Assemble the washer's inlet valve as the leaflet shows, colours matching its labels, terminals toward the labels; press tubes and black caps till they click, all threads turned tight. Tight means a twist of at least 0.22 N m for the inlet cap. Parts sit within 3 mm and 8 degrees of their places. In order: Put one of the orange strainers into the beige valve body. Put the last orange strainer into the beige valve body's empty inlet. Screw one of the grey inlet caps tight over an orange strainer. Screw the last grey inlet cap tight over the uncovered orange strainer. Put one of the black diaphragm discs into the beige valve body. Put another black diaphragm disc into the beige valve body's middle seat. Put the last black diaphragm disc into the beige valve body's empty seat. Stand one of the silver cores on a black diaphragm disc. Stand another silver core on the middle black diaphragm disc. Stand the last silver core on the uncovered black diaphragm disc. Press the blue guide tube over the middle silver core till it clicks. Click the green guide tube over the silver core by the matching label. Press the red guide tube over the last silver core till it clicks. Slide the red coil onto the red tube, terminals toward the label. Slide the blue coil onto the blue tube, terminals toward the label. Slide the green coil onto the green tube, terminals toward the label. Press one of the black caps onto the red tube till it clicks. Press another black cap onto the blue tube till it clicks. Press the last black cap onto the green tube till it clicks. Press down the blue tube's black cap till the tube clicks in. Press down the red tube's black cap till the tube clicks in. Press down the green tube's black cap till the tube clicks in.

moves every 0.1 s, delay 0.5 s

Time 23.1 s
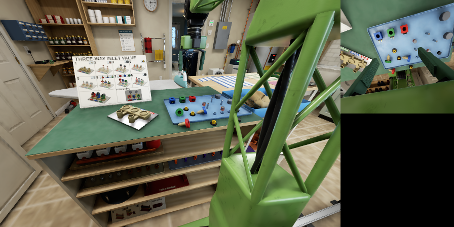C531 R528528409500600500597500524104e539469294

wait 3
Re500497500
R500501500
Re500492500
Re500490500
Re500489500
Re500490500
Re500488500
Re500486500
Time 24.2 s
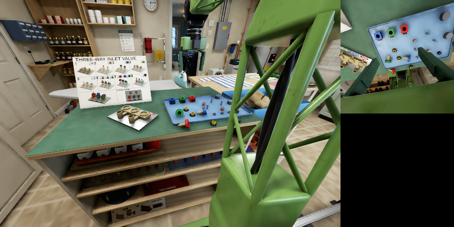C531 R528530409500600500597500524104e539469294

Re500485500
Re500484501
Re500483501
Re500482501
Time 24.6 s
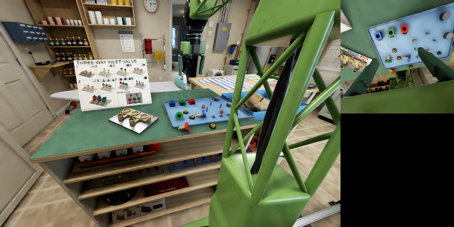C531 R528535409500600500597500524104e539469294

Re500481502
Re500480502
Re500480503
Re500480503
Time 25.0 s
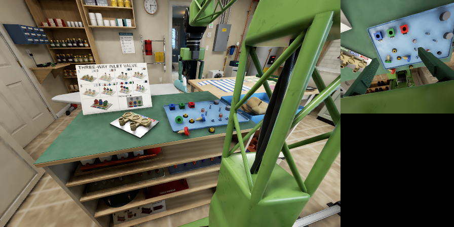C531 R528541409500600500597500524104e539470294

Re500480503
R500500500e500480504
Re500480504
Re500480505
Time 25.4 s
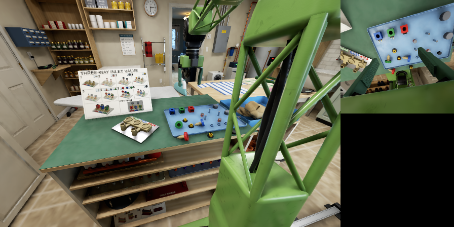C531 R528551409500600500597500524104e539470296

Re500480505
Re499480506
Re499480506
Re499480506
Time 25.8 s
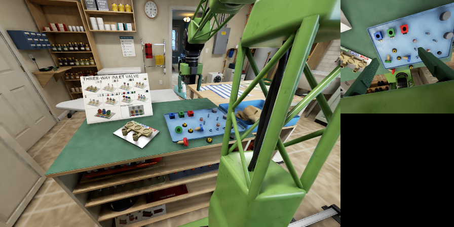C531 R528558409500600500597500524104e539471297

Re499480507
Re499480507
Re499480507
Re499480508
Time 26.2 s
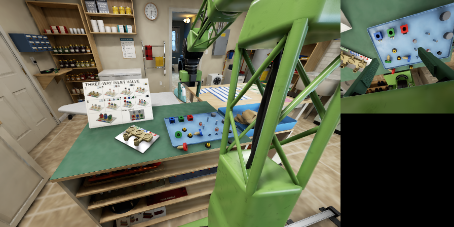C531 R528567409500600500597500524104e539471299

Re499480508
Re499481509
Re499481509
Re499481509
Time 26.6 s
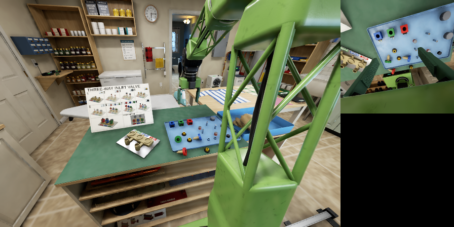C531 R528578409500600500597500524104e539471303

R500499500e499481509
Re499482510
Re499484509
Re499487508
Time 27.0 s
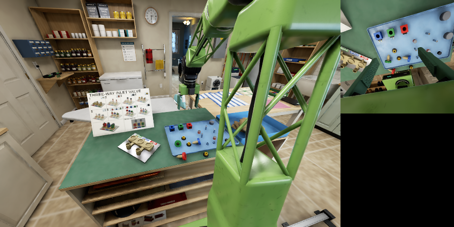C531 R528586409500600500597500524104e538472306

Re499489506
R500499500e500490505
Re500491505
R500499500e500492504
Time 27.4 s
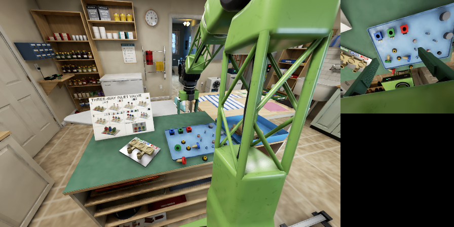C531 R528595409500600500597500524104e538473310

Re500494504
hold
Re500496502
hold
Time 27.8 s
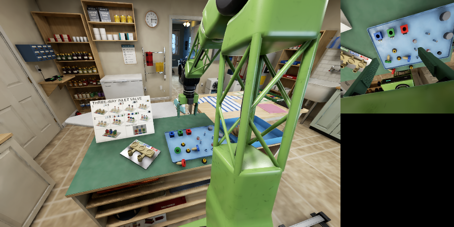C531 R528600409500600500597500524104e538474313

hold
hold
hold
hold
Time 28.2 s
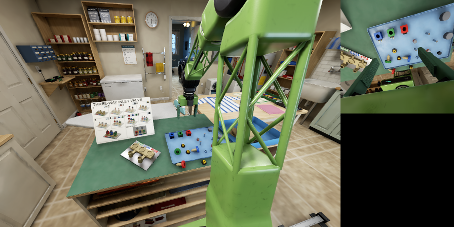C531 R528603409500600500597500524104e537474315

B500496502
B500491507
B500484511
B499477515
B499471520
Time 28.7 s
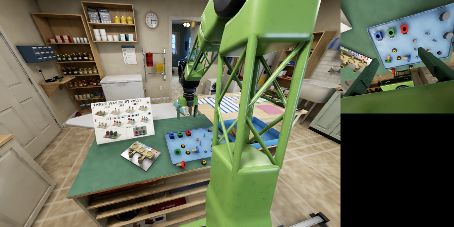C531 R528603409500600500597500524104e537474315

B499465524
B497459527
B496454531
B495449534
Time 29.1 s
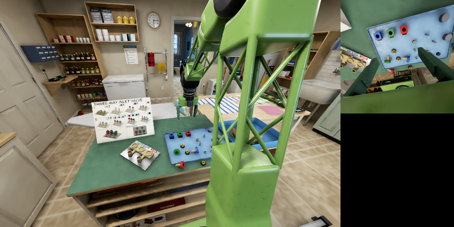C531 R528603409500600500597500524104e537474315

B493444537
B491440540
B489437542
B486434544
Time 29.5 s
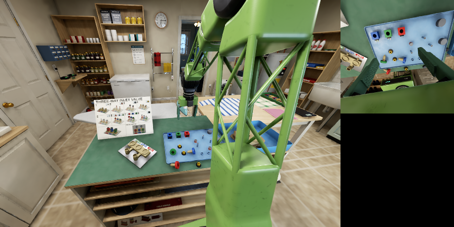C531 R528603409500600500597500524104e537474315

B483432545
B480431546
B478431547
B476431548
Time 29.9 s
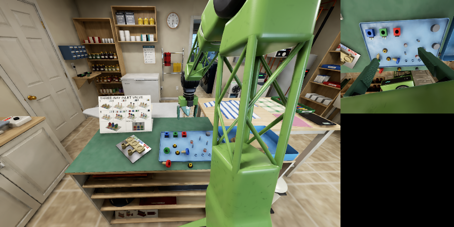C531 R528603409500600500597500524104e535474315

B473432547
B470434546
B469437545
B469440544
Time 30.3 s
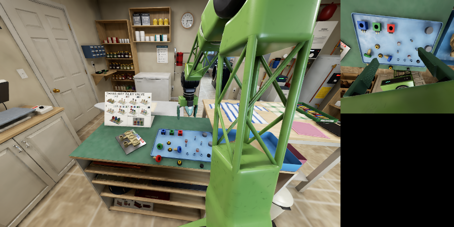C531 R528603409500600500597500524104e535474315

B468444543
B468448540
B469453537
B470458534
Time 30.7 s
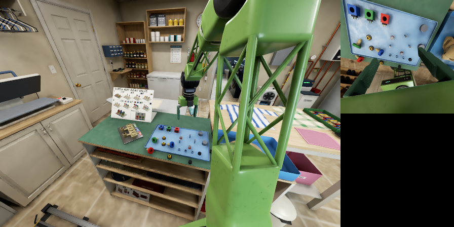C531 R528603409500600500597500524104e537474315

B472463532
B475468528
B478473524
B481478520
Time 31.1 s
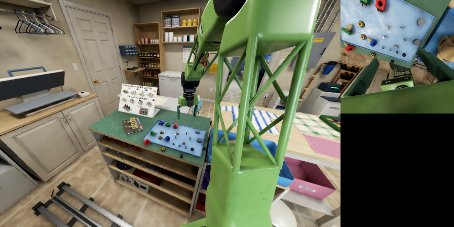C531 R528603409500600500597500524104e535474316

B484483516
B488487512
B493492507
hold
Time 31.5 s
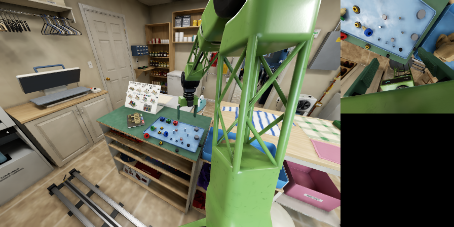C531 R528603409500600500597500524104e536474316

hold
hold
hold
hold
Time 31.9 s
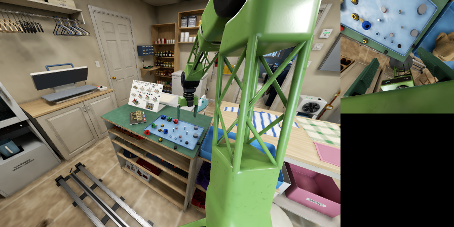C531 R528603409500600500597500524104e537474315

R499505504500501500460
R496510509500502500460
R493519518500504500460
R490526524500506500460
R488532529500507500460
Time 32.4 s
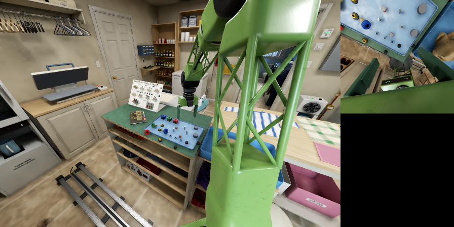C531 R528603409500600500597500524104e537474315

R487534531500507500467
R488535531500507500500
R488535531501508500500
R488534531501508500500
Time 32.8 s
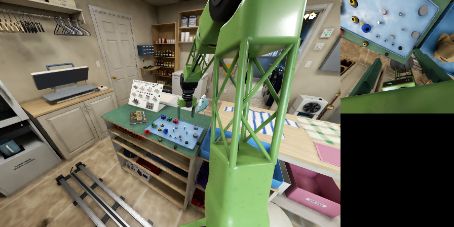C531 R526609415500600500598500519073e535477325

R487534530501507500500
R488535529501507500500
R490533523500506500500
R494525515500504501500
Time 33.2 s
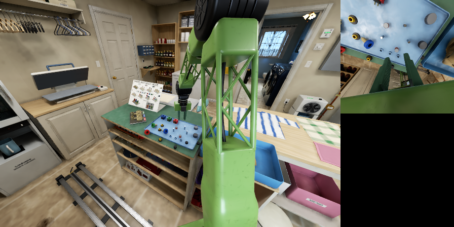C531 R521624428500600499600500509032e531485344

R497517507
R500507502
R500503501
R500500500
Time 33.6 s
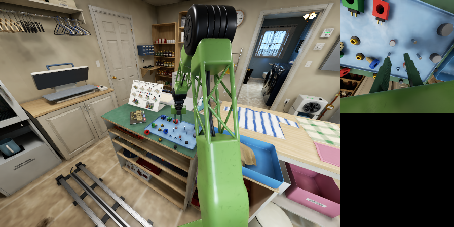C531 R515639440501600500600499498032e527495361

hold
R500501500
R499506499
R499512499
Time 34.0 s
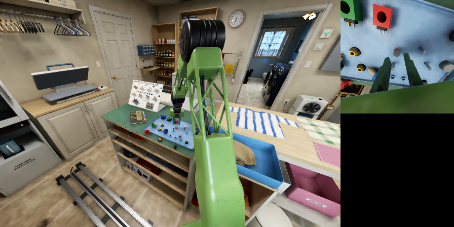C531 R514645443500600499600500495032e527498365

R499516499
R499517500
R499514500
R500510500
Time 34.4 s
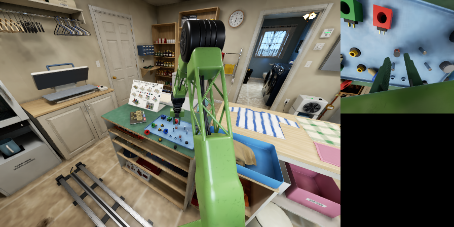C531 R514646443500600500600500495032e526498366

R500504500501500499500
hold
R500500499
R501500499500500500468
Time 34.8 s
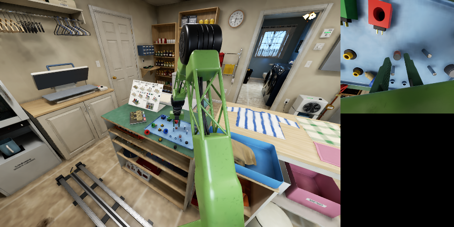C531 R513652443500600500600500495032e526501370

R500500500
hold
hold
hold
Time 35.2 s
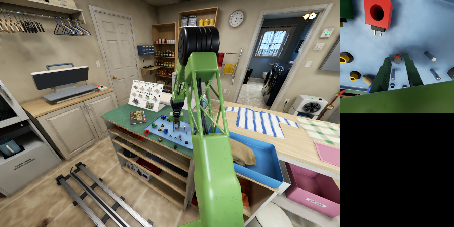C531 R513654443500600500600500495032e525501370

hold
R500499500
R500492500
R498485501500501500500
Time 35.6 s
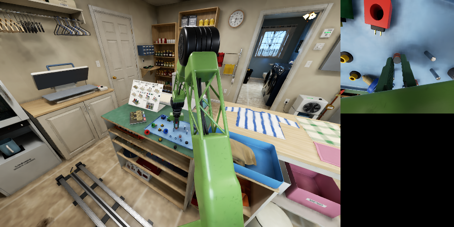C531 R513654443500600500600500495019e525501370

R486479504500505500500
R471479509500510500500
R459484513500514500500
R453490516500516500500
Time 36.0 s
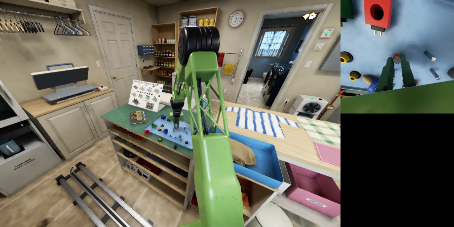C531 R513654443501600500600500495018e525501370

R450494516500517501500
R450494516500517501500
R451493516500517501500
R450493516500517500500
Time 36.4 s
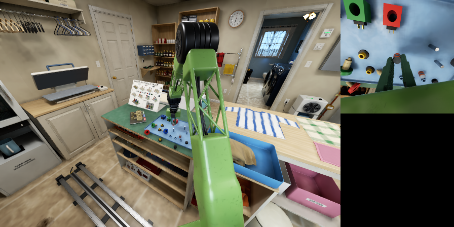C531 R503644446501600500598499482018e520499366

R450493516500517500500
R450493516501517500500
R450494516501517501500
R450493516500516501500
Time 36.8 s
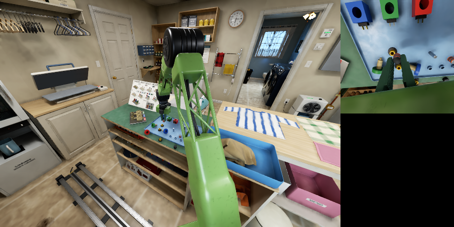C531 R481642453500600500591500458018e509504369

R451494516500516500500
R450494516500517500500
R450493515501517501500
R451494516501517501500
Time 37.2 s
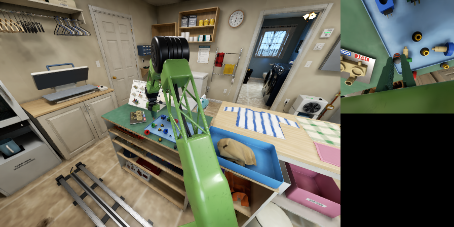C531 R462639459501600500579499438018e500508371

R451495516500517500500
R451496516500517500500
R455504515500515501500
R463512512501512501500
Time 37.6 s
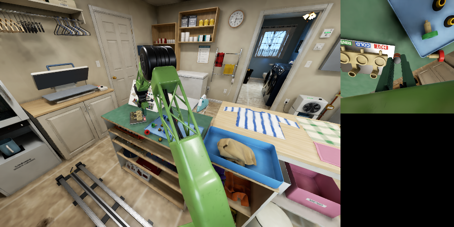C531 R438635467501600500558499419018e485517376

R477518508501508500500
R489516503
R498510501
hold
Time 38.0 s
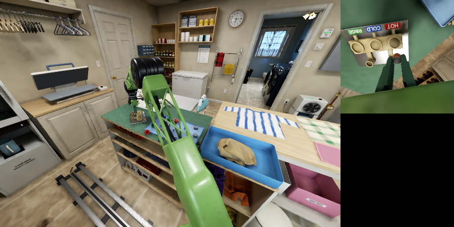C531 R417634473501600499536499407018e473529382

hold
hold
R499503500
R498506500
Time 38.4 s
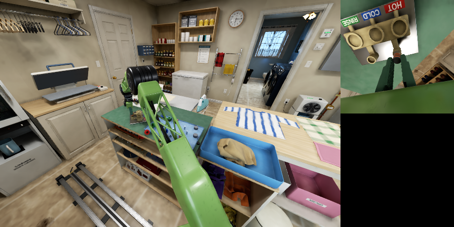C531 R411640475501600500530500405018e469534384

R498508500
R499508499
R500508499
R500508500
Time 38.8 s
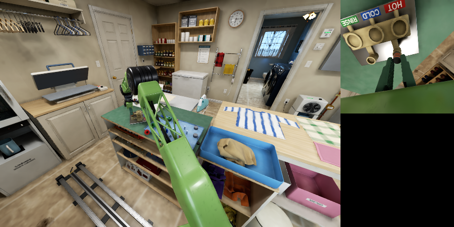C531 R411641475500600500530500405018e469535384

R500508500
R500506500
R500502500
R500501500499501501500
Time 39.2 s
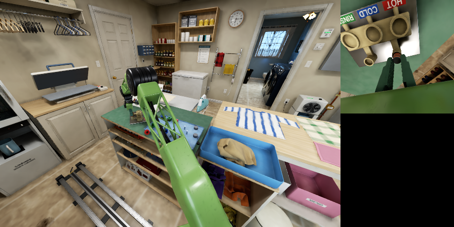C531 R410644475501600500530500405018e468536385

hold
R500500500500500500500
hold
hold
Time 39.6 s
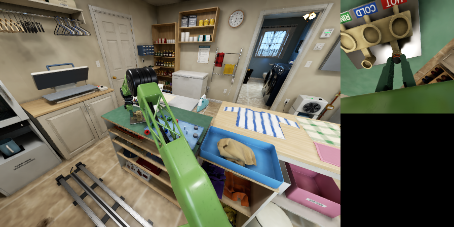C531 R410647475501600500530500405018e467537385

R500500500500500500510
hold
hold
hold
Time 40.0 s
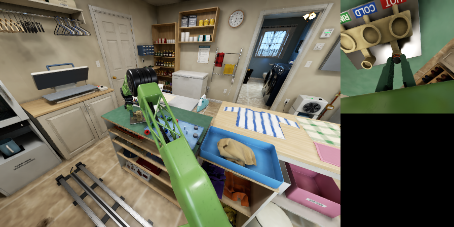C531 R410647475500600500529500404018e467537386

R500499500
R501492500
R504485498
R518482490500498500500
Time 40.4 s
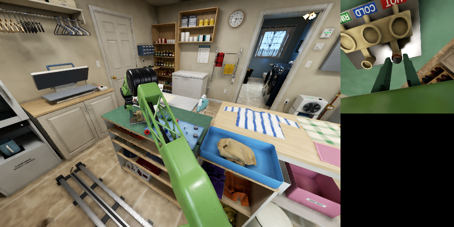C531 R410647475500600500529500404028e467537385

R533485482500495500500
R543489477500494500500
R545496476500494500505
R546500475500493500500
R547499474499493500500
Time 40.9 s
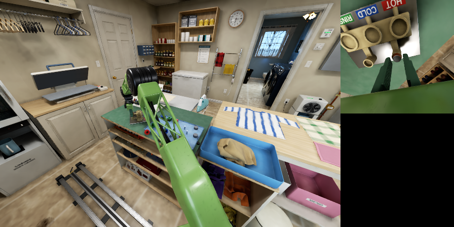C531 R412643474500600500530500405028e470533383

R547499474499494500500
R548500475500494499500
R547500475500494499500
R546499475499494500500
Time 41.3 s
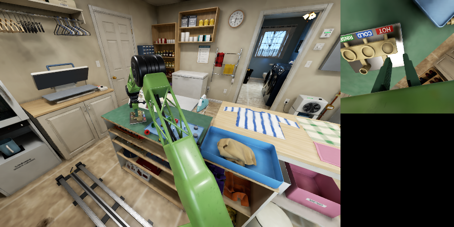C531 R430639465500600500538501408033e482518375

R547500475499493500500
R548500475500493499500
R547500475500494499500
R547499475499494500500
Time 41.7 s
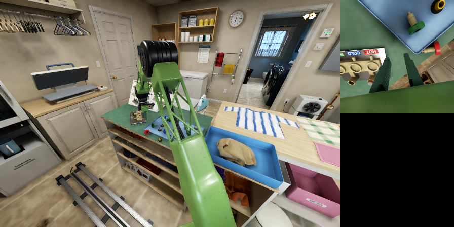C531 R448639455500600500546500411033e491510370

R547499475499494500500
R547500474500494499500
R546500474500493499500
R547500475500493500500
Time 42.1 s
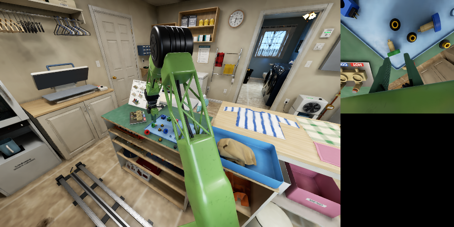C531 R469639444500600500555500416033e503501363

R547501475499494500500
R546503475499494499500
R543510477500494499500
R538516480500495500500
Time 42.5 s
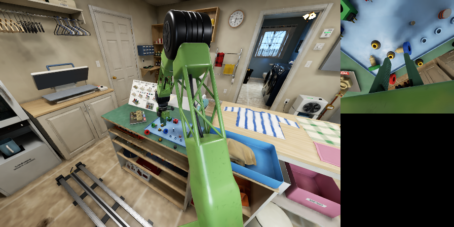C531 R492639432500600500563500422033e517492354

R525519487499497500500
R511517494
R502510499500499499500
R500503500
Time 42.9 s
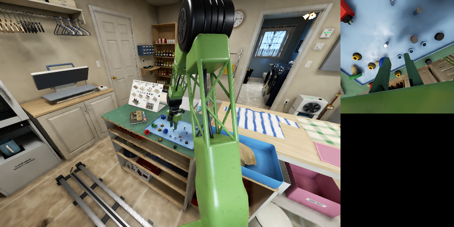C531 R512640421500600500570500429033e527488349

hold
R500500500
R500501500
R499505500
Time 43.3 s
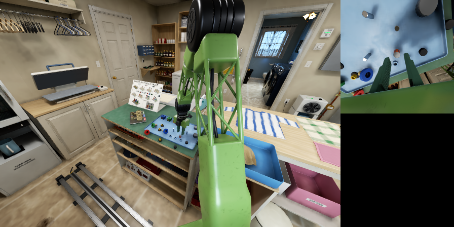C531 R520647417500600500573500432033e530489351

R499509501
R499512501
R500512500
R500510500
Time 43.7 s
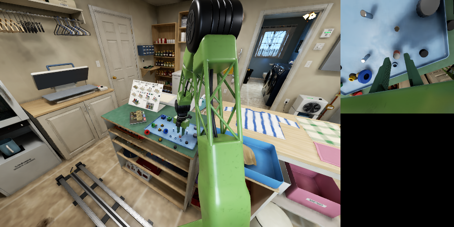C531 R521648417500600500573500432033e530489352

R500507500
hold
hold
R500500500500500500467
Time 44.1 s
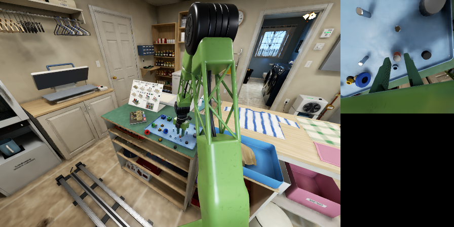C531 R520653417500600500573500432033e529491356

hold
hold
hold
hold
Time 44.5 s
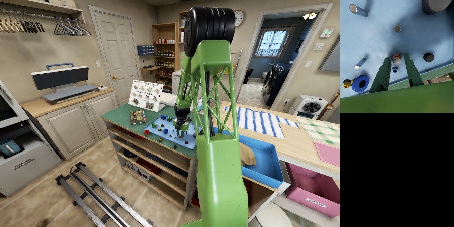C531 R520654417500600500573500432033e529492357

hold
R500498500
R500491500
R497483502
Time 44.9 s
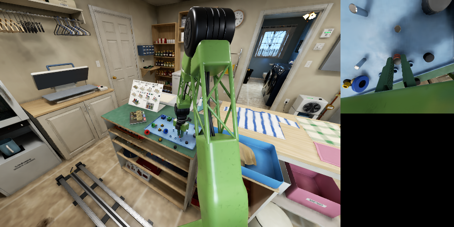C531 R520655417500600500573500432018e529492357

R487474509500502500500
R475470517500504500500
R464475524500505500500
R458484529500505500500
R455492531500506500500
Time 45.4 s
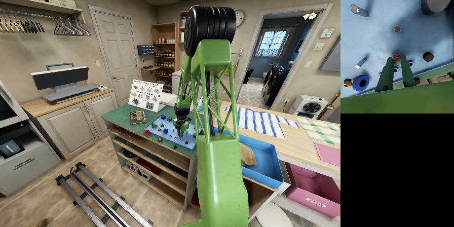C531 R520652417500600500573500432018e529491354

R454495531500506501500
R454496531500506501500
R454497532501506500500
R454497531501506500500
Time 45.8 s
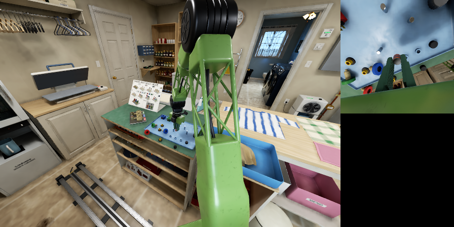C531 R508641425500600500569500428018e522490352

R454496531500506501500
R455496531500506501500
R455497531501506500500
R454496531501506500500
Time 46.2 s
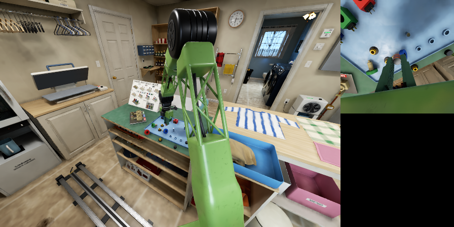C531 R488638438500600499562499422018e512496359

R454496532500506501500
R454497532500506501500
R454497531501506500500
R454496531501505500500
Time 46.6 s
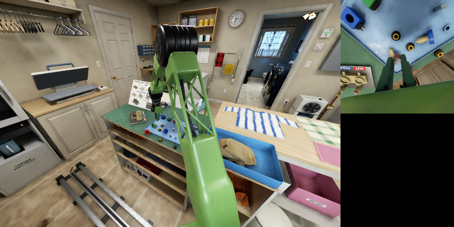C531 R468637451500600499555499416018e501504367

R454496531500505501500
R454497531500506501500
R454497531501506500500
R454497532501506500500
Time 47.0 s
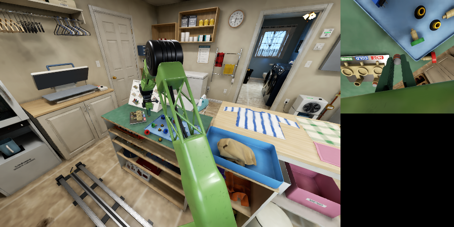C531 R451635463500600499548499412018e493512374

R455500532500506500500
R458509530500506501500
R462517526501505501500
R476521517501503500500
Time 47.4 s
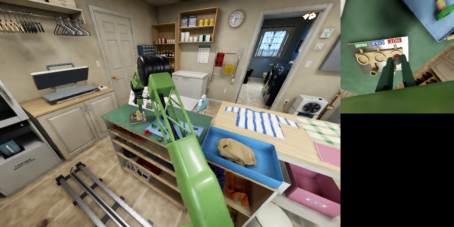C531 R431633477500600499541499409018e481525383

R489520508
R497511502
hold
hold
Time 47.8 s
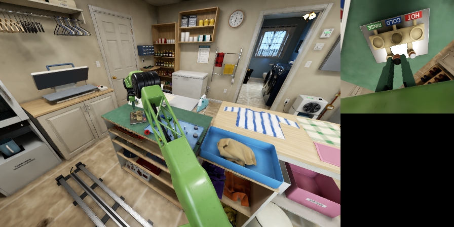C531 R410635491500600499531499405018e466550395

hold
R500504500
R500506500
R500508500
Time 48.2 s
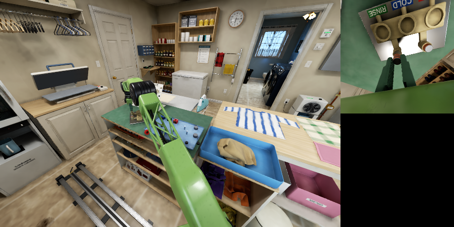C531 R405641494500600500530500404018e464555397

R500508500
R500508500
R500508500
R500507499
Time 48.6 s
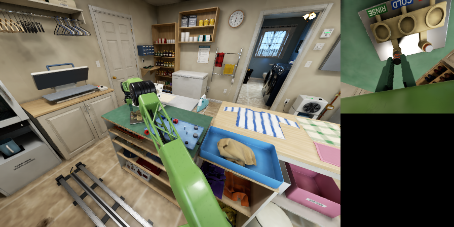C531 R405641494500600500530500404018e464555397

R500506500
hold
hold
hold
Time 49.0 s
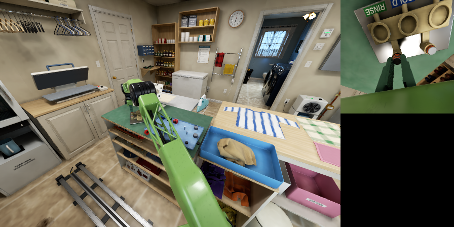C531 R405645494500600500530500404018e463557398

R500500500500500500510
hold
hold
hold
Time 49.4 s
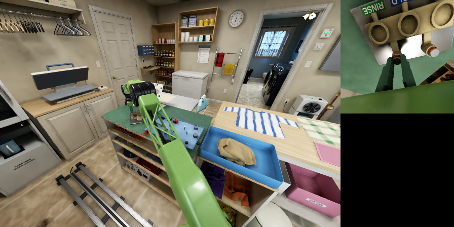C531 R405647494500600500530500404018e463557398

R500496500
R501487499
R508482495500497500500
R521483489500491500500
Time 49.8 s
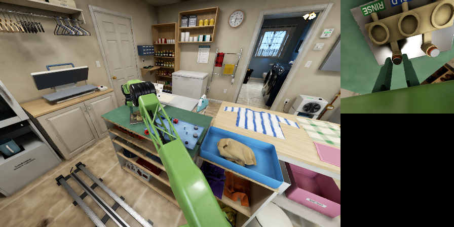C531 R405647494500600500530500404028e463557398

R533488483500485500500
R540494479500482500500
R542499478500481500520
R542501478499481500500
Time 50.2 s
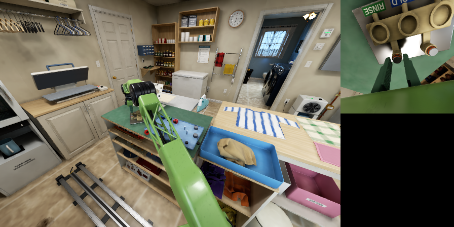C531 R405644494500600500530500405028e464554397

R543501477499481500500
R543501478500481500500
R542500477500481500500
R542501478500481499500
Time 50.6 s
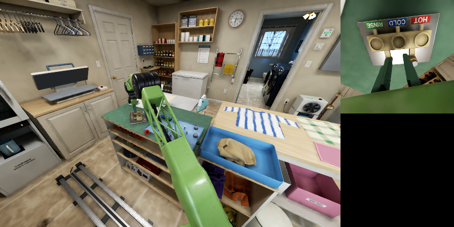C531 R420640486500600500551500414028e475537390

R542502478499482499500
R542501477499482500500
R543501478500481500500
R542501477500481499500
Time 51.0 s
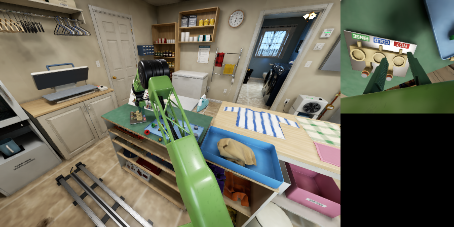C531 R438640477499600501573501432048e486524383

R542501478499481499500
R542501478499481500500
R542501478500481500500
R542501477500481500500
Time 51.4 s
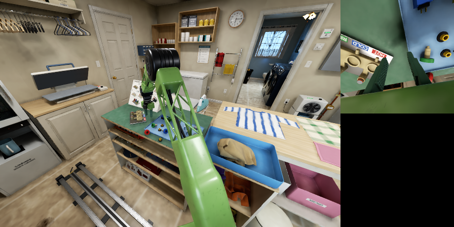C531 R454641468500600500587500452048e494516379

R542501478500481499500
R543501478500482499500
R542501477499482499500
R542501478499481500500
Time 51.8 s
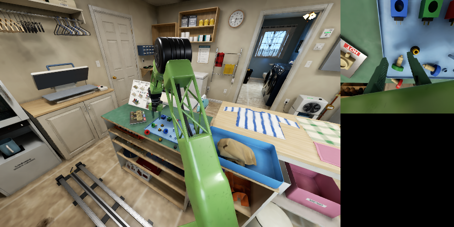C531 R475642458500600500598500482048e506506371

R542501478500481500500
R542502478500481500500
R542501478500481499500
R542502478499481499500
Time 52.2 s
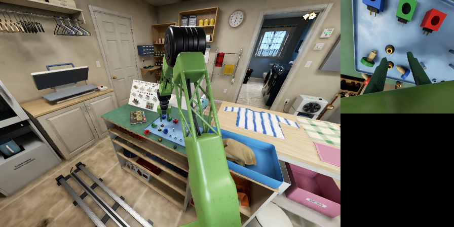C531 R493642448500600501599500510048e517499365

R542501477500481500500
R542501477500481500500
R542501478500482499500
R542501478499482499500
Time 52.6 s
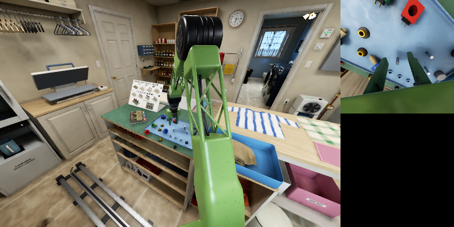C531 R511643439499600500592500538048e527494360

R541503479499482499500
R538505480500483500500
R530507484500486500500
R519509490500491499500
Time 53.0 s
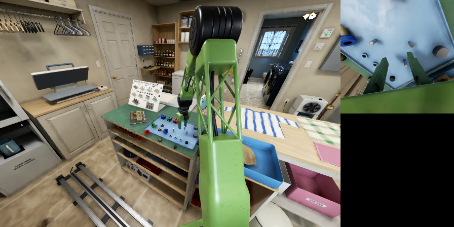C531 R527644430499600501580500560048e534491356

R508509495
R502505499500499500500
hold
hold
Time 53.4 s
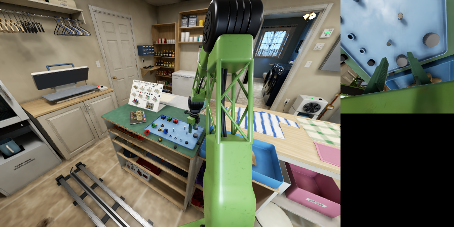C531 R545645421500600500561500579048e544489352

R500500500
R500503500
R500508500
R500513501
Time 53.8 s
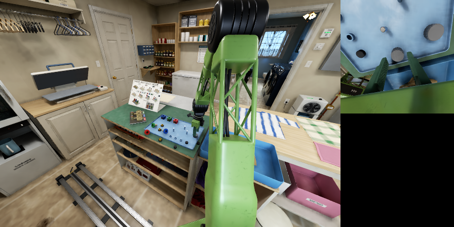C531 R550648418500600500554500584048e546489353

R500515501
R500514500
R500510499
R500506500
hold
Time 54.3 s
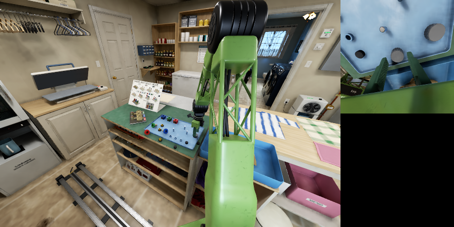C531 R550650418500600500554500584048e547491355

hold
R500500500500500500460
R500500500500500500460
R500500500500500500460
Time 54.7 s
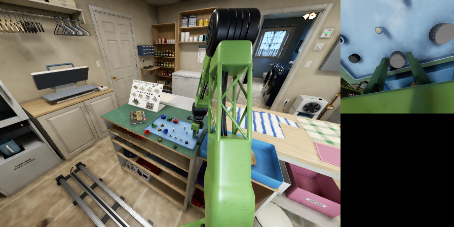C531 R550655418500600500554500584048e547493359

R500500500500500500465
hold
hold
R500498500
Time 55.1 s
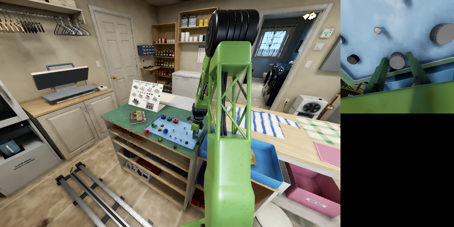C531 R550656419500600500554500584040e547493359

R500492500
R499484501500499500500
R491474504500495500500
R481469507500490500500
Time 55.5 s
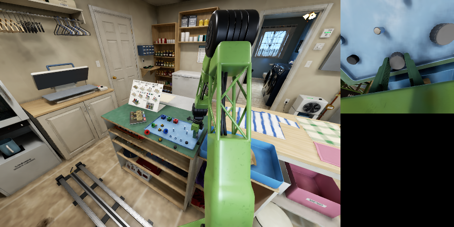C531 R550656419500600500554500584035e547493359

R471476511500486500500
R466487514500483500500
R464495516500482500500
R464497515500482500500
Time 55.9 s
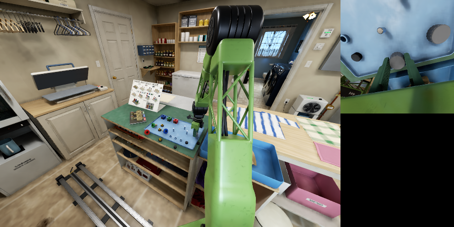C531 R549651419500600500553500585035e546491356

R464499515500481500500
R463499515500481500500
R463498515500482500500
R464499515500482501500
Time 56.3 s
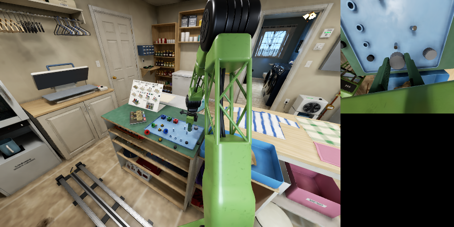C531 R537642424500600500533500594035e540488351

R464499515500481501500
R464498515500481500500
R463498515500482500500
R464499515500482501500
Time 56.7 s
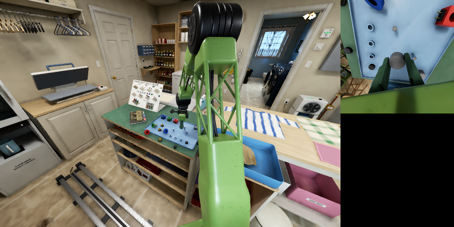C531 R519641431501600500503500600035e529491355

R464498515500482501500
R464498515501482500500
R464499515501482500500
R464499515500481500500
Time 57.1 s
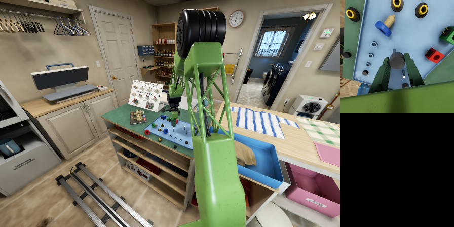C531 R503641438501600500475501597035e521494359

R464498515500481501500
R464498515500482501500
R464498515500482500500
R463498515500482500500
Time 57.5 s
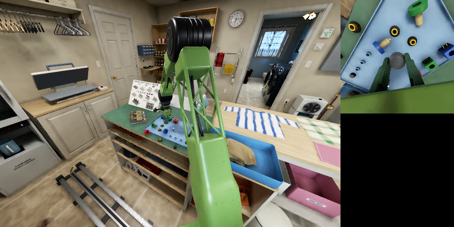C531 R490640443501600500452500588035e515497362

R463499515500481500500
R464499515500481501500
R464499515501482501500
R464499515501482500500
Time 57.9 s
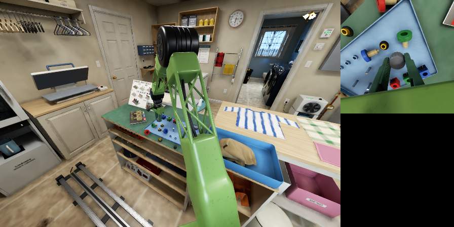C531 R472639450500600500428500569035e504503366

R463498515500482500500
R464499515500482500500
R464498515500482501500
R463498515500481501500
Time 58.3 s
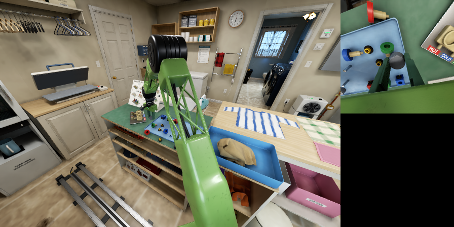C531 R458639456500600500413500549035e498507370

R464499516500481500500
R464499515501482500500
R464498515501482501500
R464499514500482501500
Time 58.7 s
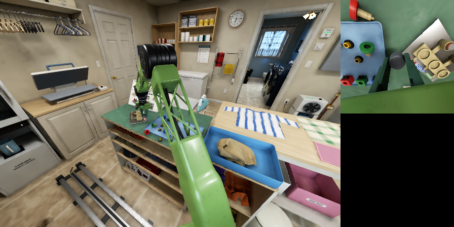C531 R440638463500600500402500520035e486516375

R465502514500483500500
R469504513500484500500
R479507509500489500500
R488509505500494501500
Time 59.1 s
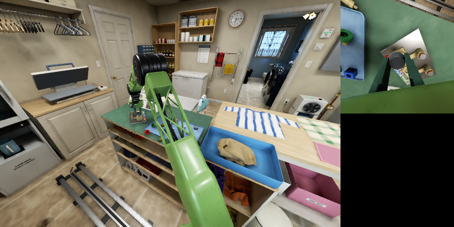C531 R427637469500600500400500496035e480522378

R495506502
hold
hold
R501500500
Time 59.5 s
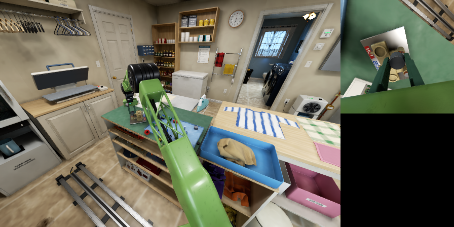C531 R412638474501600499405500470035e470533383

hold
R500504500
R500507500
R500509500
R500508500
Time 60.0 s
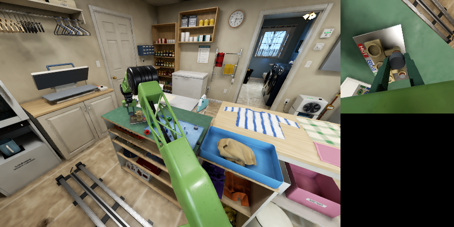C531 R411640475499600500405499468035e469535384

R500508500
R500509500
R500508500
R500506500
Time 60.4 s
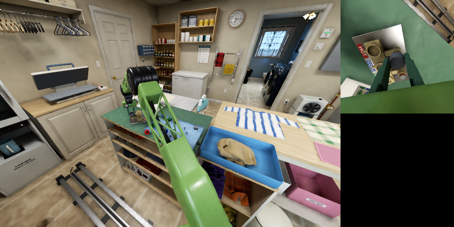C531 R411642475500600500405499468035e468535385

R500503500
R500502500501502500500
R500502500500517500500
R500502500500533500500
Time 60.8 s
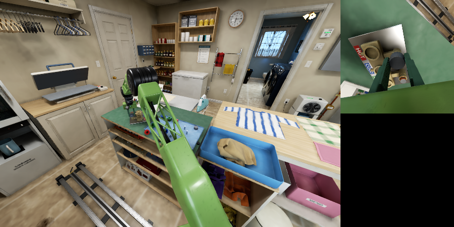C531 R411646475499600500405499468035e468537386

R500502500500540500500
R500502500500542500500
R500502500500542500500
R500501500500542500500
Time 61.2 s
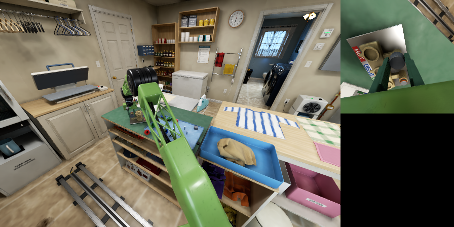C531 R411647475500600500405500469035e468537386

R500501500500542500500
R500501500500542500500
R500501500500542500500
R500501500500542500500
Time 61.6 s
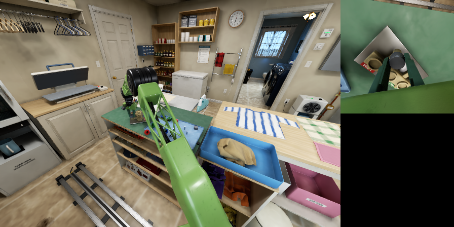C531 R411647475500600500405500530035e468537386

R500501500500542500500
R500501500500541500500
R500501500500541500500
R500501500500542500500
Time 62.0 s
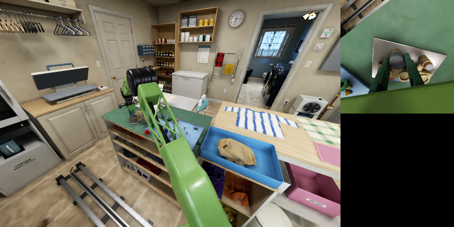C531 R411647475500600500440500580035e468537385

R500501500500542500500
R500501500500541500500
R500501500500541500500
R500501500500542500500
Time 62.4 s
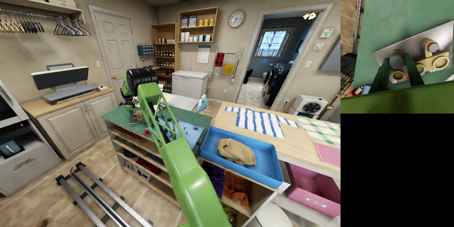C531 R411647475500600500491500600035e468537386

R500501500500542501500
R500501500500541501500
R500501500500541500500
R500501500500542500500
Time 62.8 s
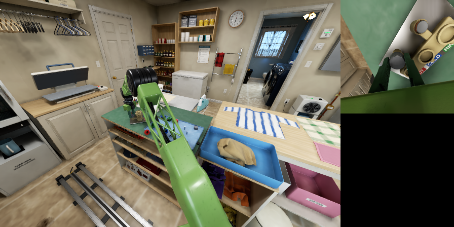C531 R411647475500600500557500582035e467537386

R500501500500542500500
R500501500500542500500
R500500500500541500500
R500500500500541501500
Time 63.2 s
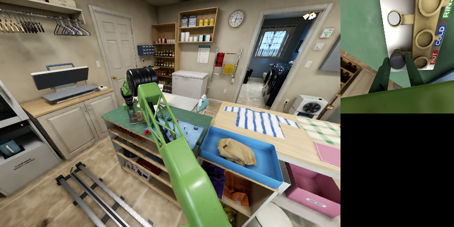C531 R411647475500600500594500534035e467537386

R500500500500542501500
R500500500500542500500
R500500500500541500500
R500500500500541500500
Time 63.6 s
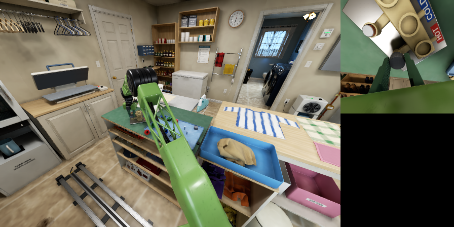C531 R411647475500600500596500472035e467537386

R500500500500542500500
R500500500500542500500
R500500500500541500500
R500500500500541500500
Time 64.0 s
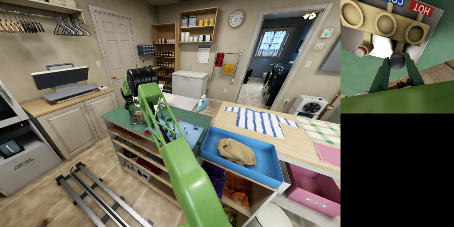C531 R411647475500600500568500426035e468537386

R500500500500542500500
R500500500500542500500
R500500500500541500500
R500500500500532500500
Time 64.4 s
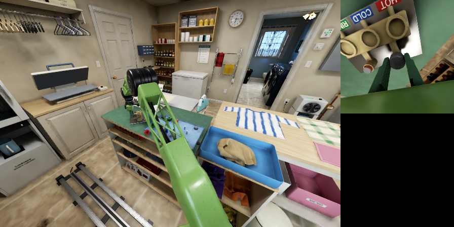C531 R411647475500600500512500401035e468537386

R500500500500516500500
hold
hold
R500500500500500500510
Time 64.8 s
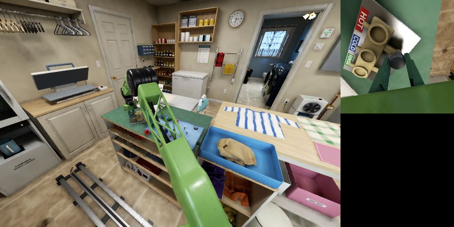C531 R411647475500600500452500412035e468537386

R500500500500500500508
hold
hold
R500500500500497500500
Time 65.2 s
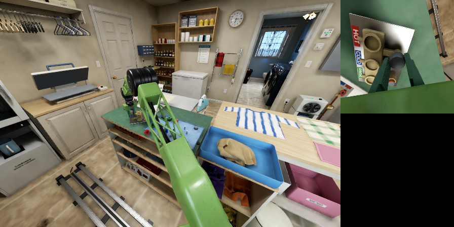C531 R411647475500600500429500430035e468537386

R500500500500483500500
R500500500500467500500
R500500500500459500500
R500500500500458500500
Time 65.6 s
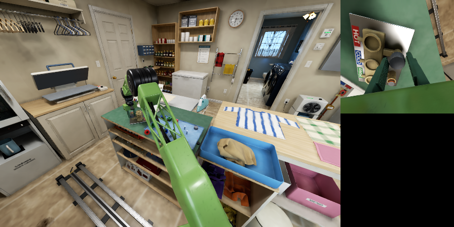C531 R411647475500600500429500430045e468537386

R500500500500459500500
R500500500500459500500
R500500500500458500500
R500500500500458500500
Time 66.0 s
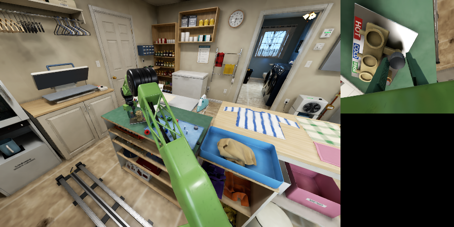C531 R411647475500600500455500411043e468537386

R500500500500458500500
R500500500500459500500
R500500500500459500500
R500500500500458500500
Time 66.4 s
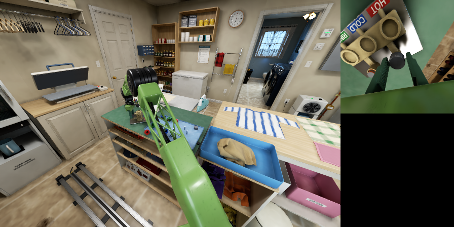C531 R411647475500600500516500401043e468537386

R500500500500458500500
R500500500500459500500
R500500500500459500500
R500500500500458500500
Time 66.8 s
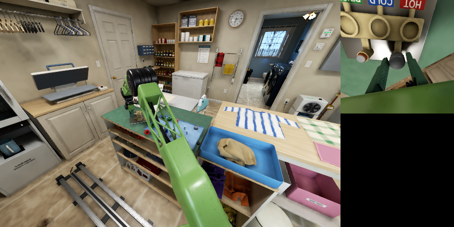C531 R411647475500600500565500424043e468537386

R500500500500458500500
R500500500500458500500
R500500500500458500500
R500500500500459500500
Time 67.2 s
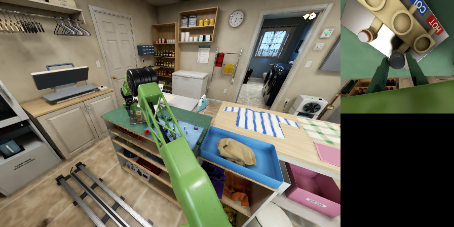C531 R411647475500600500599500484043e468537386

R500500500500459500500
R500500500500458500500
R500500500500458500500
R500500500500459500500
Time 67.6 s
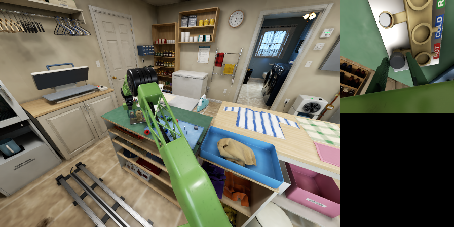C531 R411647475500600500593500538043e468537386

R500500500500459500500
R500500500500458500500
R500500500500458500500
R500500500500458500500
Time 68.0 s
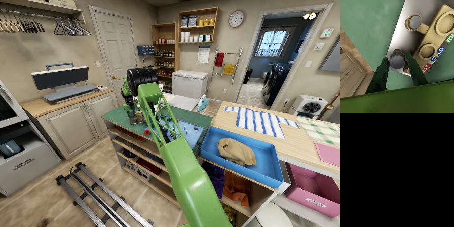C531 R411647475500600500553500585043e468537386

R500500500500459500500
R500500500501459500500
R500500500501458500500
R500500500500458500500
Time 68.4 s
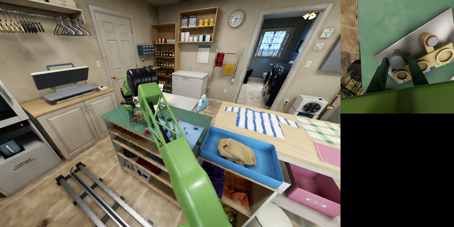C531 R411647475500600500493500600043e468537386

R500500501500458500500
R500500500500459500500
R500500500500459500500
R500501500500458500500
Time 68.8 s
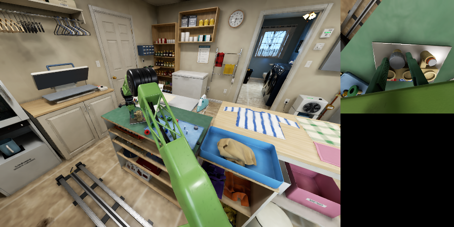C531 R411647475500600500431500572043e468537385

R500500500500458500500
R500499500500468500500
R500501500500485500500
R500502500500496500500
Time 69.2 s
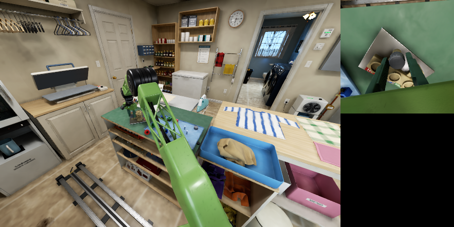C531 R411647475500600500403500525043e468537386

hold
hold
R500500500500500500485
hold
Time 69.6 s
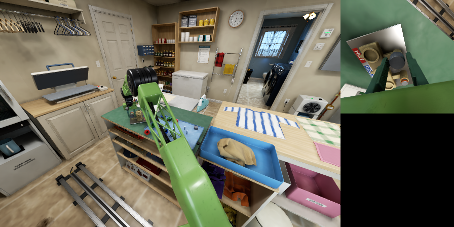C531 R411647475500600500405500469043e468537386

hold
hold
R500500500500503500500
R500500500500518500500
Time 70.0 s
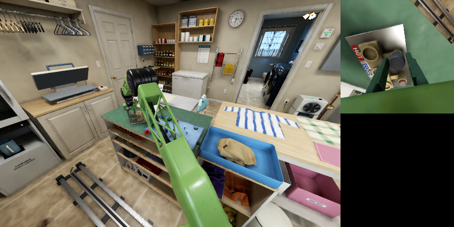C531 R411647475500600500406500465040e468537386

R500500500500533500490
R500500500500540500500
R500500500500542500500
R500499500500542500500
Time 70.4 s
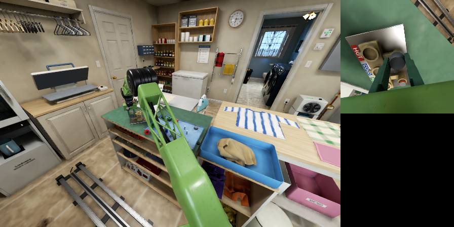C531 R411647475500600500406500465034e468537386

R500499500500542500500
R500499500500542500500
R500499500500542500500
R500499500500541500500
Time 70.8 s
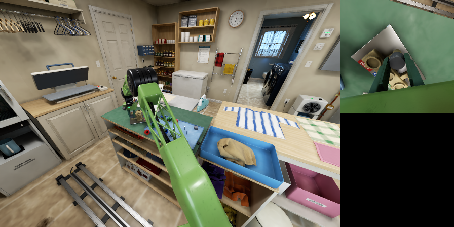C531 R411647475500600500402500521034e468537386

R500499500500541500500
R500499500500542500500
R500499500500542500500
R500499500500542500500
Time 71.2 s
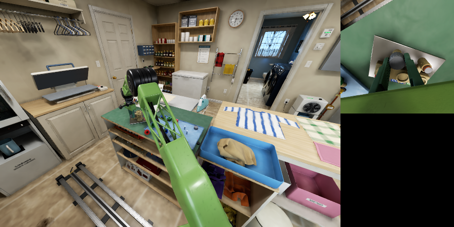C531 R411647475500600500428500569034e468537386

R500499500500542500500
R500499500500542500500
R500499500500541500500
R500499500500541500500
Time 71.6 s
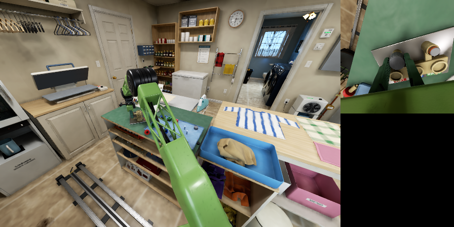C531 R411648475500600500481500598034e468537386

R500499500500542500500
R500499500500542500500
R500499500500542500500
R500499500500542500500
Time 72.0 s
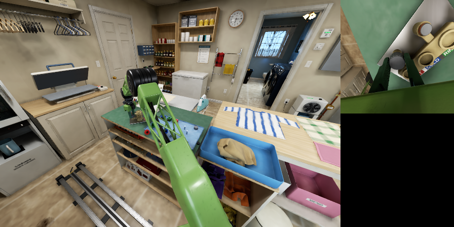C531 R411648475500600500549500587034e468537386

R500499500500542500500
R500498500500541500500
R500498500500541500500
R500498500500542500500
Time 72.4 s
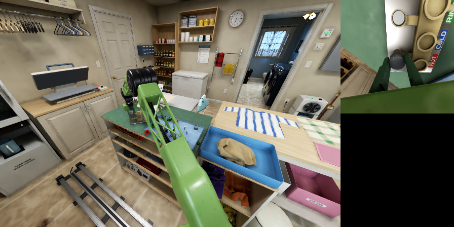C531 R411648475500600500587500549034e468537386

R500498500500542500500
R500498500500542500500
R500498500500542500500
R500498500500542500500
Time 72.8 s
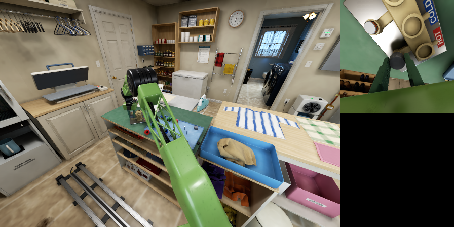C531 R411648475500600500598500481034e468537386

R500498500500542500500
R500498500500541500500
R500498500500541500500
R500498500500542500500
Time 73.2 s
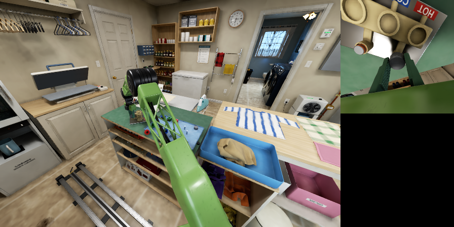C531 R411648475500600500574500432034e468537386

R500498500500542500500
R500498500500542500500
R500498500500542500500
R500498500500542500500
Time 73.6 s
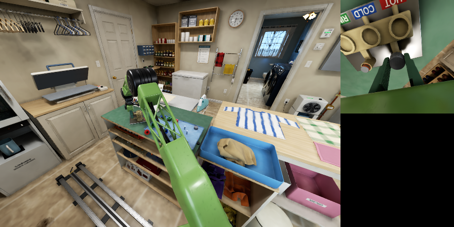C531 R411648475500600500513500401034e468537386

R500498500500532500500
R500498500500515500500
R500498500500504500500
hold
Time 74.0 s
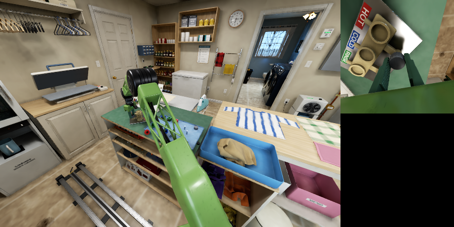C531 R411648475500600500459500409034e468537386

hold
R500498500500500500510
R500498500500500500509
hold
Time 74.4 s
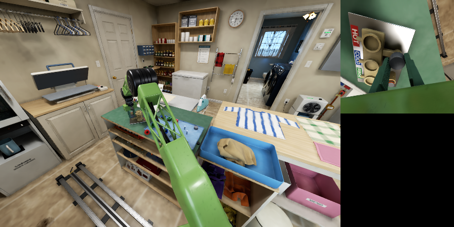C531 R411648475500600500429500430034e468537386

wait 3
R500498500
hold
R500501500500491500500
R500500500500474500500
R500500500500462500500
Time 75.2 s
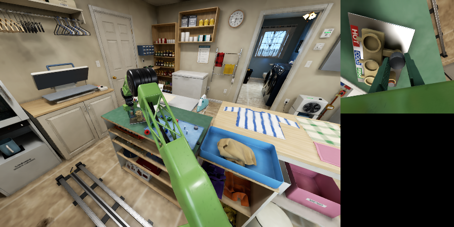C531 R411648475500600500429500430039e468537386

R500500500500459500500
R500500500500459500500
R500500500500458500500
R500500500500458500500
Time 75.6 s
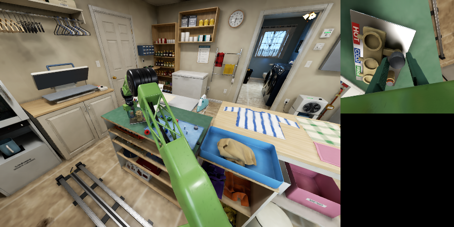C531 R411647475500600500442500419043e468537386

R500500500500458500500
R500500500500458500500
R500500500500459500500
R500500500500459500500
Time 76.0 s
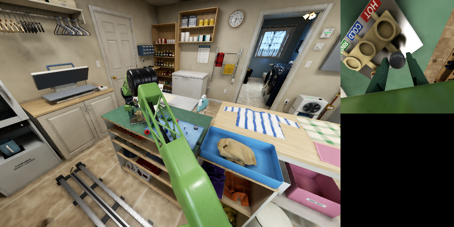C531 R411647475500600500500500400043e468537386

R500500500500458500500
R500500500500458500500
R500500500500459500500
R500500500500459500500
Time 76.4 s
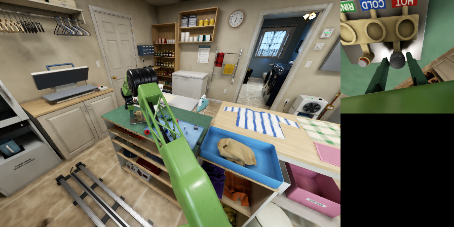C531 R411647475500600500559500419043e468537386

R500500500500458500500
R500500500500458500500
R500500500500459500500
R501500500500459500500
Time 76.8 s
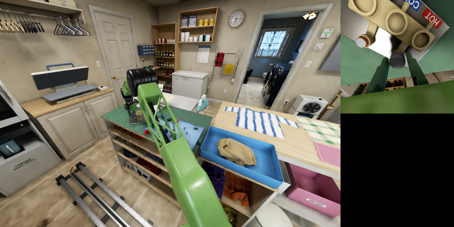C531 R411647475500600500595500469043e468537386

R501500500500458500500
R500500500500458500500
R499500500500458500500
R500500500500458500500
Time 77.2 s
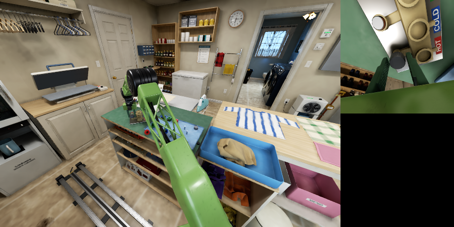C531 R411647475500600500595500530043e468537386

R500500500500459500500
R500500500500459500500
R500500500500458500500
R500500500500458500500
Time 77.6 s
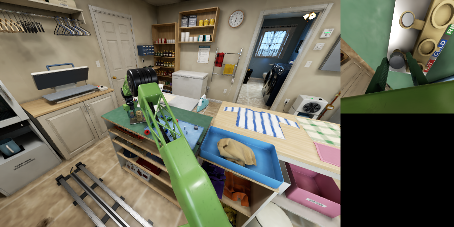C531 R411647475500600500566500576043e468537386

R500500500500459500500
R500500500500459500500
R500500500501458500500
R500500500501458500500
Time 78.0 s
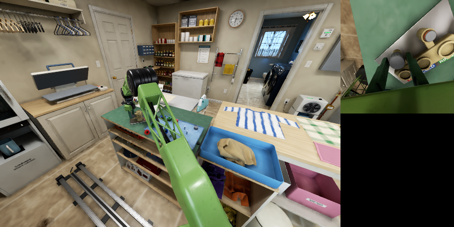C531 R411647475500600500509500600043e468537386

R500500500500459500500
R500500500500459500500
R500500500500458500500
R500499500500458500500
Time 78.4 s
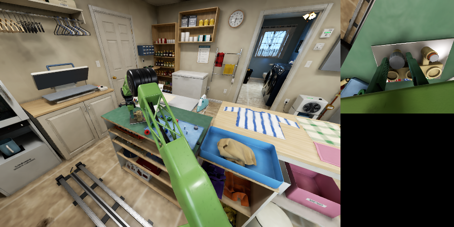C531 R411647475500600500442500582043e468537386

R500500500500458500500
R500500500500459500500
R500500500500462500500
R500502500500476500500
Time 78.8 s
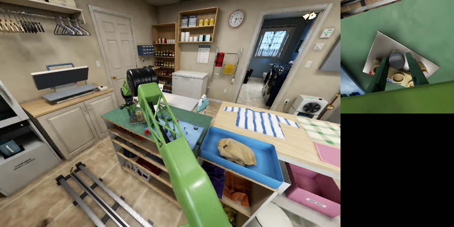C531 R411647475500600500406500533043e468537386

R500502500500491500500
R500501500
hold
R500500500500500500484
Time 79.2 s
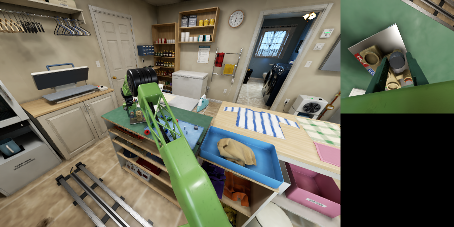C531 R411647475500600500404500473043e468537386

R500500500
hold
hold
hold
hold
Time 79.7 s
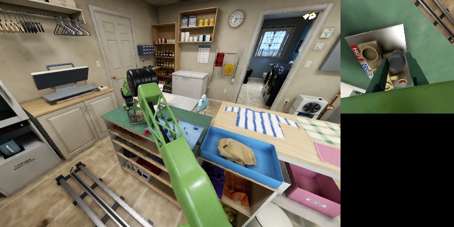C531 R411648475500600500406500465043e468537386

R500500500500503500490
R500500500500518500500
R500500500500533500500
R500500500500540500500
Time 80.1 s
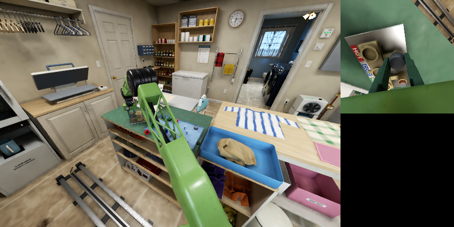C531 R411648475500600500406500465034e468537386

R500500500500542500500
R500500500500542500500
R500499500500541500500
R500499500500541500500
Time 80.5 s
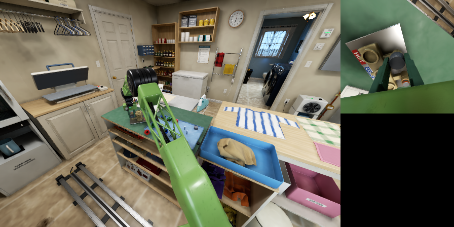C531 R411648475500600500402500483034e467537386

R500499500500542500500
R500499500500542500500
R500499500500542500500
R500499500500542500500
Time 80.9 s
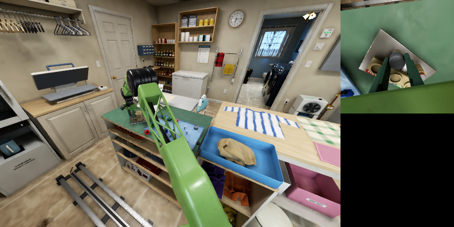C531 R411648475500600500413500550034e468537386

R500499500500542500500
R500499500500542500500
R500499500500541500500
R500499500500541500500
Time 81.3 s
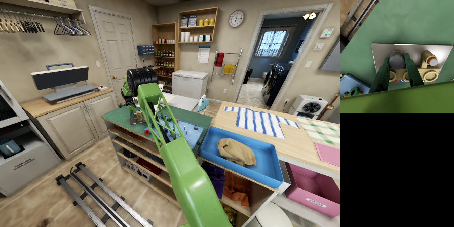C531 R411648475500600500452500588034e468537386

R500499500500542500500
R500499500500542500500
R500499500500542500500
R500499500500542500500
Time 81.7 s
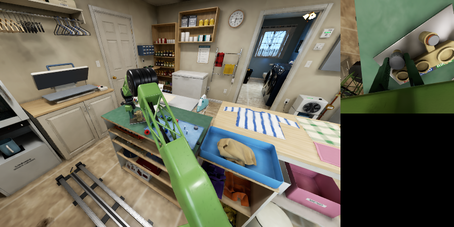C531 R411648475500600500520500598034e468537386

R500499500500542500500
R500499500500541500500
R500499500500541500500
R500499500500542500500
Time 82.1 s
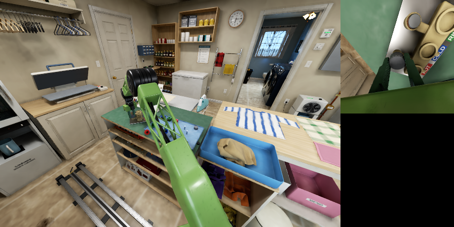C531 R411648475500600500568500573034e468537386

R500498500500542500500
R500498500500542500500
R500498500500542500500
R500498500500542500500
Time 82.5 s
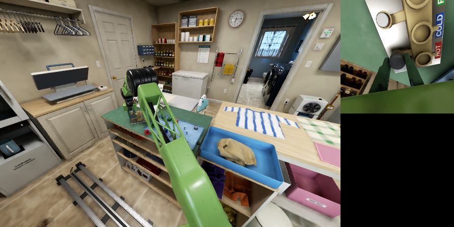C531 R411648475500600500598500520034e467537386

R500498500500542500500
R500498500500541500500
R500498500500541500500
R500498500500542500500
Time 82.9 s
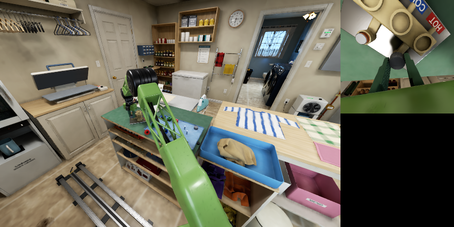C531 R411648475500600500587500451034e467537386

R500498500500542500500
R500498500500542500500
R500498500500542500500
R500498500500542500500
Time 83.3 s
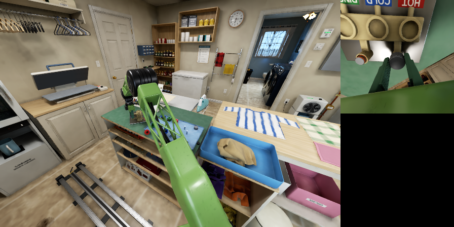C531 R411648475500600500550500413034e467538386

R500498500500541500500
R500498500500541500500
R500498500500533500500
R500498500500516500500
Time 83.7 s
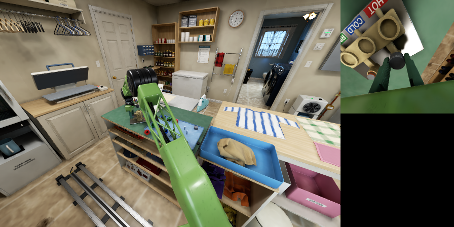C531 R411648475500600500481500402034e467538386

hold
hold
hold
hold
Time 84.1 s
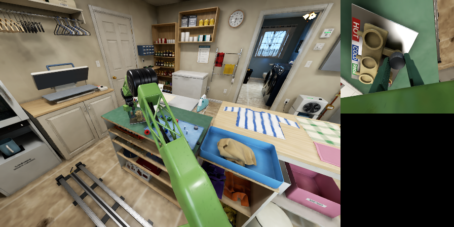C531 R411648475500600500434500425034e467538386

R500497500
R500496500
hold
hold
R500496500500500500510
R500496500500500500509
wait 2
R500501500500491500500
R500500500500475500500
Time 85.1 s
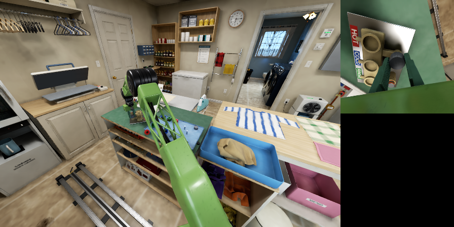C531 R411648475500600500429500430034e467537386

R500500500500464500500
R500501500500460500500
R500500499500460500500
R500500500500460500500
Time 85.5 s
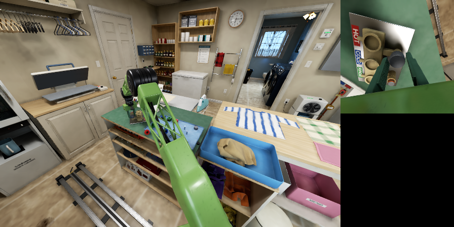C531 R411647475500600500430500429043e468537386

R500500500500460500500
R500500500500460500500
R500500500500460500500
R500500500500460500500
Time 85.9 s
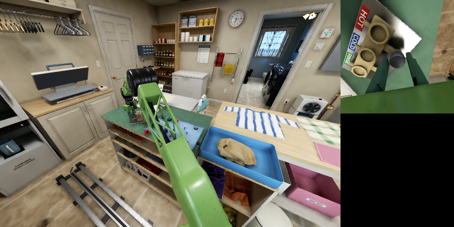C531 R411647475500600500475500403043e468537386

R500500500500460500500
R500500500500459500500
R500500500500459500500
R500500500500460500500
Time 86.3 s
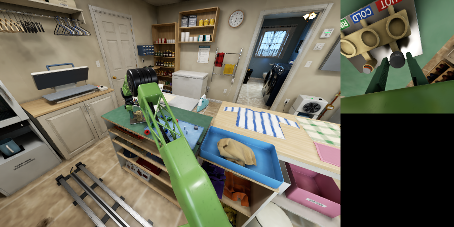C531 R411647475500600500534500406043e468537386

R500500500500460500500
R500500500500460500500
R500500500500460500500
R500500500500460500500
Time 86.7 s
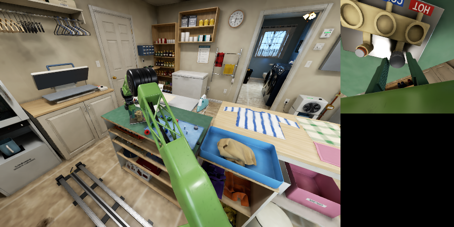C531 R411647475500600500577500437043e468537386

R500500500500460500500
R500500500500460500500
R500500500500460500500
R500500500500460499500
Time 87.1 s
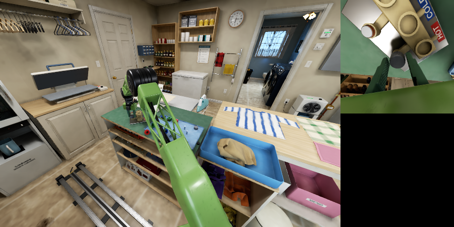C531 R411647475500600500600500492043e468537386

R500500500500460499500
R500500500500459500500
R501500500500459500500
R500499500500460500500
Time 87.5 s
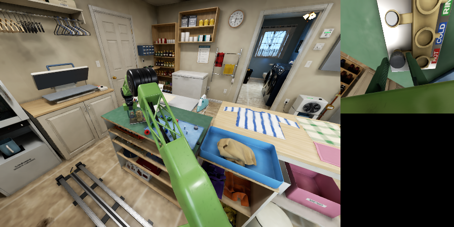C531 R411647475500600500583500556043e468537386

R500500500500469500500
R500501500500485500500
R500501500
hold
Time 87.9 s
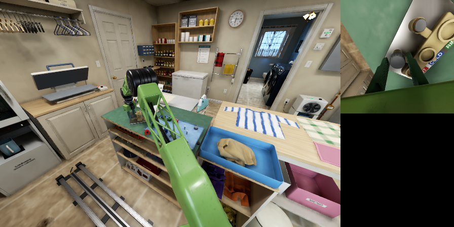C531 R411647475500600500536500593043e467537386

R500501500500500500484
hold
R500500500
hold
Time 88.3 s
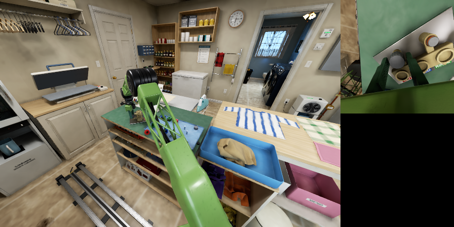C531 R411647475500600500501500600043e467537386

R500500500500503500500
R500500500500518500500
R500500500500533500490
R500500500500540500500
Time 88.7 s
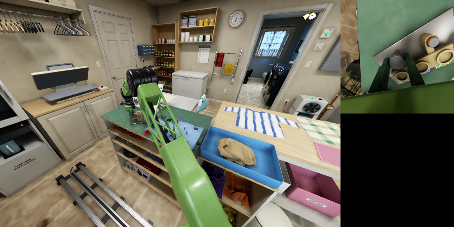C531 R411648475500600500501500600035e467537386

R500500500500542500500
R500499500500542500500
R500499500500542500500
R500499500500542500500
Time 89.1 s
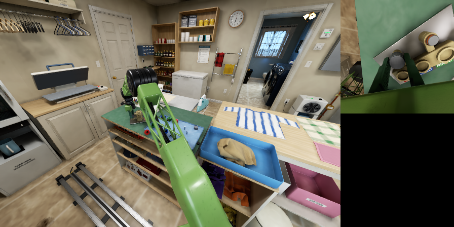C531 R411648475500600500512500599035e467537386

R500499500500542500500
R500499500500542500500
R500499500500541500500
R500499500500541500500
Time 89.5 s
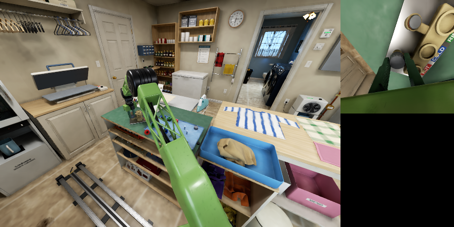C531 R411648475500600500567500575035e467538386

R500499500500538500500
R500499500500530500500
R500500500500523500500
R500499500500521500500
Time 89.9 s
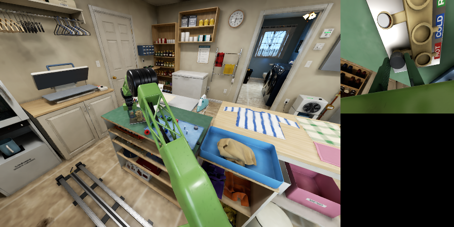C531 R411648475500600500599500514035e467538386

R499500500500521500500
R499500500500522500500
R499500500500522500500
R500500500500521500500
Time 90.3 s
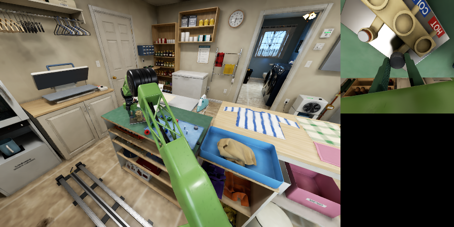C531 R411648475500600500594500466034e468537386

R500500500500516500500
R499500500500508500500
hold
hold
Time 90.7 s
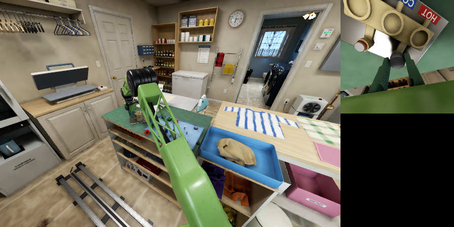C531 R411648475500600500580500440035e467538386

R500500500500508500500
R500500500500515500500
R500500500500518500500
R500500500500519500500
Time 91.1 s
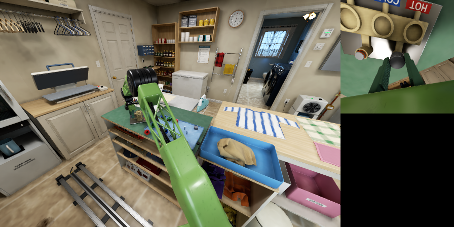C531 R411648475500600499567500426034e467538386

R500500500500520500500
R500500500500519500500
R500500500500512500500
hold
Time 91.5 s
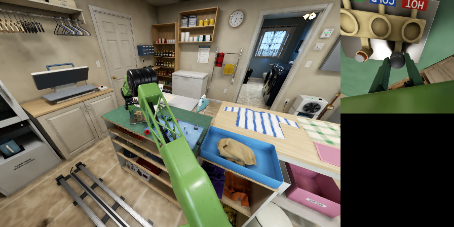C531 R411648475500600499560500420034e467537386

hold
hold
hold
R500501500
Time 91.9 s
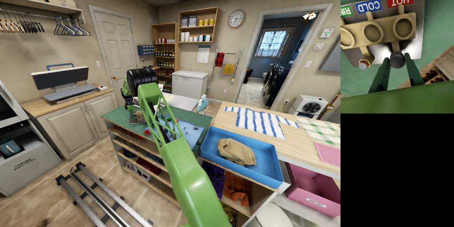C531 R411648475500600500536500407035e468537386

hold
R500502500
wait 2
R500502500500508500500
R500502500500515500500
R500502500500518500500
R500501500500519500500
R500501500500519500500
R500501500500519500500
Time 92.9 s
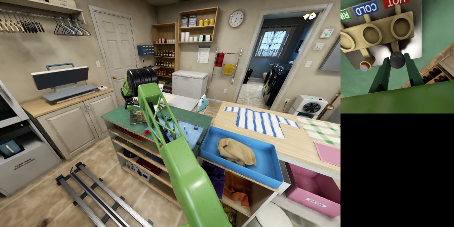C531 R411648475500600500529500404035e468537386

R500501500500512500500
R500501500
R500501500500502500500
hold
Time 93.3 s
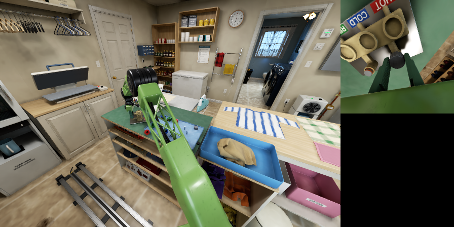C531 R411648475500600500508500400035e468537386

R500501500500502500510
R500501500500502500509
hold
hold
R500498500
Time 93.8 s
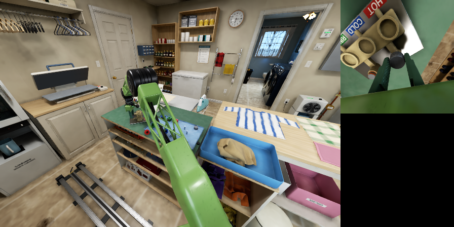C531 R411648475499600500495500400035e468537386

R500491500
R502484500500499500500
R513478497500495500500
R526477494500491500500
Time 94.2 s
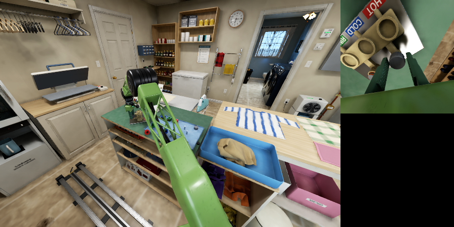C531 R411648475500600500493500400044e468537386

R540484490500486500500
R549496488500483499500
R553502488500482499500
R553501488500481500505
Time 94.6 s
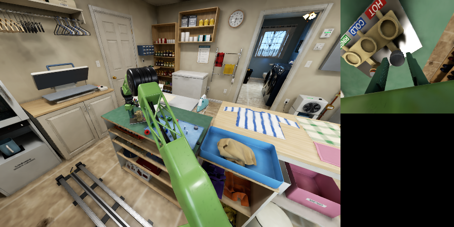C531 R411645475499600500494500400044e468536385

R554502488499481500500
R554502488499482500500
R553502487500482500500
R553502487500482499500
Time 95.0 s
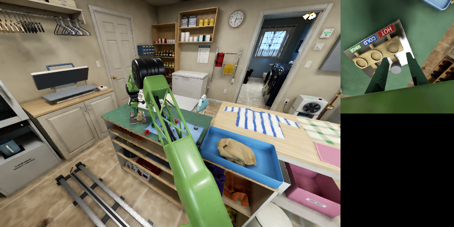C531 R427639472500600500513500401044e478525381

R553502488500481499500
R553503488500481500500
R554502488500482500500
R553502488499482499500
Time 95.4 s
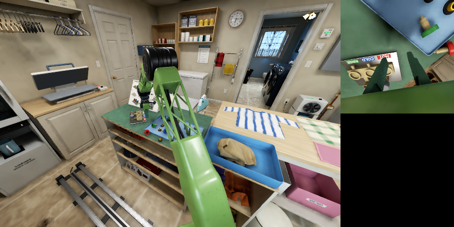C531 R453640466499600500543500410049e495513376

R553502488499481499500
R553502487500481500500
R553502487500482500500
R553502488500482499500
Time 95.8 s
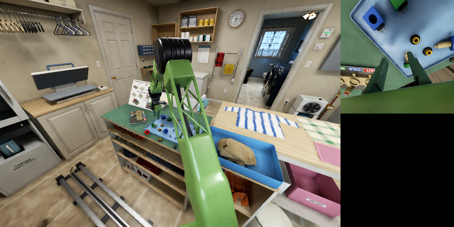C531 R476641461499600501566501425049e508507373

R553503488500482499500
R554502488500482500500
R554502487499481500500
R553503488500481499500
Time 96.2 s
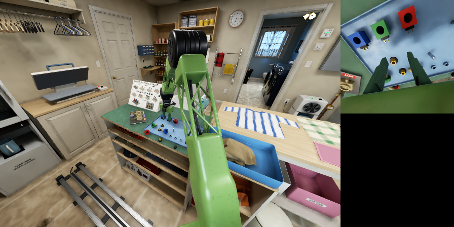C531 R499642455499600500584501447049e520502370

R553502488500482499500
R552502487500482499500
R549504489500483500500
R542506490500485500500
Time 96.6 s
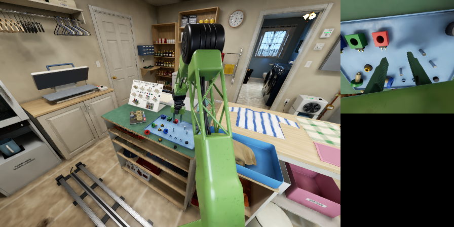C531 R522643450499600500596501471049e533499367

R529509494500490499500
R516511497500495499500
R506508499
hold
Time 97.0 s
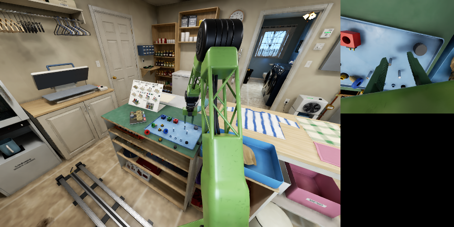C531 R542644446500600500600500496049e542497365

hold
hold
R500505500
R500511500500499500500
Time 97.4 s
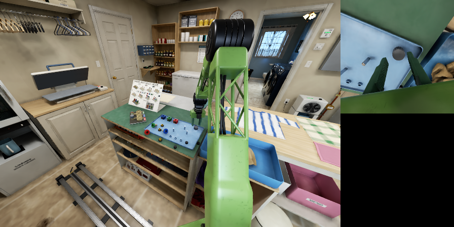C531 R555647443500600500599500512049e550497366

R500515501
R500515501
R500512500
R500508500
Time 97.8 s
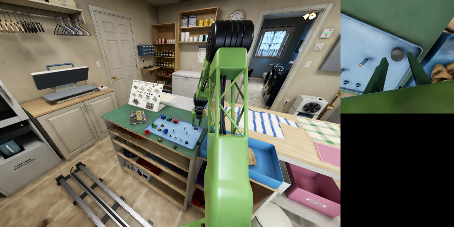C531 R556648443500600500599500512049e550498366

R500504500
hold
hold
R500499500500500500460
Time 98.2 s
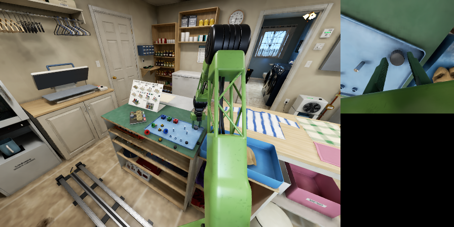C531 R556654443500600500599500513049e550500370

R500500500500500500460
R500500500500500500460
R500500500500500500461
hold
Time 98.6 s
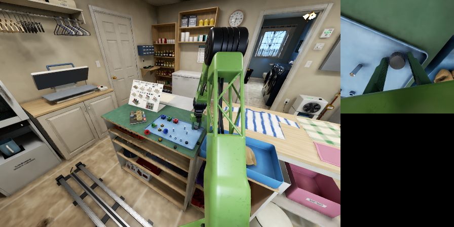C531 R556656443500600500599500513049e550501371

hold
R499499500
R499491500
R498483501500499500500
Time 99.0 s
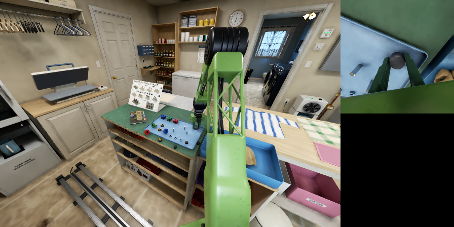C531 R556656443500600500599500513035e550501371

R489480504500493500500
R479482507499487500500
R472488509499483500500
R471493510500481500500
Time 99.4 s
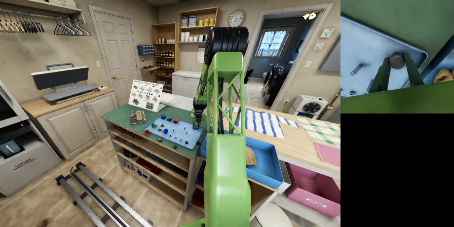C531 R555655443500600500599500513034e550501370

R469497511500480500500
R469497511500481500500
R470497511500481500500
R470497510500481500500
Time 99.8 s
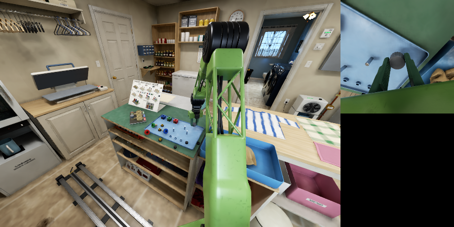C531 R548647445500600499596500529034e545498367

R470497511500481501500
R469497511501481501500
R470497511501481500500
R469496510500481500500
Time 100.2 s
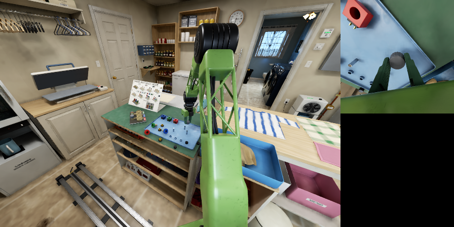C531 R536646449500600499585500552034e539499369

R470497510500480500500
R470497511500480500500
R469497511500481500500
R470497511500481501500
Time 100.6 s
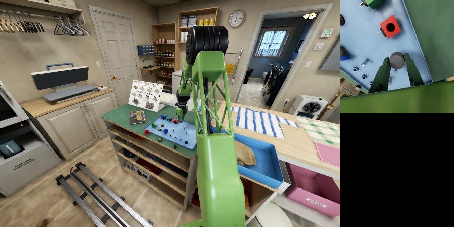C531 R521644455500600500564500577034e531501371

R470496510500481501500
R470496511500481500500
R469497511500481500500
R469497511500481500500
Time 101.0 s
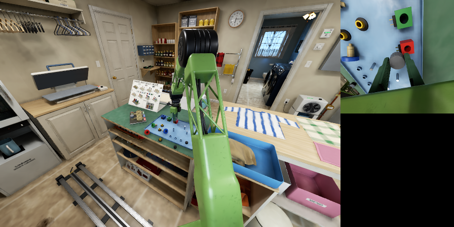C531 R510643458501600500542500591034e525503372

R470497510500481500500
R470497510501481500500
R470497511501481501500
R469497511500481501500
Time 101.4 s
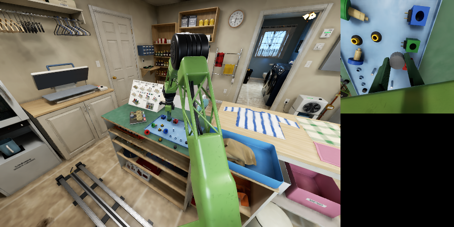C531 R495641464500600500511500599034e516506375

R470497511500481500500
R469496510500481500500
R470496510500481500500
R470498511500481500500
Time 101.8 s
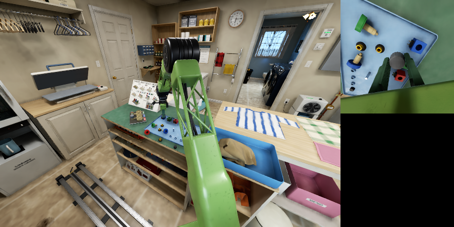C531 R482640468500600500482500598034e509510377

R469497511500481500500
R469496510500480501500
R469498511500480501500
R471497511501481500500
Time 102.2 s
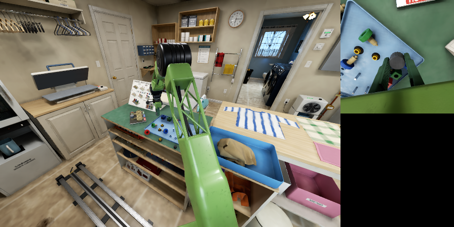C531 R470638472500600500458500591034e504513379

R470497511501481500500
R469497510500481500500
R470497511500481500500
R469497510500481500500
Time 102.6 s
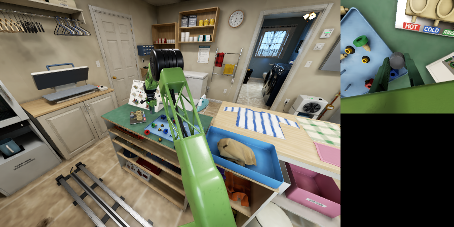C531 R455637477500600500431500572034e495519383

R470497510500481501500
R470497511500481501500
R470496511500481500500
R469497511501481500500
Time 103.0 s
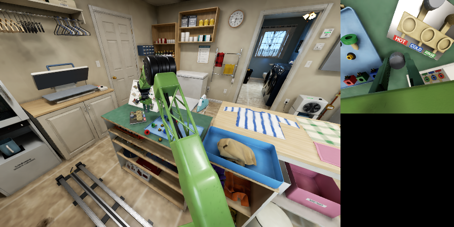C531 R442635482501600500413500549034e487525385

R469498511501481500500
R469497510500481500500
R469498511500481500500
R471500511500481501500
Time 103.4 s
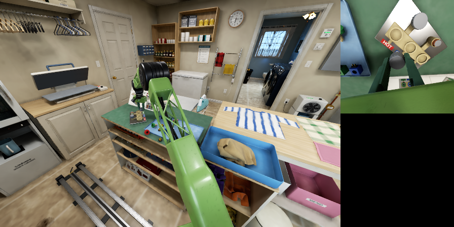C531 R431634485500600500403500526034e481531388

R472506510500482501500
R474513509500484500500
R483519506500489500500
R492518503
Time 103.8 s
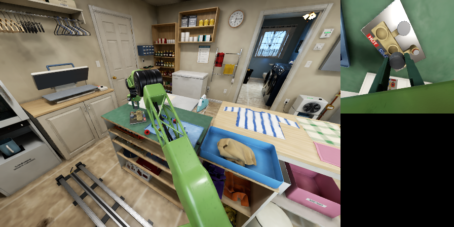C531 R416633491500600500400501494034e471543393

R498509501
R499504500500499500500
hold
R500500500500500500500
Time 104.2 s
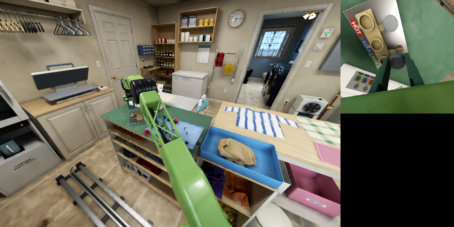C531 R406636494500600500404500472034e466552396

R500501500
R500503500
R500507500
R500509500
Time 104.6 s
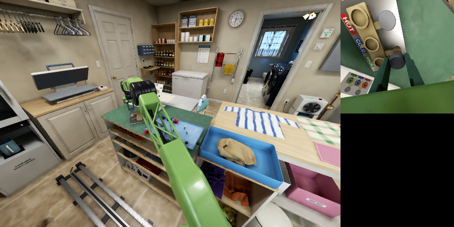C531 R405640494500600500405500470034e464555397

R500509500
R500508500
R500508500
R500508500
R500506500
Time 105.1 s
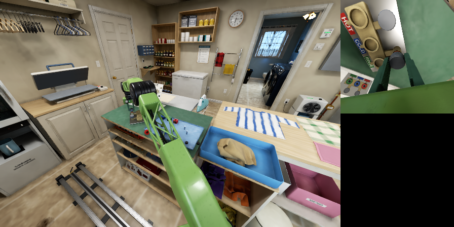C531 R405642494500600500405500470034e464556398

R500503500
R500502500500503500500
R500502500500517500500
R500502500500533500500
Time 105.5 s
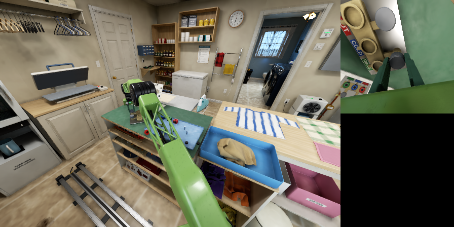C531 R405646494500600500405500470034e463557398

R500502500500541500500
R500502500500542500500
R500502500500542500500
R500502500500542500500
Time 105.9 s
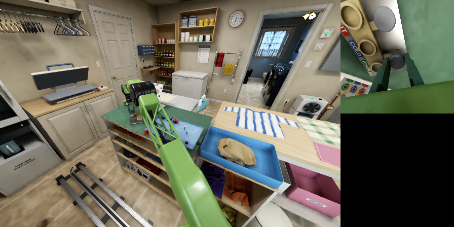C531 R405647494500600500403500474034e463557398

R500502500500542500500
R500501500500542500500
R500501500500542500500
R500501500500542500500
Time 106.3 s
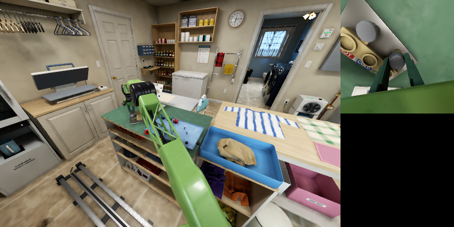C531 R405647494500600500403500525034e463557398

R500501500500542500500
R500501500500542500500
R500501500500542500500
R500501500500542500500
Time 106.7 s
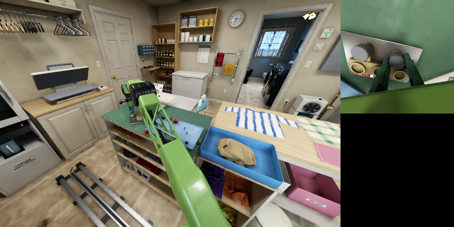C531 R405647494500600500436500577034e463557398

R500501500500542500500
R500501500500542500500
R500501500500542500500
R500501500500542500500
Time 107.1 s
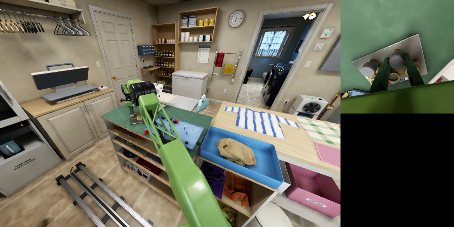C531 R405647494500600500492500600034e463557398

R500501500500542500500
R500501500500542500500
R500501500500542500500
R500501500500542500500
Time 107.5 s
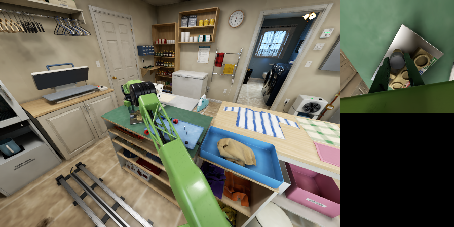C531 R405647494500600500559500581034e463557398

R500501500500542500500
R500501500500542500500
R500501500500542500500
R500500500500542500500
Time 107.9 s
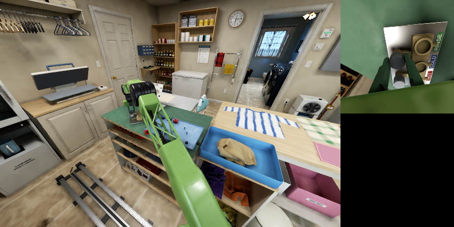C531 R405647494500600500592500539034e463557398

R500500500500542500500
R500500500500541500500
R500500500500541500500
R500500500500542500500
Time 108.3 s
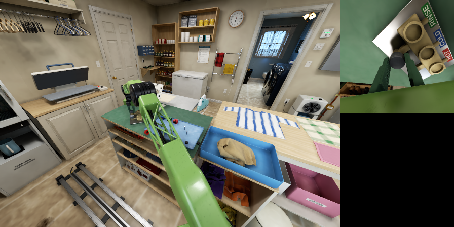C531 R405647494500600500595500470034e463557398

R500500500500542500500
R500500500500541500500
R500500500500541500500
R500500500500542500500
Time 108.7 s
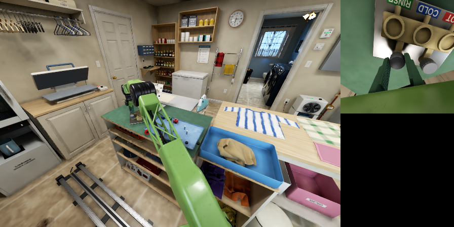C531 R405647494500600500566500425034e463557398

R500500500500542500500
R500500500500541500500
R500500500500541500500
R500500500500532500500
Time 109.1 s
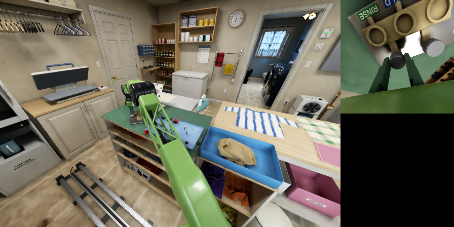C531 R405647494500600500510500401034e463557398

R500500500500516500500
hold
hold
R500500500500500500510
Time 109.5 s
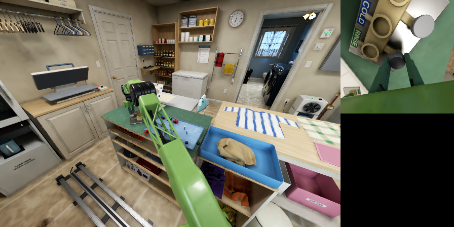C531 R405647494500600500444500417034e463557398

R500500500500500500508
hold
hold
R500500500500497500500
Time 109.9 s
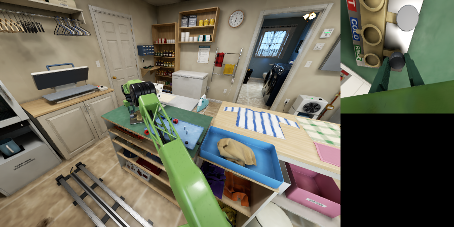C531 R405647494500600500427500432034e463557398

R500500500500483500500
R500500500500467500500
R500500500500460500500
R500500500500458500500
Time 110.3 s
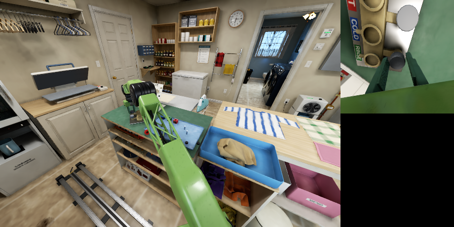C531 R405647494500600500427500432043e463557398

R500500500500458500500
R500500500500458500500
R500500500500459500500
R500500500500459500500
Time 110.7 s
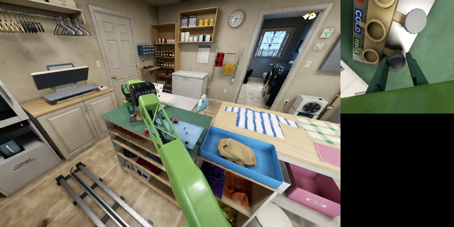C531 R405647494500600500446500416043e463557398

R500500500500458500500
R500500500500458500500
R500500500500458500500
R500500500500459500500
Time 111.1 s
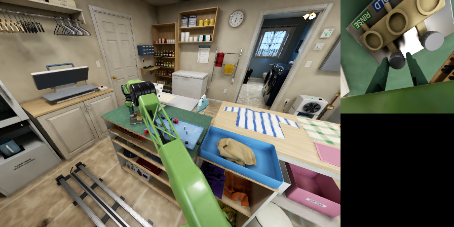C531 R405647494500600500506500400043e463557398

R500500500500459500500
R500500500500458500500
R500500500500458500500
R500500500500458500500
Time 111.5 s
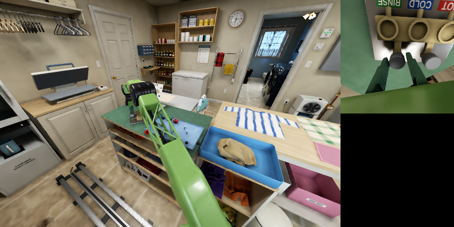C531 R405647494500600500563500423043e463557398

R500500500500458500500
R500500500500459500500
R500500500500459500500
R500500500500458500500
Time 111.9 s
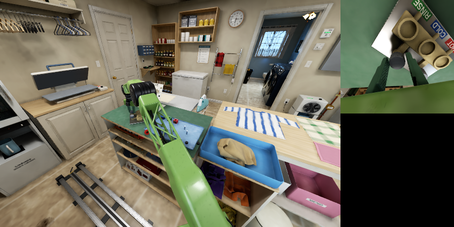C531 R405647494500600500597500474043e463557398

R500500500500458499500
R500500500500459499500
R499500500500459500500
R500500500500458500500
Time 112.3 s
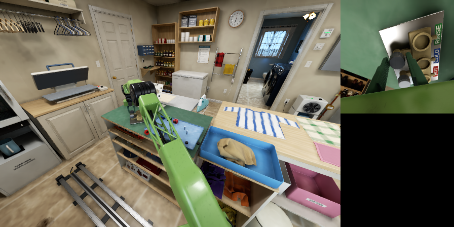C531 R405647494500600500590500543043e463557398

R500500500500458500500
R500500500500458500500
R500500500500458500500
R500500500500459500500
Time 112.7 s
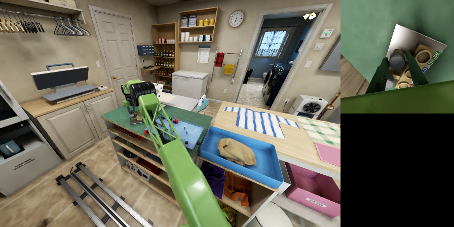C531 R405647494500600500548500587043e463557398

R500500500500459500500
R500500500500458500500
R500500500500458500500
R500500500500459500500
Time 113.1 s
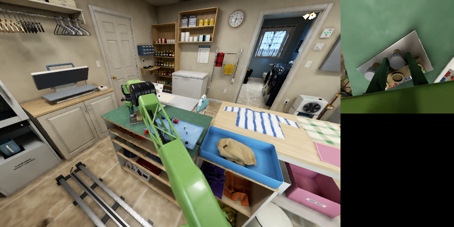C531 R405647494500600500495500600043e463557398

R500500500500459500500
R500500500500458500500
R500500500500458500500
R500500500500458500500
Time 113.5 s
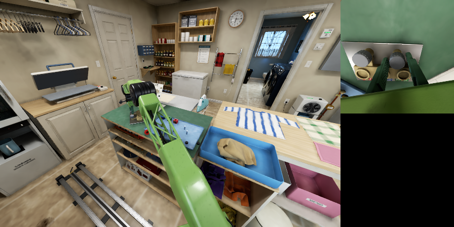C531 R405647494500600500432500573043e463557398

R500500500500458500500
R500500500500468500500
R500501500500485500500
hold
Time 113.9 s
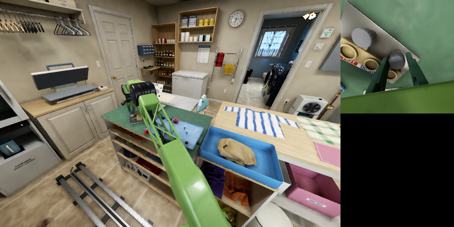C531 R405647494500600500404500527043e463557398

hold
R500500500500500500485
hold
hold
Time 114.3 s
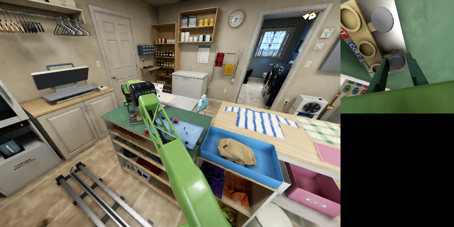C531 R405647494500600500405500468043e463557398

hold
hold
hold
R500500500500503500490
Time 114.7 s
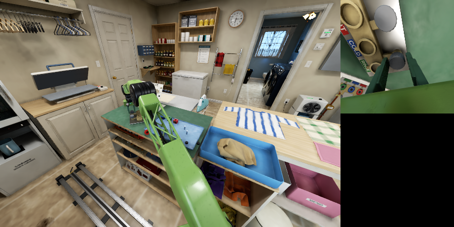C531 R405647494500600500406500467039e463557398

R500500500500517500500
R500500500500533500500
R500500500500541500500
R500499500500542500500
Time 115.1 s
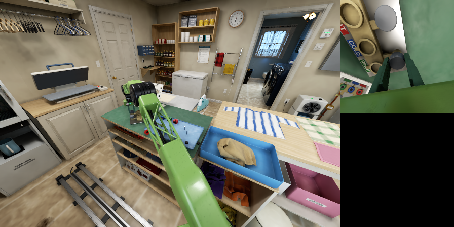C531 R405647494500600500406500467034e463557398

R500499500500541500500
R500499500500541500500
R500499500500542500500
R500499500500542500500
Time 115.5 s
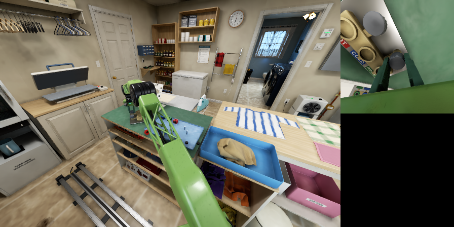C531 R405647494500600500400500508034e463557398

R500499500500542500500
R500499500500542500500
R500499500500542500500
R500499500500541500500
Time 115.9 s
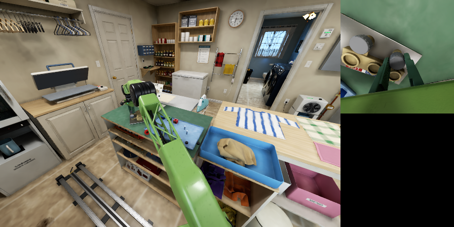C531 R405648494500600500419500558034e463557398

R500499500500541500500
R500499500500542500500
R500499500500542500500
R500499500500542500500
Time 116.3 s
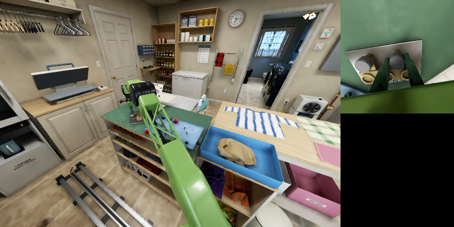C531 R405648494500600500476500597034e463557398

R500499500500542500500
R500499500500542500500
R500499500500542500500
R500499500500541500500
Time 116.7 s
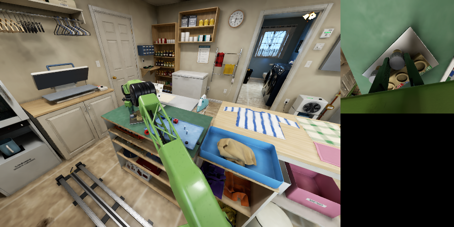C531 R405648494500600500537500593034e463557398

R500499500500541500500
R500498500500542500500
R500498500500542500500
R500498500500542500500
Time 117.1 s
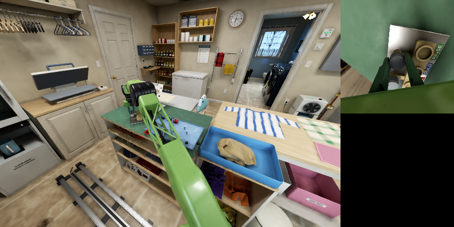C531 R405648494500600500585500553034e463557398

R500498500500542500500
R500498500500542500500
R500498500500541500500
R500498500500541500500
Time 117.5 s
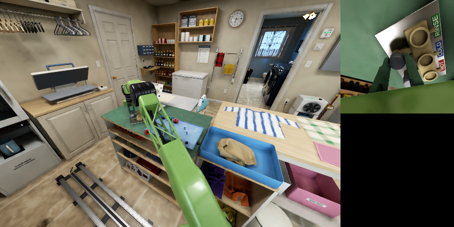C531 R405648494500600500600500502034e463557398

R500498500500542500500
R500498500500542500500
R500498500500542500500
R500498500500542500500
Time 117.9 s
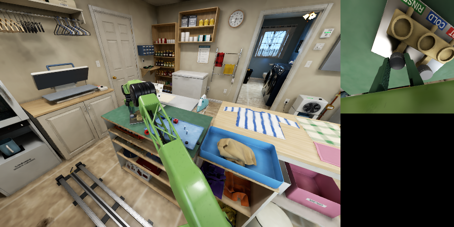C531 R405648494500600500582500443034e463557398

R500498500500542500500
R500498500500541500500
R500498500500541500500
R500498500500542500500
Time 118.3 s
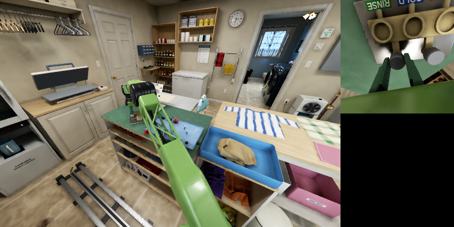C531 R405648494500600500526500403034e463557398

R500498500500542500500
R500498500500532500500
R500498500500516500500
hold
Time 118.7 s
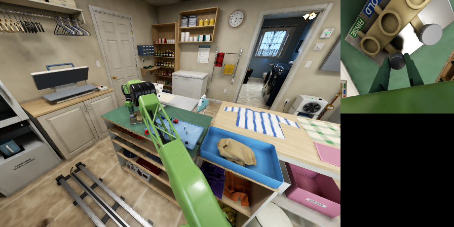C531 R405648494500600500465500406034e463557398

hold
R500498500500500500510
R500498500500500500509
hold
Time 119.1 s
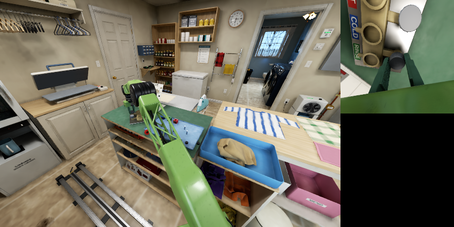C531 R405648494500600500428500430034e463557398

R500500500
R500501500500497500500
R500500500500483500500
R500500500500467500500
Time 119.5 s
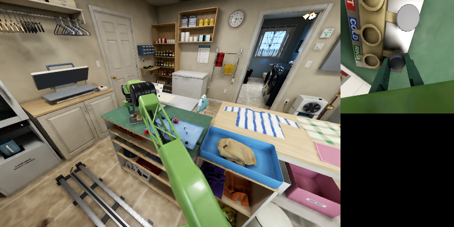C531 R405648494500600500427500432036e463557398

R500500500500459500500
R500500500500458500500
R500500500500459500500
R500500500500459500500
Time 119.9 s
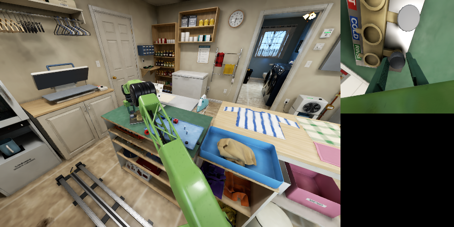C531 R405647494500600500435500424043e463557398

R500500500500458500500
R500500500500458500500
R500500500500458500500
R500500500500458500500
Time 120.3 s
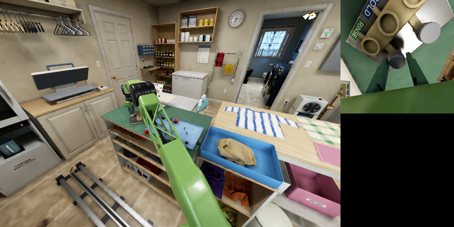C531 R405647494500600500483500401043e463557398

R500500500500459500500
R500500500500459500500
R500500500500458500500
R500500500500458500500
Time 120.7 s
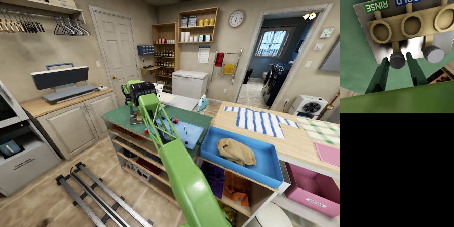C531 R405647494500600500544500410043e463557398

R500500500500459500500
R500500500500459500500
R500500500500458500500
R500500500500458500500
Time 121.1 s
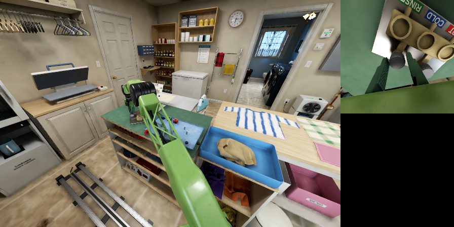C531 R405647494500600500588500453043e463557398

R500500500500458500500
R500500500500458500500
R500500500500459500500
R500500500500459500500
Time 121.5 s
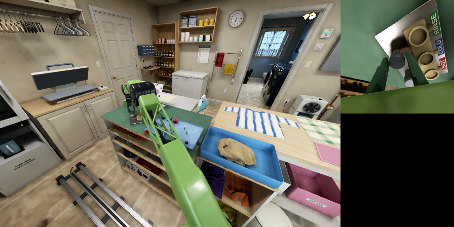C531 R405647494500600500599500513043e463557398

R500500500500458500500
R500500500500458500500
R500500500500459500500
R500500500500459500500
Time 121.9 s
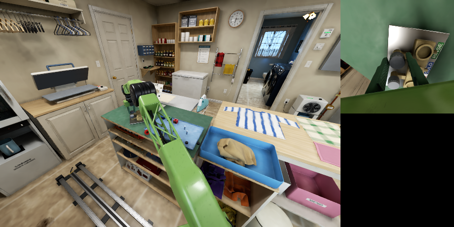C531 R405647494500600500567500574043e463557398

R500500500500458500500
R500499500500458500500
R500499500501458500500
R500500500501458500500
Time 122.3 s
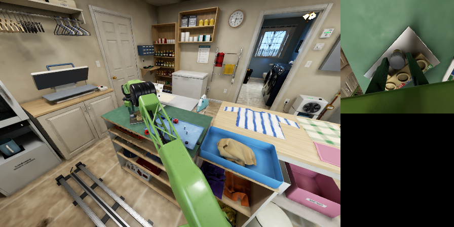C531 R405647494500600500519500598043e463557398

R500500500500459500500
R500501500500459500500
R500500500500458500500
R500499500500458500500
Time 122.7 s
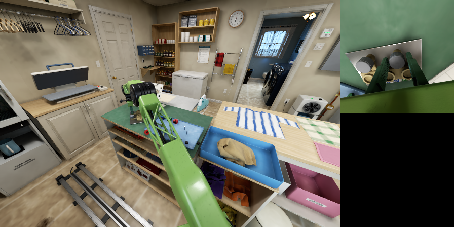C531 R405647494500600500450500587043e463557398

R500501500500459500500
R500500500500459500500
R500499500500458500500
R500501500500467500500
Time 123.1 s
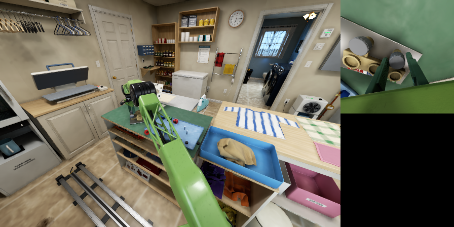C531 R405647494500600500409500541043e463557398

R500502500500484500500
hold
hold
R500500500500501500484
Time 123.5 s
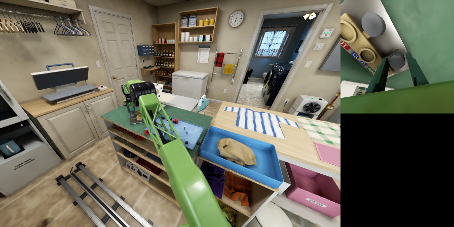C531 R405647494500600500402500481043e463557398

hold
hold
hold
R500500500500503500500
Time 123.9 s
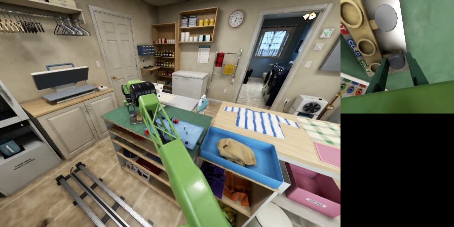C531 R405648494500600500406500467043e463557398

R500500500500517500500
R500500500500533500490
R500500500500540500500
R500500500500541500500
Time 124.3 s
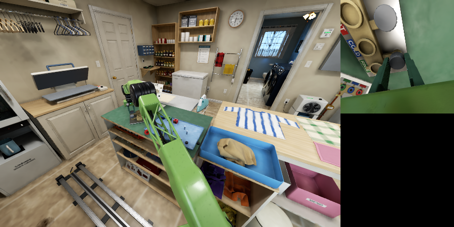C531 R405648494500600500405500467034e463557398

R500500500500542500500
R500500500500542500500
R500500500500542500500
R500500500500542500500
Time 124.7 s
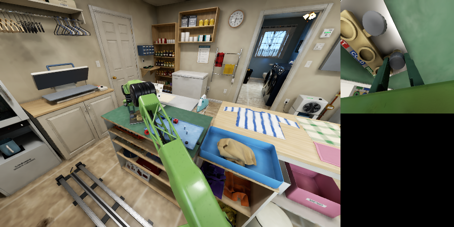C531 R405648494500600500400500507034e463557398

R500500500500541500500
R500500500500541500500
R500500500500542500500
R500499500500542500500
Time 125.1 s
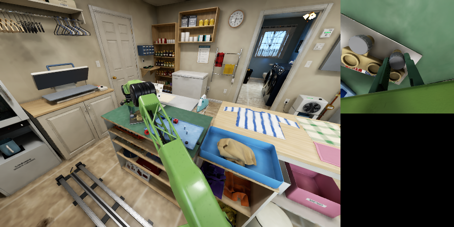C531 R405648494500600500423500564034e463557398

R500499500500542500500
R500499500500542500500
R500499500500542500500
R500499500500541500500
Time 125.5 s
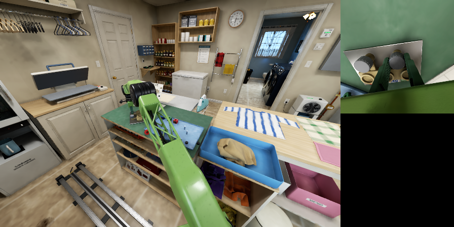C531 R405648494500600500468500595034e463557398

R500499500500541500500
R500499500500542500500
R500499500500542500500
R500499500500542499500
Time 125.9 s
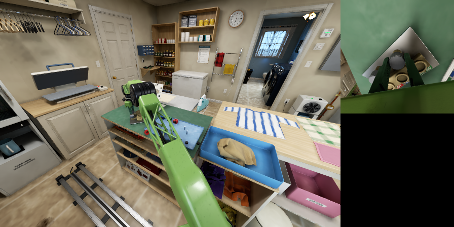C531 R405648494500600500530500596034e463557398

R500499500500542499500
R500499500500542500500
R500499500500541500500
R500499500500541500500
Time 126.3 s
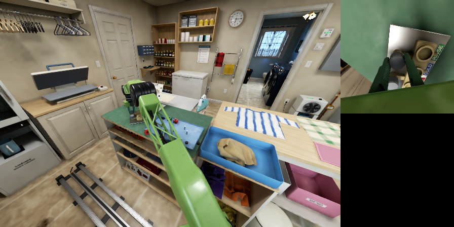C531 R405648494500600500580501560034e463557398

R500499500500542500500
R500499500500542500500
R500499500500542500500
R500499500500542500500
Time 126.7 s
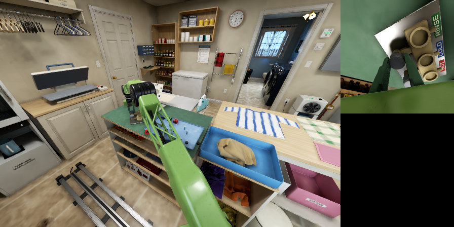C531 R405648494500600499600500502034e463557398

R500499500500542500500
R500498500500541500500
R500498500500541500500
R500498500500542500500
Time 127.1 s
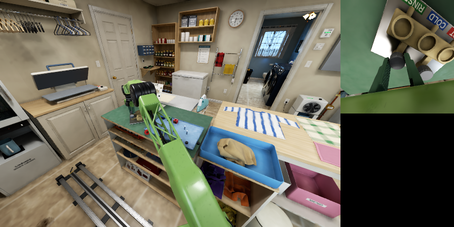C531 R405648494500600500578500437034e463557398

R500498500500542500500
R500498500500542500500
R500498500500542500500
R500498500500542500500
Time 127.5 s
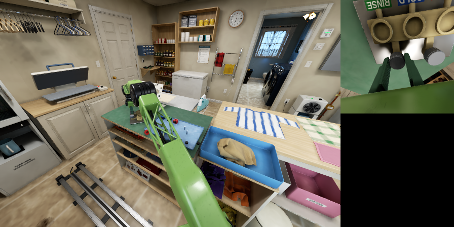C531 R405648494499600500527500404034e463557398

R500498500500541500500
R500498500499532500500
R500498500499516500500
hold
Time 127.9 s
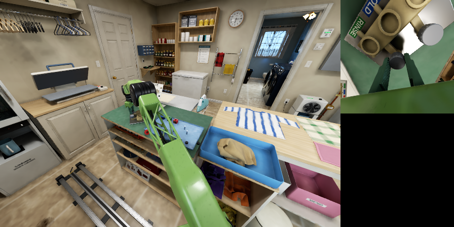C531 R405648494500600500472500404034e463557398

R500498500500500500500
hold
R500498500500500500510
R500498500500500500509
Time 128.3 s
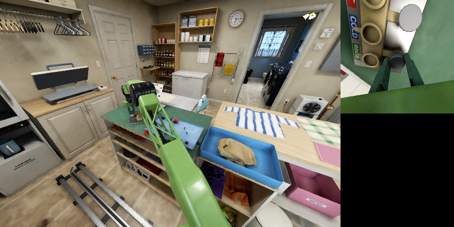C531 R405648494500600500428500430034e463557398

hold
hold
R500501500500491500500
R500500500500474500500
R500500500500462500500
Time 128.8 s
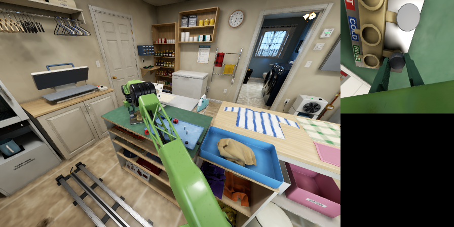C531 R405648494500600500427500431041e463557398

R500500500500459500500
R500500500500459500500
R500500500500459500500
R500500500500459500500
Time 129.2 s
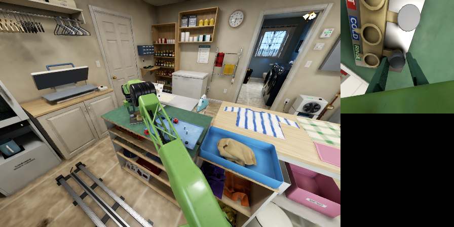C531 R405648494500600500431500428043e463557398

R500500500500459500500
R500500500500458500500
R500500500500458500500
R500500500500459500500
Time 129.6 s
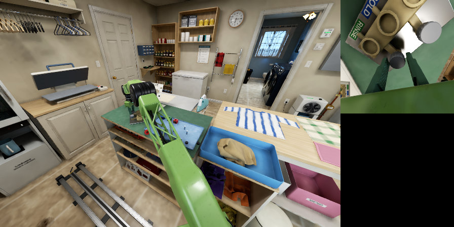C531 R405648494500600500482500402043e463557398

R500500500500459500500
R500500500500459500500
R500500500500459500500
R500500500500459500500
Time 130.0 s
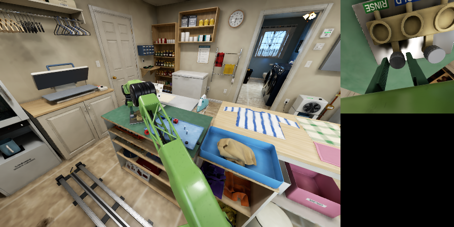C531 R405648494500600500550500413043e463557398

R500500500500459500500
R500500500500458500500
R500500500500458500500
R500500500500459500500
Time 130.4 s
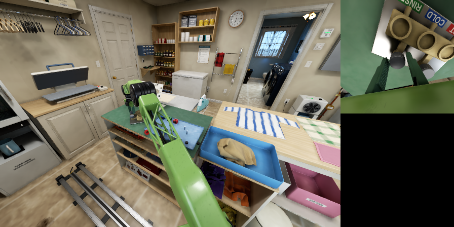C531 R405648494500600500591500458043e463557398

R500500500500459500500
R500500500500459499500
R500500500500471499500
R500501500500488500500
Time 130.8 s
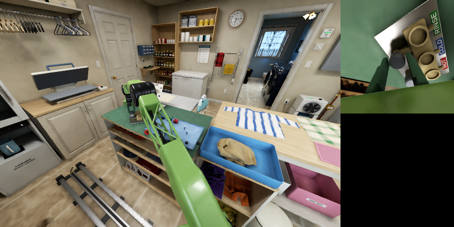C531 R405648494500600500599500511043e463557398

hold
hold
R500500499500500500484
hold
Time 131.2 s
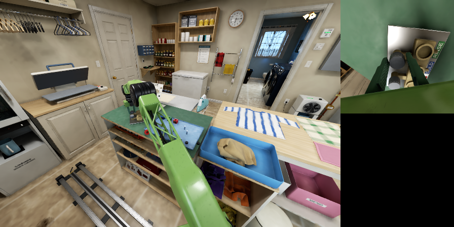C531 R405648494500600500574500567043e463557398

R500500500
hold
R500500500500501500500
R500500500500513500500
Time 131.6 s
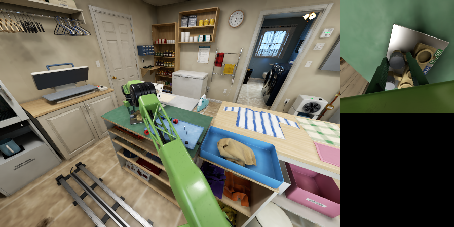C531 R405648494500600500567500575043e463557398

R500500500500529500490
R500500500500539500500
R500500500500541500500
R500500500500541500500
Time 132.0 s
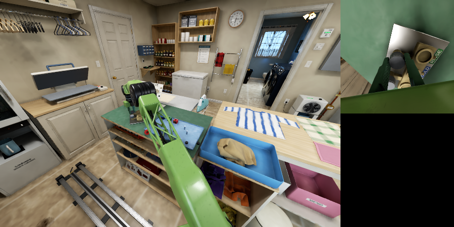C531 R405648494500600500567500575035e463557398

R500500500500542500500
R500500501500542500500
R500500501500542500500
R500499501500542500500
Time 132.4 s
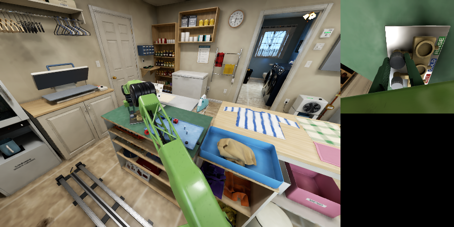C531 R405648494500600500592500539035e463557398

R500499500500541500500
R500499500500541500500
R500499500500539500500
R500500500500532500500
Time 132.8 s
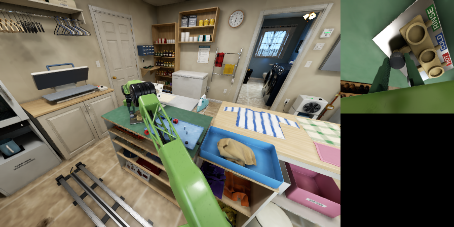C531 R405648494500600500598500478035e463557398

R500499500500525500500
R500500500500522500500
R501500500500522500500
R500500500500522500500
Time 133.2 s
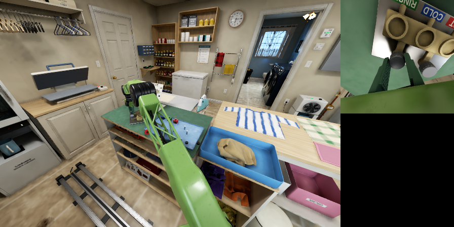C531 R405648494500600500572500431034e463557398

R500500500500521500500
R500500500500521500500
R500500500500518500500
R500500500500510500500
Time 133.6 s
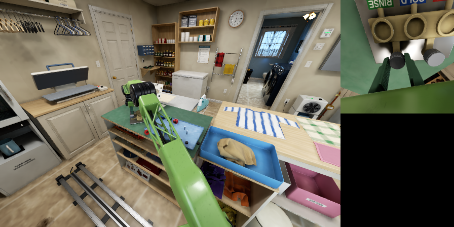C531 R405648494500600500541500409035e463557398

hold
hold
R500500500500502500510
hold
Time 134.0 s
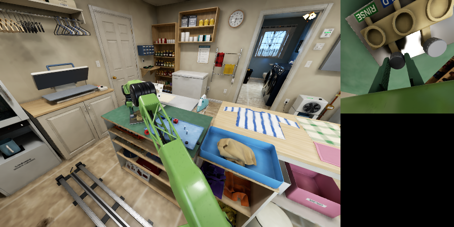C531 R405648494500600500508500400034e463557398

hold
hold
R500497500
R500490500
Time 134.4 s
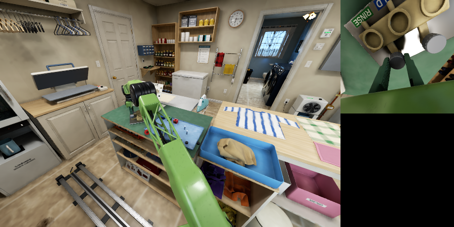C531 R405648494500600500503500400034e463557398

R503481498
R512472494500499500500
R523469488500498500500
R535479481500496500500
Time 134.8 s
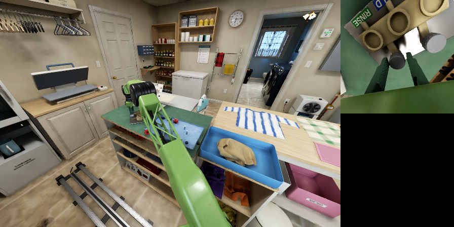C531 R405648494500600500502500400044e463557398

R544493476500495500500
R548502474500495500500
R547505474500495500486
R547507474499495499500
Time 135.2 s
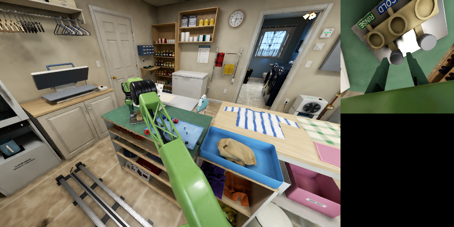C531 R408639492500600500503500400044e468548394

R547507474499495499500
R547507474500495500500
R547507474500495500500
R547507475499495499500
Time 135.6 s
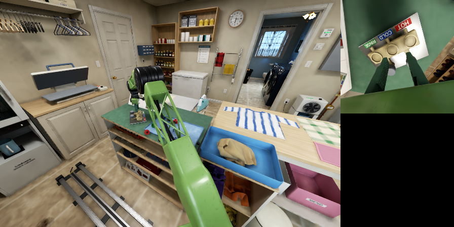C531 R427636483499600501510501400044e480529386

R547507475499495499500
R547508474500496500500
R547508474500496500500
R545509476499495500500
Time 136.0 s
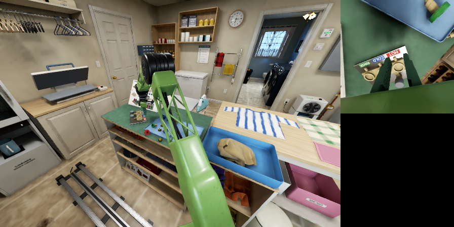C531 R447640471499600501517501402030e491517379

R539511479499496499500
R527513485500497499500
R514512492
R506508497
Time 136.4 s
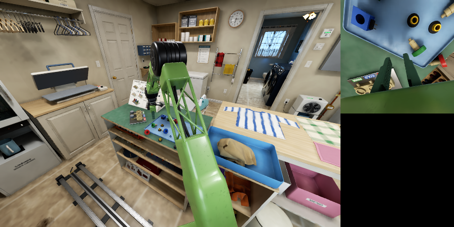C531 R468643460499600501524501403030e503509374

hold
hold
hold
hold
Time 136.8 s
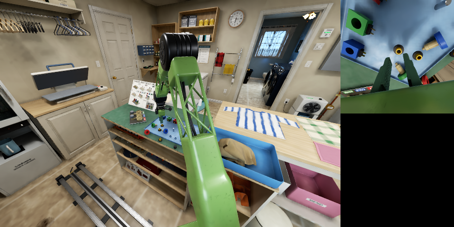C531 R482648453500600501530501404030e508506372

R499504501
R499509501
R499512501
R500512500
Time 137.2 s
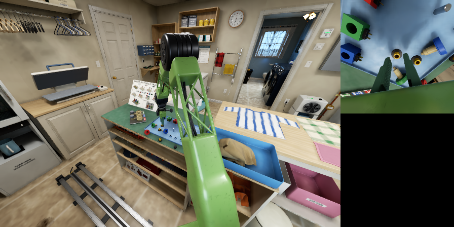C531 R483649452500600500529500404030e509506372

R500510500
R500507500
R500503500
hold
R500501500500500500470
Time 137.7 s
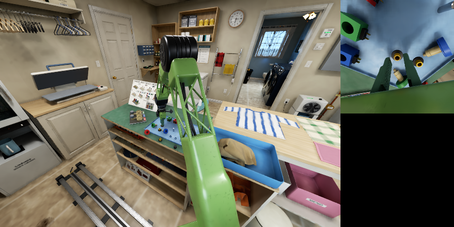C531 R483653453500600500529500404030e508508374

hold
R500500500
hold
hold
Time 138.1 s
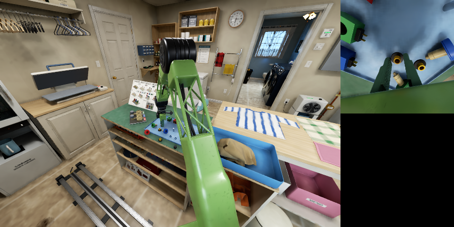C531 R483656453500600500529500404030e507509376

hold
R500499500
R500491500
R497482501
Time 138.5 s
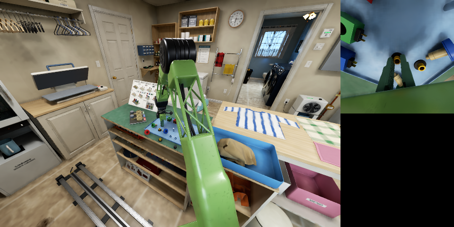C531 R483656453500600500529500404016e507509376

R485473506
R470471512
R458477517
R451486519
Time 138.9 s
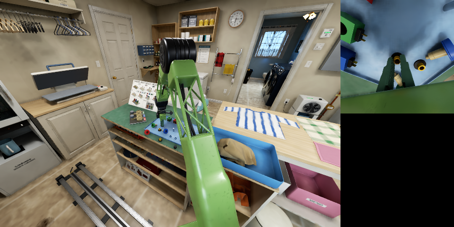C531 R483655452500600500529500404016e507509376

R448494521
R448497521
R448498521
R448498521
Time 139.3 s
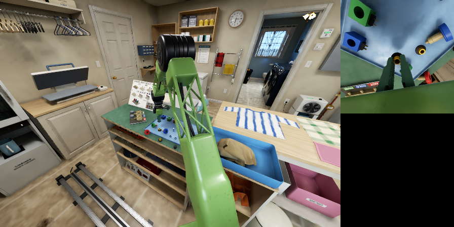C531 R471643457500600500529500404016e503508373

R448500521
R452503520
R465507514
R480509508
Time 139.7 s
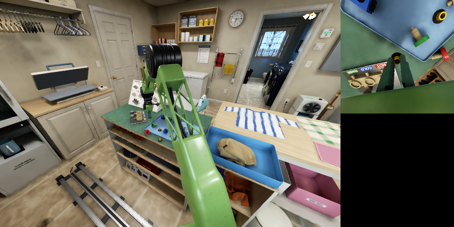C531 R452641465500600500529500404016e494513376

R492507504
hold
hold
hold
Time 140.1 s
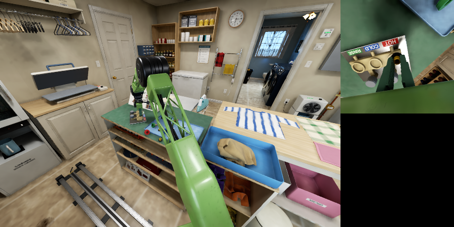C531 R429642474501600500530500404016e479527383

R500502499
R500505499
R499507500
R499508500
R500507500
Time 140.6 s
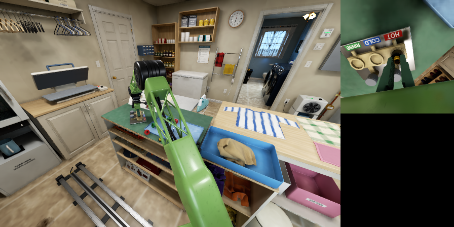C531 R427644475500600500529500404016e478529384

R500506500
R500506500
R500505500
hold
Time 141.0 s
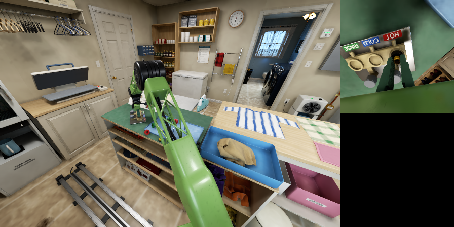C531 R427646474500600500529500404016e477530385

hold
R500500500
hold
R500500500500500500510
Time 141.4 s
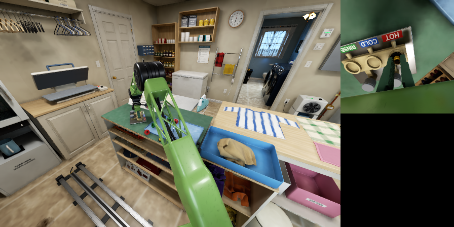C531 R427649474500600500529500404016e477530385

R500500500500500500509
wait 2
R500499500
R500493499
R503486498
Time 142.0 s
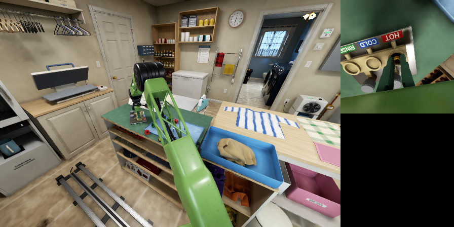C531 R427649474500600500529500404016e477531385

R514481490500501500500
R527482481500503500500
R536487474500504500500
R540494471499504500505
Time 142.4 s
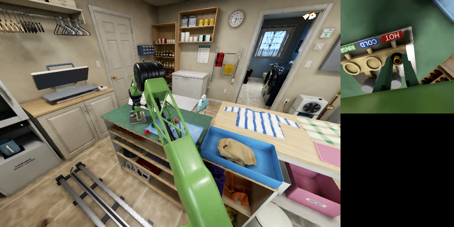C531 R427648474500600500529500404025e477530385

R541498470499504500500
R542497470500504500500
R542497469500504500500
R541498469499504500500
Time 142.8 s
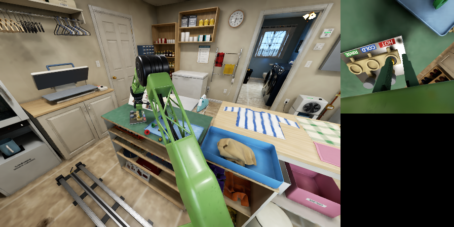C531 R435641469500600501527501404025e481523381

R542499470499504499500
R541502471500504499500
R538508473500504500500
R533515476499503500500
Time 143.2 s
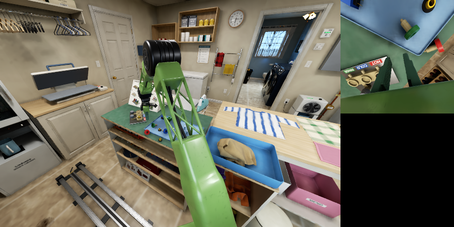C531 R453640456499600501521501402030e492511372

R521518485
R509517493
R502510498
R501503499500501500500
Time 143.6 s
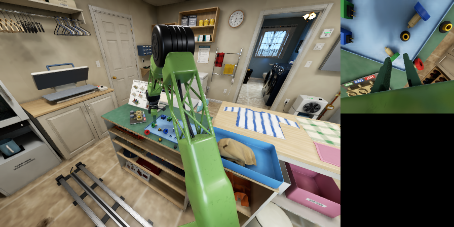C531 R472641442499600501514501401030e504500362

hold
hold
R500506501
R500511501
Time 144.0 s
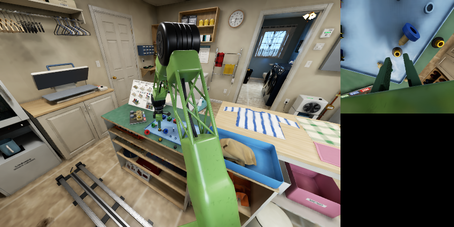C531 R478648437500600500513500401030e506500363

R500515501
R500514500
R500512500
R500509500
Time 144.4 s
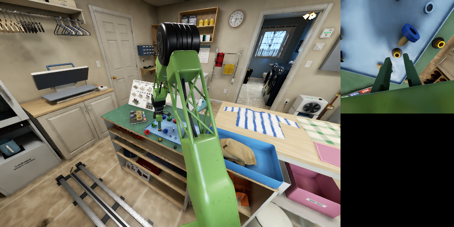C531 R478648438499600500512500401030e507500363

hold
R500501500
R500500500500500499470
hold
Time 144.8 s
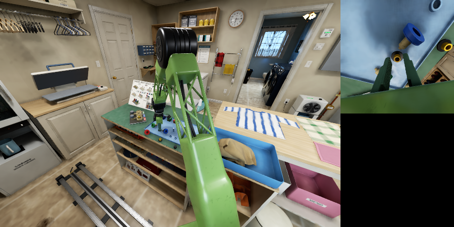C531 R479655438499600500512500401030e505503367

R499500500500500500500
hold
R500500500
hold
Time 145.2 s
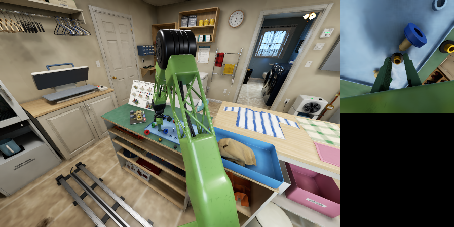C531 R479656438500600500512500401027e505504368

R500498500
R500491500
R499482501
R492469507500499500500
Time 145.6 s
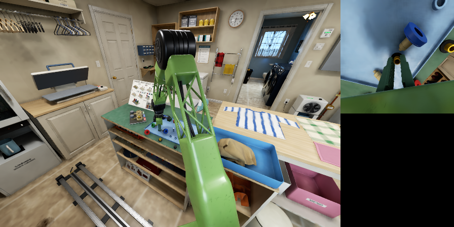C531 R478656438500600500512500401015e505504368

R483462515500498500500
R473466525500497500500
R466476532500497500500
R462486537500497500500
R460491538500496500500
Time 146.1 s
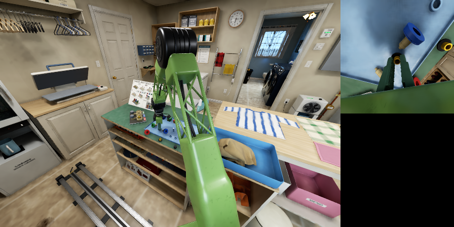C531 R478652438500600500512500401015e505502366

R459496538500496500500
R459498538500497500500
R459498538501497501500
R459499539501496501500
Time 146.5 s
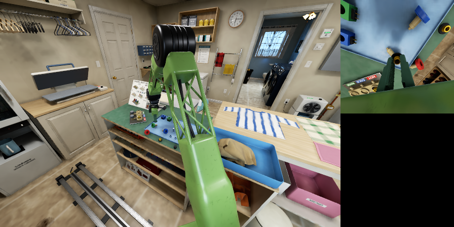C531 R468638448500600500516500401015e502502364

R459501539501496501500
R459504538500496500500
R462511536500497500500
R467519532501497500500
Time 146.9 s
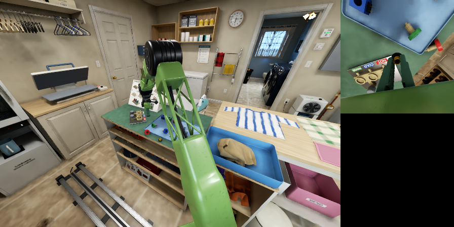C531 R450635464501600499521499402015e492512374

R479522520
R490520509501499501500
R498511503
hold
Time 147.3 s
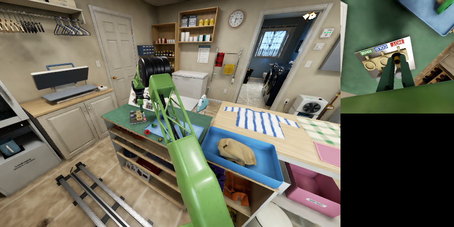C531 R430635482500600499527499404015e479532388

hold
hold
R500503500
R500505500
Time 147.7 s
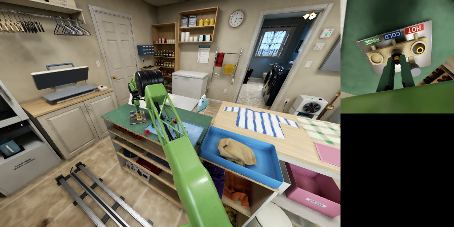C531 R423643489500600500529500404015e475541393

R500507500
R500508499
R500508499
R500507500
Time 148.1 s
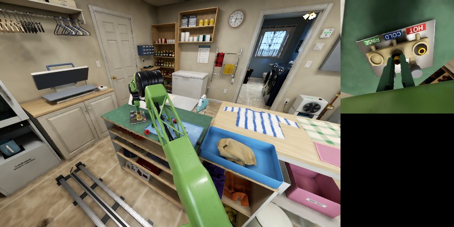C531 R423644489500600500530500404015e475541393

R500506500
R500506500
hold
hold
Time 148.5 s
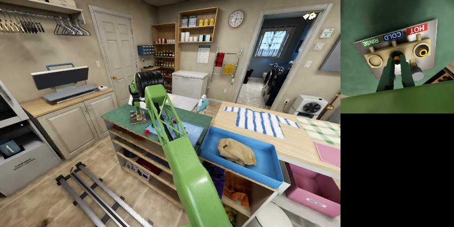C531 R423647489500600500530500404015e474542394

hold
hold
R500500500500500500510
R500500500500500500509
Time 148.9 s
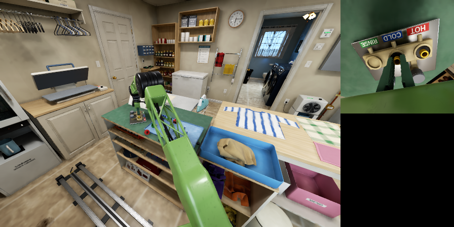C531 R423648489499600500529500404016e474543394

hold
hold
R500496500
R500489499
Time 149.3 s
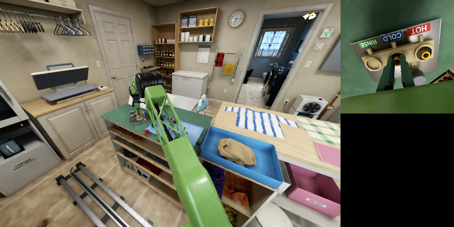C531 R423649489500600500530500404016e474543394

R506483491500498500500
R516482478500496500500
R525486466500494500500
R530492460500493500500
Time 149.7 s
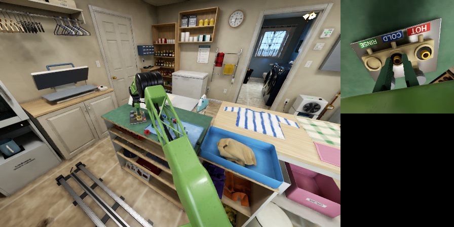C531 R423649489500600500530500404025e474543394

R531498458499492500505
R532499457499492500500
R532499457500492499500
R532499457500492499500
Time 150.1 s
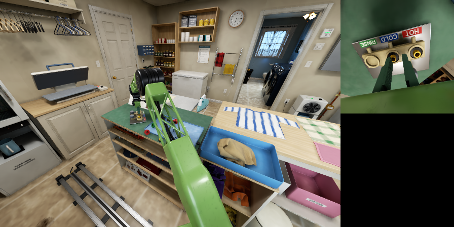C531 R426644485500600500532500405025e477536390

R531500457499492500500
R532500458499492500500
R532499458499492500500
R531500457499492499500
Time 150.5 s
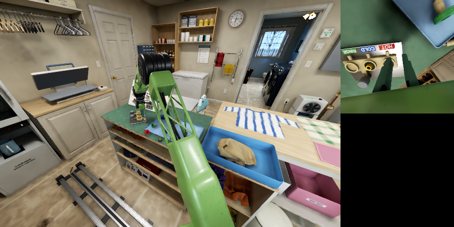C531 R441642465499600500544501410025e487516375

R531500457500492499500
R531500457500492500500
R532500457499492500500
R531501458499492499500
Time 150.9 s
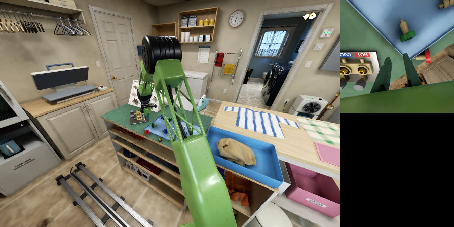C531 R453642449499600500553501416030e493507367

R529506460499493499500
R528513462499493500500
R521518472499495500500
R511519485
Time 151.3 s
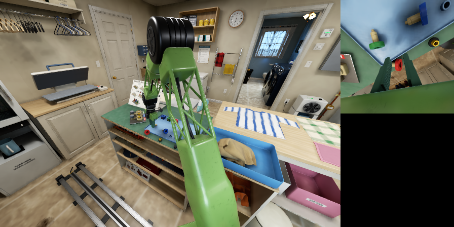C531 R468642428499600501565501424030e503494353

R504515495500499500500
hold
hold
hold
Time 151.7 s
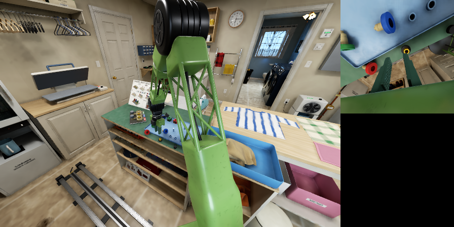C531 R479644413500600500572500430030e508490347

hold
hold
R498505500
R497510500
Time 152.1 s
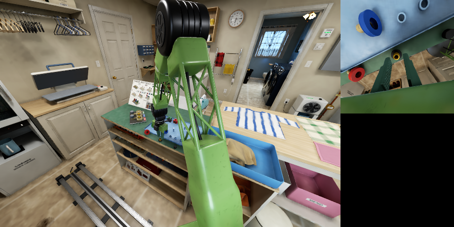C531 R483650409499600500573500432030e508491349

R498512501
R500511501
R500510500
R500508500
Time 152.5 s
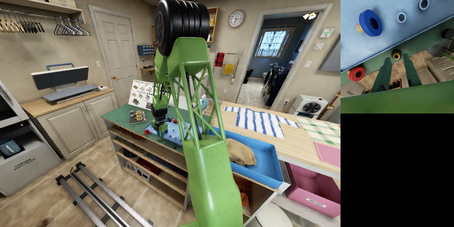C531 R482651409500600500573500432030e508491350

hold
R500501500
R500500500500500499470
hold
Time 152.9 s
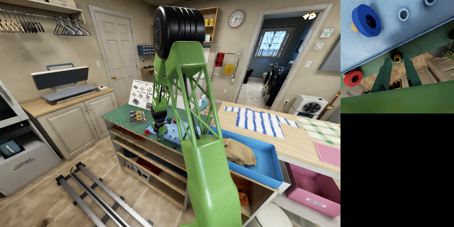C531 R482656409500600500573500432030e506494353

hold
hold
hold
hold
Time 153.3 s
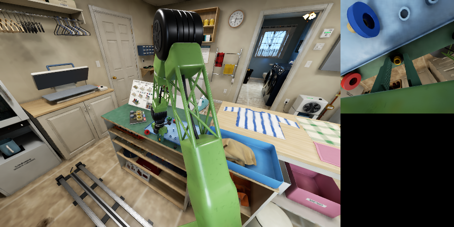C531 R482657409500600500573500432030e506494354

R500498500
R500491500
R498483502
R491474512500502500500
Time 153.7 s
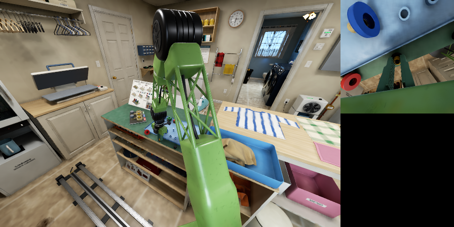C531 R482657409500600500573500432016e505494354

R483469525500504500500
R477475536500506500500
R472484542500507501500
R469492546500507500500
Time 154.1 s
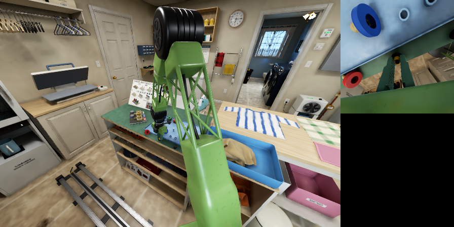C531 R481653409500600500573500432015e506493351

R469495546500507500500
R469496547500507500500
R470496547501507501500
R470496546501507501500
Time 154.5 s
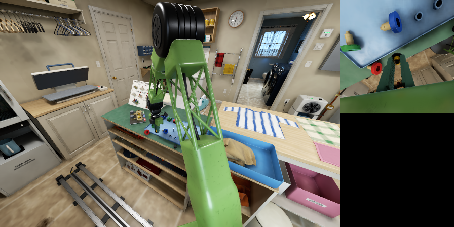C531 R472642423500600500568500426015e504494352

R470496546501508500500
R469496546500508500500
R469496546500507500500
R469496546501507501500
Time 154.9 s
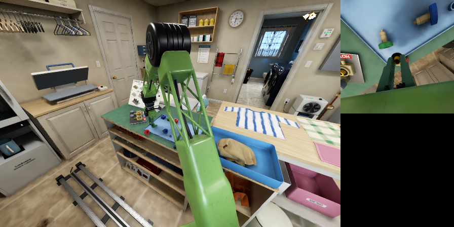C531 R460640441501600499561499420015e499500360

R469496546501507501500
R470495546501507500500
R470497547501507500500
R469498547501507500500
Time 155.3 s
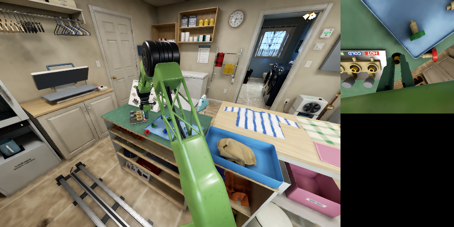C531 R447638461500600499551499414015e491511372

R470500546500508500500
R471508543500507500500
R475516538501506501500
R484521525501504501500
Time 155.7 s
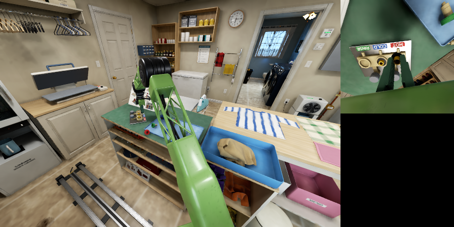C531 R434636480500600499542499409015e483526384

R493519512
R498511503
R499504501
hold
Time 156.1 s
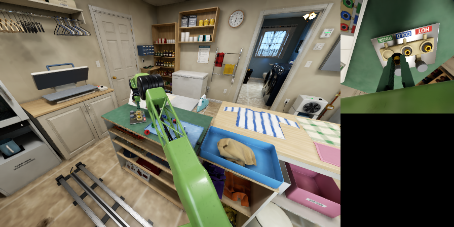C531 R421637499501600499532499405015e474547398

hold
R500503500
R500505500
R500507500
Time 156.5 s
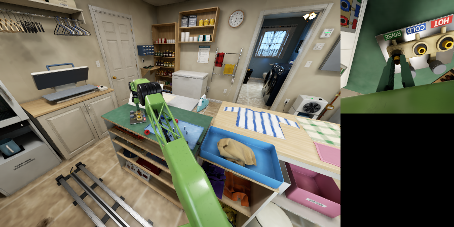C531 R418644504500600500530500404015e471559404

R500508499
R500508500
R500507500
R500506500
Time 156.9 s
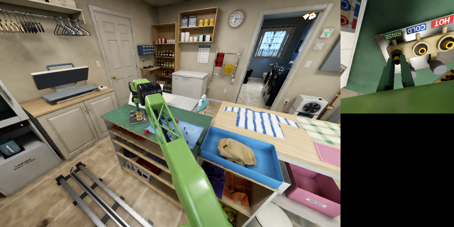C531 R418644504500600500530500405015e471559404

R500506500
hold
R500505500
hold
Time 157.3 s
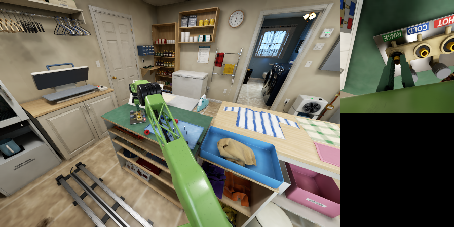C531 R418648504500600500530500405015e471560404

hold
R500500500500500500510
hold
hold
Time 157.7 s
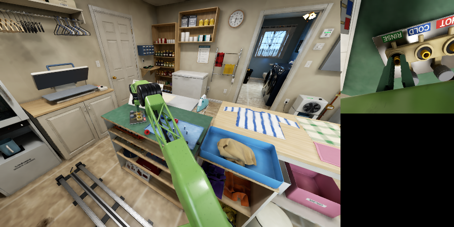C531 R418649504500600500530500405015e471560404

hold
R500497500
R500489499
R508483493
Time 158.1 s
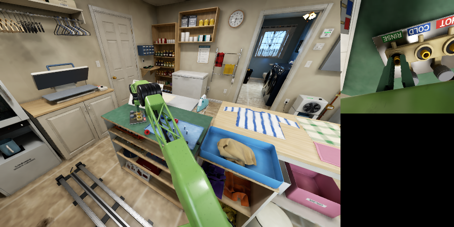C531 R418649504500600500530500405023e471560404

R522482483
R534485474
R539492469
R541498467500500500497
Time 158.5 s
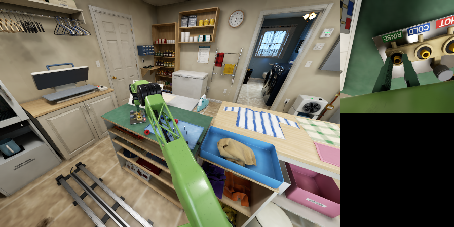C531 R418647504500600500530500405026e471559404

R541500467
R541499467
R542500467
R541500467
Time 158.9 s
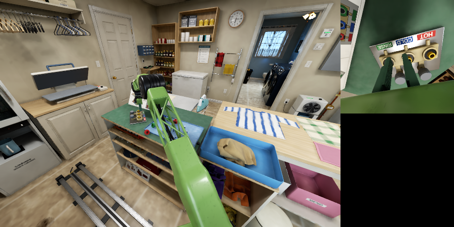C531 R431642494500600500530500405026e479541396

R541499467
R541500468
R541500468
R541500468499500499500
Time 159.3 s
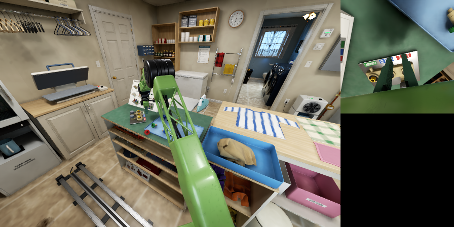C531 R446642482499600501530501405023e488528388

R541500467
R541500467
R542500467
R541500467
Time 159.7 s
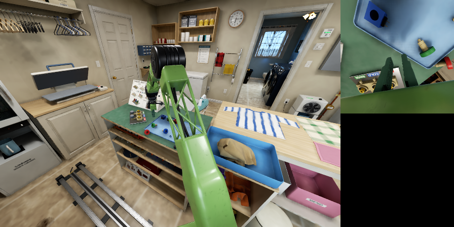C531 R466642466499600501530501405023e501512377

R541500467
R540502468
R539504469
R532506475
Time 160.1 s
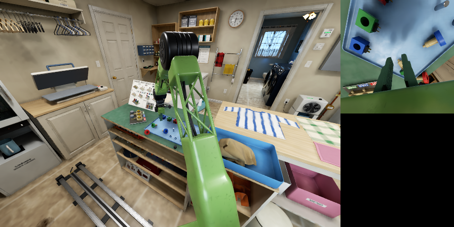C531 R482642454500600500530500405023e508505371

R520509484
R510509493
hold
hold
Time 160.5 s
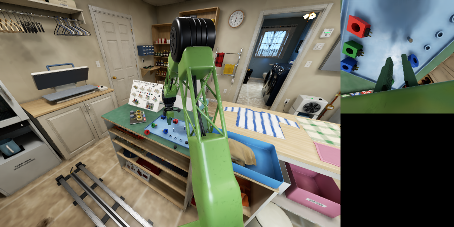C531 R502643438500600500530500405023e520496361

R499500500
hold
R500503500
R499508500
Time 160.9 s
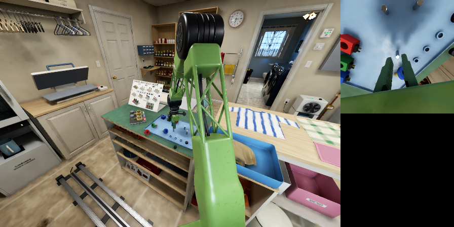C531 R508646434500600500530500405023e523495360

R499513500
R499515500
R500514500
R500511500
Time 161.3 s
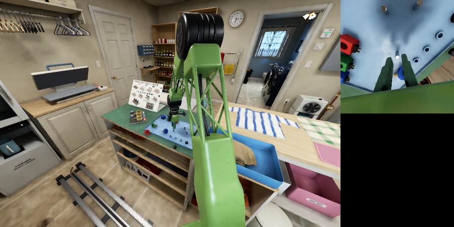C531 R508647434500600500530500405023e523495360

R500506499
hold
hold
R500500500500500500477
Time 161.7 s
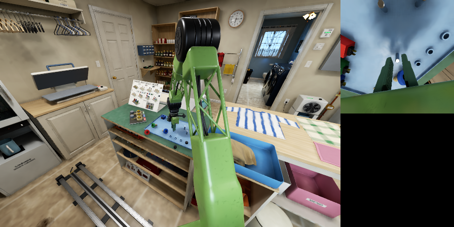C531 R507653434500600500530500405023e522498364

hold
hold
hold
hold
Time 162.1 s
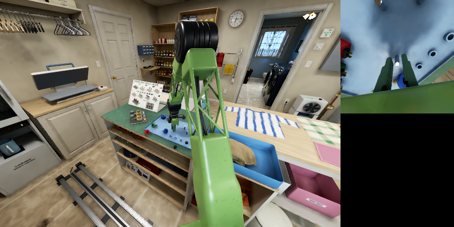C531 R507654433500600500530500405023e521498365

hold
R500499500
R500492501
R497484502
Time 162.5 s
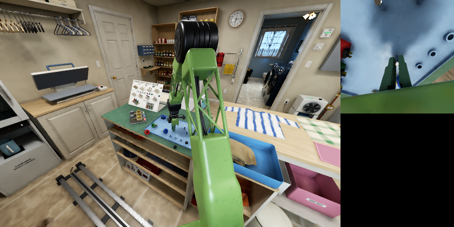C531 R507654433500600500530500404009e521498365

R484478508
R469477516
R459482522
R454488524
R453491524
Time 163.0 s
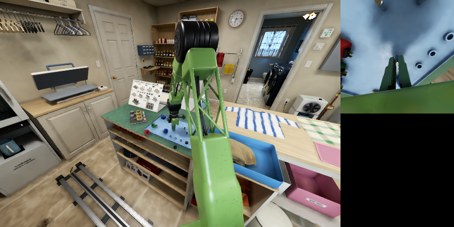C531 R507653434500600500530500405008e522498364

R453491524
R453491524
R452491525
R453491524
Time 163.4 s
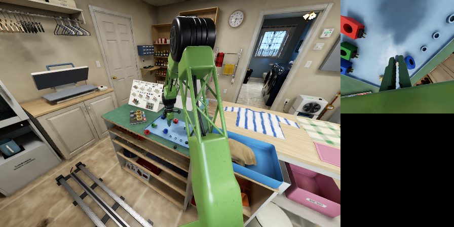C531 R493643441501600500530499404008e514498363

R453491525
R453491524
R453491524
R453492524
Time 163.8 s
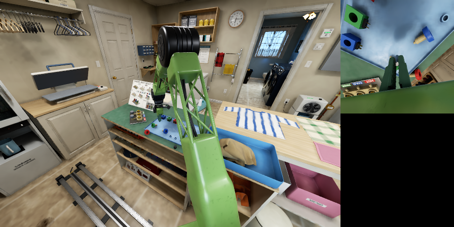C531 R473639451501600499530499404008e503504368

R453494525
R454501524
R459509521
R473515514
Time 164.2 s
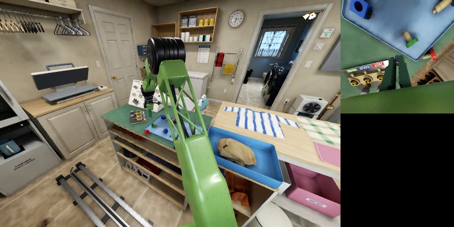C531 R452635462501600499530499404008e492512373

R488516507
R498509502
hold
R500500500
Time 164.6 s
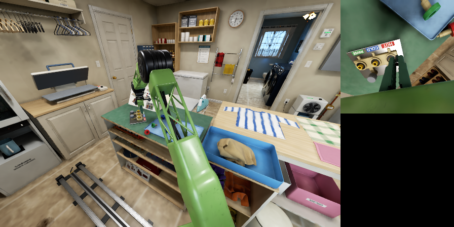C531 R432634472501600499530499404008e481524381

hold
hold
hold
R500494500
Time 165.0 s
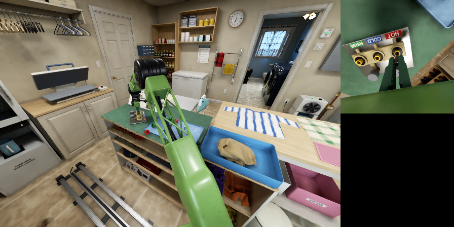C531 R427639474500600500530500405008e478527383

R500489500501500497500
R500489499503500492500
R499494499504500487500
R499497500505500484500
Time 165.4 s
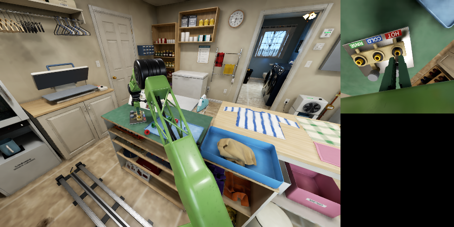C531 R427639475500600500530500405008e478527383

R500498500505500484500
R500500500504500487500
R500502500503500491500
hold
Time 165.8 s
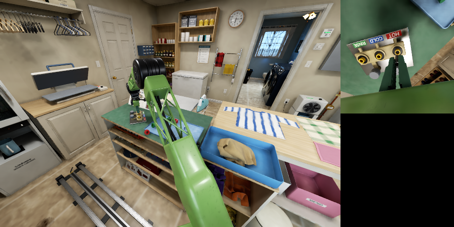C531 R427636474508600502530500404008e475527381

hold
hold
hold
R500501500500497500500
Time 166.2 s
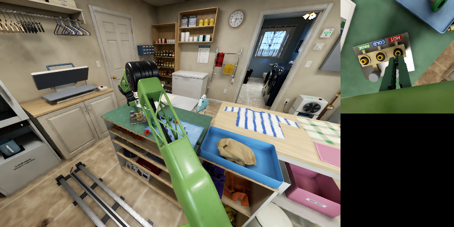C531 R427635474526596508530500404008e469529380

R500501501499493500500
R500500501499488501500
R500500501499484501500
R501499500500482502500
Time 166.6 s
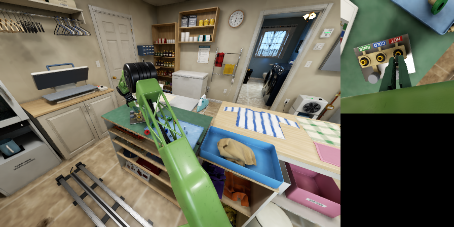C531 R427635474529595509530500404008e468530380

R500501501499482502500
R500500501499482502500
R500500501499482501500
R500500500499481501500
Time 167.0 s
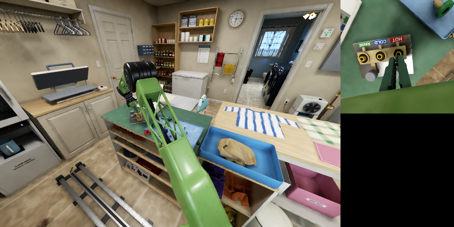C531 R427635475527595512542500409008e468529379

R500500501499481501500
R500500501500482500500
R500500501501482500500
R500500501501482500500
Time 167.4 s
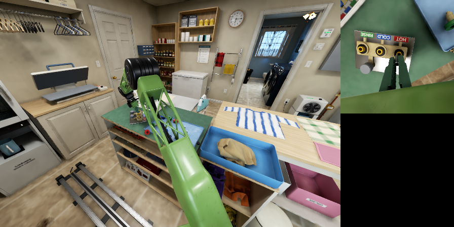C531 R427636475521596518565500424008e471525377

R501500501502482499500
R500499501504482499500
R500500501504482499500
R501500501505482498500
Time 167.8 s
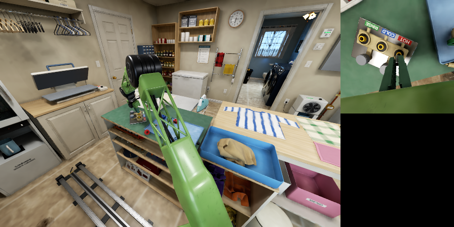C531 R427636476514596523585500448008e474522375

R500500502506482499500
R499499501506482499500
R500499501505482500500
R500500501505483500500
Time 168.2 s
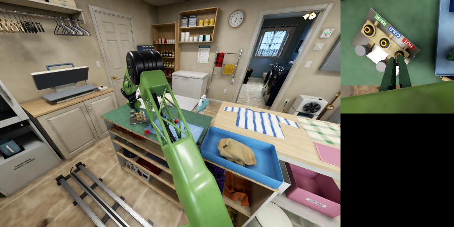C531 R427636476509595529595500469008e475519373

R500499501506483501500
R499500501506482501500
R499500501506482501500
R499500501505482502500
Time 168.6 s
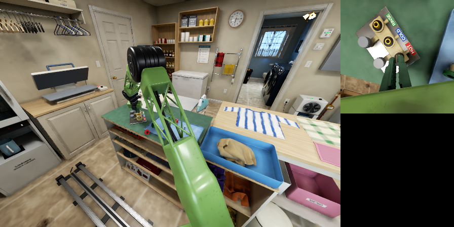C531 R427636477500592539600500500008e479515369

R499499500505483502500
R500499500504485502500
R499500500504487502500
R499500500503489502500
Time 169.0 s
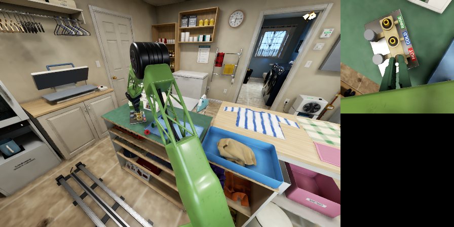C531 R427636477490589545597500523008e481512368

R499500500503490502500
R500500500502491502500
R500500500502491501500
R499500500502491501500
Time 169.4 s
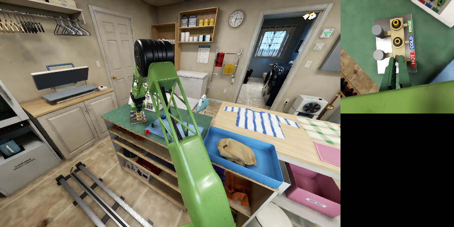C531 R426635477475585547588500547008e486510368

R499500500502491502500
R500500501502491502500
R499499500502490502500
R499499499503489503500
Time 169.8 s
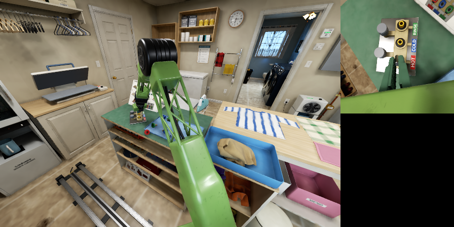C531 R426635477467582546581500559008e489510369

R499500500503488503500
R499499500503486504500
R499499500503483504500
R499499499503482505500
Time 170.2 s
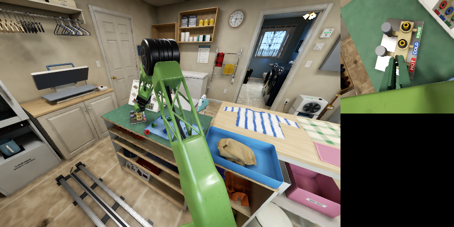C531 R426635477460580544574500568008e491510370

R499499499503482505500
R499500500503482506500
R499500499502482506500
R500500499501482506500
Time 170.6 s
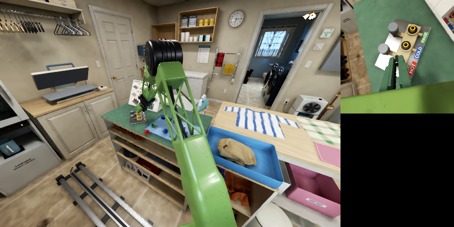C531 R426635477446576537557500582008e495511374

R500499498501482506500
R500500498501482506500
R500500498501482506500
R500499498500482506500
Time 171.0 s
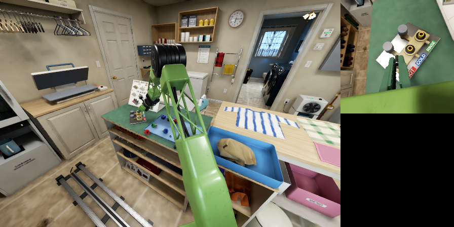C531 R425635477432570524533500594008e499515380

R500500498500482506500
R500500499499482506500
R500499498499482506500
R500500498499482506500
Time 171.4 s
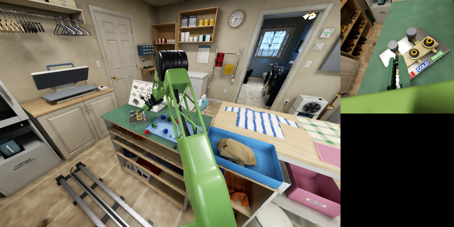C531 R425635476423563506507500600008e502521387

R501500498498482506500
R501501498498482505500
R501503498498483505500
R501506498498486504500
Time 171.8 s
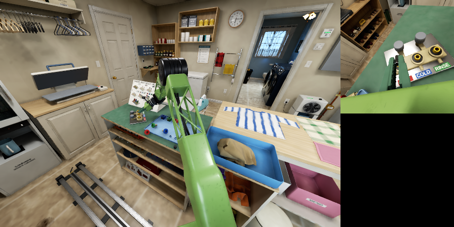C531 R425634475419557484480500598008e503530396

R501509499498490503500
R500508499498495502500
R500505500499498501500
hold
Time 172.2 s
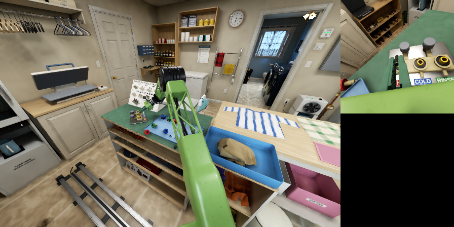C531 R426635474422550462455499589008e502541405

hold
hold
R500500500502500497500
R500499500504499494500
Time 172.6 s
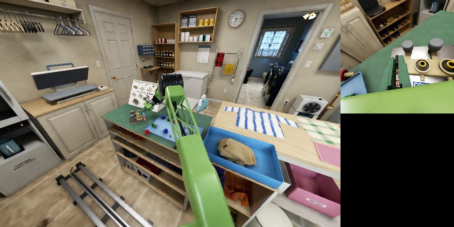C531 R426638474425547453447500585008e501548409

R500498499506497490500
R501500500508496487500
R500500500510495485500
R501499500511495485500
R501499500511495485500
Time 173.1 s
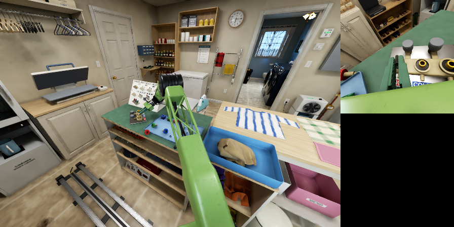C531 R426638474426548453447500585008e501547408

R501499500511495485500
R500499501512496485500
R501498501512496485500
R501498500512495486500
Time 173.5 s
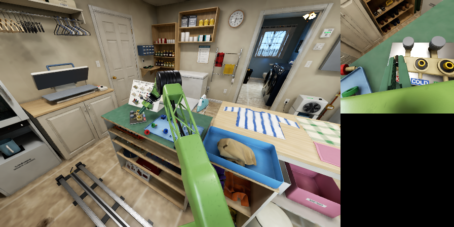C531 R426638474440568457441500581008e496541403

R501499501512495486500
R501498501513495486500
R501499501513495486500
R501500501513496487500
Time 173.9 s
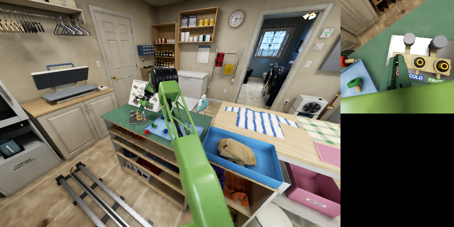C531 R427637474459585467436500577008e490535396

R501501501512496488500
R501505500509497491500
R500508501506498494500
R500506500503499497500
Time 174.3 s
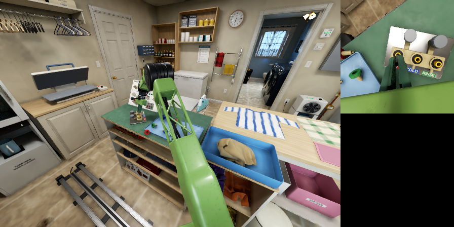C531 R427636475477595479431500573008e486532391

hold
hold
hold
R500504500
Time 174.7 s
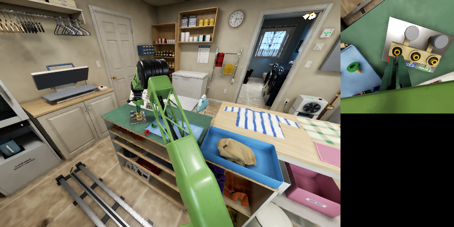C531 R428637475494600494427500568008e481528385

R500508500
R500510500
R500510500
R500510500
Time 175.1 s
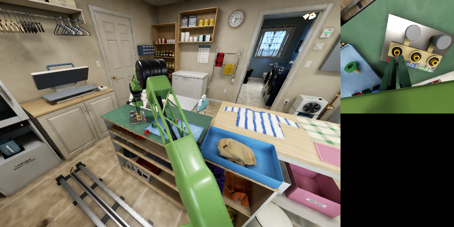C531 R427639475497600497426500568008e480528384

R500510500
R500508500
R500506500
R500504500
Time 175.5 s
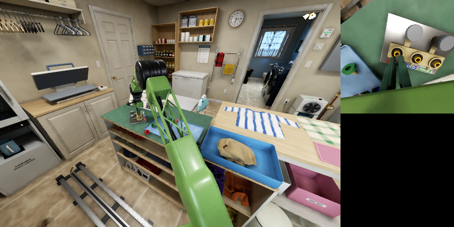C531 R427642475497600497426500568008e479529385

hold
hold
hold
R500499500500500500510
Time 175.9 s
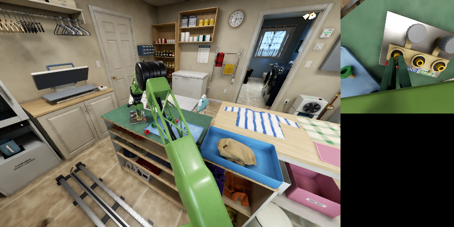C531 R427646475497600497426500568008e479530386

hold
R500500500
hold
R500496500
R500488500
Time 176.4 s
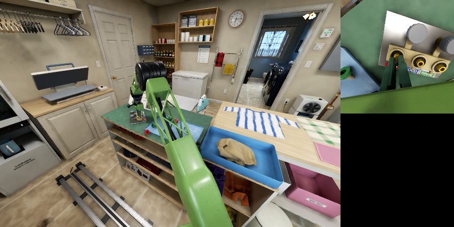C531 R427646475497600497426500568009e478530386

R506480498500502500500
R518476494500506500500
R532480489500511499500
R543489485500515499500
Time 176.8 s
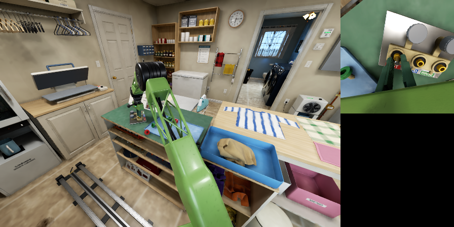C531 R427646475497600497426500568019e479530386

R550498483500517500500
R552500483500517500500
R551500483500517499504
R550501483500517499500
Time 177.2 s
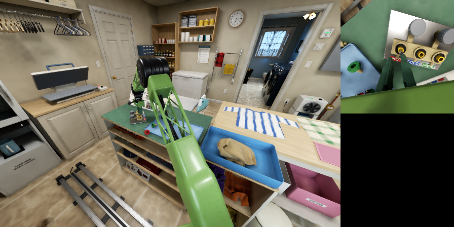C531 R435637473497600497433500574019e484523382

R551500483500517499500
R551500483500517499500
R551501482500517499500
R552500482500518499500
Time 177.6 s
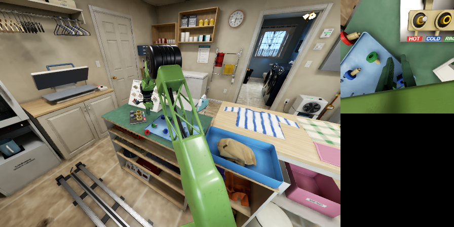C531 R456637465497600499454500589019e497512375

R551500483500518499500
R551500483499517499500
R551501483499517499500
R551500483500517499500
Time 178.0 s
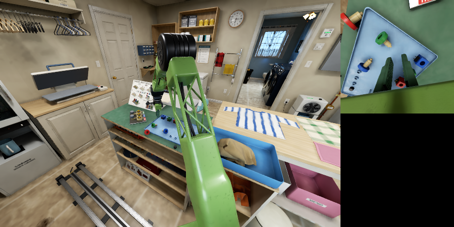C531 R478637458497600500478499597023e509504370

R551501483500517498500
R551501482499517499500
R548507483499516499500
R542514486500514499500
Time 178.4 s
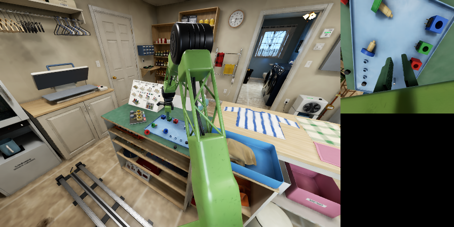C531 R501637451498600500504500600023e521498365

R530519490500510499500
R517519495499506499500
R506514498
R501507500
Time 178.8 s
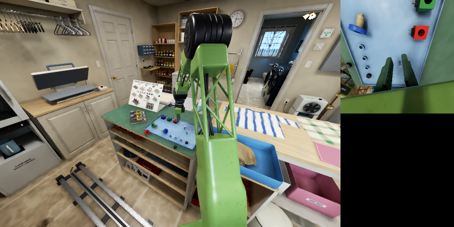C531 R522638443499600500529500596023e532494361

hold
hold
R500505500
R500511500
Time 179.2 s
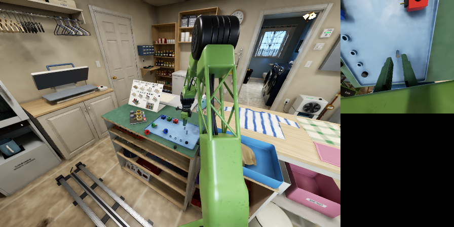C531 R531646440500600500539500592023e536496364

R500515501
R500515501
R500512500
R500508500
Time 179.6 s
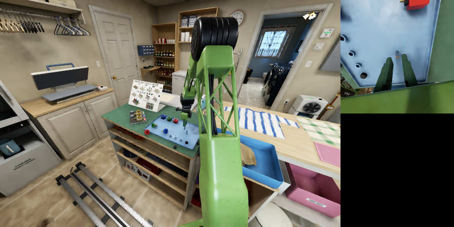C531 R531647441500600500539500592023e536497365

R500504500
hold
hold
R500500500501500500477
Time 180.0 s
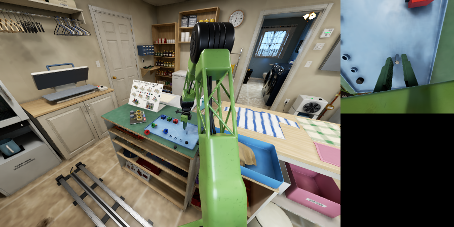C531 R531652441500600500539500592023e536499368

hold
hold
hold
hold
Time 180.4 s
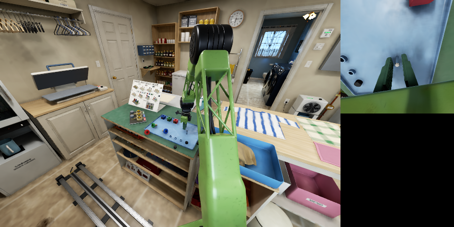C531 R531654441500600500539500592023e535500369

hold
R500498500
R500492500
R498485501500501500500
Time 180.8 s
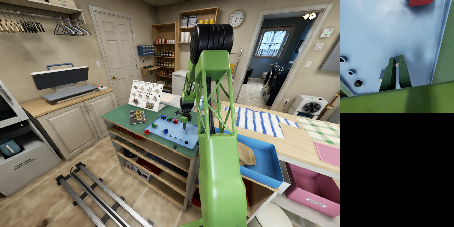C531 R531654441500600500539499592009e535500369

R487481506500505500500
R474481512499510500500
R462485517500514500500
R455491520500516500500
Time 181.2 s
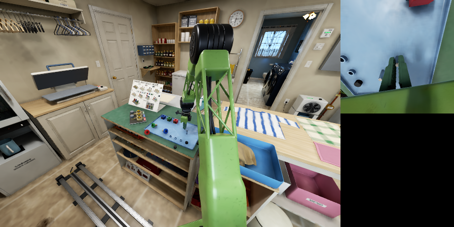C531 R531653441500600500539500592008e536499368

R452495521500517500500
R453496522500517501500
R453496522501517501500
R453495522500518500500
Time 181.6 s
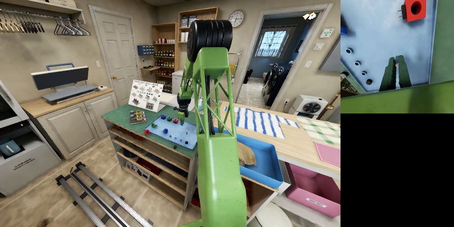C531 R524646444500600500548500588008e533498366

R452496521500518500500
R453496521500517501500
R453495521501517501500
R453496522501517500500
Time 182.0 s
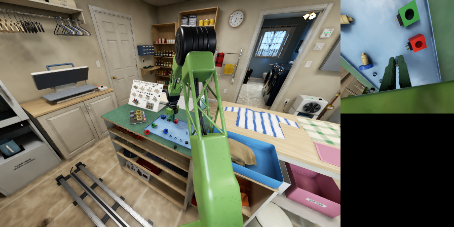C531 R501643454500600500571500570008e519502370

R453496522500517500500
R453496522500517501500
R453496521501517501500
R453495521501517500500
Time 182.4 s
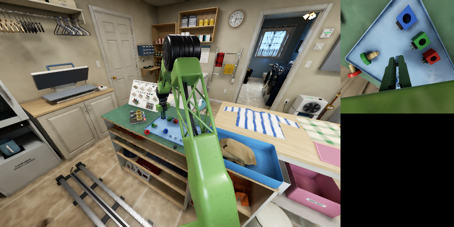C531 R483641462500600499585500552008e511507374

R453495521500518500500
R453496522500518501500
R453496521500517501500
R454496521500517500500
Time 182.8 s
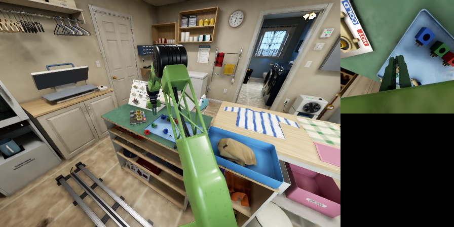C531 R460639473500600500597500525008e497516380

R457499520501516500500
R463502517501513500500
R476506511500509500500
R487509506500505501500
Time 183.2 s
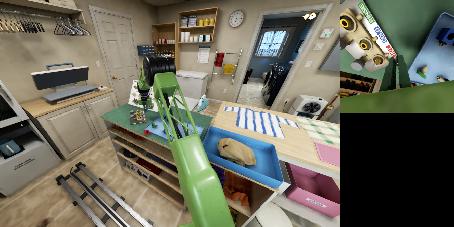C531 R439637482500600499600500499008e485527387

R495506502
hold
R500500500
hold
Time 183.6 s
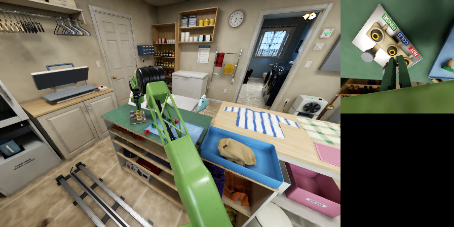C531 R424637489501600499598499479008e476539392

R500501500
R500504500
R500507500
R500510500
R500510500
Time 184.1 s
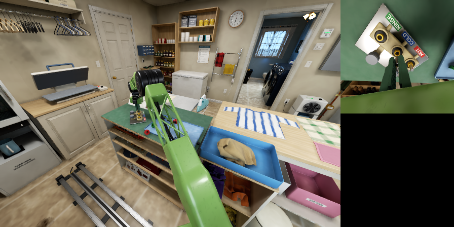C531 R423639489500600500598500478008e475540393

R500510500
R500509500
R500508500
R500507500
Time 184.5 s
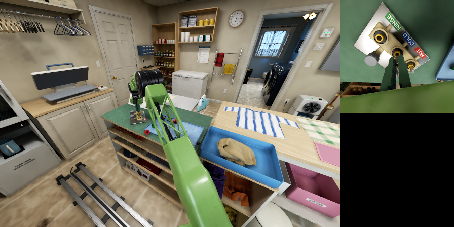C531 R423641489500600500598500478008e475540393

hold
R500501500
hold
hold
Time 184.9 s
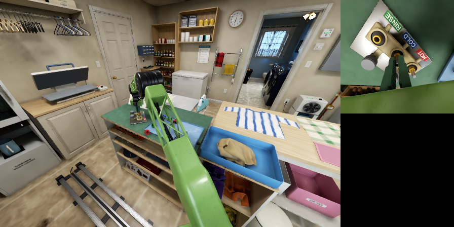C531 R423645489500600500598500478008e474542394

R500500500500500500510
hold
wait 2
R500496500
R500488500
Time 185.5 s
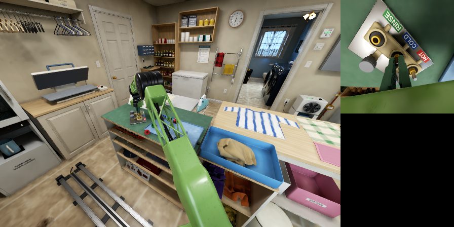C531 R423647489500600500598500478008e474542394

R504478497500501500500
R511469493500503500500
R523470487500506500500
R535480480500509500500
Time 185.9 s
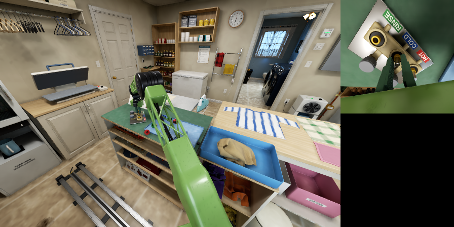C531 R423647489500600500598500478019e474542394

R542492476500512499500
R545499474500513499500
R545503474500512500504
R545504474499512500500
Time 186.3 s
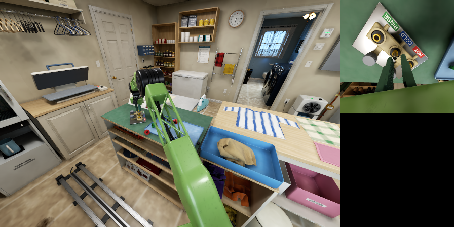C531 R425638488500600500597500476019e477538391

R545504474499512500500
R545504474500512500500
R546504473500512500500
R545504473499512499500
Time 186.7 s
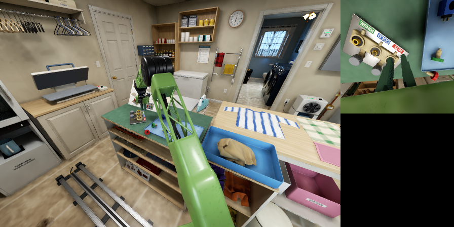C531 R442633479500600500592500461019e487523383

R544504474499512499500
R544504474500512500500
R545504474500512500500
R546504474499512500500
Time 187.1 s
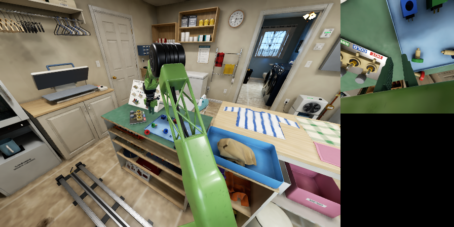C531 R461635467500600500583501445023e499511375

R545505474499512500500
R545504474500513499500
R545504474500512499500
R545504474500512500500
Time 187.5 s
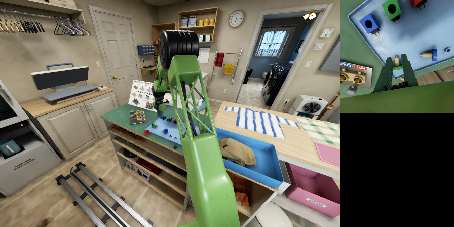C531 R480637456500600500572500431023e509503369

R545505474499512500500
R545504474499512499500
R543506475500512499500
R540507477500511500500
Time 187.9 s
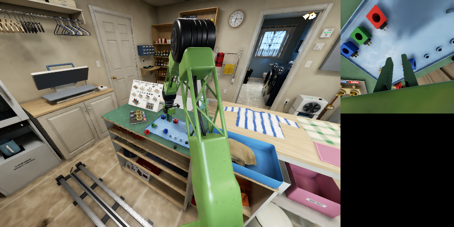C531 R500639445500600500558500418023e520497362

R532509481499509500500
R520512488499505499500
R509510495500502499500
hold
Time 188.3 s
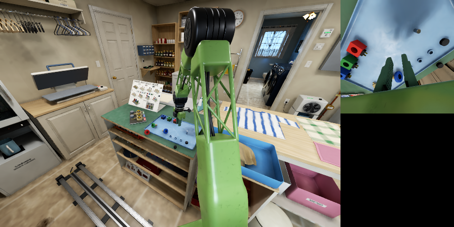C531 R522641432500600500540500408023e533491355

hold
R499500500
hold
R500503500
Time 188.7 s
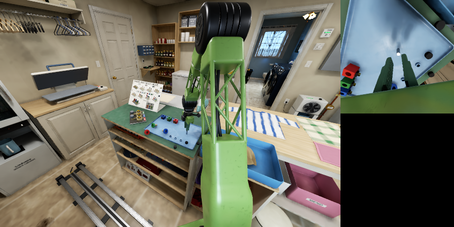C531 R534646426500600500530500405023e538491355

R500509500
R500513500
R500515500
R500513500
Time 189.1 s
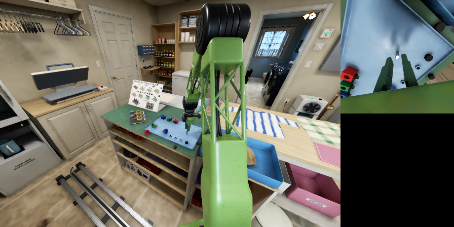C531 R534646425500600500530500404023e538491355

R500511500
R500506500
hold
hold
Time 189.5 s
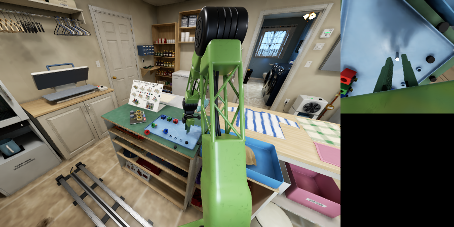C531 R534649425500600500530500405023e537492358

R500500500500500500477
hold
hold
hold
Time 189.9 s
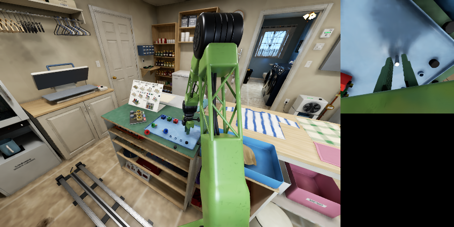C531 R534654425500600500530500405023e537494361

hold
hold
R500499500
R500492500
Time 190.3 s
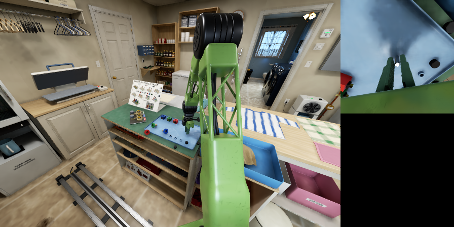C531 R534654425500600500530500405010e537494361

R497484502
R484480510
R469482521
R460487528
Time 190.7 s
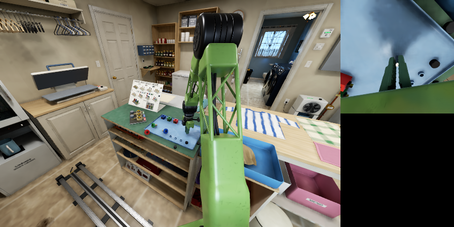C531 R534654425500600500530500405008e537494361

R457492530
R456495531
R456496530
R456496530
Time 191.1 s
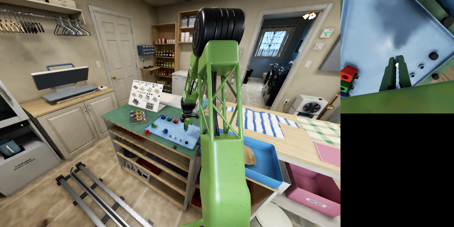C531 R527647430500600500530500405008e534493358

R455497531
R455496530
R456496530
R456496530
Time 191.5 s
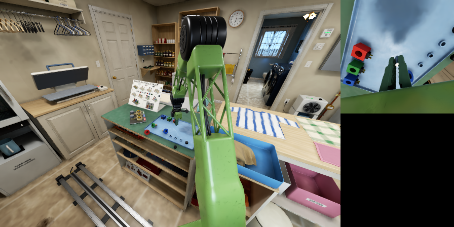C531 R511644441501600499530499404008e526496362

R456497531
R456496531
R455496531
R455496530
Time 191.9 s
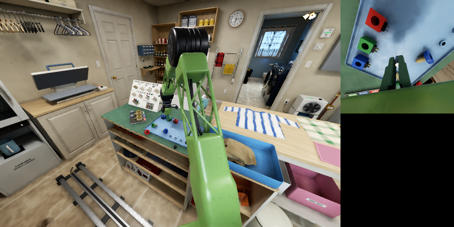C531 R492642454501600499530499405008e516502369

R456496530
R456496531
R456497531
R456497531
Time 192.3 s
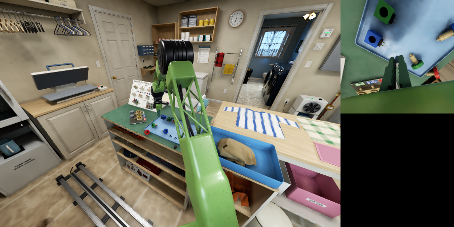C531 R470640469501600499530499405008e502513378

R455496530
R456497530
R456497530
R457499531
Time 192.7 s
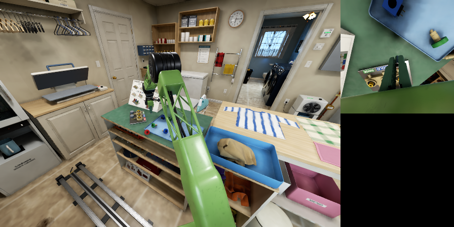C531 R451638482501600499530499405008e491524387

R459502528
R470507520
R484509512
R494506505
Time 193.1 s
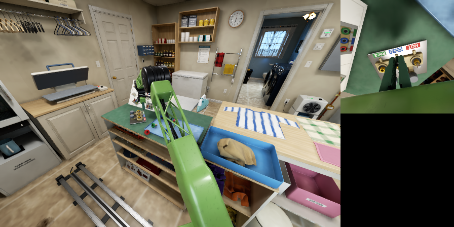C531 R434637493501600499530499405008e483536393

hold
R500499500
hold
R500501500
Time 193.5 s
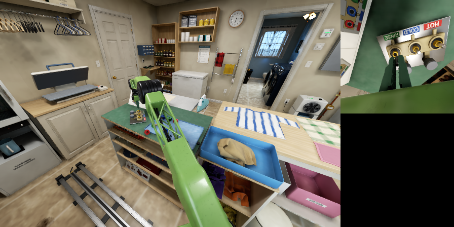C531 R419638503501600500530499405008e472555402

R500504500
R500507500
R500509500
R499509499
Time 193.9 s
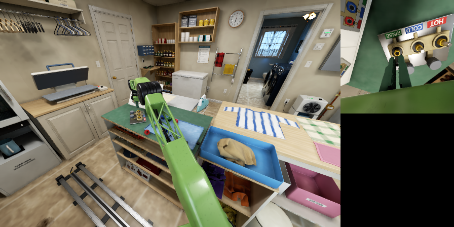C531 R418639504500600500530500405008e471558403

R499510500
R500510500
R500508500
R500506500
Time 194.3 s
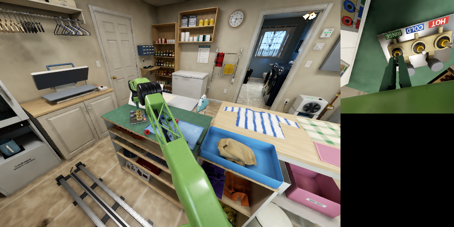C531 R418642504500600500530500405008e471558403

R500504500
hold
R500500500
hold
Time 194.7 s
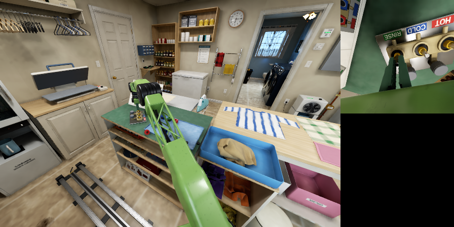C531 R418646504500600500530500405008e471559404

hold
hold
R500500500500500500510
hold
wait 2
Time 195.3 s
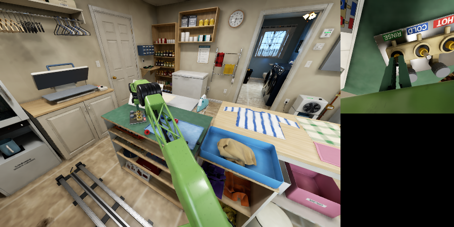C531 R418647504500600500530500405008e471560404

R500496500
R500488500
R502477497500498501500
R506467493499495502500
R511468488499490504500
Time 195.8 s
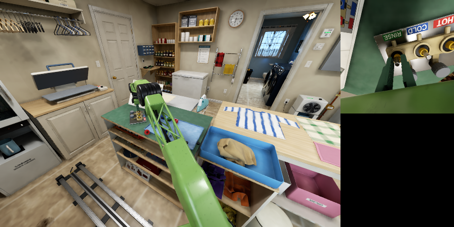C531 R418647504500600500530500405019e471560404

R516481483498486505500
R518493480497483506500
R519499479496483506500
R519502479496483506511
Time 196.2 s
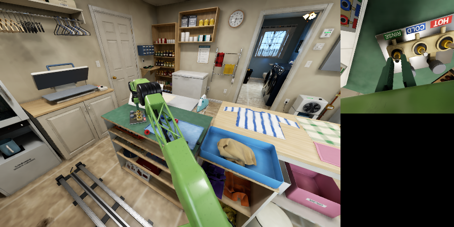C531 R418642504500600500531500405019e471557403

R519503479496482505500
R519503479495482505500
R519503478494483505500
R520503478494483504500
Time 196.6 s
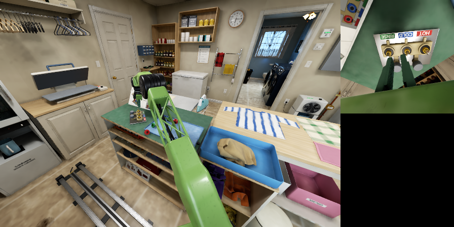C531 R425633496492600496551500414019e480542397

R520503479495482504500
R519503478494482504500
R519503478493483503500
R520503479494483502500
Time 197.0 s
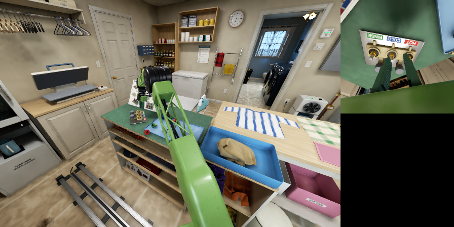C531 R432634488487598488570500428030e486536395

R521503478494482502500
R521503478493482502500
R520503479493483502500
R520502479493483501500
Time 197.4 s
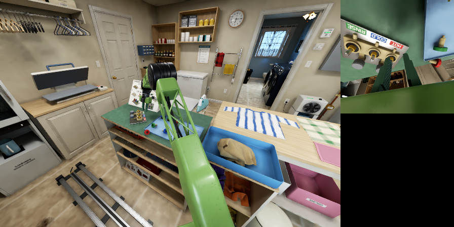C531 R441635478485596476586501449030e491532394

R520502478493482500500
R520504479493482500500
R521503478493482500500
R521503479493482499500
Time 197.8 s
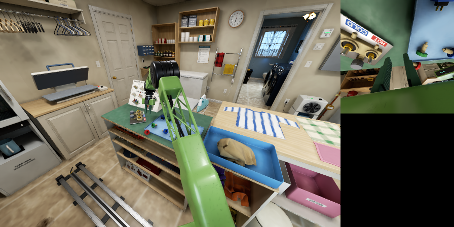C531 R450637469490593464596500473030e494530393

R520503479493483498500
R521503479493483498500
R521503479493482497500
R521503480493482497500
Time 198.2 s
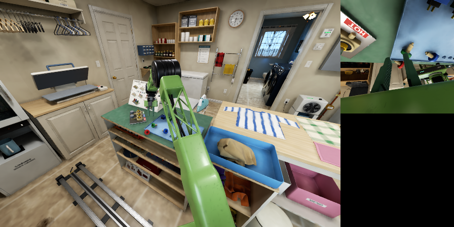C531 R458638460499589454600501499030e495529392

R521503480493482497500
R522502480494482497500
R521502480495483496500
R521504480495483495500
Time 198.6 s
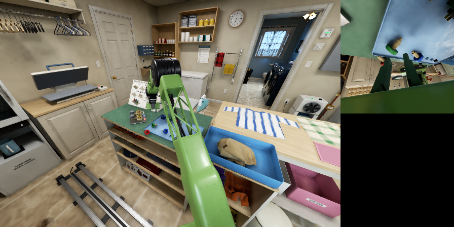C531 R469639449515583446596500528030e495527390

R520506481495483495500
R516508485496486496500
R510510491497491498500
R505510496499496499500
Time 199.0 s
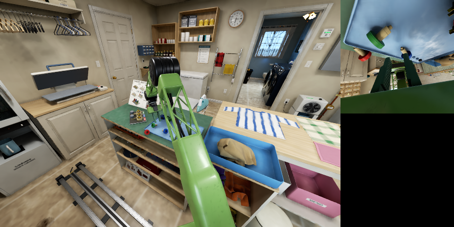C531 R477640442531578445587501550030e493525388

hold
hold
hold
hold
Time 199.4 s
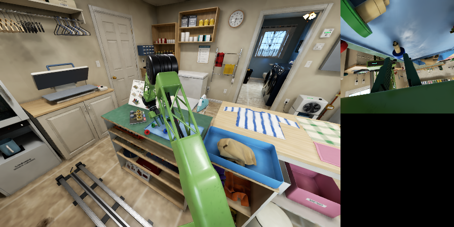C531 R485643434548572449573500569030e491523385

R503506497
R505513495500499500500
R507517493
R507516493
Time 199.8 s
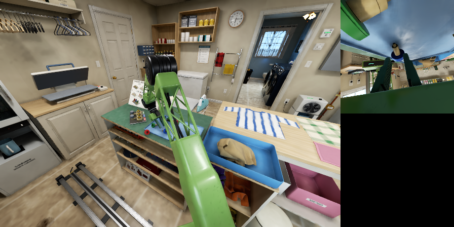C531 R487645433550571450570500571030e490524385

R506513494
R504509496
hold
hold
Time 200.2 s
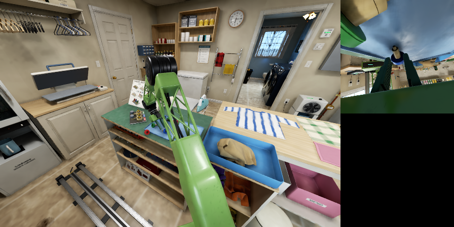C531 R489650431551571451570500572030e490524386

R500500500500500500470
hold
hold
hold
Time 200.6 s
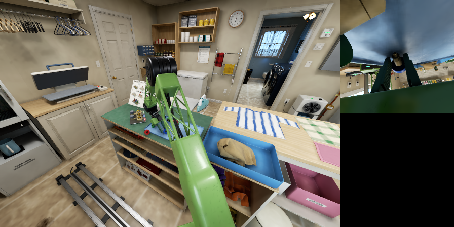C531 R490654429551571451570500572030e490525387

hold
hold
R500499500
R500492500
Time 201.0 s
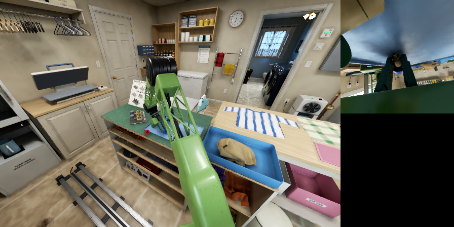C531 R490654429551571451570500572017e490525387

R499484501
R495473505503499503500
R489468510506498506500
R484472514509496509500
R480485519511495512500
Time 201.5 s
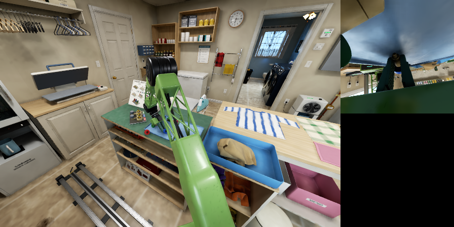C531 R491653429551571451570500572016e491525386

R478493520511495513500
R478496520512495514500
R477497520512495515500
R477497520512495515500
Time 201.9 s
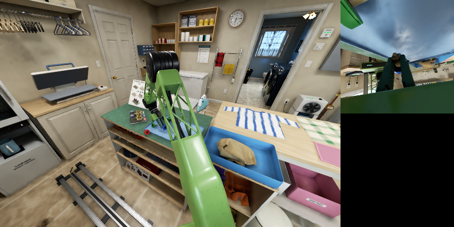C531 R487642432547576456568500573016e493517379

R477497521511495515500
R477497520511495515500
R477498520511495515500
R477497520511495515500
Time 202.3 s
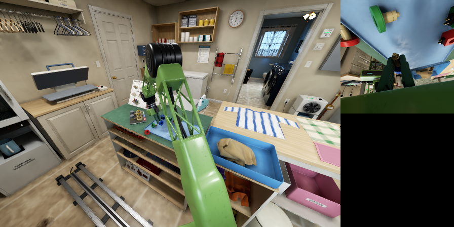C531 R479639440536589471563500578016e494512374

R477497521510495516500
R477496520509495516500
R477496520509495516500
R477496519509496517500
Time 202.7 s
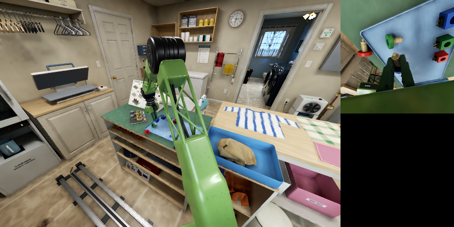C531 R468637449515598490556500583016e497507369

R477496519509496517500
R477496520509495517500
R477496520509495517500
R477496520508495517500
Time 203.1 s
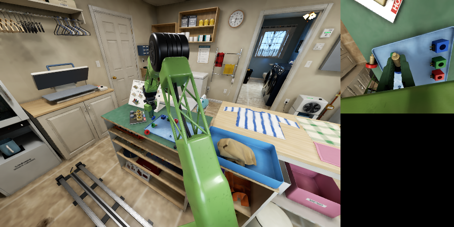C531 R458636458493600504550500587016e500505368

R477496519508495517500
R477496519507495517500
R477494519507495517500
R477494519507495517500
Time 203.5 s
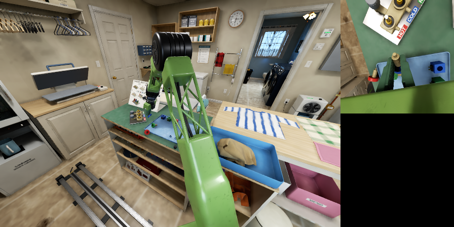C531 R449634465472595514544500590016e502506369

R477495520507495518500
R477495519506495518500
R477495519505495518500
R477494519505495519500
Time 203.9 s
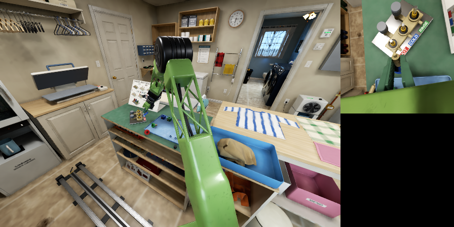C531 R439632473449583521538500593016e503508374

R479496518505495518500
R481500516505496517500
R486504512504497512500
R493508507502499507500
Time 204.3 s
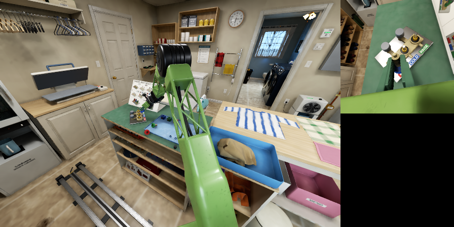C531 R428629482427564523530500595016e503517383

R497505503501500504500
hold
R500501500
hold
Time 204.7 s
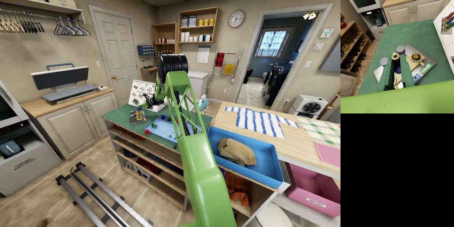C531 R420628488413545521524500597016e502524391

hold
hold
R500504500
R500507500
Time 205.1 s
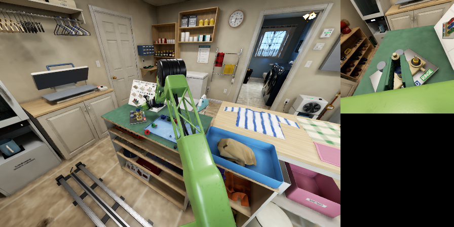C531 R418630490410538521523499597016e502529394

R500509500
R500509500
R500509500
R500510500
R500509500
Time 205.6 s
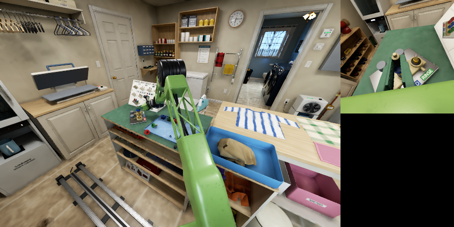C531 R418631490410538521523499597016e502529395

R500510500
R500510500
R500510500
R499510500
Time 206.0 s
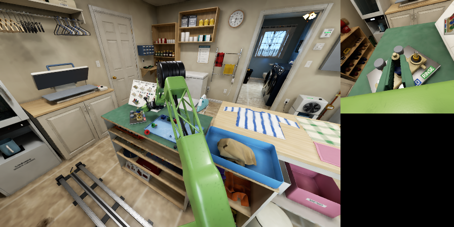C531 R418635490410538521523499597016e501532397

R499509500
R498507501
R498509501
R497510501
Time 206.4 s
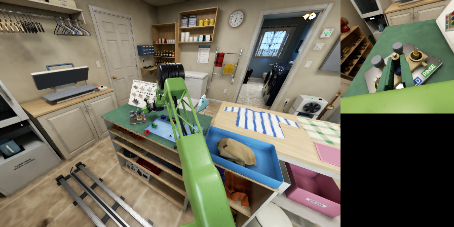C531 R418640490410538521523499597016e500534398

R497508501
R498505501
R499502500
R500500500
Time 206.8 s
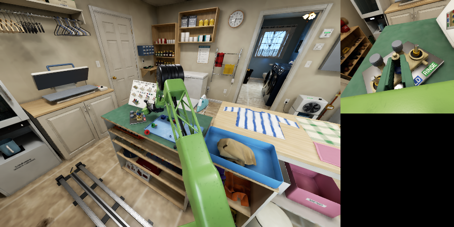C531 R418641491410538521523500597016e500535400

R500499500
R500498500
hold
hold
R500499500
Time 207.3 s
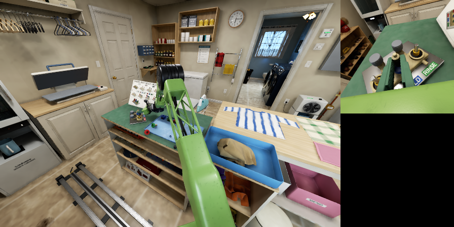C531 R418641490410538521523500597016e500535399

R499501500500499500510
R499501500500499500509
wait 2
R501499500
R501493500
R500484500
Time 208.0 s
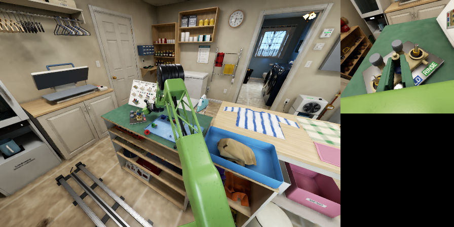C531 R418641490410538521522500597016e500535399

R501474499
R503469497500498499500
R512477490499493496500
R522490483499488492500
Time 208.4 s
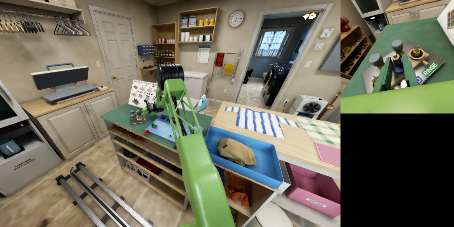C531 R418641490410538520522500598025e500534399

R527502479499486491500
R528507477499485491505
R529510477499484490500
R529511477500484490500
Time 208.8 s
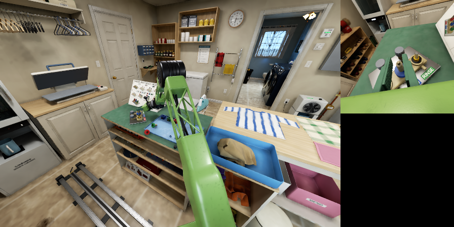C531 R419630489410539518520500598025e503528394

R529511477501484490500
R530511478501484490500
R530510478501484490500
R529510478502484490500
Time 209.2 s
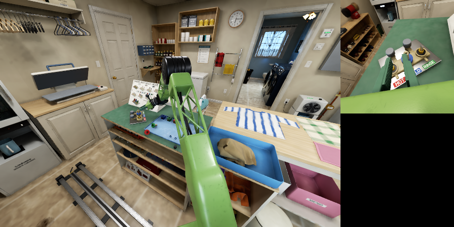C531 R429630482413549502502499600025e508525393

R529510477503484491500
R530510478503484491500
R530510478504484491500
R529511479504484491500
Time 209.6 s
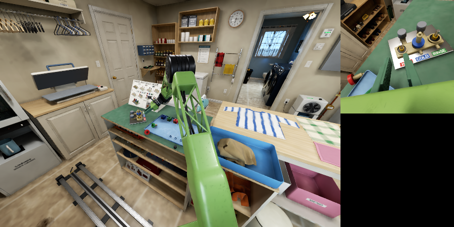C531 R443634471424563482477499597030e513524393

R528512479504485492500
R526514482504486493500
R518514487503490495500
R509513494502495497500
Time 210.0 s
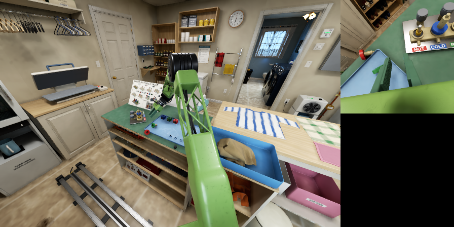C531 R454638463437572471458499591030e515522392

R503509497501498498500
hold
R500500500
hold
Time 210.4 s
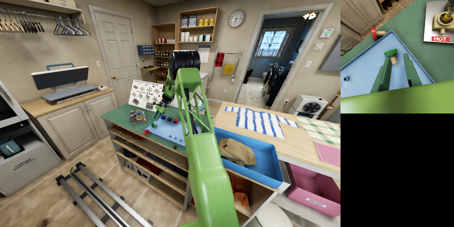C531 R467643453453581463438500578030e516519389

hold
hold
R497506497
R494512495
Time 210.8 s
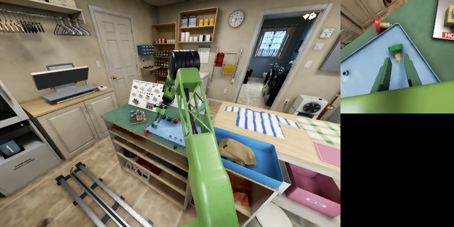C531 R469646452456582463436500577030e515519389

R492516494
R493517494
R494514494
R496509496
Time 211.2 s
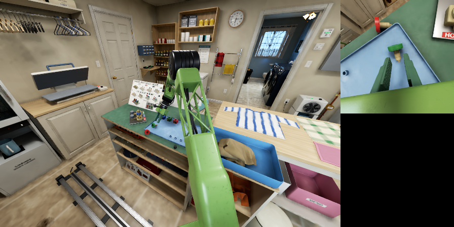C531 R469646452456582463436500577030e515519389

R498503498
hold
R500500500500499500470
hold
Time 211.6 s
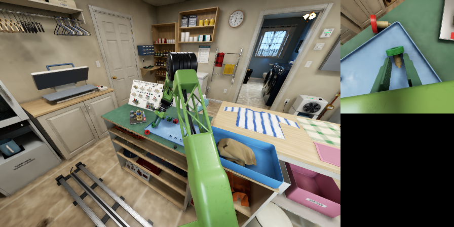C531 R466653450456582463436500576030e513521391

R500500500500500500500
hold
hold
hold
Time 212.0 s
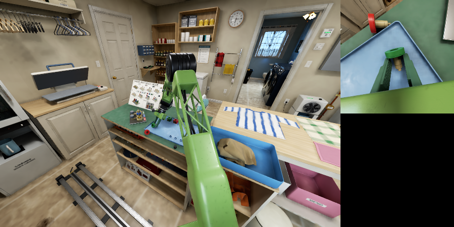C531 R465655449456582463436500576030e512522391

R500499500
R500492500
R499484501500501500500
R497479503502506498500
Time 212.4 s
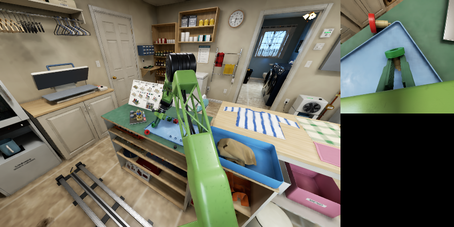C531 R465655449456582463435500576016e512522391

R495479506503511496500
R494484508504515494500
R494493510504516493500
R493497510504517492500
R494497510504517492500
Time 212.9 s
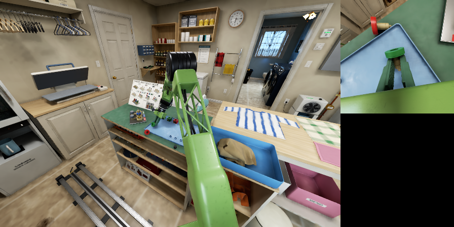C531 R465651449456582463436500577016e513520390

R493497509504517492500
R494498509503517492500
R494496509502517492500
R494496509502517492500
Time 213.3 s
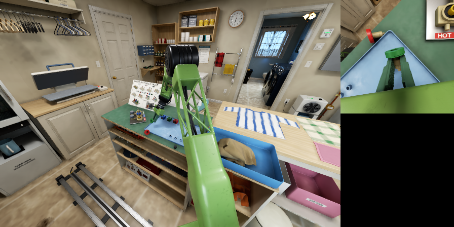C531 R462645453458588478455500589016e511513381

R493498509501517492500
R494498509500517492500
R495497509500517491500
R494497508500517491500
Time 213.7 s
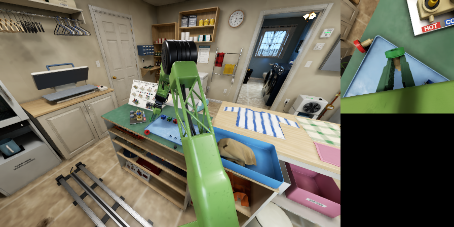C531 R459644457465593492479500598016e508510377

R494497508499517492500
R494498508498517492500
R495497508498517492500
R494496508497517492500
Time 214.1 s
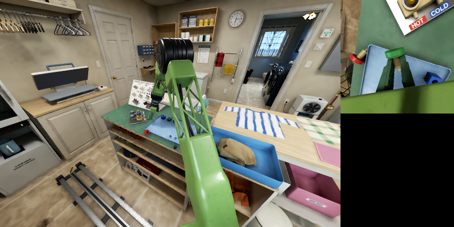C531 R457642460474596500501500600016e504509375

R494497507497517492500
R494498507496517492500
R494497507496517493500
R494497508495517494500
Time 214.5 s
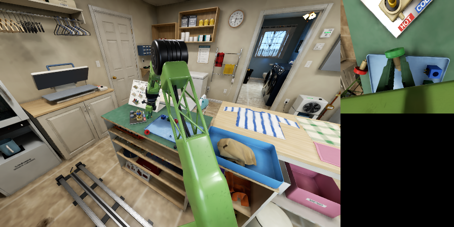C531 R454641464488599504530500595016e497511375

R494497506495517494500
R494497507494517494500
R494496506494517494500
R494497507494517494500
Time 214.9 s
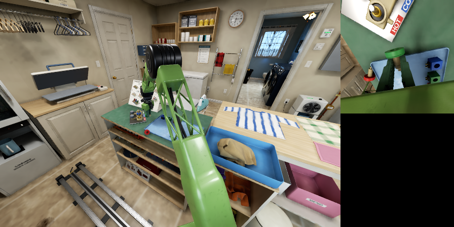C531 R452640467500600500553500585016e492516378

R493497507493517495500
R493498507493517496500
R493498506493517496500
R493497506492516496500
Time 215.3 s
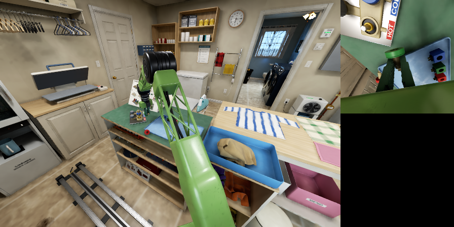C531 R449638470508599491573500568016e487523384

R493497507492516497500
R493497507492517498500
R492496506492517498500
R492497506492517499500
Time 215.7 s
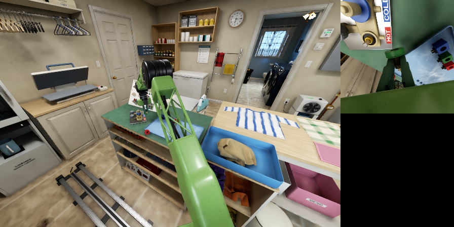C531 R446637473511597480586500550016e485530389

R492497506491517499500
R492496506491517500500
R491498507491517501500
R492496507492517501500
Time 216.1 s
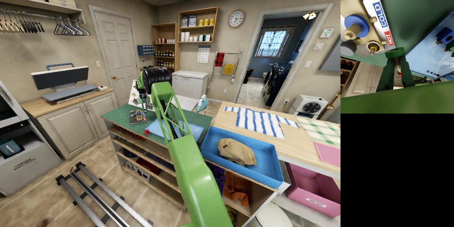C531 R443635476510594467596500527016e483540397

R492496507492517501500
R490496506492517502500
R491497507492517503500
R492496508492517503500
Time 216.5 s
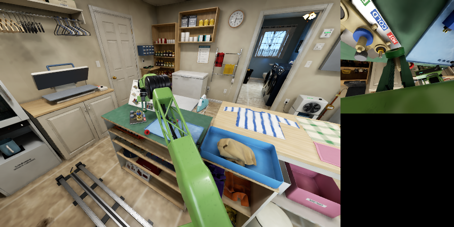C531 R440634478501589454600500502016e484550404

R491496508492517504500
R490497507492517504500
R491496508493518504500
R491495508493518505500
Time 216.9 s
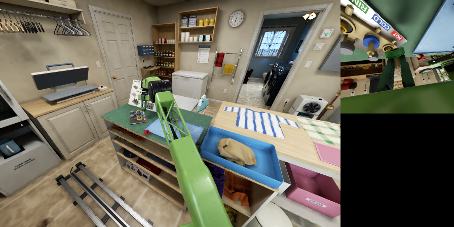C531 R435632481485582445597500474016e487559411

R491495508493517506500
R491496509494517506500
R491495509495517506500
R491495509495517506500
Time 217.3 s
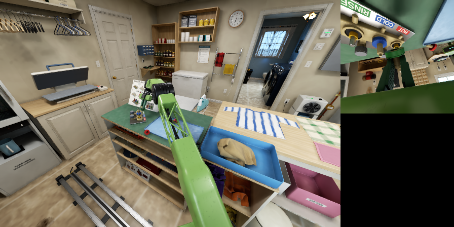C531 R431630485467574441587500450016e491563415

R491496509495518507500
R491497509495518507500
R491495509496517507500
R491495510497517507500
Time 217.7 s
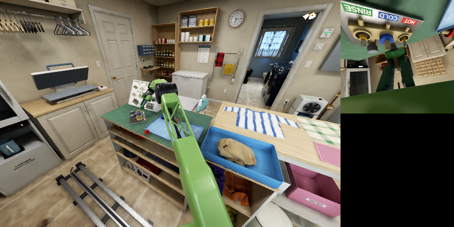C531 R428628488449566445574500432016e495562415

R492496510497517508500
R492495510497517508500
R492495510498517508500
R492496510499518508500
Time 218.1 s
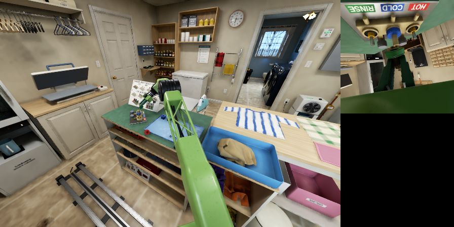C531 R423626492428555457551500414016e500555413

R492496510499518508500
R492495510499517508500
R492497510500517508500
R493498509500516508500
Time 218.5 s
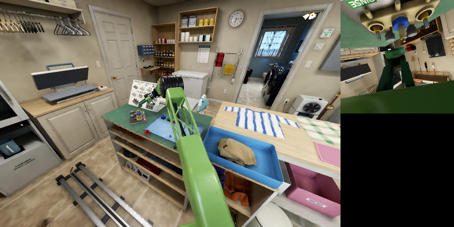C531 R420624497414544475528500404016e503549410

R496498505500510505500
R499500503500504501500
hold
hold
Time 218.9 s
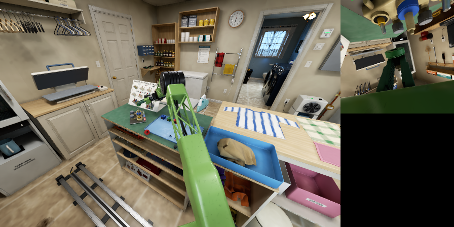C531 R416623501406533498503500400016e503543406

R497506504501506503500
R495513507501512506500
R496518506501510505500
R498517503501505502500
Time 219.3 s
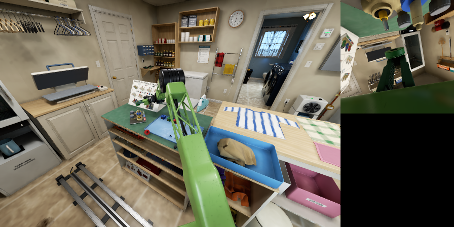C531 R415622503404528510490500401016e502541404

R499510501500502501500
hold
hold
R500500500
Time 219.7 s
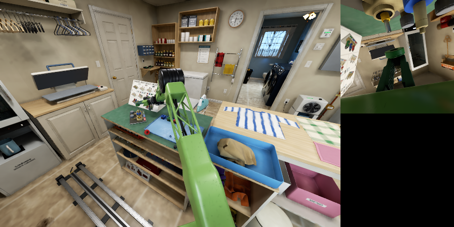C531 R414625505404524518482500402016e501541404

R500501500
R500504499
R499507499
R499509500
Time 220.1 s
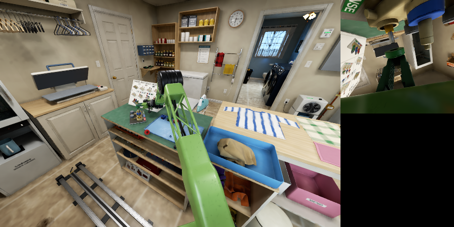C531 R413629505405521523477500403016e500543405

R499509500
R500509500
R500509499
R500510500
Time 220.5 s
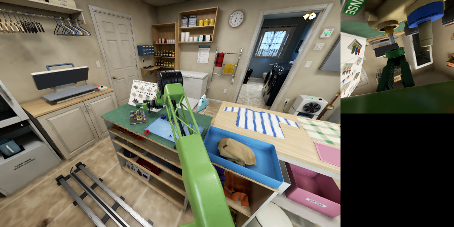C531 R413630505405521522477500403016e500543405

R500510500
R500510500
R500509500
R500509500
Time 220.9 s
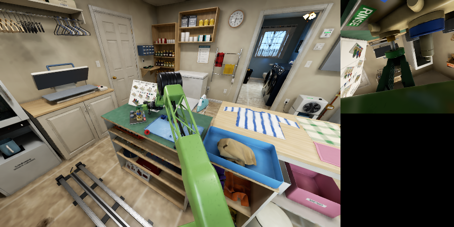C531 R413635505405521522477500403016e499546407

R499509500
R498507500
R498509500
R498510500
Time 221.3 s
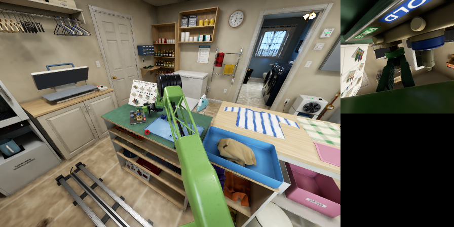C531 R413638505405521522477500403016e499548408

R498508500
R499506500
R499502500
R499501499
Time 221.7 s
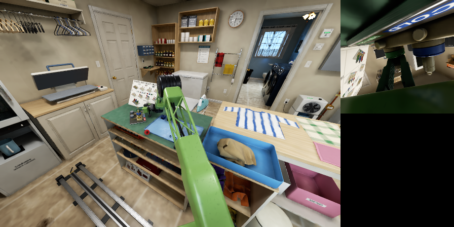C531 R413640506405520523477500403016e498550410

R499499499
hold
hold
R499500499
R499501499500499499510
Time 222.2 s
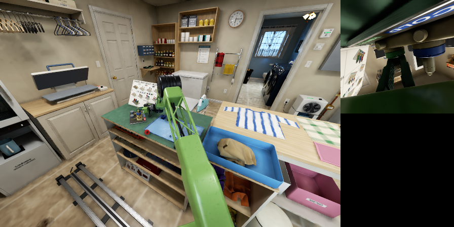C531 R413640505405520523477500403016e499549409

R499501499500499499509
hold
hold
R500499501
R500492500
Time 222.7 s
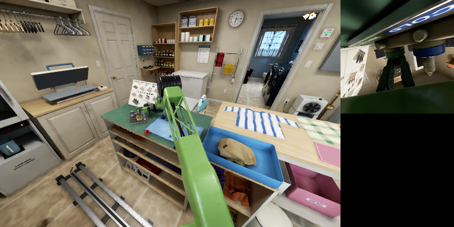C531 R413640505405521523477500403016e499549409

R500482500
R501471498500499499500
R502467495499497498500
R505475488499491495500
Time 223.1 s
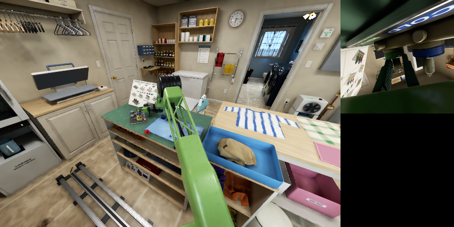C531 R413640505405521522478500403025e499549409

R508488482499486492500
R509498480499483491500
R509502479500483490525
R510504479500483490500
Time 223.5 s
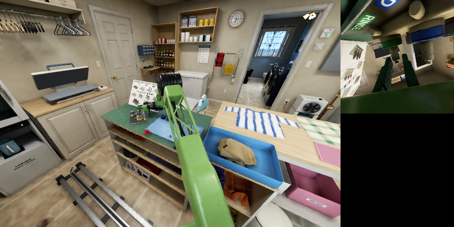C531 R413631505405522521479500402025e500543405

R511503479500483491500
R511503479501482491500
R510504479502482490500
R510504478503482490500
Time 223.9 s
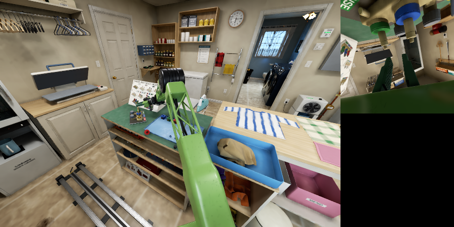C531 R416626498405531504496500400025e502540404

R510503479503483491500
R511503480503483491500
R511503479504482491500
R511503479505482492500
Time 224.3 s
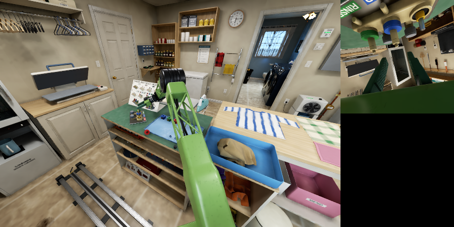C531 R420627489412544482521500402050e503541404

R510503479505483492500
R510503480505483492500
R511503480506482493500
R511502481507482493500
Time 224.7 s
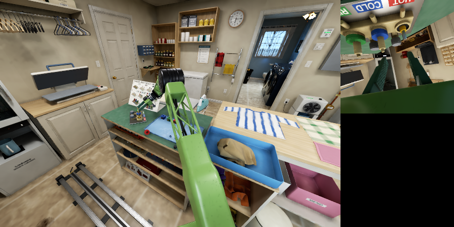C531 R425629479428558462547500412050e500540404

R511502481507483493500
R510503480507483494500
R511503481507483494500
R511502481508483495500
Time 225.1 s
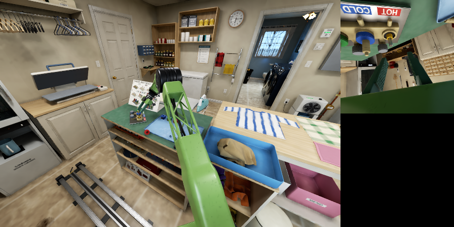C531 R430630470447569451568500426050e497538401

R510502481509482495500
R511502482509483496500
R510501482509483496500
R511502482509483497500
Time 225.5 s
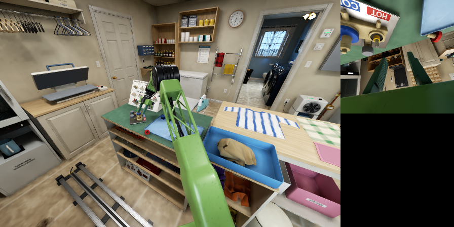C531 R435631462466578448584501446050e493533395

R510502482509483497500
R511502483509483498500
R509501483510483499500
R509501483510483500500
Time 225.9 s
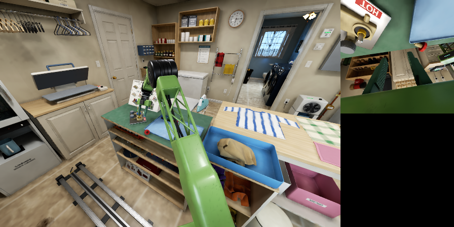C531 R439632455482586452594501466050e491528390

R510501482510483500500
R509501482509483500500
R509501483509484501500
R509501483509484502500
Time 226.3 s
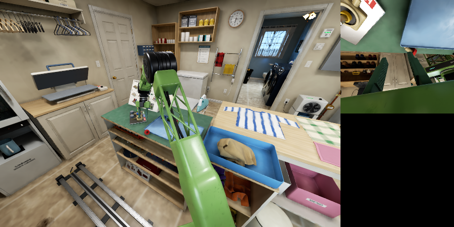C531 R443633447496592461600500491050e489519380

R509501483509483502500
R508501483509483503500
R508504483509484504500
R509510483508484504500
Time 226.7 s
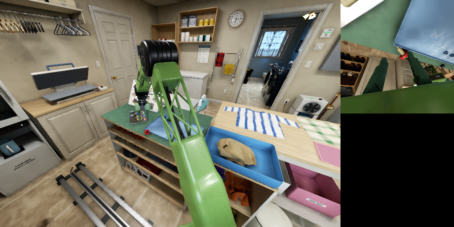C531 R448634440504597474599500516050e490510370

R507517485507486504500
R505520491504491503500
R502517496502496501500
R501511499
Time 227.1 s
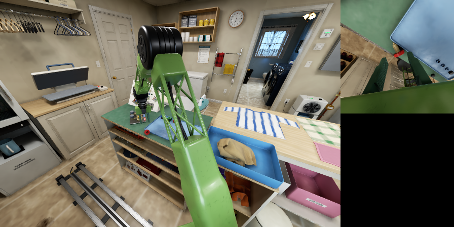C531 R451634433505599489592500540050e493501359

hold
hold
hold
R499507500500499500500
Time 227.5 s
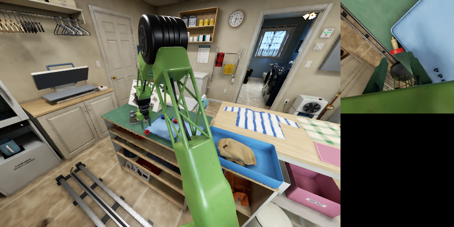C531 R454641426500600499582500558050e494498354

R498514500
R498520501
R499520500
R500516500
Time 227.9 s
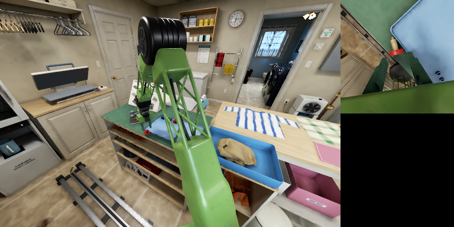C531 R455643426500600500581500558050e494498355

R500510500
R500505500
hold
hold
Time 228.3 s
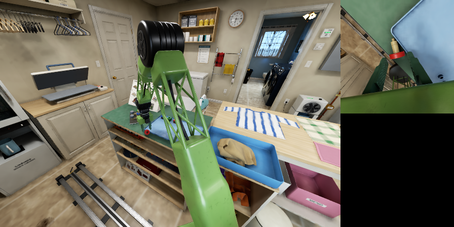C531 R454650426500600500581500559050e492501359

R500500500500500500460
R500500500500500500460
R500500500500500500460
R500500500500500500460
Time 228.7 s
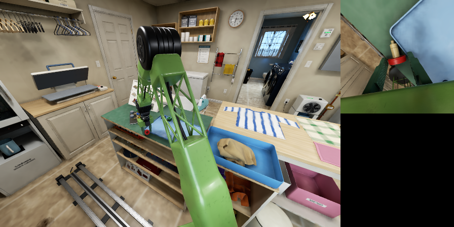C531 R454653426500600500581500559050e491503360

R500500500500500500490
R500500500500500500490
R500496500500500500490
R500488500
R508483506
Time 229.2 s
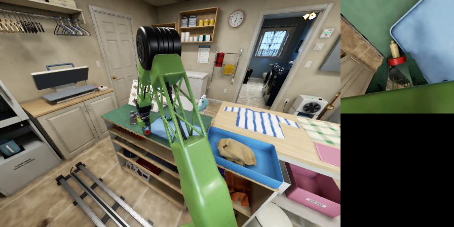C531 R454653426500600500581500559040e491503360

R521483517
R532488526
R537494529
R532501526
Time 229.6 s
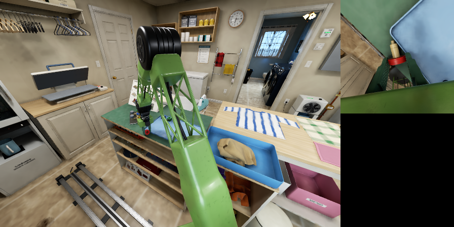C531 R454653426500600500581500559040e491502360

R522506518
R512508509
R505509503
R501510500
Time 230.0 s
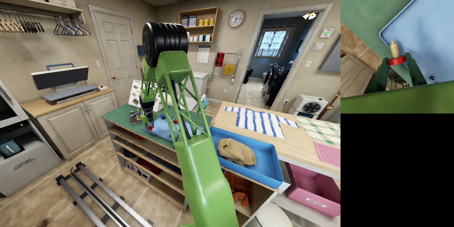C531 R464646434500600500581500559040e500501362

R499509500
R499507500
R500504500
R500502500
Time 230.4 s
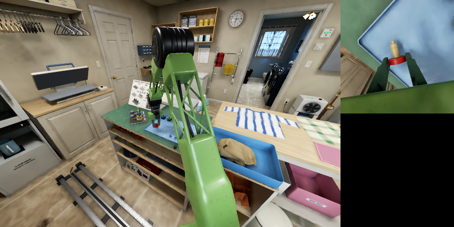C531 R472648441500600500581500559040e503502365

hold
hold
hold
R500500499500500500511
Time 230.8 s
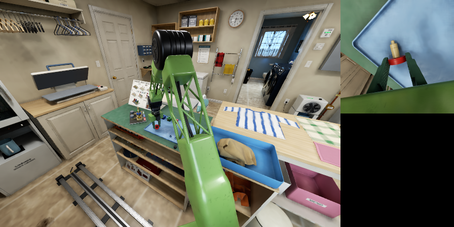C531 R472652441500600500581500559040e502504367

hold
R500500500
hold
R500496500
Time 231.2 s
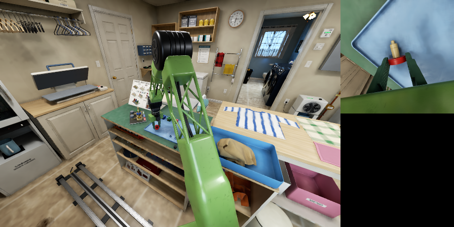C531 R472652441500600500581500559040e502504368

R500489500
R500481500499500499500
R500475501497500498500
R499478502493500495500
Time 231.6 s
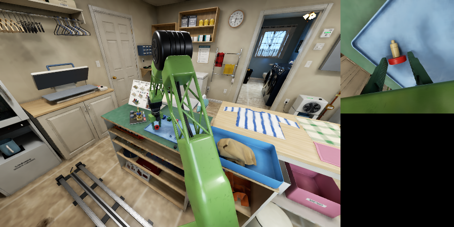C531 R472652441500600500581500559051e502504368

R498488503488500492500
R497497504486500490500
R497501504485500489500
R498501503485500489479
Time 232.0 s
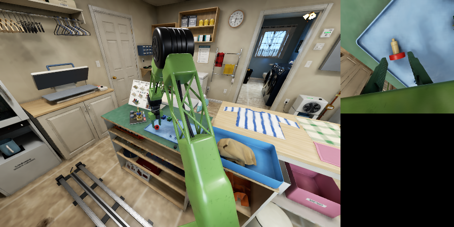C531 R472645441502600498581500559051e503502365

R498503504485500489500
R498502503485500489500
R497502503485500489500
R497502504485500490500
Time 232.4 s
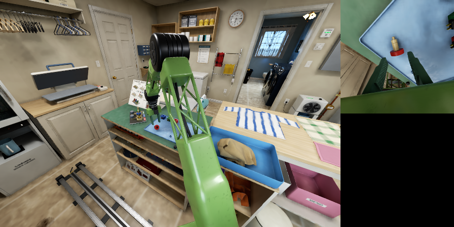C531 R471641442515597480581500559051e498509372

R497501504485500490500
R497502504486500489500
R497504503486500489500
R498506502488500491500
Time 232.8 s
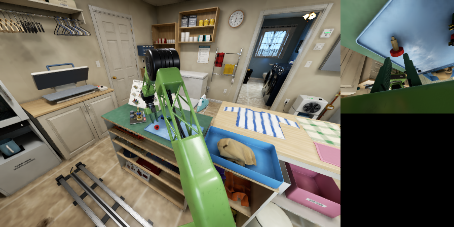C531 R470642444530587459581500559030e491521383

R499508502491500494500
R500507501
R500504500498499499500
hold
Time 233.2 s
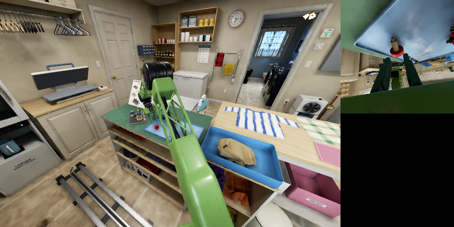C531 R469642445540573445581500559030e486531390

R500501500500500500500
hold
R501503499
R502509496
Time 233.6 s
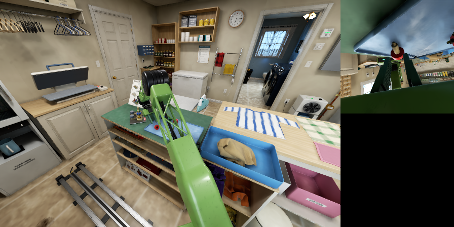C531 R468645446545564438581500559030e481542397

R504514494
R506517492
R506515493
R504511495
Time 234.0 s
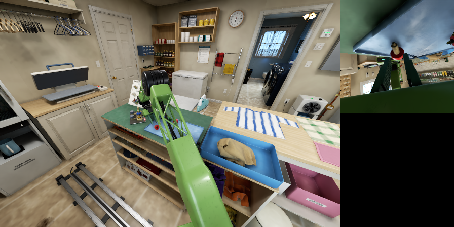C531 R469645446545564438581500559030e481542397

R502506497
hold
hold
R500500500500500500470
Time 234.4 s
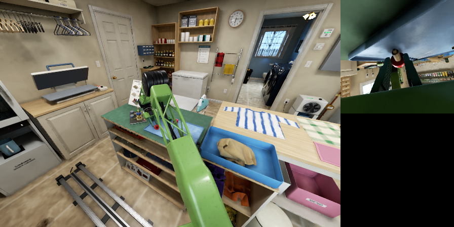C531 R471651443546564438581500559030e481542398

hold
hold
hold
hold
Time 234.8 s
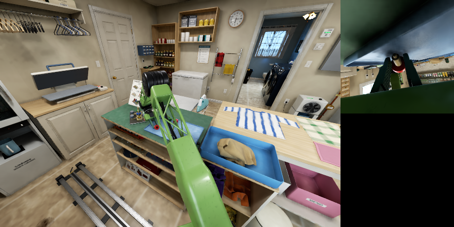C531 R471653442545564438581500559030e482543398

hold
R500499500
R500492500
R499484501501500500500
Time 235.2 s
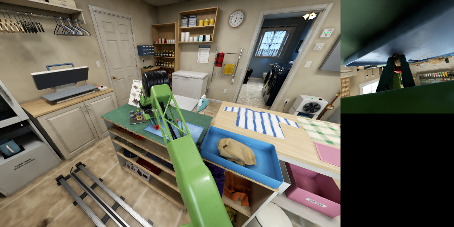C531 R471654442545564438581500559016e482543398

R495479504505499503500
R491479507509499507500
R488483509512499510500
R486491511514498511500
R485495512515498511500
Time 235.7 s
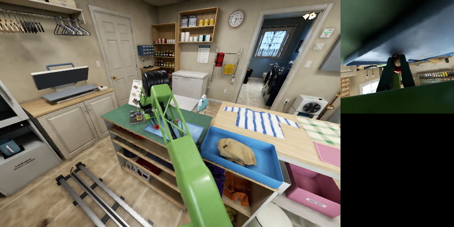C531 R471652442546564438581500559016e482542397

R485495512515499511500
R485495512515499512500
R484496512515498512500
R484495512515498512500
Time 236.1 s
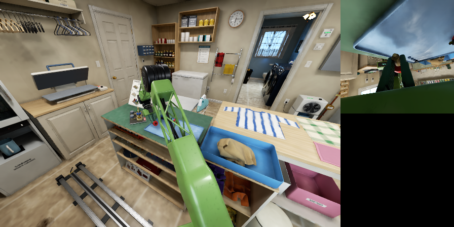C531 R467644445539576448580501561016e484531389

R485495512515498512500
R485496512515498512500
R484495511515498512500
R484495512514498512500
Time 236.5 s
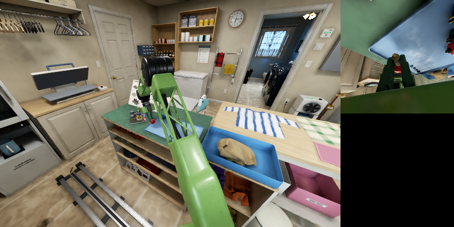C531 R461642450526591467578500563016e487521382

R484494512514498513500
R485495512514499513500
R485494511514499513500
R484494512514498513500
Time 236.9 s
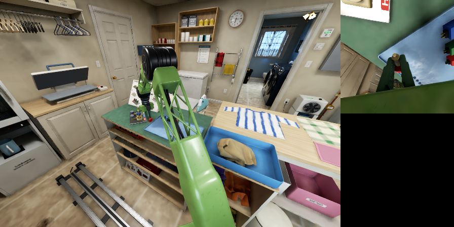C531 R454640455510599489576500565016e490513374

R484494512514498513500
R484493511514498513500
R485493511514498513500
R488495510512499511500
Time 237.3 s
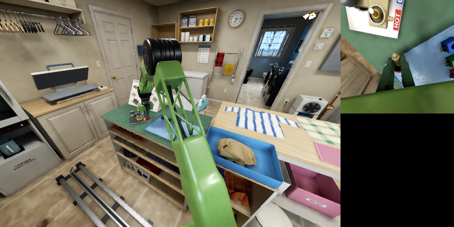C531 R447637460492599509575500566016e494508369

R491496508509499508500
R492496506507499507500
R493496506506499506500
R494497505506499506500
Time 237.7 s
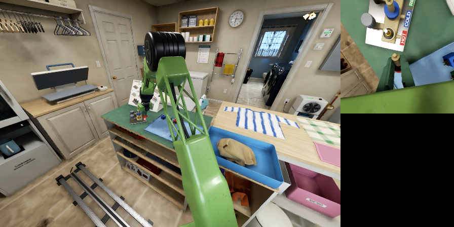C531 R440635465473592528572500569016e496504365

R494498504505499505500
R494497503505499505500
R494497504505499505500
R494497505505500505500
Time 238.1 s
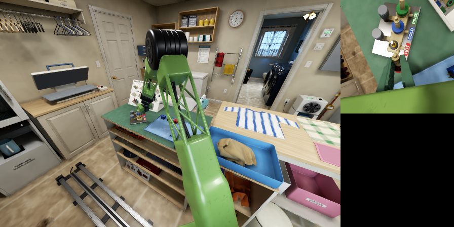C531 R436633469462584539572500570016e497504365

R494497505505500505500
R494497504505499505500
R494496504505499506500
R492496505506499507500
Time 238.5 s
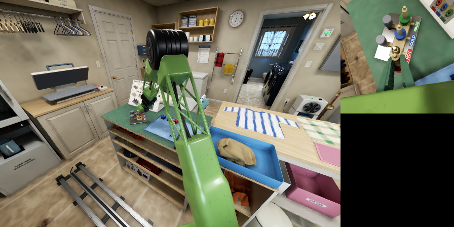C531 R434632470456578544571500571016e498504365

R491496506508499507500
R490496508509499508500
R488496509510499511500
R489499509510499511500
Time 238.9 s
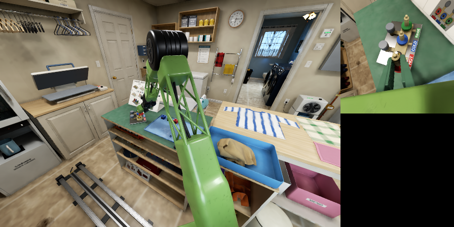C531 R431631472449571549570500571016e497504366

R493505507508499508500
R496506503505499504500
R498505501
hold
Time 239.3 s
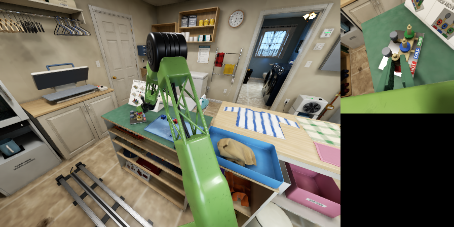C531 R428629474443560555569500572016e497506368

hold
R500503500500500501500
R501506501
R501509501501500501500
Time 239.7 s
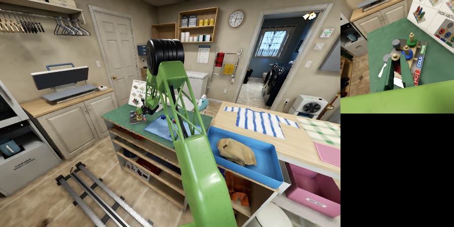C531 R424631477435547560568500573016e495511373

R500509500
R500510500
R500510500
R500510500
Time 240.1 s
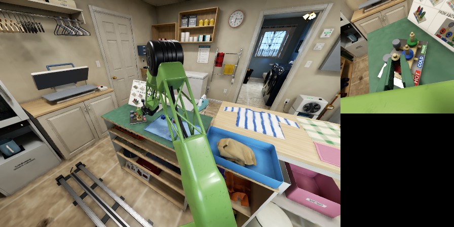C531 R424632477435546560568500573016e495512374

R500510500
R500509500
R500509500
R499509500
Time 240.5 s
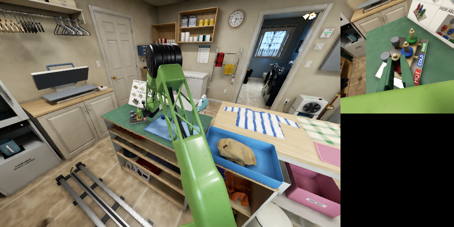C531 R424636478435545561568500573016e494514376

R499509501
R499508502
R498509502
R498509502
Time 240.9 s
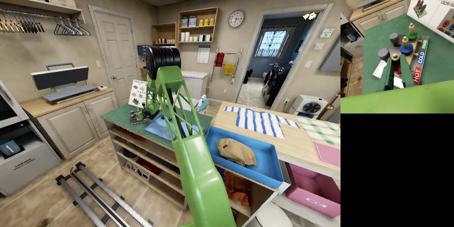C531 R424640478435545561568500573016e493516379

R499508502
R500505501
R501502501
R501500500
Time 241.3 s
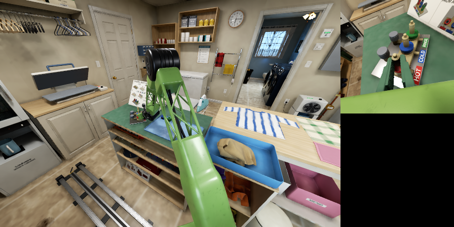C531 R424641478434544561568500573016e492517380

R501498500
hold
hold
R501499500
R501501500500500500510
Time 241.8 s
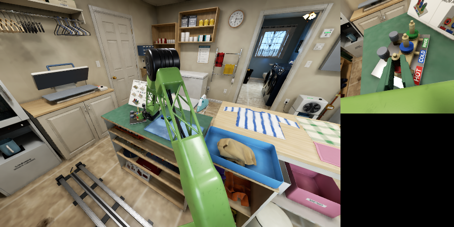C531 R424641478434544561568500573016e492517380

R501501500500500500509
hold
hold
R500499500
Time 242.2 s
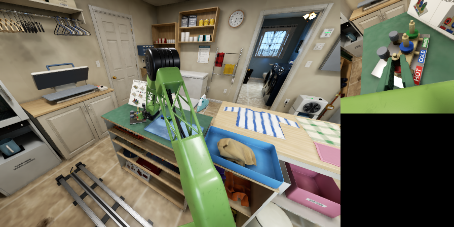C531 R424641477435545561568500573016e492517379

R500492500
R500483500
R500473500499500499500
R501469500497501497500
R505475498494502494500
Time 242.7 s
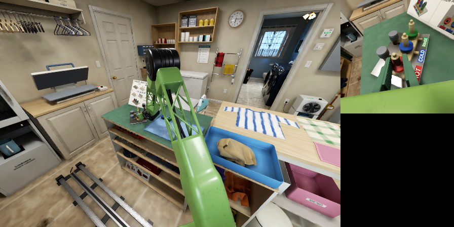C531 R424642477435545561568500573025e492517380

R509487498490503490500
R509496499490504490500
R508499499491503491500
R506502499492503492522
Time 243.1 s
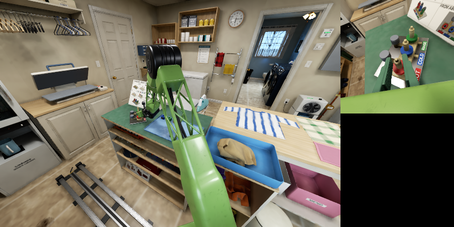C531 R424635477435546561568500573025e494513376

R506502499493502493500
R505502498494502495500
R505502499495502496500
R503501499496502496500
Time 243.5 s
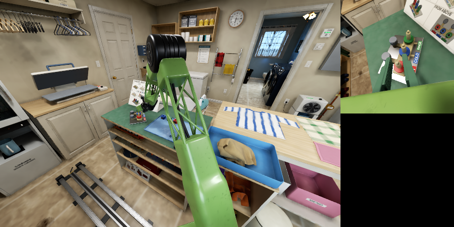C531 R428628477445561556571500570025e497506368

R503501500496501496500
R504501500496501496500
R504501499496502497500
R503501499496502497500
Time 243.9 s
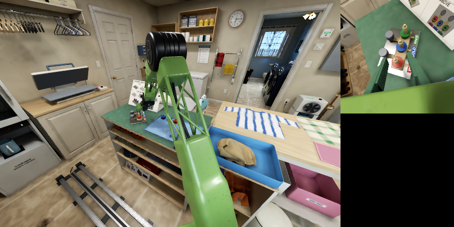C531 R430629476452571551574501568047e496505366

R504502499496501496500
R504502499495501495500
R504501499494502495500
R506502499493503494500
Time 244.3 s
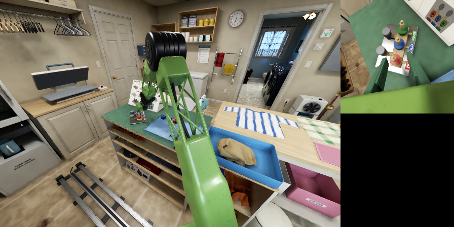C531 R432629476457577548575500566047e496505366

R508503498492503493500
R509502498490503492500
R510503498487504491500
R512503497486505490500
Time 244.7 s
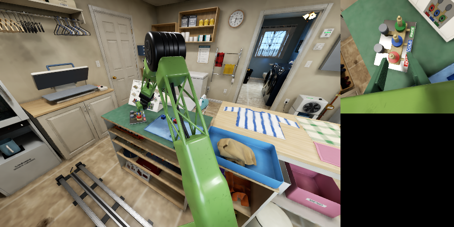C531 R433629476463582544576500565047e495505366

R513503497485505489500
R515503496485506490500
R518504497486508491500
R523503495487510492500
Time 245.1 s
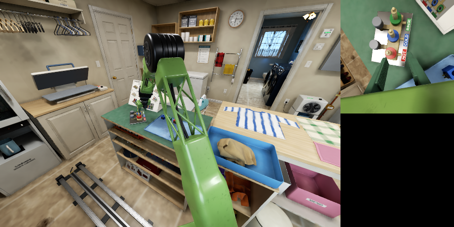C531 R436630475472589535579500562047e494507368

R527505495489512494500
R532506495492514496500
R537505495495517498500
R539505495497518499500
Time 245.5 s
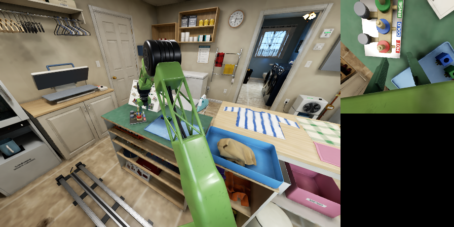C531 R442631474488598517583500555047e492511373

R540506496499518500500
R540506495500518500500
R540506495500519500500
R539506496500519499500
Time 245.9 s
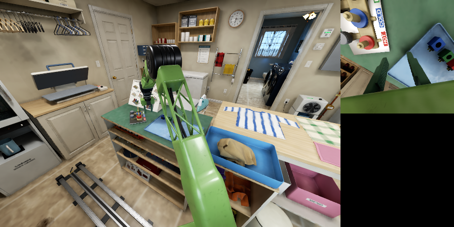C531 R453633472499600502592500540047e495514377

R539506495500518499500
R540506495500518500500
R540506496500518500500
R540506496500518500500
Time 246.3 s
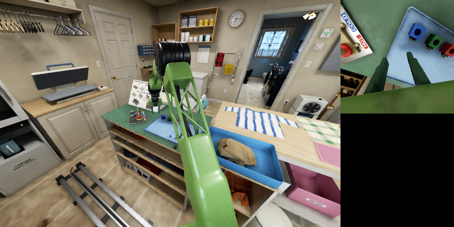C531 R470636470499600500599500513047e503511377

R540506496499518500500
R538507496500518500500
R536509496500517500500
R528511496500513500500
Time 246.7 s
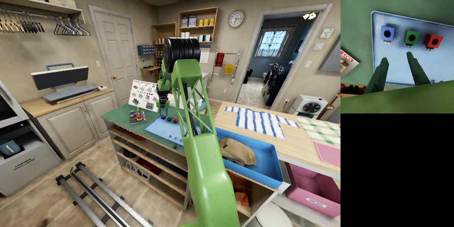C531 R488638468500600500599500485047e513508376

R518512498500508499500
R508510499500504499500
hold
R500501500
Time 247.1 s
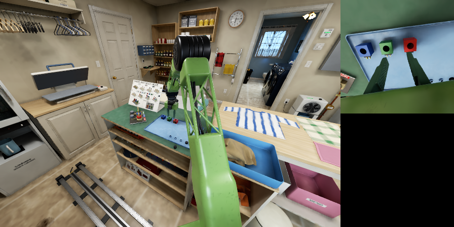C531 R506642466500600500590501456047e524507377

hold
R500500500
R500502500500499500500
R499507499500497500500
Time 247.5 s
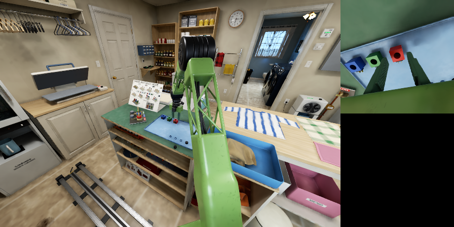C531 R513646466500600500585500447047e526508378

R499513499
R499517499499498500500
R499517500
R500513500
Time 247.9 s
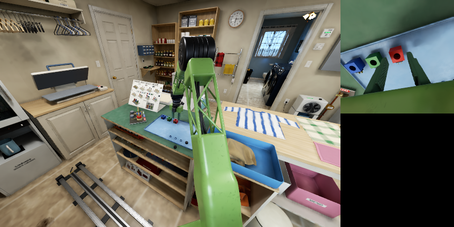C531 R513646466500600500585500447047e526508378

R500506499
R500502499
hold
R500500500500500500460
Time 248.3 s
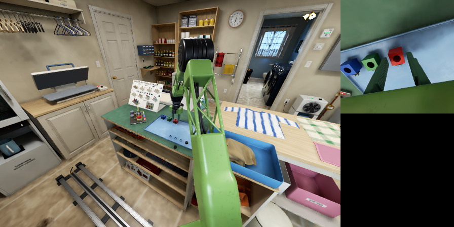C531 R513652465500600500586500450047e525511382

R500500500501500500460
R500500501500500500460
R500500500500500500463
hold
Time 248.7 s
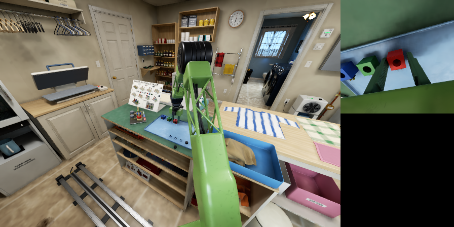C531 R513655465500600500586500450047e525511382

hold
R500498501
R500491501
R498484500500498500500
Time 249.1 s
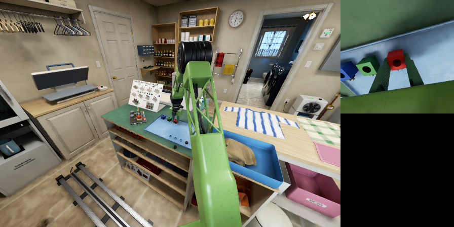C531 R513655465500600500586500450033e525511382

R492479500500493500500
R484479502500487500500
R479484503500483500500
R477489503500482500500
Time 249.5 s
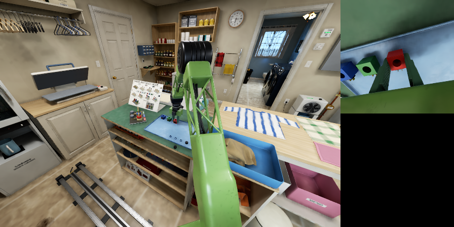C531 R513654465500600500586500450033e525511382

R477492502500482500500
R477493503501481500500
R477493503501481500500
R476493503500481500500
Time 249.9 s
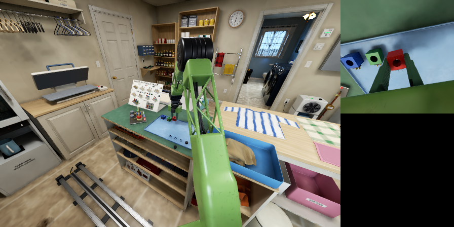C531 R509647465500600500591500459033e524508379

R476493503500481500500
R476494503501482500500
R477493502501482501500
R477493503500481501500
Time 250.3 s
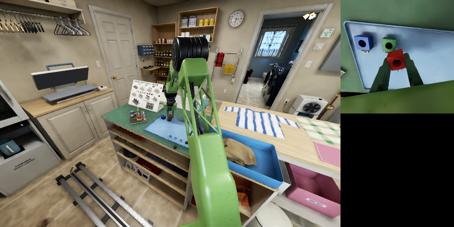C531 R498642467500600501599500489033e517508377

R476493503500481500500
R476494503500481500500
R477493503501481500500
R477493503501481500500
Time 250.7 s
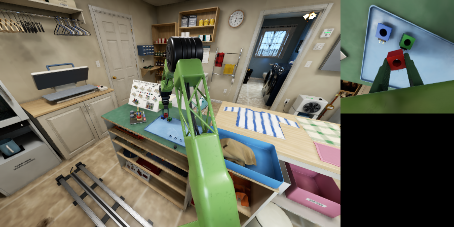C531 R488639468500600502599500517033e512508376

R477493502500482500500
R477494503500482501500
R476494503500481501500
R476493502500481500500
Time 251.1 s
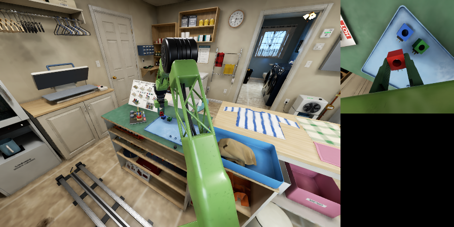C531 R479637469499600501591500541033e508509376

R477492503501481500500
R477493503501481501500
R477493502500482501500
R476494503500482500500
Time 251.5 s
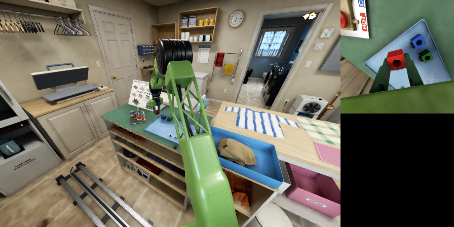C531 R469634470498600502576500565033e503510376

R476493503500481500500
R477493502500481501500
R477493503500482501500
R476493502500482500500
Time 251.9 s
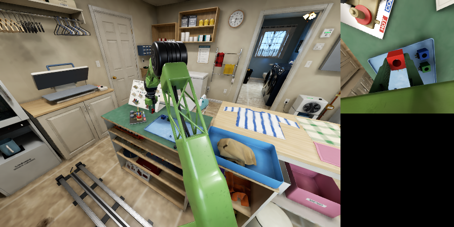C531 R459631471497600502554500584033e498512376

R476494502500481500500
R477493503500481501500
R477494503500481501500
R476496502500481501500
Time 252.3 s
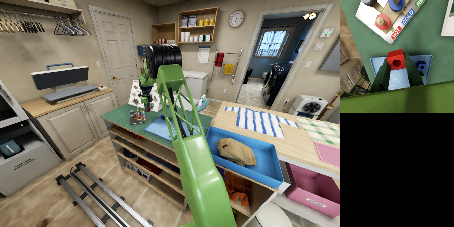C531 R449628472497600501529500596033e493514376

R477502503501482501500
R481510503501484500500
R487516502500490500500
R493516500500495500500
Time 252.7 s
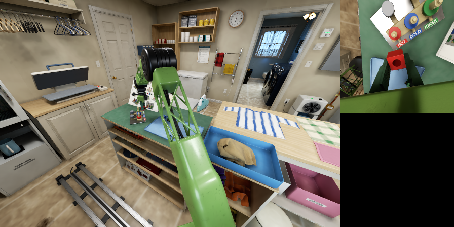C531 R437624474496600499498500600033e487518378

R499509500
R500503500
hold
hold
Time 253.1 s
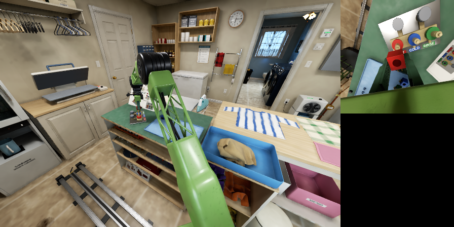C531 R428627474496600499473500596033e482523380

R500504500500501498500
R501507500501501497500
R500509501501500497500
R501508500501500498500
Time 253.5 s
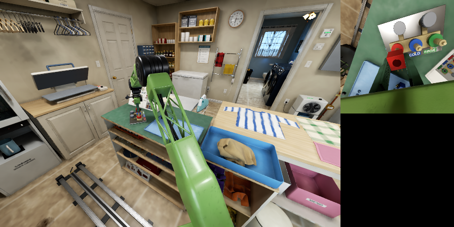C531 R427630475496600499470500595033e481524381

R500510500
R500510500
R500511500
R500512500
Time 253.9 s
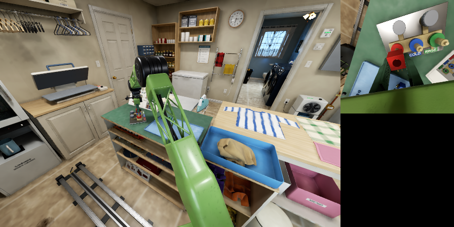C531 R427632475498600500471500596033e480524381

R499514500
R500514500
R500512500
R500508500
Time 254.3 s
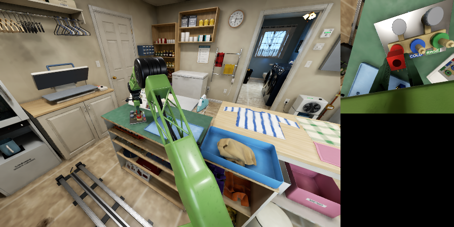C531 R428636475500600500471500596033e479526382

hold
hold
R499501500500500500510
R499501500500500500509
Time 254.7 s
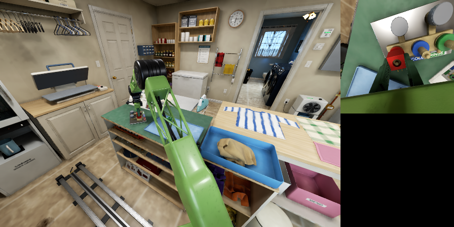C531 R428643475500600500471500596033e478528384

hold
hold
R501499500
R500492500
R502484500
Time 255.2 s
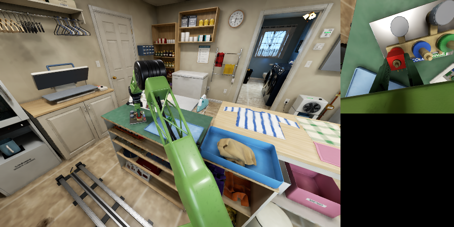C531 R427644475500600500471500596037e478529384

R509477501500497500500
R519476502500492500500
R532486504500487500500
R542499505500484500500
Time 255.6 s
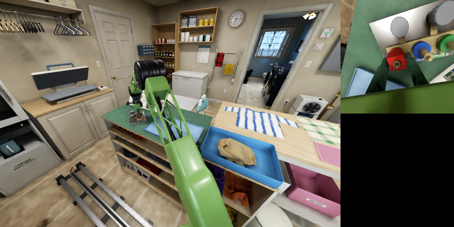C531 R428643475500600500471500596042e478529384

R548508507499482499500
R549507506500481499505
R548508507500482500500
R548508506500482500500
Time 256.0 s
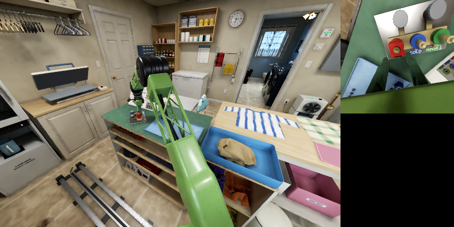C531 R433634475500600501464499593042e481524382

R548509506500482500500
R547509506500482500500
R544510506500483500500
R538511505500485499500
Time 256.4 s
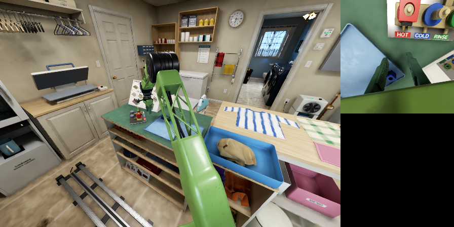C531 R453637478500600500440500580047e492521383

R526512503500490499500
R514512502500495500500
R505508501500498500500
hold
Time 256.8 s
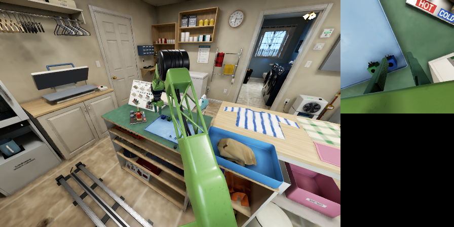C531 R476642481499600500419500559047e506519386

hold
hold
R500506500
R500513501
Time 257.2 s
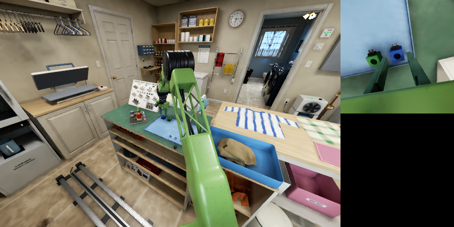C531 R484646482500600500414500550047e509520388

R500517501
R500517500
R500513500
R499509501
hold
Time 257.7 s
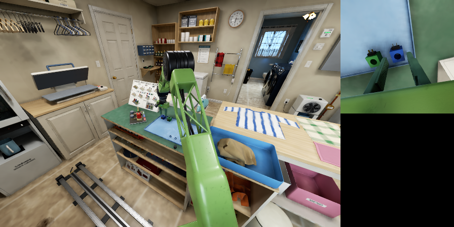C531 R484647482500600500413500550047e509520389

R500501500
R501500500500500500460
R500500500500500500460
R500500500500500500460
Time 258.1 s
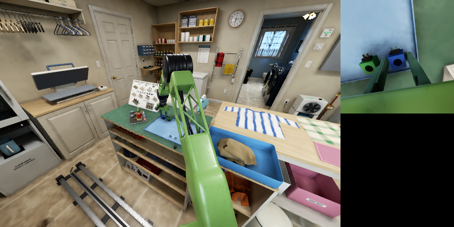C531 R484654483500600500413500550047e508524392

R500500500500500500461
hold
hold
R500499500
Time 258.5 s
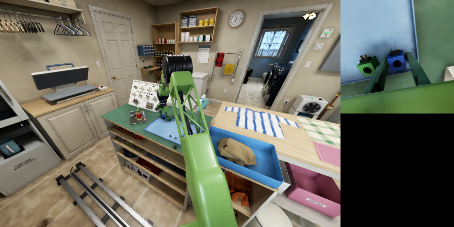C531 R484655483500600500413500550047e508524392

R500492500
R499484500500502500500
R496479500500508500500
R492480500500514500500
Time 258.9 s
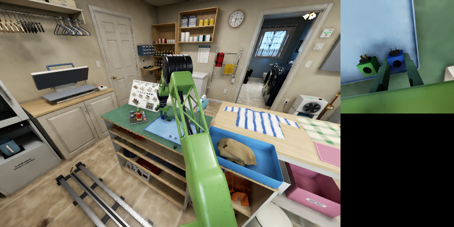C531 R484655483500600500413500550033e508524392

R490487501500517500500
R490493501500518500500
R490497502500519500500
R490496501500519500500
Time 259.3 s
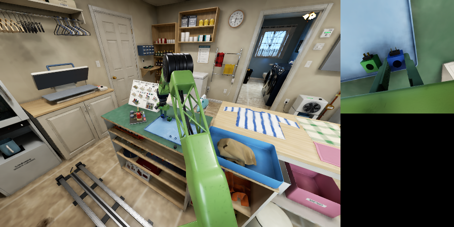C531 R483649483500600500416500555033e509522390

R490497501500519500500
R490497501500519500500
R489496501500519500500
R489496501500519500500
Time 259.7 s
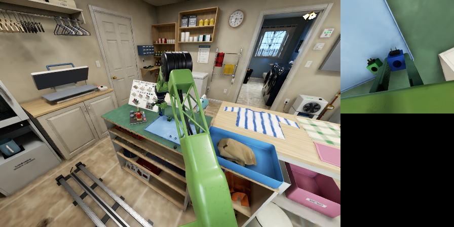C531 R479645483500600500434500575033e506521389

R489496501500519500500
R490496502500519500500
R490496502500518500500
R490497501500518500500
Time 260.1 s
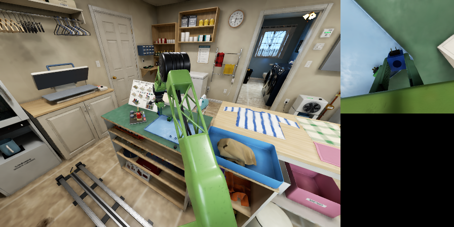C531 R475644484500600500454500589033e505521388

R490497501500519500500
R490496501500519500500
R489496501500519500500
R489496501500519501500
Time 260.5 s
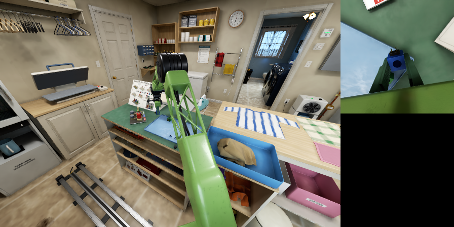C531 R470642484500600500485500599033e502522388

R490497502500519501500
R490497501500519500500
R489497501500519500500
R490496501500518500500
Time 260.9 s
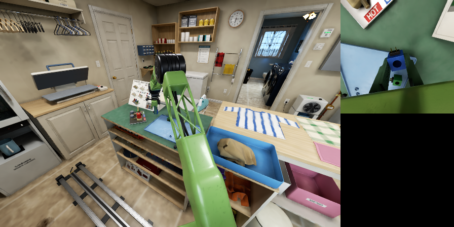C531 R466641484500600500510500600033e500523388

R490496501500518500500
R489497501500519500500
R489497501500519500500
R490497502500519500500
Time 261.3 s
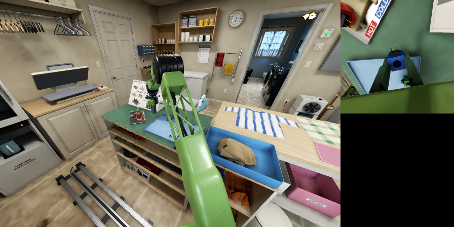C531 R461639485500600500541500591033e497524388

R490496501500519500500
R490497501500519500500
R490496501500519500500
R489496502500519500500
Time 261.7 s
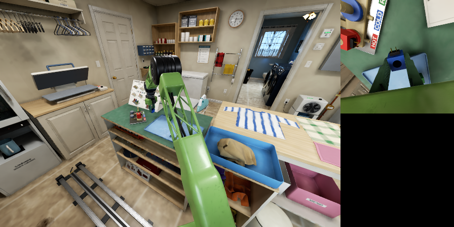C531 R456638485500600500565500576033e495525388

R489496502500519500500
R489496501500518500500
R490496501500518500500
R490497501500519500500
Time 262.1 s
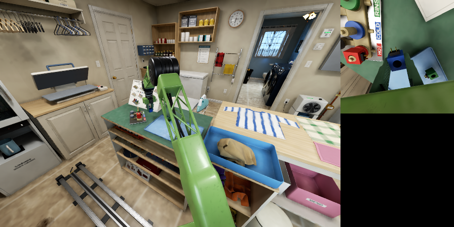C531 R452636486500600500584500555033e492526388

R490497501500519500500
R490497501500519500500
R490497501500519500500
R489496501500519501500
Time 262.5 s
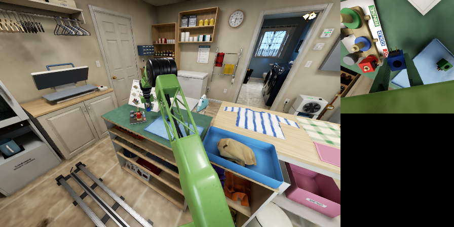C531 R448635487500600500595500533033e490527389

R489496501500519500500
R490497501500519500500
R490497502500519500500
R490496502500518500500
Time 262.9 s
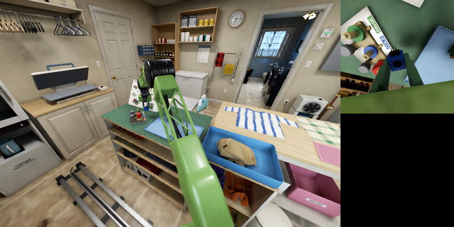C531 R443633487500600500600500504033e488528389

R489496501500518500500
R489496501501519500500
R490496501501519500500
R490497501500519500500
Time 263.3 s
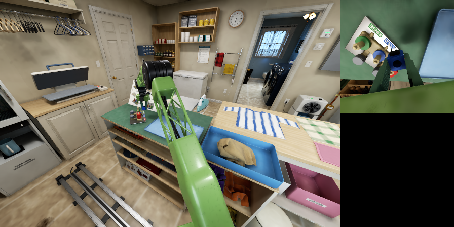C531 R438632488500600500596500472033e485530389

R490497501500519500500
R489496501500519500500
R489496501500519500500
R490497502500519500500
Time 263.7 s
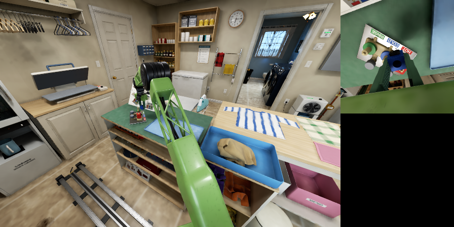C531 R434630488500600500584500446033e482531389

R490497502500518500500
R490497501500518501500
R490499501500519501500
R491500501500518500500
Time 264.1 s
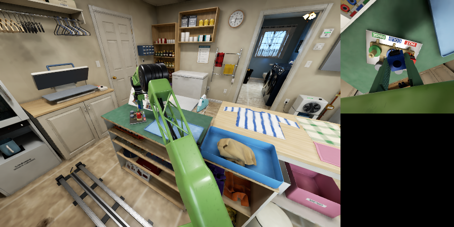C531 R430629488500600500568500427033e481533389

R492506501500513500500
R495509500500507500500
R498506500500503500500
hold
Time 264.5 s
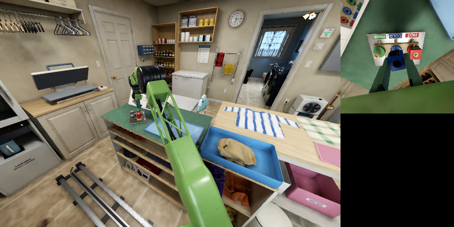C531 R425628489499600500542500409033e478535390

hold
R500503500
R500507500
R500509500
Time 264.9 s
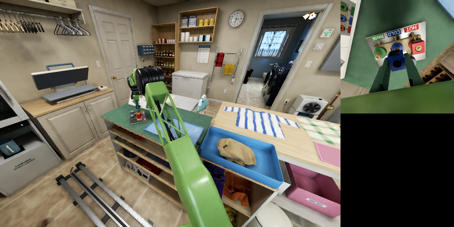C531 R423630489500600500530500405033e476537391

R500509500
R500509500
R500510500
R500511499
R500512500
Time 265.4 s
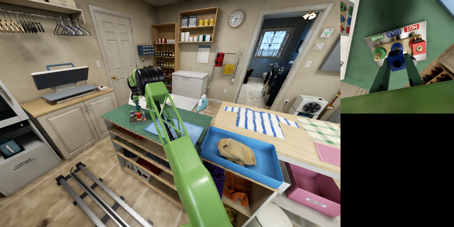C531 R423632489500600500530500404033e476538391

R500513500
R500513500
R500510500
R500507500
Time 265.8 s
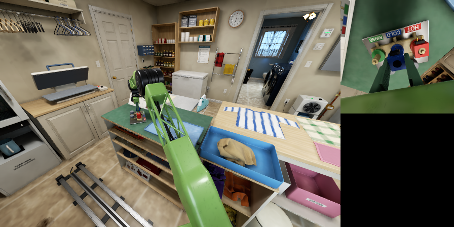C531 R423637489500600500530500404033e475539392

R500504500
hold
hold
R500500500500500500510
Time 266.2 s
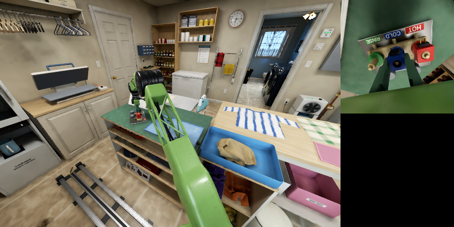C531 R423642489500600500530500404033e475541393

R500500500500500500509
hold
hold
R500499500
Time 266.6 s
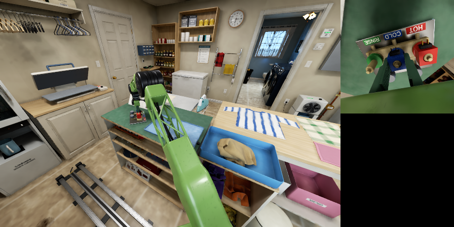C531 R423644489500600500530500404033e475541393

R500491500
R502482500
R510471498500497500500
R521467495500494500500
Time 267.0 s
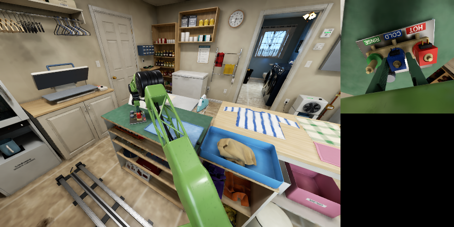C531 R423644489500600500530500404042e475541393

R536477492500490500500
R548493490500486500500
R555505490500485500500
R554507488500485500505
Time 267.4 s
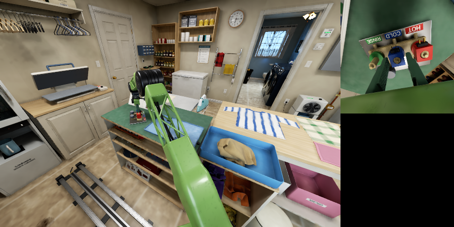C531 R423638489500600500530500405042e475540393

R554510489500485499500
R554511489500484499500
R554510489499484500500
R554510489499485500500
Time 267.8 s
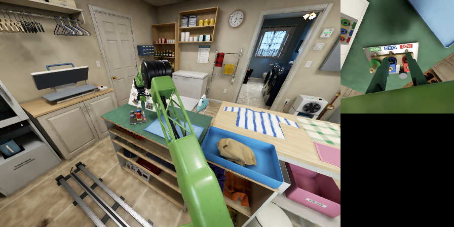C531 R440631486500600500546500411042e485529388

R554511489500485500500
R553510488500485499500
R551512490500486499500
R545513491500487500500
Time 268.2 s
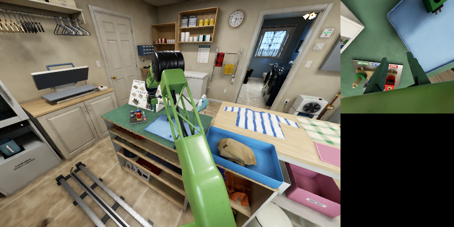C531 R466636480500600500567500426047e501518384

R531514493500491500500
R517514497500495499500
R506509499
hold
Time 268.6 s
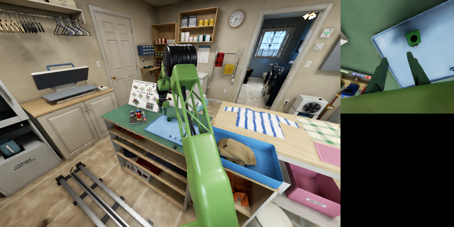C531 R487640476500600500581500441047e510514383

hold
hold
R500506500
R500512500
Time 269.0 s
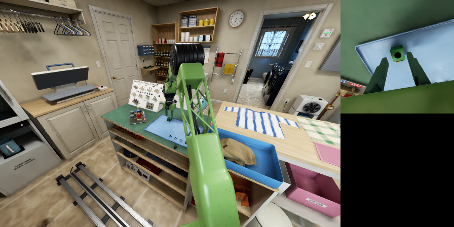C531 R498646474500600500587500451047e518513383

R501517501499501500500
R500517500
R500513500
R500509500
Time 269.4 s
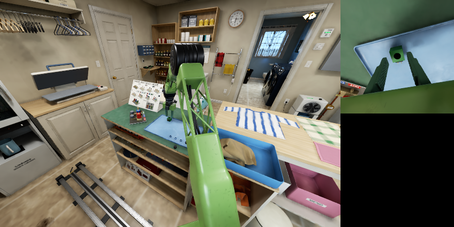C531 R498646474500600500587500451047e517513383

hold
R500502500
R499500500500500500460
R500500500500500500460
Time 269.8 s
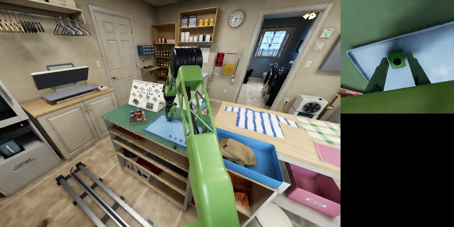C531 R498653474500600499587500450047e517516386

R500500500500500500460
R500500500500500500461
hold
hold
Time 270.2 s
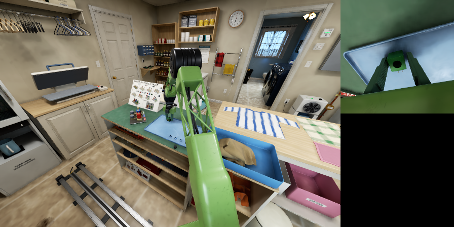C531 R498655474500600500587500450047e517517387

R500498500
R500491500
R499484501500499500500
R492480503500493500500
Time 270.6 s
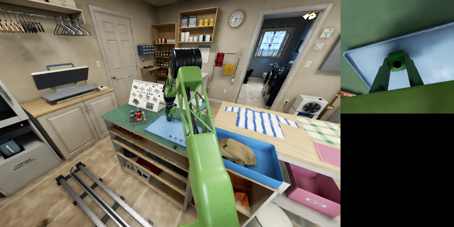C531 R498655474500600500587500450033e517517387

R485480506500487500500
R480484507500483500500
R479490508500482500500
R478495508500482500500
R478495508500482500500
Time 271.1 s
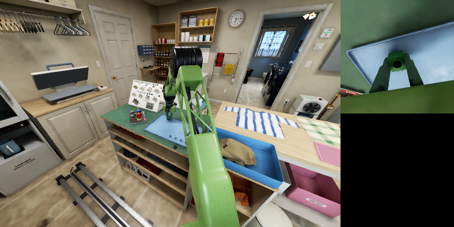C531 R498650475500600500587500451033e516515385

R479494508500481501500
R479495508500481501500
R478495508500482500500
R478494509501482500500
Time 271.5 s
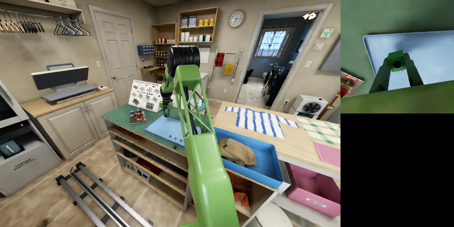C531 R489644478500600500597500475033e512516385

R479494509501481500500
R479494508500481500500
R477495508500482500500
R478495508500482500500
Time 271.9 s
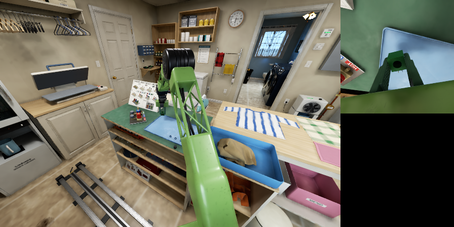C531 R480642481500600499600500503033e507519387

R479494508500481500500
R478495508500481500500
R478495509500482500500
R479495509500482500500
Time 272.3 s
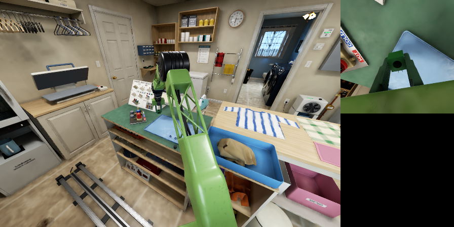C531 R472640484500600500596500527033e503521388

R479495508500481501500
R478494507500481501500
R478494508500482500500
R478495509500482500500
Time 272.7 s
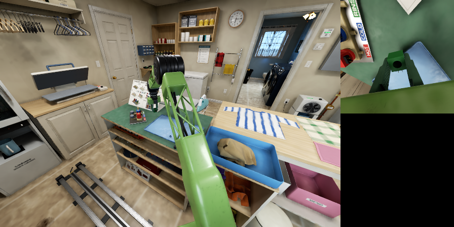C531 R461637488500600500583500556033e497526390

R478495509500482500500
R478494508501481500500
R478495508501481500500
R479495508500482500500
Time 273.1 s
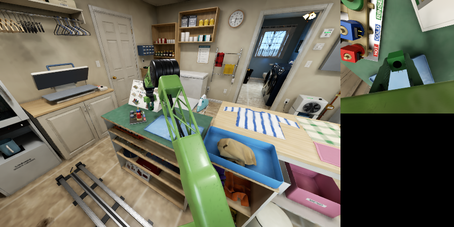C531 R452635491500600500564500577033e491530392

R479495509500482500500
R478495508500481500500
R478494508500481500500
R478494509500482500500
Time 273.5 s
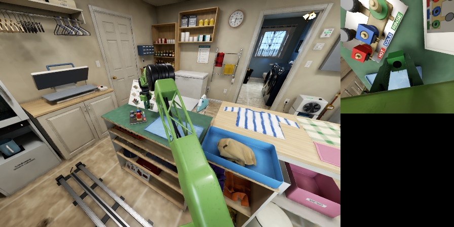C531 R443633495500600500544500590033e487534394

R479495509500482500500
R478496508500482500500
R479497507500482501500
R480500507500483501500
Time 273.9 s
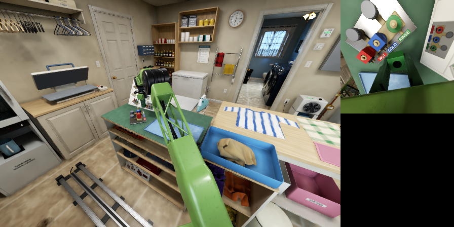C531 R433630499500600500514500599033e480542397

R486504506500488500500
R492509504500493500500
R497507501
R499502500501499500500
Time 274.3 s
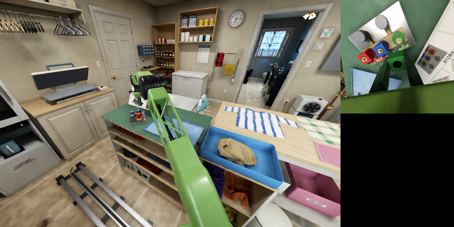C531 R425628502501600500490500599033e476549400

hold
R500499500500500500500
hold
R500500500
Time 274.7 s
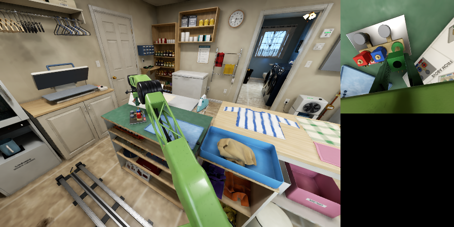C531 R418630504500600499471501596033e472556402

R500503500
R500507500
R500509500
R500509500
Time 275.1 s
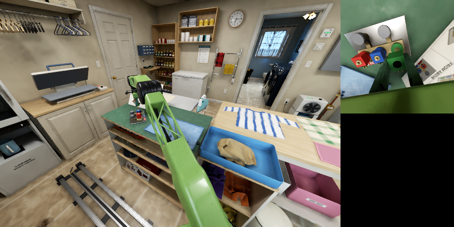C531 R418630504500600500470500596033e472556402

R500509500
R500510500
R500511500
R500512500
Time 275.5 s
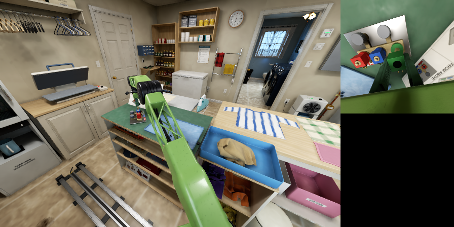C531 R418632504500600500470500596033e472556402

R500513500
R500514500
R500511500
R500507500
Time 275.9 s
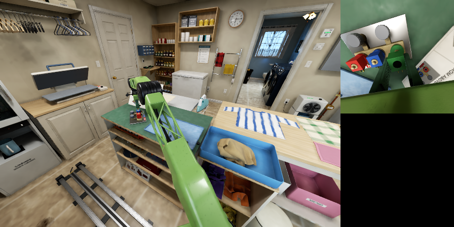C531 R418637504500600500470500596033e471557403

hold
hold
hold
R500500500500500500510
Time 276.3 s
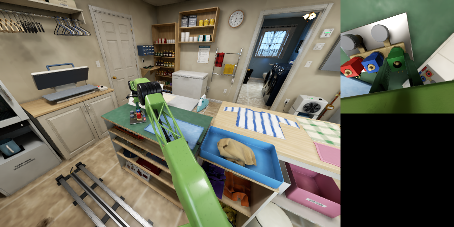C531 R418642504500600500470500596033e471558403

R500500500500500500509
hold
hold
R500496500
R500488500
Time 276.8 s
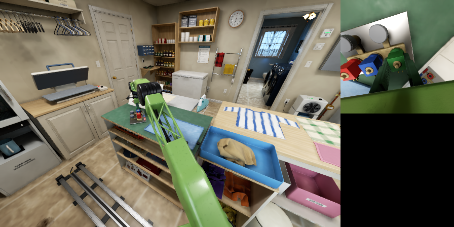C531 R418644504500600500471500596033e471559404

R502476496500502500500
R507465491500504500500
R515466481500509500500
R524480471500514500500
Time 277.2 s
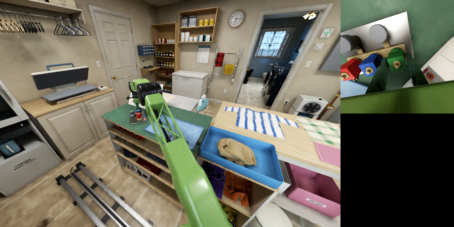C531 R418644504500600500471500596042e471559404

R530493463500517500500
R532500460500519500500
R533503460499520500493
R533504460499520500500
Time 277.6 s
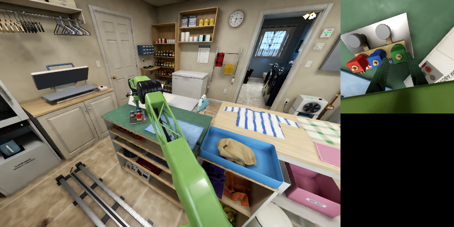C531 R419634502500600500473500596042e473553401

R532504460499519500500
R531504460499519500500
R532505461499519499500
R533505460500519499500
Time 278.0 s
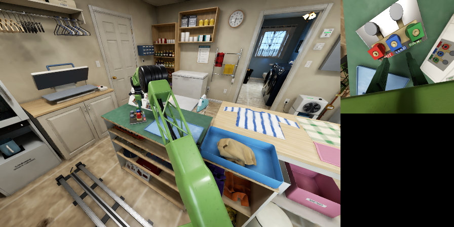C531 R431630488500600501497499600042e481532389

R533504460500519500500
R533503460499519500500
R532504461499519500500
R531505460499519500500
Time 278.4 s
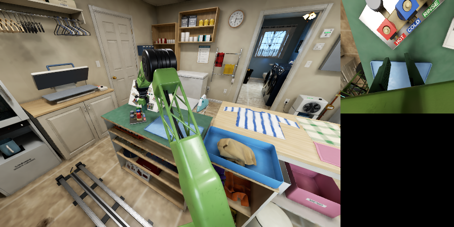C531 R445632471499600500526500596035e490516377

R532505460499520500500
R532505460500520499500
R532504460500519499500
R532504460499519500500
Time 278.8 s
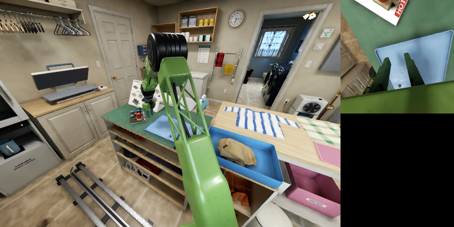C531 R460634454500600500553500585035e498505366

R533505461499519500500
R532505460499519500500
R532504459499519500500
R533504460500519499500
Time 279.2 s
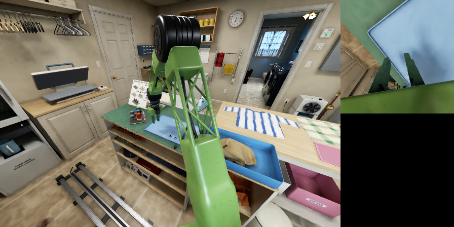C531 R475636434500600501578500563035e508494354

R532505460500519499500
R532506461499519500500
R531511463499518500500
R527519466500516500500
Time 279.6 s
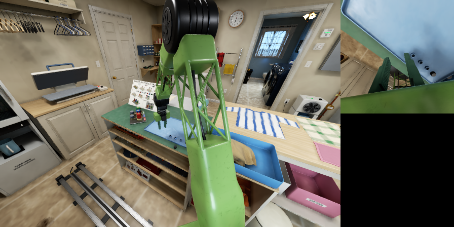C531 R487638419499600500591500542035e514489347

R520524475500513500500
R511523487499507499500
R504517495499502499500
hold
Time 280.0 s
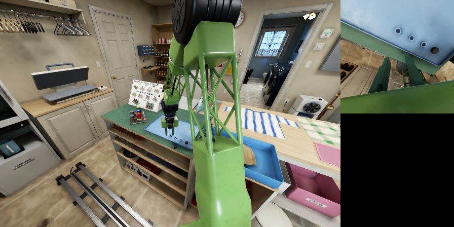C531 R503641400499600500599501511035e523482336

R501501499
R500500500
hold
hold
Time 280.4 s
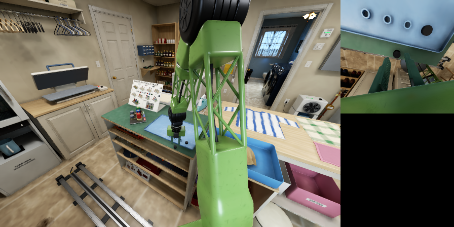C531 R510649391500600500600500495035e524483339

R498504500
R497509501
R498512501
R499512500
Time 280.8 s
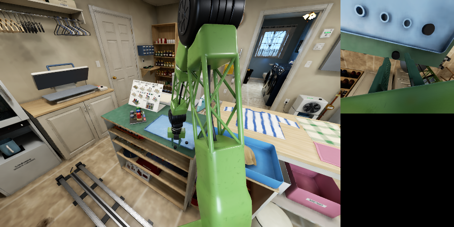C531 R511652391500600500600500495035e523484341

R499510500
R499507501
R500504500
hold
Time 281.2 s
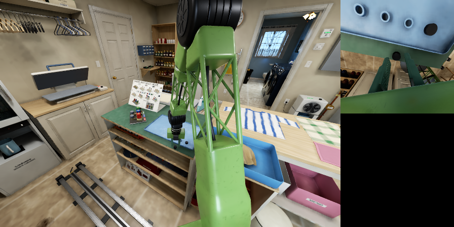C531 R510653391500600500600500495035e523485343

hold
R500500500500500500465
hold
hold
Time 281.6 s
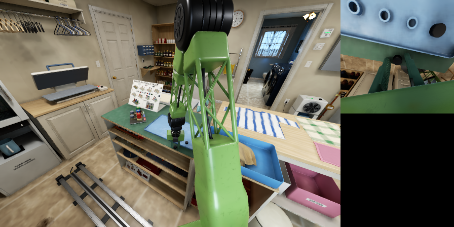C531 R510658391500600500600500495035e521488347

hold
hold
hold
R500499500
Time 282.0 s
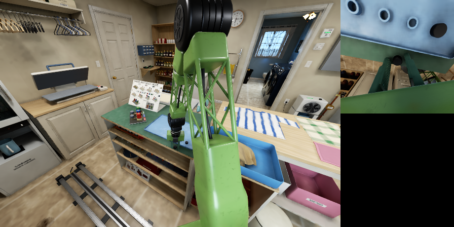C531 R510658391500600500600500495025e521488348

R500491500
R498483503500501500500
R488478513500506500500
R476478525500511500500
R466483533500514500500
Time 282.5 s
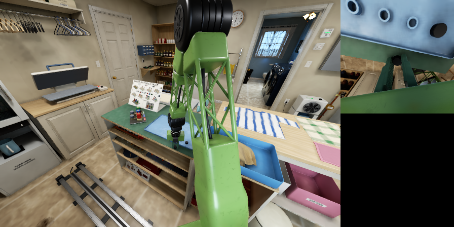C531 R510658391500600500600500495021e521488348

R463487537500515500500
R461491540500516500500
R461490540501516501500
R461491539501516501500
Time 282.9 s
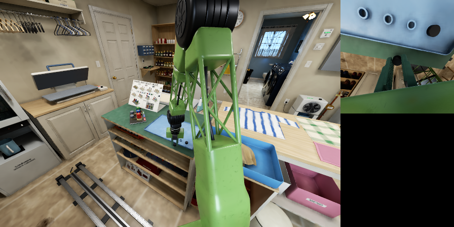C531 R507652394500600500600500492021e521485343

R462490539500517501500
R462491539500517500500
R462491540501516500500
R461490539501516500500
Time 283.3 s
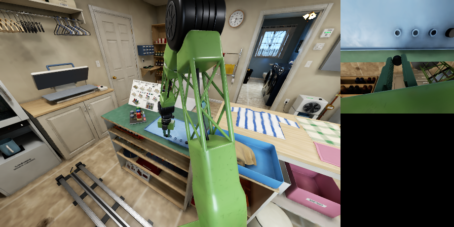C531 R492645409501600499595499470021e514488346

R462490539500516501500
R462491539500516501500
R462491540501516500500
R461491540501517500500
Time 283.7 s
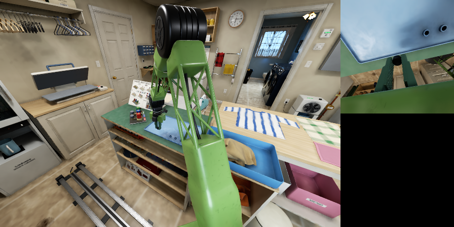C531 R473641428500600499583499444021e504495355

R461491539501517500500
R462491539501516500500
R462491539501516501500
R464493537500515501500
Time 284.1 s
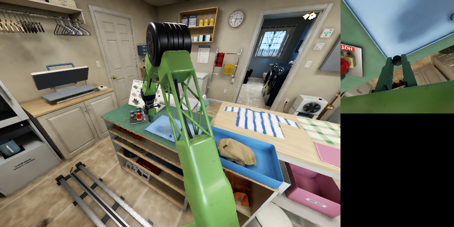C531 R459637443500600499569499428021e498501361

R467496533500514500500
R477503524501510500500
R488508514501505500500
R496506505
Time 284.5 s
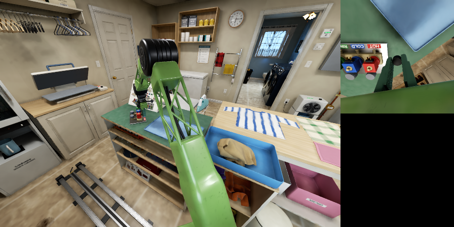C531 R440632462501600500547500412021e486514373

R499503501
hold
R500500500
hold
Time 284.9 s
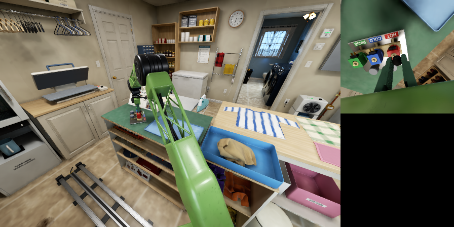C531 R429631473501600500531499405021e480523380

R500503500
R501507500
R501509500
R500509500500501501500
R500509500
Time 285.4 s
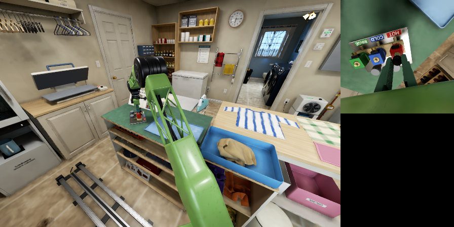C531 R427633475500600500530500405021e479525381

R500509500500500500500
R500509500
R500509500
R500511500
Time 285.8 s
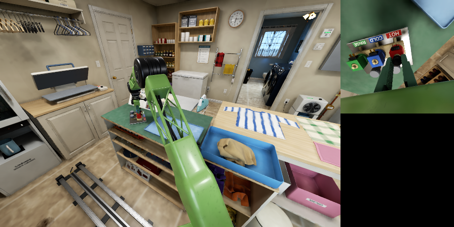C531 R427636474500600500530500405021e479526382

R500513500
R500513500
R500511500
R500504500
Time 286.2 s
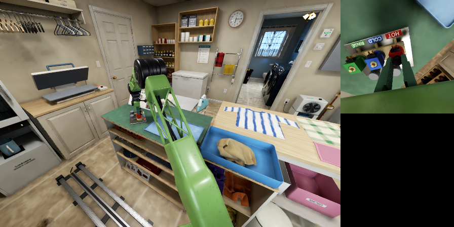C531 R427638475500600501530501404021e478527383

R500498500
R500495500
R500493500
hold
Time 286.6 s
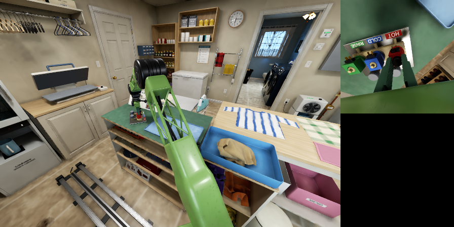C531 R427639475500600501530501404021e478527383

hold
R500501500
R500507500500500500510
R500504500500500500509
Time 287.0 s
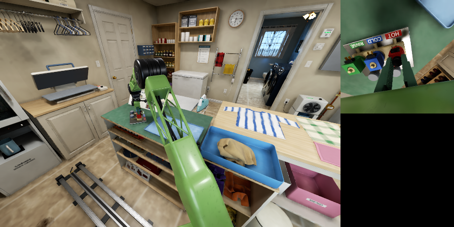C531 R427639474500600500530500404021e479527382

hold
hold
R500500500
R500493500
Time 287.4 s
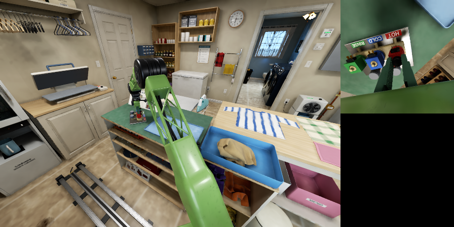C531 R427638475500600500530500404021e479526382

R503485498
R515482489
R529486479
R539494472
R543502469499500500505
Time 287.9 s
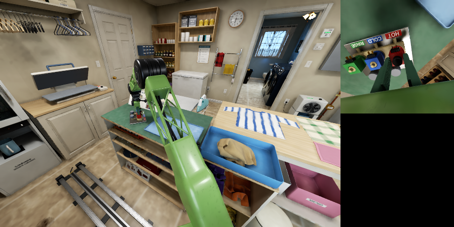C531 R427638475500600500530500404030e479527382

R543506468
R544507469
R543507469
R544507469
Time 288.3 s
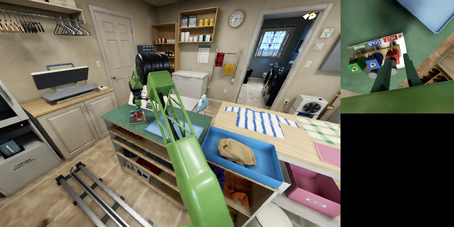C531 R434632470500600501529501404030e483519377

R544506468
R543506468
R543507469
R543507469
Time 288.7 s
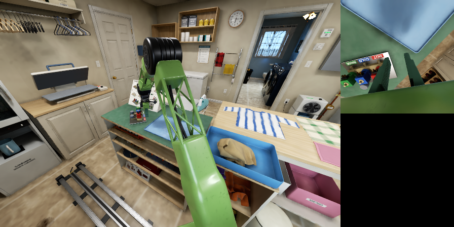C531 R455634455499600500529500404035e497505367

R544507469
R543507469
R543507469
R544507469
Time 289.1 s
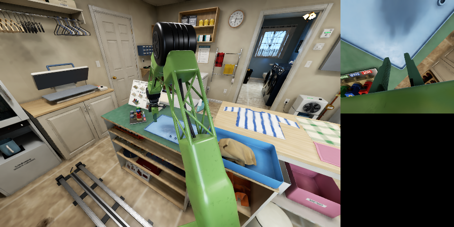C531 R473637442499600500529500404035e507497359

R544506469
R543507469
R543507469
R543507469
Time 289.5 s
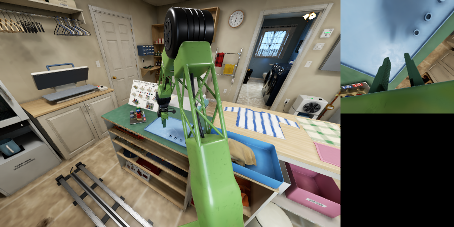C531 R492640428499600500529500404035e517491353

R542509469
R538511472
R527513481
R515512489
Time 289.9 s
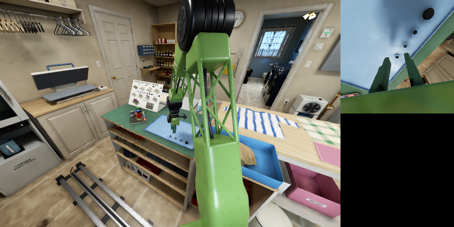C531 R509643417499600500529500404035e524488348

R506508495
hold
R500500500
hold
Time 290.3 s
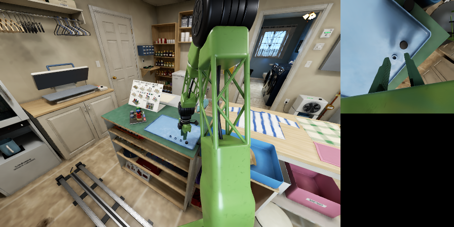C531 R528648403499600500529500404035e535485344

R500501501
R500504501
R500509500
R500512500
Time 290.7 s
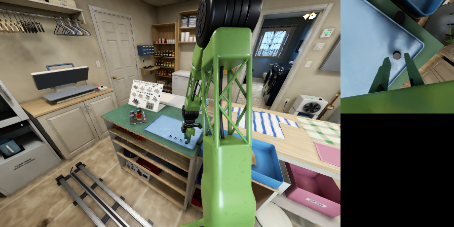C531 R531650401500600500529500404035e536486345

R500512500
R500510500
R500507500
hold
R500501500
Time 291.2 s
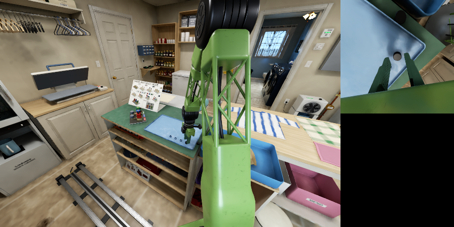C531 R531653401500600500529500404035e535487349

R500500500501500500465
hold
hold
hold
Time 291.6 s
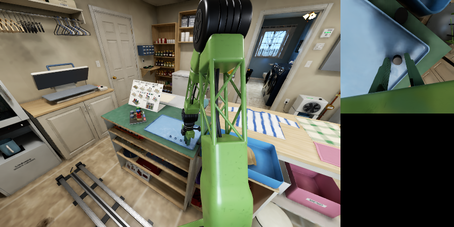C531 R531657401500600500529500404035e535489352

hold
hold
R500499500
R500492500
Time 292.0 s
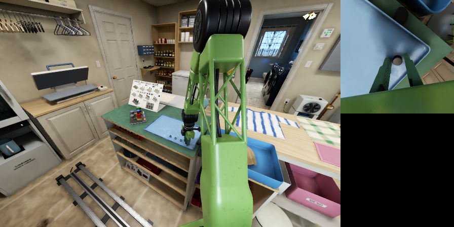C531 R531657401500600500529501404027e535489352

R497484502
R485479511
R472479523
R464483531
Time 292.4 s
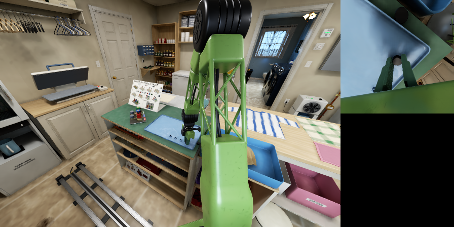C531 R531657401500600500529500404021e535489352

R460488533
R459492534
R459493534
R459493535
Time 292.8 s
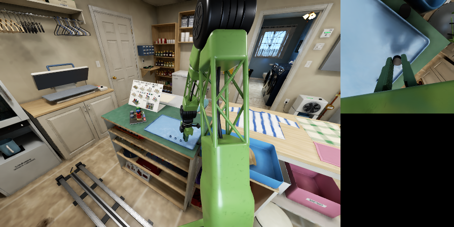C531 R527650405500600501529501404021e534486347

R458493535
R458493534
R459493534
R459493534
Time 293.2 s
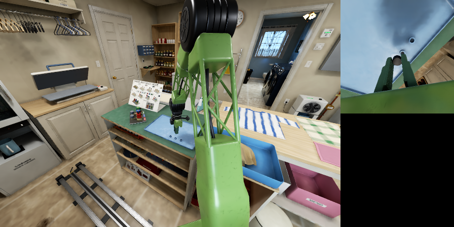C531 R507644420500600500529500404021e523490351

R458493534
R459493534
R459492535
R459493535
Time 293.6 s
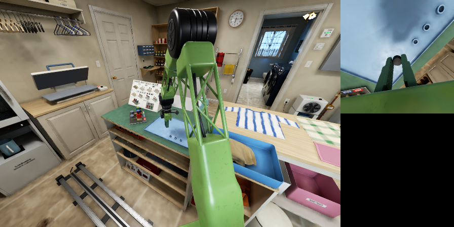C531 R491641433500600500529500404021e516493356

R458493534
R459493534
R459493534
R459493534
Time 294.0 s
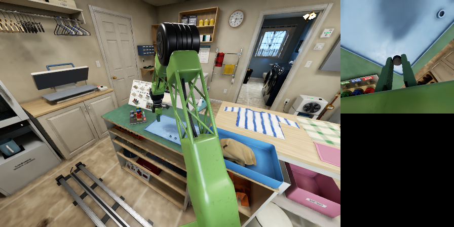C531 R471638450500600500529500404021e504502365

R458493534
R458493534
R459493535
R460495534
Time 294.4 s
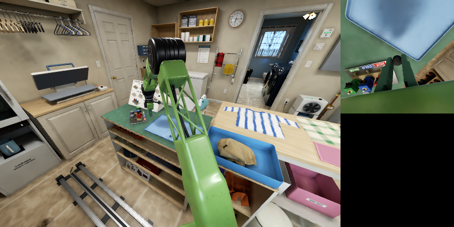C531 R456635463500600500529500404021e497509372

R462498531
R473504523
R484508514
R494506506
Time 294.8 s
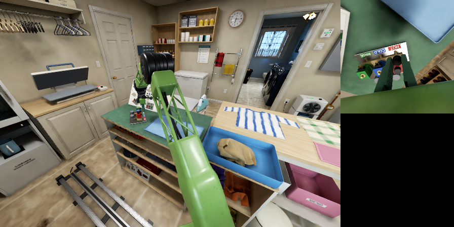C531 R438632477500600500529500404021e486521381

hold
hold
hold
R500503499
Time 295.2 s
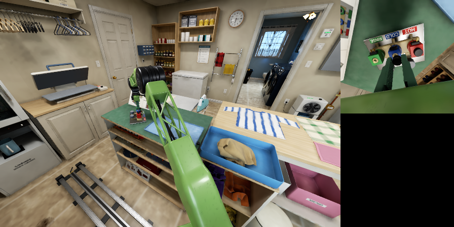C531 R423632489500600500529500404021e476537391

R500506499
R500509500
R500509500
R500509500
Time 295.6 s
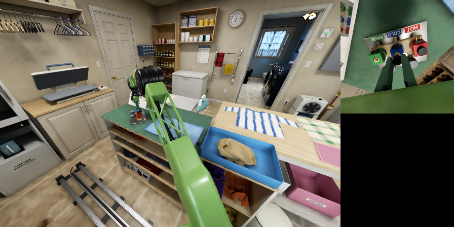C531 R423633490500600501529501404021e476538391

R500508500
R500510500
R500509500
R500511500
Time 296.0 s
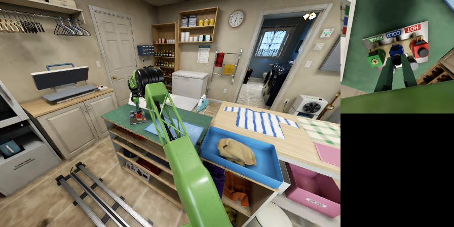C531 R423636489500600500529500404021e476539392

R500513500
hold
R500511500
R500505500
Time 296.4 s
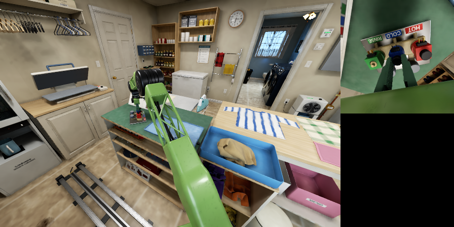C531 R423638490500600501529501404021e475539392

R500499500
R500496500
R500494500
hold
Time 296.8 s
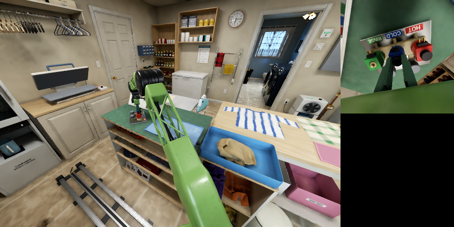C531 R423639490500600501529501404021e475539393

R500494500500500500500
hold
hold
R500501500
R500507500500500500510
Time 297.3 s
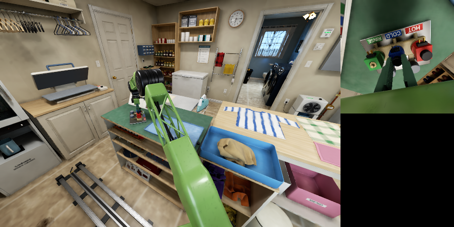C531 R423638489500600500529500404021e475539392

R500504500500500500509
hold
R500501500
R500500499
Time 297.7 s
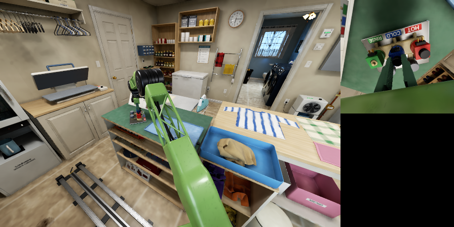C531 R423637489500600500529500404021e475539392

R500493499
R502486498
R514482490500502500500
R528484481500505500500
R538491474500507500500
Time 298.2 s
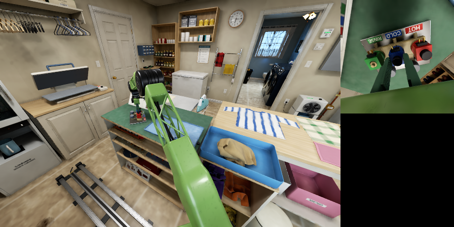C531 R423638489500600500529500404030e475539392

R541501471500508500500
R543506470499508500500
R543505470499508500500
R543505470500508500500
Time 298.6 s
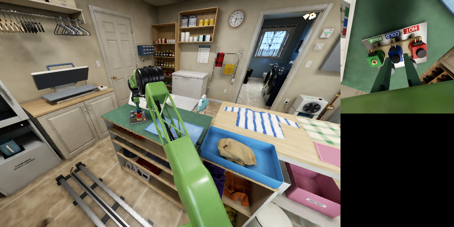C531 R427633486500600500527500404030e480531388

R543505470500508499500
R543505470499507499500
R542506470499507500500
R543506470500508500500
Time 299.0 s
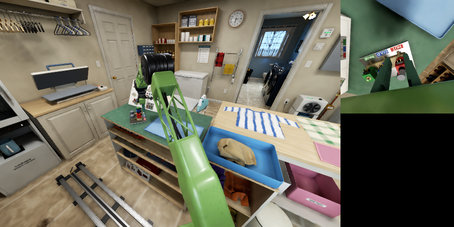C531 R445633474500600500516500401030e491517379

R543505469500508500500
R543506470499508500500
R543506470499508499500
R543506470500508499500
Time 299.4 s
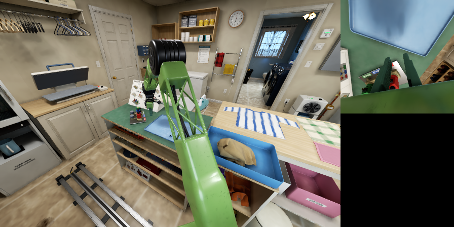C531 R463635461500600500505500400030e501507371

R543505470500508500500
R543505470499507500500
R543506470499507499500
R542506470500508499500
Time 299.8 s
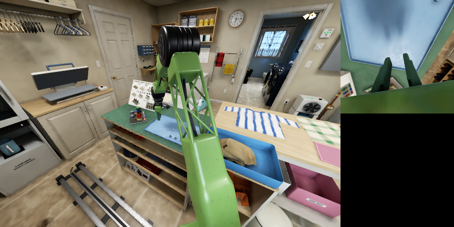C531 R479638450499600500494500400030e509501365

R542505470500508500500
R543505470499508500500
R543506470499508500500
R543506470500508499500
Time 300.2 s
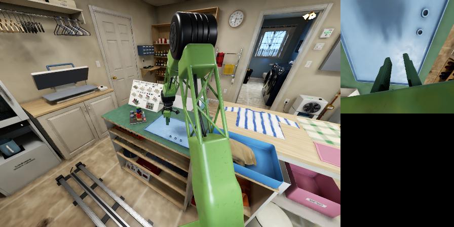C531 R500641435500600500481500402030e521493357

R543506469500508499500
R543506469499507500500
R542506471499507500500
R541508472500507499500
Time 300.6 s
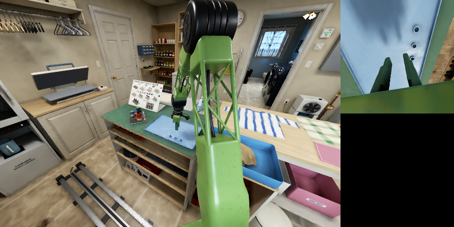C531 R519643422499600500469500405030e531488351

R537510474500507499500
R526512482500505500500
R514511490500503500500
R505508496499501499500
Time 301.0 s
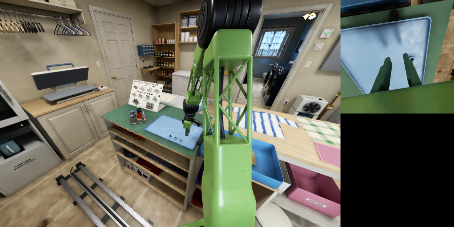C531 R535645411499600500460500408030e539486346

hold
hold
hold
R502504501
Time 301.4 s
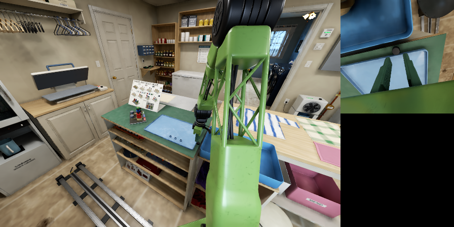C531 R550649401499600501451500413030e547485344

R503509501
R502512501
R501512500
R501510500
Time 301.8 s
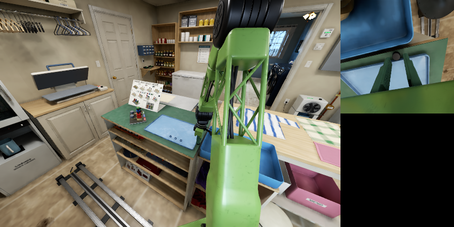C531 R552651400500600500451500413030e548486346

R500507500
R500503500
hold
hold
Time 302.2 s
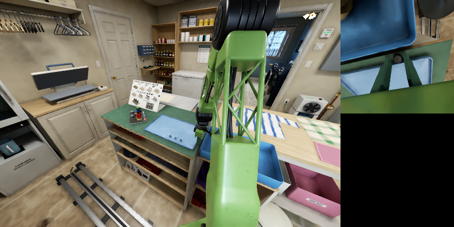C531 R553655400500600500451500413030e549488350

R500500500500500500470
hold
hold
hold
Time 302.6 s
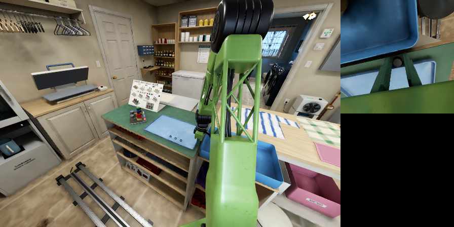C531 R553658400500600500451500413030e549489352

hold
hold
hold
hold
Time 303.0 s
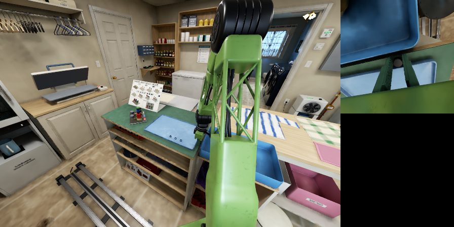C531 R553658400500600500451500413021e549489352

R499492500
R497484502
R486479510500498500500
R473480521500495500500
R464484529500493500500
R461489531500493500500
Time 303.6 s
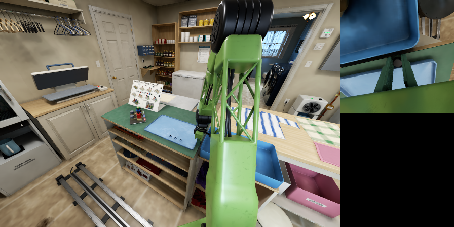C531 R553658400500600500451500413021e549489352

R459493533500493501500
R458494532501493501500
R459494532501493501500
R459494533500493500500
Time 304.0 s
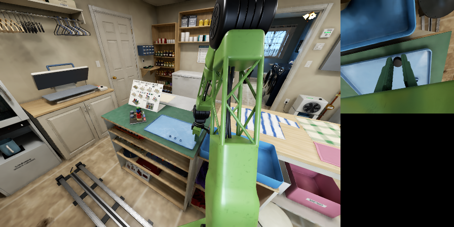C531 R545649406500600500455500411021e542486347

R459494533500493500500
R459494533500493500500
R459494533500492501500
R459494532501492501500
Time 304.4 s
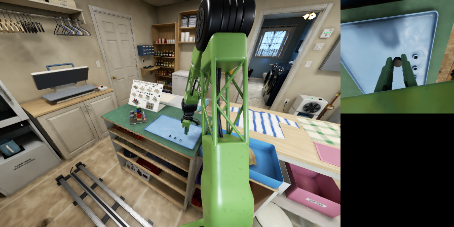C531 R527646420500600500465500406021e533489353

R459494532501493501500
R459493533500493500500
R459494533500493500500
R458494533501493500500
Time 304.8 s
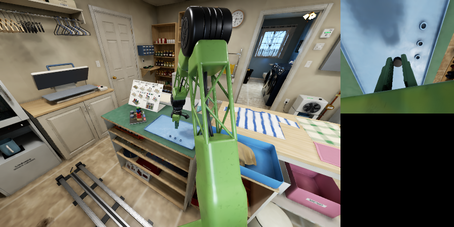C531 R509643434501600499475500403021e523494359

R459493532501493501500
R459494532500493501500
R459495533500493500500
R458494532500492500500
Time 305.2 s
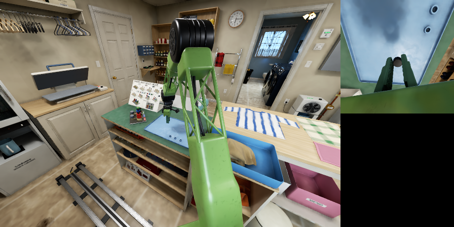C531 R492640448500600499486499401021e514500366

R459494533501493500500
R460494533501493501500
R459494532500493501500
R459494532500493500500
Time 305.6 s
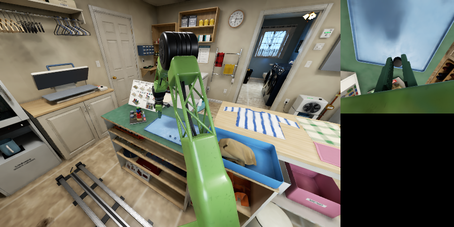C531 R474637462500600500496500400021e504508374

R458494533501493500500
R459495533501493500500
R459495533500492501500
R459495532500492501500
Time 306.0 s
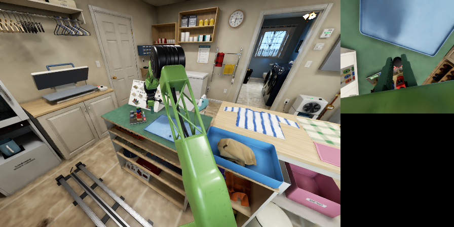C531 R458635474500600500506500400021e496516380

R461497532501493500500
R463499529501494500500
R473505521500496500500
R486509512500497500500
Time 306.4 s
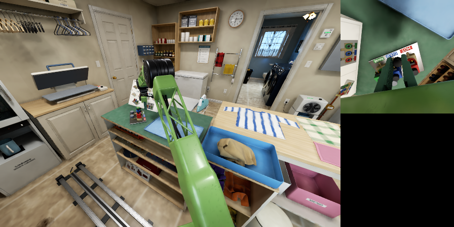C531 R440632488500600500517500401021e486530389

R495506505
hold
hold
hold
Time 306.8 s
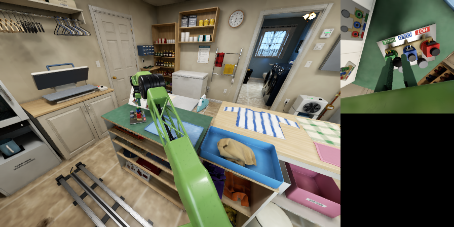C531 R421630502500600500528500404021e473553401

R500504500
R501507500
R501509500
R500508500
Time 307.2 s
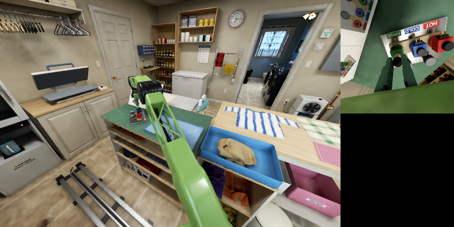C531 R419632504500600500530500405021e472556402

R500509500
R500509500
R500509500
R500509500
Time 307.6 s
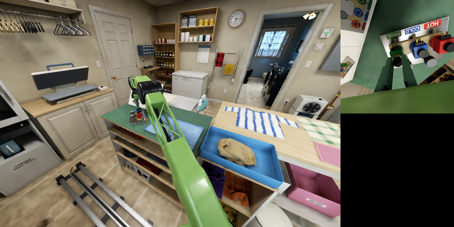C531 R419635504500600500530500404021e472556403

R500510500
R500512500
R501513500
R501512500
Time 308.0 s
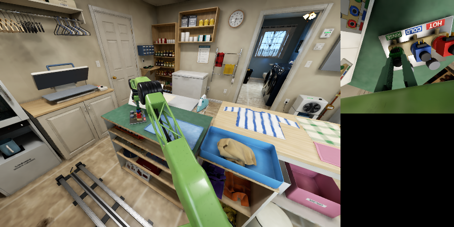C531 R419638504500600500530500404021e472557403

R500505500
R500500500
R500498500
hold
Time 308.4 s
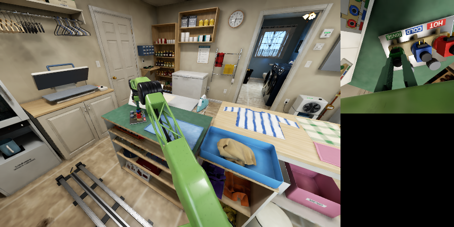C531 R419639505500600501530501405021e472557403

hold
R500500500
R500501500500500500510
R500501500500500500509
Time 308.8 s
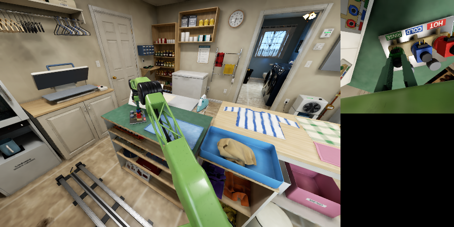C531 R419638504500600500530500404021e472557403

hold
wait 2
R500496500
R501490499500500500490
R501484496500500500477
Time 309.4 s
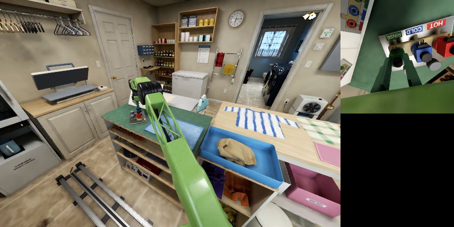C531 R419639504500600500530500405030e472557403

R502484493
R503488483
R505496476
R506499471
R506500473
R505503481
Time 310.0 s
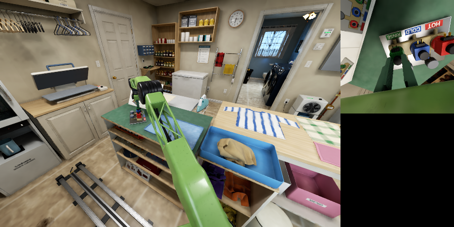C531 R420634503500600500530500404021e473554401

R502504491
hold
R500500499
hold
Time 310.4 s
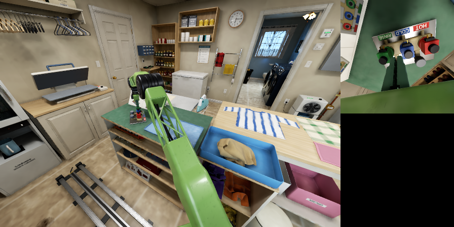C531 R421632495500600500530500404004e474544395

hold
R500505499
R500509498
R500510498
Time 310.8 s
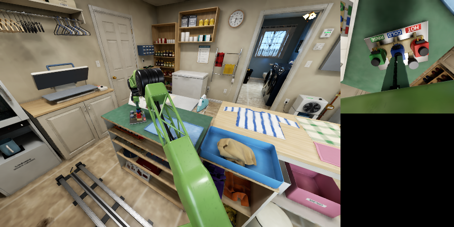C531 R423634490500600500530500405004e475539392

R500509499
R500508500
R500512501
R500514500
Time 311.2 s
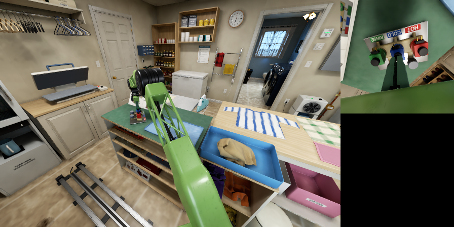C531 R423635489500600500530500405004e475539392

R500515500499501500497
hold
R500514501
R500508501
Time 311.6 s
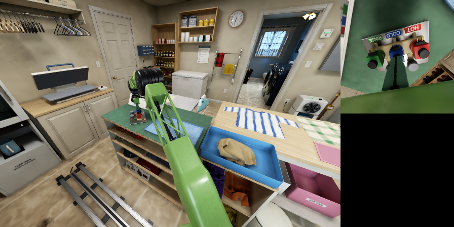C531 R423637489500600500530500405001e475539392

R500501500
R500494500
R500488499
R502489493501500500507
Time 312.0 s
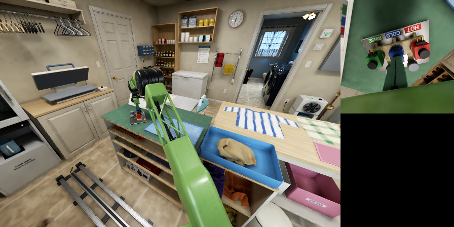C531 R423637489500600500529500404000e475539392

R505496485
R507499476
R509500471
R508502473
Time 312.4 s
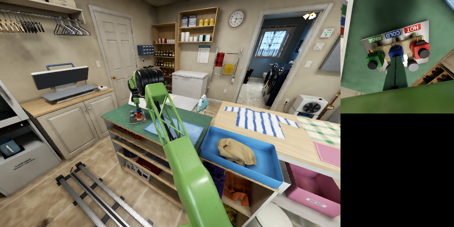C531 R423635489500600500529500404000e476538391

R506507481
R503510490
R501509496
R500509500
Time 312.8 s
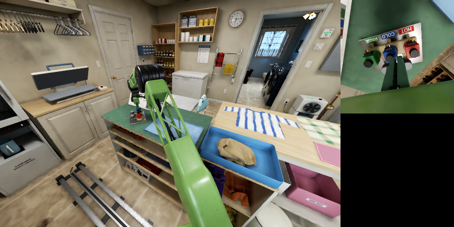C531 R425633481500600501529500404004e478529384

R500511500
R500514501
R500515501499500500497
hold
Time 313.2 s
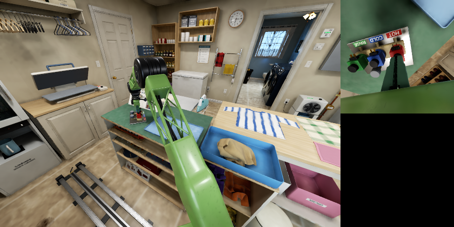C531 R427636474500600501529501404004e479526382

R500514501499500499506
R499508501
R499501501
R500494501
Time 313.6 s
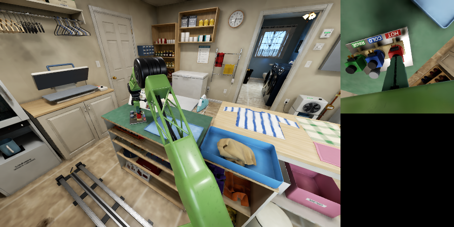C531 R427637475500600501529501404002e479526382

R500488501
R500489500
hold
hold
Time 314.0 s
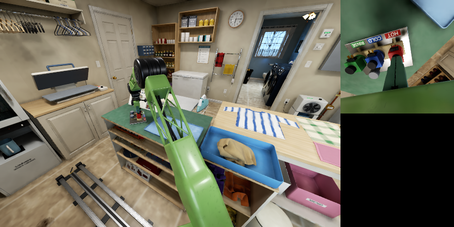C531 R427637474500600500529500404000e478526382

hold
R498500507
R495500516
R492501527
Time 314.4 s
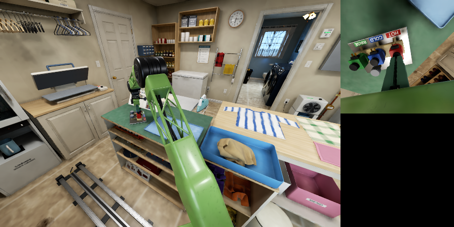C531 R427633474500600500529500404003e479525381

R490499534
R490500537
R489501537
R489500537
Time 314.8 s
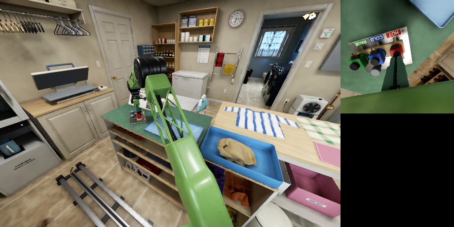C531 R427633476500600500529500404003e478528383

R489501536
R492505526
R495511514
R498511505
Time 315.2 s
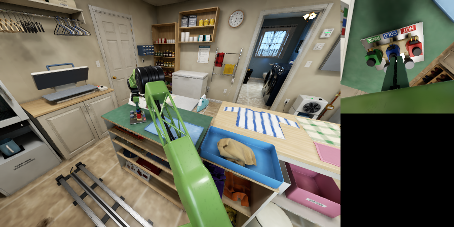C531 R423633488501600499529499404003e476538391

R499510502
R500509500
R500511500
R500514500
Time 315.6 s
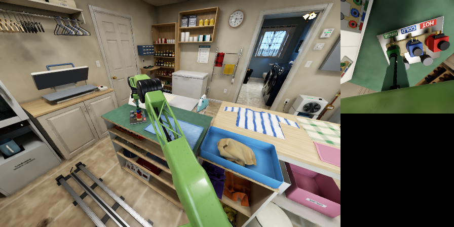C531 R419634503501600499529499404003e472556402

R500515500
hold
R500514500
R500508500
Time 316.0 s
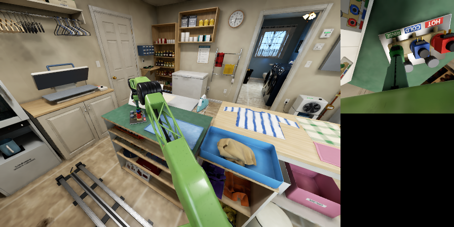C531 R418637504500600500529500404000e471557403

R500501500
R500494500
R500488500
R500489500
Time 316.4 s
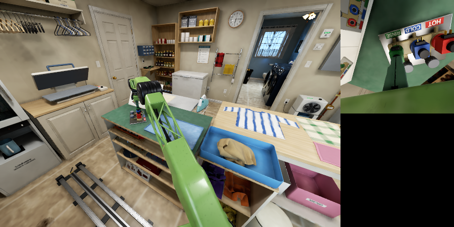C531 R418637504500600501529500404000e471557403

hold
hold
hold
R500497500
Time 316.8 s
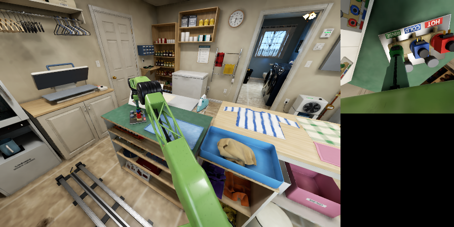C531 R418634504500600500529500404003e472556402

R499495500
R499491499
R497488496
R489484486
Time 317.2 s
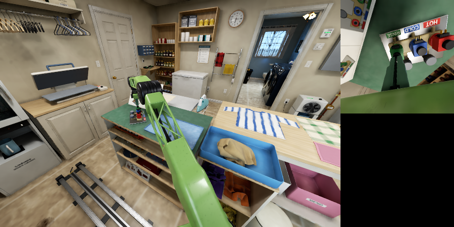C531 R418633504501600500529500404003e472556402

R480484475
R473488466
R472494463500500500540
R471499463500500500540
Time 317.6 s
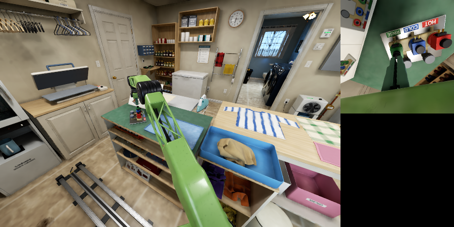C531 R418630503500600500529500404003e471555401

R473502466500500500540
R481506475500500501540
R489508486500500501540
R496505495499500500540
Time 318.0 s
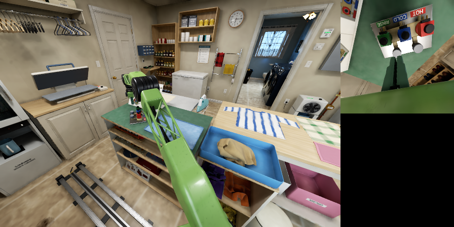C531 R408625490500600500529500404003e467545392

R498502498499500500540
R500500500500500500536
hold
hold
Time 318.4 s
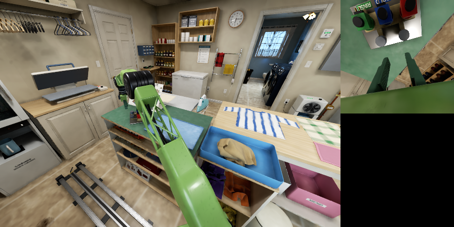C531 R399626480500600500529500404046e463540386

hold
hold
hold
hold
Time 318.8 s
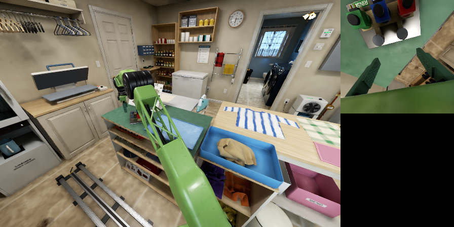C531 R399627479500600500529500404104e462540385

hold
hold
hold
hold
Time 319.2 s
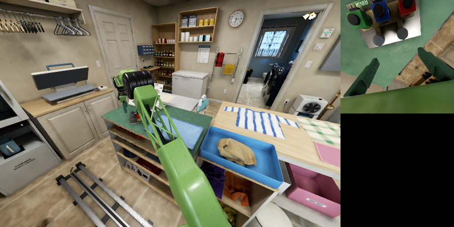C531 R399627479500600500529500404104e462540385

hold
hold
hold
hold
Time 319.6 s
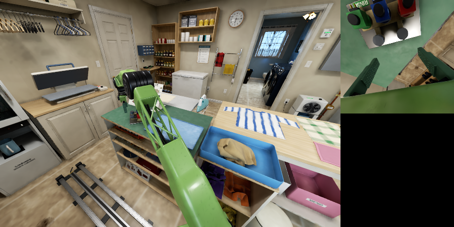C531 R399627479500600500529500404104e462540385

done
